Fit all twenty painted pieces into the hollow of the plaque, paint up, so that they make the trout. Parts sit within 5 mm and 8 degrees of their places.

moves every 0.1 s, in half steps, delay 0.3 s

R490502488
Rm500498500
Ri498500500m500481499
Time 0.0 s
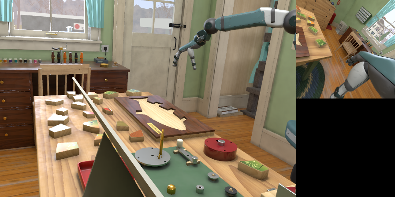C516 R553549583500600500420500560096t515488623i521606624m504606625e646489513

R488502486502500498500i496500500m500456485
Ri495500500m501445462
Rm502460457
R490502488i498500500m502483469
Rm501496487
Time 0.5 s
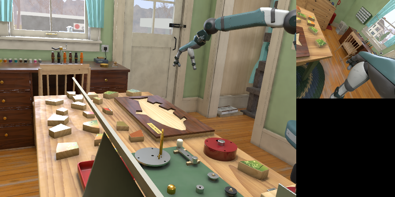C516 R553549582500600500420500560086t515488623i518605624m504572617e646489513

Rm500499493
hold
Rm500500497
R490496488e507488495
R490488486e507480495
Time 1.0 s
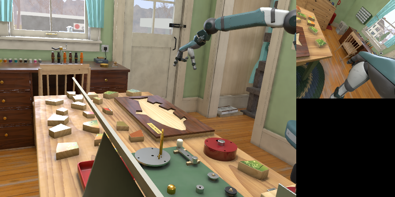C516 R553549583500600500420500560072t515488623i516605624m506544576e646489513

R488480486500502500500e507474495
R488474488e507468497
R488468488e507460497
R490462488e507456495
R490456486e507454495
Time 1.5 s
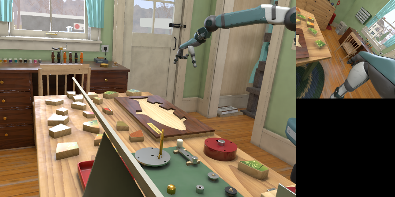C516 R553545582500600500420500560072t515488623i516605624m506544574e646486512

R490452486e507454495
R488454486e507454495
R488458488e507454497
R488462488e507454497
R488462488e507454495
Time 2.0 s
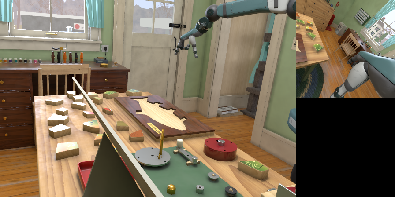C516 R553533583500600500420500560072t515488623i516605624m506544574e646476512

R488462486e507454495
R490460486e507454495
R490462486e507454495
R488460486e507454495
R488462486e507454495
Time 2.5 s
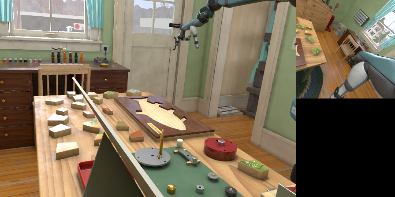C516 R553522583500600500420500560072t515488623i516605624m506544574e646464513

R488460488e507454495
R488462488e507454497
R488460486e507454495
R488462486e507454495
R488462486e507454495
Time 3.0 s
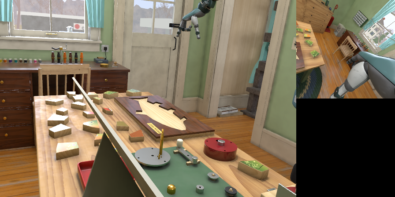C516 R553510583500600500420500560072t515488623i516605624m506544574e646453512

R488460486e507454495
R488460486e507454495
R488460486e507454495
R488462486e507454495
R488462486e507454495
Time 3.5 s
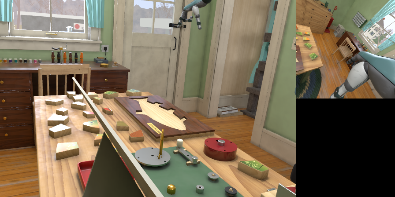C516 R553498583500600500420500560072t515488623i516605624m506544574e646441512

R486464486e507454495
R486462486e507454495
R488462486e509454495
R488458486e509454495
R488460486e509454495
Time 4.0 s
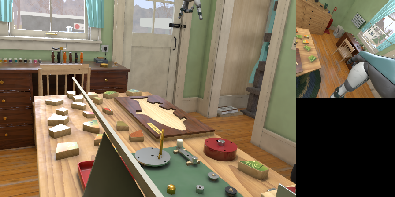C516 R553487583500600500420500560072t515488623i516605624m506544574e645430513

R486460484e509454495
R486462484e509454495
R488462486e509454495
R488462486e509454495
R486462486e507454495
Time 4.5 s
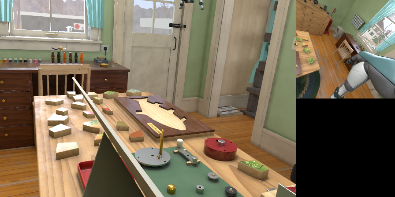C516 R553476583500600500420500560072t515488623i516605624m506544574e645419512

R486462486e507454495
R486466486e509454495
R488474484e507454495
R488482484e509466495
R486488486e509478495
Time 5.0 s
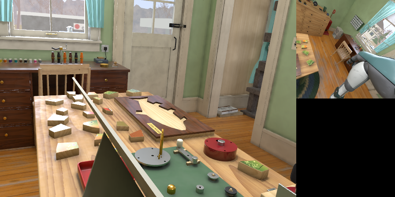C516 R553465583500600500420500560072t515488623i516605624m506544574e645407513

R486494486
hold
hold
hold
R479524479500504502500t500508502i500493502
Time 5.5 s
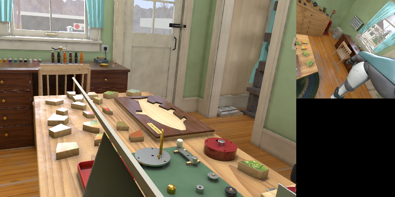C516 R553461583500600500420500560072t515488623i516605624m506544574e645401513

R472550473497508506500t500512501i500489501
R465580466495510509500t500512501i500488501
R459604461494514511500t500511500i500488500
R456620459492516515500t500511500i500488500
R454626456491516517500t500511500i500488500
R454630454491516517500t500511500i500490500
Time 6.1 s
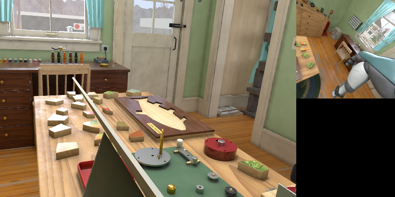C516 R550471580495600497423498564055t515499625i516594625m506544574e644401513

R456630457489516517500t500508500i500495500
R456630457489516517500t500502500i500497500
R456630457489514517500t500502500
R456630457489514517500t500500499i500497500
R456630457487514516500t500505499i500493499m500500498
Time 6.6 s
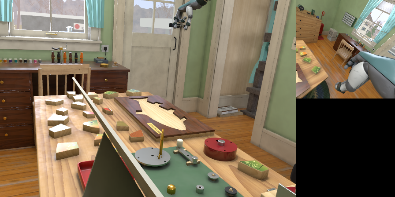C516 R541504573480597489434495575031t515514625i516578626m506544574e633409517

R456630457487514516500t500502500i500498500m500500499
R456630459487514518500i500502500m500500501
R458630459487514518500t500499500m500500501
R458630459487514516500t500499500
R459620461487512516500
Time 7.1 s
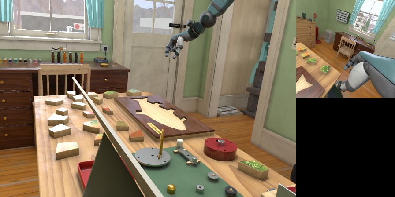C516 R531539564464591481444495583025t515518624i516573625m506544573e616427523

R465606466488512514500
R474578472492508511500i499500500
R481548479495506507500
R486524486
hold
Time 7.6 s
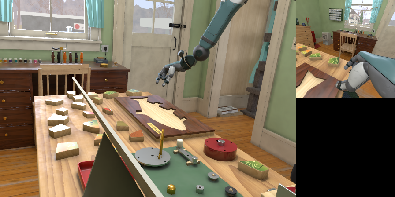C516 R522571556448582474455499589028t515517624i516576625m506544574e603455525

hold
R494502489
B501500499
B505500493
B514500481
R489506490 B524499467
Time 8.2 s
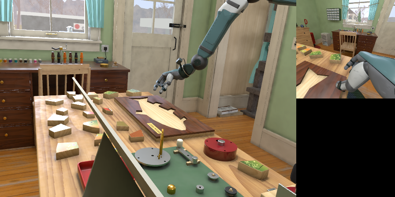C516 R520577555445579473457500590028t515517624i515576625m506544574e601462524

R487508494 B532499455
B540498445
B547497436
R490508500 B551497430
R490506496 B553497428
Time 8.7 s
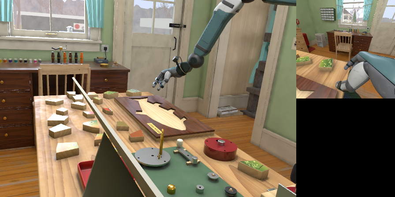C516 R518576570443579479465500594028t515517624i515576625m506544574e595463534

B554496426
B553496427
R493504491 B550497432
B545497440
B537498449
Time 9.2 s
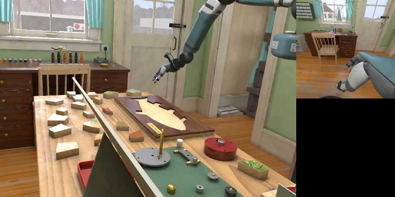C516 R519577620439579495491500600028t515517624i515576625m506544574e584463563

B528499461
R491500493 B520499473
B511499486
R491500495 B504500499
B502500510
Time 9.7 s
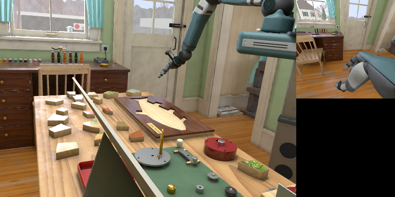C516 R528577657440579508513500599028t515517624i515576625m506544574e580461587

B505500520
B508500530
R484506496500500498500 B511500539
B514500547
R478506486 B517500555
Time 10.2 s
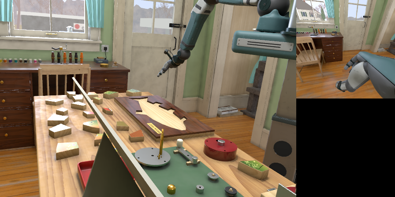C516 R525576658439579507512500599028t515517624i515576625m506544574e576461589

B518501563
R469506479 B520501569
R469504475 B522501573
B523501577
B524501581
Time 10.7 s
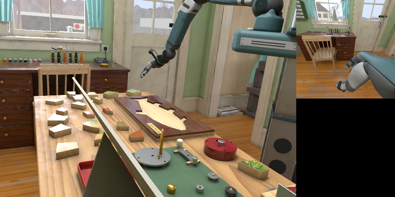C516 R494577642438579495493501600028t515517624i515576625m506544574e555462581

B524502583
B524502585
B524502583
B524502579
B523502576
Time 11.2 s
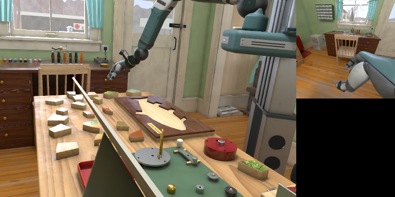C516 R450577601443579478465500594028t515517624i515576625m506544574e527462562

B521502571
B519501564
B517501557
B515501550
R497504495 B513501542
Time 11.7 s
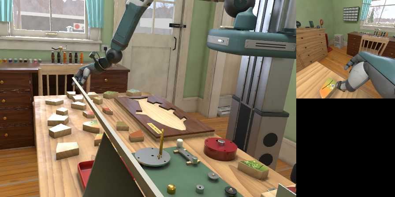C516 R419577547452580463440500580028t515517624i515576625m506544574e505462535

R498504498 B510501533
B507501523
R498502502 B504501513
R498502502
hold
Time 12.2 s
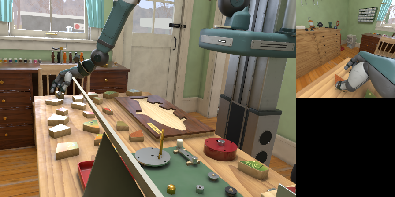C516 R410577512459579455426500568028t515517624i515576625m506544574e496462515

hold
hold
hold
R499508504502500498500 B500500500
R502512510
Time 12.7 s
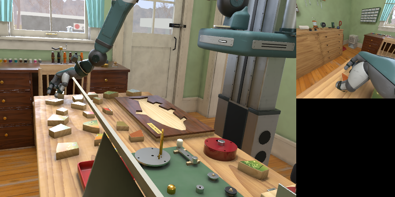C516 R409577508460579454425500566028t515517624i515576625m506544574e495462513

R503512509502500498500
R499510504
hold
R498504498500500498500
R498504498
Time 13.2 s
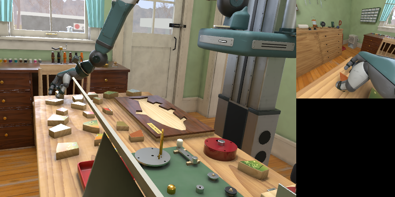C516 R410578510461580455425500566028t515517624i515576625m506544574e495462514

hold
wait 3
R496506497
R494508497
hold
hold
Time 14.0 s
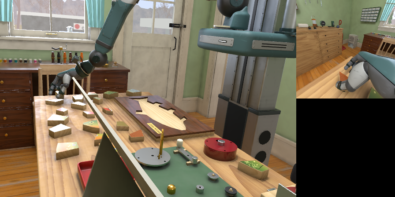C516 R410578510461581456425500566028t515517624i515576625m506544574e495462514

hold
R508512503500502502500
R515522508
R509528505500502500500
R502526502t500505500i500495500
R498520500
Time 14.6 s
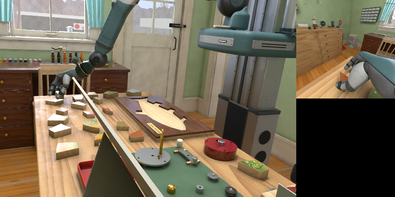C516 R410579510461580456425500566028t515517624i515576625m506544574e495463514

Rt500505500i500495500
Rt500504500i500495500
R498504498t500504500i500495500
Rt500504500i500495500
Rt500504500i500495500
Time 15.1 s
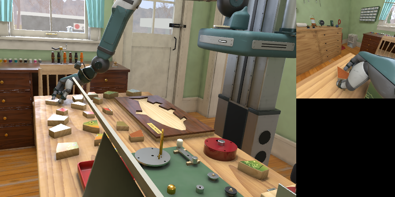C516 R412584511460580456426500567022t515521624i515572625m506544574e495467515

Rt500499500i500499500
Rt500502499i501496499m500500499
Rm500500497
Rt500505499i500496499
Rm500500497
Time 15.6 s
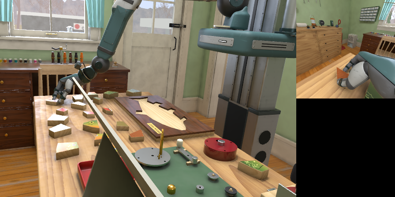C516 R412584511460580456426500567016t515524625i515567626m506544574e495467515

R494504497507494493500
R492504497516484486500m500500498
R490504496529472480500t500503500
R490504496538460476500
R490504496542452476500
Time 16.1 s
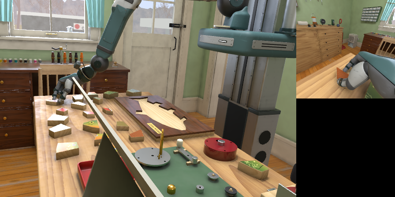C516 R412584511464583458423500564014t516526624i515566625m506544570e495466515

R489504494544448480500
R491506495543444484500
R493506495542442488500
R493506493543442495500
R493506493542442501500
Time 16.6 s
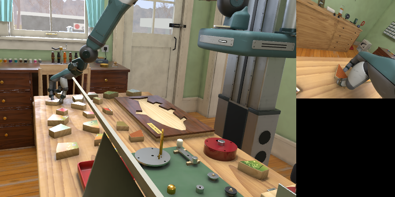C516 R411584512494598484404499527015t516525625i515566625m506544569e495464514

R497506493543442507500
R499506494543444511500
R499508494542448515500
R499508494540454518500
R501508494532466517500
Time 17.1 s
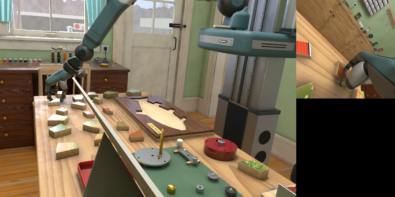C516 R410585512493597523404499472014t516526624i515566625m506544569e495465511

R501508496521478511500t499504499
R498508498511490506500
R498508498
hold
R496506497500500500500
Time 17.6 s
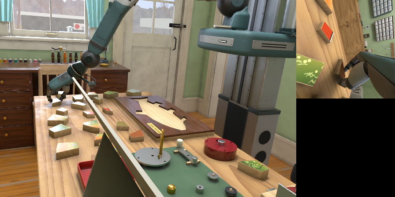C516 R410585512469585543418500442013t515527624i515565625m506544569e495466509

hold
hold
R498506498504496503500
R498506498507494505500
R498506498507494505500t501502500i500497500
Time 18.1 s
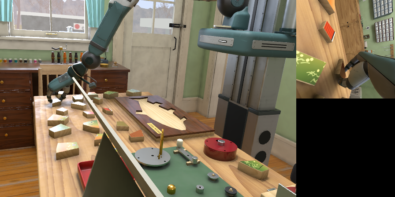C516 R410585512469584543419500442013t514527624i515566625m506544569e494466509

R498506498506494503500
R498504498t500501500i500499500
R496502497t500499500i500501500
Rt500497500i500503500
R496502499500500502500t500495500i500505500
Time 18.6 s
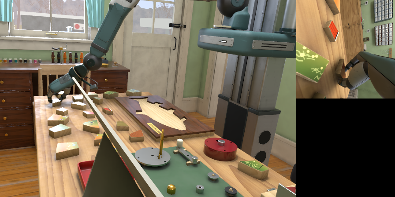C516 R410586512464581546422500438013t515527624i515566626m506544569e494467509

Rt500495500i500506500m500500502
R498504500
Rt501498500m500500502
R498502498t501496500i500504500m500500502
R499486496498502498500m500500502
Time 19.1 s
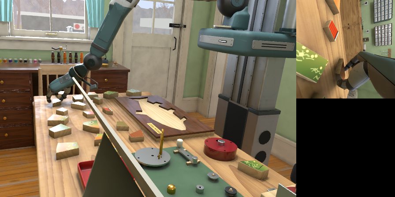C516 R410585512463581546422499438021t514522624i515572626m506544570e494467509

R501474494497504495500t500497500m500500502
R504484490491508493500m500500502
R506504487485512490500
R502518490489508492500
R499522496t500505500i500494500
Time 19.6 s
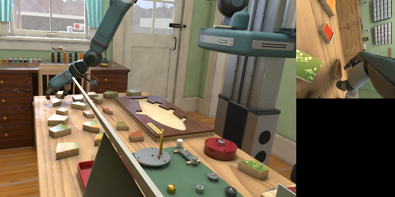C516 R411581512465582545421500439027t515518624i515576626m506543573e495463508

R498518498500500498500
R498510498t500505500i500494500
Rt500504500i500494500
Rt500504500i500494500
Rt500504500i500493500
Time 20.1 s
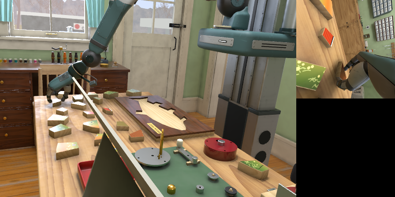C516 R412584510471586541418500443021t515522624i515571626m506543574e495464508

Rt500502500i500496499
Rt500506499i501493498m500500498
Rt501510498i502490497m500500497
Rt501511497i502490497m500500497
Rt501513497i501488497m500500497
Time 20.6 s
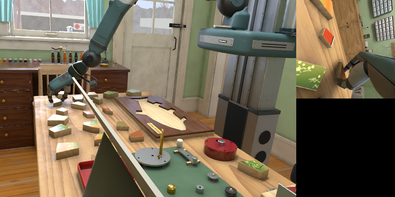C516 R412585510471586541418500443017t515523625i515567626m506543574e495464508

R496502497i501488497m500500497
R498482500498502500500t501513497m500500497
R504462503494506497500i502487497m500500497
R519454509484520487500m500500497
R534458515471536477500m500500497
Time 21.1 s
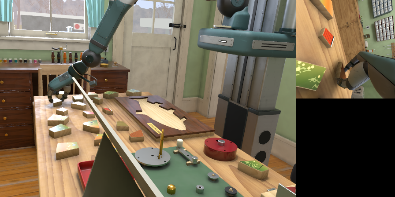C516 R412584510472587541418500443015t515524624i515566625m507544569e495464508

R542468519466546472500
R545476521466550470500m500500497
R549486524466554470500
R549494524468556471500
R549498524472558471500m500501499
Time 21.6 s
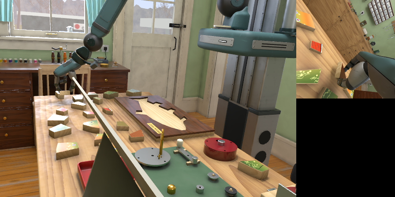C516 R421573513496597525405505468015t515525624i515566626m507544565e498450510

R549500524474558472500
R549504524476560472500
R551504524480560473500
R551504522482560473500
R553506522484562473500
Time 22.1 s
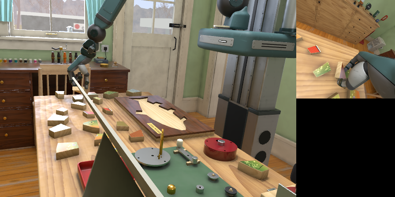C516 R437571518527596491405528517016t515525624i515566626m507545562e501443516

R553506522486562472500
R553506524490562472500
R553508522492562472500
R555508521494562471500
R558508519496562471500
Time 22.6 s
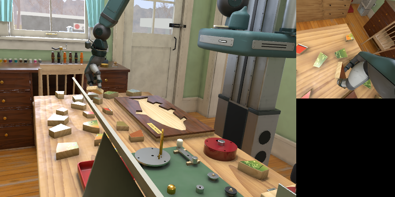C516 R452571523534584458439554558016t515525624i515566626m507545562e503440522

R558508519499562469500
R558508519501562470500
R558506517503560468500
R556506515505560466500
R557506513509560467500
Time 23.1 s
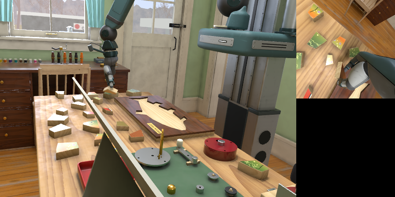C516 R468572528523574437497565576016t515525624i515566626m507545562e504440527

R557506511511558465500
R555504513514556464500
R555504511516556464500
R555504511518554462500
R555504511518552460500
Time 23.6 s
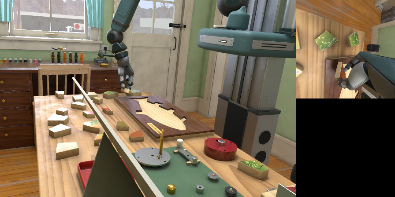C516 R484572533508575434557550565016t515525624i515566626m507545562e505440533

R551506508520550461500
R543508507520544463500
R536510504517534468500
R520516499511520481500
R507522495505508491500
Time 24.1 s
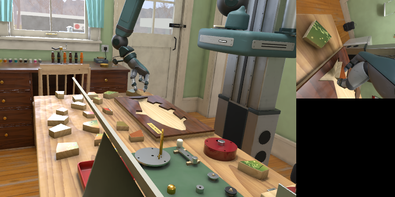C516 R500573537506584446594514531016t515525624i515566626m507545562e506444539

R501518492
R496510489
hold
R496504489
hold
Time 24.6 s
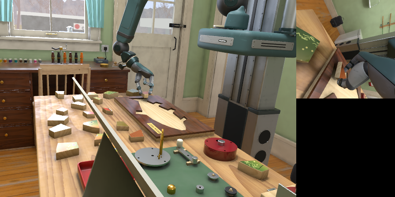C516 R505577540509586450598500519016t515525624i515566626m507545562e504450541

hold
hold
hold
hold
hold
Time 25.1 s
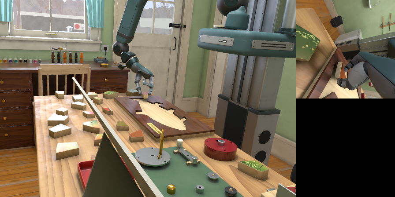C516 R504577539509586450598500519016t515525624i515566626m507545562e504450541

R497500493
R497500491
hold
hold
hold
R490510488502500500500
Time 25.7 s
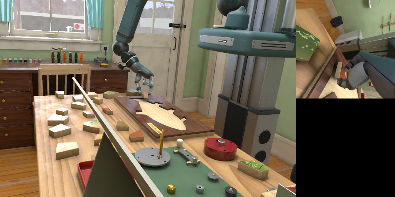C516 R504577539509586450598500519016t515525624i515566626m507545562e504450541

R484514485
R488512488502500500500
R493506491
hold
hold
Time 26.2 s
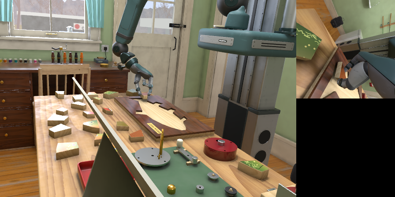C516 R503578539510587451598500519016t515525624i515566626m507545562e503451540

hold
hold
R497508495
R499516496
R500514498
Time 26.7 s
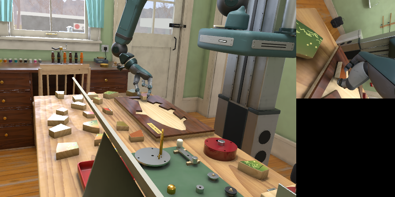C516 R503579538509587452598500519016t515525624i515566626m507545562e503452540

R500510500498502502500
R500506500
R499506496
hold
hold
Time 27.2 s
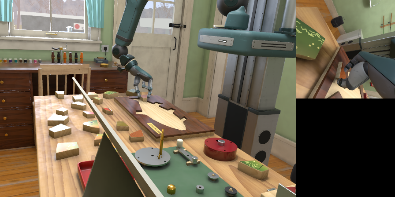C516 R503581539509587451598501519016t515525624i515566626m507545562e503454541

R495502491t501509498i502490497
R495500491t500503499i500497499
Rt500499500i500501500
Rt500497500i500503500
Rt500496500i500504500
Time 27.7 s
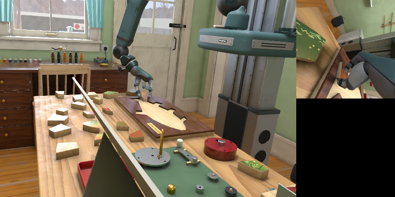C516 R504581540509587451598501519016t515524624i515566626m507545562e503454541

hold
Rt501500500i500504500m500499503
Rt500502500i500502500m500499506
R496502489500500500500t500502500m500500507
R494502487i500499500m500500506
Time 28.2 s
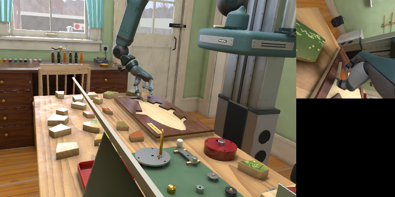C516 R504581540508587451598501518022t515520624i515570626m507545562e503453541

Rm500500506
Rm500499504
Rm499500502
Rm499500501
R495498491500500500500
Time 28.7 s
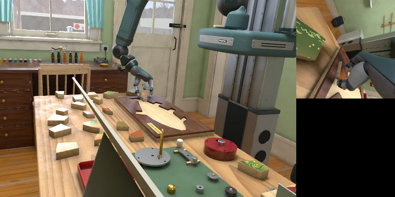C516 R504581539509587451598501519021t515522624i515572626m507544571e503453541

R496478489
R494460485496494501500t500493500i500507500
R490462474483478507500t500488500i500512500
R483474463470460511500
R481486454461450514500
R481494453459448514500
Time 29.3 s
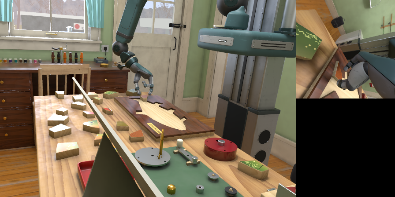C516 R503576539509586450598502521022t515521624i515573626m506543574e504449540

R481498453457446514500
R483498453457446514500
R483498453459446514500
R485500453460446512500
R487502453458446512500
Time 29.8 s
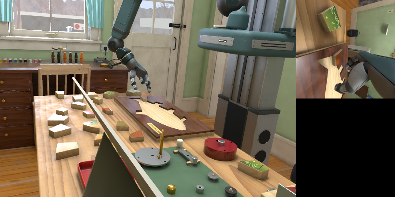C516 R500571528527567431578527556038t515510624i515583626m506543574e502447533

R487502453458446510500
R489500454458446508500
R491502456458444508500
R495502457459444506500
R495502455461444506500
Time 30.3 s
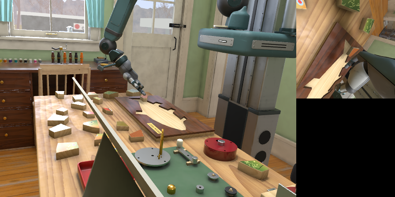C516 R498569515558543431539559570038t515510624i515583626m506543574e499450524

R495502453461444504500
R495502453461444502500
R499502455462444500500
R499502455462444498500
R499504453462442496500
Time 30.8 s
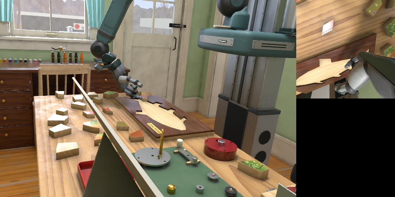C516 R498568503587525458501585553038t515510624i515583626m506543574e497453511

R501504454462442496500
R501504454462442494500
R501504456462442494500
R501504456463442492500
R500504460467448491500
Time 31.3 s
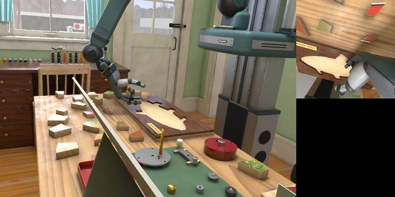C516 R499567491599516504484598513038t515510624i515583626m506543574e497456496

R499504478481470495500
R499502496
hold
hold
hold
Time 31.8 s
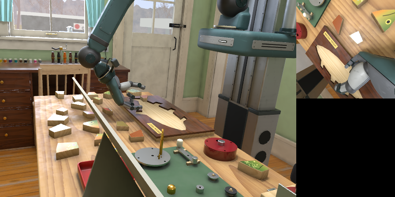C516 R500568482588517544492597478038t515510624i515583626m506543574e500459484

R496504499
R498504502
R499504506
R499504506
hold
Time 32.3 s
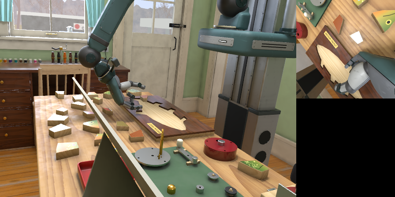C516 R500568482588517543492597477038t515510624i515583626m506543574e500459484

hold
R499502480485474494500
R500504460469450489500
R502506450466442487500
R503506452466442485500
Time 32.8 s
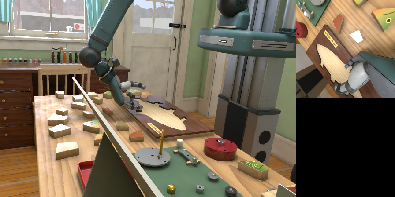C516 R500568483589517543492597477038t515510624i515583626m506543574e500458485

R503506456464442484500
R503506458464442484500
R503508458466444483500
R503508458467444481500
R502508460467442479500
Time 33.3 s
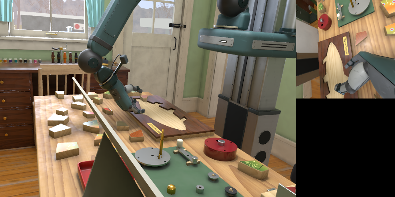C516 R500569472559527576523584452038t515510624i515583626m506543574e504461471

R502508462467444477500
R502508462467444477500
R500508460467444477500
R500506460468444475500
R500508462468444473500
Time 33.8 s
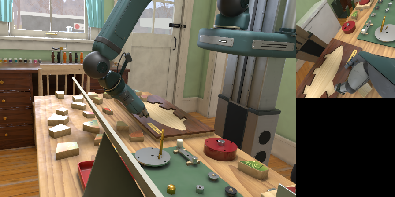C516 R500571461521546586565560452038t515510624i515583626m506543574e511463460

R500508464468444473500
R498508463468446473500
R496508461468446471500
R496510461470446471500
R495508465472450471500
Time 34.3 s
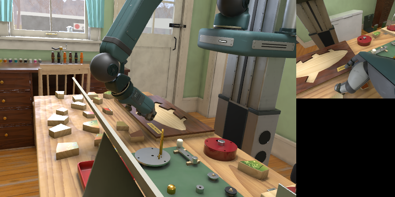C516 R500573449492570571594529482038t515510624i515583626m506543574e517463452

R495508469475456476500
R495508477480468483500
R496506485488480488500
R495504493495490493500
R496504497498496498500
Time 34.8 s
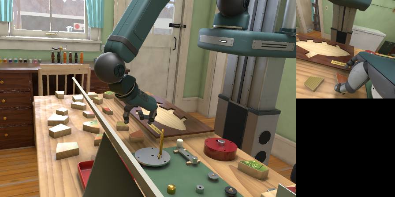C516 R500575438485589543597504525038t515510624i515583626m506543574e521465448

hold
hold
hold
hold
hold
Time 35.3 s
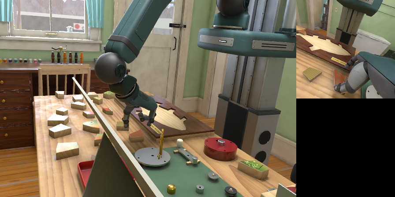C516 R500576435487592536594500534038t515510624i515583626m506543574e521465448

R496502501
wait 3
R494522501
R490540500
R490542500500500500500
R494532499t500506500i500496500
R498520500
R496512499i500496500
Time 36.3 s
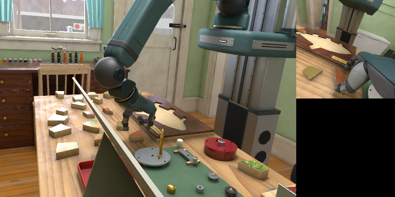C516 R499579435487592536594500534038t515510624i515583626m506543574e521469448

Rt500504500i500495500
Rt500503500i500495500
Rt500503500i500494499
Rt500504500i500494499
Rt500499500i500499500
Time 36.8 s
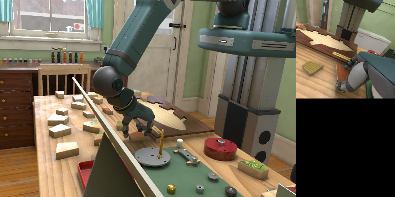C516 R499584435487592536594500534030t515516624i515578626m506543574e520474448

Rt501504500i501496500
Rt501509499i501491499m501500497
Rt501512498i501488498
R498500502t501508499i501492499m500500497
R493484509500502500500t500506499i500493499m500500497
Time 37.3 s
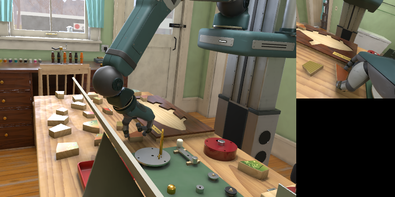C516 R499584435487592536594500534026t515518624i515575625m506543574e520473448

R484468524500506500500t500505499i500494499m500500497
R467464558500516500500t500505499i500495499m500500497
R451468594500526498500t500505499i500495499m500501498
R440476614500532498500t499500501i499499501m500500506
R437484620500536500500t499500502
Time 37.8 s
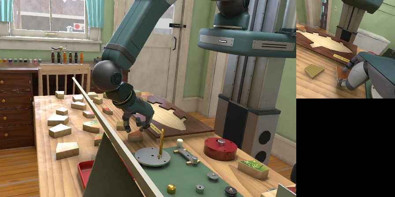C516 R497580438488593536595500532014t516525623i516566624m506543569e519469449

R439492620500536500500i500499501
R439498616502536500500t500503500i500496500
R443502608502534500500t500506500
R449502595502530500500i500496500
R464502565502520500500t500504500i500496500
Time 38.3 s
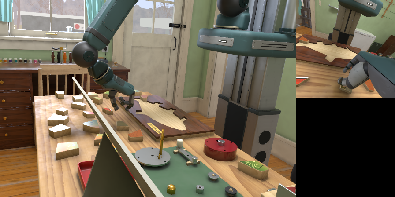C516 R483573468499593537600500502011t515528625i515564625m507543573e505460471

R478502537500512500500t500505500i500496500
R490504513t500505500i501496500
R494504499t500505500i501496500
Rt500505500i501496500
Rt500505500i500496500
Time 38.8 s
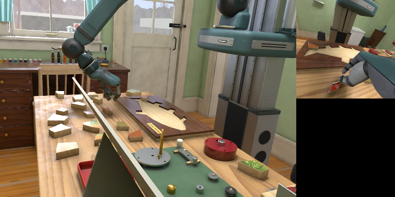C516 R472573491508593536598500478001t515534624i516557625m507543574e497463489

Rt500502499i500498499
Rt501507498i501493498m500500499
Rt501511496i502489496m500500497
R498504498t501513496i502487496
Rm500500497
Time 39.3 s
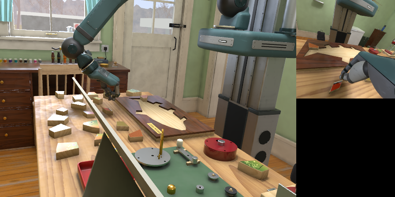C516 R471573491508593536598500478000t515540624i517553625m507543574e497463489

Rm500500497
Ri502487495m500500497
Ri502489496m500500497
Rm500500497
Ri502489496m500500497
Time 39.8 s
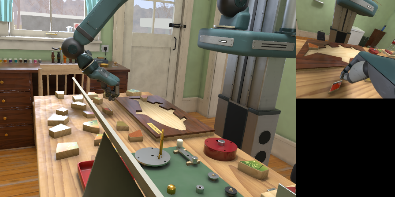C516 R472573491508593537598500478000t515541624i517551626m507543569e497463489

Rm500500497
Rm500501498
hold
Rm500501499
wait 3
R507504481500496500500t501509497i501492497m500500501
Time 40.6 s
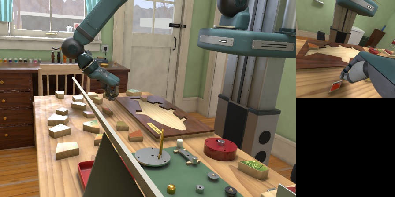C516 R472573491508593537598500478000t515542624i517551626m507545563e497463489

R517504458500488500500t501494500i499508501m500499504
R531504428500480500500t500479501i498524501m500499509
R543504406500474498500t501475501i498529500m500499509
R549504394500468498500t500475500i500520500m500498504
R552506389500466500500t500485499i500512499m500500502
R552506389500466500500m500501502
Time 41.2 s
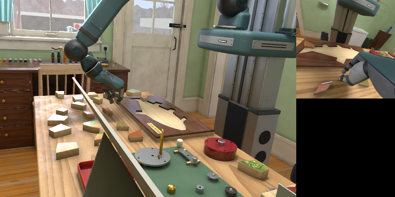C516 R477573479504593538599500489010t515530625i515565627m507543570e500461482

R551508393500468500500
R546512402500470500500
R538512415498474498500
R526510439498482498500
R514508464500490500500
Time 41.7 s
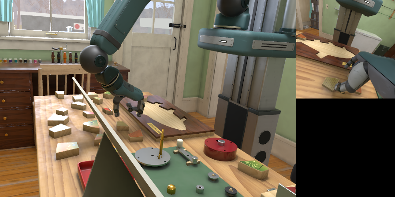C516 R492574448492592538598500521038t515511625i515583626m507544574e513461458

R505506483498494500500
R499504492
hold
hold
hold
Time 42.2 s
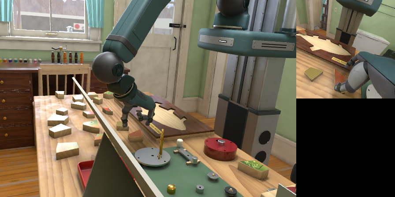C516 R499575435487592536594500534038t515510625i515583626m507544575e521466448

R496504501
hold
R496504501
hold
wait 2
R496524501
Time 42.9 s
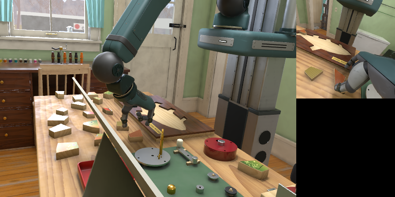C516 R498575435487592536594500534038t515510625i515583626m507544575e521466448

R496544501
R496544501
R498534500t500507500i500496500
R498522500
R498512500i500496500
Rt500504500i500495500
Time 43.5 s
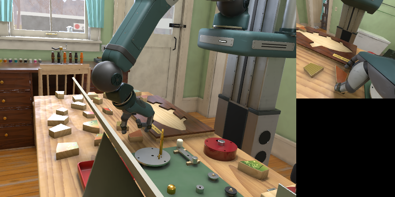C516 R498582435487592536594500533038t515510625i515583626m507544575e520472448

Rt500503500i500495500
Rt500504500i500494500
Rt500500499i500498500
R496504501t501505499i501494499m500500499
Rt501510498i501490498m500500497
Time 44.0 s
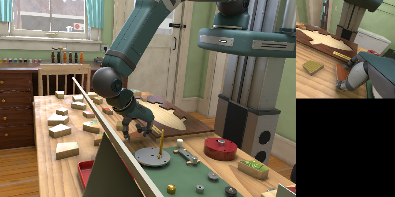C516 R498584435487592536594500534027t515518625i515576626m507544575e520474448

Rt501512498i501488497
Ri501489498m500500497
R496498499t501513498i501489498m500500497
R493480503500504502500m500500497
R490464511501510506500m500500497
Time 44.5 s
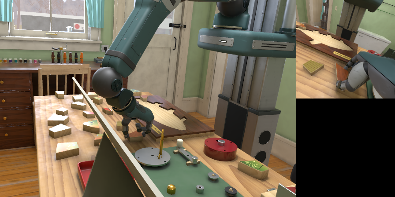C516 R498585436487593536594500533025t515518624i515574625m507544572e520474448

R478464527503526519500
R465474543505544531500m500500497
R457480552507554535500
R457484554507558535500m500500497
R459490556507560533500
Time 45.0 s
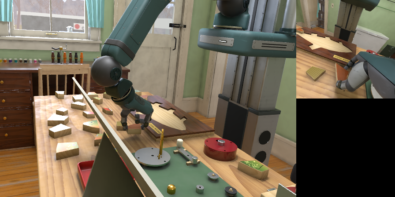C516 R496578438484591538597507524025t515519624i515574625m507544568e519466450

R461492557507562533500m500501498
R461494557505562531500
R463496557503562531500
R465496557504564529500
R467496558504564527500
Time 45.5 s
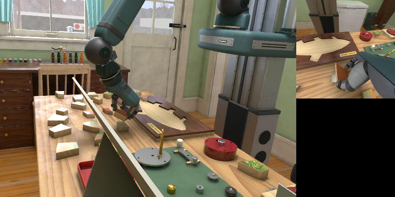C516 R485573454481582554588539472025t515519624i515574625m507544564e512453462

R468496560502566527500
R470496560502566527500
R474496563500566524500
R476496563501566522500
R478496563499566522500
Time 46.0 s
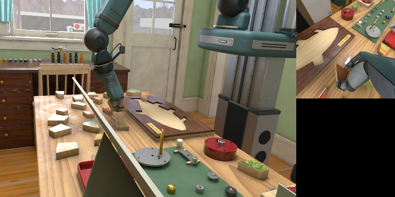C516 R476571471496576564543559432026t515519624i515574625m507545563e508444476

R480496566497566522500
R482496566497564522500
R484498566495566521500
R487500569495566521500
R489500569495566521500
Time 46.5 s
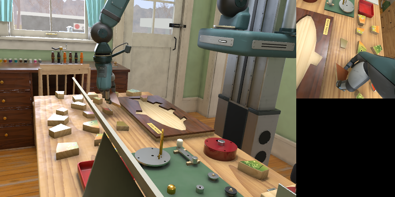C516 R471569488520578559481562424026t515519624i515574625m507545563e506436491

R493502570493566521500
R495502572493566521500
R499502573491566521500
R503504573490566523500
R505504572490564523500
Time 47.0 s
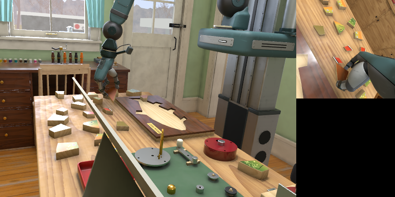C516 R469569506534587536428549451026t515519624i515574625m507545563e507431506

R507506572488564522500
R511506573488564524500
R515508573488564526500
R519508572486562526500
R521508570486562526500
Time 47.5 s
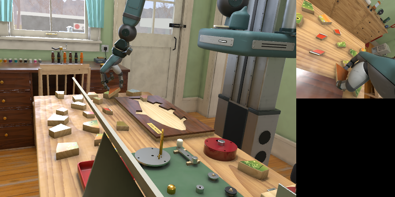C516 R470569524528596506404528501026t515519624i515574625m507545563e509428520

R524510568485562530500
R528512567485560530500
R527512561485556528500
R524512554488548526500
R518510537491534519500
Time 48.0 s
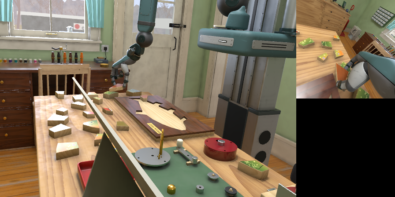C516 R474570543498598483417508555026t515519624i515574625m507545563e511431535

R511508520494522511500
R503504505499510506500
Rt500512498m500500499
hold
hold
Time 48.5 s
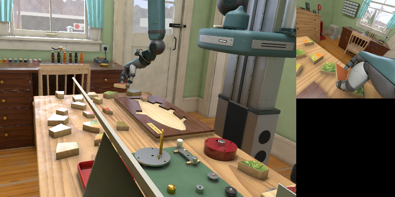C516 R479572556470593477443502582026t515519624i515574625m507545563e512437545

B500500501
B495500507
B486500519
B476499533
R499502496 B467499546
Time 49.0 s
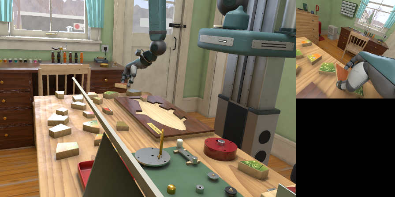C516 R480572557469592478443501582026t515519624i515574625m507545563e512438546

B460498555
B454497564
R488502484 B449497570
B447496573
R488504486 B446496574
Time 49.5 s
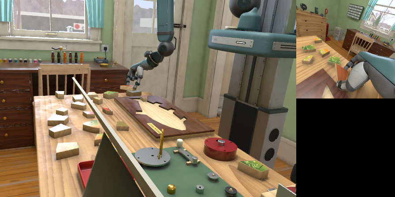C516 R489572547472592474433501574026t515519624i515574625m507545563e522438540

B448496571
B451497565
B456497559
B462498551
B471498539
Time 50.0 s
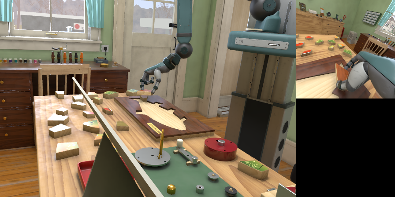C516 R509572530480592467415501552026t515519624i515574625m507545563e543438533

B480499526
R497504481 B490499513
B500499503
B511499498
B522499495
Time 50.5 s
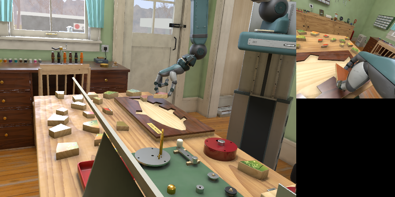C516 R524572524486592464407501537026t515519624i515574625m507545563e557438532

B533499494
B543499492
B551499489
B557499485
B561499483
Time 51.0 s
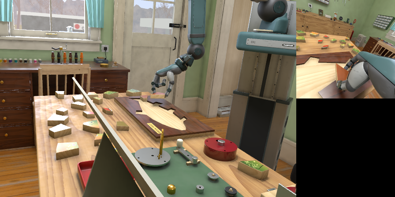C516 R519572520485592464408500539026t515519624i515574625m507545563e552438528

B565499480
B567499479
R492506489 B567499479
B564499481
R492508499 B559499482
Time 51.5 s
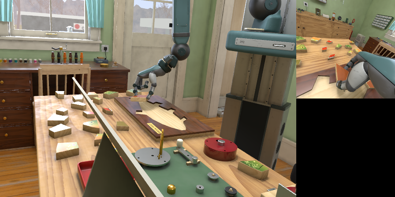C516 R499571502483592466411500545026t515519624i515574625m507545563e531438509

B552499484
B544500486
B535500490
B525500491
B514500495
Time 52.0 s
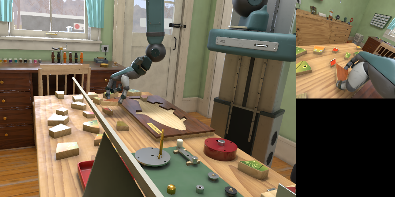C516 R472573486481593467414501552026t515519624i515574625m507545563e508438491

hold
hold
hold
Rt502513498
hold
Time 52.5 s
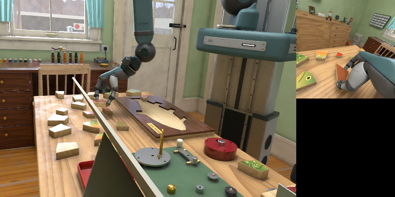C516 R465572480480593468415500553026t515519624i515574625m507545563e499438484

hold
hold
hold
hold
R509502518500506500500
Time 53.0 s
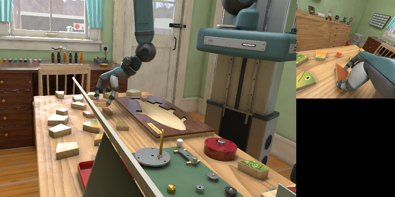C516 R465572480480592468416500554026t515519624i515574625m507545563e499438485

R524498540500512500500
R540496569500520500500
R553496591500528500500
R561496605500534500500
R566500611500536500500
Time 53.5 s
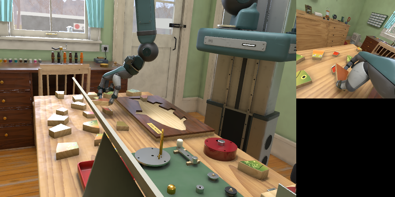C516 R468571485478592469418500557026t515519624i515574625m507545563e500437488

R567504614500538500500
R567508614500540498500
R561512601500536498500
R552516585502530498500
R532518556502520500500
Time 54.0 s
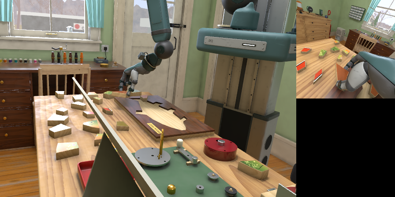C516 R484570513469592476440500580026t515519624i515574625m507545563e507437510

R515518531502510500500
R504516513500504498500
R499510506500502498500
R498506502
hold
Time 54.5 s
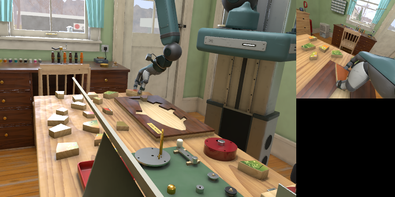C516 R496573531465592484459500591026t515519624i515574625m507545563e514441526

hold
R497508508500502498500
R498512514500504498500
R496510510
hold
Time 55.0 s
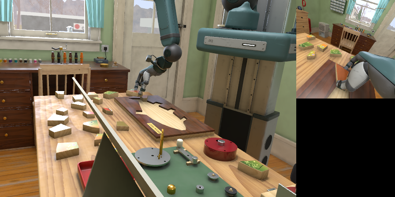C516 R496574533465592484460501592026t515519624i515574625m507545563e515442527

hold
hold
hold
R496512497
R495522493
R495520495500500500500
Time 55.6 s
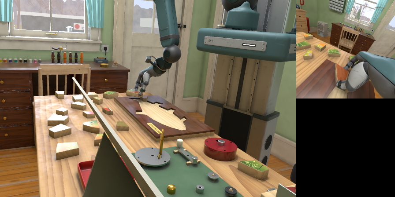C516 R497576535465593485461501592026t515519624i515574625m507545563e515442528

R494512497
R496506497
hold
hold
Rt500512498
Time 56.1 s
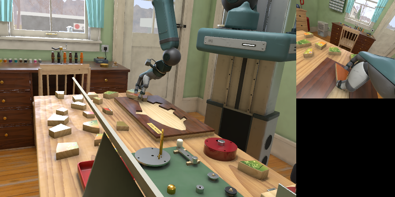C516 R496579534465592484461501592026t515519624i515574625m507545563e514446529

hold
hold
R498504500
R500506502
R500504502
hold
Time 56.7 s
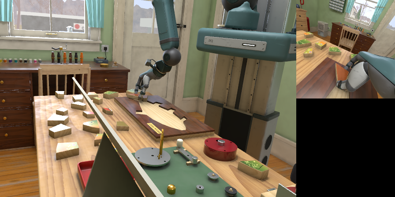C516 R497579534465592484461501592026t515519624i515574625m507545563e514446529

hold
R496504497500500500500
hold
hold
R496506497
R496508497500502500500
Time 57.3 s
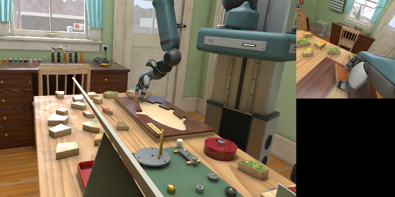C516 R497579535465593485461501592026t515519624i515574625m507545563e515446529

hold
R494506499498502500500
hold
R496504497500500500500
hold
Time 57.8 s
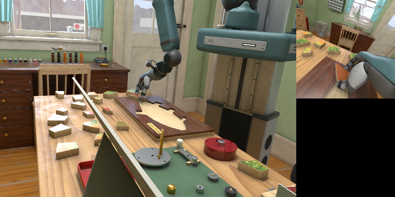C516 R497580535465592485462501593026t515519624i515574625m507545563e514447530

hold
R496508497
R496512497
R494510499
R494508499
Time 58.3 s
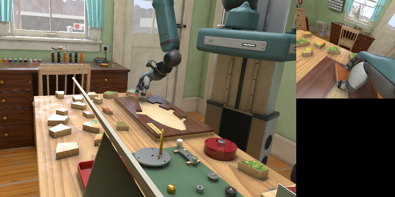C516 R497580534465592485462501593026t515519624i515574625m507545563e514447530

hold
R496504497
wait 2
Rt501506499i501494499
R496502497t500499500i500499500
Rt500498500i500502500
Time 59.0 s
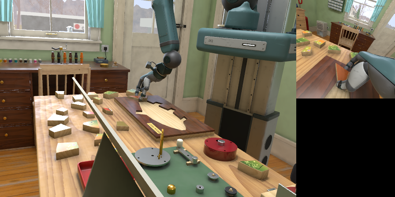C516 R497581535465592485462501593026t515519624i515574625m507545563e514449530

Rt500496500i500504500
hold
Rm500500501
R494500497t501505500i500495500m500499512
R493480493i500496500m500499511
R491460480500496500500i500496500
R483464439500482498500t500503500i500497500
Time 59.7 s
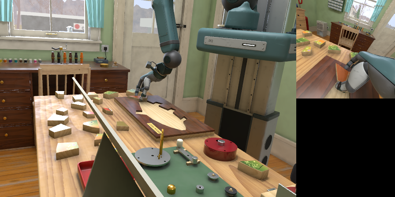C516 R497581534465592485462501593032t514515624i515578625m507545563e514449530

R472478396500470498500t501507499i501493499m500500499
R463492371500462500500t500501500i500498500m500500501
R460500364500458500500i500501500
R464506369500458500500
R468510380498462500500
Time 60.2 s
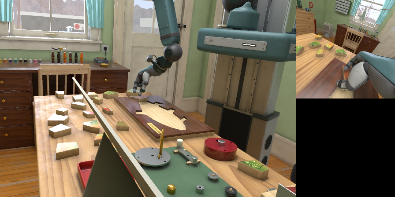C516 R495573522468593480451501587021t515522624i515571625m507544573e510441521

R474510409498472500500
R483508441498484502500
R489506468498492502500
hold
hold
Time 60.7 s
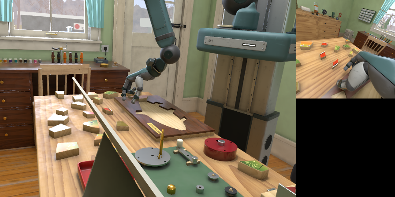C516 R488574492476593471425501566022t515521624i515572625m507544574e499442497

hold
hold
hold
B498500502
B494500509
B487500520
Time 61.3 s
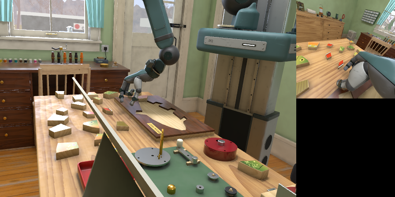C516 R487574488476592469422501563022t515521624i515572625m507544574e498443493

B479499531
R500502498 B472499541
B467499549
B462498557
B457497565
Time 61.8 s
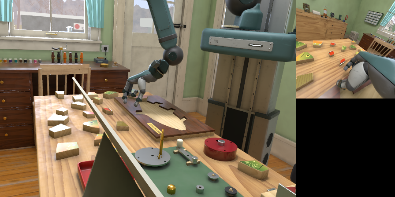C516 R492574486479592468418501557022t515521624i515572625m507544574e502443492

B452497569
R498502498 B449497573
B448496577
B447496579
B446496577
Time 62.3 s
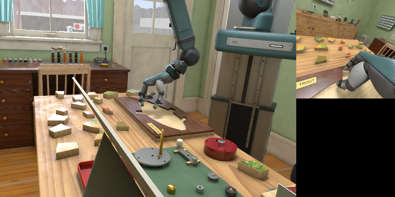C516 R510574481487592464407501537022t515521624i515572625m507544574e517443490

B447496577
B449496575
R485508494502498498500 B451497570
B454497565
R486510496500500498500 B459497560
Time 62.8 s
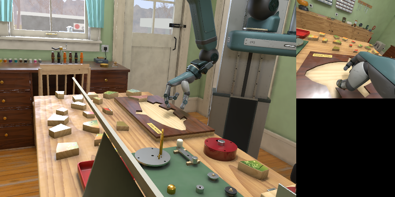C516 R535573482498592461400501507022t515521624i515572625m507544574e538443492

B465498552
B471498541
R498502502 B477498533
B483499523
R487504504 B491499512
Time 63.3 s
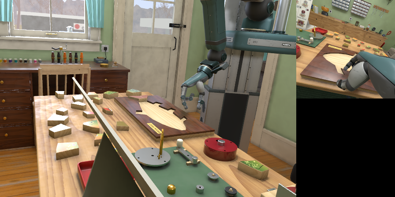C516 R551574486507592463401501484022t515521624i515572625m507544574e553443498

R489504504 B497499504
B500499497
B500499490
B500499483
B500499475
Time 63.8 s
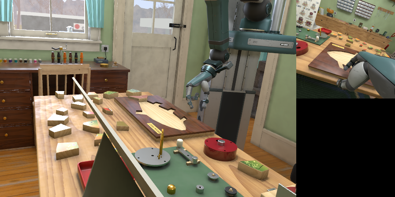C516 R555574489509593463402501478022t515521624i515572625m507544574e558442502

R493504507500500500500 B501499468
B501499462
R493504505 B500499457
B499499451
B500499445
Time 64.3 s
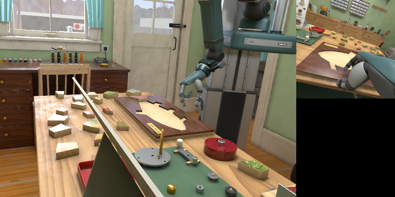C516 R548574495506592462401501488022t515521624i515572625m507544574e553442507

B500499439
B500499436
B500499432
R499504494 B499499428
B499499424
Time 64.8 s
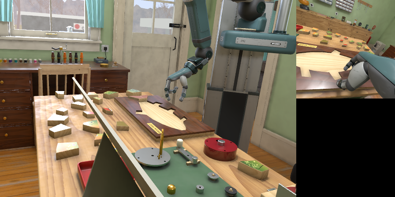C516 R534574512498592462400501508022t515521624i515572625m507544574e542442520

B499499420
B499499419
B499499418
B499499416
B499499416
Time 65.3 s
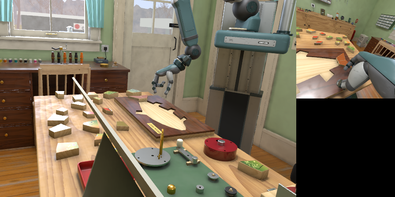C516 R521574539487592464407501536022t515521624i515572625m507544574e532442543

R494502485500502500500 B499499417
B499499417
B500499417
B500499420
R491504480 B499499423
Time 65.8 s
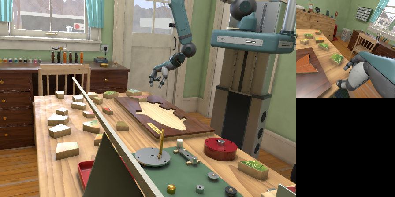C516 R517574571476592469423501564022t515521624i515572625m507544574e529442571

B498499426
B499499428
B499499431
B499498438
B499498443
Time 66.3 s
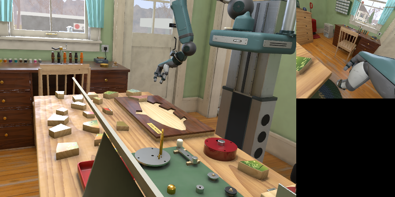C516 R523574599468592478445501583022t515521624i515572625m507544574e534442596

B499498448
B499498453
B499498459
R484502483 B499498465
B500498471
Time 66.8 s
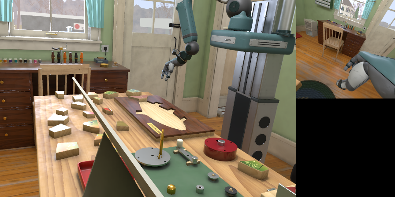C516 R532574619464592485465501594022t515521624i515572625m507544574e543442615

B500498477
B499498484
R482502483500500498500 B499498490
hold
hold
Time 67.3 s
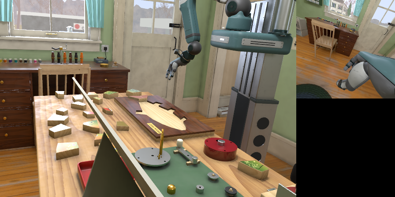C516 R539574628463592489476501597022t515521624i515572625m507544574e549442624

hold
R468500471505490497500 B500500500
R453498452507476493500
R434496429514460490500
R419494410518446489500
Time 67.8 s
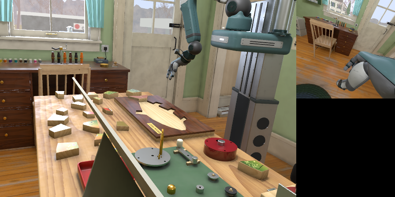C516 R539574629463592489476502597022t515521624i515572625m507544574e550442625

R410492399522438489500
R407492392524434490500
R408494389526432490500
R408494387526432492500
R409496385527434494500
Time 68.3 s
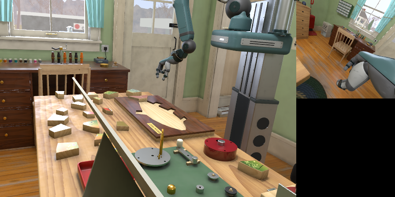C516 R524572611477597490434492575022t515521624i515572625m507544574e539440610

R409498383529434496500
R409500383529434496500
R407502380531436499500
R408504378532436501500
R410506379532438503500
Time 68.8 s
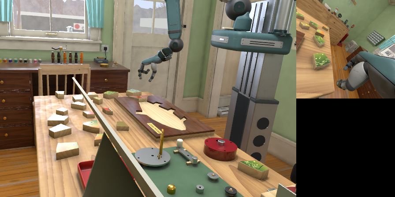C516 R501570585486599505403485518022t515521624i515572625m507544574e528436584

R411510381532442505500
R411512383531444507500
R411514383531446509500
R413516385531448509500
R419516394529454511500
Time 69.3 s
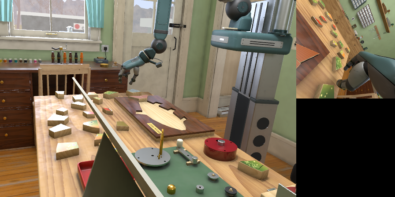C516 R478571557475594525410487458022t515521624i515572625m507544574e525438561

R427516408527460510500
R446514431519470509500
R463510454511480506500
R478506474506490503500
R490506488502496502500
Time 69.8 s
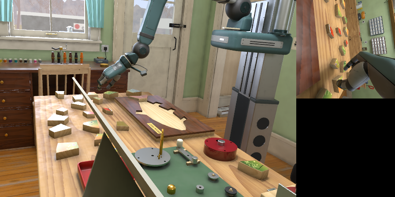C516 R456574531455582534437498422022t515521624i515572625m507544574e523448545

hold
R496504499500498500500
R496504501
hold
hold
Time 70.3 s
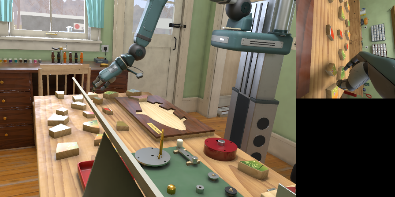C516 R453574526450580534442499418022t515521624i515572625m507544574e523451542

R497524493
R500544488500496500500
R500546490
R497536495t500504500i500496500
R496524499
R496514501t500504500i500496500
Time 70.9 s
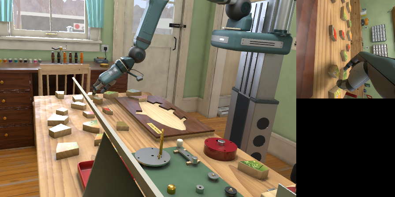C516 R453578524450580534443500418022t515521624i515572625m507544574e522455541

Rt500503500i500496500
R496506501t500503500i500496500
Rt500503500i500496500
Rt500503500i500496500
Rt500499500i499500500
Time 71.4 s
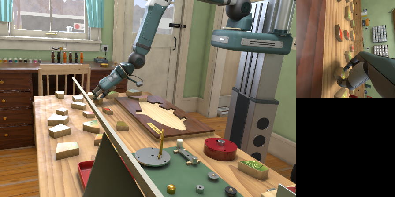C516 R453583523450579534444500417015t516526624i515568625m507544574e521459540

Rt500502499i500498499m500500499
Rm500500497
Rt500504499i501497499
R495504503500500498500m500500497
R493504503495506493500i500497500m500500498
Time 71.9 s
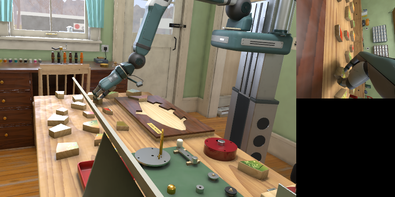C516 R453583523450579534444500417013t516527624i515565625m507544574e521459540

R491502503488514486500t500503500m500500498
R489502504481524477500
R489502506474534470500
R489504506468542469500
R489504506468546473500
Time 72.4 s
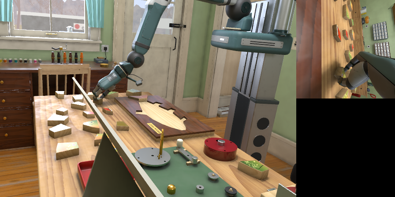C516 R453583523456583533440499420011t515528624i515565625m507544570e521459541

R489504506469544479500
R491506507474540484500
R495508505481528489500
R495506503491516495500
R494506501496506497500
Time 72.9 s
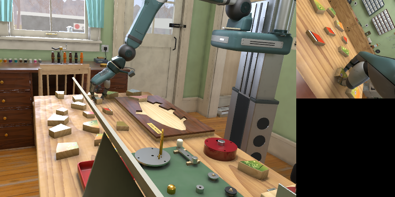C516 R452583524489598518414499449011t515528624i515564625m507544569e521458543

hold
R496506501500500500500
hold
R496504499t501504499i501496499
Rt500508498i501492498m500500498
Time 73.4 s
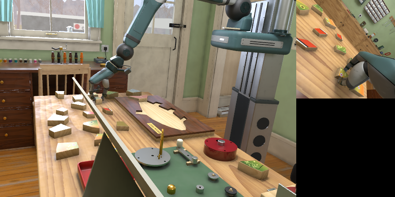C516 R452584525496599510407500462011t515528624i515564625m507544569e521458544

R496502499t501511497i502489497m500500497
R496500499
Rt501511497i502489496m500500497
Rm500500497
R496502499i501489497
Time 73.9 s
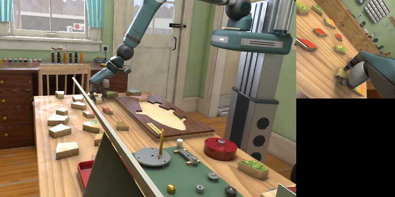C516 R452584525496599510407500462010t515529624i515563625m507544568e521458544

Rm500501498
hold
hold
hold
hold
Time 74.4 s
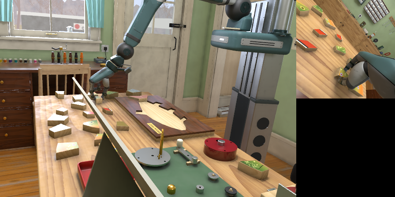C516 R453583525496599510407500462010t515529624i515563625m507544564e521457544

R494506499
hold
hold
R496504499
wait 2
R502484500
R514464500
R553458500500498500500
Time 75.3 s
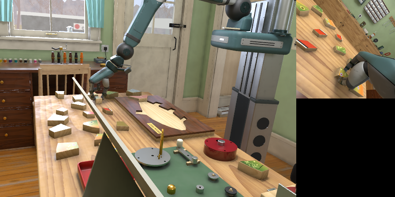C516 R452583524496599510407500462010t515529624i515563625m507545563e521457544

R593466502500494502500
R615476504500494502500
R625484503500492500500
R629492504500492500500
R627498506500492500500
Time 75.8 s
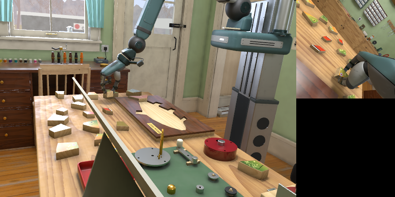C516 R467574525494599509408498460010t515529624i515563625m507545563e525445544

R613502505500492498500
R592508504500492498500
R558512503500494500500
R528516502
R508514503500498498500
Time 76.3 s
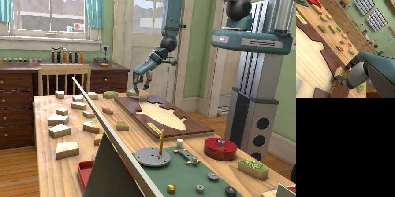C516 R501571526493599509412497453010t515529624i515563625m507545563e532433540

R499510504
hold
hold
hold
hold
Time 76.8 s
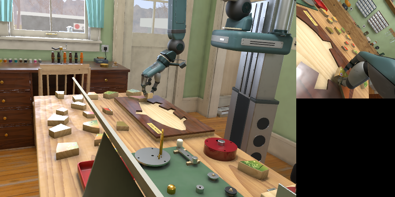C516 R508573525492599509413498451010t515529624i515563625m507545563e532435538

hold
R495504507
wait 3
R495510507498502500500
R495518507
R493524507
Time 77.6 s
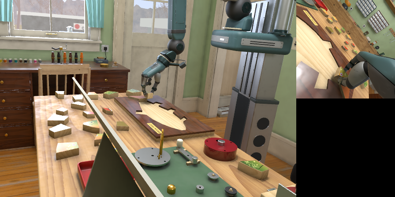C516 R507573526492599509413498451010t515529624i515563625m507545563e532435538

R493526505
R495518505
R495508505
hold
hold
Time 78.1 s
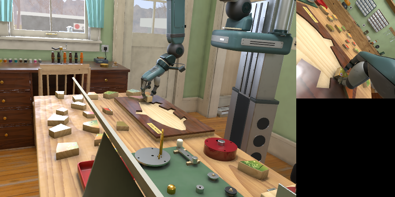C516 R507578526493599508412497452010t515529624i515563625m507545563e529439538

hold
R495504507500500500500
R492506511
R493512509
R495514505
R497512506
R497510506
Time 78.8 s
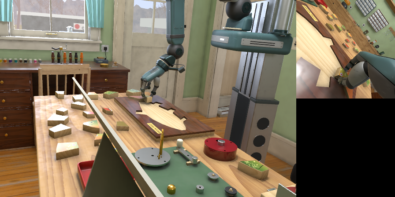C516 R507579527492599509412497453010t515529624i515563625m507545563e529440538

R497508506
R497506506
hold
hold
hold
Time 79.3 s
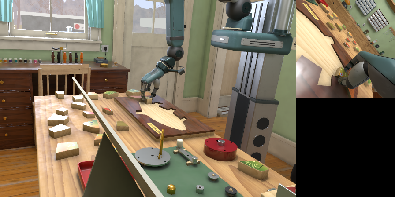C516 R507580527492599509412497453010t515529624i515563625m507545563e528442538

hold
R497506506
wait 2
R497504506t500507498i501491497
Rt500502499i500497499
Rt500499500i500501500
R495502505t500497500i500503500
Rt500496500i500503500
hold
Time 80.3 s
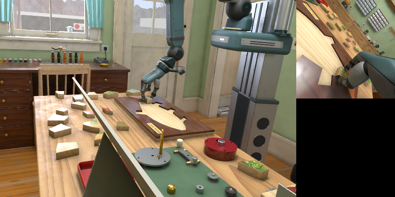C516 R507581527492599509412497453010t515529624i515564625m507545563e528442538

R495504503t500499500
Rt500499500i500502500m500499504
Rt500499501m500498507
R493504503m499498508
Rm499500506
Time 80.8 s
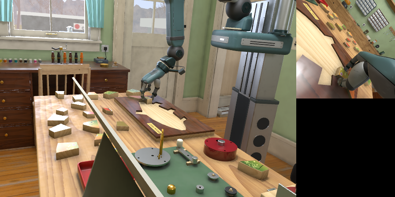C516 R507580527492599509412497453016t515526624i515568625m507545563e528442538

Rm500500502
Rm500500502
Rt500499500m500500502
R495490503
R493468503
R470460495504494503500t500494500i500506500
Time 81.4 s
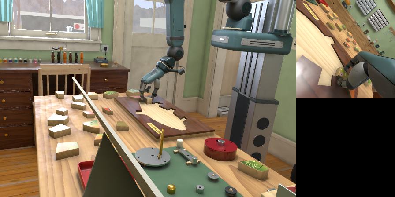C516 R507580527492599509412497453017t515524625i515570625m506543572e528442538

R432470481509484507500
R398484466514476512500
R379496459518472517500
R373504458519470519500
R373506458519470519500
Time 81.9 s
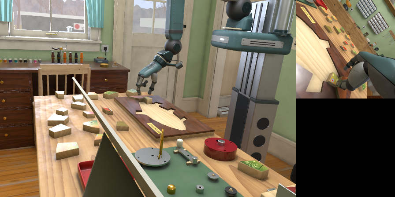C516 R501573525489599511415496448024t515520625i515574625m506543574e531435539

R373508456519472519500
R373512456519472519500
R379514457519474519500
R389516460518476517500
R410516470516480515500
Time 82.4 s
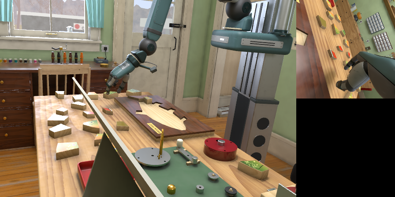C516 R467572513468592523433495426026t515518624i515576625m506543574e528444536

R435514478510486512500
R459510488505492507500
R479508495501496504500
R488506498
hold
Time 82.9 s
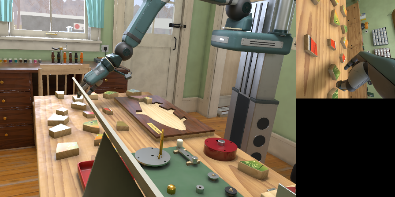C516 R441575504451582529449500414026t515518624i515576625m506543574e524460534

R493506503
hold
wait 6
R493526503
R494546501
R492546501500498500500
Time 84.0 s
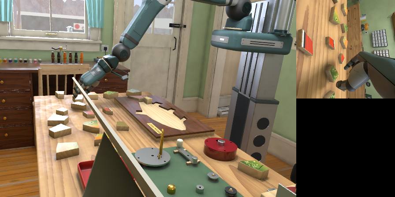C516 R439575502449581529450500414026t515518624i515576625m506543574e523462533

R494536501t500507500i500495500
R493524503
R493512503i500495500
R493508503t500505500i500495500
Rt500504500i500495500
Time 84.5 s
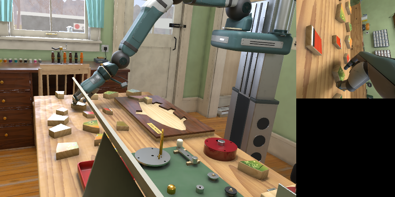C516 R439583502449581529450500413025t515519625i515575625m506543574e523470533

Rt500504500i500495500
Rt500502499i500497499
Rt501503499m500500498
Rm500500497
hold
Rt500503499m500500498
R493504503500500498500
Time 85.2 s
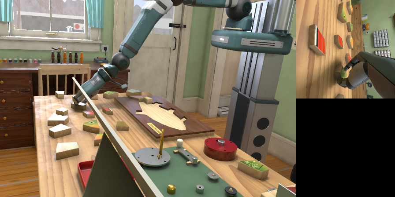C516 R439584502449581529450500413015t515526624i515569625m506543573e523471533

R491504503495506491500
R490504502488514484500
R487504504482526475500
R485504506474536470500
R483504505470544469500
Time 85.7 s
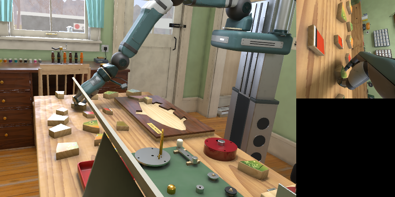C516 R439584502451582529448500414015t515527624i515569625m506543570e522471533

R483504505468548469500
R485504508468552473500
R487504508465554478500
R489506508464554484500
R488506510464554486500
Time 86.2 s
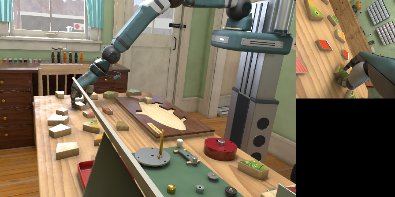C516 R438584503484597519422499438015t515527624i515569625m506543570e522473535

R490506511463550490500
R491508509466546495500
R493508507474534498500
R495508505482522499500
R493508503490512498500
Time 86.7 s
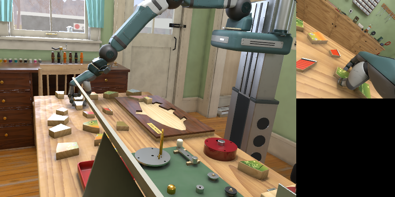C516 R437584503502599488401500484015t515527624i515569625m506543570e521473538

R493510503
R494510501
hold
hold
hold
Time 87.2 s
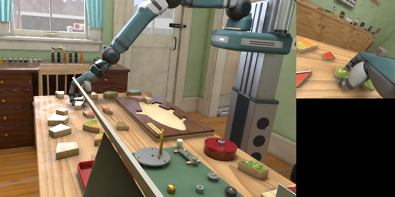C516 R437585504499596473400500503015t515527624i515569625m506543570e520473539

hold
hold
R494508499
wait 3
R492504499t500501500i500498500
Rt500499500i500499500
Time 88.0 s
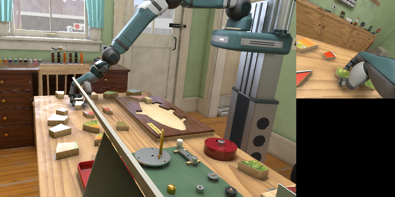C516 R437585504499596473400500503014t515527624i515569625m506543570e520474539

R494504501t500498500i500502500
R494504501t500496500i500505500
Rt500493500i500507500m500500501
Ri500504500m500500502
Ri500502500m500500503
R494502501
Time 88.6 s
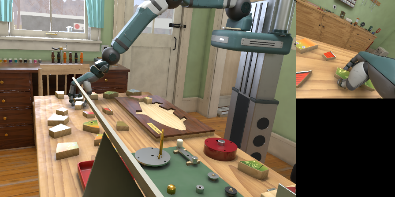C516 R437585504499596473400500503019t515524624i515572625m506543570e520473539

R493486503m500500502
R493474507504496501500t500496500i500503500
R493484521510492500500
R491504531512490500500
R491516521508492499500
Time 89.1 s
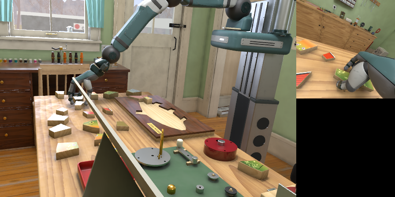C516 R437582504499596473400500503026t515519624i515576625m506543574e520472539

R493522509t500506500i500495500
R493520503
R494514501i500495500
Rt500504500i500495500
Ri500495500
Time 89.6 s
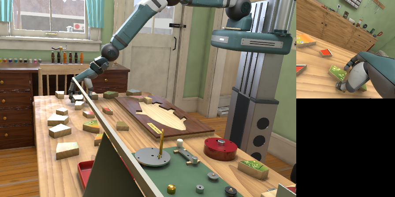C516 R436583509501598480400500497027t515518624i515576625m506543574e520471541

Rt500503500i500495500
Rt500499500i500499500
Rt501504499i501495499m500500499
Rt501509498i501491498m500500497
Rt501512498i501489497
Rm500500497
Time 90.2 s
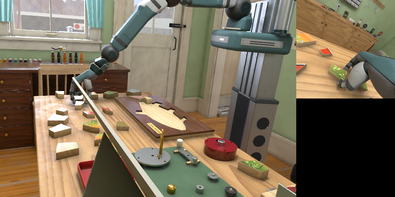C516 R436584509501598480400500497020t515522624i515570626m506543574e520472541

R494500499t501511498i502489498m500500497
R494480499502498500500m500500497
R500464500506492499500i501489498m500500497
R514468498519476493500m500500497
R525480496530460487500
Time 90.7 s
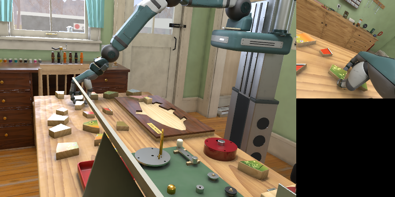C516 R436583509501598480400500497018t515523624i515569625m507543570e520471541

R531488495537450485500m500500497
R533492495537444485500
R537494496535442483500
R537492496531442483500m500501499
R537494498529440482500
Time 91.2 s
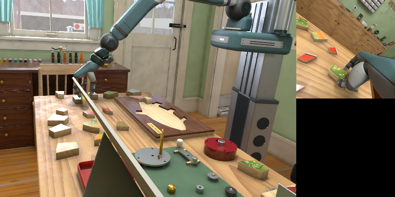C516 R443575509510600502405510471018t515523624i515568625m507543565e521462539

R539496498527440482500
R539498496525438482500
R539498498523438479500
R538500500520438479500
R540502500518438478500
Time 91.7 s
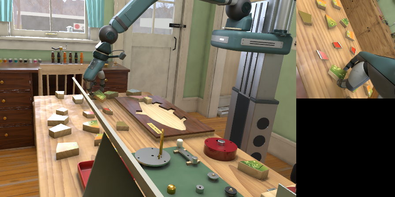C516 R455572510512592538436536432018t515523624i515568625m507544563e523458535

R542504503516438478500
R542504503514436476500
R542504501512436476500
R542504503508438475500
R542504503506438475500
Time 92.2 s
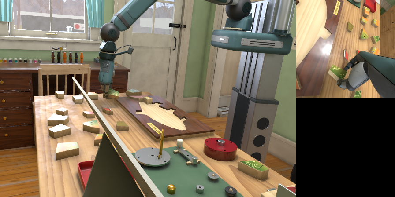C516 R467571511498581558491558419018t515523624i515568625m507544563e525457531

R542504503504438472500
R542502504503438470500
R540500504501438470500
R542500504497440469500
R542502504495440467500
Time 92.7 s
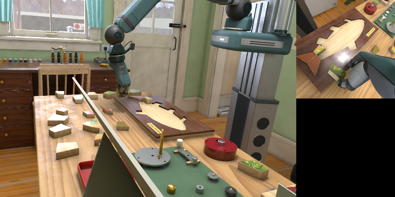C516 R479571513480579557551558437018t515523624i515568625m507544563e527456528

R540500504493442465500
R540500506491444464500
R537502508489444464500
R535502508487448464500
R531502507487456466500t500511498i502489497m500501499
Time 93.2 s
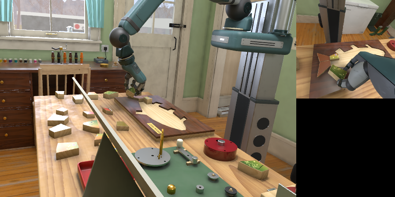C516 R491570515476588541591535478018t515523624i515568625m507544563e529455526

R522504503490466472500
R512512502493478481500
R504516501496488489500
R498514502
hold
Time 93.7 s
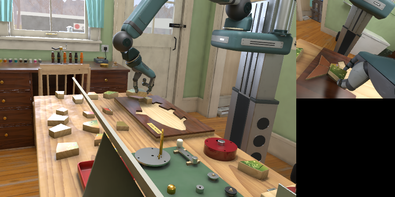C516 R502570516491597522598505519019t515523624i515568625m507545563e529456525

R494506499
hold
hold
hold
hold
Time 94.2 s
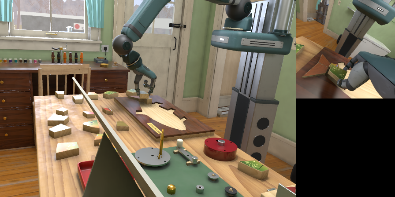C516 R503572516494598520597501524019t514523624i516568625m507545563e529458524

hold
R496502499
hold
R494502499
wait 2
R494510501502502500500
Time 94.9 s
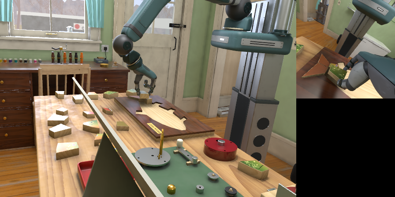C516 R503572516494598520597501524019t514523624i516568625m507545563e529458524

R493516503502504502500
R494524501502504502500
R494528501
R494526499
R494520499
hold
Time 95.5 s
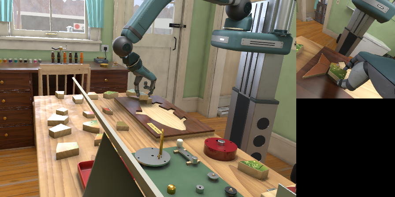C516 R503574516493598521597502522019t514523624i516568625m507545563e528460524

R494506499t502512498i501490498
hold
hold
hold
R497506504
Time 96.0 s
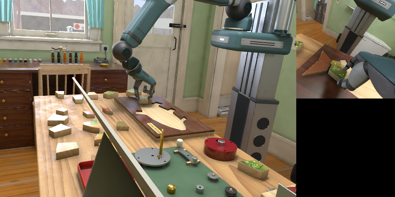C516 R503578516493597521598502522019t515523624i516568625m507545563e528463524

R501508506500500498500
R499512506
R497516504
R493514503
R491510503
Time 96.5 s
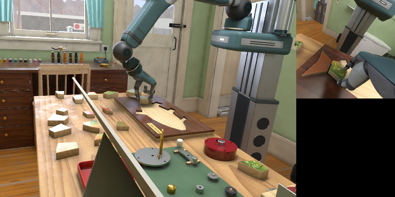C516 R503578517494598521598501522019t515524624i515569626m507545563e528463524

R491508503
hold
hold
hold
Rt501506499i501494499
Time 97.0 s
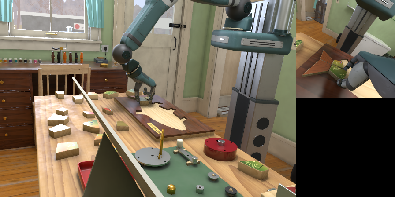C516 R503580518494598521598501522019t515523624i515569625m507545563e527465524

Rt500501500i500500501
Rt500498500i500502500
Rt500496500i500504500
Rt500496500i500503499
Ri500503500m500500501
R494498499t500499500m500499505
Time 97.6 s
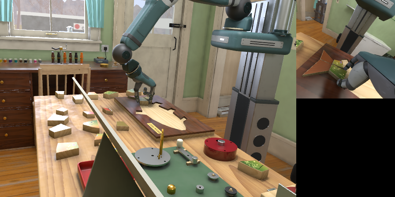C516 R503580518494598521598501522021t515522624i515570626m507545563e527465525

R496480499i500501500m500499506
R495462503502502502500t500496500i500505500m500500506
R492456511506518513500t500492500i500509500m500500506
R491462521512536524500m500499505
R491476529515548533500
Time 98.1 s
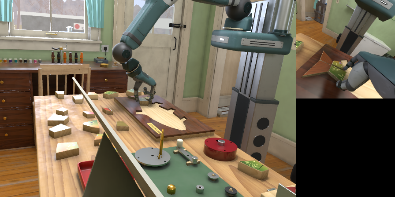C516 R503578518494598521598501522025t515519624i515574626m507544567e527463525

R491490531515556535500m500500502
R489496531515558535500
R489498531513560532500
R489498531511562530500
R487500530510562530500
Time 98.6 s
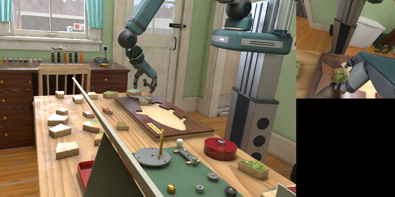C516 R502569524481592535596524489037t515511624i515583626m507543574e529448529

R485500530506562529500
R487502530504564527500
R487502530502564527500
R485502530500564524500
R485504530498566524500
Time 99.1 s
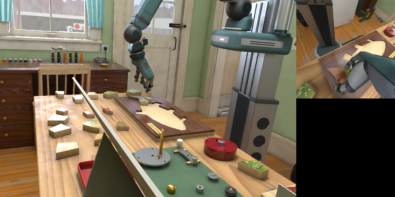C516 R499567534483582555564552444038t515511624i515583626m507544574e530439537

R485504530498566524500
R485506532497566522500
R485506532495566521500
R487506532492566523500
R487506534490564523500
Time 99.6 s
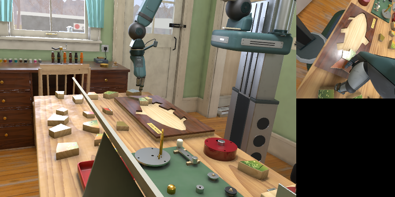C516 R497567543501579561506561421038t515511624i515583626m507544574e530434545

R486506536489564521500
R488508537487564520500
R490508537486566522500
R490506537484564522500
R490506539482564522500
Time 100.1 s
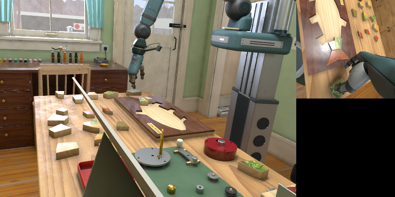C516 R495568552519586548446550432038t515511624i515583626m507544574e530430554

R490508539480564521500
R490508537480562523500
R494508538478562523500
R496510538476560525500
R496510538476558525500
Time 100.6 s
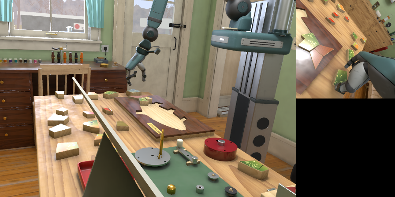C516 R493570562522596519408527473038t515511624i515583626m507544574e530429563

R495510534476554523500
R495510530479548521500
R497508520483534516500
R498506510490520511500
hold
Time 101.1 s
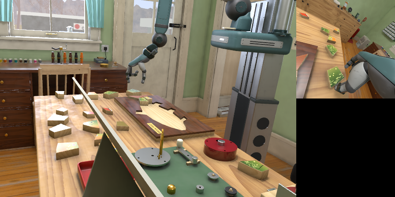C516 R491571572502599488403505524038t515511624i515583626m507544574e528432572

hold
hold
hold
hold
R498504490500500500500
hold
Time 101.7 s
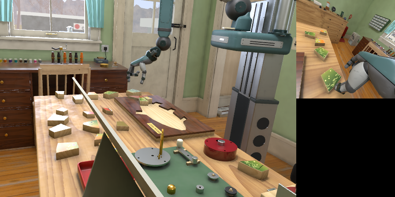C516 R491572575491598480409500540038t515511624i515583626m507544574e527435576

R498504490
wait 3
B500500502
B499500508
B497500517
B495500527
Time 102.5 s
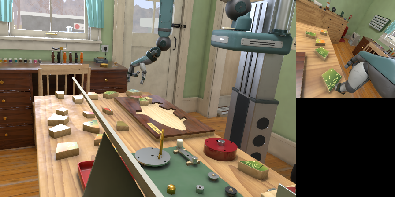C516 R491572575491598480408500540038t515511624i515583626m507544574e527435575

R499502492 B493500536
B491500544
R497504491 B490500551
B489499558
B488499564
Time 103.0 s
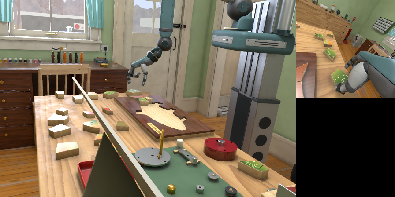C516 R493572565493598479406500533038t515511624i515583626m507544574e529435569

B487499569
R499502494 B486499573
B486499577
B486499580
R499504492 B485499582
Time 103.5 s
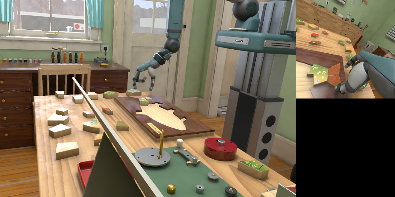C516 R503572539497598478401500511038t515511624i515583626m507544574e537435550

B484499582
B485499581
B485499579
R499504496 B485499577
B486499573
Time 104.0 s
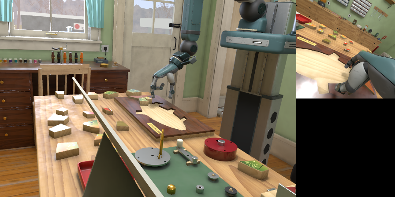C516 R524572508504598478402500481038t515511624i515583626m507544574e553435529

B487500568
B488500562
B489500556
B491500549
R496502501 B492500541
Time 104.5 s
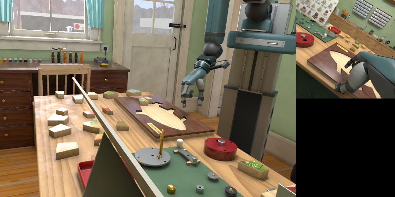C516 R552572486510598480411500454038t515511624i515583626m507544574e574435515

B493500533
B495500523
R487502508 B497500514
R485504508
R483504507 B505500498
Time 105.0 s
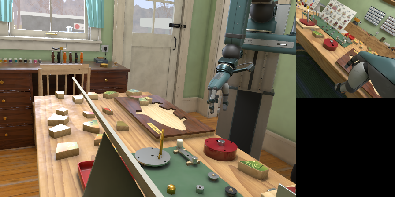C516 R573572476513598483420500440038t515511624i515583626m507544574e588435509

B514500491
B523500484
B532499477
B541499471
B548499468
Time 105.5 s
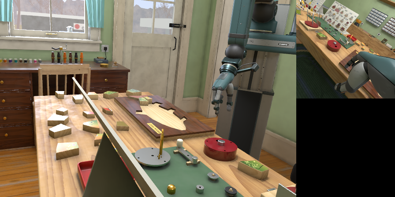C516 R575571474513598483421499438038t515511624i515583626m507544574e589435507

B554498464
R499506492 B560498460
R499506492 B565498459
B567497458
B568497456
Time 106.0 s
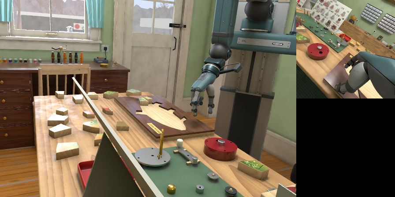C516 R552571462511598481415499447038t515511624i515583626m507544574e571435492

B569497457
B568497458
B565497459
B560498462
B555498466
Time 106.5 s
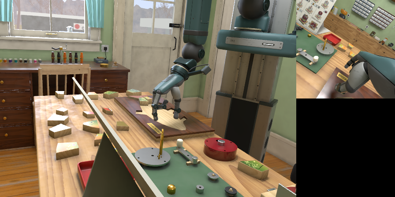C516 R518571443508598480408499462038t515511624i515583626m507544574e541435471

B549498468
B542499474
R516496502500500502500 B533499481
B523499485
B514499491
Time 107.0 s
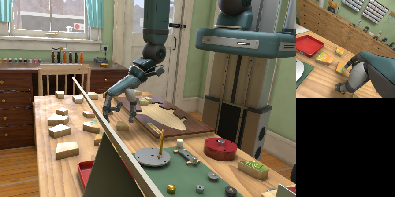C516 R482573434506598479403501476038t515511624i515583626m507544574e512435458

hold
hold
hold
hold
R494504499
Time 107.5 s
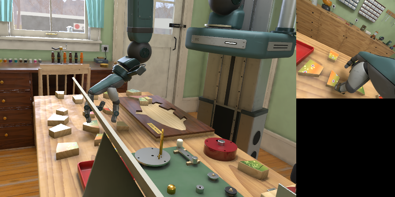C516 R472572431504598479402500480038t515511624i515583626m507544574e501435454

hold
hold
R498504500
hold
hold
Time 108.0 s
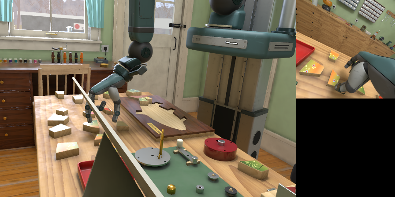C516 R473572431504598479402500480038t515511624i515583626m507544574e501435454

R506512487498498500500 B500500500
R514520474496498499500
R513522472496498499500
R510518477496498499500
R506512485
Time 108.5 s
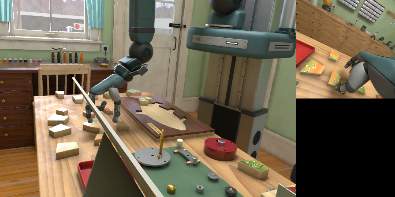C516 R473573430504597478402500480038t515511624i515583626m507544574e501435453

R501506492
R499504496
R498504498
hold
hold
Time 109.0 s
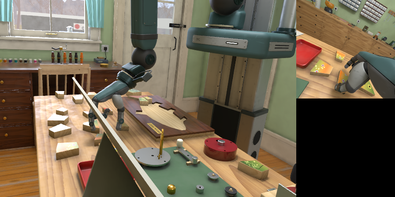C516 R476576425505597475402500478038t515511624i515583626m507544574e502439449

hold
hold
hold
R495504503
R495504505
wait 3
R491518509502500500500
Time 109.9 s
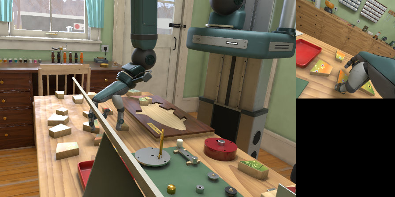C516 R476576426505597475402500478038t515511624i515583626m507544574e501439449

R483534518504502501500
R486538514
R491532505t501505500i500496500
R496522501
R496512501t500505500i500496500
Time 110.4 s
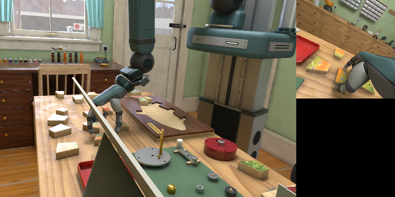C516 R474580428505597477402500479038t515511624i515583626m507544574e499442450

Rt500504500i500495500
R498504502t500504500i500495500
Ri500494500
Rt500504500i500494500
Rt500499500i500498500
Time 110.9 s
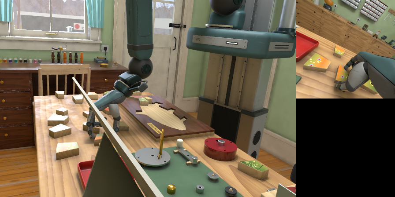C516 R474584428504597477402499479029t515517624i515577626m507544574e498447449

Rt500503499i500496499m500500499
Rm500500497
Rt500505499i500496499
Rt500505500m500500497
R496504497506492501500
R496504497514482502500t500504500m500500498
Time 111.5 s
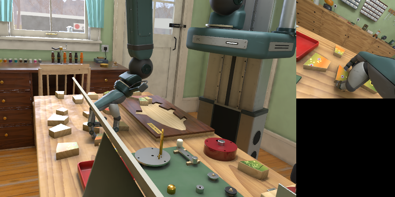C516 R474584429504597477402500479025t515518624i515573626m507544573e497447449

R497504495521470505500
R497504493527460510500
R497504491530452515500
R499506492529448519500
R501506494529448521500
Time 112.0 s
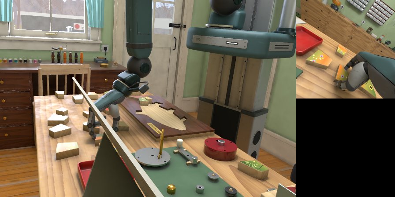C516 R474584429504599487406500466025t515519624i515573625m507544569e498445449

R503506494529448525500
R503506494526450528500
R503506494523452532500
R503508496521456534500
R504508499517462531500
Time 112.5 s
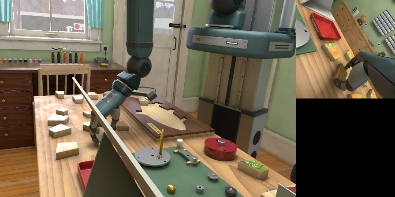C516 R473584428485598513432499427025t515519624i515573625m507544569e500445446

R504508499512472526500
R502508500507482519500
R498508500505490509500
R498508500
R498506500500500500500
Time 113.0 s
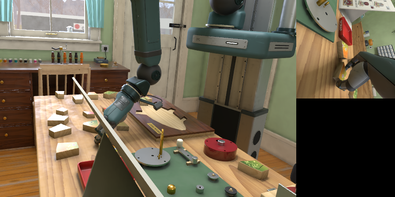C516 R474585427451585518464500407024t515519624i515572625m507544569e500451442

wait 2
Rt500502500i500498500
R498502500t501500500i500499500
Rt500498500i500502500
Rt500495500i500504500
Rt500494500i500507500m500500501
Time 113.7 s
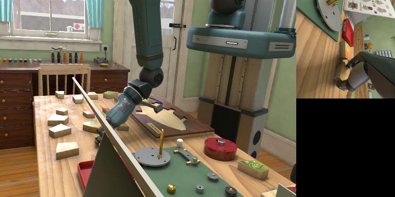C516 R474585427447583518468500405024t515519624i515572625m507544569e500453441

Rt500496500m500500503
Rt500499500m500500504
R496498501
R496480501498502498500m500500502
R498464500493508495500
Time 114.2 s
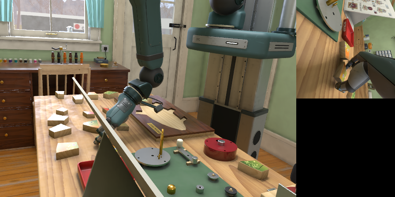C516 R474585427447583518468500405033t515514624i515579625m507544570e500453441

R496468499479522489500
R494482501468536483500
R491492503461542478500
R492496501457546475500
R493500503457546475500
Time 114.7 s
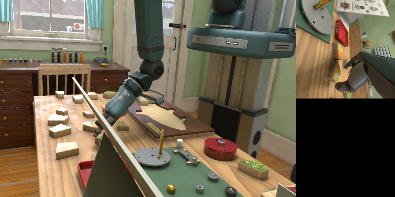C516 R474579427452586516461495408033t515514624i515580625m507544574e502446443

R495502505457546477500
R495502505455546477500
R495502503455546477500
R497506506455544477500
R497508506455544479500
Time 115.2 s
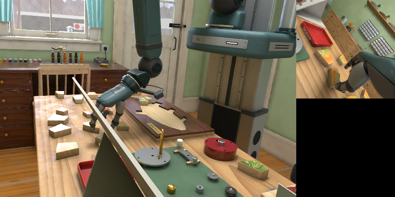C516 R474577427475597495424477439033t515514624i515580625m507544574e500446446

R497508506453544478500
R497508506453544478500
R499510506453542478500
R499512506455538479500
R497520504464530482500
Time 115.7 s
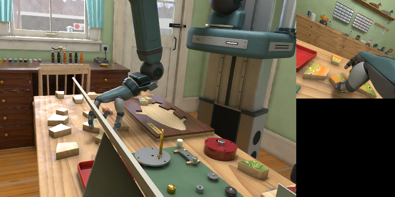C516 R474578427487591461403480487033t515514624i515580625m507544574e497450448

R498526502478520488500
R498530502489510494500
R498528502t500505500i500495500
R498520502
Rt500505500i500495500
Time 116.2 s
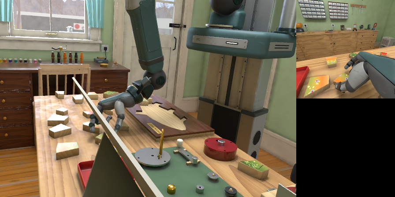C516 R474581427485574435402499522033t515514624i515580625m507544574e494459448

R498506500t500504500i500495500
Rt500504500i500495500
Rt500504500i500495500
Rt500505500i500494500
Rt500502499i500497499
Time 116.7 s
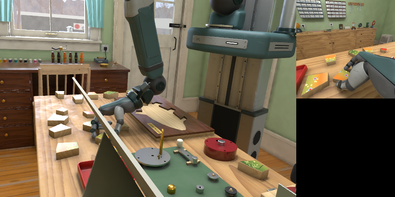C516 R474584427484573434403500523024t515519625i515574625m507544574e493463448

Rt500503499i501497499m500500498
Rm500500497
hold
R498502500502498500500m500500498
R496502499510494500500
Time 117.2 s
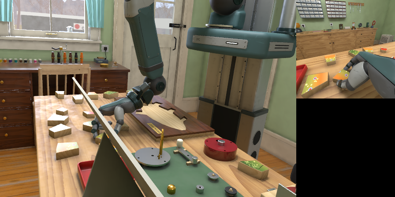C516 R474584427484574434403500523021t515521624i515571625m507544573e493463448

R494502497521488497500
R495500493533478495500
R495500491541468494500
R495500491547460497500
R495500491546454501500
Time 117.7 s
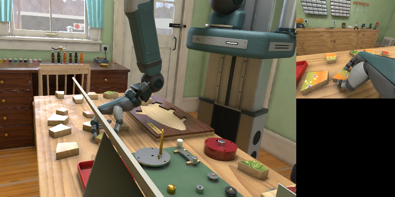C516 R474584427490580442401499516021t515522624i515571625m507544570e494460448

R495502491544450505500
R497502491541448506500
R501502492539448510500
R503504492534446515500
R503504492531446519500
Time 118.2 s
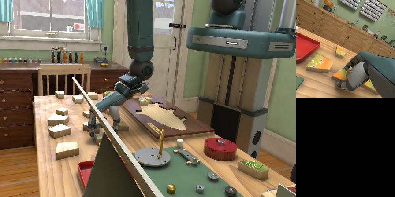C516 R474584426504598479403499474021t515522624i515571625m507544570e498448448

R503504494531446521500
R505504495529446525500
R507506497526448528500
R508506499522454528500
R506506499516464525500
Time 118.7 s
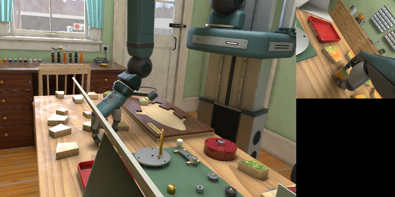C516 R475584426489599511428499430021t515522624i515571625m507544570e501445445

R502508498511476518500
R500508500506486511500
Rt501503500m500500499
hold
R498504500500500500500
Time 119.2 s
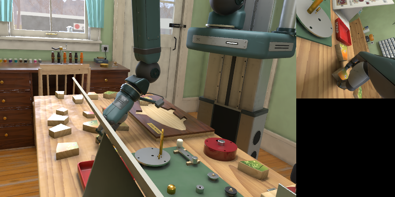C516 R476585426463591518456500410021t515522624i515571625m507544570e501448442

hold
Rt501505499i500495499
R498502500t502509498i501491498m500500499
R498500500t502511498i501489498m500500497
Ri501489498
Rt500511498i501489498m500500497
R496500499m500500497
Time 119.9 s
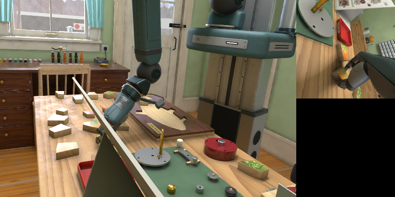C516 R476585426461590518458500409019t516523624i515570625m507544569e501449442

hold
R498502500
Rm500501498
hold
hold
R498480502
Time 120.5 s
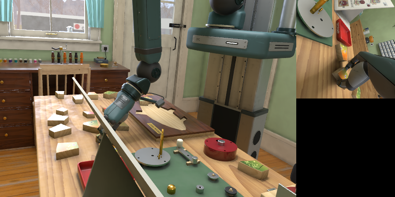C516 R476584426461590518458500409019t516523624i515569625m507544564e502448442

R495460507500502500500
R487452543500510498500
R478456578500520498500
R471468595500526498500
R471480595500526498500
R479488572502520498500
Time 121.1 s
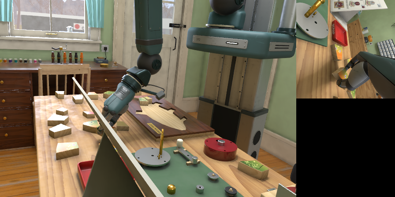C516 R475577430462590520455500411019t516523624i515569625m507545562e503440446

R485494546502512498500
R490500525502506500500
hold
hold
hold
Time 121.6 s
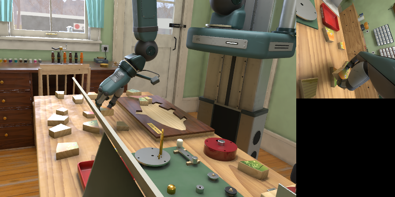C516 R470570450468591526438501421019t516523624i515569625m507545562e499434460

hold
B493500496
B482500490
B469500482
B458501475
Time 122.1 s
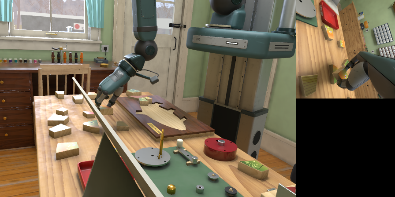C516 R470570451468591527438501422019t516523624i515569625m507545562e499434461

B449502469
R498502500 B443502467
B438502466
R496502499t499511498i502489498 B437502464
B439502465
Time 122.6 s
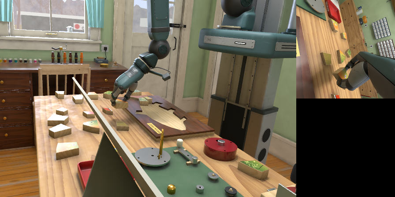C516 R483570474470591530431501427019t516523624i515569625m507545562e510434478

B443502468
B450502472
B459501477
B471501485
R498504490 B483501491
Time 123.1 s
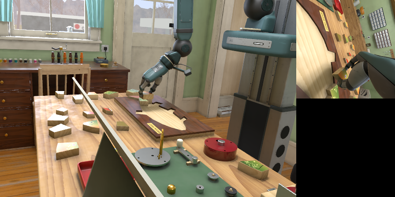C516 R506570509474591533422501437019t514523624i516569625m507545562e535434508

hold
hold
Rt502511498i501489497
hold
hold
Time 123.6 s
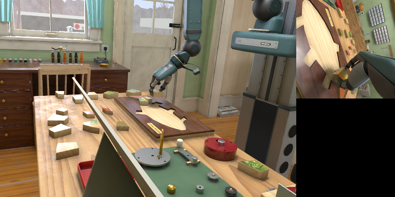C516 R515570518475591534420501440019t514523624i516569625m507545562e546434519

hold
hold
R497510491 B500500500
R497516491500502500500
R497514491
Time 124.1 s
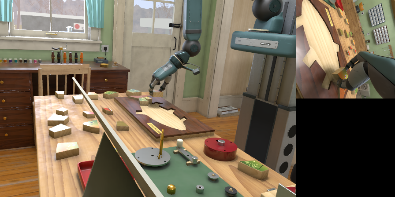C516 R515570518476591534420501440019t515523624i515569625m507545562e546434519

R497510491500502500500
hold
hold
hold
hold
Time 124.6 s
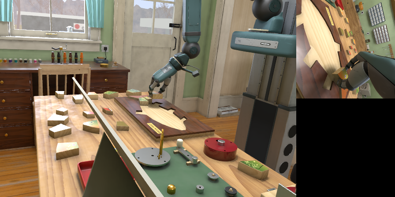C516 R515572518476591534419500441019t515523624i515569625m507545562e545436519

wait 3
R498504488500500500500
R498504486
R500504486
hold
hold
R498510490498502500500
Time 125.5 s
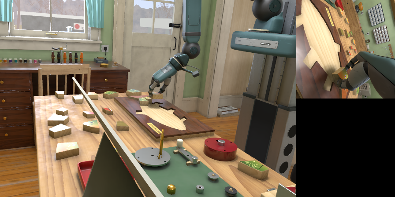C516 R515572517476591533419500441019t515523624i515569625m507545562e545436518

R496514487496504499500
R498512490
hold
R499504492
hold
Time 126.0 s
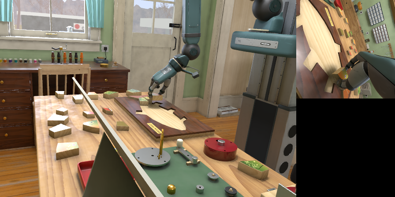C516 R515574517476592532419499442019t515523624i515569625m507545562e544437518

hold
R497514493500502500500
R497522495
R495524493
R497522491
R499514492
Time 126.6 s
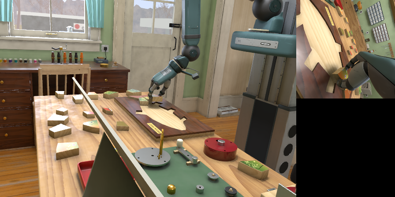C516 R515576517477592532418499443019t515523624i515569625m507545562e543439518

hold
Rt502512498
hold
hold
R493506491
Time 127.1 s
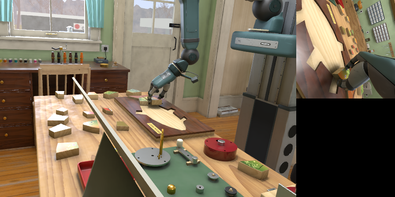C516 R514579517476592532418499443019t515523624i515569625m507545562e541442518

R487506490
R489510490
R495514491500500502500
R499514494
R499510496502500500500
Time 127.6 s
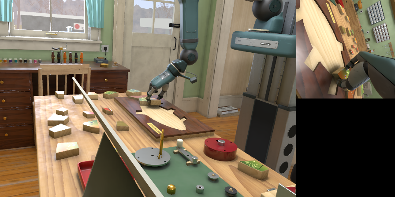C516 R513579517476592532418499443019t516523624i515569625m507545562e541443518

R499508496
hold
hold
R497504491
hold
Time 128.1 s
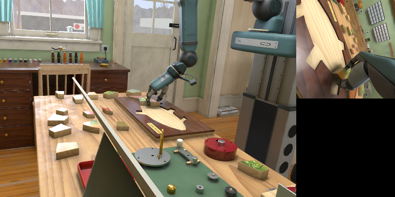C516 R513581518476591532418499442019t516523624i515569625m507545562e540445518

hold
Rt501509498i501492498
R499502492t500503500i500497500
Rt500499500i500501500
Rt500497500i500503500
Rt500496500i500504500
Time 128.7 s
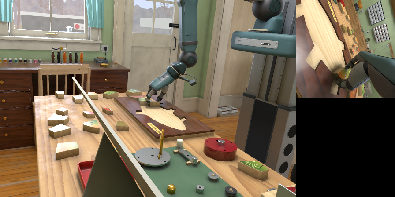C516 R513581518476591532418499442020t516523624i515569625m507545562e540445518

hold
R497500491m500499504
R497484491m500498507
R495466495498504500500t499496500i500505500m500498507
R470460511490518496500t499491500i500510500m499500506
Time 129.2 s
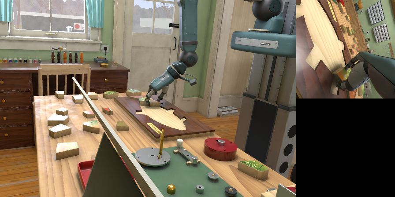C516 R513581518476591532418499442026t516518625i515574625m507545562e540445518

R440466531483534495500m499501505
R415482550475546494500
R404496560471552493500m500500502
R397502565471554493500
R396504567468556495500
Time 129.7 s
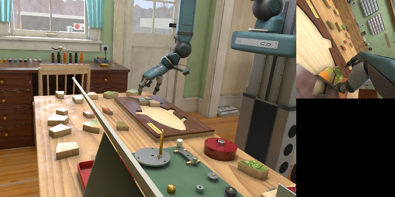C516 R504572523483595526409496458038t515510625i515583625m506543573e544437522

R396506569468556497500
R398508567472552498500
R410512557476544498500
R426512545480536501500
R447510528486526502500
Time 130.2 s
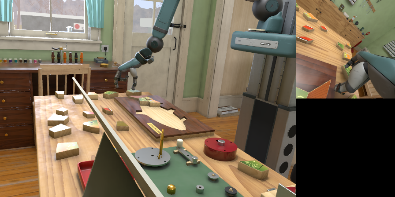C516 R478572543496600501401496510040t515509625i515584625m506543574e542441536

R468508513492516501500
R482506501498508502500
R489504494500504502500
R491504491
hold
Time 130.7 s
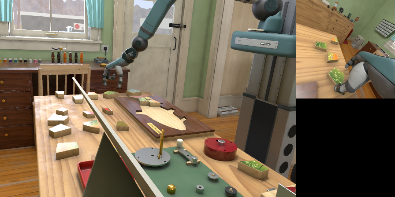C516 R464574553495599487406500535040t515509625i515584625m506543574e539451543

hold
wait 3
R492504487
hold
hold
R494504487
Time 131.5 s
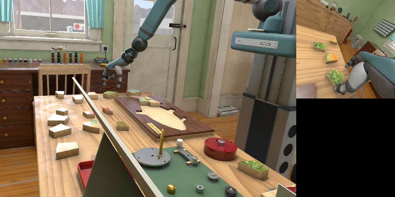C516 R463574554494599487407500536040t515509625i515584625m506543574e539451543

hold
R494506487
R494522487
R494540487
R494544489
R494536489t500504500i500495500
R496522489
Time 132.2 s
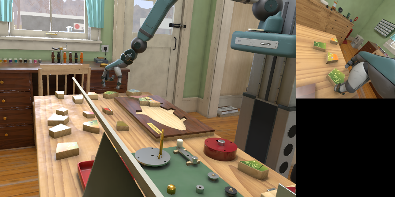C516 R463577553495599487407500536040t515509625i515584625m506543574e539453543

R496512487t500504500i500495500
Rt500503500i500495500
Rt500503500i500495500
Rt500503500i500495500
R496504489t500504500i500495500
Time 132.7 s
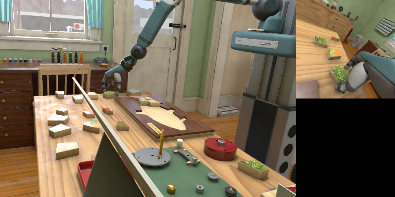C516 R462583553494599487407500536033t515513625i515579625m506543574e537459543

Rt501500500i500499500
Rt501503499i501497499m500500499
Rm500500498
Rt500505499i500496499m500500497
R494504489502500498500t500504500i500496500
R492504487507492497500m500500498
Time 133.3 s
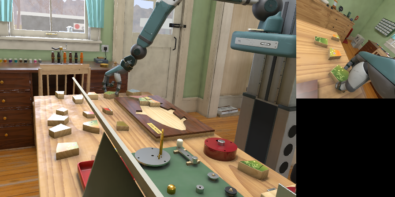C516 R463583553494599487407500536029t515515624i515574625m506543573e537459543

R492504485513484496500
R491506482521472495500
R489506482527462494500
R489508480533456495500
R491508478537452498500
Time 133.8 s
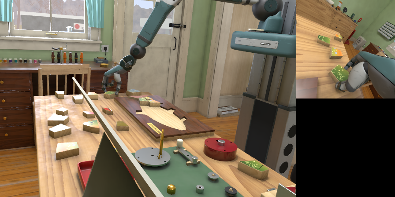C516 R462583553497600493404499527028t515515624i515574625m506543570e537459543

R493508479535456499500
R493508481530462501500
R495508483522474501500
R495508483514486502500
R494506485506494501500
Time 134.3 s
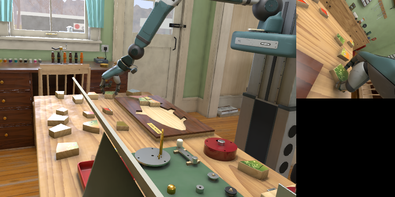C516 R461583552496597522401500485028t515515624i515574625m506543570e536460540

hold
hold
R496504489t500505499i501495499
R496502489t500510499i501491499m500501498
Rt500513498i501488498m500500497
R494500489i501488498m500500497
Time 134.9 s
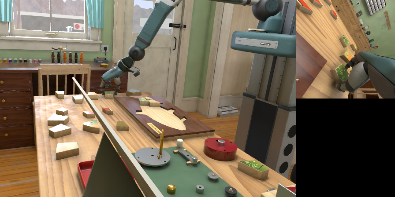C516 R461584552492595529403500475028t515515624i515574625m506543570e536461539

Rt501513498i501487497m500500497
Rm500500497
R496502489
Rm500501498
hold
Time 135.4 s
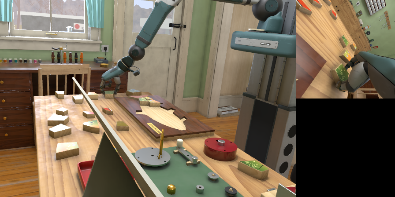C516 R461583552492595529403500475027t515517624i515573625m506544566e536460539

hold
R494480489
R496458487
R496454487
R496464489
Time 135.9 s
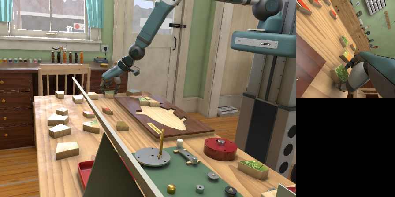C516 R461583552493595529403500475027t515516624i515573625m506545563e536460539

R494480489
hold
hold
R496504489
hold
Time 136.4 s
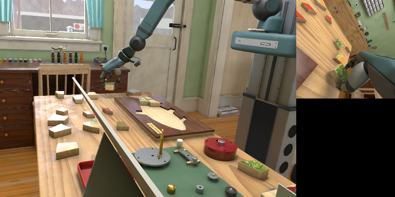C516 R461573552492595529403500475027t515516624i515573625m506545563e538451539

hold
B504500500
B514500501
B529500501
B542500502
B552500502
B557500502
B557500502
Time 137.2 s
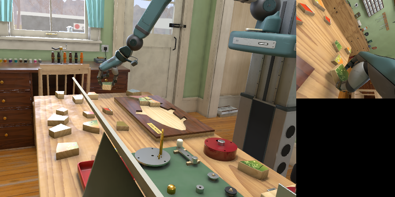C516 R456572549492595529403500475027t515516624i515573625m506545563e533451536

B552500503
B545500502
B533500501
B518500501
hold
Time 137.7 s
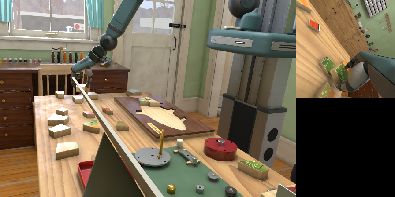C516 R428573533493595529404501474027t515516624i515573625m506545563e507451522

hold
hold
hold
hold
hold
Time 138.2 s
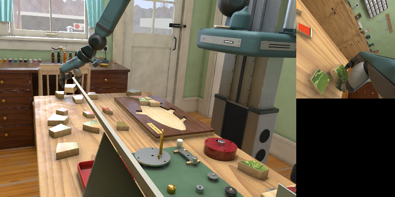C516 R421572528492595529404500474027t515516624i515573625m506545563e499450517

hold
hold
hold
hold
R507500493493510495500
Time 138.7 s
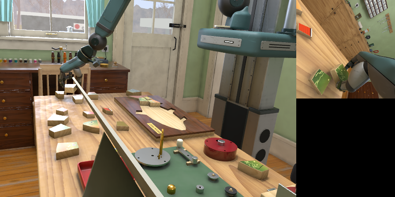C516 R421573528492595529404500474027t515516624i515573625m506545563e499450517

R517498493483520491500
R530496492474534486500
R540494490469544481500
R546494489465552476500
R550494490465558476500
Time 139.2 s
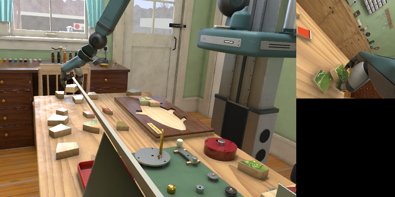C516 R423572528497597524402502481027t515516624i515573625m506545563e499448518

R552498490468560475500
R552498490471560475500
R554500488474562474500
R556502489478564474500
R556502489480564473500
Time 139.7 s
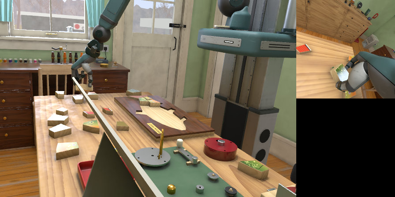C516 R437570524520597488406523526027t515516624i515573625m506545563e502441519

R556502489484564473500
R559504487486564472500
R561504487490564470500
R561504487494564471500
R563504486497564469500
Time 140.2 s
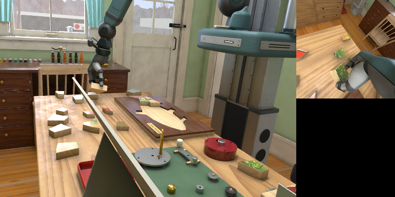C516 R454569520524585454444551565027t515516624i515573625m506545563e505436520

R563504484501564468500
R561504483505564466500
R564502482509564467500
R564500482513562466500
R566498480518560464500
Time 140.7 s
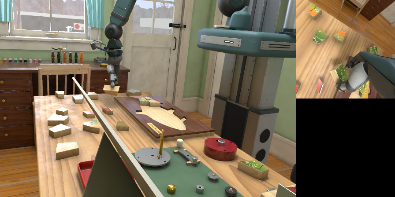C516 R471569516512578438506562578027t515516624i515573625m506545563e506433519

R564498478522556463500
R565500474528554464500
R563502473532552464500
R558504477534544467500
R547506481531536470500
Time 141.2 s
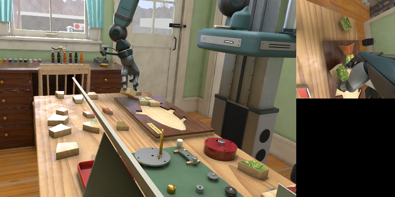C516 R489568512502584446566539564027t515516624i515573625m506545563e506432515

R530512487523522479500
R515520492512512490500
R505518495505504497500
hold
R496506499
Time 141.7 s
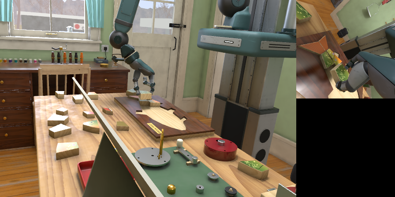C516 R504569507510595470592503539027t515516624i515573625m506545563e504436508

R496504499
hold
hold
hold
hold
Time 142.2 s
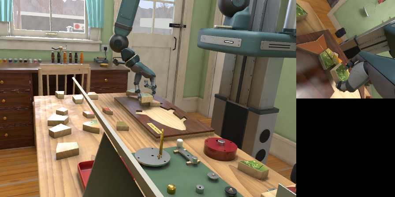C516 R505572507511595472593500538027t515516624i515573625m506545563e503439507

hold
R498502500
R500502502
hold
R498504500500500498500
hold
R498502500500500500500
R498502500
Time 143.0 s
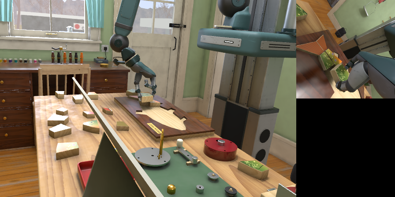C516 R505572508511595472593501537027t515516624i515573625m506545563e503438508

R496508497
R497516495
R497524495
R498528498500500502500
R498524500
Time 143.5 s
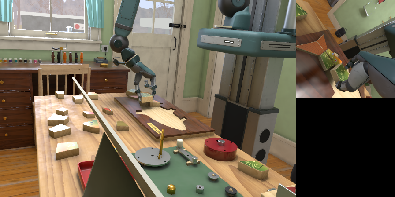C516 R505572508511595471593500537027t515516624i515573625m506545563e503439508

R498518498
R498512498
hold
hold
hold
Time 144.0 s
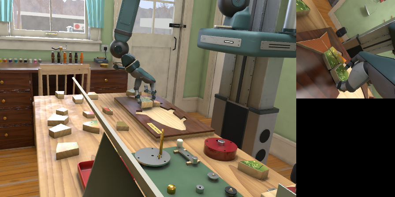C516 R506578508510595471593501537027t515516624i515573625m506545563e501443508

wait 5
R502504502498500500500
R503506505
R502510502
R500512500
R498512500
R496512501498500500500
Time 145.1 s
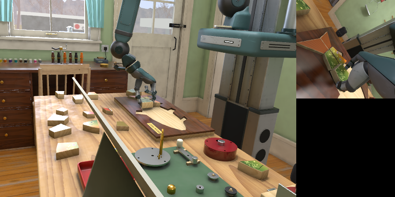C516 R506578508510595471593502537027t515516624i515573625m506545563e500444509

hold
R496506501
hold
hold
R496502497t501510499i501491499
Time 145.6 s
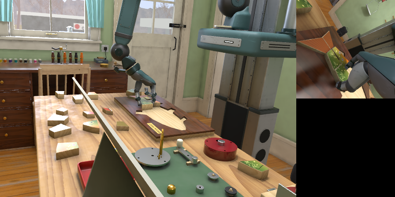C516 R506580509510595470593502537028t515516624i515572625m506545563e500446509

Rt500503500i500497500
R498502500t500499500i500501500
R498502500t500497500i500503500
Rt500496500i500504500
hold
Rt500499500
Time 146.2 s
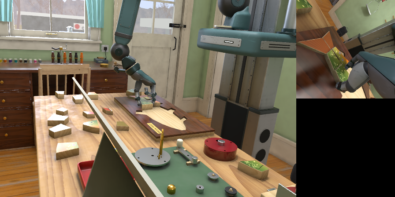C516 R506580509510595470593502537030t514515624i514574625m506545563e500446510

R496488497
R496466497t500501500
R485454508494496511500t501496500i501507500m500499504
R462456522483486530500m500499507
R444470534479476545500m500499507
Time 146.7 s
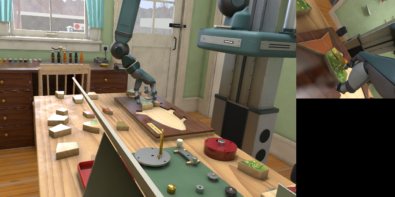C516 R506578509510595470593502537034t514512624i514577625m506545563e500444510

R433488542481468554500i500503500m500500506
R428500543487462557500m500500504
R427506541495458558500i500501500
R425508539501456557500
R425508539510454554500m500500501
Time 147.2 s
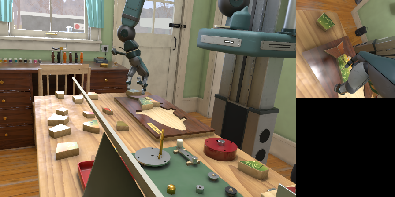C516 R492569517485588455576540551041t515508624i515585625m506543572e508429517

R427510539516454553500
R427512539523454550500
R427512539527454549500
R428512535533456548500
R428514533538458544500
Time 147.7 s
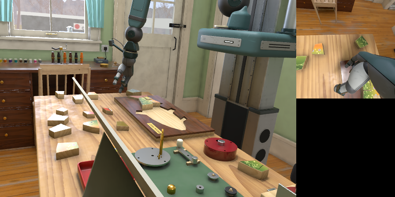C516 R472570528464577447520561576042t515508624i515585625m506543574e511428525

R428514531542460541500
R433514528544464539500
R440516523543470535500
R451516517534478526500
R466512509524486516500
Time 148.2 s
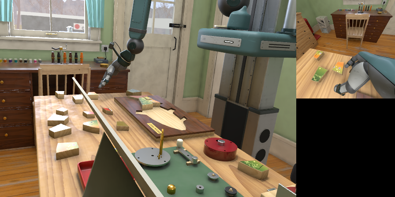C516 R452572539453577456465530589042t515508624i515585625m506543574e506439530

R482508501515492510500
R490506496
R495506495502500502500
hold
hold
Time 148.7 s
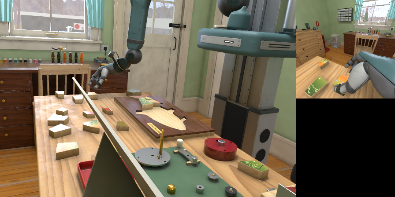C516 R443574544446577466448501585042t515508624i515585625m506543574e502450533

hold
hold
R495504491
R496504489
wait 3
R496524489500500500500
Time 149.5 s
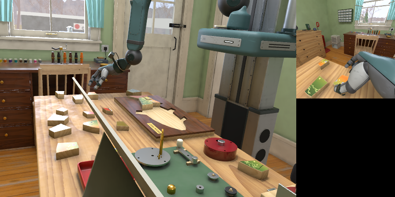C516 R443574544445577466448500585042t515508624i515585625m506543574e502451533

R496542485500500502500
R496544487
R497536491t500505500i500495500
R499522496
R499512496i500495500
Rt500504500i500495500
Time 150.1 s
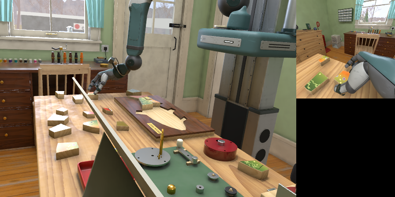C516 R443581542445576466447500585042t515508624i515585625m506543574e500457533

Ri500495500
Rt500503500i500495500
Rt500504500i500495500
Rt500501500i500499500
Rt500503500i500497500m500500498
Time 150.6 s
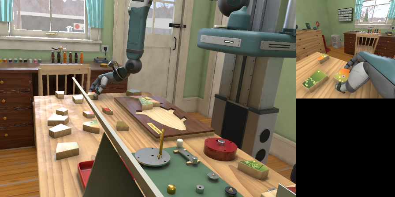C516 R443583543445576466447500585031t515514624i515577625m506543574e500460533

Rm500500497
Rt500504500i500496500m500500497
Ri500496499m500500497
R495502493505494493500
R493502493513486484500
R489502490520476473500
R487500490528466466500
R487500490532458464500
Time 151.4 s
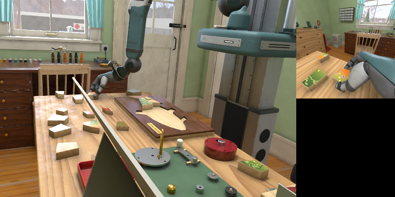C516 R443583543449579467445500583029t515515625i515575625m506544570e500459533

R489500490535452467500
R490500488537448473500
R490502486536446477500
R492502487537446482500
R494504487539444486500
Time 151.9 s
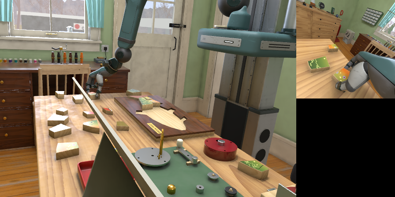C516 R442584542485597480418499557029t515515625i515575625m506543570e501452531

R496504485540444490500
R496504485541444494500
R498506486542446501500
R500506486542448504500
R502506486543452509500
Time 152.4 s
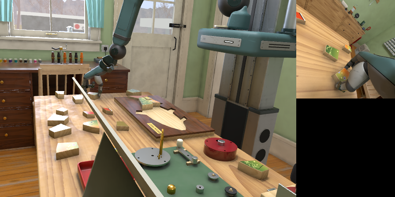C516 R442584542501599513400500507029t515515625i515575625m506543570e501450528

R502508486541458510500
R502508488531470509500
R501506492521482507500
R499508494512490504500
hold
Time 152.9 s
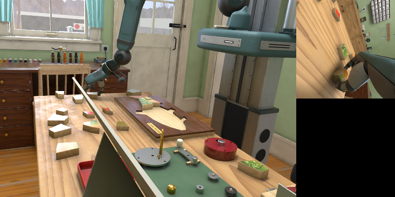C516 R443584541481586547407500463029t515516625i515575625m506543570e499453525

R497506495
hold
R497506495
hold
R497506495498502500500
R494504497492508497500
R494504497485514494500
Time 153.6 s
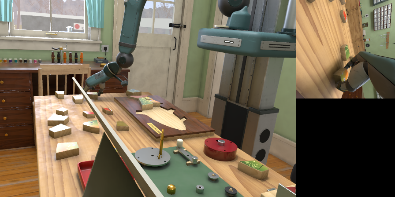C516 R443585541476582551410500457028t515516625i515575625m506543570e499455525

R494502497485516494500
R494502497487514494500
R494502497492508497500t500501500i500499500
R495500495t500499500i500501500
Rt500496500i500503500
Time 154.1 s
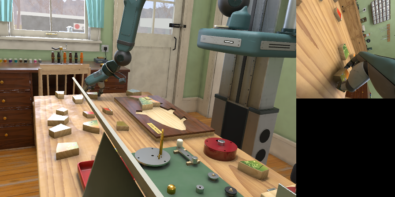C516 R443585541483588545406500466028t514516625i515574625m506543570e499453525

Rt500494500i500505500
Ri500507500m500500502
Rt500498500m500500503
R497502493t501500500m500500504
R497488493
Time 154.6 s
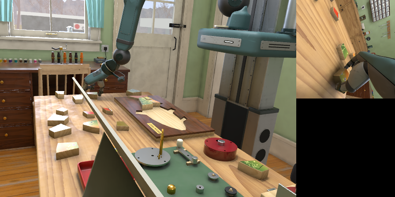C516 R442584541485589543405500468035t514511625i515579625m506543570e499453525

R496476497500502498500t501498500i501503500
R495484505498504498500
R494498511496506499500
R495512507498506500500
R496518501t500504500i499494501
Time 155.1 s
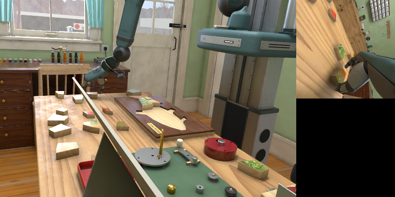C516 R442581542486589543405500469039t515510625i515584625m506543574e500450525

R496514497
R495508495i500495500
R495506493t500503500i500495500
Rt500503500i500494500
Rt500503500i500494500
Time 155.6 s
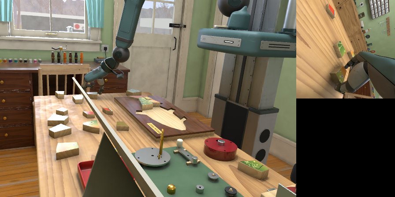C516 R442583544487590542404500471035t515512625i515580626m506543574e500451527

Rt500504500i500497500
Ri500495499
Rt501508499i501491498m500500498
Rt501512498i502487497m500500497
Rm500500497
R499500494t501513498i501488498m500500497
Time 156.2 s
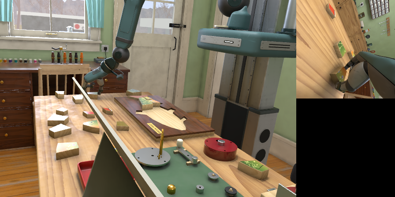C516 R442583544487590542404500471030t515514625i515575626m506543574e500452527

R501482492496504497500m500500497
R505462491490508496500m500500497
R521462485479522491500
R535472481466538485500m500500497
R544480478458550481500
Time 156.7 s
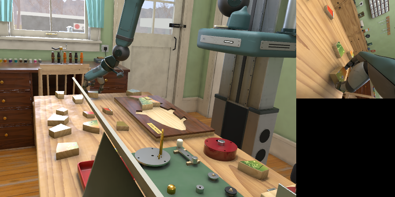C516 R442580544489591540404500473029t515515624i515574625m506544569e500450527

R546482477458554481500m500500497
R548486477463556480500
R550488477465558478500
R550490475467558479500m500501498
R550492475469560477500
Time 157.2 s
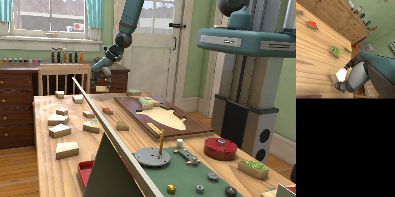C516 R455573538512599507401511512029t515515624i515574625m506544565e506437526

R552494478473562476500
R552494478475562476500
R554496476480562475500
R554496476482562475500
R557496474486564474500
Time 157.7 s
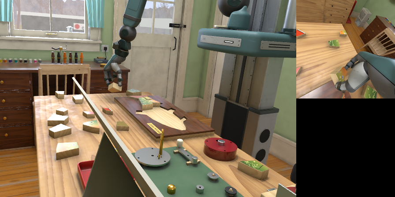C516 R471569532524591467427540555029t515515624i515574625m506545563e510430527

R559496475489564470500
R559496473493564469500
R561498473497562469500
R561498471501562468500
R561500471504562464500
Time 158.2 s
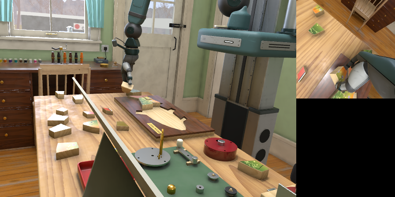C516 R487567524516579441481561577029t515515624i515574625m506545563e513426526

R564502467508560463500
R564504467514558464500
R564504463518556460500
R562506463524552461500
R556508464526542464500
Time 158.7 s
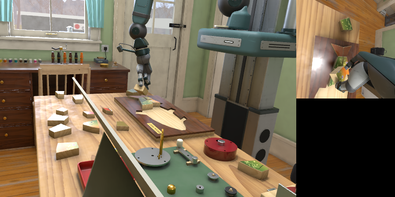C516 R504566516504578438545554571029t515515624i515574625m506545563e513424522

R547510471525532469500
R529514480517520480500
R516518490510510489500
R505514495503504494500
R498510498
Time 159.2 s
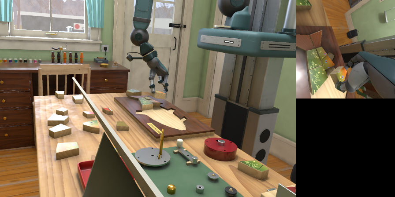C516 R520568509508589455583519552029t515515624i515574625m506545563e509428514

R496506497
hold
hold
hold
hold
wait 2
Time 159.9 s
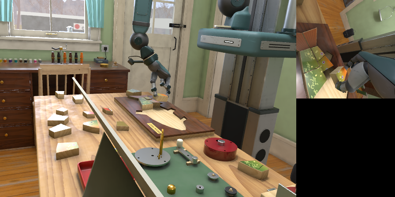C516 R521570509510590457585515551029t515515624i515574625m506545563e507431512

R496508499
R496516499
R496522499
R498526498
R496526497500500502500
R496520497
R498512498
hold
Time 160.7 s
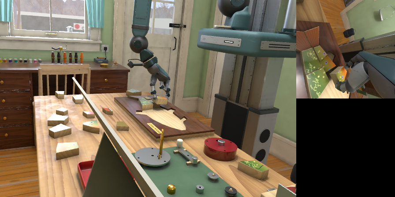C516 R521574509510590457585515550029t515515624i515574625m506545563e505435513

hold
hold
hold
R490504496
R486506498
R490510498
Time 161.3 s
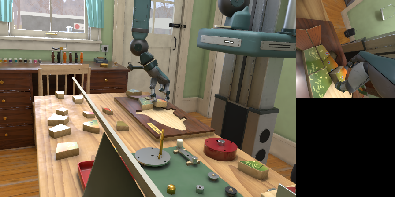C516 R521576509509590457585516550029t515515624i515574625m506545563e504437513

R494514499
R496512501498500500500
R498508502
R498506502t499512499
R498506500
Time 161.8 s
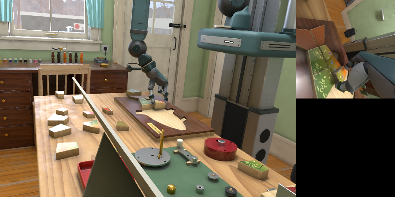C516 R519578509509590456585516550029t515515624i515574625m506545563e503439513

R498504498
hold
hold
hold
hold
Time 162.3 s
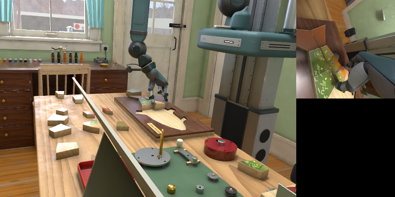C516 R519579510509589456585517550030t514515625i515574625m506545563e503439514

hold
R498504498
Rt501513498
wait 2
R498502498t501506499i501494499
Rt500500501i500499500
R498500498t500498500i500502500
Rt500496500i500504500
R498500498i500504500
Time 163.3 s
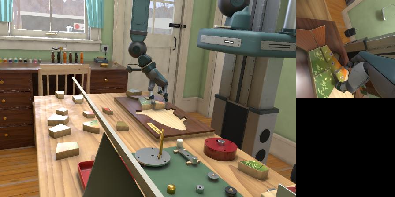C516 R520579510509589456585517550030t515514624i515574625m506545563e503439514

R496498497t500499500i500505500m500500502
R496488497t500502500i500503500m500499506
R498478498
R498474498m500500506
R498478498m500500506
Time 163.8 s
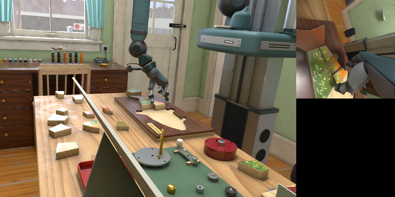C516 R520578510509589456585517550037t515510624i515579625m506545563e503439514

R496490497t500501500m500500505
hold
R496502497
Rm500500501
R496502497t500494500i500507500
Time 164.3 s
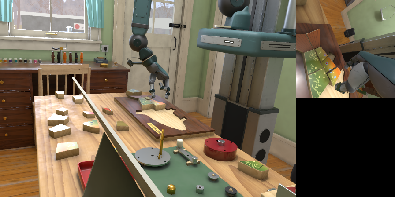C516 R520572510509589456585517550035t515512625i515580625m506543573e506433514

R491494493495492503500t500492500i500509500
R480484485491482507500
R466486472484466514500
R453492462479452521500
R446496457476444525500
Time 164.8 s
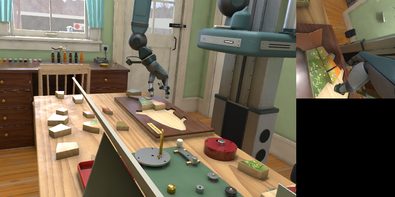C516 R519570509509588454582519553044t515507625i515587625m506544574e506432513

R442496457476440525500
R440498456476438525500
R440500454478436525500
R440500454480436525500
R438502456482436526500
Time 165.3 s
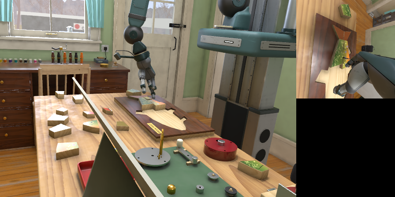C516 R506567497518580443542546578047t515504625i515589625m506544574e510427505

R438506456484436524500
R438508454486436524500
R439508452488436524500
R441510452490434525500
R441512450492434525500
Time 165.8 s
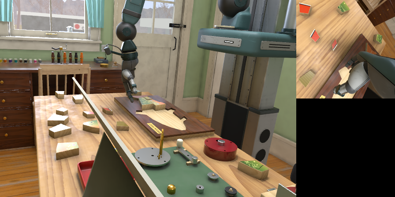C516 R491567484535577446480562576047t515504625i515589625m506544574e510427497

R441512448496436528500
R442510446498436528500
R442510444500436528500
R442510444502436529500
R446510445504436529500
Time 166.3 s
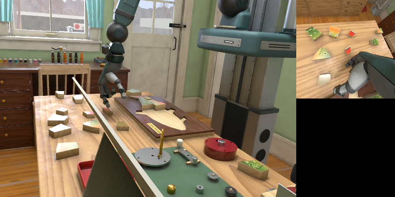C516 R475569471545583467427555541047t515504625i515589625m506544574e509431489

R446510443505436531500
R446512443507438531500
R448512443509440534500
R448512443511440534500
R448512443513440536500
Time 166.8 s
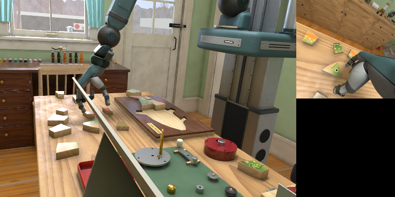C516 R460571457532594495406532488047t515504625i515589625m506544574e508437482

R450514444515442537500
R453514448515448535500
R458514455515456533500
R471512467510468526500
R481510479507480517500
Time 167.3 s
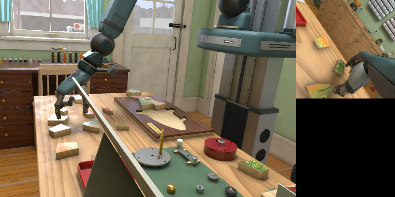C516 R445574442497599516421507439047t515504625i515589625m506544574e507445474

R488506488505488509500
hold
R496504497
hold
R498504500500500500500
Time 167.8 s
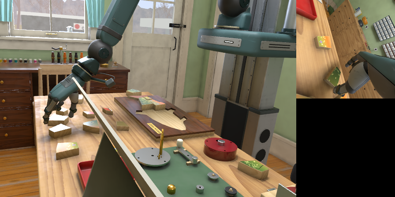C516 R439575436476595521436500423047t515504625i515589625m506544574e507451470

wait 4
R496504501
hold
hold
hold
R498524502
R498542502
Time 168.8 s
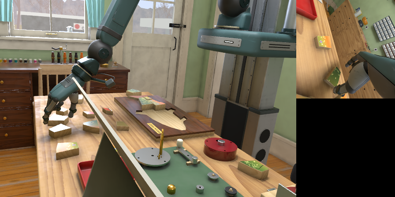C516 R438575436475595521436500423047t515504625i515589625m506544574e507451470

R496544499
R496534499t500504500i500495500
R498522500
R498512500t500504500i500495500
R498508500t500504500i500495500
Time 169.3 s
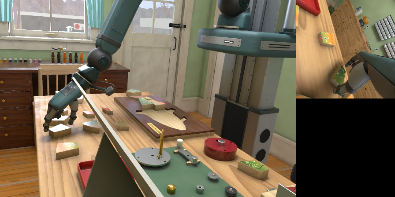C516 R438582436476595521436500423047t515505625i515589625m506544574e506456470

Ri500495500
Rt500503500i500495500
Rt500503500i500495500
Rt500499500i500499500
Rt500502500i500497500m500500498
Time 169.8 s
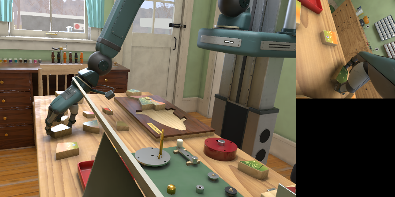C516 R439584436475595521436500423036t515510625i515580625m506544574e505458470

Ri500498500m500500497
Rt500504500i500497500m500500497
Rm500500497
R496502501497506495500
R494504501491516491500i501497500
R492504501484526485500
R491504503480534483500
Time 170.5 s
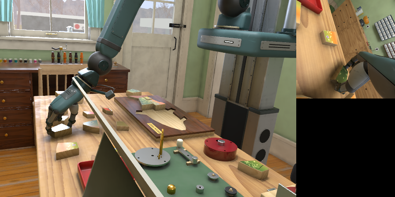C516 R439584436476595521436500424036t515511625i515579626m506544570e505458470

R491504503480534485500
R491506503482532487500
R493506503485524490500
R496508501493514495500
R496508501496506497500
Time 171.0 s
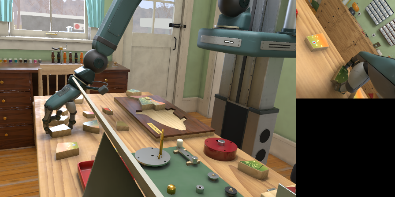C516 R438584436493599509418499443036t514511625i516579626m506544570e504459471

Rt502504500m500500499
hold
hold
R498502500t501507499i500493499
Rt501512499i500489498m500500498
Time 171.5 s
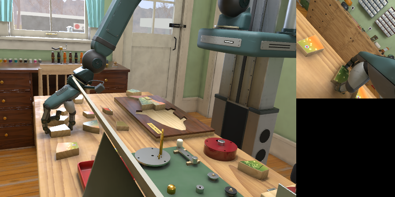C516 R438585437498600504412500452036t515511625i516579626m506544569e504459472

R496500499t501512499i501488498m500500497
Rt501513499i501487498m500500497
Rt500513499m500500497
hold
Rm500501498
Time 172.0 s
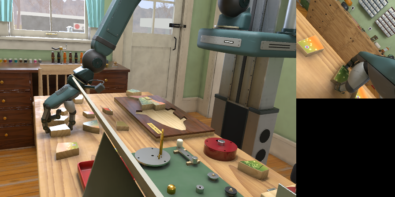C516 R438584437498600504413500452034t516512624i515578625m506544567e504459472

hold
R498500500
R502484500
R510468504
R538462516
R570464531
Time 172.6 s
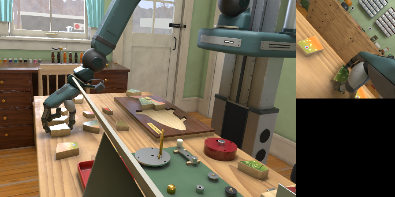C516 R438583437498600504413500452035t515512624i515578625m506545563e504459472

R591472540
R602480546502498498500
R608488547
R608492547
R597496541500498498500
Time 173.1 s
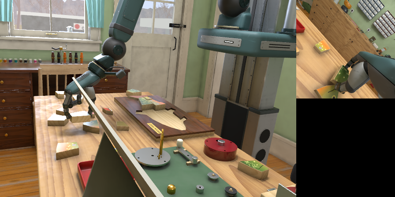C516 R455573444497600504413499451035t515512624i515578625m506545563e508443473

R582496535
R557498525
R532502515
R513504506
hold
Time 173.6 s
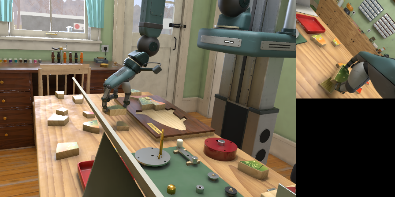C516 R481570455497600504413500450035t515512624i515578625m506545563e514432475

hold
hold
B496500497
B485500487
B469501473
R501500504 B456502460
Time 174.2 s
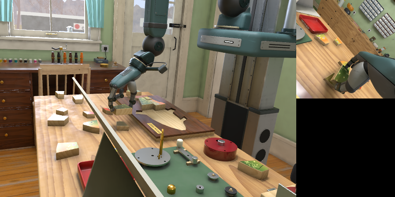C516 R484570457498600504413500450035t515512624i515578625m506545563e514431475

R501500506 B448502455
B446502454
B449502456
B459502463
R488506496 B473501476
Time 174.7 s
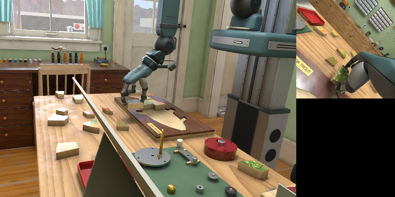C516 R495570477498600505408500460035t515512624i515578625m506545563e527431491

B488500492
R495504495
hold
Rt499513499m500500499
hold
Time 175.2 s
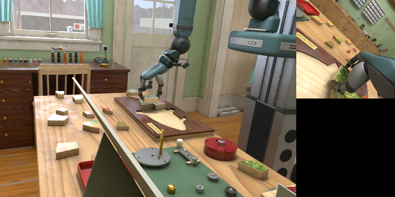C516 R508570496499600505404500470035t515512624i515578625m506545563e542432507

hold
hold
R496510499
R497516504
R497516504
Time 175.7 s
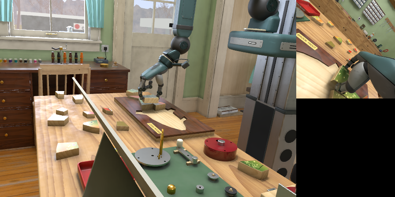C516 R508570495499600505405500470035t514512624i515578625m506545563e542432506

R498512502500500500500
hold
hold
hold
hold
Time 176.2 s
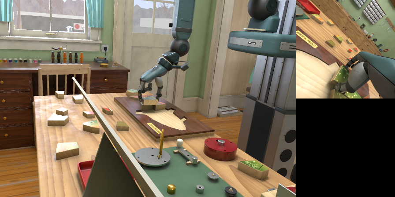C516 R508573496499600505404500470035t514512624i515578625m506545563e540434507

hold
hold
hold
R499504496t501513499
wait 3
R499510494498502500500
R499514492496504499500
R499512494
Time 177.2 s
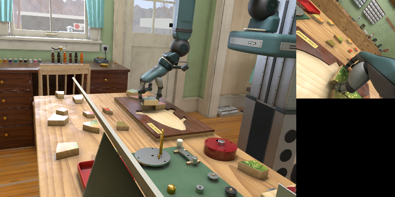C516 R508573496499600505405500470035t514512624i515578625m506545563e540434506

hold
hold
hold
hold
R496514499t502513499
R496524499
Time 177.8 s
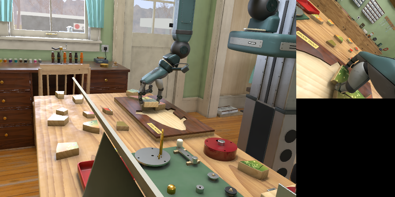C516 R508574495499600503404500472035t514512624i515578625m506545563e539435506

R496526499
R498522500
R498514500
hold
hold
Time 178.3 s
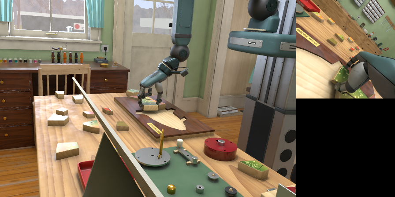C516 R508578495499600503404500472035t515512624i515578625m506545563e538439505

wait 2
R502504500502498498500
R504506503
R502510502502498500500
R498514502
R496514501
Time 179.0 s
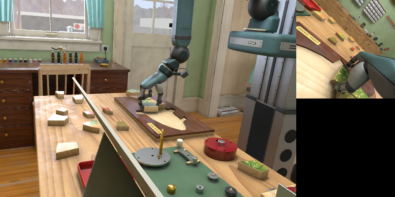C516 R509579496499600504404501471035t515512624i515578625m506545563e537440505

R494510501
R496508501
hold
hold
Rt500510499i501491499
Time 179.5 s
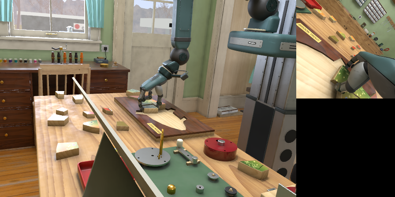C516 R508581496499600505404500471035t515512624i515578625m506545563e536442506

R496502499t500503500i500497500
Rt500499500i500501500
R498504498t500497500i500503500
R498504498t500496500i500504500
hold
R496500497t500499500i500503500m500499503
R496480497t500501500m500499506
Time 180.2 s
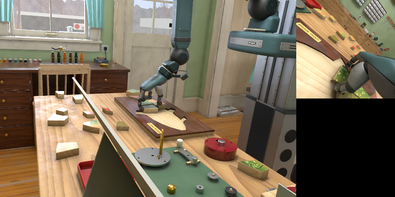C516 R508581497499600505404500471038t515509624i515580625m506545563e536442506

R492460489t500505500i500496500m500499511
R471464453494498499500t500505500
R448480415490498496500t500505500
R434496393486500496500t500504500
R429508384484502496500t500501500i500498500
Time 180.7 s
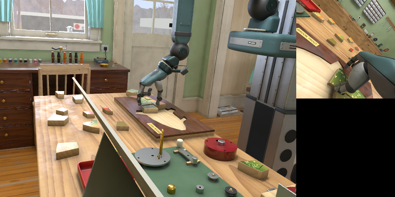C516 R507575495499600504404500471037t515510624i515581625m506543571e538437506

R432514390484502496500t500504500i500493500m500500499
R438514401486504498500t500501500i500498500m500501500
R453512424490504498500i500502500
R469510451492502499500m500500501
R482508475
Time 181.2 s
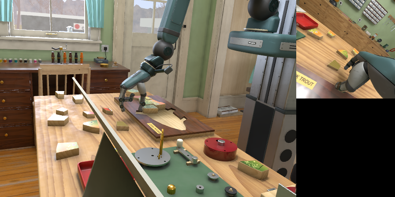C516 R491575466503600492404500472029t515515625i515575625m506543574e540441494

R490506488498500500500
hold
hold
hold
hold
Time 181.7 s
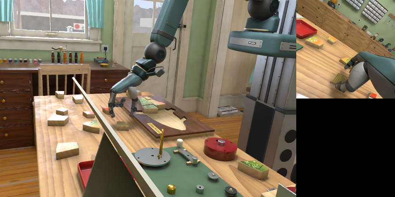C516 R485576455504599487404500473031t515515625i515578625m506544574e540446489

hold
R493504505
hold
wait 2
R495524503
R493544505
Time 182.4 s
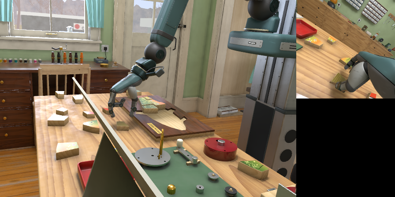C516 R485576456503599487404500473031t515515625i515578625m506544574e540446489

R493546503
R494536501t500506500i500495500
R496522501
R495512503i500495500
Rt500505500i500495500
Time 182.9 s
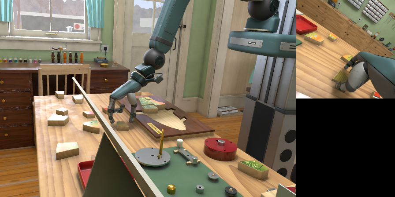C516 R485582456504599488404500473031t515515625i515578625m506544574e538452488

Rt500504500i500495500
Rt500504500i500495500
Rt500505500i500495500
Rt500503499i500496499
Rt500507498i501492498m500500497
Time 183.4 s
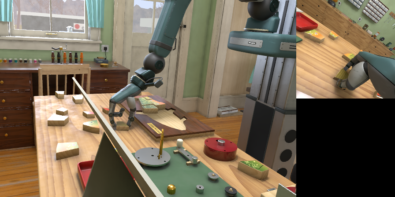C516 R485585456503599487404500473020t515522625i515571625m506543574e538454488

Rt501512497i502488497
Rm500500497
R495502503t501512497m500500497
R499486508500500500500m500500497
R503468519500502500500i501488497m500500497
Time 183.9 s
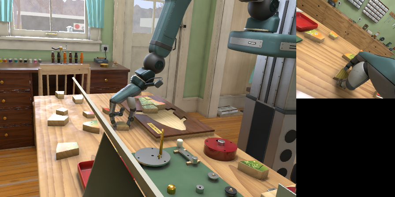C516 R485585456503599487404500473017t515524624i515569625m506544572e538454488

R517460547500506500500
R530460578500510500500m500500497
R539468597500514500500
R541478602502516498500m500500497
R535490586502514498500
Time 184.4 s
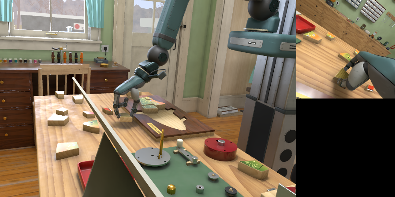C516 R488577464502599487403499476017t515524624i515569625m506544568e539447491

R528498567502510498500m500501498
R516502543502508498500
R506504523
R500506510
R497508504
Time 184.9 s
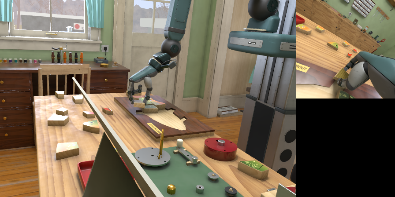C516 R498572486501599488401500488017t515524624i515569625m506544564e540436502

hold
hold
hold
hold
hold
R496502497
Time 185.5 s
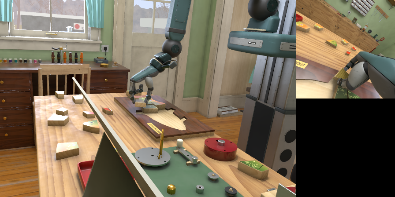C516 R499573488501599488401500489017t515525624i515569625m506545564e539436504

hold
R498504498
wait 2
R498510498500500502500
R498520498500498502500
R498530498
R498534498
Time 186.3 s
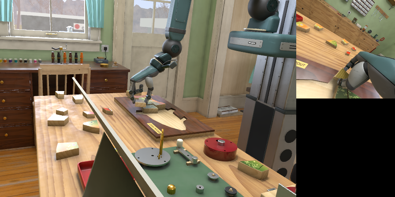C516 R499573488501599488401500489017t515525624i515569625m506545564e539436504

R496526499
R496516499
R498508500500500500500
hold
hold
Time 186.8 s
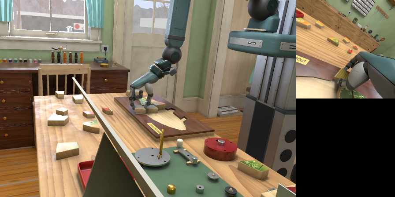C516 R499579487500599488401499489017t515525624i515569625m506545564e537442503

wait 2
R500504500
R504504501
hold
R498504500
hold
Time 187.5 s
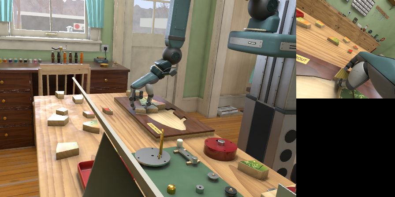C516 R500579488500599488401499489017t515525624i515569625m506545564e537442503

hold
hold
R498506500
R498508500
R496508499
R496508499
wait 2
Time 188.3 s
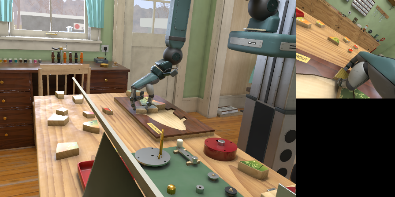C516 R500580488500599488401499489017t515525624i515569625m506545564e537443503

hold
R496508499
R498510500
R498510500
R498510498
hold
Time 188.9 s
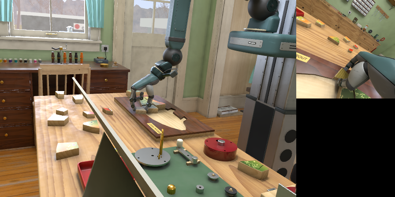C516 R500580488500599488401499489017t515524624i515569625m506545564e536443503

R496504499
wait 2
Rt500509499i501491498m500500499
R498502500t500503500i500497500m500500499
Rt500499500i500501500m500500501
Rt500497500i500503500m500500501
Rt500496500i500504500
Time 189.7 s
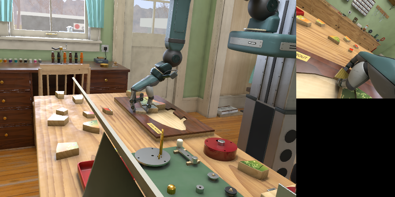C516 R500581488500599488401499489018t515524624i515569625m506545563e536444503

Ri500503500
R496504497i500502500m500499503
Ri500501500m500500506
R498490500i500501500m500500506
R496468501t500498500i500502500m500500506
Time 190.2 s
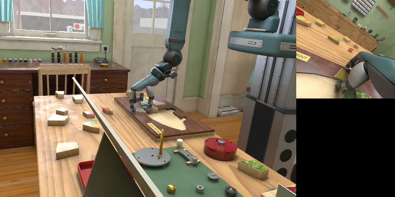C516 R500581488500599488401499489024t515520624i515573625m506545564e536444503

R486460526498508500500t500487500i500513500m500499505
R472466562496520499500t500483500i500516500
R460480591496528499500
R453494608496534499500
R450500614496536501500
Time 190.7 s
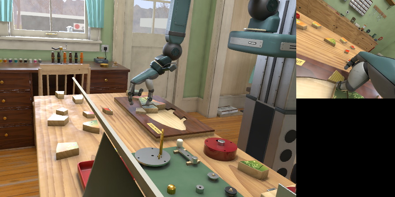C516 R498574492500599488400499493035t515513625i515582626m506543573e538439505

R448500615496536501500
R449500618496534501500
R449502618496534501500
R450504616496532501500
R450506614498530502500
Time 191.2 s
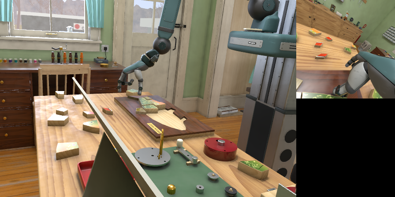C516 R485571522495598483403499525050t515502624i515590625m506543574e536437524

R450508614497530504500
R448510613497530504500
R448512613497528504500
R448514611498526502500
R452514602498524502500
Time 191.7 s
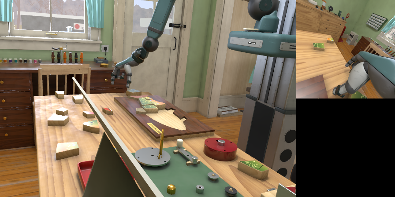C516 R472572554487597480414499551050t515502624i515590625m506543574e536442541

R456514590497520504500
R464512565499516504500
R474510538500510502500
R484506514
R490504498502502500500
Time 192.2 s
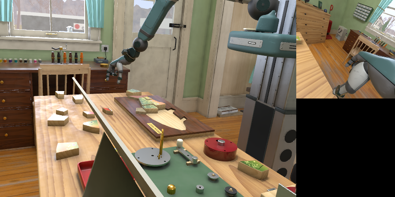C516 R461575583481596479427500568050t515502624i515590625m506543574e536453555

hold
hold
hold
hold
hold
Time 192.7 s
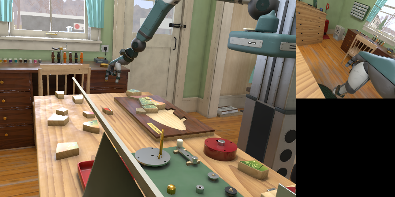C516 R459575588480596480429500571050t515502624i515590625m506543574e537457558

R490502484
R487502482
R489504482
R490504484
hold
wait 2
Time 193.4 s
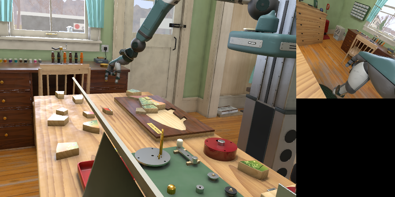C516 R459575587480596479429500570050t515502624i515590625m506543574e536457558

B501500504
B505500514
B509500528
B514501542
R490504486 B518501553
R490504484 B521501561
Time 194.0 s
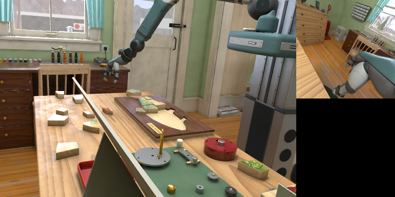C516 R456575582480596479427500569050t515502624i515590625m506543574e535457556

B523502569
R494506487502500500500 B525502575
R494504487 B526502575
R494504487 B526502574
B525502571
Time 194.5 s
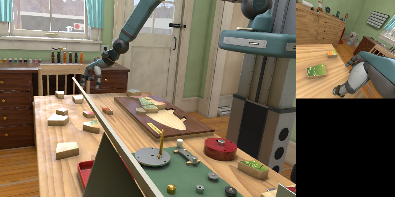C516 R437575538485596475414500550050t515502624i515590625m506543574e522457533

B522501565
B519501555
B516501546
R500500498 B512501534
R498502500 B507500519
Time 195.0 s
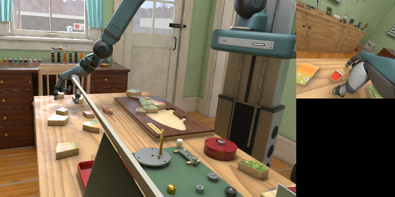C516 R429576483492596473403500526050t515502624i515590625m506543574e512456500

hold
R500504502
R498504500
hold
hold
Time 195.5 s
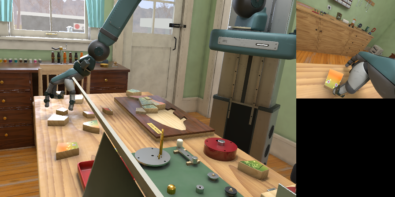C516 R429575465494596472402499518050t515502624i515590625m506543574e510455486

hold
hold
hold
R502508490
R507512483500498498500
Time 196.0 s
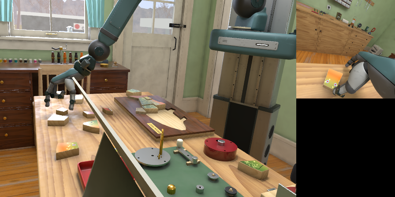C516 R429575465494596472402499518050t515502624i515590625m506543574e510455486

R504510484
R502506490
R499506494500500500500
hold
R496504497
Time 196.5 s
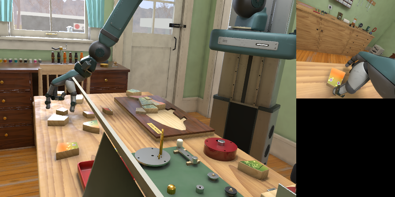C516 R431576463495596472401500517050t515502624i515590625m506543574e510456485

hold
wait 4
R496504501
R495504505
R495506505
hold
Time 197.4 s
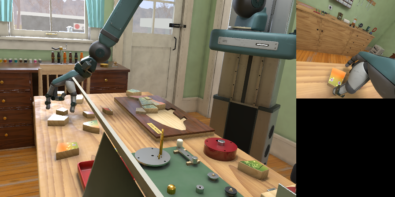C516 R431576462495596472401500517050t515502624i515590625m506543574e511456485

R498504500
R498504500500500500500
hold
R496508499
R496522499
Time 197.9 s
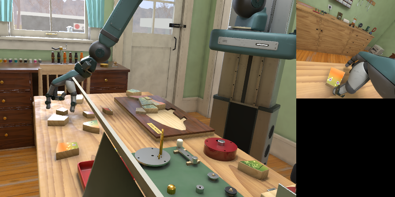C516 R431576464495596472401500517050t515502624i515590625m506543574e510456486

R496536499500502500500
R496538499
R496530499t500505500i500496500
R498520500
R498510498t500505500i500496500
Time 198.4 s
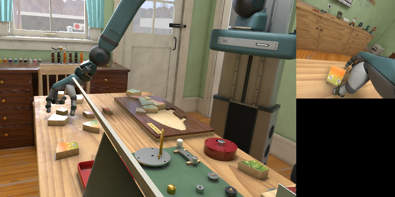C516 R430581464495596472402500518050t515502624i515590625m506543574e510459486

Rt500504500i500496500
Rt500504500i501496500
Rt500504500i500495500
Rt500504500i500495500
Rt499500500i500499500
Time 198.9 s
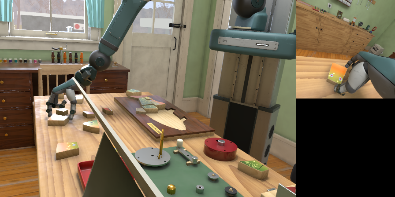C516 R430584464495596472402500518040t515509624i515584625m506543574e509462486

Rt500505500i501495500m500500499
Rt501510499i501491499m500500497
Rt501512499i501488499
R496500499m500500497
R496480499t501513499i501487499m500500497
R500460502507494497500m500500497
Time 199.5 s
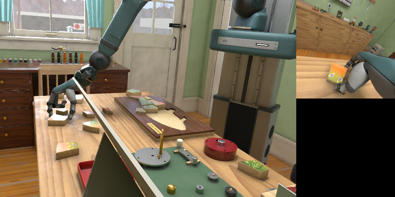C516 R430584464495596472402500518037t515511624i515581625m506543572e509462486

R508456511520478489500m500500497
R517464521533462483500
R520472525538452478500m500500497
R522478528538446476500
R522482530536444475500m500500497
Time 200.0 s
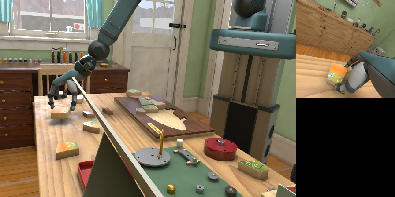C516 R432575467502598482400503507036t515511624i515581625m507543567e510455486

R522486530532442475500
R526494530529440472500
R525500532527438472500t500513499m500501499
R525504532522438473500
R527506533519438471500
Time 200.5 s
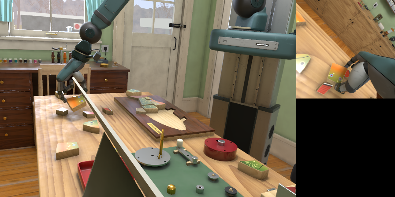C516 R440569477522595522412529462036t516511624i515581625m507543564e512449488

R529506533515438470500
R529506535511438471500
R531508537507436469500
R530508539503436468500
R530506539499436467500
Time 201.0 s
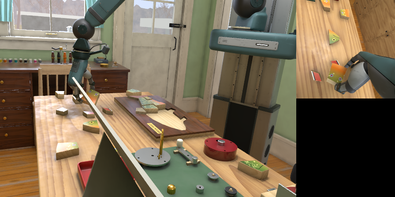C516 R449569487522582552458556429037t515511624i515581625m507544563e511452490

R532504539493438467500
R532504541489440468500
R530504543485440467500
R529504545481442467500
R532504543475444466500
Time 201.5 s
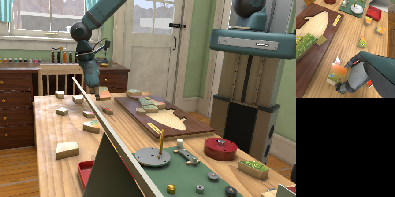C516 R458569498510578561522558422037t515511624i515581625m507544563e509456493

R529502545471446467500
R529502545466448468500
R526502542464454470500
R521502534468464475500
R513504522476476482500
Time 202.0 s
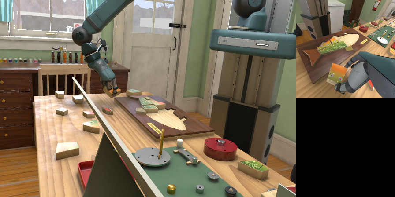C516 R467569511506589545575526439037t515511624i515581625m507544563e508461500

R506504511485486490500
R502504502493494495500
hold
hold
B499500501
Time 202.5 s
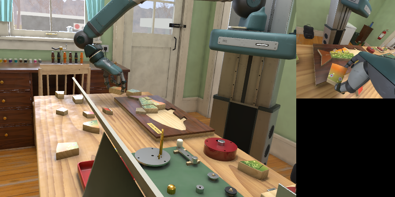C516 R472569518512596526590500457037t515511624i515581625m507544563e507467507

B495500507
B489500517
B481500529
R498502500500500500500 B473499539
R498502498 B467499549
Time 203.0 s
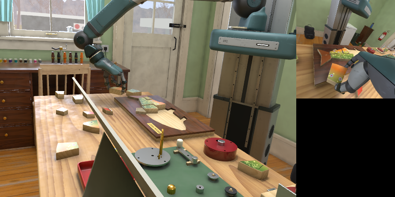C516 R473569517512596526591500459037t515511624i515581625m507544563e508467507

B461498557
B456498565
B453497570
R494504497 B451497575
B449496577
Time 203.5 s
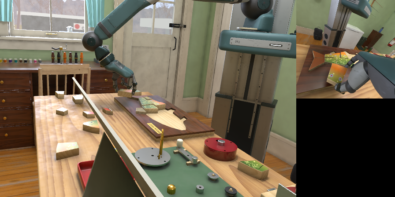C516 R485569507507596528597500476037t515511624i515581625m507544563e519467504

B449496577
B450496574
B452497570
B456497564
B461497558
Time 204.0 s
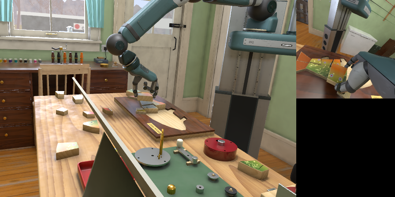C516 R506569497499596529600500505037t515511624i515581625m507544563e540468503

B466498550
Rt502513499m500501500 B473498539
B480499529
R488506500 B487499517
R490506498 B494499508
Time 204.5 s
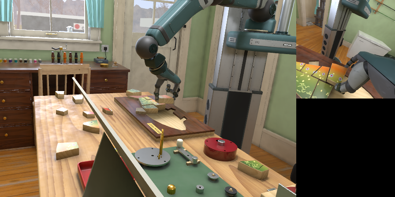C516 R526569493492596528596500527037t515511624i515581625m507544563e556470508

hold
R497504491
hold
hold
hold
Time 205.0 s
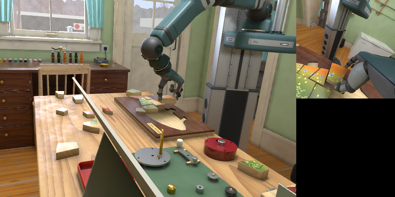C516 R528569494491596527595500531037t516511624i515581625m506545563e560470511

hold
hold
hold
hold
R499512492 B500500500
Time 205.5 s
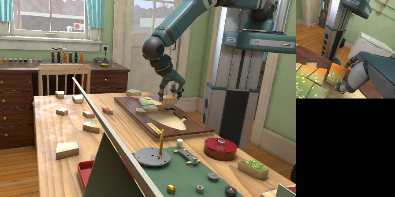C516 R529569494491596527595500532037t516511624i515581625m506545563e560470511

R502518486502498500500
R502516484
R498512490t500513499
hold
R492506497
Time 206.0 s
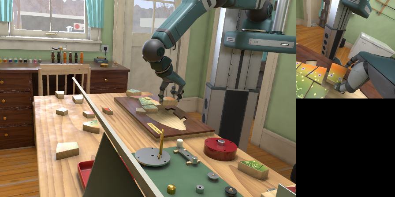C516 R529571493491596527595500532037t516511624i515581625m506545563e560471510

hold
hold
hold
hold
hold
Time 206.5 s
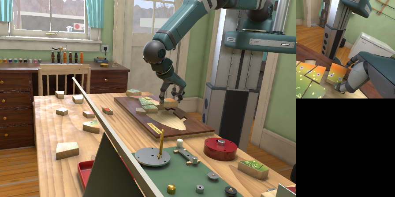C516 R529572492491596527595500532037t516511624i515581625m506545563e561473510

hold
hold
R491504495
R489504494
hold
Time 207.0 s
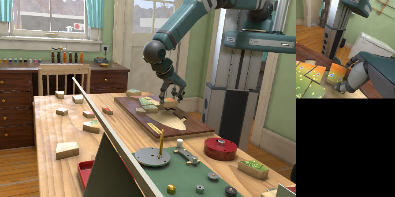C516 R530572492491596527595500532037t516511624i515581625m506545563e561472509

hold
R492506497
R486510502500502500500
R479512507500504500500
R483510503
R490508498
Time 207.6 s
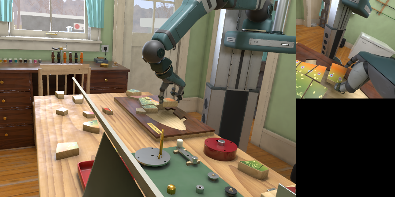C516 R529572492491596527595500532037t516511624i515581625m506545563e561473510

hold
hold
R493504495
hold
hold
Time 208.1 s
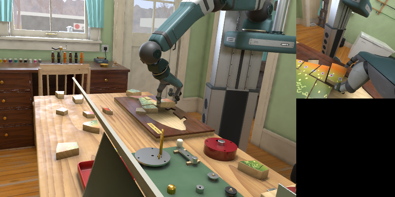C516 R527573494491596527595500531037t516511624i515581625m506545563e559475511

R497514495502500498500
R497524495
R495528493
R495524495t499513499
R495516495
hold
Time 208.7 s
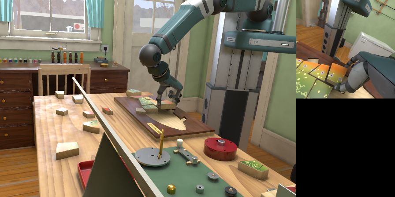C516 R527575494492596528595499531037t516511624i515581625m506545563e560478511

R493506495
hold
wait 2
R487506494502502500500
R483508493504504501500
R485512494
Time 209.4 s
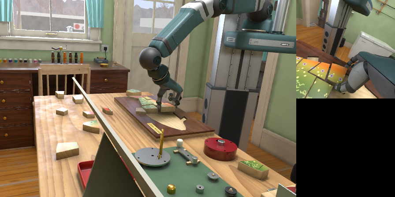C516 R527577494492596528595499531037t514511624i515581625m506545563e560480511

R491516495
R495516493
R495514493t502513499
R493512493
hold
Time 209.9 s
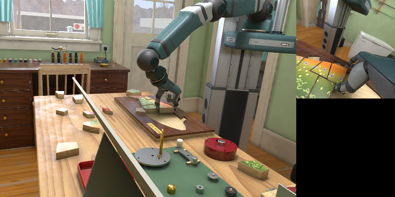C516 R526579494492595530596499529037t514511624i515581625m506545563e560484511

R493506495
hold
hold
hold
hold
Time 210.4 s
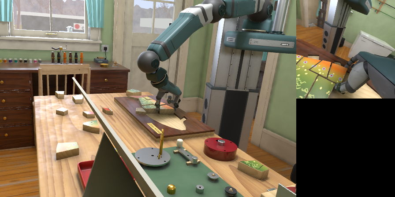C516 R526580493492595530596499529037t515511624i515581625m506545563e560485511

R491508495
hold
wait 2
R491504493t500507500i500494500
Rt499500500i500499500
R493504495t500498500i500502500
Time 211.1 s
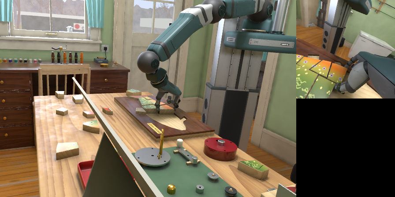C516 R526580494492595530596499529037t515511624i515581625m506545563e560486511

Rt500496500i500504500
hold
Ri500503500m500500501
R491502495m500499505
R491484495m500500506
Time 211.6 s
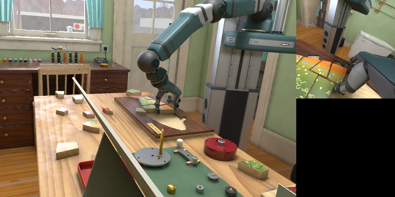C516 R526580493492595530596499529042t515508624i515584626m506545563e560485511

R491468495501504504500t500497500i500504500m500500506
R489464492501516520500m500500505
R485468492501528535500m500499505
R483478491497538542500
R481490493495544546500
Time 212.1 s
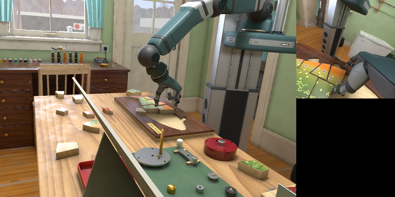C516 R526574493490595530597502526047t515505625i515588626m506545570e560480511

R479498493493548545500
R477502492489550543500
R477502490486550540500
R477502490484550538500
R477504492480552535500
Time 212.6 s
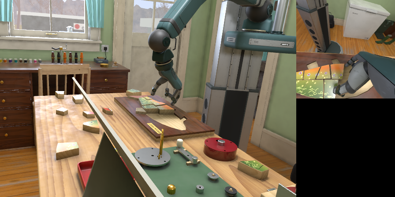C516 R521569492465586536590542487048t515504625i515590626m506544574e561457512

R477506492477552533500
R477506492475552531500
R477506492471554530500
R477508492469552528500
R477508492466552525500
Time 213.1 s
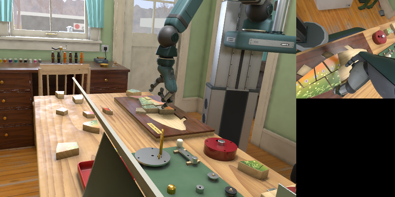C516 R516569490456579541553561441048t515504625i515590626m506544574e563445516

R477510492464550523500
R477510494462548520500
R478510497458548520500
R478510497457546518500
R478510497459540516500
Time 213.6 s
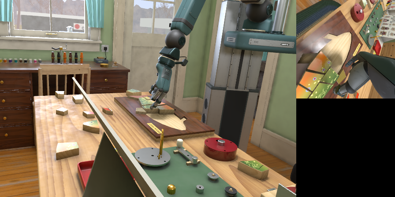C516 R510570489457582538501543410048t515504625i515590626m506544574e563440519

R480510497464532513500
R486510500472522510500
R492508501483514505500
R494506499491506503500
hold
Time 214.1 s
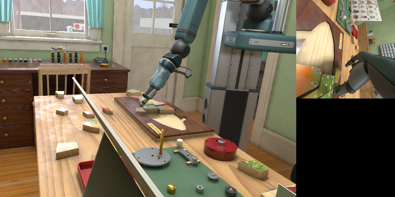C516 R506572488457587523462506408048t515504625i515590626m506544574e561442521

hold
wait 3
R498504502
R500504502
hold
hold
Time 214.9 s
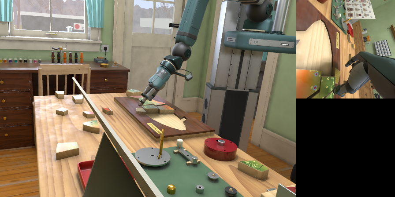C516 R505572488456588520458500409048t515504625i515590626m506544574e560444521

hold
R496504499 B495500495
B484500482
B469501466
R490504511 B456502451
R481506517498500498500 B448503442
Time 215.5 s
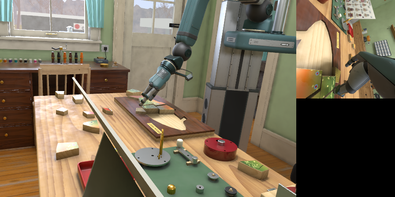C516 R505572490456588520458500409048t515504625i515590626m506544574e560443522

R479506517 B445503439
B446503443
B453502450
B465501463
B480501478
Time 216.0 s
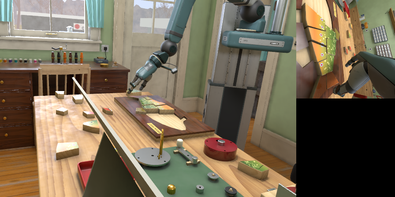C516 R492573536461588528442500419048t515504625i515590626m506544574e552444558

R511502471
R499506480
hold
hold
hold
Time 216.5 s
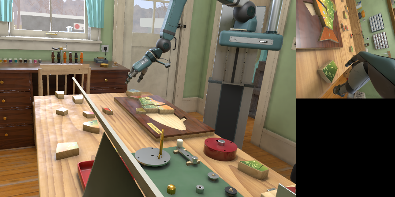C516 R488572571464588531433499426048t515504625i515590626m506544574e551442583

hold
hold
hold
hold
R498504498
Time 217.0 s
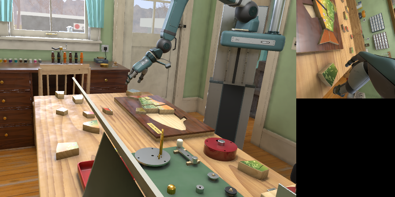C516 R489572568464588532433500426048t515504625i515590626m506544574e550443583

R499508496
R498518498
R501522496
R504516488
R504508484
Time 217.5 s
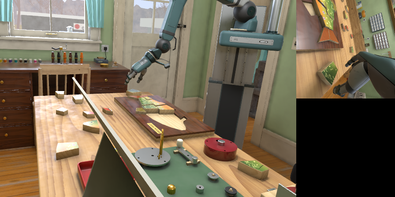C516 R488573570465588531433500426048t515504625i515590626m506544574e550443583

hold
R500504486500502500500
R498506486
hold
R500504486
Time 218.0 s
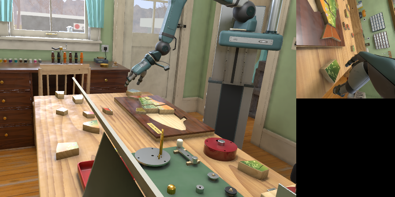C516 R488575572464588532433500426048t515504625i515590626m506544574e549445583

hold
hold
hold
R504506476500500498500
R504508472
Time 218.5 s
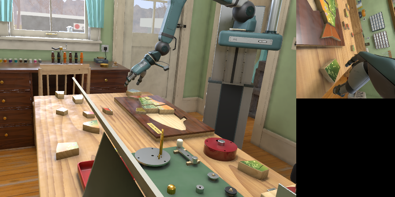C516 R487576572465588532433499426048t515504625i515590626m506544574e549445583

R504506474500502498500
R503504478
R503504480500502500500
hold
hold
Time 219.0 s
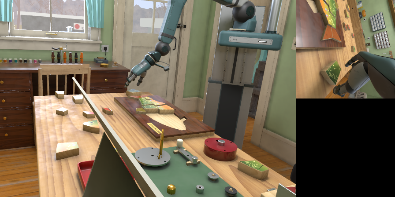C516 R488576570466589531433500426048t515504625i515590626m506544574e549446583

hold
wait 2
R503502480
R503502478
R506502477500500500500
R506502477
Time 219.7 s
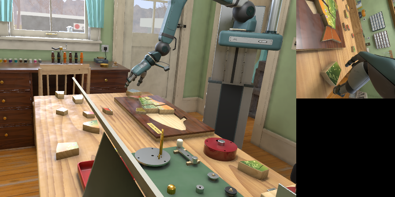C516 R488576570466589531433500426048t515504625i515590626m506544574e549446582

R503504478
hold
hold
hold
R502520484502500500500
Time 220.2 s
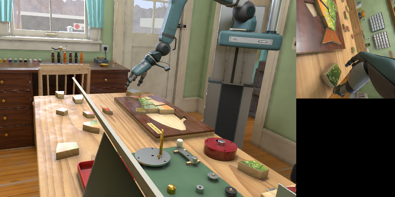C516 R488576568466589530433499426048t515504625i515590626m506544574e550446581

R502534484
R502536484
R502528484t500504500i500496500
R502520484
R502512484t500504500i500496500
Rt500504500i500496500
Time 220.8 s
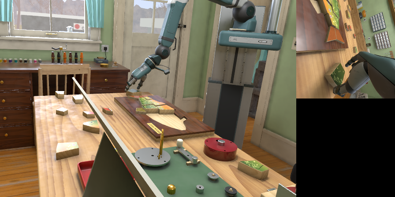C516 R488581568466589530433499426048t515504625i515590626m506544574e548450581

Rt500504500i500496500
Ri500496500
Rt500503500i500495500
Rt500503500
Rt500501500i500498500
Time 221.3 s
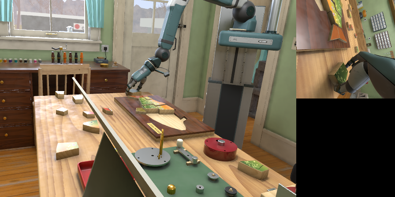C516 R488584568466589530433499426039t515509625i515584626m506544574e548452581

Rt500506500i500494500m500500499
Rt501511499i501490499m500500497
R502500484t501512499i501489499
R502482484t501513499i501488499m500500497
R502460484i501487499m500500497
R502428484i501487498m500500497
R502406484m500500497
R502400484
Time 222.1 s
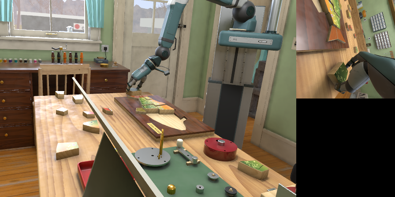C516 R488580568466589530433499426035t515512625i515580626m506544570e548451581

R502410484m500500497
R502434484
R500462484i501488499m500500497
R500484484
hold
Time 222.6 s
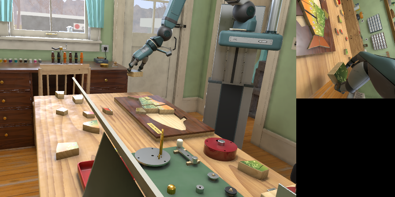C516 R489556568465589530433499426035t516512625i515580625m507544566e557430584

Rt500513499m500501499
hold
B500500500
B504500502
B511500506
B518500507
B525500507
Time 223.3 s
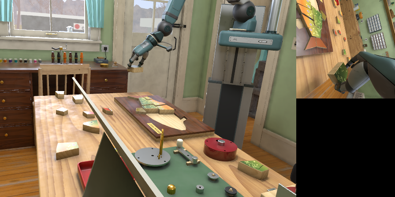C516 R489552568466589530433499426036t515512625i515580625m507545563e560426584

B533500509
B539500511
B545499515
B551499520
B556500525
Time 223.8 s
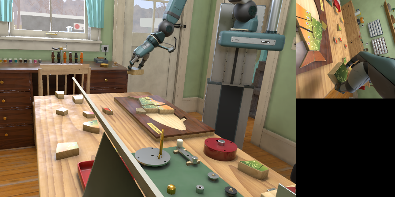C516 R489552549464589528438499422036t515512625i515580625m507545563e559426569

R505504479 B561500530
B565500532
B567500535
B570501539
R483508503500500498500 B570501540
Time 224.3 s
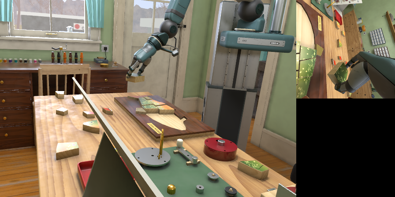C516 R491552507461589524446499416036t515512625i515580625m507545563e559426534

B570501541
B571501541
B570501541
B568501541
B565502539
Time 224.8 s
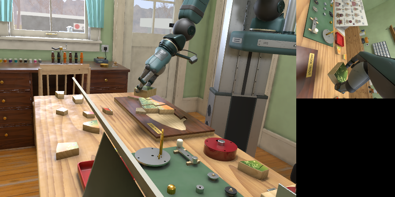C516 R503552450458589519458500409036t515512625i515580625m507545563e564428487

B562502537
B557501533
B551501529
B546501527
B541501524
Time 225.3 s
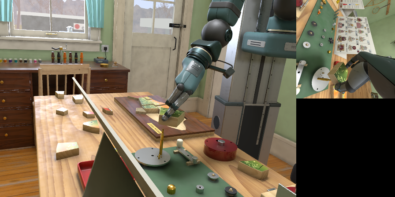C516 R521553396456589513472500404036t515512625i515580625m507545563e577426443

B535500519
B527500515
R495502505 B519500512
B512500508
hold
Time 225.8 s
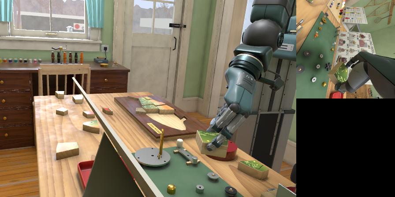C516 R537552363455589509481500402036t515512625i515580625m507545563e589426416

B501500495
B500500487
R496502501 B500500477
B500500469
R494504499 B500500461
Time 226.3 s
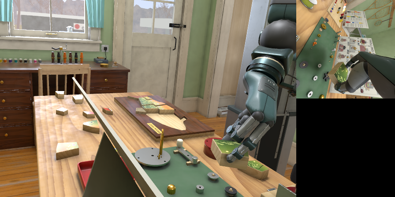C516 R542552356454589508483500401036t515512625i515580625m507545563e592426409

R494504501 B500500454
B500500447
B500500441
B499500435
R496504501 B499500430
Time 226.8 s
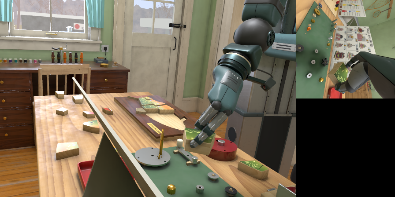C516 R527552368456589514471500404036t515512625i515580625m507545563e584426415

B500500426
B500500423
B500500420
B500500419
B500500418
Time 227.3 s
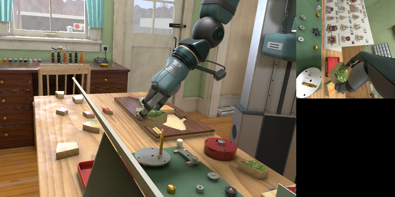C516 R504552399461589524448500415036t515512625i515580625m507545563e570426429

B500500418
R496502497500502500500 B500500419
B500500422
B500500425
B500499430
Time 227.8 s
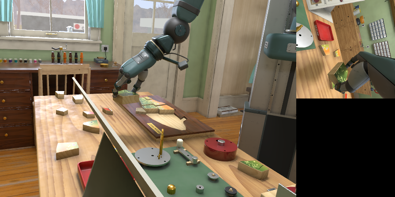C516 R487552442470589535424500435036t515512625i515580625m507545563e559426451

R499504496 B500499435
B500499441
B500499448
R493504491 B500499456
B500499463
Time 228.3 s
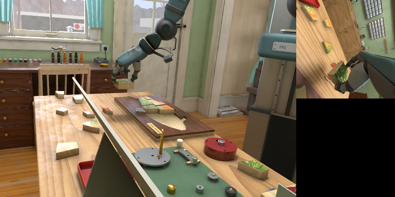C516 R483552484481589541409500458036t515512625i515580625m507545563e555426472

B500499471
R494504489 B500499479
R492504487502500498500 B500499488
hold
hold
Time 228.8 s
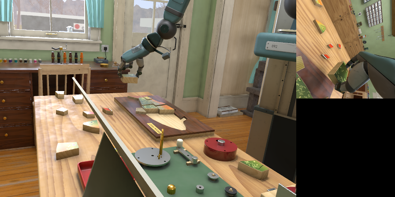C516 R486552508488589544404500473036t515512625i515580625m507545563e555426484

R496504487492508497500 B500500500
R499506484483518493500
R501508482471530489500
R501510480464540486500
R505510481460548484500
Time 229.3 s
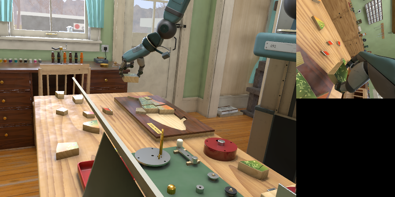C516 R487552511490590542403500477036t515512625i515580625m507545563e555426486

R507512479460552482500
R507514479463554480500
R507514479465556478500
R509514479469556479500
R511514479473558478500
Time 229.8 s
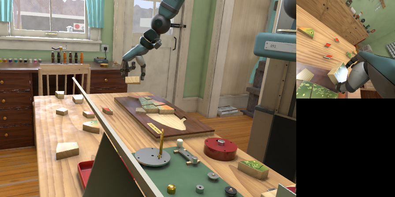C516 R491555507513599509402511513036t515512625i515580626m507545563e556426487

R511516481475560476500
R511518481478560474500
R513516482482560475500
R515516480484562473500
R517516480488562472500
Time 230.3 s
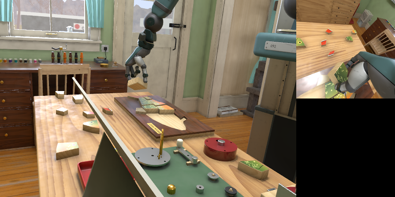C516 R496558502526591468426540554036t515512625i515580626m507545563e554429488

R517516482490560470500
R519518485493560467500
R521516485497560465500
R521516483501560466500
R519514483506560464500
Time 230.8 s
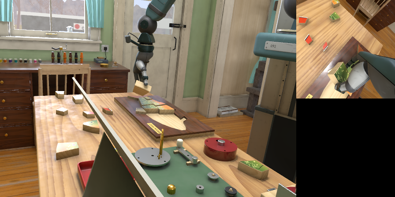C516 R501561496521578441478562575036t515512625i515580626m507545563e551434488

R519514481510558463500
R517514480512554461500
R518514478516552460500
R518512476520552461500
R516512474527550460500
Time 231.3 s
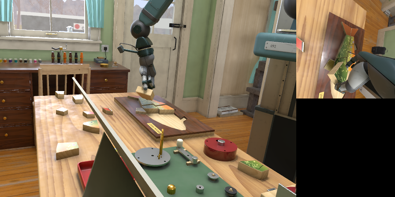C516 R507564490509575434542557571036t515512625i515580626m507545563e547440486

R516514474529546460500
R512516474528538464500
R507518479525530469500
R504524486515518480500
R501528492505508491500
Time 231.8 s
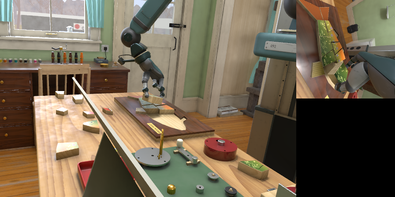C516 R513567485510585448586519548036t515512625i515580626m507545563e542451482

R497522495
R495512495500500500500
R495508495
hold
hold
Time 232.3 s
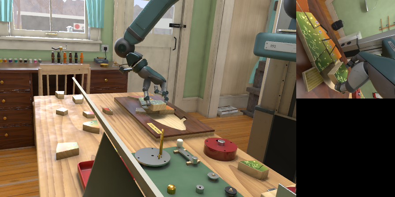C516 R516572483517589458594499535036t515512625i515580626m507545563e539460480

hold
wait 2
R496504499
R498504502
hold
R494502499500500500500
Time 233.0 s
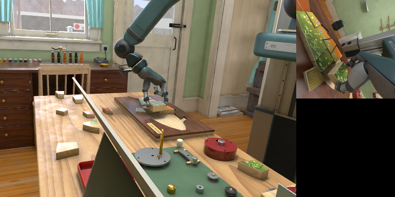C516 R516572483516589458594500535036t515512625i515580626m507545563e539460480

hold
hold
R493508491
R492512485502498502500
R494510487
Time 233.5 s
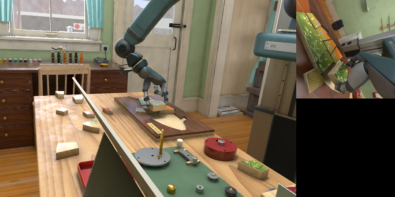C516 R516572483516589457594500535036t515512625i515580626m507545563e539460480

R495506493
hold
hold
hold
hold
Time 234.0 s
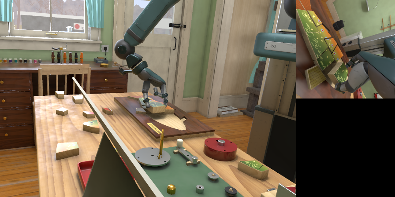C516 R515573482515590458593501536036t515512625i515580626m507545563e539461479

hold
hold
R496504497
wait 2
R494502497
hold
R494508497
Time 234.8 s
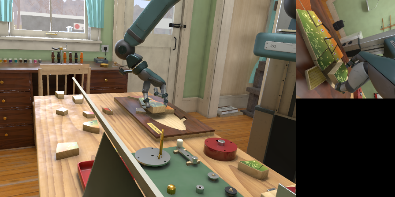C516 R515573482515590458593501536036t515512625i515580626m507545563e539461479

R497516495
R497518495
R497518495
R496518497
R494514497
R494508497
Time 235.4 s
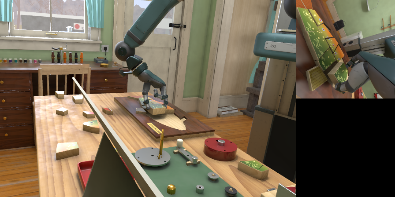C516 R515575482515589458593501536036t515512625i515580626m507545563e538462479

hold
hold
hold
hold
hold
R491504503498500500500
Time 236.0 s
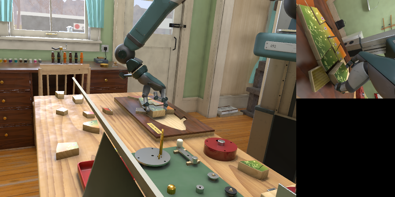C516 R516577482515589458593501536036t515512625i515580626m507545563e538464479

R488504510
R488506512498502500500
R490506511498502500500
R493504505
hold
hold
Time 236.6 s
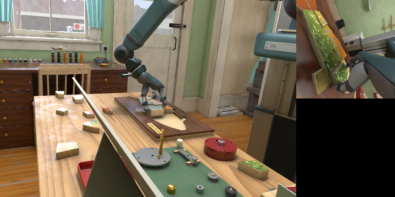C516 R514578485515589457594501535036t515512625i515580625m507545563e538465481

hold
hold
R494504499499498508500
R495504503498496514500
R497502504498496514500
R497502504498498512500
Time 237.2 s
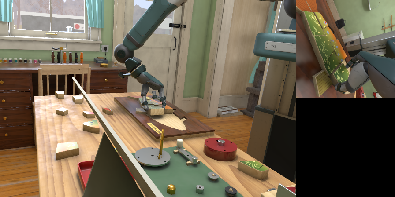C516 R514577485515589456594501535035t514512625i515580625m507545563e538466482

hold
R496504499500500502500t504514499i501489499
R494504497
hold
hold
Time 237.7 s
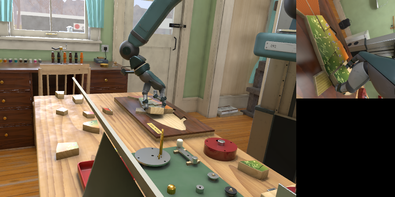C516 R514577487507589455592512537037t513511625i515579625m507545563e540460483

R496506501499498506500
R497508506498498510500
R497508508498498510500
R497508506498498510500
hold
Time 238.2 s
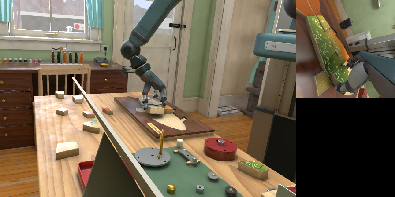C516 R514578487504589455591515538037t514510625i514579625m507545563e540459483

hold
Rt500514498
hold
hold
R490498498497498495500
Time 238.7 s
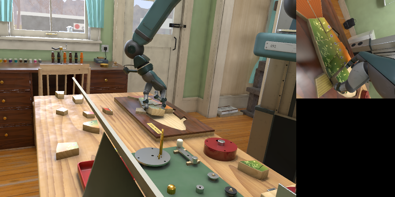C516 R514578489500589454590520539036t516511625i514580626m507545563e541456485

R486494500495496491500
R488500500495498491500
R492508499
R494512497500500500500
R494514497
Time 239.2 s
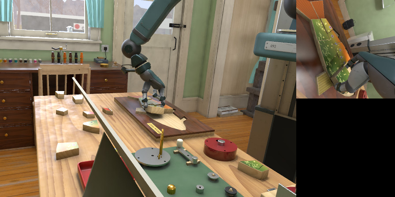C516 R513577489504588452590517540036t516512624i514580626m507545563e540458485

R494514497t499513499i503487499
R494512497
hold
hold
R494496499
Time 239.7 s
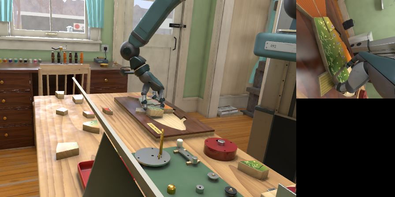C516 R513579489505588452590516540036t515512624i514580626m507545563e540460485

R494490499
R494490497
R494494497
hold
hold
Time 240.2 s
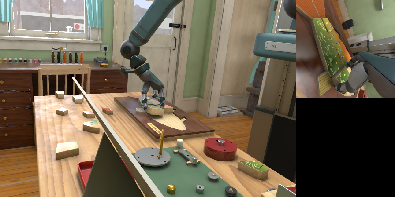C516 R513577489505588452590516540036t514512624i515580626m507545563e540459485

hold
R497486495
R504470490501502496500
R528476476504506484500
R548494463510510475500t502513499i500487498
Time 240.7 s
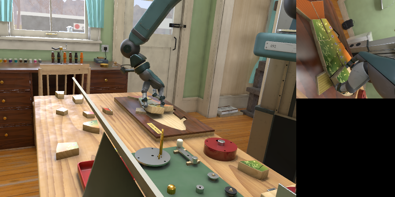C516 R513576489505588452590516540036t514512624i515580626m507545563e540458485

R539518468509508479500
R519532481504504486500
R505532491501502494500
R497526495
R497522495
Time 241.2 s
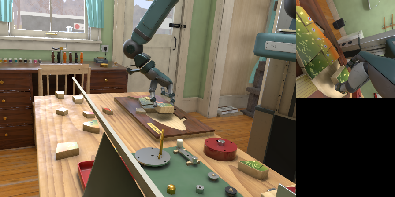C516 R523574483515589457594501535036t515512624i515580626m507545563e540455481

R497520495
R495516495
R495510493
R495506493500500500500
R495506493
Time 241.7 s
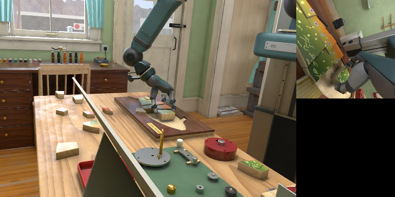C516 R523580483516589457594500534036t515512624i515580625m507545563e539461481

hold
hold
R495484491498498500500
R493466483500496500500
R482464447500488500500
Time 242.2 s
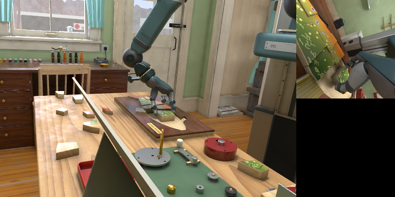C516 R523580482516589458594500535036t515512624i515580625m507545563e539462481

R472470409500476498500
R466478383500470498500
R463484377500468500500
R465488377500470500500
R464488381500472500500
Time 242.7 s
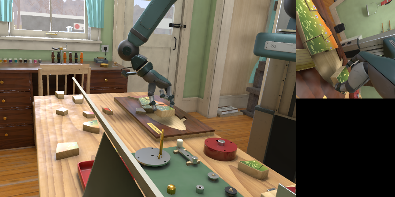C516 R520572469521589460588500547036t515512624i515580625m507545563e539456472

R467490390500474500500
R470492406500478500500
R476496434500486500500
R482500463498492500500
R488502486498496500500
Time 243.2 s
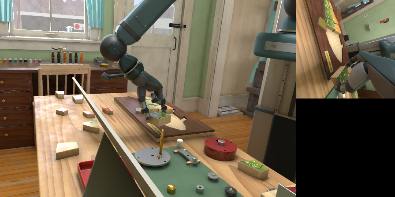C516 R512567436531590469572499569036t515512624i515580625m507545563e540461447

hold
hold
hold
hold
hold
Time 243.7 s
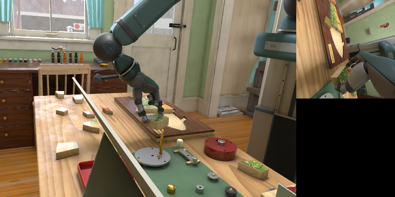C516 R510566429533590471568499573036t515512624i515580625m507545563e541465440

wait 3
B496500496
B484500485
R496504499 B468501470
R497502506 B456502457
B450502452
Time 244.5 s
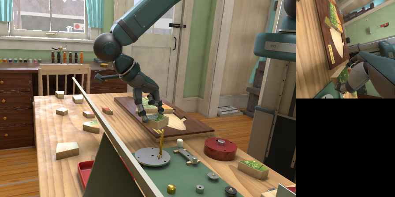C516 R511567431533590471569499573036t515512624i515580625m507545563e541465441

Rt500513499 B451502454
B460502462
B473501474
B490500489
R492506489 B507500487
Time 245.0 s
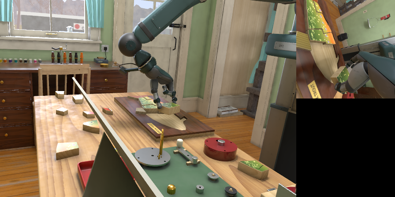C516 R525566466527590465580499561036t515512624i515580625m507545563e555466469

R490506488 B522500472
B530499456
R492506499 B530499454
B522499465
R496502497 B510500484
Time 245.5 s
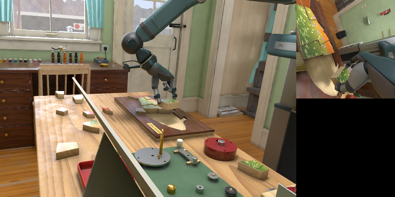C516 R522566477524590463584499554036t515512624i515580625m507545563e556466478

R497502495
hold
hold
hold
hold
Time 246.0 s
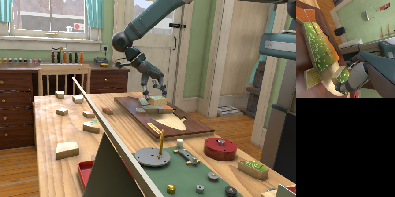C516 R514566485521590461589499546036t515512624i515580625m507545563e546466485

hold
R494516501502502502500
R491528505501504504500
R491528505501504504500
R491520503
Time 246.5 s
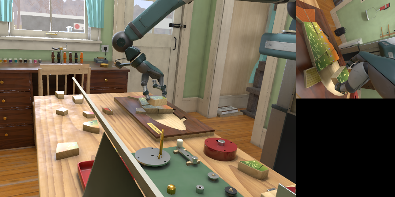C516 R514567485521590461589499546036t515512624i515580625m507545563e546466484

R494514501502502502500
R494510499
hold
R492506497
R492504497500500500500
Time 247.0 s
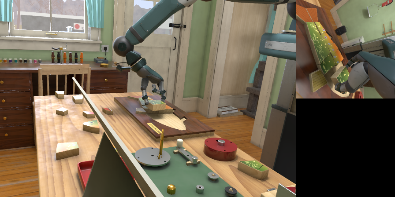C516 R514572486517591462590501544036t515512624i515580625m507545563e546468486

hold
R494504497
hold
hold
hold
hold
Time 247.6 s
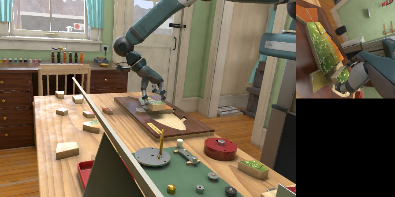C516 R514572486517591462590502544036t515512624i515580625m507545563e546468486

R492504497
R493504495
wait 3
R493510495
R493514493500500500500
R493512493
hold
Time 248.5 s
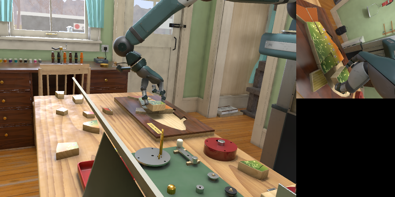C516 R514572486517591462590502544036t515512624i515580625m507545563e546468485

hold
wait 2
R496512499
R496518499
R494518499
R494518499
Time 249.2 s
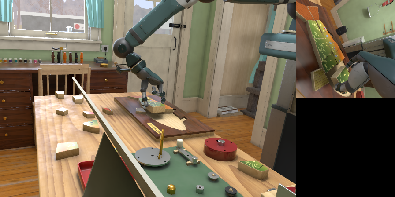C516 R514573485517591463590502544036t515512624i515580625m507545563e546470485

R494516497
R492512497
hold
hold
hold
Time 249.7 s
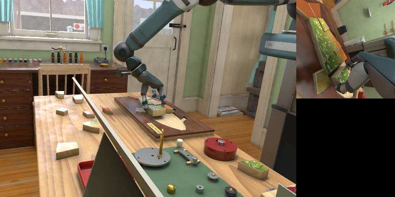C516 R514577486517591462590502544036t515512624i515580625m507545563e546472485

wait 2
R491506505498500500500
R488506512
R488506514498502500500
R488506512498502500500
R489504504498500500500
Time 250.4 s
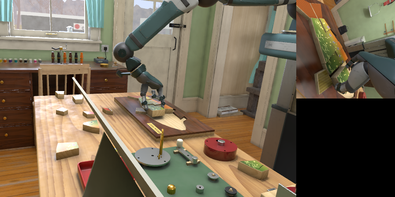C516 R514577487517591462590502544036t515512624i515580625m507545563e546473486

hold
hold
R492506497
hold
hold
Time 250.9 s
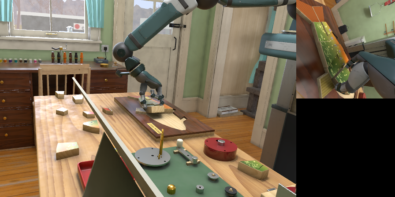C516 R513577489517590460590502543036t514511624i514580625m507545563e546475488

R494506499504504511500
R497508504507508519500
R499506504507508519500
R498506502506506515500
hold
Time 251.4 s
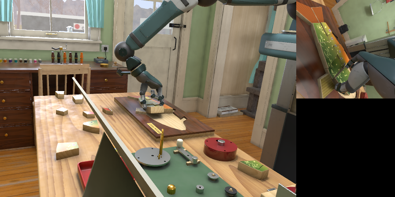C516 R513578490511592462591506541036t514511624i514580625m507545563e546473488

R494508499t500514498
R494508499500500502500
hold
R492508497
hold
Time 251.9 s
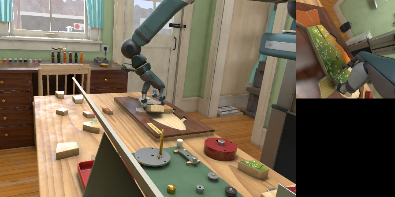C516 R513578491502594465592513538036t514511624i513579625m507545563e547464488

hold
R492510499491490503500
R492510501483478503500
R489512504473464504500
R487514504465452507500
R485518504460444510500t502514499
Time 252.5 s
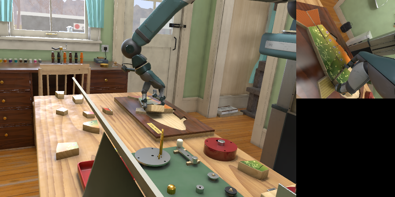C516 R513578491502593463590514540036t514510624i513578625m507545563e547464489

R481522505458442510500
R479526507458440512500
R472528508455438515500
R470532508455436515500
R470536508457436516500
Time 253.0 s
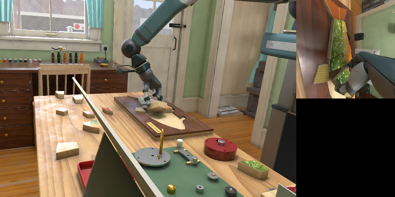C516 R514576491521577440567533566037t515509624i513577625m507545563e547467492

R477538506457436516500
R488508498502502498500 B500500500
R488512500515522494500
hold
hold
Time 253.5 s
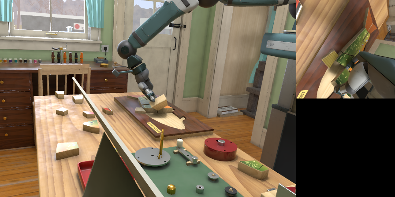C516 R514575490552555434525564573038t515506624i514574624m507545563e547474493

hold
hold
R493510505
hold
R496500499
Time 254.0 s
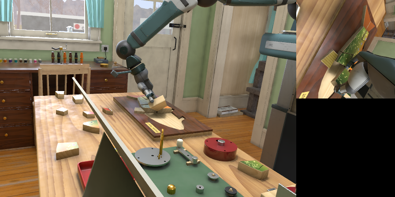C516 R513575489547558434534557575038t515507624i514574625m507545563e547473492

R497488493500498500500
R500480490502502500500
R502480490508508499500
R505488491517522497500t501513500
R510498489527536494500
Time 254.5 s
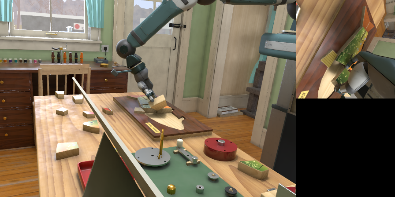C516 R513574489547558434534558575037t515510624i515578625m507545563e547470492

R514502488535546493500
R514500486539550494500
R515500484542550492500
R515502482542552492500
R515502482543550495500
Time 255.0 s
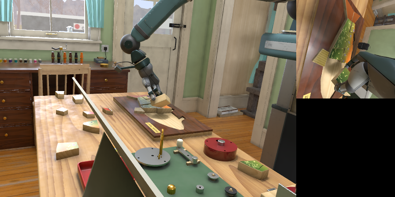C516 R516571487533570437554541573036t515510625i515578625m507545563e548461490

R515502480543550495500
R515502480543550495500
R515504482541546496500
R511510483535538497500
R506516485525528498500t502513499
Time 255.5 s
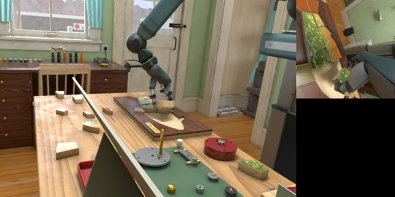C516 R521571484510591460586512549036t515510625i515578625m507545563e549454484

R504524486514514498500
R500528488
R500524490
R497516493
hold
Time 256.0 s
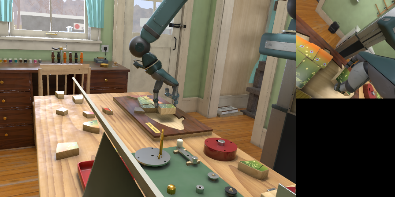C516 R525573481503599485597500522036t516510625i515578625m507545563e549455479

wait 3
R496504497
hold
R496504497500500500500
hold
hold
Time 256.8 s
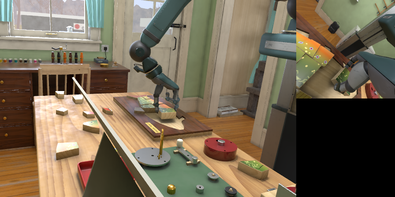C516 R525576480503599485597500523036t517510625i515578625m507545563e548457478

hold
hold
R498504500
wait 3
R494510497
R494518497
R497520495
R497518495
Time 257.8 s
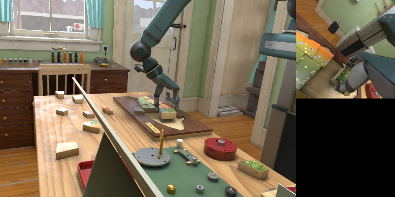C516 R525577480503599485597500523036t517510625i515578625m507545563e548457478

R495512495
R494510497
R496508497
hold
hold
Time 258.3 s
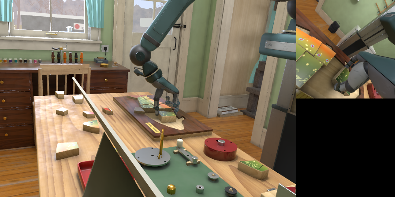C516 R525580480503599485597500523036t517510625i515578625m507545563e548460478

R496504497t500506500i501494500
Rt500501500i500500501
Rt500498500i500502500
Rt500496500i500504500
Rt500493500i500509499m500499503
Rt499493500m500499507
Rt499498500i500505500m500498507
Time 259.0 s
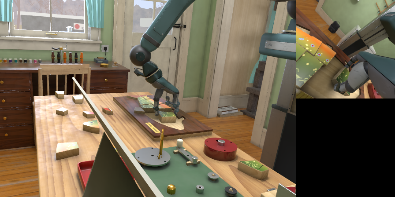C516 R525580480503599485597500523039t516509625i515581626m507545563e548460478

Rm500500506
R494502497m500500505
hold
Rt500501500
hold
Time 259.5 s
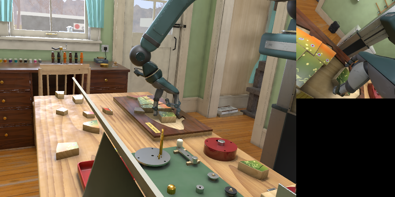C516 R525580480503599485597500523048t515504625i515589625m507543571e548460478

hold
R496502485500498500500t499499500i500501500
R498502475500496500500
R497502477500496500500t500499500
R497502483500496500500t500502500i500496500
R496502489
R495502493i500496500
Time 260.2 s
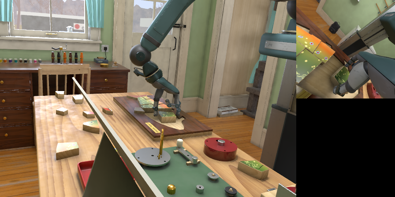C516 R525580477504599486597500525048t515504625i515590626m506543574e548459476

Rt500502500i500496500
Rt500502500i500496500
Rt500502500i500496500
Rt500502500i500495500
Rt500502500i500495500
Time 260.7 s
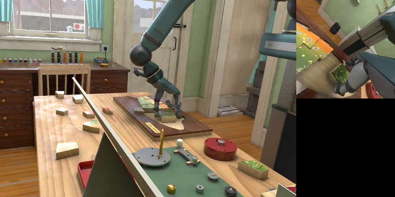C516 R526579475504599486596500527044t515505625i515585626m506543574e548459474

Rt500502500i500495500
Rt500498500i500499500
Rt500501500i500497500m500500499
Rt500502500m500500498
R494504499494494497500m500500497
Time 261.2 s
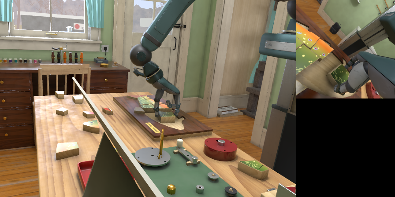C516 R526579475504599486596500527039t515507625i515579626m506543574e548459474

R491506503485484494500t500503500i500496500m500500497
R489508504475474490500
R487508506468466487500
R487508506466466483500m500500499
R487510504468472483500
R490510500478480488500
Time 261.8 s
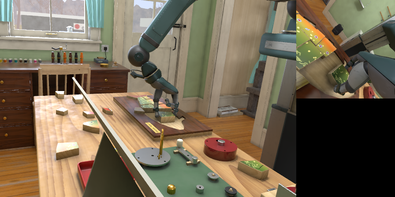C516 R525579476510597476593499537038t515507625i514578626m507543570e547462476

R492510499487488492500
hold
hold
R495506495500500500500
hold
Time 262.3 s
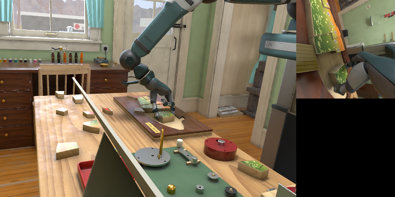C516 R524580477529586458582500558039t515507625i514577626m507543569e546471479

Rt500506500i501495499
R495504495t501510500i502491499m500500499
R495502495t501513499i502488498m500500497
hold
R492502497t501513499i501488498m500500497
Rm500500497
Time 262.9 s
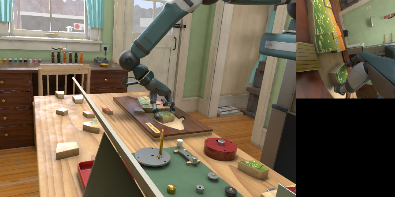C516 R524580477530586458581500558038t515508625i515577626m507543569e546472479

R495502495
hold
Rm500501499
hold
hold
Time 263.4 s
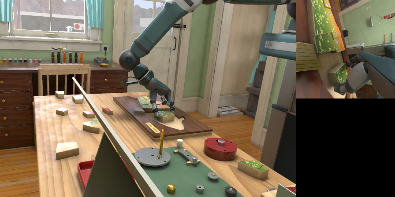C516 R524579476530586458581500558037t515508624i515576625m507543564e546471479

hold
R492506497
hold
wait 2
R494484497
R490468500500502500500
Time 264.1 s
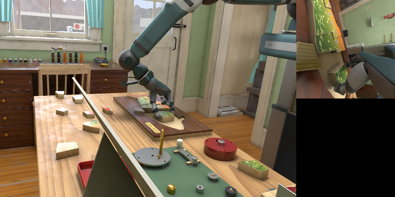C516 R524580476530586458581500558037t515508624i515576625m507544563e546472479

R470468511502506500500
R454476521504510501500
R456488522504510499500
R465500515504508499500
R477504506
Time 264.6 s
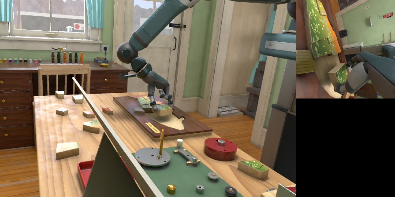C516 R520573479528586458583500556037t515508624i515576625m507544563e546468480

R486504500502502500500
R490506498
hold
hold
hold
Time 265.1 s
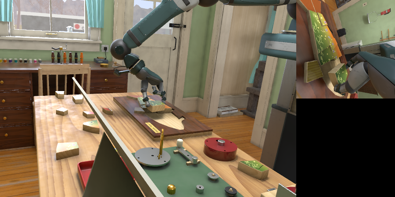C516 R515572482526588459586498551037t515508624i515576625m507544563e546473483

hold
R492504497500500500500
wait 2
R492512497
R490520496
R490528496
R492530497
R492524497
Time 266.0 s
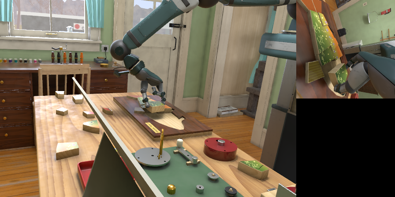C516 R515573482526587459586498551037t515508624i515576625m507544563e546474483

R492514497
hold
hold
hold
hold
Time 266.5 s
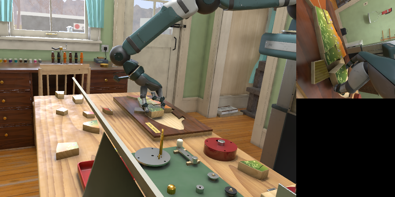C516 R515578482526587459586498551037t515508624i515576625m507544563e546479483

hold
R490506502498500500500
R487506508
R486506512498502500500
R486506512496502499500
R488506510
R489506508
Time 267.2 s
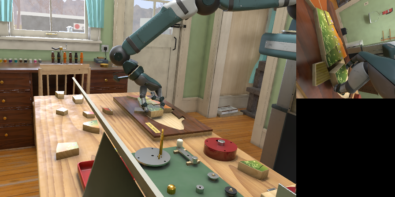C516 R514578484526587458586499551037t515508624i515576625m507544563e546480484

R489506504
hold
R492504497500500500500
hold
hold
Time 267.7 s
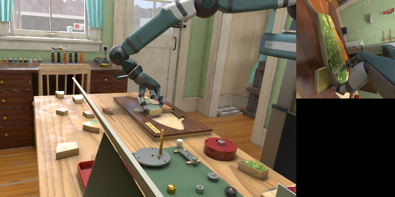C516 R513578487526586456587500550037t515508624i515576625m507544563e546482487

R490506496
hold
hold
hold
hold
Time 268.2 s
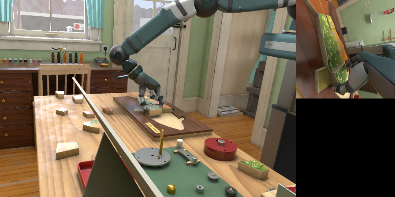C516 R513578487526586456587500550037t515508624i515576625m507544563e546482487

hold
R490506496
Rt502513499m500501499
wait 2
R490506496
R490508496
R490510496
R490510498
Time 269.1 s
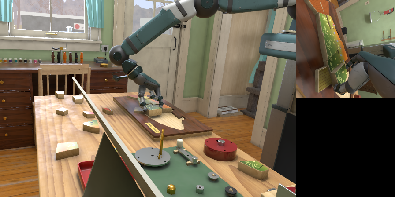C516 R513578487526586456587500550038t516508624i515576625m507545562e546482487

R492512497
R492514497
R490514496
hold
hold
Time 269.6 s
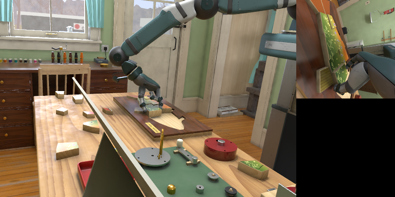C516 R513579487525586456587500550038t516508624i515576625m507545562e546484487

hold
Rt500510500i501491499
R490504496t500503500i500497500
Rt500499500i500501500
Rt500497500i500503500
Rt500496500i500504500
hold
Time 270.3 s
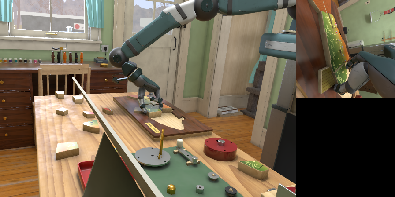C516 R513580487525586456587500550039t516508624i515577626m507545562e547485487

R490502496t500501500i500505500m500499503
R490484496t499504500m500498507
R489464492498496502500t499506500i500500499m500498511
R484460475486482512500t499506500i500498500
R476466458476466523500t500502500
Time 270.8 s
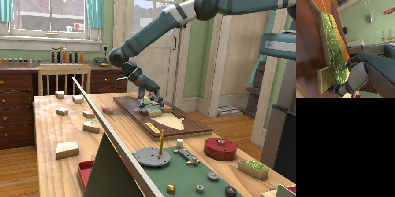C516 R513580487525586456587500550045t516504624i515582626m507545563e546484487

R470478447471456530500t500506500i500494500m500501500
R467490440469448532500t500501500i500498500m500501500
R467498440471446532500t500501500i500501500m500500501
R467500442473444532500
R467502442475442531500
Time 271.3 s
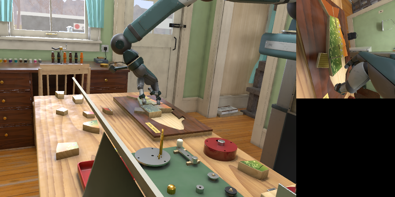C516 R509570479523583449572521566036t515511624i515581626m507543574e546467482

R466506444477442531500i500501500
R464508444479442531500
R466508444483440530500
R467508442485440530500
R467508440487438530500
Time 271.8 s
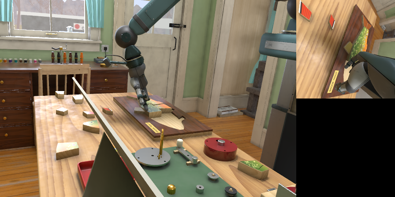C516 R502569462530576442518555582036t515512624i515581626m507543574e548457474

R467510440489438531500
R467510440491440531500
R469508439495440532500
R469508439497438532500
R469508437499438534500
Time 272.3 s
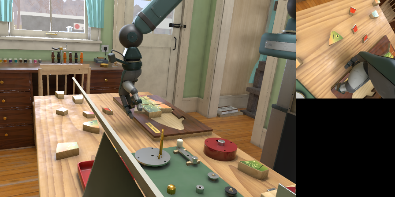C516 R495570446541578452457562565036t515512624i515582626m507543574e550454466

R472510435501440535500
R472510433503440535500
R474510433505440535500
R474510433507442535500
R476510434508444538500
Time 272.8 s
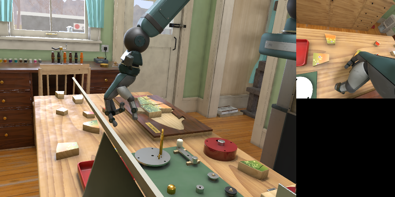C516 R488572430537589474413543523036t515512624i515582626m507543574e552454458

R479510438509448536500
R482510447509456532500
R484510459508468526500
R488508472505480517500
R492506485503490509500
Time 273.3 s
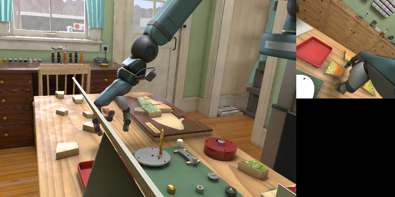C516 R482573414513599496404512473036t515512624i515582625m507543574e554457449

R493506493
R494506497500498502500
hold
hold
hold
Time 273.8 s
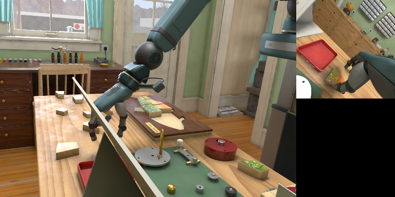C516 R479574408500600502410500457036t515512624i515582626m507543574e555459446

hold
hold
R498504502
hold
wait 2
R498524500
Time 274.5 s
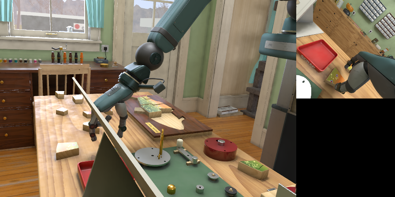C516 R480574408499600502410500456036t515512624i515582625m507543574e555459446

R500542502
R496544499
R494534499t500505500i500495500
R496524499
R494514499t500505500i500495500
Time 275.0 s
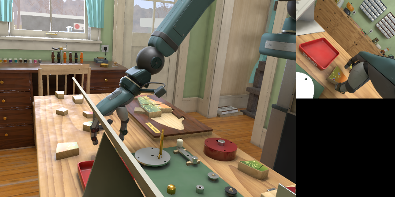C516 R481578408499600502410500456036t515512624i515582625m507543574e555462446

Rt500504500i500495500
Rt500504500i500495500
Rt500504500i500495500
Rt499500500i500499500
Rt500502499i500496499m500500499
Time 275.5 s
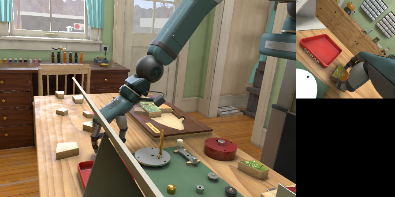C516 R480583408499600502410500456027t515517624i515576626m507543574e554466446

Rm500500497
Rt500504499
Rm500500497
R496504501498502498500m500500498
R494504501494510497500t501504500m500500498
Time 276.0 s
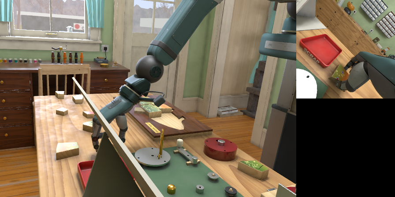C516 R480583408499600502410500456025t515518624i515572625m507543573e554466446

R491506503488518496500
R491508505479530493500
R491508507471540491500
R491508509467546493500
R491508509462548494500
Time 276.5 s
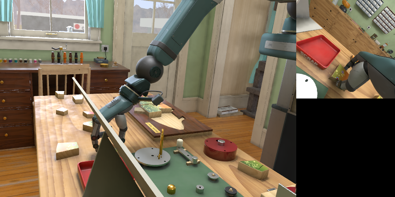C516 R480583408501600495406499465024t515519624i515573625m507543570e554466446

R493510509458548499500
R495510509455546503500
R497510508457540505500
R497510508460532508500
R497510506469524507500
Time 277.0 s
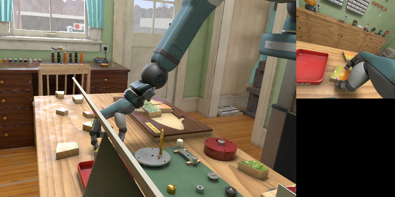C516 R479584409496592460400499509024t516519624i515573625m507543569e553467449

R497510504479516507500
R496510501489508504500
R496510499496502501500
hold
Rt499503500i501497500
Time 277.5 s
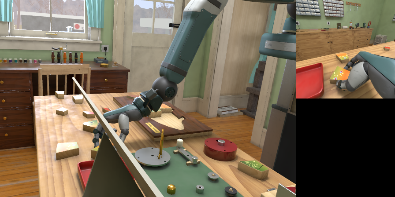C516 R479584410479576438405500532024t516519624i515572625m507543569e552470449

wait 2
Rt500501500i500498500
R496504499t501500500i499500500
Rt501498500i500502500
Rt500496500i500504500
Rt500494500i500507500m500500501
Rt500496500m500500503
Rm500500504
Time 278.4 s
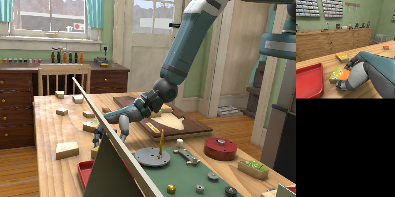C516 R479584410478575438406500533026t516518624i515574625m507543569e552471449

R496498499t500499500
R496480499
R496462497504496501500t500494500i500506500
R495458495519484505500t500489500i500511500m500500501
R495464493535472511500
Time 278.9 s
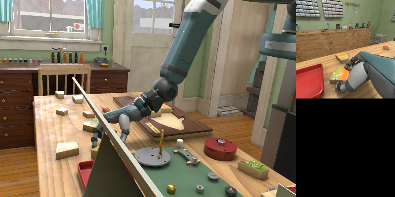C516 R479583410478575438406500533033t515514624i515580625m507543573e552471449

R493480491544462515500
R495494491550458516500
R496500489550456516500
R496502489550456516500
R496502489550454518500
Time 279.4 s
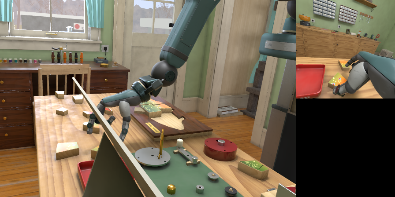C516 R478574410482588456402485508049t515503625i515591625m507543574e554460449

R498502490550454518500
R500502490548454518500
R500504490548454518500
R499506492548452518500
R499506492548452520500
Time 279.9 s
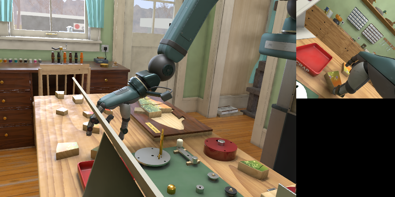C516 R479574409478597493413477457050t515502624i515591625m507543574e555458447

R501506494546452519500
R501512496542458517500
R498532498531470511500
R496548497517482507500
R496546499508492503500
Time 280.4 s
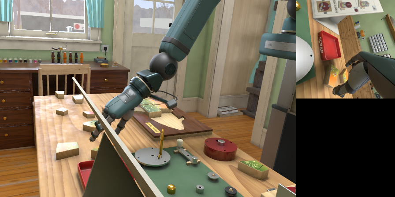C516 R479574408457588520445492417050t515502624i515591625m507543574e556458444

R496534499t499505500i500495500
R496520499
R496512499t500504500
Rt500504500i500495500
Rt500504500
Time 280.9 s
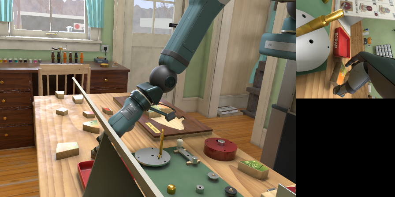C516 R479583408450583525455500411046t515505624i515588625m507543574e556465443

Rt500504500i500495500
Rt500504500i500495500
Rt500502500i500497500
Rt501506500i501493500m500500498
Rt501511499i501489499m500500497
Ri501489499m500500497
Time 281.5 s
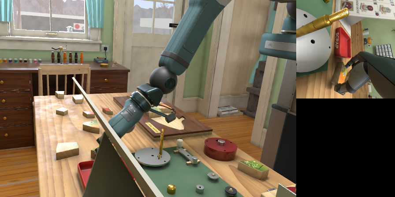C516 R479583408450583525455500411038t515509625i515582626m507543574e556466443

R494500501t500513499i501488499m500500497
R494482501m500500497
R497462506i501487499m500500497
R508448530500504500500m500500497
R517444557500508500500
R529462589500512498500m500500497
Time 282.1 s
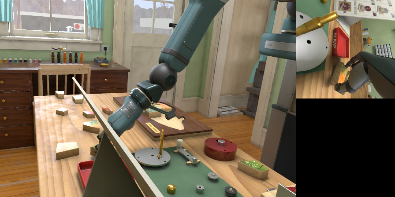C516 R479580408450583525455500411037t515510624i515581626m507543569e556464443

R535482613500516498500
R538492621500518500500m500500497
R540496622500518500500
R540498622500520498500
R537498623500522498500m500501499
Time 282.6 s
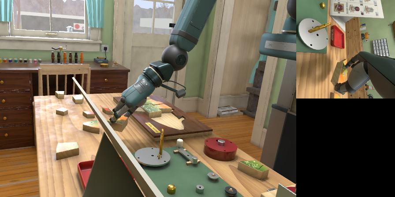C516 R487569429453583529446499416037t515510624i515581626m507543565e557447451

R537500623502522500500
R539504624502524500500
R540506622500526498500
R540508620500526498500
R540510620502528498500
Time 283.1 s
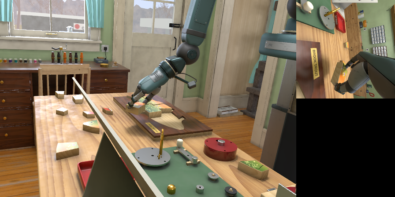C516 R499567462459583538431499427037t515510624i515581626m507544563e556438466

R538508619502528500500
R538508617502530500500
R539508613502530498500
R535506603502528498500
R527504587502524500500
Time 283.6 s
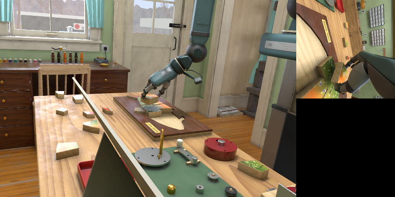C516 R511568495470583546415499447037t515510624i515581626m507544563e556436485

R517504559502518500500
R509504532502512498500
R501504508
hold
hold
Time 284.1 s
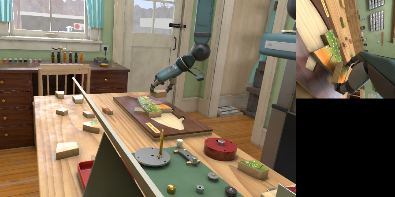C516 R520569519480584551406499465037t515510624i515581626m507544563e559436502

R494502489
B499500501
B495500510
B487500525
R494502485 B478499542
B471499555
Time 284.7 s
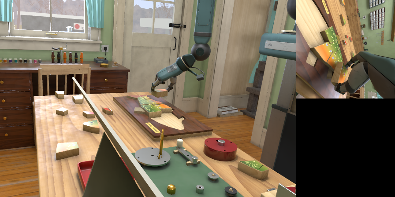C516 R520569521481583552406500466037t515510624i515581626m507544563e559436503

R497502483 B467498563
B465498568
B465498567
B468498562
B473498554
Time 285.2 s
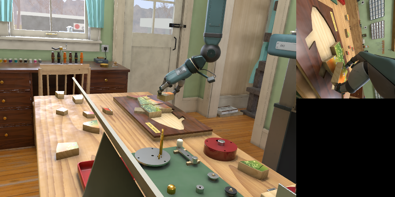C516 R528568505473583548413500451037t515510624i515581626m507544563e569436494

R496504485 B479499541
B487499524
R496504487 B496500509
R496504487500502500500 B509500500
B523500497
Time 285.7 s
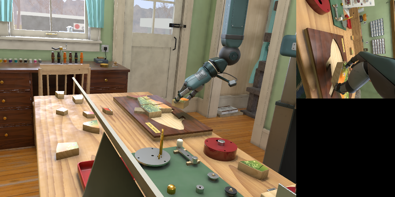C516 R541568487463583541425500433037t515510624i515581626m507544563e583436485

B536500498
B547500498
B555500497
B559500496
B560500496
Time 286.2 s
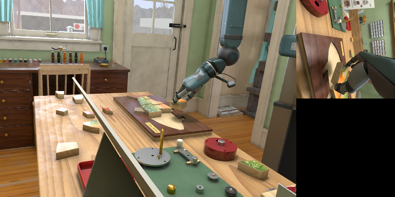C516 R536568481463583541426499433037t515510624i515581626m507544563e578436479

B559499495
B553499496
B544500499
B532500500
B519500499
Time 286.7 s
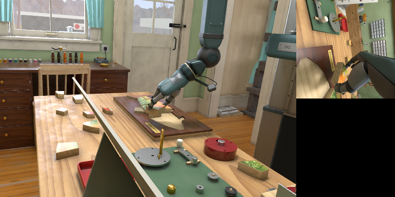C516 R512568461464583541425500434037t515510624i515581626m507544563e555436459

hold
hold
hold
hold
hold
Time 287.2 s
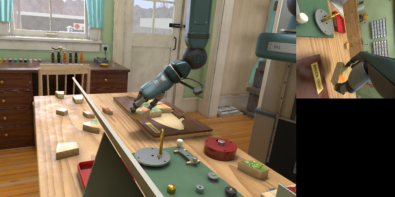C516 R501569449464583542424500435037t515510624i515581626m507544563e544436449

hold
hold
hold
hold
hold
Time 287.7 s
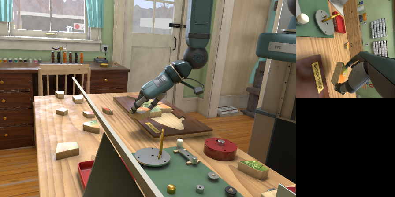C516 R502569450464583542424500435037t515510624i515581626m507544563e544436449

R510502516498506502500t502513499m500501500
R529498537497514504500
R547496564495522505500
R561498586495530507500
R569502600495536509500
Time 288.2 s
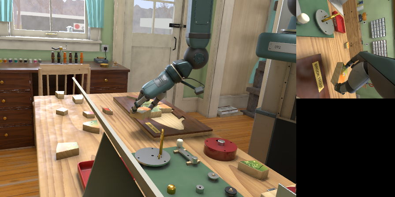C516 R503568451464583542423499436037t515510624i515581626m507545563e544436450

R571506602495538509500
R562510593497536508500
R551512575499530508500
R533512550499520506500t499513499
R516512527502512502500
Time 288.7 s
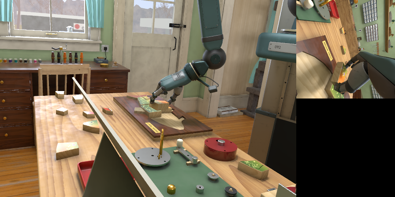C516 R520567475470584546409490460038t516510624i515581626m507545563e544438467

R505510509
R498508500
hold
hold
hold
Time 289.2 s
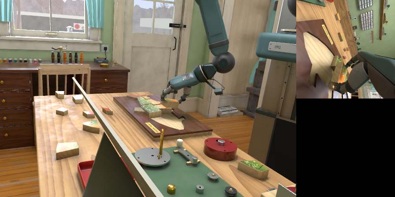C516 R529569488475583550404485476038t515510624i515581626m507545563e544444479

hold
hold
R495502491
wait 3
R493510495498502500500
R493518495
R495524495
R495526495
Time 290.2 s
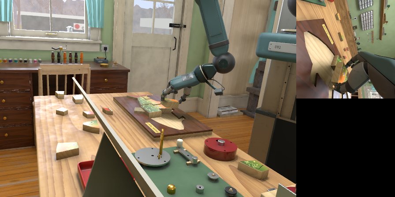C516 R529570488475583550404485476038t515511624i515581626m507545563e544444479

R495526493
R495520493
R495512493
hold
hold
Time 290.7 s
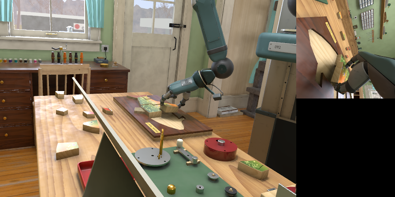C516 R529575488475583549404485477038t515511624i515581626m507545563e542450480

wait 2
R488504496
R482506499
R484512498502500500500
R493514495
R497512495
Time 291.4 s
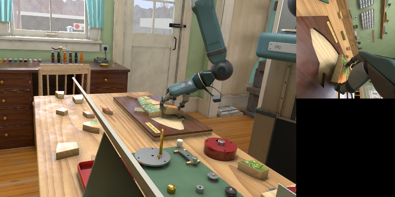C516 R529576488475583549404485477038t515511624i515581626m507545563e542451480

R497510495
hold
hold
hold
Rt500506500i500494500
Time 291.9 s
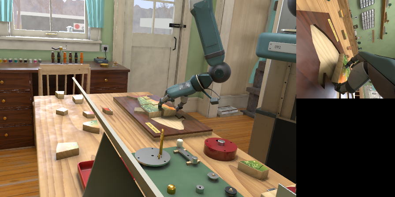C516 R528578489475583550404485476038t515510624i515581626m507545563e541454481

Rt500501500i500500501
R495500493t500498500i500502500
Rt500496500i500504500
R495500493t500496500
R495498493t500498500m500499502
R495490493i500501499m500499505
R497480493i500501499m500500506
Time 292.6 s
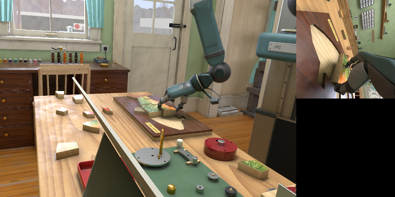C516 R528578489475583550404485476041t515508624i515584626m507545563e541453481

R497476493m500500506
R495480495m500500506
R495490495m500499505
hold
hold
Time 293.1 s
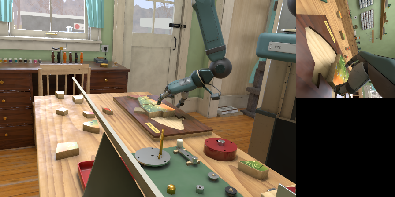C516 R528573489475583550404485476044t515506624i515586625m507544569e543448480

hold
R475500494500498498500t500511500i500487500
R450498496501496496500
R421500498503492494500t500511500i500488500
R397504498505490493500t500508500i500495500
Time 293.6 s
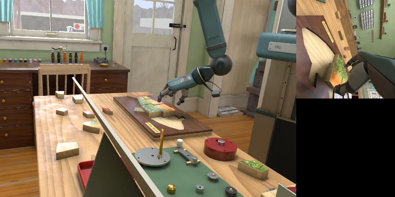C516 R527572489475583550404485476043t515507624i515586625m507543574e544446480

R379504499505488493500t501500500i500497500
R373506498503488492500t501504499i501492499m500500498
R370510500503490492500t500500499i500499500m499500500
R371514498505490493500t500505499i501496499m500500499
R383518496505490493500t499501501i499504501m500500501
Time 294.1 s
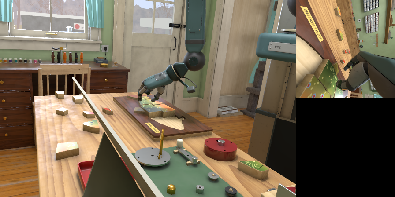C516 R502571491475582551406491467024t515519624i515572625m507543574e544441476

R397520496503492494500
R426518495503496496500
R451514492502496498500i500501500
R473508492
R485506492500500500500
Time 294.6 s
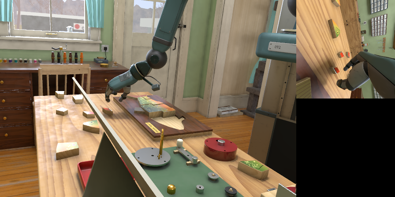C516 R472575493476582552409499459021t515522625i515571626m506543574e541448473

R491506493
hold
hold
hold
hold
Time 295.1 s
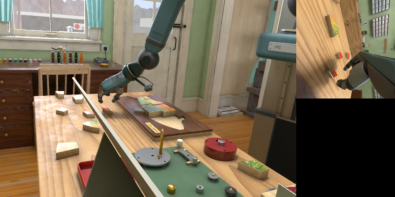C516 R468576493476582552409500458021t515522625i515572626m506543574e539452472

R497524493
R497544493
R497544495
R497534495t500507500i500494500
R497522493
R495512493t500507500i500494500
Rt500506500i500493500
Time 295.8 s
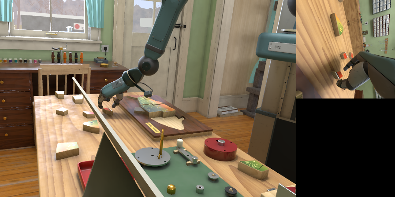C516 R468582492476582552409500458021t515522625i515572626m506543574e538457472

Rt500505500i500494500
hold
Rt501504498i501495498m500500499
Rm500500498
Rm500500497
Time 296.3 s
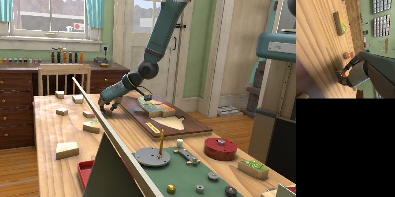C516 R468585492476582552409500458009t515530625i515564626m506543574e538460472

Rt500504499i500497499m500500497
hold
R497504495498502498500
R494504497491508495500
R492504497483516493500
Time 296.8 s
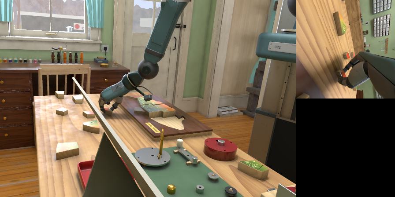C516 R468585492476582552409500458009t515530624i515563625m507544571e538460472

R492504499473526492500
R492502501465536491500
R492502501459544490500
R492504501459548494500
R493504503460552498500
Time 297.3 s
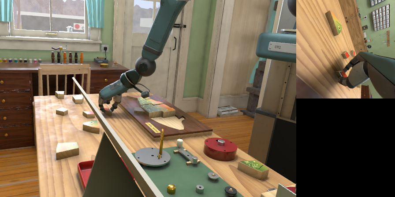C516 R468585493485589543405499469008t515530624i515563625m507544570e538459473

R495504503461554502500
R496504501463554506500
R498506502464554511500
R500506502465554515500
R502506500465552517500
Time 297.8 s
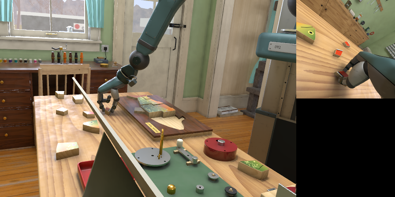C516 R468585493501600508401499515008t515530624i515563625m507544570e539458476

R502506500469548519500
R502506498472542522500
R501508496479532519500
R499508496486522512500
R496508497493510507500
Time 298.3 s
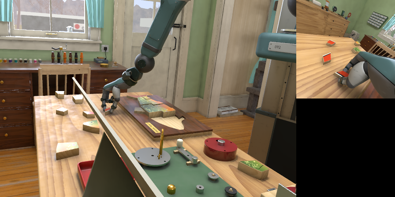C516 R468585493483596478420499560008t515530624i515563625m507544570e539459479

R497510495498504502500
hold
R495506495
hold
hold
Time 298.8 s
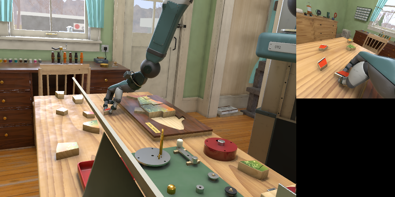C516 R469586493468590470432500573008t515530624i515563625m507544570e539461479

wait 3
R495506495
hold
hold
R493506495505494495500
R493504495509488491500
R493504495510486489500
R493504495509488491500t500503500m500500499
Rt500501500i500499500
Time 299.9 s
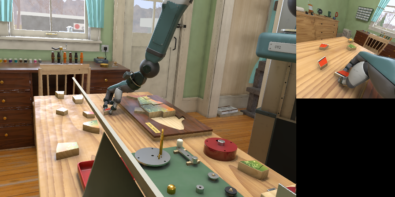C516 R468586493471591471429500571008t515530624i515563625m507544570e539461479

R495504493t500499500i500501500m500500501
Rt500497500i500503500m500500501
Rt500495500i500505500
Rt500495500i500506500m500500502
hold
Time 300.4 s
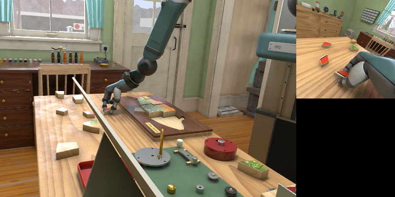C516 R468586494477594474425500566010t515529625i515564625m507544570e539460479

Ri500502500m500500502
R495498495t500498500i500502500m500500502
R497480495498504500500
R496472497498506502500
R494494497498504502500
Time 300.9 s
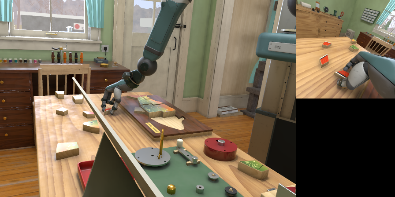C516 R468586493477594474425500566018t515524625i515570625m507544573e539460479

R495520495500502502500t500507500i500495500
R495524495500502500500
R495514495i500495500
Rt500505500i500495500
Rt500505500i500495500
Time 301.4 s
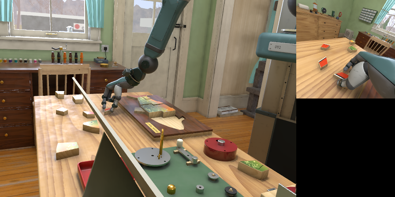C516 R468584494475593473427500568016t515526625i515569626m507544574e540458479

Rt500505500i500495500
Rt500503499i500496499
Rt501507497i501492497m500500498
Rt501512496i502489496m500500497
Rm500500497
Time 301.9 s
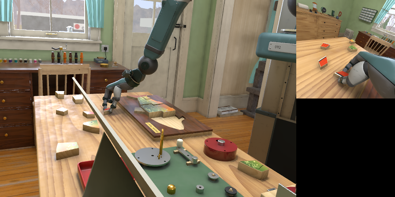C516 R468585494475593473427500568008t515531625i515564626m507544574e540459479

Rt501512496i502489497m500500497
R497500493m500500497
R502484488500500500500m500500497
R512468476500498500500t501511497m500500497
R538462449500494500500
R564466425500490500500m500500497
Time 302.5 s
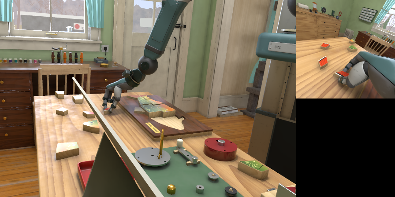C516 R468585494475593473427500568007t515532624i516563625m507544570e540459479

R579476409500488498500
R584484402500486498500m500500497
R587490398500484498500
R587494396500484498500
R587496396498482500500m500501499
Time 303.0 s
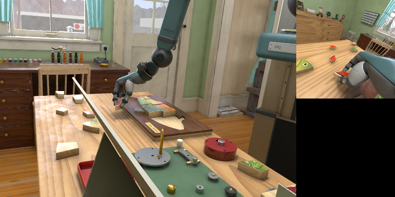C516 R482575480476593472422500563007t515532624i516563625m507544565e542444473

R587496398500480500500
R580496403500480498500
R568498415498480498500
R546500436498486498500
R527500458498490500500
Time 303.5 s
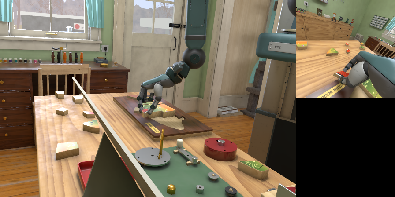C516 R507572456481593468413499550007t515532624i516563625m507545563e544437460

R510502475
hold
hold
hold
hold
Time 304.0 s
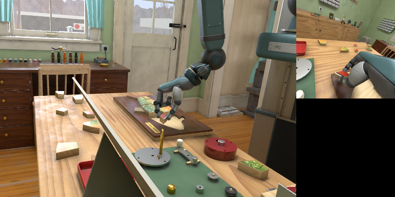C516 R520570443485593466408500540007t515532624i516563625m507545563e544436451

hold
R499502496
R501502496
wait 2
R497504495
B495500495
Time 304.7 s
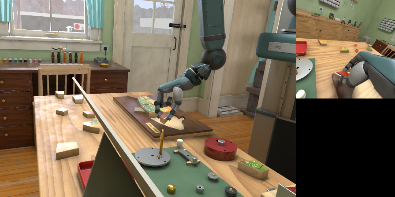C516 R520570443485593466408500539007t515532624i516563625m507545563e544436451

B482500483
B467501468
R502500500500500500500 B455502456
B450502452
B451502455
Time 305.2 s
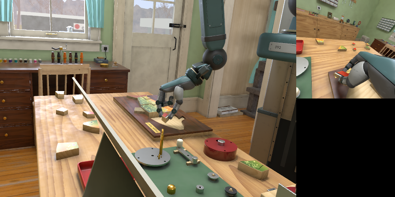C516 R523571449484593467409500542007t515532624i516563625m507545563e546436455

B460501462
R491506480 B475501475
B491500492
R491506482 B500500506
B503500512
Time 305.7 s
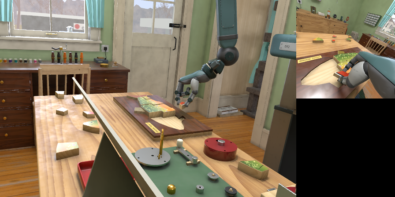C516 R541570484479593469417500556007t515532624i516563625m507545563e565436484

B503500509
hold
hold
hold
hold
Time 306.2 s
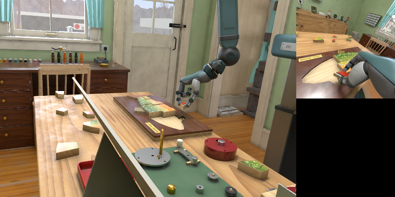C516 R541570482480593469416500555007t515532624i516563625m507545563e566436485

R495510483
R493516481500502500500
R493516481
R493510481
R495506483500500500500
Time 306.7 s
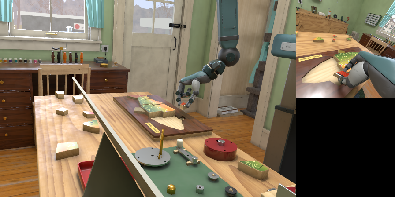C516 R541571482480593469416500555007t515532624i516563625m507545563e566437485

hold
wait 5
R495504481
R495502477
hold
R495504481
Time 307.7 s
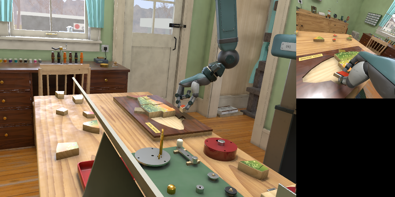C516 R541573481480593468416500555007t515532624i516563625m507545563e565439484

R495504483
hold
hold
R498510486
R498518486t502511497
R496528485
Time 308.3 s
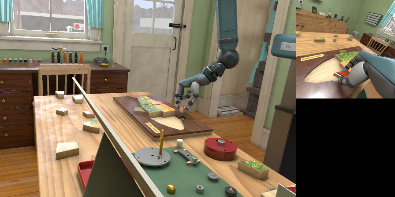C516 R540573480480592468416501555007t515532624i516563625m507545563e565439483

R497532483
R497526483
R496514485502500502500
R496508485
hold
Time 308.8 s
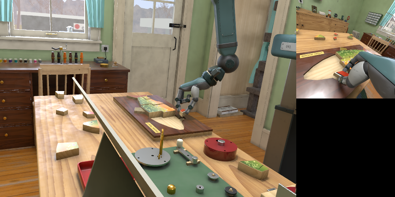C516 R541577480480592468416501555007t516532624i516563625m507545563e562444484

hold
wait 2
R498504488
R498506490
hold
hold
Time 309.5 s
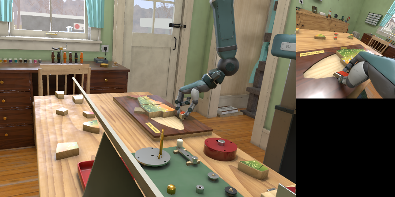C516 R541579480479592468416500554007t516532624i516563625m507545563e562446484

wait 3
R496506485
hold
R496506485
R496506487
R496506487
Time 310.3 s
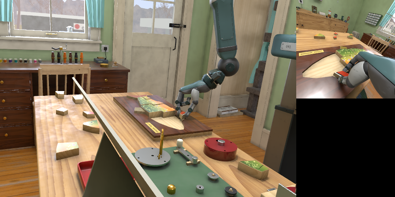C516 R541579481479592468416500555007t516532624i516563625m507545563e561447484

hold
hold
R495508483
R495512483
R494512485
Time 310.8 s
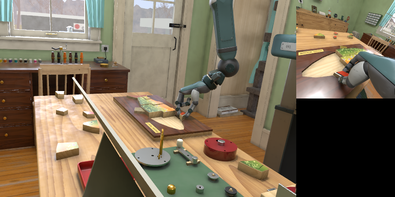C516 R541580481479592468416499555007t516532624i516563625m507545563e561447484

hold
R496506485
hold
hold
Rt500505499i500494498
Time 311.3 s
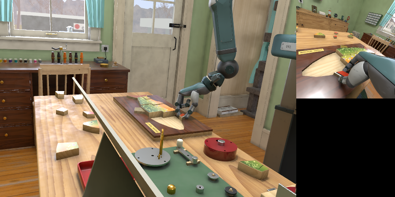C516 R541581481479592468416499555007t516532624i516563625m507545563e561449484

R496504485t500499500i500499500
Rt500498500i500502500
Rt500496500i501504500
hold
Rt500497500
R494500485t500497500
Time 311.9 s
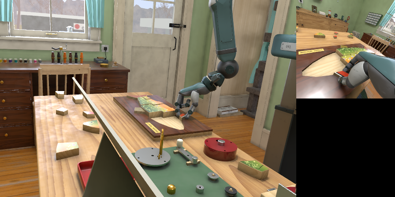C516 R541581481479592468416500555010t516530624i516565625m507545563e561448484

R494480485
R488460488504498501500t499493500i499506500m500499503
R456458495517484497500t499482500i499518500m500499506
R421466500531466493500t499478500i499521500
R396480504540456490500m499500506
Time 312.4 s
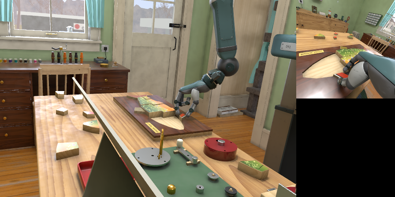C516 R541578481479592468416499554015t516526624i516568625m507545563e562446484

R384490506544450491500m499500506
R381498508546448491500t500497500
R385504508546448491500
R396510508542452492500
R408512504535458493500
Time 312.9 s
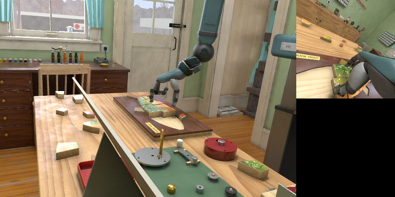C516 R518571486492600495402493519048t515504624i515590625m506544573e566436483

R433510500527470496500
R458508496516482499500
R477504490508492499500
hold
R496504487
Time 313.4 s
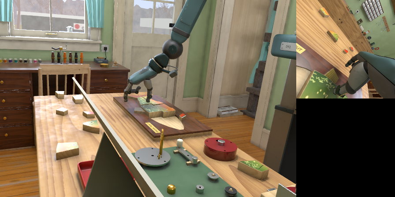C516 R495573492495597524402500479049t515503624i515590625m506544574e562444483

hold
hold
hold
hold
R496504489
hold
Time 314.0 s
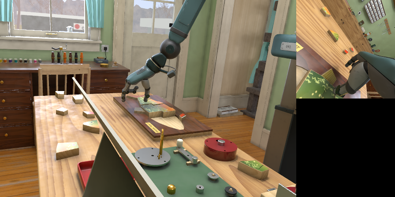C516 R494573492494597525403500477049t515503624i515590625m506544574e562445483

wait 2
B503500503
B512500509
R492506485 B525500519
B538501528
B548502536
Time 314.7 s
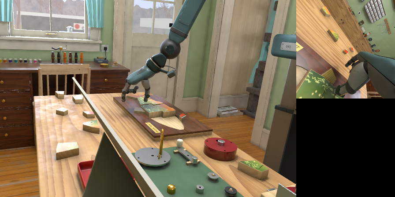C516 R494573492494597525403500477049t515503624i515590625m506544574e562445483

R495504483 B556502540
B560502543
B562503545
B560503544
B556502539
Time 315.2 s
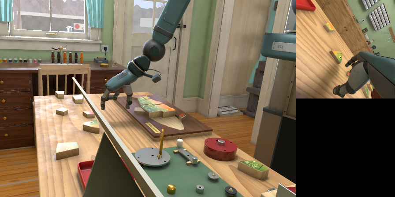C516 R476573461491597525406500466049t515503624i515590625m506544574e545445460

B547502532
R502502500 B537501526
B525501517
R497502504 B512500508
hold
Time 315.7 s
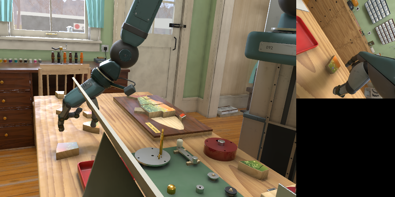C516 R457573413488596523412501452049t515503624i515590625m506544574e526444424

hold
R498504500
hold
hold
hold
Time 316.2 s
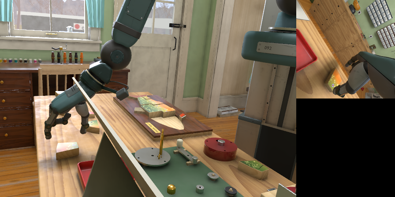C516 R454573404487596523414500449049t515503624i515590625m506544574e522443417

hold
hold
R500514498
R505524497500498500500
R503522496
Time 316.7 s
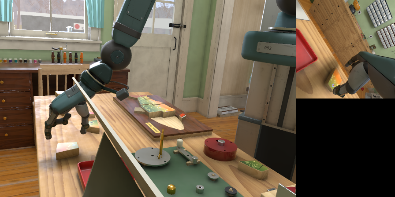C516 R454573404487596523414500449049t515503624i515590625m506544574e522444417

R500514498500498502500
hold
R498504500500500500500
hold
hold
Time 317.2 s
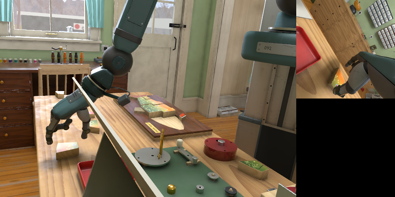C516 R455576403486596523414500448049t515503624i515590625m506544574e521446416

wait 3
R498504502
R497504506
R495504507
R495504507
hold
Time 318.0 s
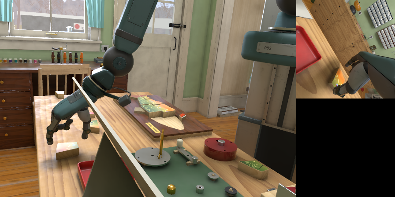C516 R455576403486596523414500449049t515503624i515590625m506544574e521446416

R498504500500500500500
hold
hold
R496516499
R494532499
R496540497
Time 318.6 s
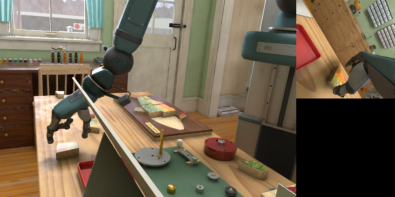C516 R455576405486596524414500449049t515503624i515590625m506544574e521446417

R496534497t500502500i500499500
R498524500t500506500i500495500
R498514500
R498510500t500505500i500495500
Rt500505500i500495500
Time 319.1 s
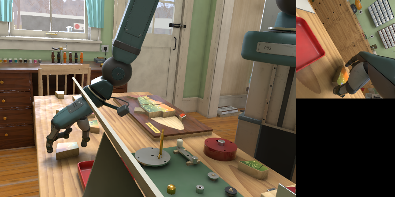C516 R454583404486596524414500449048t515504624i515589625m506544574e519452416

Rt500505500i500495500
Rt500504500i500495500
Rt500502500i500497500
Rt501506500i501493500m500500498
Rt501511499i501489499m500500497
Rt501512499i501489499m500500497
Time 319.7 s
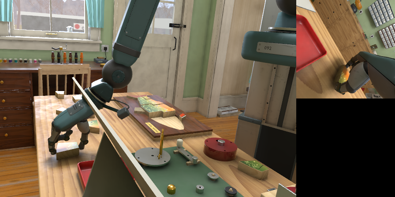C516 R455584404486596524414500449037t515511624i515582625m506544574e519453416

Rt501513499i501488499m500500497
R498490500498502498500m500500497
R498468502497506495500m500500497
R499464506490518488500t500513499m500500497
R500476512479536479500
R500488516474548472500m500500497
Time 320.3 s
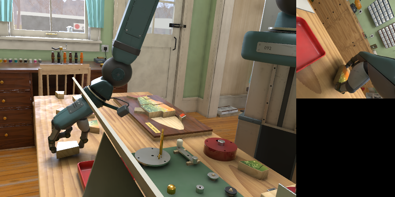C516 R455582404487596523413500450035t515512624i516581626m506544569e519452416

R501494518472554469500
R503496519474558470500m501500497
R505498519476560470500
R505500521478562470500
R505500521483562469500
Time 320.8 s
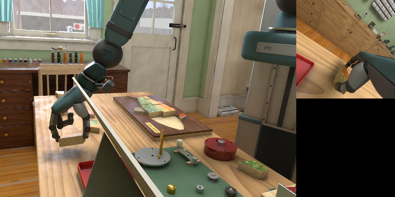C516 R457576407514599502402514486035t515512624i516581626m506544565e521445420

R507500521485562469500
R507500519486564472500
R509502520490564472500
R511502520492564472500
R511502518496564473500
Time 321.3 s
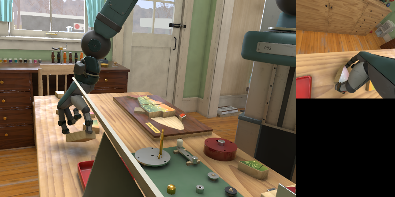C516 R460575411533590470417542537035t515512624i516581626m507544563e520446424

R511502518498564471500t502513499m500501500
R512500516500564472500
R512498514504564472500
R514498514508566473500
R514498512511564471500
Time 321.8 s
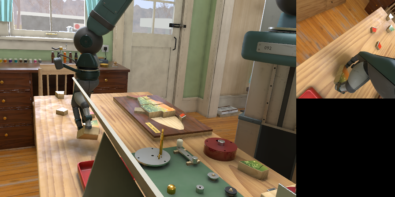C516 R464574416528579446466561572035t515512624i516581626m507544563e519448427

R514500512515562470500
R513498510519562471500
R513496510520562473500
R513496508525560471500
R513496508529558472500
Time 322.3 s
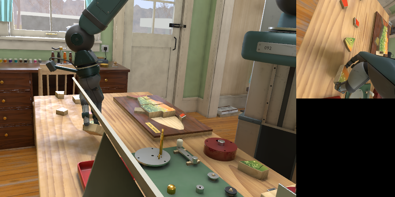C516 R468572419513580442529553579036t516512624i516581626m507545563e518451429

R511498506531556470500
R509498505533552473500
R507498505532546475500
R505498505527534480500
R502502502518522487500
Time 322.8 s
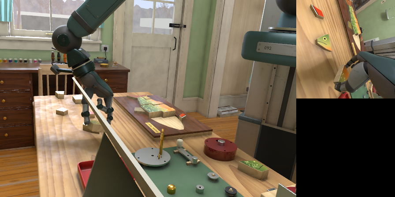C516 R472570422507591460579520558036t516512624i516581626m507545563e516459428

R500504502509512493500
R498504500
R498504500
R498504500500500500500
hold
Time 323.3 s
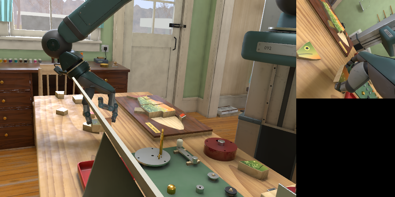C516 R473569424511596475592500539036t516512624i516581626m507545563e515468427

hold
B497500500
R496504499 B489500502
B479500503
B469500505
B459500506
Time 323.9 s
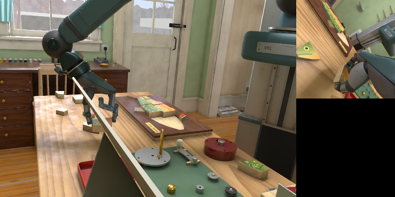C516 R474570424511596475592500539036t516512624i516581626m507545563e515468427

B451500507
B444500509
B439499511
B435499511
B433499510
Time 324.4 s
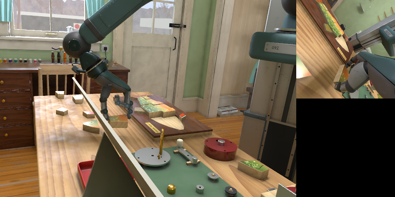C516 R486570436511596476591500541036t516512624i516581626m507545563e527468439

B434500510
B436500510
B439499511
B444499511
B451500507
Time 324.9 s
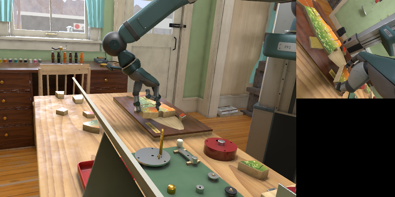C516 R509569460512596476589500545036t516512624i516581626m507545563e549469463

B459500505
B468500506
B478500505
B489500502
hold
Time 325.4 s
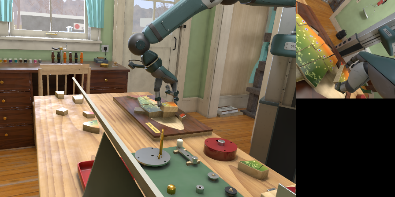C516 R526569478513596476588500548036t516512624i516581626m507545563e567470483

hold
hold
hold
hold
hold
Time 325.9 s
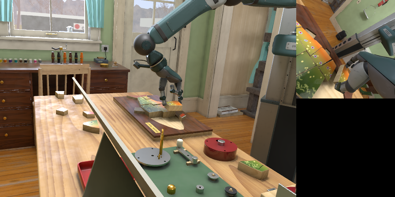C516 R530570482513596477587500549036t516512624i516581626m507545563e570470487

hold
hold
R495510491
R494516489
R494516489
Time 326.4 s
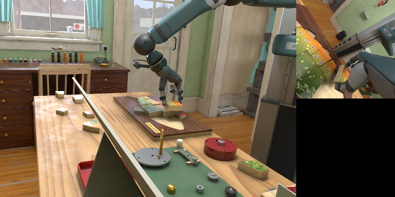C516 R530570482513596477587500549036t516512624i516581626m507545563e570470487

R493512491500500500500
hold
hold
hold
hold
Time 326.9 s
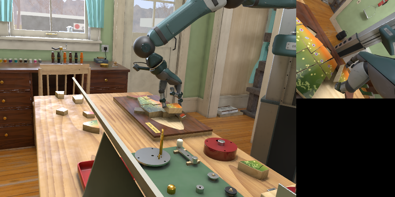C516 R530572481513597477587500549036t516512624i516581626m507545563e570472486

hold
hold
hold
hold
R491506493
hold
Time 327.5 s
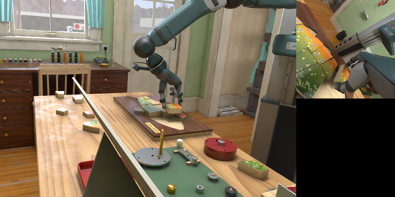C516 R530572481513597477587500549036t516512624i516581626m507545563e570472487

hold
hold
R491510495500500498500
R487518494
R489526494500500498500
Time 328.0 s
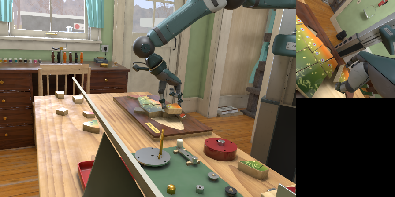C516 R529572480513597477587500549036t516512624i516581626m507545563e570473486

R493528495
R493526495
R493522495
hold
hold
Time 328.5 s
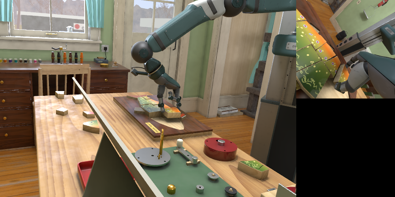C516 R529576480514596478587499549036t516512624i516581626m507545563e570479486

hold
hold
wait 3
R490506496
hold
hold
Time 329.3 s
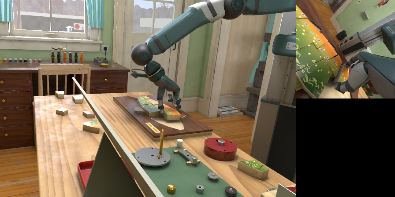C516 R529578480514596478587499549036t516512624i516581626m507545563e570482486

hold
R495506503498500500500
R499508508
R497512506498500500500
R496516501
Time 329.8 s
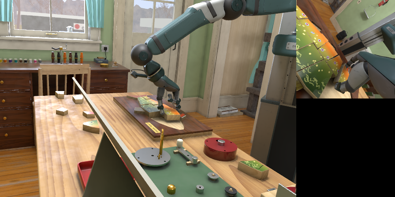C516 R528578480514596477587499549036t516512624i516581626m507545563e570482486

R494516499
R494514497
hold
R495508495
hold
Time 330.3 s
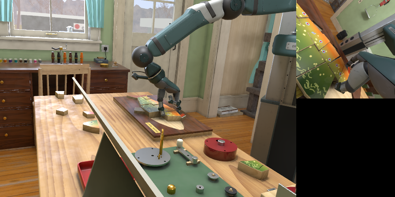C516 R529580482514596476587500549036t516512624i516581626m507545563e570482488

hold
R492506497t500509499i500490499
R492504497t500503500i500497500
Rt500499500i500501500
Rt500497500i500503500
Rt500496500i500504500
hold
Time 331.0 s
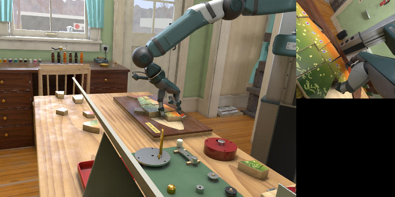C516 R529580482514596476587500549037t515511624i515581626m507545563e570482488

R493502495m500499503
R495482495m500499507
R495462495496496501500t500501500i500499500m499499511
R497460495483480507500t500506500i500495500m499500507
R499468494467464515500t499500500i500501500m499500504
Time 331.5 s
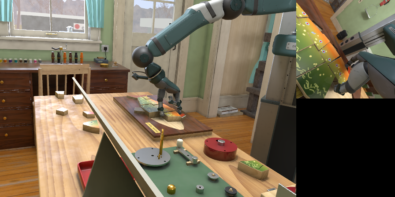C516 R529580482514596476587500549043t515507625i515585626m507544565e570482488

R501480494462452520500t500499500i500501500
R503490494462446522500t500498500m500500501
R501494492464444523500
R501494492468442523500
R501496492472440524500
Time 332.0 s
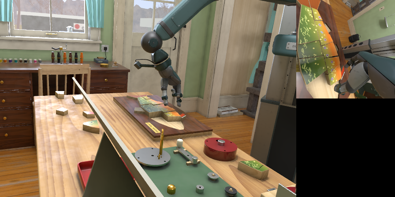C516 R530570481512589457568524569041t515509625i515585626m506543574e571461489

R499496492476438527500
R497494491478438527500
R499494492482436526500
R499494492486436526500
R499494492490436527500
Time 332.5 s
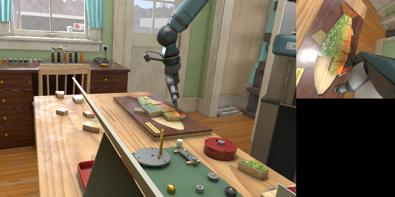C516 R532568478522579442513556582041t515508625i515585626m506544574e575445491

R499494492494436527500
R500492490498436526500
R500492486500434526500
R502492484504434527500
R503492482506434529500
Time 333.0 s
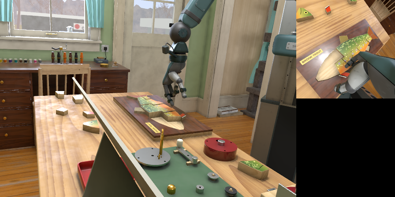C516 R533565476536580451452560563041t515508625i515585626m506544574e580436491

R505492479510436528500
R506492477512436528500
R508492475514438528500
R510494473515438531500
R510494473517438531500
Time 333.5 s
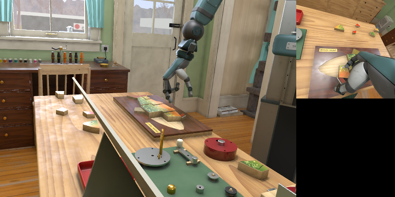C516 R535562474536591478411540520041t515508625i515585626m506544574e584429489

R512494474521440532500
R513494472523442532500
R515494472525442532500
R515496472527444533500
R514498474525450532500
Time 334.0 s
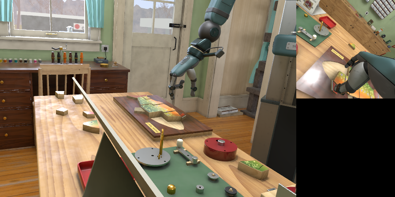C516 R537559471511599508406513468041t515508625i515585626m506544574e588424486

R514500476524458528500
R509502479519470521500
R507502483512482514500
hold
R502504488502498500500
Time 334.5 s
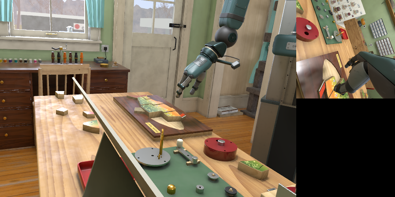C516 R539557469474593527429501430041t515508625i515585626m506544574e590423482

hold
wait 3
R500504486
R502504484
R504502484
R504502486
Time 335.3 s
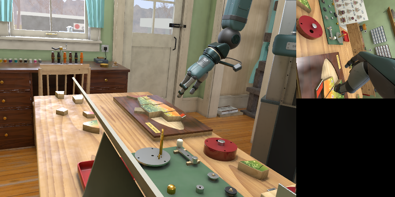C516 R539557468468590529433500425041t515508625i515585626m506544574e590423481

hold
hold
hold
B500500507
B500500520
B500500537
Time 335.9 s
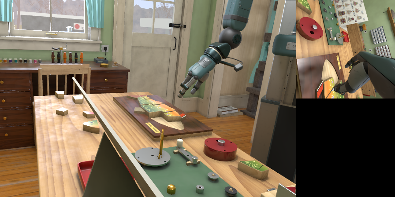C516 R540557468468591528434500425041t515508625i515585626m506544574e591423481

R502504486 B500500551
B500500562
B500500568
B500500569
B500500564
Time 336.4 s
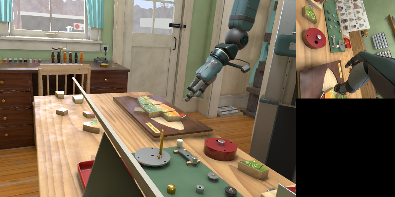C516 R546557455466591525441500419041t515508625i515585626m506544574e594423474

R501504492500500500500 B500500556
B500500545
R494504501 B500500530
R489504504 B500500513
R487504504 B504500498
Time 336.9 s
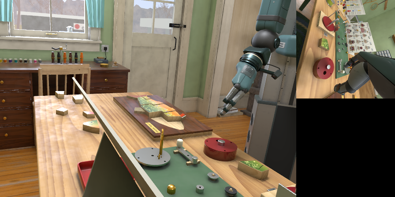C516 R565557428460590516463500407041t515508625i515585626m506544574e606423458

B511500486
B519499476
R494506497 B528499467
B536499460
B543498452
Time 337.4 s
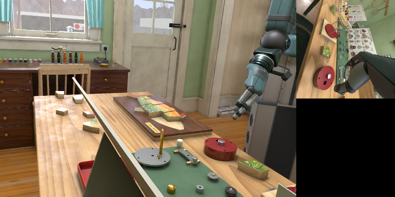C516 R567556422460590514466500406041t515508625i515585626m506544574e608423454

R504504486 B550497444
B556497438
B560496434
B564496428
B567495426
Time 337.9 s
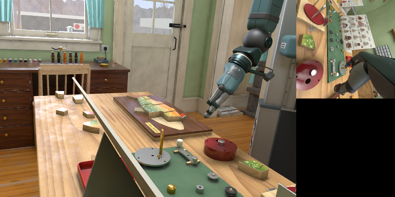C516 R547556420462590521451500413041t515508625i515585626m506544574e593423444

R492508497 B569495423
B570495422
B570495423
R487508508498500500500 B568495424
R490508515498500500500 B566495427
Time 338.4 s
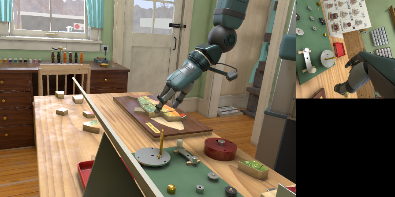C516 R515556421470590531429500430041t515508625i515585626m506544574e564424433

R506498513 B562496431
B557496437
B551497442
R496504497 B545497450
B539498457
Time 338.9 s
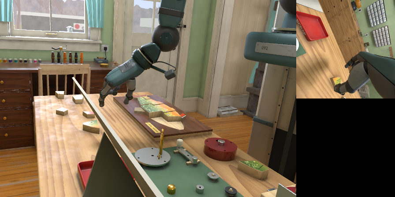C516 R479558434481591537412501453041t515508625i515585626m506544574e534423429

B531498466
B523498475
R500502498 B514499485
R496504499 B506499494
hold
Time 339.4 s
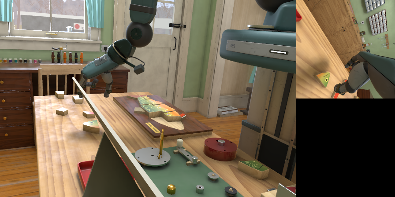C516 R463557445487590541404500470041t515508625i515585626m506544574e514423432

hold
hold
hold
hold
hold
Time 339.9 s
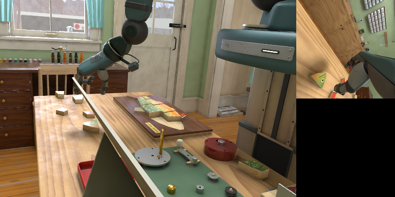C516 R460556446488590541404500473041t515508625i515585626m506544574e511422432

hold
hold
R497524506 B500500500
R500546512502502500500
R501568520
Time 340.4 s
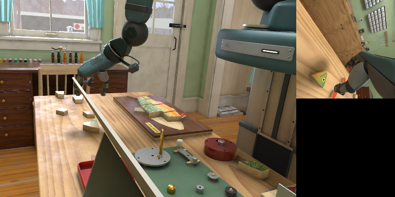C516 R460557447488590541404500473041t515508625i515585626m506544574e511423432

R501580522504502501500
R501570520
R502548514
R501528508502500500500
R499516504
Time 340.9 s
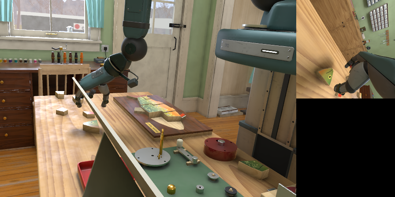C516 R461570451489590543403500474041t515508625i515585626m506544574e504434436

hold
hold
hold
hold
hold
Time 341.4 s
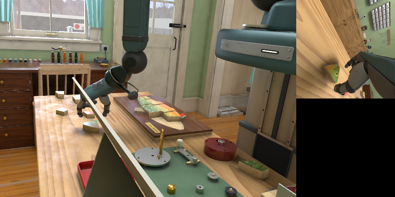C516 R461576453489589544403500475041t515508625i515585626m506544574e501441438

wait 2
R498504502
R499504506
R499502506500502500500
R500502502
R500504500500500500500
R498504500
R496504499
R493516491500498500500
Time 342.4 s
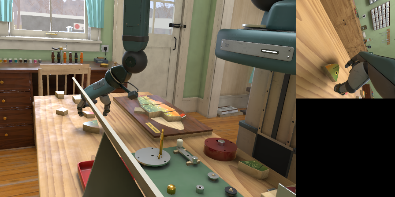C516 R461576454489589544403500475041t515508625i515585626m506544574e501441439

R489532482498498500500
R490536484498498500500
R493532493t500504500i500496500
R498522498
R498512500t500504500i500496500
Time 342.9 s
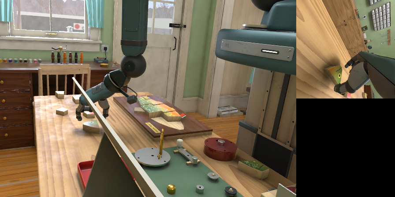C516 R460580451488589543403500474041t515508625i515585626m506544574e499444438

Rt500504500i500496500
Ri500495500
R498504500t500503500i500495500
Rt500504500i500494500
Rt500504500i500498500
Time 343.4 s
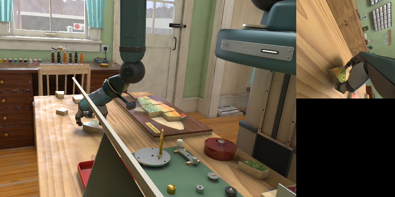C516 R460584451488589543404500474033t515513625i515579626m506544574e498448438

Rt500502500i500497500
Ri500496499m500500498
Rt500504499i500495499m500500497
Rm500500497
R498504502492508499500m500500497
R497504504482518497500
R495502507472532496500
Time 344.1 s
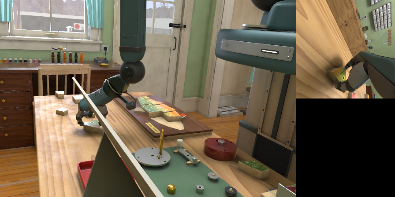C516 R460584451488589543404500474030t515515625i515575625m506544572e497448438

R496504510464542496500
R498504510460550498500
R498504510459556502500
R500504510460558508500
R503504509462558512500
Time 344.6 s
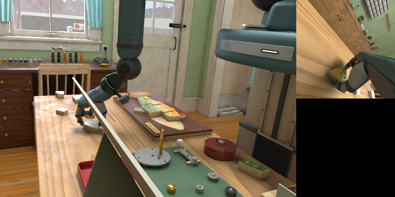C516 R460584451498596527400499496029t514515624i515575625m506544570e499446439

R505504509463558517500
R507506507464556521500
R507506505468552523500
R507506505472544522500
R505508505481530517500
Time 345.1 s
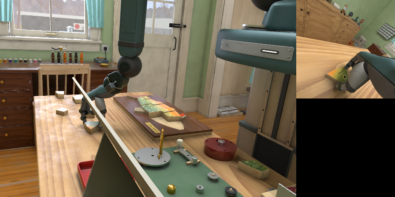C516 R461584452494599490412499548029t514515624i515575625m506544570e500446443

R502508502488518512500
hold
R500504500498502502500
hold
R498504502500500500500
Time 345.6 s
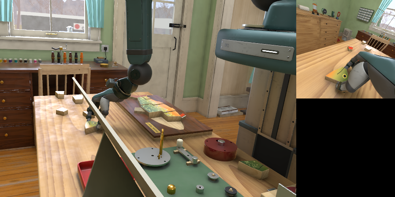C516 R462585452470592474435500576029t514515624i515575625m506544570e499451446

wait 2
Rt501506500i500494500
R498502500t501510499i501491499m500500498
R498500500t502513499i502488498m500500497
Ri502487498
Rt501513498m500500497
R498500500m500500497
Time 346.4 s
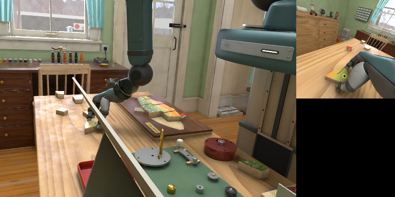C516 R462585453469591474436500576029t515516624i515575626m506544569e499451446

hold
Rm500501498
hold
hold
R500482500502498498500
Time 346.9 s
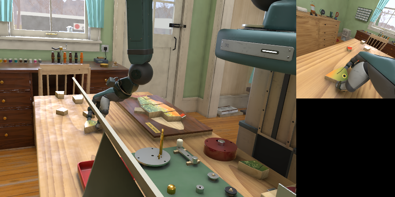C516 R462584452469591474435500576028t515516624i515574626m506544564e500450446

R502462500505494495500
R514466500511480481500
R526480500519466467500
R533488499520456461500
R536492500521450459500
R536492500519446458500
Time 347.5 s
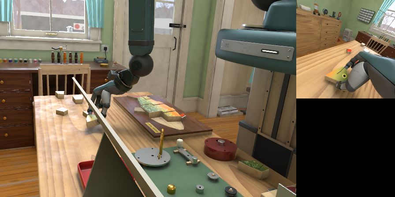C516 R464578453477594476430501572028t515517624i515574626m506545563e502442445

R537494498514444460500
R537494498512444461500
R539496498508442463500
R541496498506442464500
R541496498503442466500
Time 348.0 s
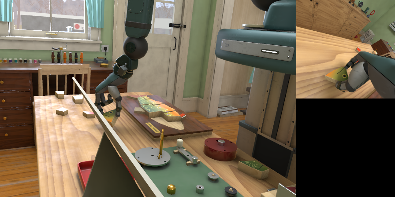C516 R476575453520598494408521534028t515517624i515575626m506545563e508432444

R541496498499440467500
R543498499497438469500
R545500499492438470500
R545502499489438470500
R547502499486440472500
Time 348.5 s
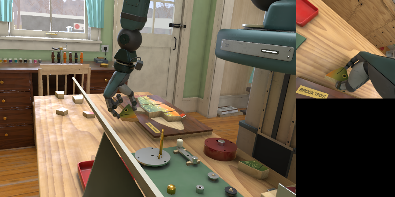C516 R489573453547586519415550484028t515517624i515575626m506545563e509429443

R546502501482440473500
R548504501478440474500
R551504500475440476500
R551504500471442477500
R550502502467444479500
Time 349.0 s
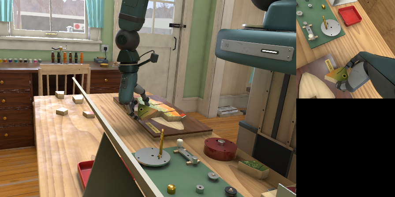C516 R503571454551576540454563438028t515517624i515575626m506545563e509430444

R552502504463446480500
R552502504458448483500
R554502506453452487500
R552500506451458488500
R544500505455468491500
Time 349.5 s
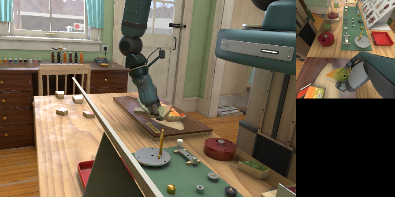C516 R517572455542580543508544411028t515517624i515575626m506545563e509434449

R534504503462476494500
R520508503476486498500
R510510502488494500500
R502510498
hold
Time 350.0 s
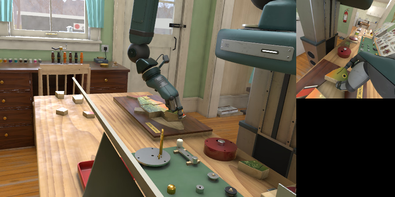C516 R530572456537590521543503410028t515517624i515575626m506545563e511440459

R496506499500500498500
hold
hold
hold
R496510501
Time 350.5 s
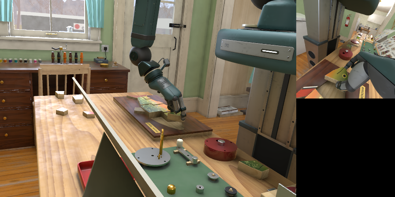C516 R532573456537591517546498411028t515517624i515575626m506545563e511442461

R493520503
R495528503500502498500
R498532502
R498522500
hold
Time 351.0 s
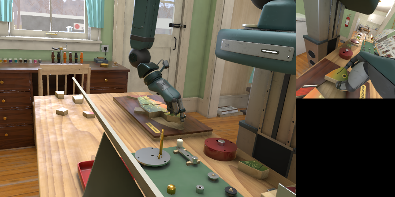C516 R532575457537591517546498411028t515517624i515575626m506545563e510444461

R498502502502500502500
R498502502
hold
hold
R498508500
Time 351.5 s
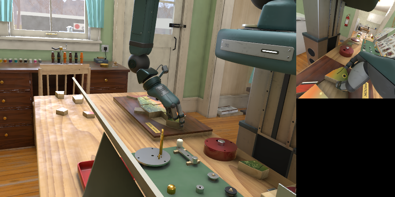C516 R532579457537591517545499411028t515517624i515575626m506545563e509448462

R498514500t499512498i501486497
R499514496502500500500
R499510494
R501506494
R500506498
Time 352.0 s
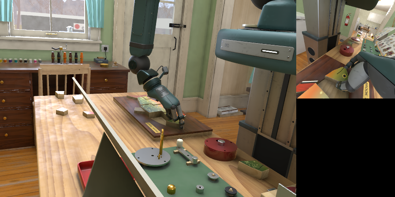C516 R532581457537591518545499411028t515516624i515574626m506545563e509449463

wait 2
R498504500t501510499i501491499
R498502500t500503500i500497500
Rt500499500i500501500
Rt500497500i500503500
Rt500496500i500504500
hold
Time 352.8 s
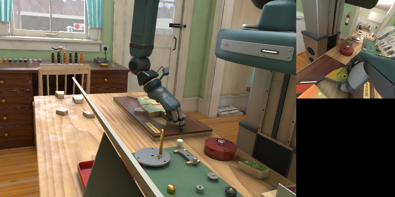C516 R532581456537591519545500411030t514515624i515574626m506545563e509449462

R498500500t501500500i500503500m500499503
R498480500m500500506
R492460501504502501500t501502500i501499500m500499510
R460460508522512501500t500503500i500499500m500500506
R425472513540524506500m500500505
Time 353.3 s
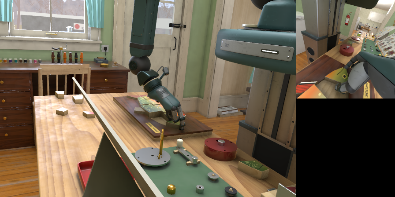C516 R532580456537591518545500411035t515511624i515579626m506544565e509449462

R404488517549534510500t500502500
R395500522550544516500
R393506526548550520500
R395508526541554523500
R396508528537556524500
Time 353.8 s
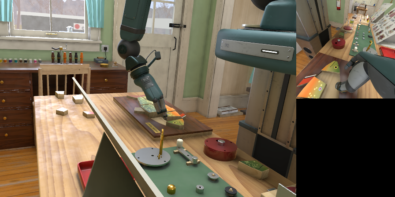C516 R516572460538584538525530408032t515514624i515578625m506544574e509438454

R398506529532558527500
R402504531528560529500
R404502532524560530500
R402504531519560531500
R402504529517562535500
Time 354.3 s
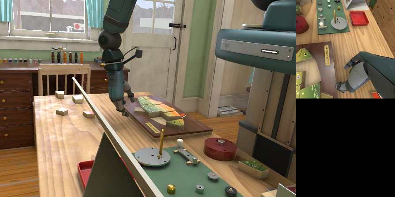C516 R488572466544578546470560426031t515515624i515578625m506544574e506437449

R404504530513562536500
R406506530508560538500
R408508530504560539500
R408510530500560540500
R411510529497558542500
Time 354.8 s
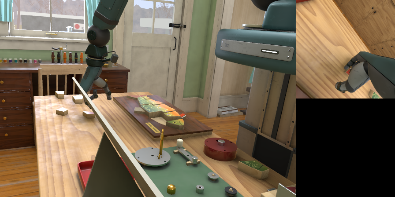C516 R462572474542585532420552469031t515515624i515578625m506544574e505440449

R413512529495556544500
R419512528492550541500
R430512523490544539500
R449512518491532529500
R468510511495518519500
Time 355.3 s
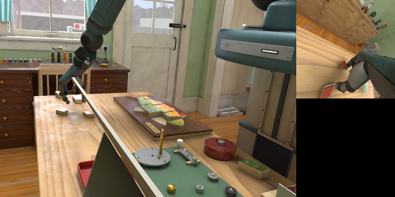C516 R437574481520597511403517518031t515515624i515578625m506544574e503447450

R481506507498510512500
R491506503
hold
hold
hold
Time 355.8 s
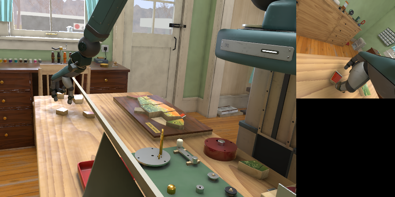C516 R426575484502600503408500539031t515515624i515578625m506544574e501453452

R498524500
R498544498
R498546498
R498534498t500505500i500495500
R498522500
Ri500495500
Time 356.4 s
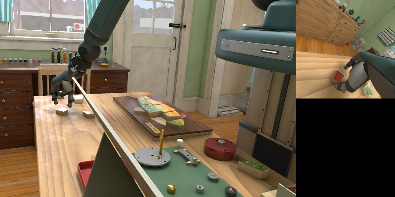C516 R426580483501600503408500538031t515515624i515578625m506544574e500457452

R498506500t500504500i500494500
Ri500494500
R498504500t500504500i500494500
Rt500501500i500499500
Rt500503500i500496499m500500499
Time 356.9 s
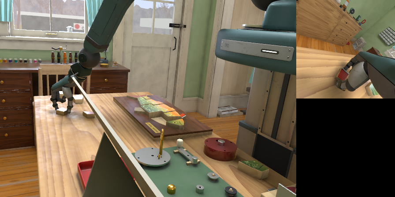C516 R426585483501600503408500538023t515520624i515572626m506544574e499461452

Rm500500497
Rt500504499i500495499
Rm500500497
hold
R496504499506490499500m500500498
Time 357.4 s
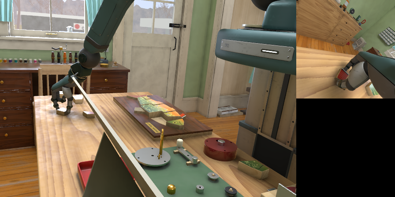C516 R426585483501600503408500538020t515521625i515569625m506544572e499461452

R496504497515480496500
R497506495523466494500
R497508493531456493500
R499508494537454494500
R499508494537456496500
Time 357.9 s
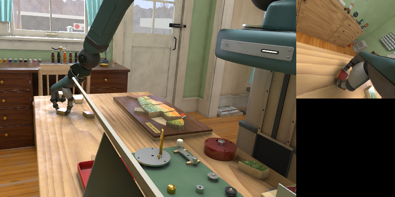C516 R426585483502599511404499528020t515521624i515569625m506544569e499461452

R499508496531466499500
R499510496520478501500
R498510498510490502500
R498510500
hold
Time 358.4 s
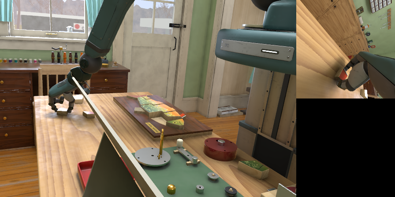C516 R426585483496591541400500491020t515521624i515569625m506544569e498462450

R498506500500500498500
hold
hold
R498504500500500500500t500502500i500498500
R498502500t501500500i501500500
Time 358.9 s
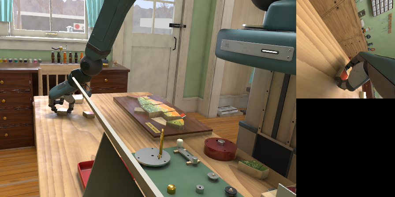C516 R426586483495590544401500488020t515521624i515569625m506544569e498462449

Rt500498500i500502500
Rt500496500i500504500
Rt500494500i500508500m500500501
Rt500497500i500506500m500500502
Rm500500504
R498500502t500501500
R498486500
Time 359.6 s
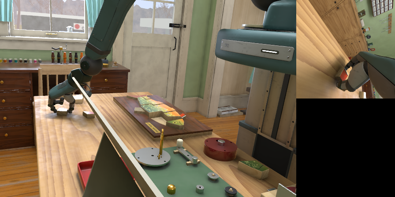C516 R426586483495590544401500488026t515518624i515574626m506544569e498462449

R498474498496502499500t500498500i500502500m500500501
R499484494492508499500
R499502492488510498500m500500501
R499516496492508499500
R498520498t500505500i500494500
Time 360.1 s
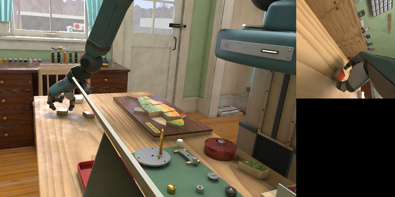C516 R426582483495590543401500488029t515516624i515577626m506544573e498459449

R498516500
Rt500505500i500494500
Rt500504500i500494500
Rt500504500i500494500
Rt500504500i500494500
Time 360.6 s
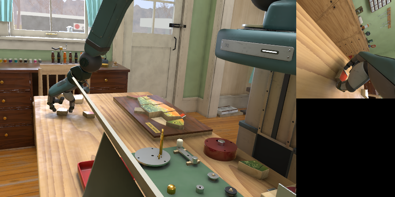C516 R427585481497593538400500494026t515518624i515575626m506544574e498460449

Rt500501500i500497499
Rt501506499i501493498m500500498
Rt501510498i502489497m500500497
Rt501512497i502489497m500500497
Rt501512497i502488497m500500497
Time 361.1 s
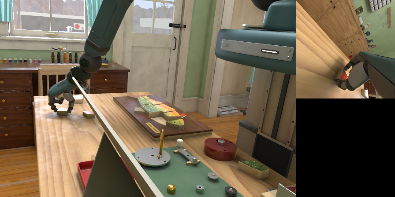C516 R426585481497593538400500494021t515521625i515569626m506544574e498460449

R498500500t501512498m500500497
R500480502498502500500i501488497m500500497
R505462505492508499500m500500497
R524464518479526495500
R540476529467542493500m500500497
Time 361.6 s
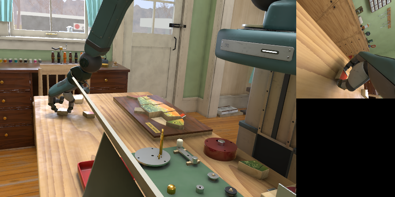C516 R427584481497593538400500494019t515522624i516568625m506544570e498460449

R549486536461552492500
R551492538461558490500m500500497
R553494539461560490500
R555494539463562488500
R555494539467562489500m500501499
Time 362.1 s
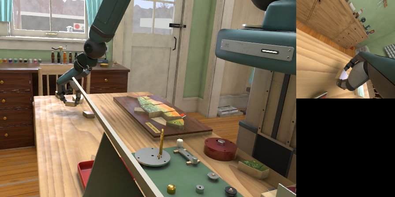C516 R435576486509598516403506522019t515522624i515568625m506544565e503450453

R555494537469562489500
R557496535471562489500
R559496538472564487500
R559496538474566488500
R557496535476566486500
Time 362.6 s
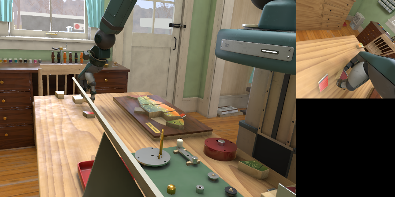C516 R450574494515595474431529567020t515522624i515568625m506545563e509446461

R558498531476564484500
R558498529478564484500
R560496530480566483500
R560496530482566483500
R558496529483566481500
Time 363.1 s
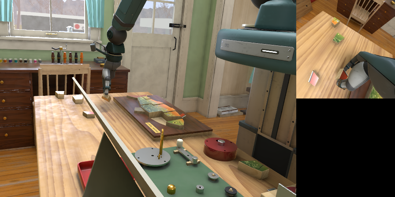C516 R466571502500584446485553583020t515522624i515568625m506545563e516445469

R557498527483564479500
R557500525485564477500
R557500523486566475500
R555500523486566474500
R553500520488564472500
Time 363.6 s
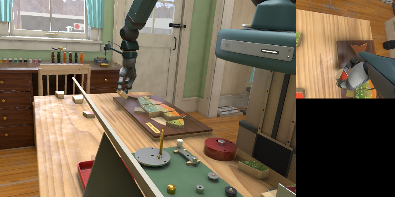C516 R482569509477577440544563564020t515522624i515568625m506545563e523445476

R553502520489562470500
R553504522489562468500
R553504522489560466500
R551504522491560464500
R551506522492558462500
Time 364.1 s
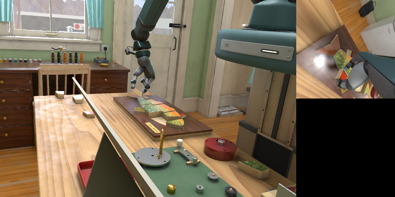C516 R498568517462578451585551515020t515522624i515568625m506545563e530449483

R549508522492556460500
R543508521492550462500
R536510518493540469500
R522514512495526479500
R509518505498514488500
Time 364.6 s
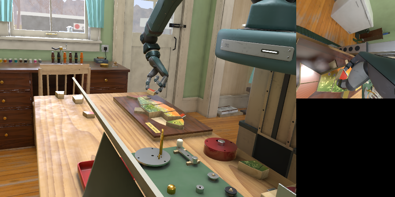C516 R514569524466587465590519461020t515522624i515568625m506545563e536460490

R500516502
R498510502
hold
hold
hold
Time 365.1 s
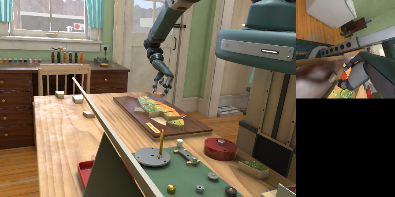C516 R520572527475592468581502441020t515522624i515568625m506545563e539470493

R496510499
R496518499502500500500
R498526500
R498530500
R498526502
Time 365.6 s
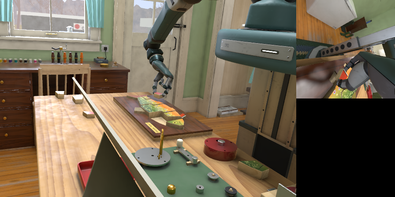C516 R520574527475592469581502442020t515522624i515568625m506545563e538471493

R498516502
hold
R498504500
hold
hold
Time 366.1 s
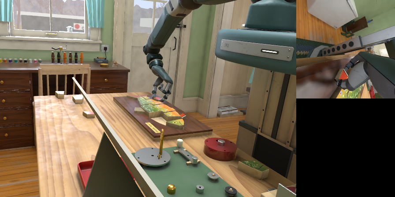C516 R520579527475592469581503442020t515522624i515568625m506545563e538476493

hold
R493502495
R489504492498498500500
R491504495498498500500i501489498
hold
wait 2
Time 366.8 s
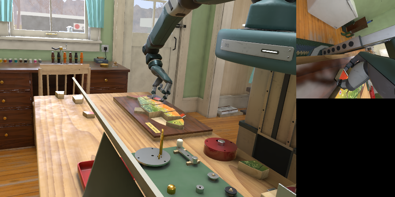C516 R519579526475592469582502442020t515522624i515568625m506545563e538476493

hold
R500506502
R498506502498500500500
R498506502
R498506502
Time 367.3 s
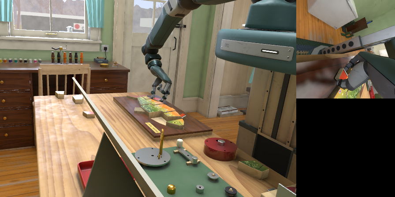C516 R519579526475592468582502443020t516522624i515569626m506545563e537476493

hold
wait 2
R498508500
R498512500
R498512500
R498510500
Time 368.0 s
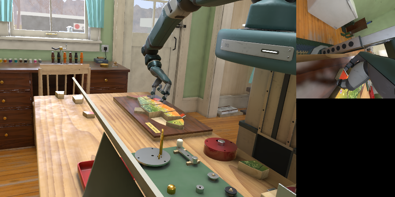C516 R519580526476591467582501443020t516522624i515569626m506545563e537478493

hold
hold
Rt500506499i501494499
R498504502t499500500i500499500
Rt500498500i500502500
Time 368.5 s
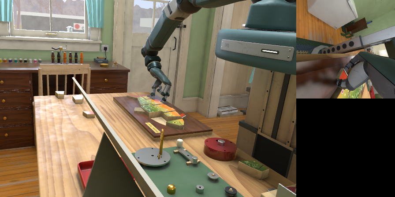C516 R519581526476591467582501443020t516522624i515569626m506545563e537479493

R500504500t500496500i500504500
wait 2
Rt500501500i500502500
Rt500501500i500502500
R498490502i500502500
R498470502i500502500
R490456502501490508500t500499500i500503500m500499505
R479456505504474525500i500502500m500498507
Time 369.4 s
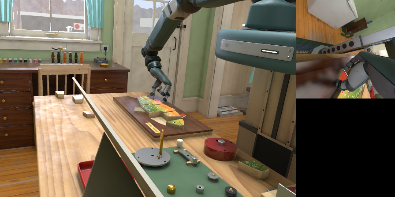C516 R519581526476591467582501443025t515519624i515573626m506545563e537479493

R470466508507462535500i500501500m500498507
R464482511508452540500m500500506
R462492512510448542500m500501504
R460496512512446540500m500501503
R460498512513444536500
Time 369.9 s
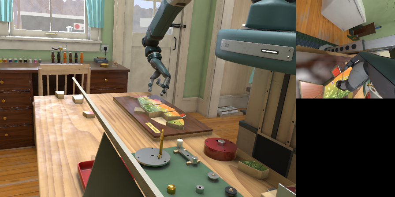C516 R515571527467588465589517458026t515518624i515576626m506543569e537464492

R459500514515442535500
R457500514515440533500
R457500514516440529500
R458502512518440527500
R458502512520438525500
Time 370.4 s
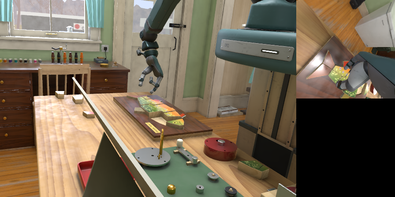C516 R504569530458578453585552509027t515518624i515576626m506544574e535456489

R456504511521438521500
R456506509521438520500
R456506509522438516500
R456506509524438514500
R454508507526438512500
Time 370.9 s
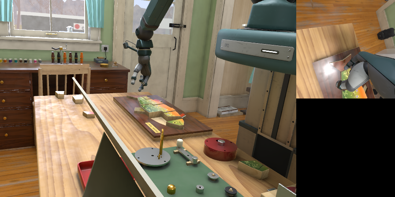C516 R493568532470577444549563560027t515518624i515576626m506544574e532452486

R455508505527438510500
R455508505527438508500
R457508505529438507500
R457510503532438505500
R455510501532440503500
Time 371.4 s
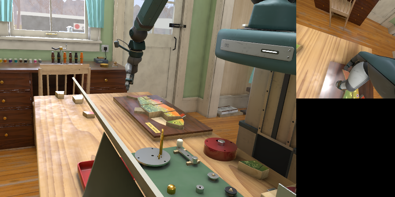C516 R482570535492586450496549587027t515518624i515576626m506544574e528451483

R456512499534442501500
R456512499536442500500
R458514499537442498500
R458516497539444496500
R462514498539448496500
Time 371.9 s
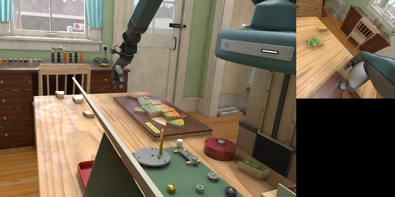C516 R472572537510597479444523580027t515518624i515576626m506544574e524452480

R464514498537454496500
R472512498531464495500
R480510499521476497500
R486508498510488498500
R494504499504496499500
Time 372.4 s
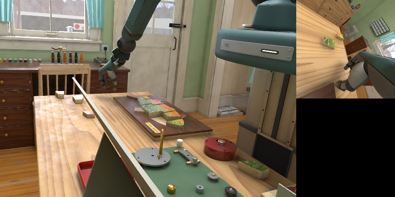C516 R462575539514597522411503546027t515518624i515576626m506544574e519455477

hold
R498504500500500500500
hold
B499500503
R498502502 B497500510
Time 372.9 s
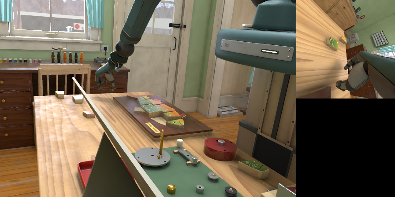C516 R459576539513593533406500535027t515518624i515576626m506544574e518456476

B494500522
R498502500 B492500533
B489500544
R496504497 B486499553
B483499561
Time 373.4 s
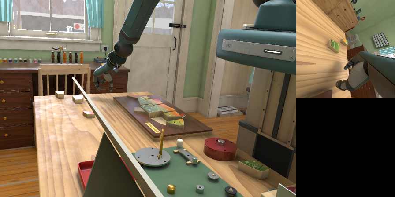C516 R457576535512593534405500532027t515518624i515576626m506544574e517456474

B482499567
R498502500 B481499573
B480498577
R496504499 B479498578
B479498577
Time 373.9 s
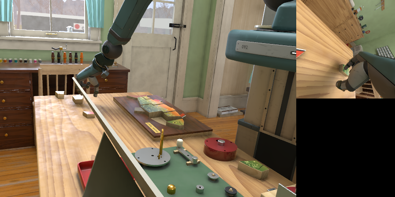C516 R443576509504594535401500512027t515518624i515576626m506544574e515456462

B480499574
B481499571
B482499567
B484499562
B486499553
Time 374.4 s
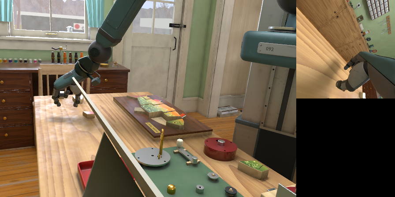C516 R434576468494594535402500483027t515518624i515576626m506544574e516456445

B488499543
R496504499 B491499532
R498504502 B494500522
B497500511
R496504501 B495500503
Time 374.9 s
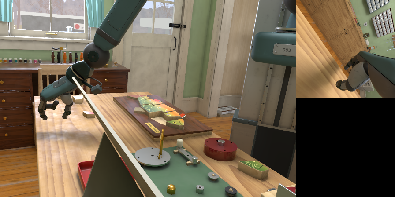C516 R435576438486594533408500462027t515518624i515576626m506544574e520456432

B485500501
R498504502 B471500501
B459500501
B449500502
R498504498 B443500503
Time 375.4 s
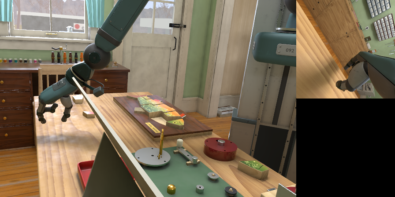C516 R436576434485593533409500458027t515518624i515576626m506544574e522456433

B440500503
B441500504
B445500504
B452500503
B463500502
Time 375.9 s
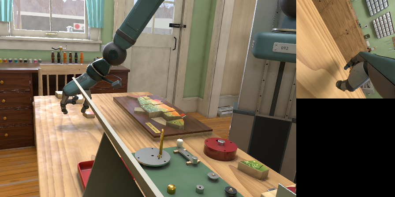C516 R446576459485593532410500457027t515518624i515576626m506544574e532457458

B475500501
B489500500
hold
hold
hold
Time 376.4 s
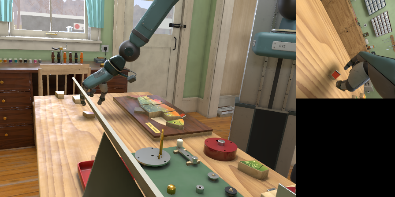C516 R456575480484594531410499456027t515518624i515576626m506544574e540458479

hold
hold
hold
hold
hold
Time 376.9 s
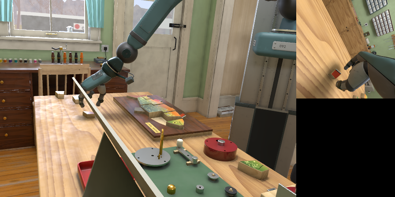C516 R453577480485594532410501456027t515518624i515576626m506544574e539460479

hold
R487512482500498498500
R479518468500496498500
R480516471
R485512479
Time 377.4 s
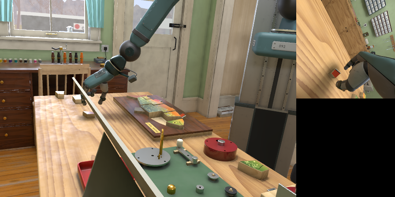C516 R456575480484593532410499456027t515518624i515576626m506544574e540457479

R490508486
hold
hold
hold
hold
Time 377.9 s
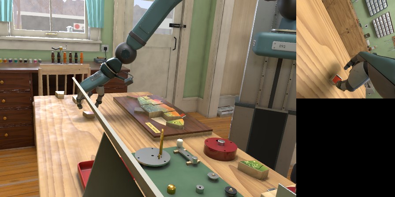C516 R452577476484594531411500454027t515518624i515576626m506544574e539461477

hold
hold
hold
hold
hold
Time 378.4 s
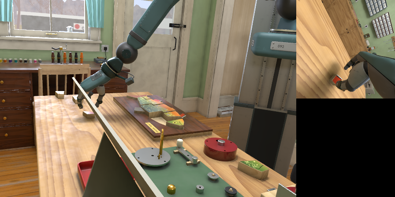C516 R453576475484594531411500454027t515518624i515576626m506544574e540459477

R497504495
R499502496
R499502496
R497504495500500500500
hold
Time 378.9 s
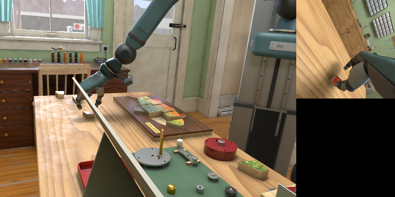C516 R452577475484594531411500454027t515518624i515576626m506544574e539459477

hold
R501520506
R504536515500502500500
R500540510500502500500
R498534502t500505500i500494500
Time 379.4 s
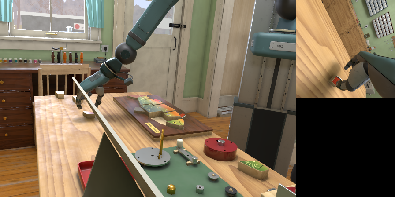C516 R452577475484594531411500454027t515518624i515576626m506544574e539459477

R498524498
R498512498t500505500i500494500
Rt500504500i500494500
Rt500504500i500494500
Rt499504500i500494500
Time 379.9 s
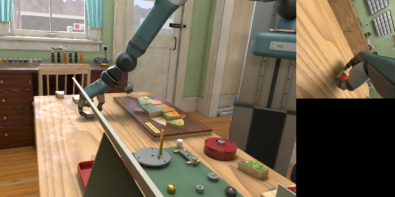C516 R453585477484594531411500455021t516522624i515572626m506544574e538465478

Rt499501500
Rt500504499i501495498
Rt501509498i501491497m500500497
Rt502513497i502489497
R496504497t501512497m500500497
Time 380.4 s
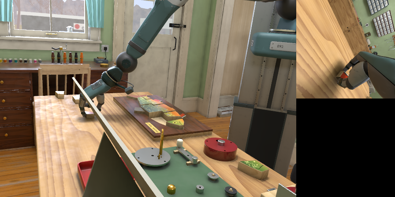C516 R453585477484594531411500455015t515525625i515566626m506544574e538466478

R496500497t501512497i502488497m500500497
R498482498498502498500m500500497
R504464499495506495500m500500497
R517462505486522488500
R535472509475538480500m500500497
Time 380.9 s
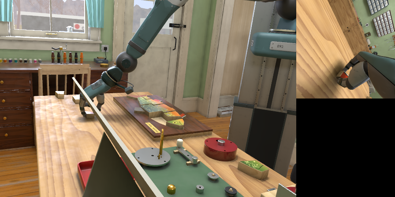C516 R453585478484594531411500455013t516527624i516565626m507544570e538465478

R543478513469548475500
R546480515470552473500
R548480516470556473500m500500497
R548482516472558471500
R550484516476558472500
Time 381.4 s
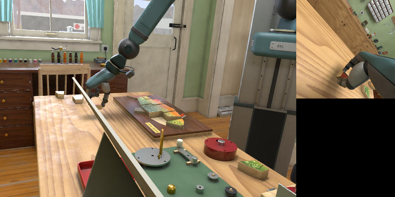C516 R461576479503599516403506478013t516526624i516565626m507544566e541453480

R550484514478558472500
R550486516480560473500
R552490516482560473500
R552494514486560474500
R554498515488562472500
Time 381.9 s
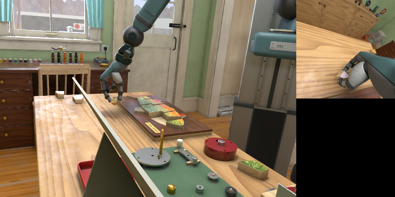C516 R476569482527595482408531526013t516526624i516565626m507544563e544444485

R554500515490562472500
R554502515492562472500
R557506513496562473500
R557508513498562471500
R557508511500560472500
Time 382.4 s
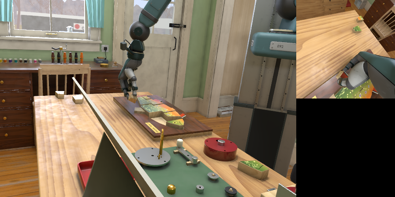C516 R492567486529583453447555564013t516527624i516565626m507544563e547438488

R557508511503560470500
R557508509507560471500
R558508507509560469500
R558508507511560469500
R558510507515558468500
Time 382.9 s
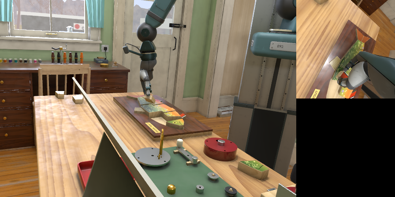C516 R508567489516577438506562578013t516527624i516565626m507544563e549436492

R558508505517556468500
R558508503519554467500
R556508503524554465500t502511497m500501500
R552508502526552466500
R547508499525546468500
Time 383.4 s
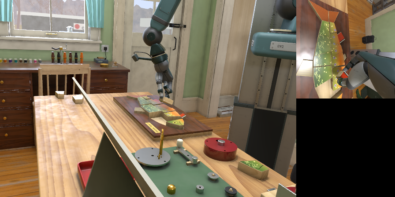C516 R524569492504581442563543565013t516527624i516565626m507544563e549436494

R538508500525538471500
R527508498518526478500
R515508496510516485500
R503506494505508493500
hold
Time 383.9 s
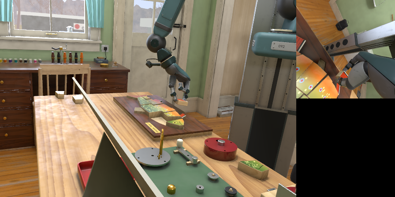C516 R540570495506592460594508533013t517526624i516565626m507545563e547440495

hold
hold
R493504495
R493504495500500500500
R491504495
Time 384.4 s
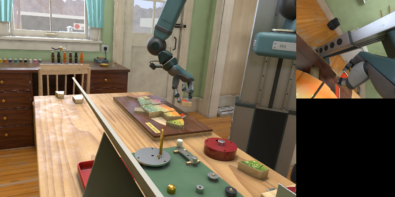C516 R543570495509593465596500526013t517526624i516565626m507545563e546442495

R491502493
hold
hold
hold
B502500498
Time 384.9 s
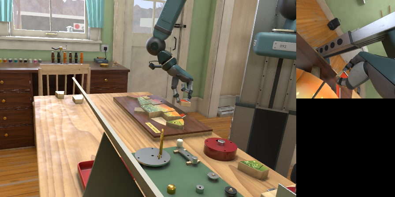C516 R542570495509593465596500527013t517526624i516565626m507545563e546443494

B506500490
B512500479
B519499467
R491506493 B525499456
R485508492 B530499449
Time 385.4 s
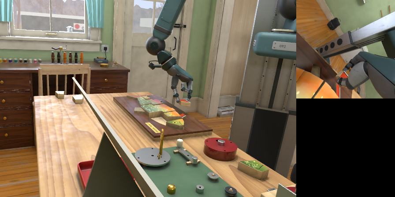C516 R542570495509593465597500526013t517526624i516565626m507545563e545443494

B535498442
B539498433
R493504493 B542497429
B543497425
B545497423
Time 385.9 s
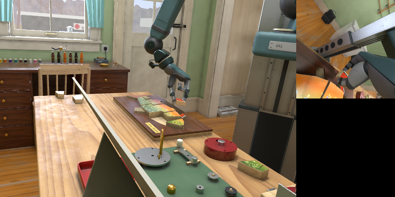C516 R537570497503593464600500509013t517526624i516565626m507545563e540444495

B545497423
R507498495 B545497423
B543497425
B540497430
B537497436
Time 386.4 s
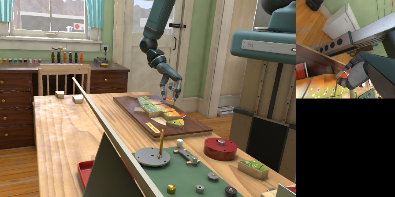C516 R529571502493593464598500480013t517526624i516565626m507545563e534442499

Rt500511497 B534498444
B529498453
R498502500 B523498461
B516499472
B510499484
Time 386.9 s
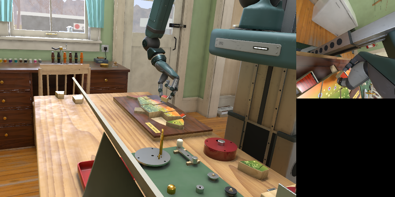C516 R525570507483593467589500455013t517526624i516565626m507545563e529441504

R498502500
R496502497
hold
hold
R516504500500506500500 B500500500
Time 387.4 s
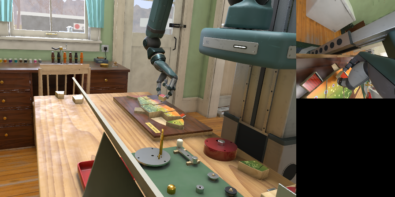C516 R523570509481593469585500447013t516526624i516565626m507545563e527441505

R538506502500512502500
R552508504500514502500
R550510502500516502500
R534510501500512500500
R514508498
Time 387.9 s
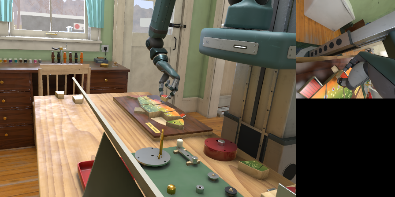C516 R527571509479593470583501444013t516526624i516565626m507545563e530440507

R502508498
hold
hold
hold
hold
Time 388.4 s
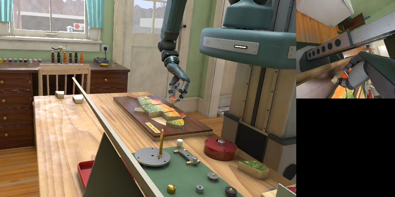C516 R536573510475593471578501437013t516526624i516565626m507545563e537441511

R498502500500500500500
hold
R500502498
R503500496
hold
R500502498
hold
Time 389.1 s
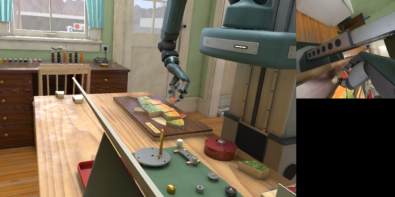C516 R536573510475593471578501437013t516526624i516565626m507545563e537441511

hold
R489508492496494501500
R484512487493488503500
R487510492495490503500
R494506497
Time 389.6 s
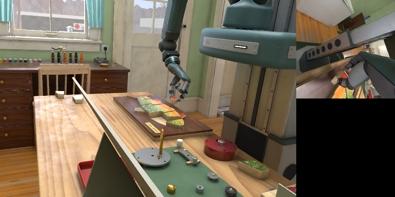C516 R536573510475592471578501437013t516526624i516565626m507545563e538441511

hold
hold
hold
R496516497
R496530497500500498500
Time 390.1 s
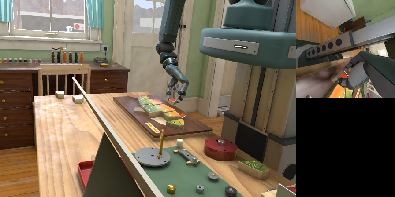C516 R535574508475591467581501442013t516526624i516565626m507545563e535443511

R496528499
R498518500
R498508500500500500500
hold
hold
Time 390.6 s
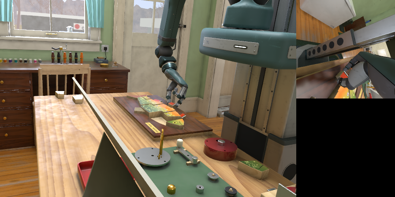C516 R534579508476591467581500442013t516526624i516565626m507545563e534447512

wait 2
R494502497500500498500
R491502495
R491502495502498498500
hold
R498502500500500500500
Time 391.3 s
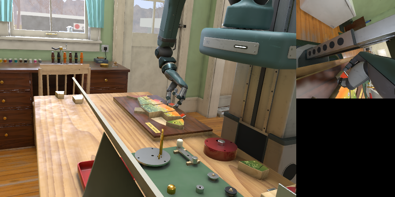C516 R534579508476591467581500442013t516526624i516565626m507545563e534447512

hold
hold
hold
R498504498
R498508498t499511498
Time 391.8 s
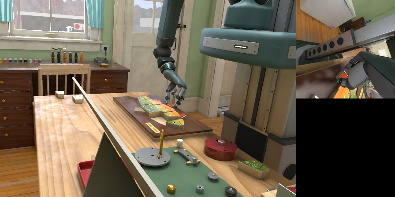C516 R533579507477592467581500442013t516526624i516565626m507545563e533447512

R498508500
R498506500
hold
hold
hold
R496502499501502496500
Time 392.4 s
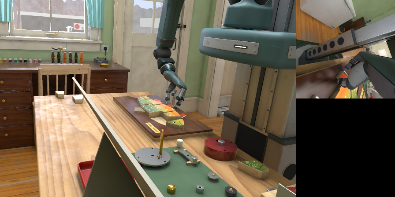C516 R533580507477592467581500442014t515526624i516564626m507545563e533448512

R496502499503504496500
R496506499t502511497
R498510500
R498510500
hold
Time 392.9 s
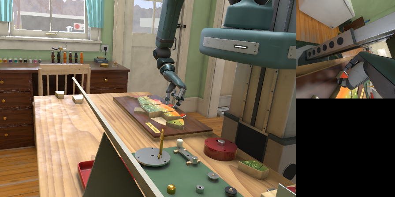C516 R533580507478592468581499441014t515526624i516564626m507545563e532448512

R498504500
hold
hold
Rt501505499i501494498
R496502499t501500500i501500500
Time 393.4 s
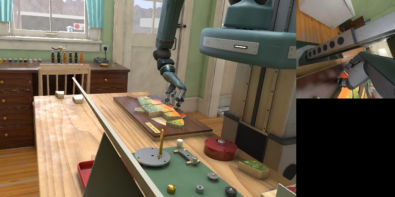C516 R533581507478592468580499441013t516526624i516565626m507545563e532449512

Rt500498500i500502500
Rt500496500i500504500
hold
hold
R498480500
R492456501502498502500t500494500i500507500m500499502
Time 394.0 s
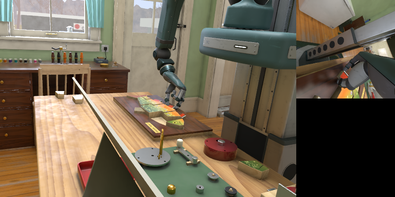C516 R533581507478592469581499441017t516524624i516567626m507545563e532449512

R465452507508482513500t500487500i500515500m500499506
R433458514516466525500i499513500m500498507
R410470520521456534500m500499507
R399484525522450538500m500500505
R396492528522446538500
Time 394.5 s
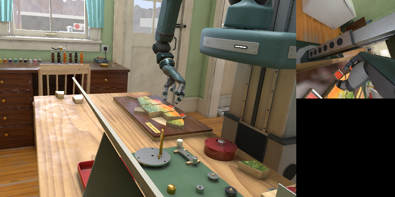C516 R530574508475592470584505445028t516517624i516576626m507544565e532441508

R394494530524446538500m499501502
R392496530526446539500
R392500532529446537500t499500500m500500501
R392504534529446535500
R388508533531446533500
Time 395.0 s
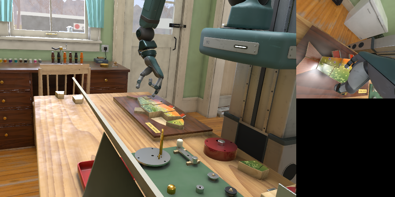C516 R502568515458587472591542493040t516509624i515584626m506543573e523432496

R384512532533448534500
R382514530536448532500
R380514530538448530500
R380516530540448529500
R378518530542450527500
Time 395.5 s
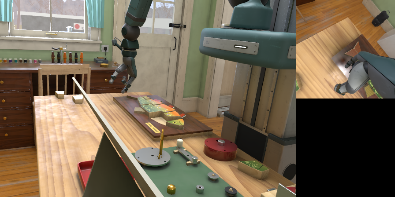C516 R471568523446579470562561549040t515509624i515584626m506543574e515434491

R378516532546454527500
R376516531549454526500
R376516529551458524500
R387516527547464522500
R404514521544470519500
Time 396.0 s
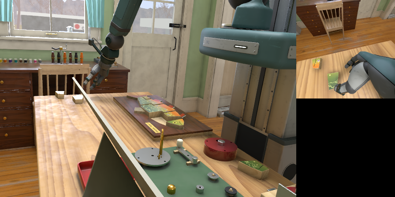C516 R438571531441576471513544589040t515509624i515584626m506543574e505448489

R433512516532480513500
R458510512521488509500
R477508506511496506500
R489506504506498503500
hold
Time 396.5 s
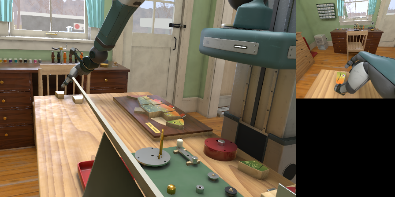C516 R411574537437575481478506597040t515509624i515584626m506543574e499468488

hold
hold
hold
hold
R498504498
hold
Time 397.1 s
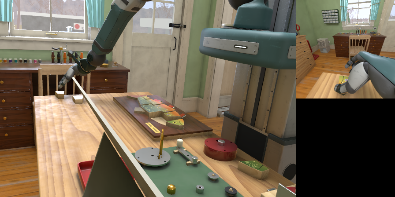C516 R408574538435574484475500597040t515509624i515584626m506543574e498472488

R498504500
R498504500
hold
R498506498
R497524495
R497542495500500502500
R497544495
R496534497t500505500i500496500
R498520500
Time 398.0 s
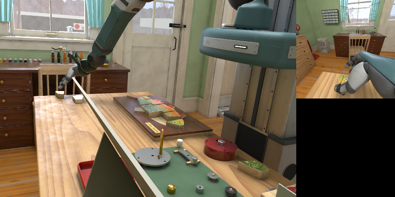C516 R408576538435574483475500597040t515509624i515584626m506543574e498473487

R498512500t500505500i500495500
Rt500504500i500495500
Rt500504500i500495500
Ri500494500
Rt500504500i500494500
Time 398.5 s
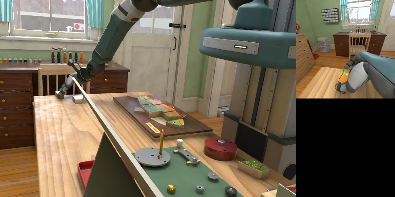C516 R407583538434574484475500597033t515513624i515580626m506543574e498481487

Rt500502500i500497499
Rt501507500i501494499m500500498
Rt501511499i501490498m500500497
Rt501512498i501489498m500500497
R500500500t501513498i501487498m500500497
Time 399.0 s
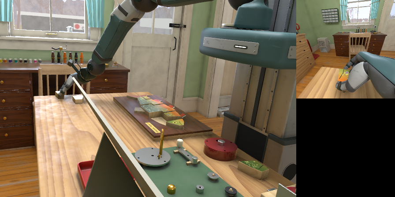C516 R407583538434574484475500597028t515516624i515574626m506543574e498481487

R502484498m500500497
R510466498500502500500m500500497
R541454498500504500500m500500497
R573454497500506498500
R588464495500506498500m500500497
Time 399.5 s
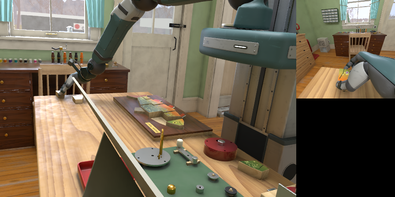C516 R408582538434574484475500597026t515518624i515574625m506544570e498479487

R584476495500508498500
R561486495m500500497
R537494496500504498500
R517502497
Rm500501499
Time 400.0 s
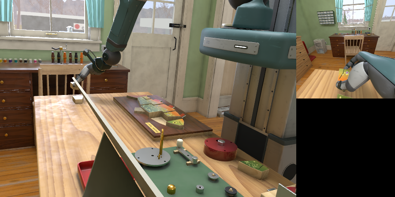C516 R427571537434574488481499598026t515518624i515574625m507544565e502458490

hold
hold
B500500501
B498500507
B493500519
R498502498 B489500533
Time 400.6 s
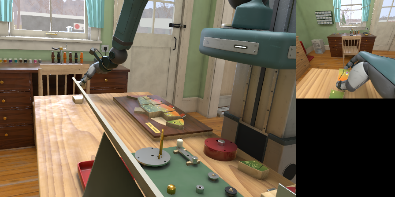C516 R432570537434574489482499598027t515518624i515574625m506545563e504455491

R498500498 B485499545
R496502497 B481499556
R496504497502500500500 B478499563
B476499569
R498504500500500500500 B475498574
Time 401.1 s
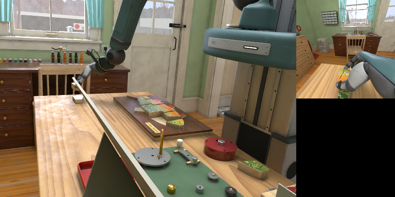C516 R428569524435574482473499596027t515518624i515574625m506545563e504455485

R496504497 B474498575
R496504497 B475498572
B477498567
B479499560
B482499551
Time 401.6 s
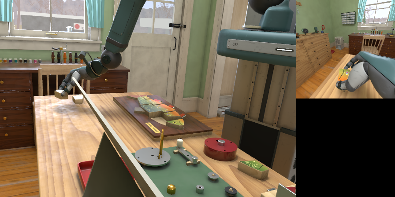C516 R424569487442574466448499586027t515518624i515574625m506545563e507455470

R496504499 B486499541
R496504499 B490499529
Rt500512498 B495500515
R496506501 B497500506
B494500506
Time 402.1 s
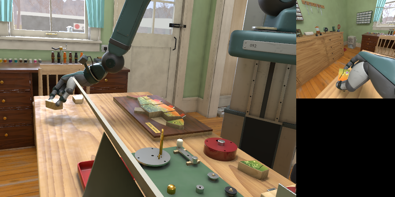C516 R428569458451574454431499573027t515518624i515574625m506545563e513455459

B487500511
B480499517
B474499523
R498502498 B467499527
R496504497 B461499532
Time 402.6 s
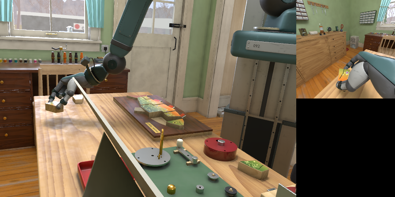C516 R430570454453574453428499570027t514518624i515574625m506545563e516455458

B456498539
R498504498 B450498544
B445497547
B441497551
B438497554
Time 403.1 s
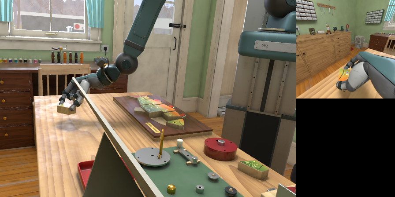C516 R442569450459574447421499561027t514518624i515574625m506545563e526455464

B435497557
R497504495 B432496561
B429496563
B428496562
B428496563
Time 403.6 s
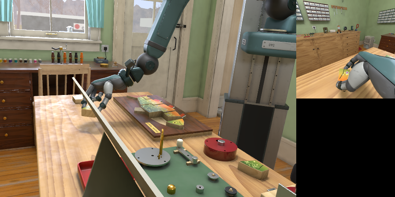C516 R463569447470574440410499544027t514518624i515574625m506545563e542455478

B428495564
B429495563
B431496560
B433496557
B435496556
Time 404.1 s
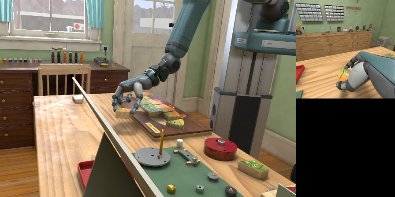C516 R490569448485574434402498520027t514518624i515574625m506545563e558456498

B438496553
B442497550
B447497545
B452497541
R490504502 B458498536
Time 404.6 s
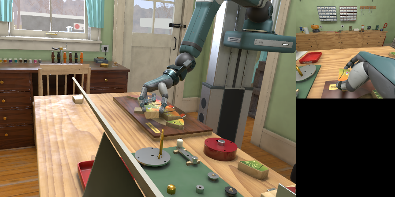C516 R512569455500574433400499498027t514518624i515574625m506545563e567457519

B464498530
B469498525
R487506504 B476499518
R487506506 B482499510
B489499506
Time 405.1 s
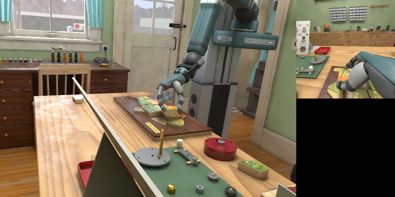C516 R527569463511574434402499482027t514518624i515574625m507545563e571457535

hold
hold
hold
hold
hold
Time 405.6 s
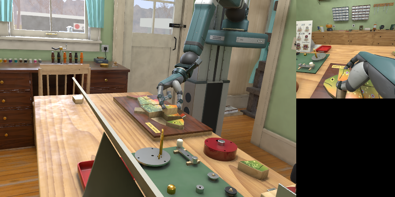C516 R526570469514574434402499478027t514518624i515574625m506545563e570456542

hold
hold
hold
hold
hold
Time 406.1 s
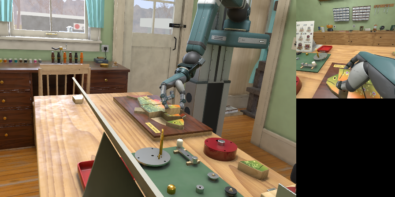C516 R529569467514574434403499477027t514518624i515574625m506545563e571456541

R516508490500498500500 B500500500
R531512483500494500500
R527512484
R512510488
R503508492500498500500
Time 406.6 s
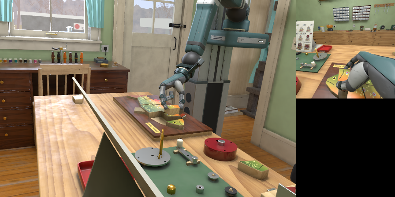C516 R530570467515574434403499477027t514518624i515574625m506545563e571456541

hold
hold
hold
hold
hold
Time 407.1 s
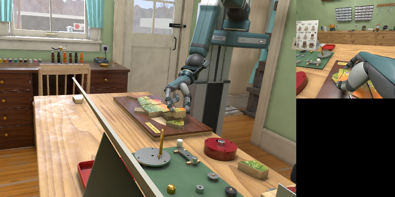C516 R534571465516574435403499474027t514518624i515574625m506545563e573457539

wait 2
R499506494
hold
R499504496
hold
R496504497
R490510502500502500500
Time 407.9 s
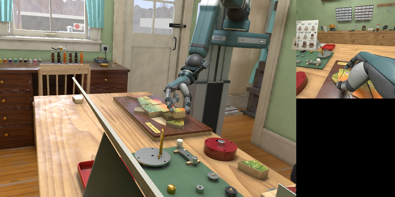C516 R534571465516574435403499474027t514518624i515574625m506545563e573458539

R482512509500504500500
R482512511500504498500
R484510510502504498500
R491508503
hold
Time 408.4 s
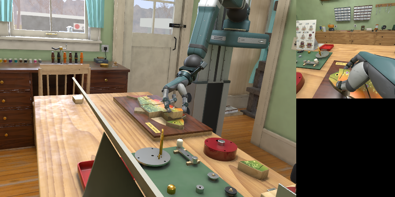C516 R531572467515574435403499476027t514518624i515574625m506545563e572458540

hold
R499504496
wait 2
R499512496
R501518496
R501522496
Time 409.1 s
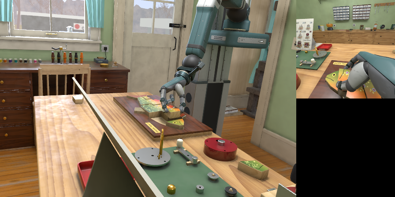C516 R530573468515575435403499477027t514518624i515574625m506545563e571459541

R499522496
R499518496
R499514496
hold
hold
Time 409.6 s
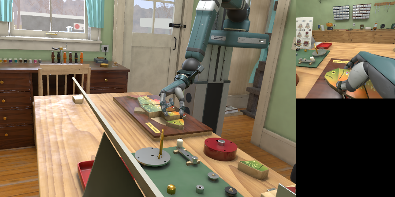C516 R530577468515575435403499477027t514518624i515574625m506545563e570462540

R501506496
hold
hold
hold
R504504499498500500500
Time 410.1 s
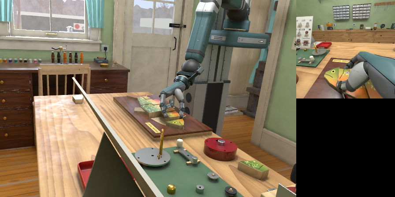C516 R530578468515575435403499477027t514518624i515574625m506545563e570463540

R510506500
R514506500
R512508502
R508510499
R505516497
R503516494
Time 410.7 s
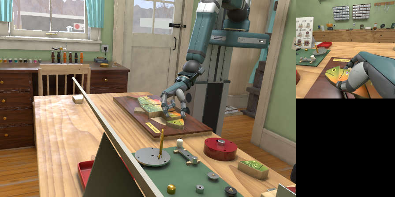C516 R532578469515574434403499477027t514518624i515574625m506545563e571463540

hold
R501506496500500500500
hold
hold
Rt500509499i501491499
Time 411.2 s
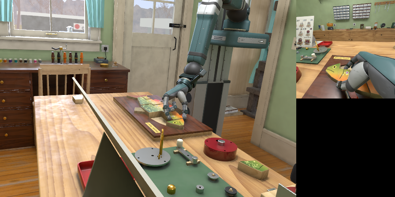C516 R533580469515574434403499477027t514518624i515574625m506545563e571464539

Rt500503500i500497500
Rt500499500i500501500
Rt500497500i500503500
Rt500496500i500504500
hold
R499500496t500499500i500502500m500499503
R498484498m500499507
R493470505502502500500t501496500i501505500m500498507
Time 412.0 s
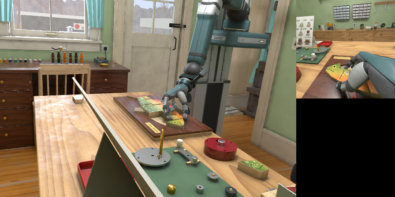C516 R533580470515574434403499477031t514515624i515577626m506545563e571464539

R475472532508504501500t501492500i501509500m500500506
R456478560512506502500m500500505
R450488571512508502500
R453498566512508502500
R464504547510506502500
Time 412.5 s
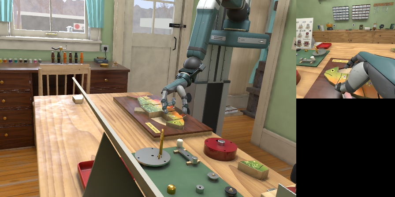C516 R531574473514575436402499478038t515510624i515584626m506543570e570458541

R478504527506504501500
R490504511504502501500
hold
hold
hold
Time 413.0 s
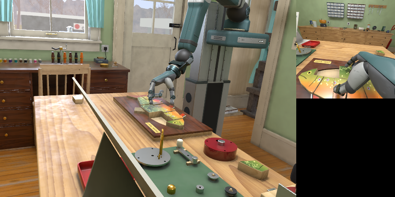C516 R520572489509581441401500484045t515506624i516588626m506543574e564452549

B502500498
B506500493
B513500485
B521500477
B528499470
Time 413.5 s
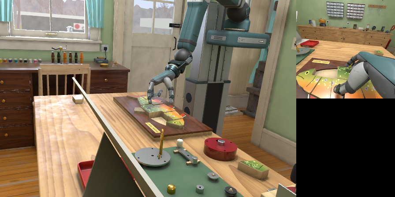C516 R519572490509581442401500485045t515506624i516588626m506543574e563451549

R490508496 B535499463
B541499456
R481510503 B545498448
B550497440
B556497435
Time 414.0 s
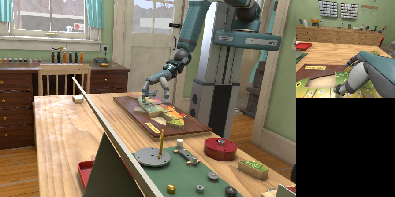C516 R512572487501581442400499496045t515506624i516588626m506543574e561452543

R498504500 B561496432
B564496427
B567495424
B568495421
B570495419
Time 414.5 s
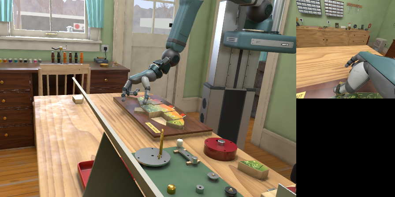C516 R491572488487581443402499521045t515506624i516588626m506543574e554452530

R496506497 B571494419
B572494418
B572495421
B570495422
B567495422
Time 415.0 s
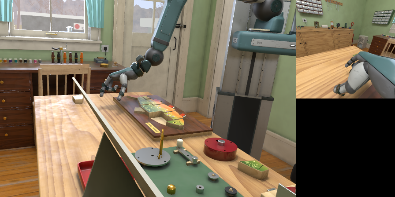C516 R468572497471581449413500549045t515506624i516588626m506543574e540452516

B565495426
B562495430
B557496435
B552496442
B547497447
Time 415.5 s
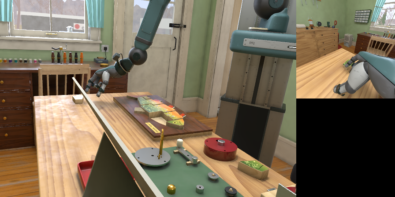C516 R448572509457581460431500573045t515506624i516588626m506543574e523454506

R507496493 B541497454
B535498461
B529498469
R496502497 B523498477
B516499485
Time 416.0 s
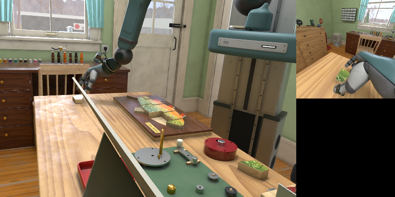C516 R436573521450581470448500586045t515506624i516588626m506543574e510451502

R499502496 B508499493
hold
R498504500
hold
hold
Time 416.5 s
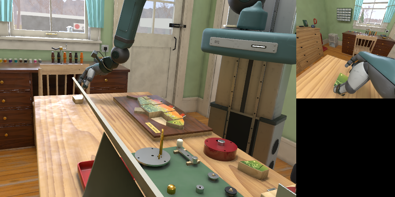C516 R433572524448581473454500589045t515506624i516588626m506543574e504451501

hold
hold
hold
hold
hold
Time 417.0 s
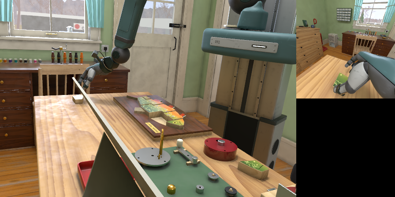C516 R434572525448581473454500589045t515506624i516588626m506543574e504451501

R495512507 B500500500
R493520517500502498500
R491522517
R494518513500502498500
R495512507
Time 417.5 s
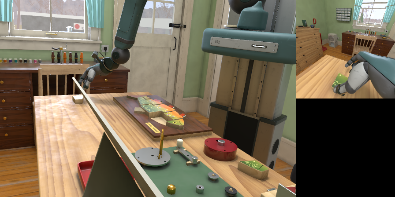C516 R433574526448581474455500589045t515506624i516588626m506543574e504451502

R497508504500500498500
hold
hold
R496504499
hold
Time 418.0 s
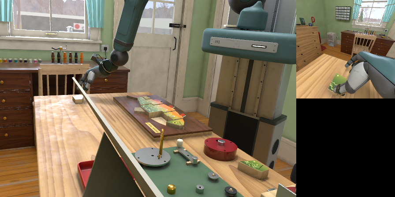C516 R433576529449582474455500590045t515506624i516588626m506543574e504455503

hold
R493518483500496500500
R489534470500494500500
R489538478
R493534491t500506500i500497500
R496522497
R496512497i500497500
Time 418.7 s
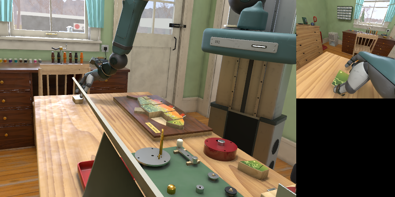C516 R432580525449582473453500588045t515506624i516588626m506543574e502457502

R496506497t500504500i500497500
Ri500497500
Rt500503500i500496500
Rt500503500i499496500
Rt500503500i499496500
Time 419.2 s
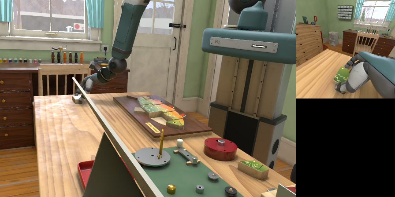C516 R432584525449582473453500588036t515512624i516584626m506543574e501462502

Rt500501500i500499500
Rt500502500i500498500m500501498
Rt501503500i501497500m500500497
R496504499502498498500
R494504497505492491500t500504500m500500498
R492502497511484483500
R490502496518474474500m500500499
R490504496523462467500i500497499m500500499
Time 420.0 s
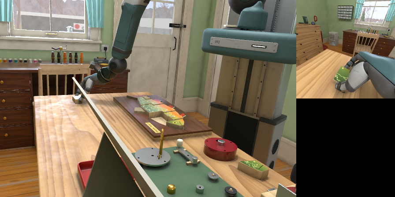C516 R432584525450582473453500588033t515514625i515581626m507543571e501461502

R490504496528454466500
R489502494531450468500
R489502492533446473500
R491504493534444477500
R493504493535444481500
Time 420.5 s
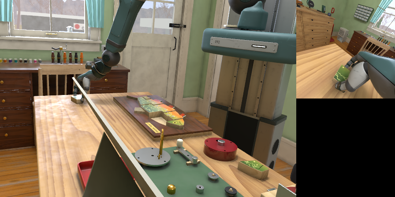C516 R431584525478596480429499571033t515515625i515581625m507544569e501458501

R493504491537446485500
R496506489538448490500
R498506490535452493500
R497506491527464496500
R497508495518478499500
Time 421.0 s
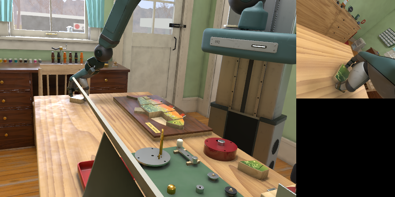C516 R431584524502600509403500526033t515515625i515581625m507544569e500458498

R496508497510488500500
R496508497
R496508497
hold
hold
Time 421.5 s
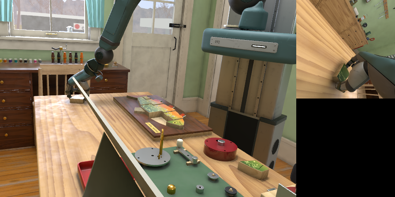C516 R431585524499595531400500497032t515515625i515581625m507544569e500458497

hold
R496504497496504499500
R496504499494508499500t500502499
R496504499496506499500t500501500i500499500
R496502499t500499500i500501500
Rt500497500i500504500
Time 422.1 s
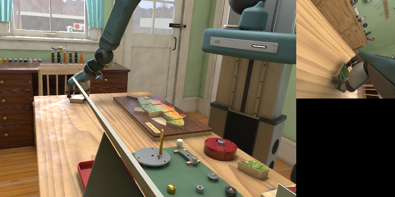C516 R431585524499595530400500498032t514515625i515581625m507544569e500458497

Rt500495500i500506500
Rt501494500m500500502
Ri500502500m500500503
R496502497t501496500i500502500m500500504
R494484497
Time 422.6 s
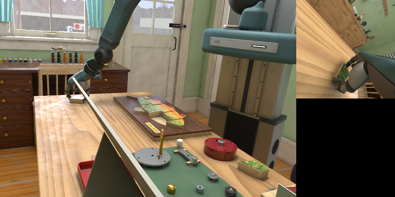C516 R431585524500596529400500500037t514512624i515584625m507544569e500458497

R492470499500500500500i500501500
R494490499
R494520499t500504500i500494500m500500501
R494526499
Ri500494500
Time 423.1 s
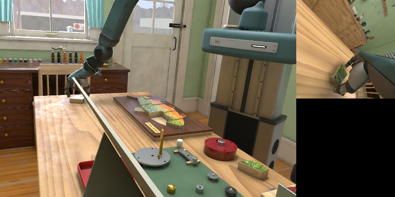C516 R430581524500596529400500500044t516506625i515588625m507543574e500455496

R498506498t500503500i500494500
Rt500503500i500495500
Rt500503500i500495500
Rt500504500i500500501
Rt500503500i500497500m500500499
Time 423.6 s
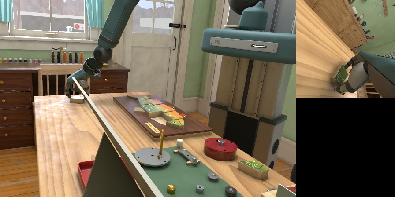C516 R430584524500596529400500500037t516510625i515580625m506543574e500457496

Rt500507499i501492499m500500497
Rt500510499i501487498
Rm500500497
R496500497t501513499i501487498m500500497
R499484496498502500500m500500497
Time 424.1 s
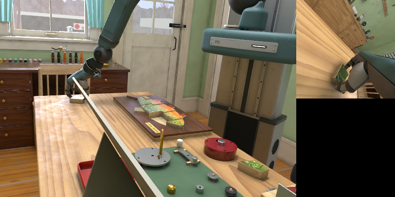C516 R430584524500596529400500500033t515512624i515577625m507544572e500457496

R502466488494506497500m500500497
R514468464479518493500m500500497
R526482437466532487500
R532490422458542481500m500500497
R535494416457548479500
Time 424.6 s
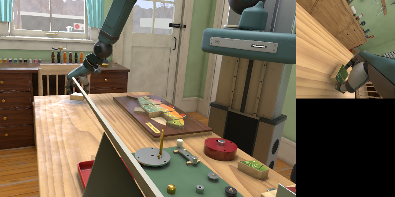C516 R431578522502597524400501504032t515513624i515576625m507544568e501453496

R538496413461552476500
R540498409464552474500m500501498
R541498407468554471500
R541498403472556469500
R546498400479556466500
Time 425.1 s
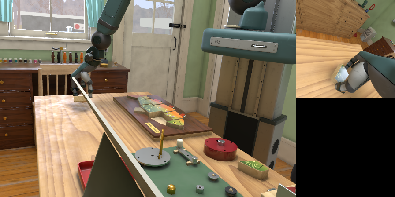C516 R443575499521596482412526540032t515513624i515576625m507544564e502444489

R546498398483556463500
R547498394490556460500
R549498392498556459500
R552496389506554460500
R552494385514552460500
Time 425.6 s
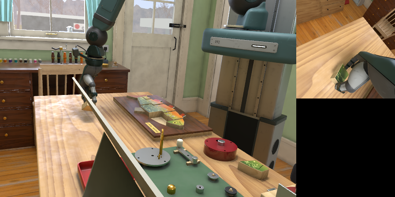C516 R456573471529581449455558568033t515513624i515576625m507545563e501439477

R552492385523548459500
R552492385532544463500
R551492382539540468500
R551492382547534471500
R549492382554530476500
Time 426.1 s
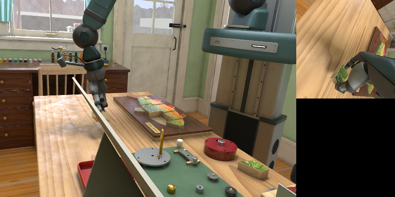C516 R471570439530578445515553583033t515513624i515576625m507545563e501439455

R546492386557526483500
R543494395556520491500
R536496411551514496500
R524500439536510500500
R511502465522506499500
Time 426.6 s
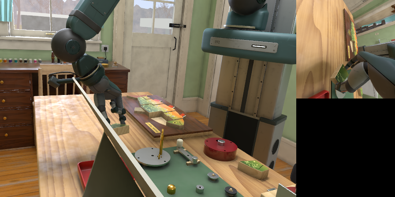C516 R487568408534591477548504588033t515513624i515576625m507545563e507450427

R500502486508502499500
hold
hold
hold
hold
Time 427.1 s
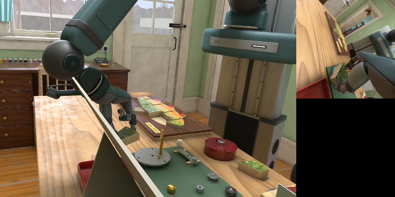C516 R492567396533594498553483583033t515513624i515576625m507545563e513462413

hold
B497500497
B487500487
B474501472
B461502458
R497502506 B451502448
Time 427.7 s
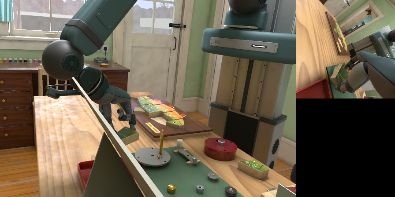C516 R492567397533594498553483583033t515513624i515576625m507545563e513462414

B444503442
B440504436
R496502501 B439504436
B441503441
B447503447
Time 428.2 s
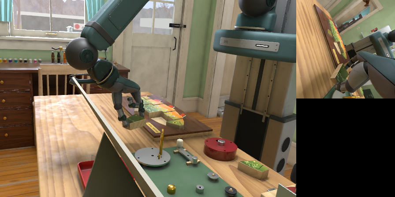C516 R497567428532594492566483573033t515513624i515576625m507545563e520463441

B457502455
R487510492 B469501468
B482501482
hold
R491506493
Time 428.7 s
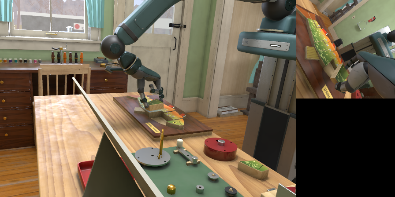C516 R513566468530594485581483557033t515513624i515576625m507545563e537465475

R491506493502500498500
hold
hold
hold
hold
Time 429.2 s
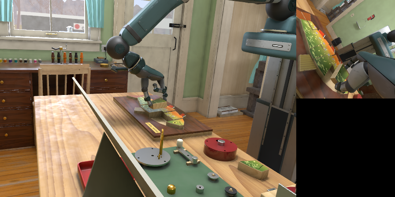C516 R515567473530594485582483554033t515513624i515576625m507545563e540466480

R496516501 B500500500
R495526503500502500500
R493522503
R494514499
R494510497
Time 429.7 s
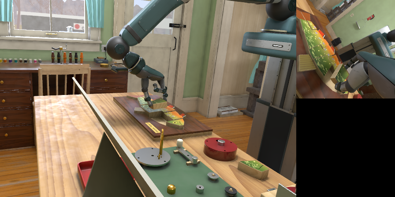C516 R516568474530594485582483554033t515513624i515576625m507545563e540467480

hold
hold
hold
hold
hold
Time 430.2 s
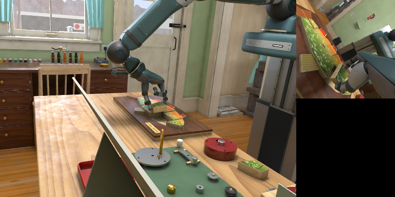C516 R516571474530594485583483553033t515513624i515576625m507545563e540469480

hold
R491504495
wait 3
R495510493500500500500
R495518491502500502500
R495524491
R495528495
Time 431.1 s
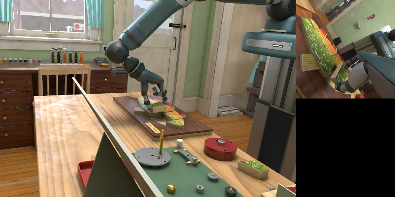C516 R515570474530594485583483554033t515513624i515576625m507545563e540469480

R494528497
R494522499
R494514499
hold
hold
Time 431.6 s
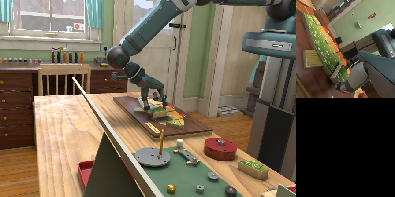C516 R516576473529595486583483554033t515513624i515576625m507545563e540474479

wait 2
R496504501498500500500
R499506506
R501506508
R501508506
R498512502500500500500
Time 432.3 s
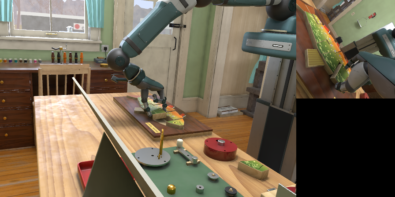C516 R516577473528595485583484554033t515513624i515576625m507545563e540474479

R494514499
R492514497
R492512497
hold
R492508497500500500500
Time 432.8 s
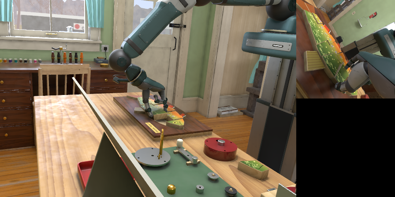C516 R517578475528595484583484553033t515513624i515576625m507545563e540474481

hold
hold
R492506497t500506499i501493499
Rt500499500i500499500
R492504497t500498500i500502500
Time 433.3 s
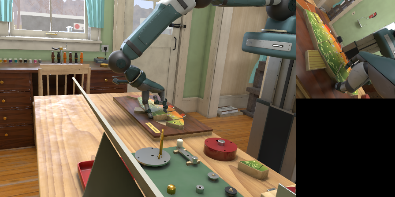C516 R517579475529594484583484553033t515513624i515577625m507545563e540475481

R494502497t500496500i500504500
Rt500496500
R494500497t500498500i500503500m500500501
R492488497t500501500i500503500m500499505
R492476497m500500506
R494474497m500500506
R494478497m500500506
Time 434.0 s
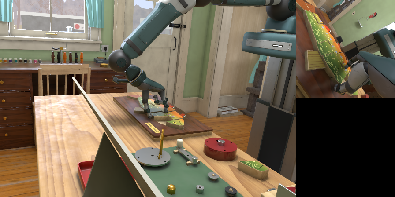C516 R517578475528595484583484553040t515509624i515582625m507545564e540474480

R496488497m500499505
hold
hold
hold
R502504488493492503500t500503500i501497500
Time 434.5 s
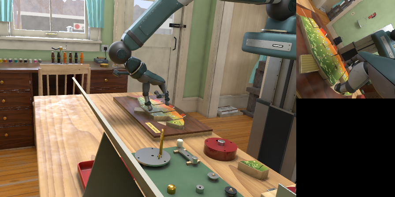C516 R517571475528595484583484553038t515510624i515583625m507543573e540468481

R512502476484482510500t500507500i501493500m500500498
R524498463475472516500t500502500i500497500m500501500
R536496453468462521500t500499500i500502500m500500501
R541494446464454523500
R541494446464448523500
R541494446466446523500
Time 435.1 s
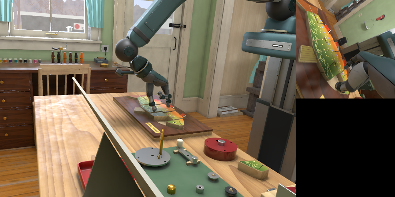C516 R520571470524594477576496564032t515514624i516578625m507543573e542459478

R539496445468446523500
R539496445470446524500
R537496447470444524500
R537496447472442524500
R537498447474442524500
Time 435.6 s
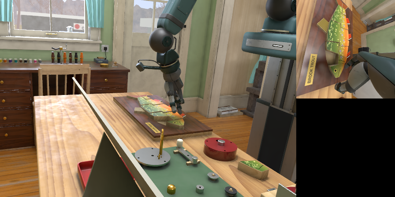C516 R532569454520588457535535587036t515512624i515582625m507543574e553438469

R535498445476442525500
R535498445478442527500
R537498445478442527500
R535500443480442527500
R537502443482442527500
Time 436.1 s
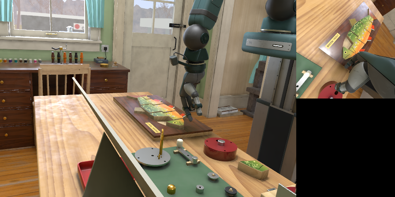C516 R544567439528581448476558578036t515512624i515582625m507543574e564428463

R538504441482442527500
R537504443483442530500
R537506443483442532500
R535508443483444532500
R537512443483444534500
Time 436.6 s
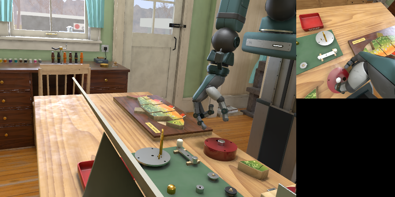C516 R555566424535580452426555539036t515512624i515582625m507543574e573425455

R535518443484444536500
R535524447484446536500
R532528450485452534500
R527530458487460530500
R515526472490470523500
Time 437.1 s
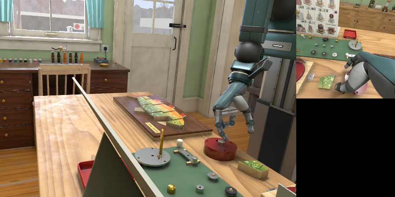C516 R567568408533585459405529485036t515512624i515582625m507543574e580431444

R504520484492482513500
R497512493495490505500
R490508498498496502500
R487506504498498500500
hold
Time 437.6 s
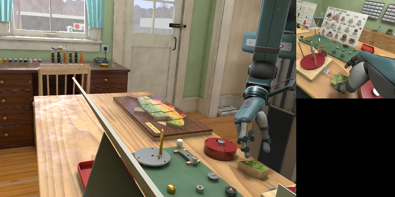C516 R576574397524589460412502452036t515512624i515582625m507543574e584442434

hold
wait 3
R483502507
R480502511500500500500
R480502511
hold
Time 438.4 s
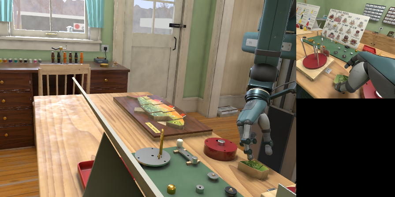C516 R577574396523588459413500451036t515512624i515582625m507543574e585443433

hold
R483524507
R482544509
R482544509
R483534507t500505500i500495500
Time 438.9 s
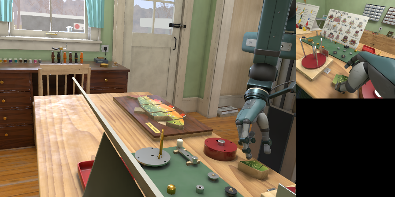C516 R576575397523589459413500451036t515512624i515582625m507543574e584443434

R485520508
R485512508t500505500i500495500
Rt500504500i500495500
Rt500504500
Rt500504500i500495500
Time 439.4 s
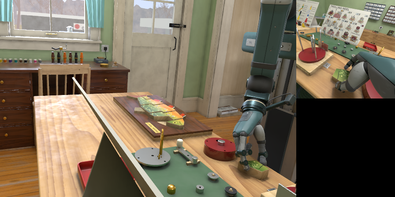C516 R576583398522589459413500451030t515516624i515578625m507543574e583451431

Rt500499500i499500500
Rt500502500i500497500m500500499
Rm500500497
Rt500504499i501496499
Rt500505499m500500497
R485504506502498500500
R485502504508490503500m500500498
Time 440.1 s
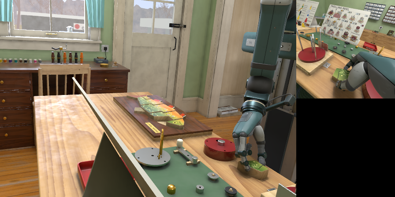C516 R576583398522589459413500451025t515518625i515574626m507543573e582452431

R485502504517480511500t500504500i500496500
R486502502526466518500
R486502500531454523500
R488504500530446529500
R488504500528442531500
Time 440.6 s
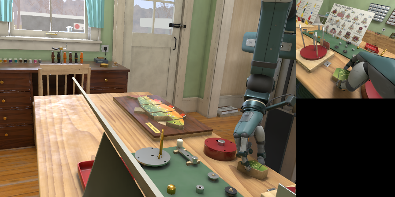C516 R576583398521592467416499445024t515519624i516574625m507543570e583450431

R490504502523444532500
R490504502517448531500
R489504504510458524500
R487506504507472517500
R485506506503486509500
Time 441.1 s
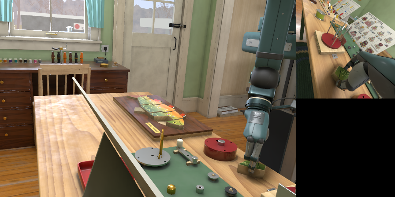C516 R576584398501600499452500412024t516519625i515574625m507543569e586445432

R485508506
R485508506500498498500
hold
hold
R485502506t499503500i500497500
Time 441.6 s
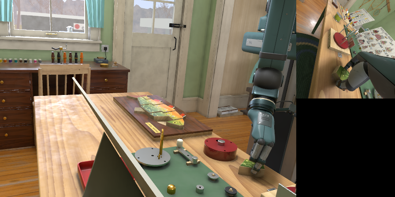C516 R575584398486599503473500404024t516519625i515573625m507543569e587445431

Rt500501500i500499500
R483502505t500499500i500501500
R483502505t500497500i500503500
Rt500495500i500505500
Rt500495500i500505500m500500502
Rm500500504
Rt500499500
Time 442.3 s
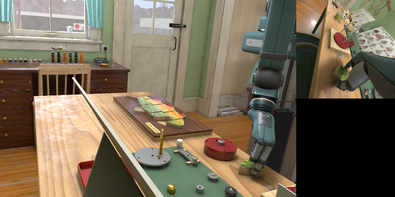C516 R576584398486599504473500404027t515517625i515576626m507543569e587445431

Rm500500503
R483502505
hold
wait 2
R481502507497506493500t500498500i500502500
R481498507496514489500t500505500i500495500
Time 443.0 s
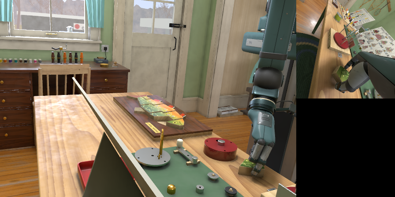C516 R575584398486599504473500404033t515514625i515580626m507543574e587445431

R481498507496514489500
R481498505497510491500
R483500505499506494500t500505500i500494500
Rt500505500i500494500
Rt500500499i500498500
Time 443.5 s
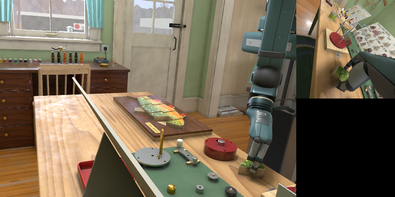C516 R575583398492600503464500407027t515517625i515576626m507543574e587444432

Rt501505499i501495499m500500499
Rt500510498i501491498m500500497
Rt501513498i502488498
Ri501489498m500500497
Rt501513498i501488498m500500497
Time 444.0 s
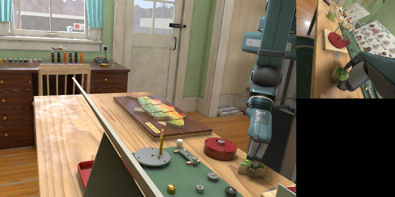C516 R575583398494600503462500407025t515519624i515573626m507543574e587444432

R483500505m500500497
R483482505m500500497
R483458507
R473432520500504498500m500500497
R458422538502508498500
R431446566505516497500i501487497m500500497
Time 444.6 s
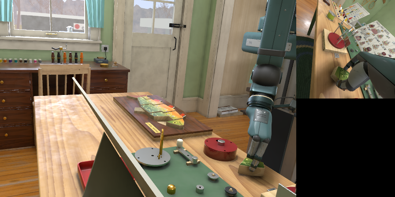C516 R575581398494600503462500407023t515520624i515573626m507543568e587442433

R409478593507524497500
R397494603507530497500
R396498607507532495500m500501499
R398500610509532495500
R398502612509532495500
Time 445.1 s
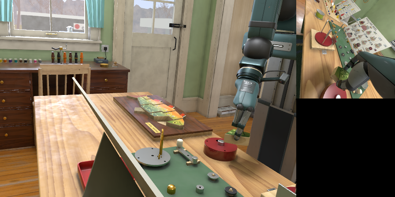C516 R564566410495600506451503413023t515520624i515572625m507543564e583427445

R396506609507532495500
R396508609507532495500
R400512610507530495500
R404516609507530495500
R416516594505526495500
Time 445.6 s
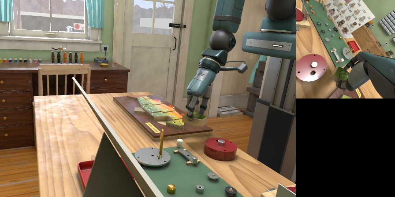C516 R540565437503599513428511432024t515520624i515572625m507544563e567425462

R432516574505520497500
R454514549502512498500
R475514529502506500500
R488512514
R493508505
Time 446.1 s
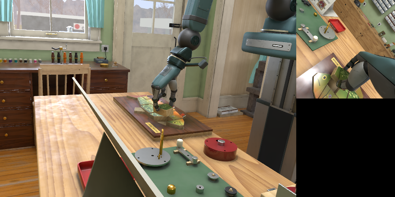C516 R519568461512598516414518452024t515520624i515572625m507544563e556428477

hold
hold
hold
hold
hold
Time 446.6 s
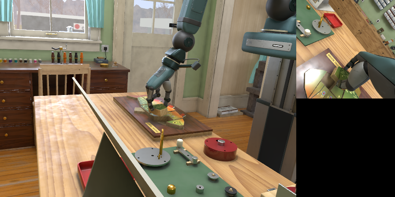C516 R516570465512598516413518455024t515520624i515572625m507544563e554430480

R501504496
R505504495
R505504495500500498500
R503504496
hold
Rt500512498m500501499
hold
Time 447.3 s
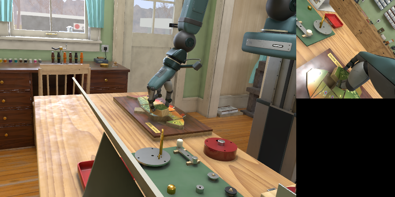C516 R517570465513598516413519455024t515520624i515572625m507544563e554430479

hold
R499508496
R501514492500498500500
R501514492
hold
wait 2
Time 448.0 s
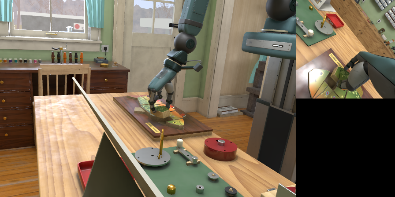C516 R518571464513598516413519454024t515520625i515572625m507545562e554431479

hold
R496514497
R496524499
R496526499
R496524499
hold
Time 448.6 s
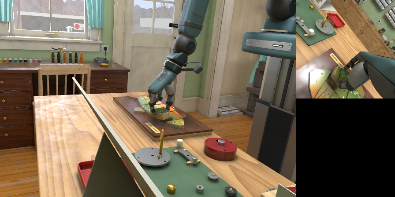C516 R518573463512598516413519454024t515520625i515572625m507545562e553432478

R498506498
hold
hold
hold
R504504503
R512504504
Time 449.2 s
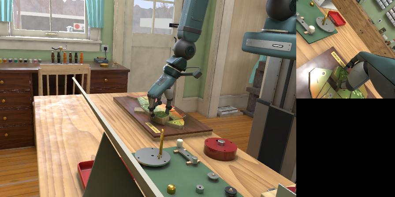C516 R518576463512598516413519454024t515520625i515572625m507545562e551435477

R516504504
R514506504
R506510503
R500514500
R496512497
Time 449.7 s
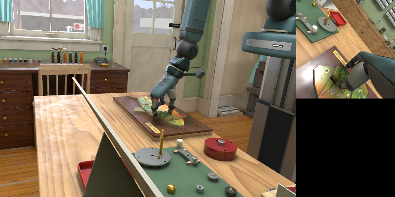C516 R521576465512598516413518454024t515520625i515572625m507545562e551435478

R494510497
hold
hold
hold
Rt499507499i501494499
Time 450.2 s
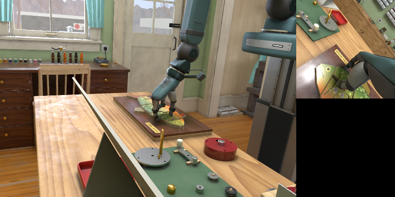C516 R521578465513598516413519454024t515519625i515572625m507545562e551437477

Rt500501500i500501500
R496502497t500498500i500502500
Rt500496500i500504500
R498502498
R498498500
R496488499t500500499i500502500m500499505
R496478499t500501500m500499506
R498476498m500500506
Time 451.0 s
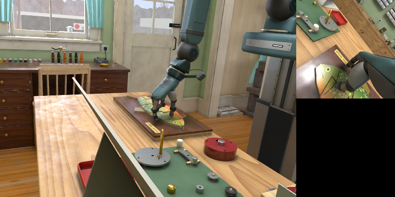C516 R521578465512598516413519454031t515515625i515576625m507545562e551436477

R498478498m500500506
R498488500m500500505
Rm500499504
hold
hold
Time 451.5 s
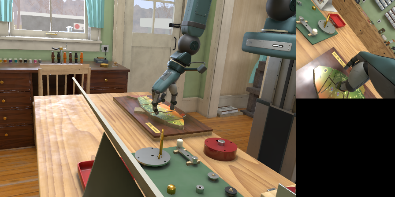C516 R521571465512598516413518454030t515516625i515578625m507544571e554431478

R500482498t500493500i500507500m500500501
R508458501
R535440508
R565432514500498500500
R578434516
R578444518500498498500
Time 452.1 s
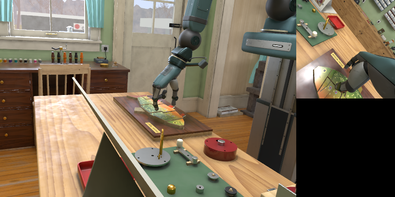C516 R522566465512598516413518454037t515511625i515583625m507543574e557426479

R559462513
R535480508500498498500
R514492502
hold
hold
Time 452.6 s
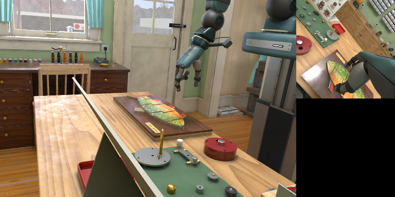C516 R541550470512598516414518453040t515509625i515584625m507543574e573409484

hold
hold
hold
hold
hold
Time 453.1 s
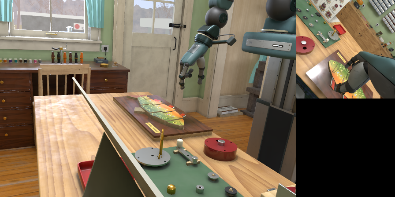C516 R543549470512598516414518452040t515509625i515584625m507543574e575407484

hold
hold
hold
hold
hold
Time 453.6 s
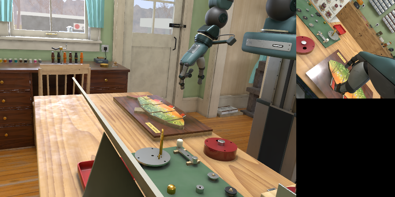C516 R543549470512598516414518452040t515509625i515584625m507543574e575407484

done
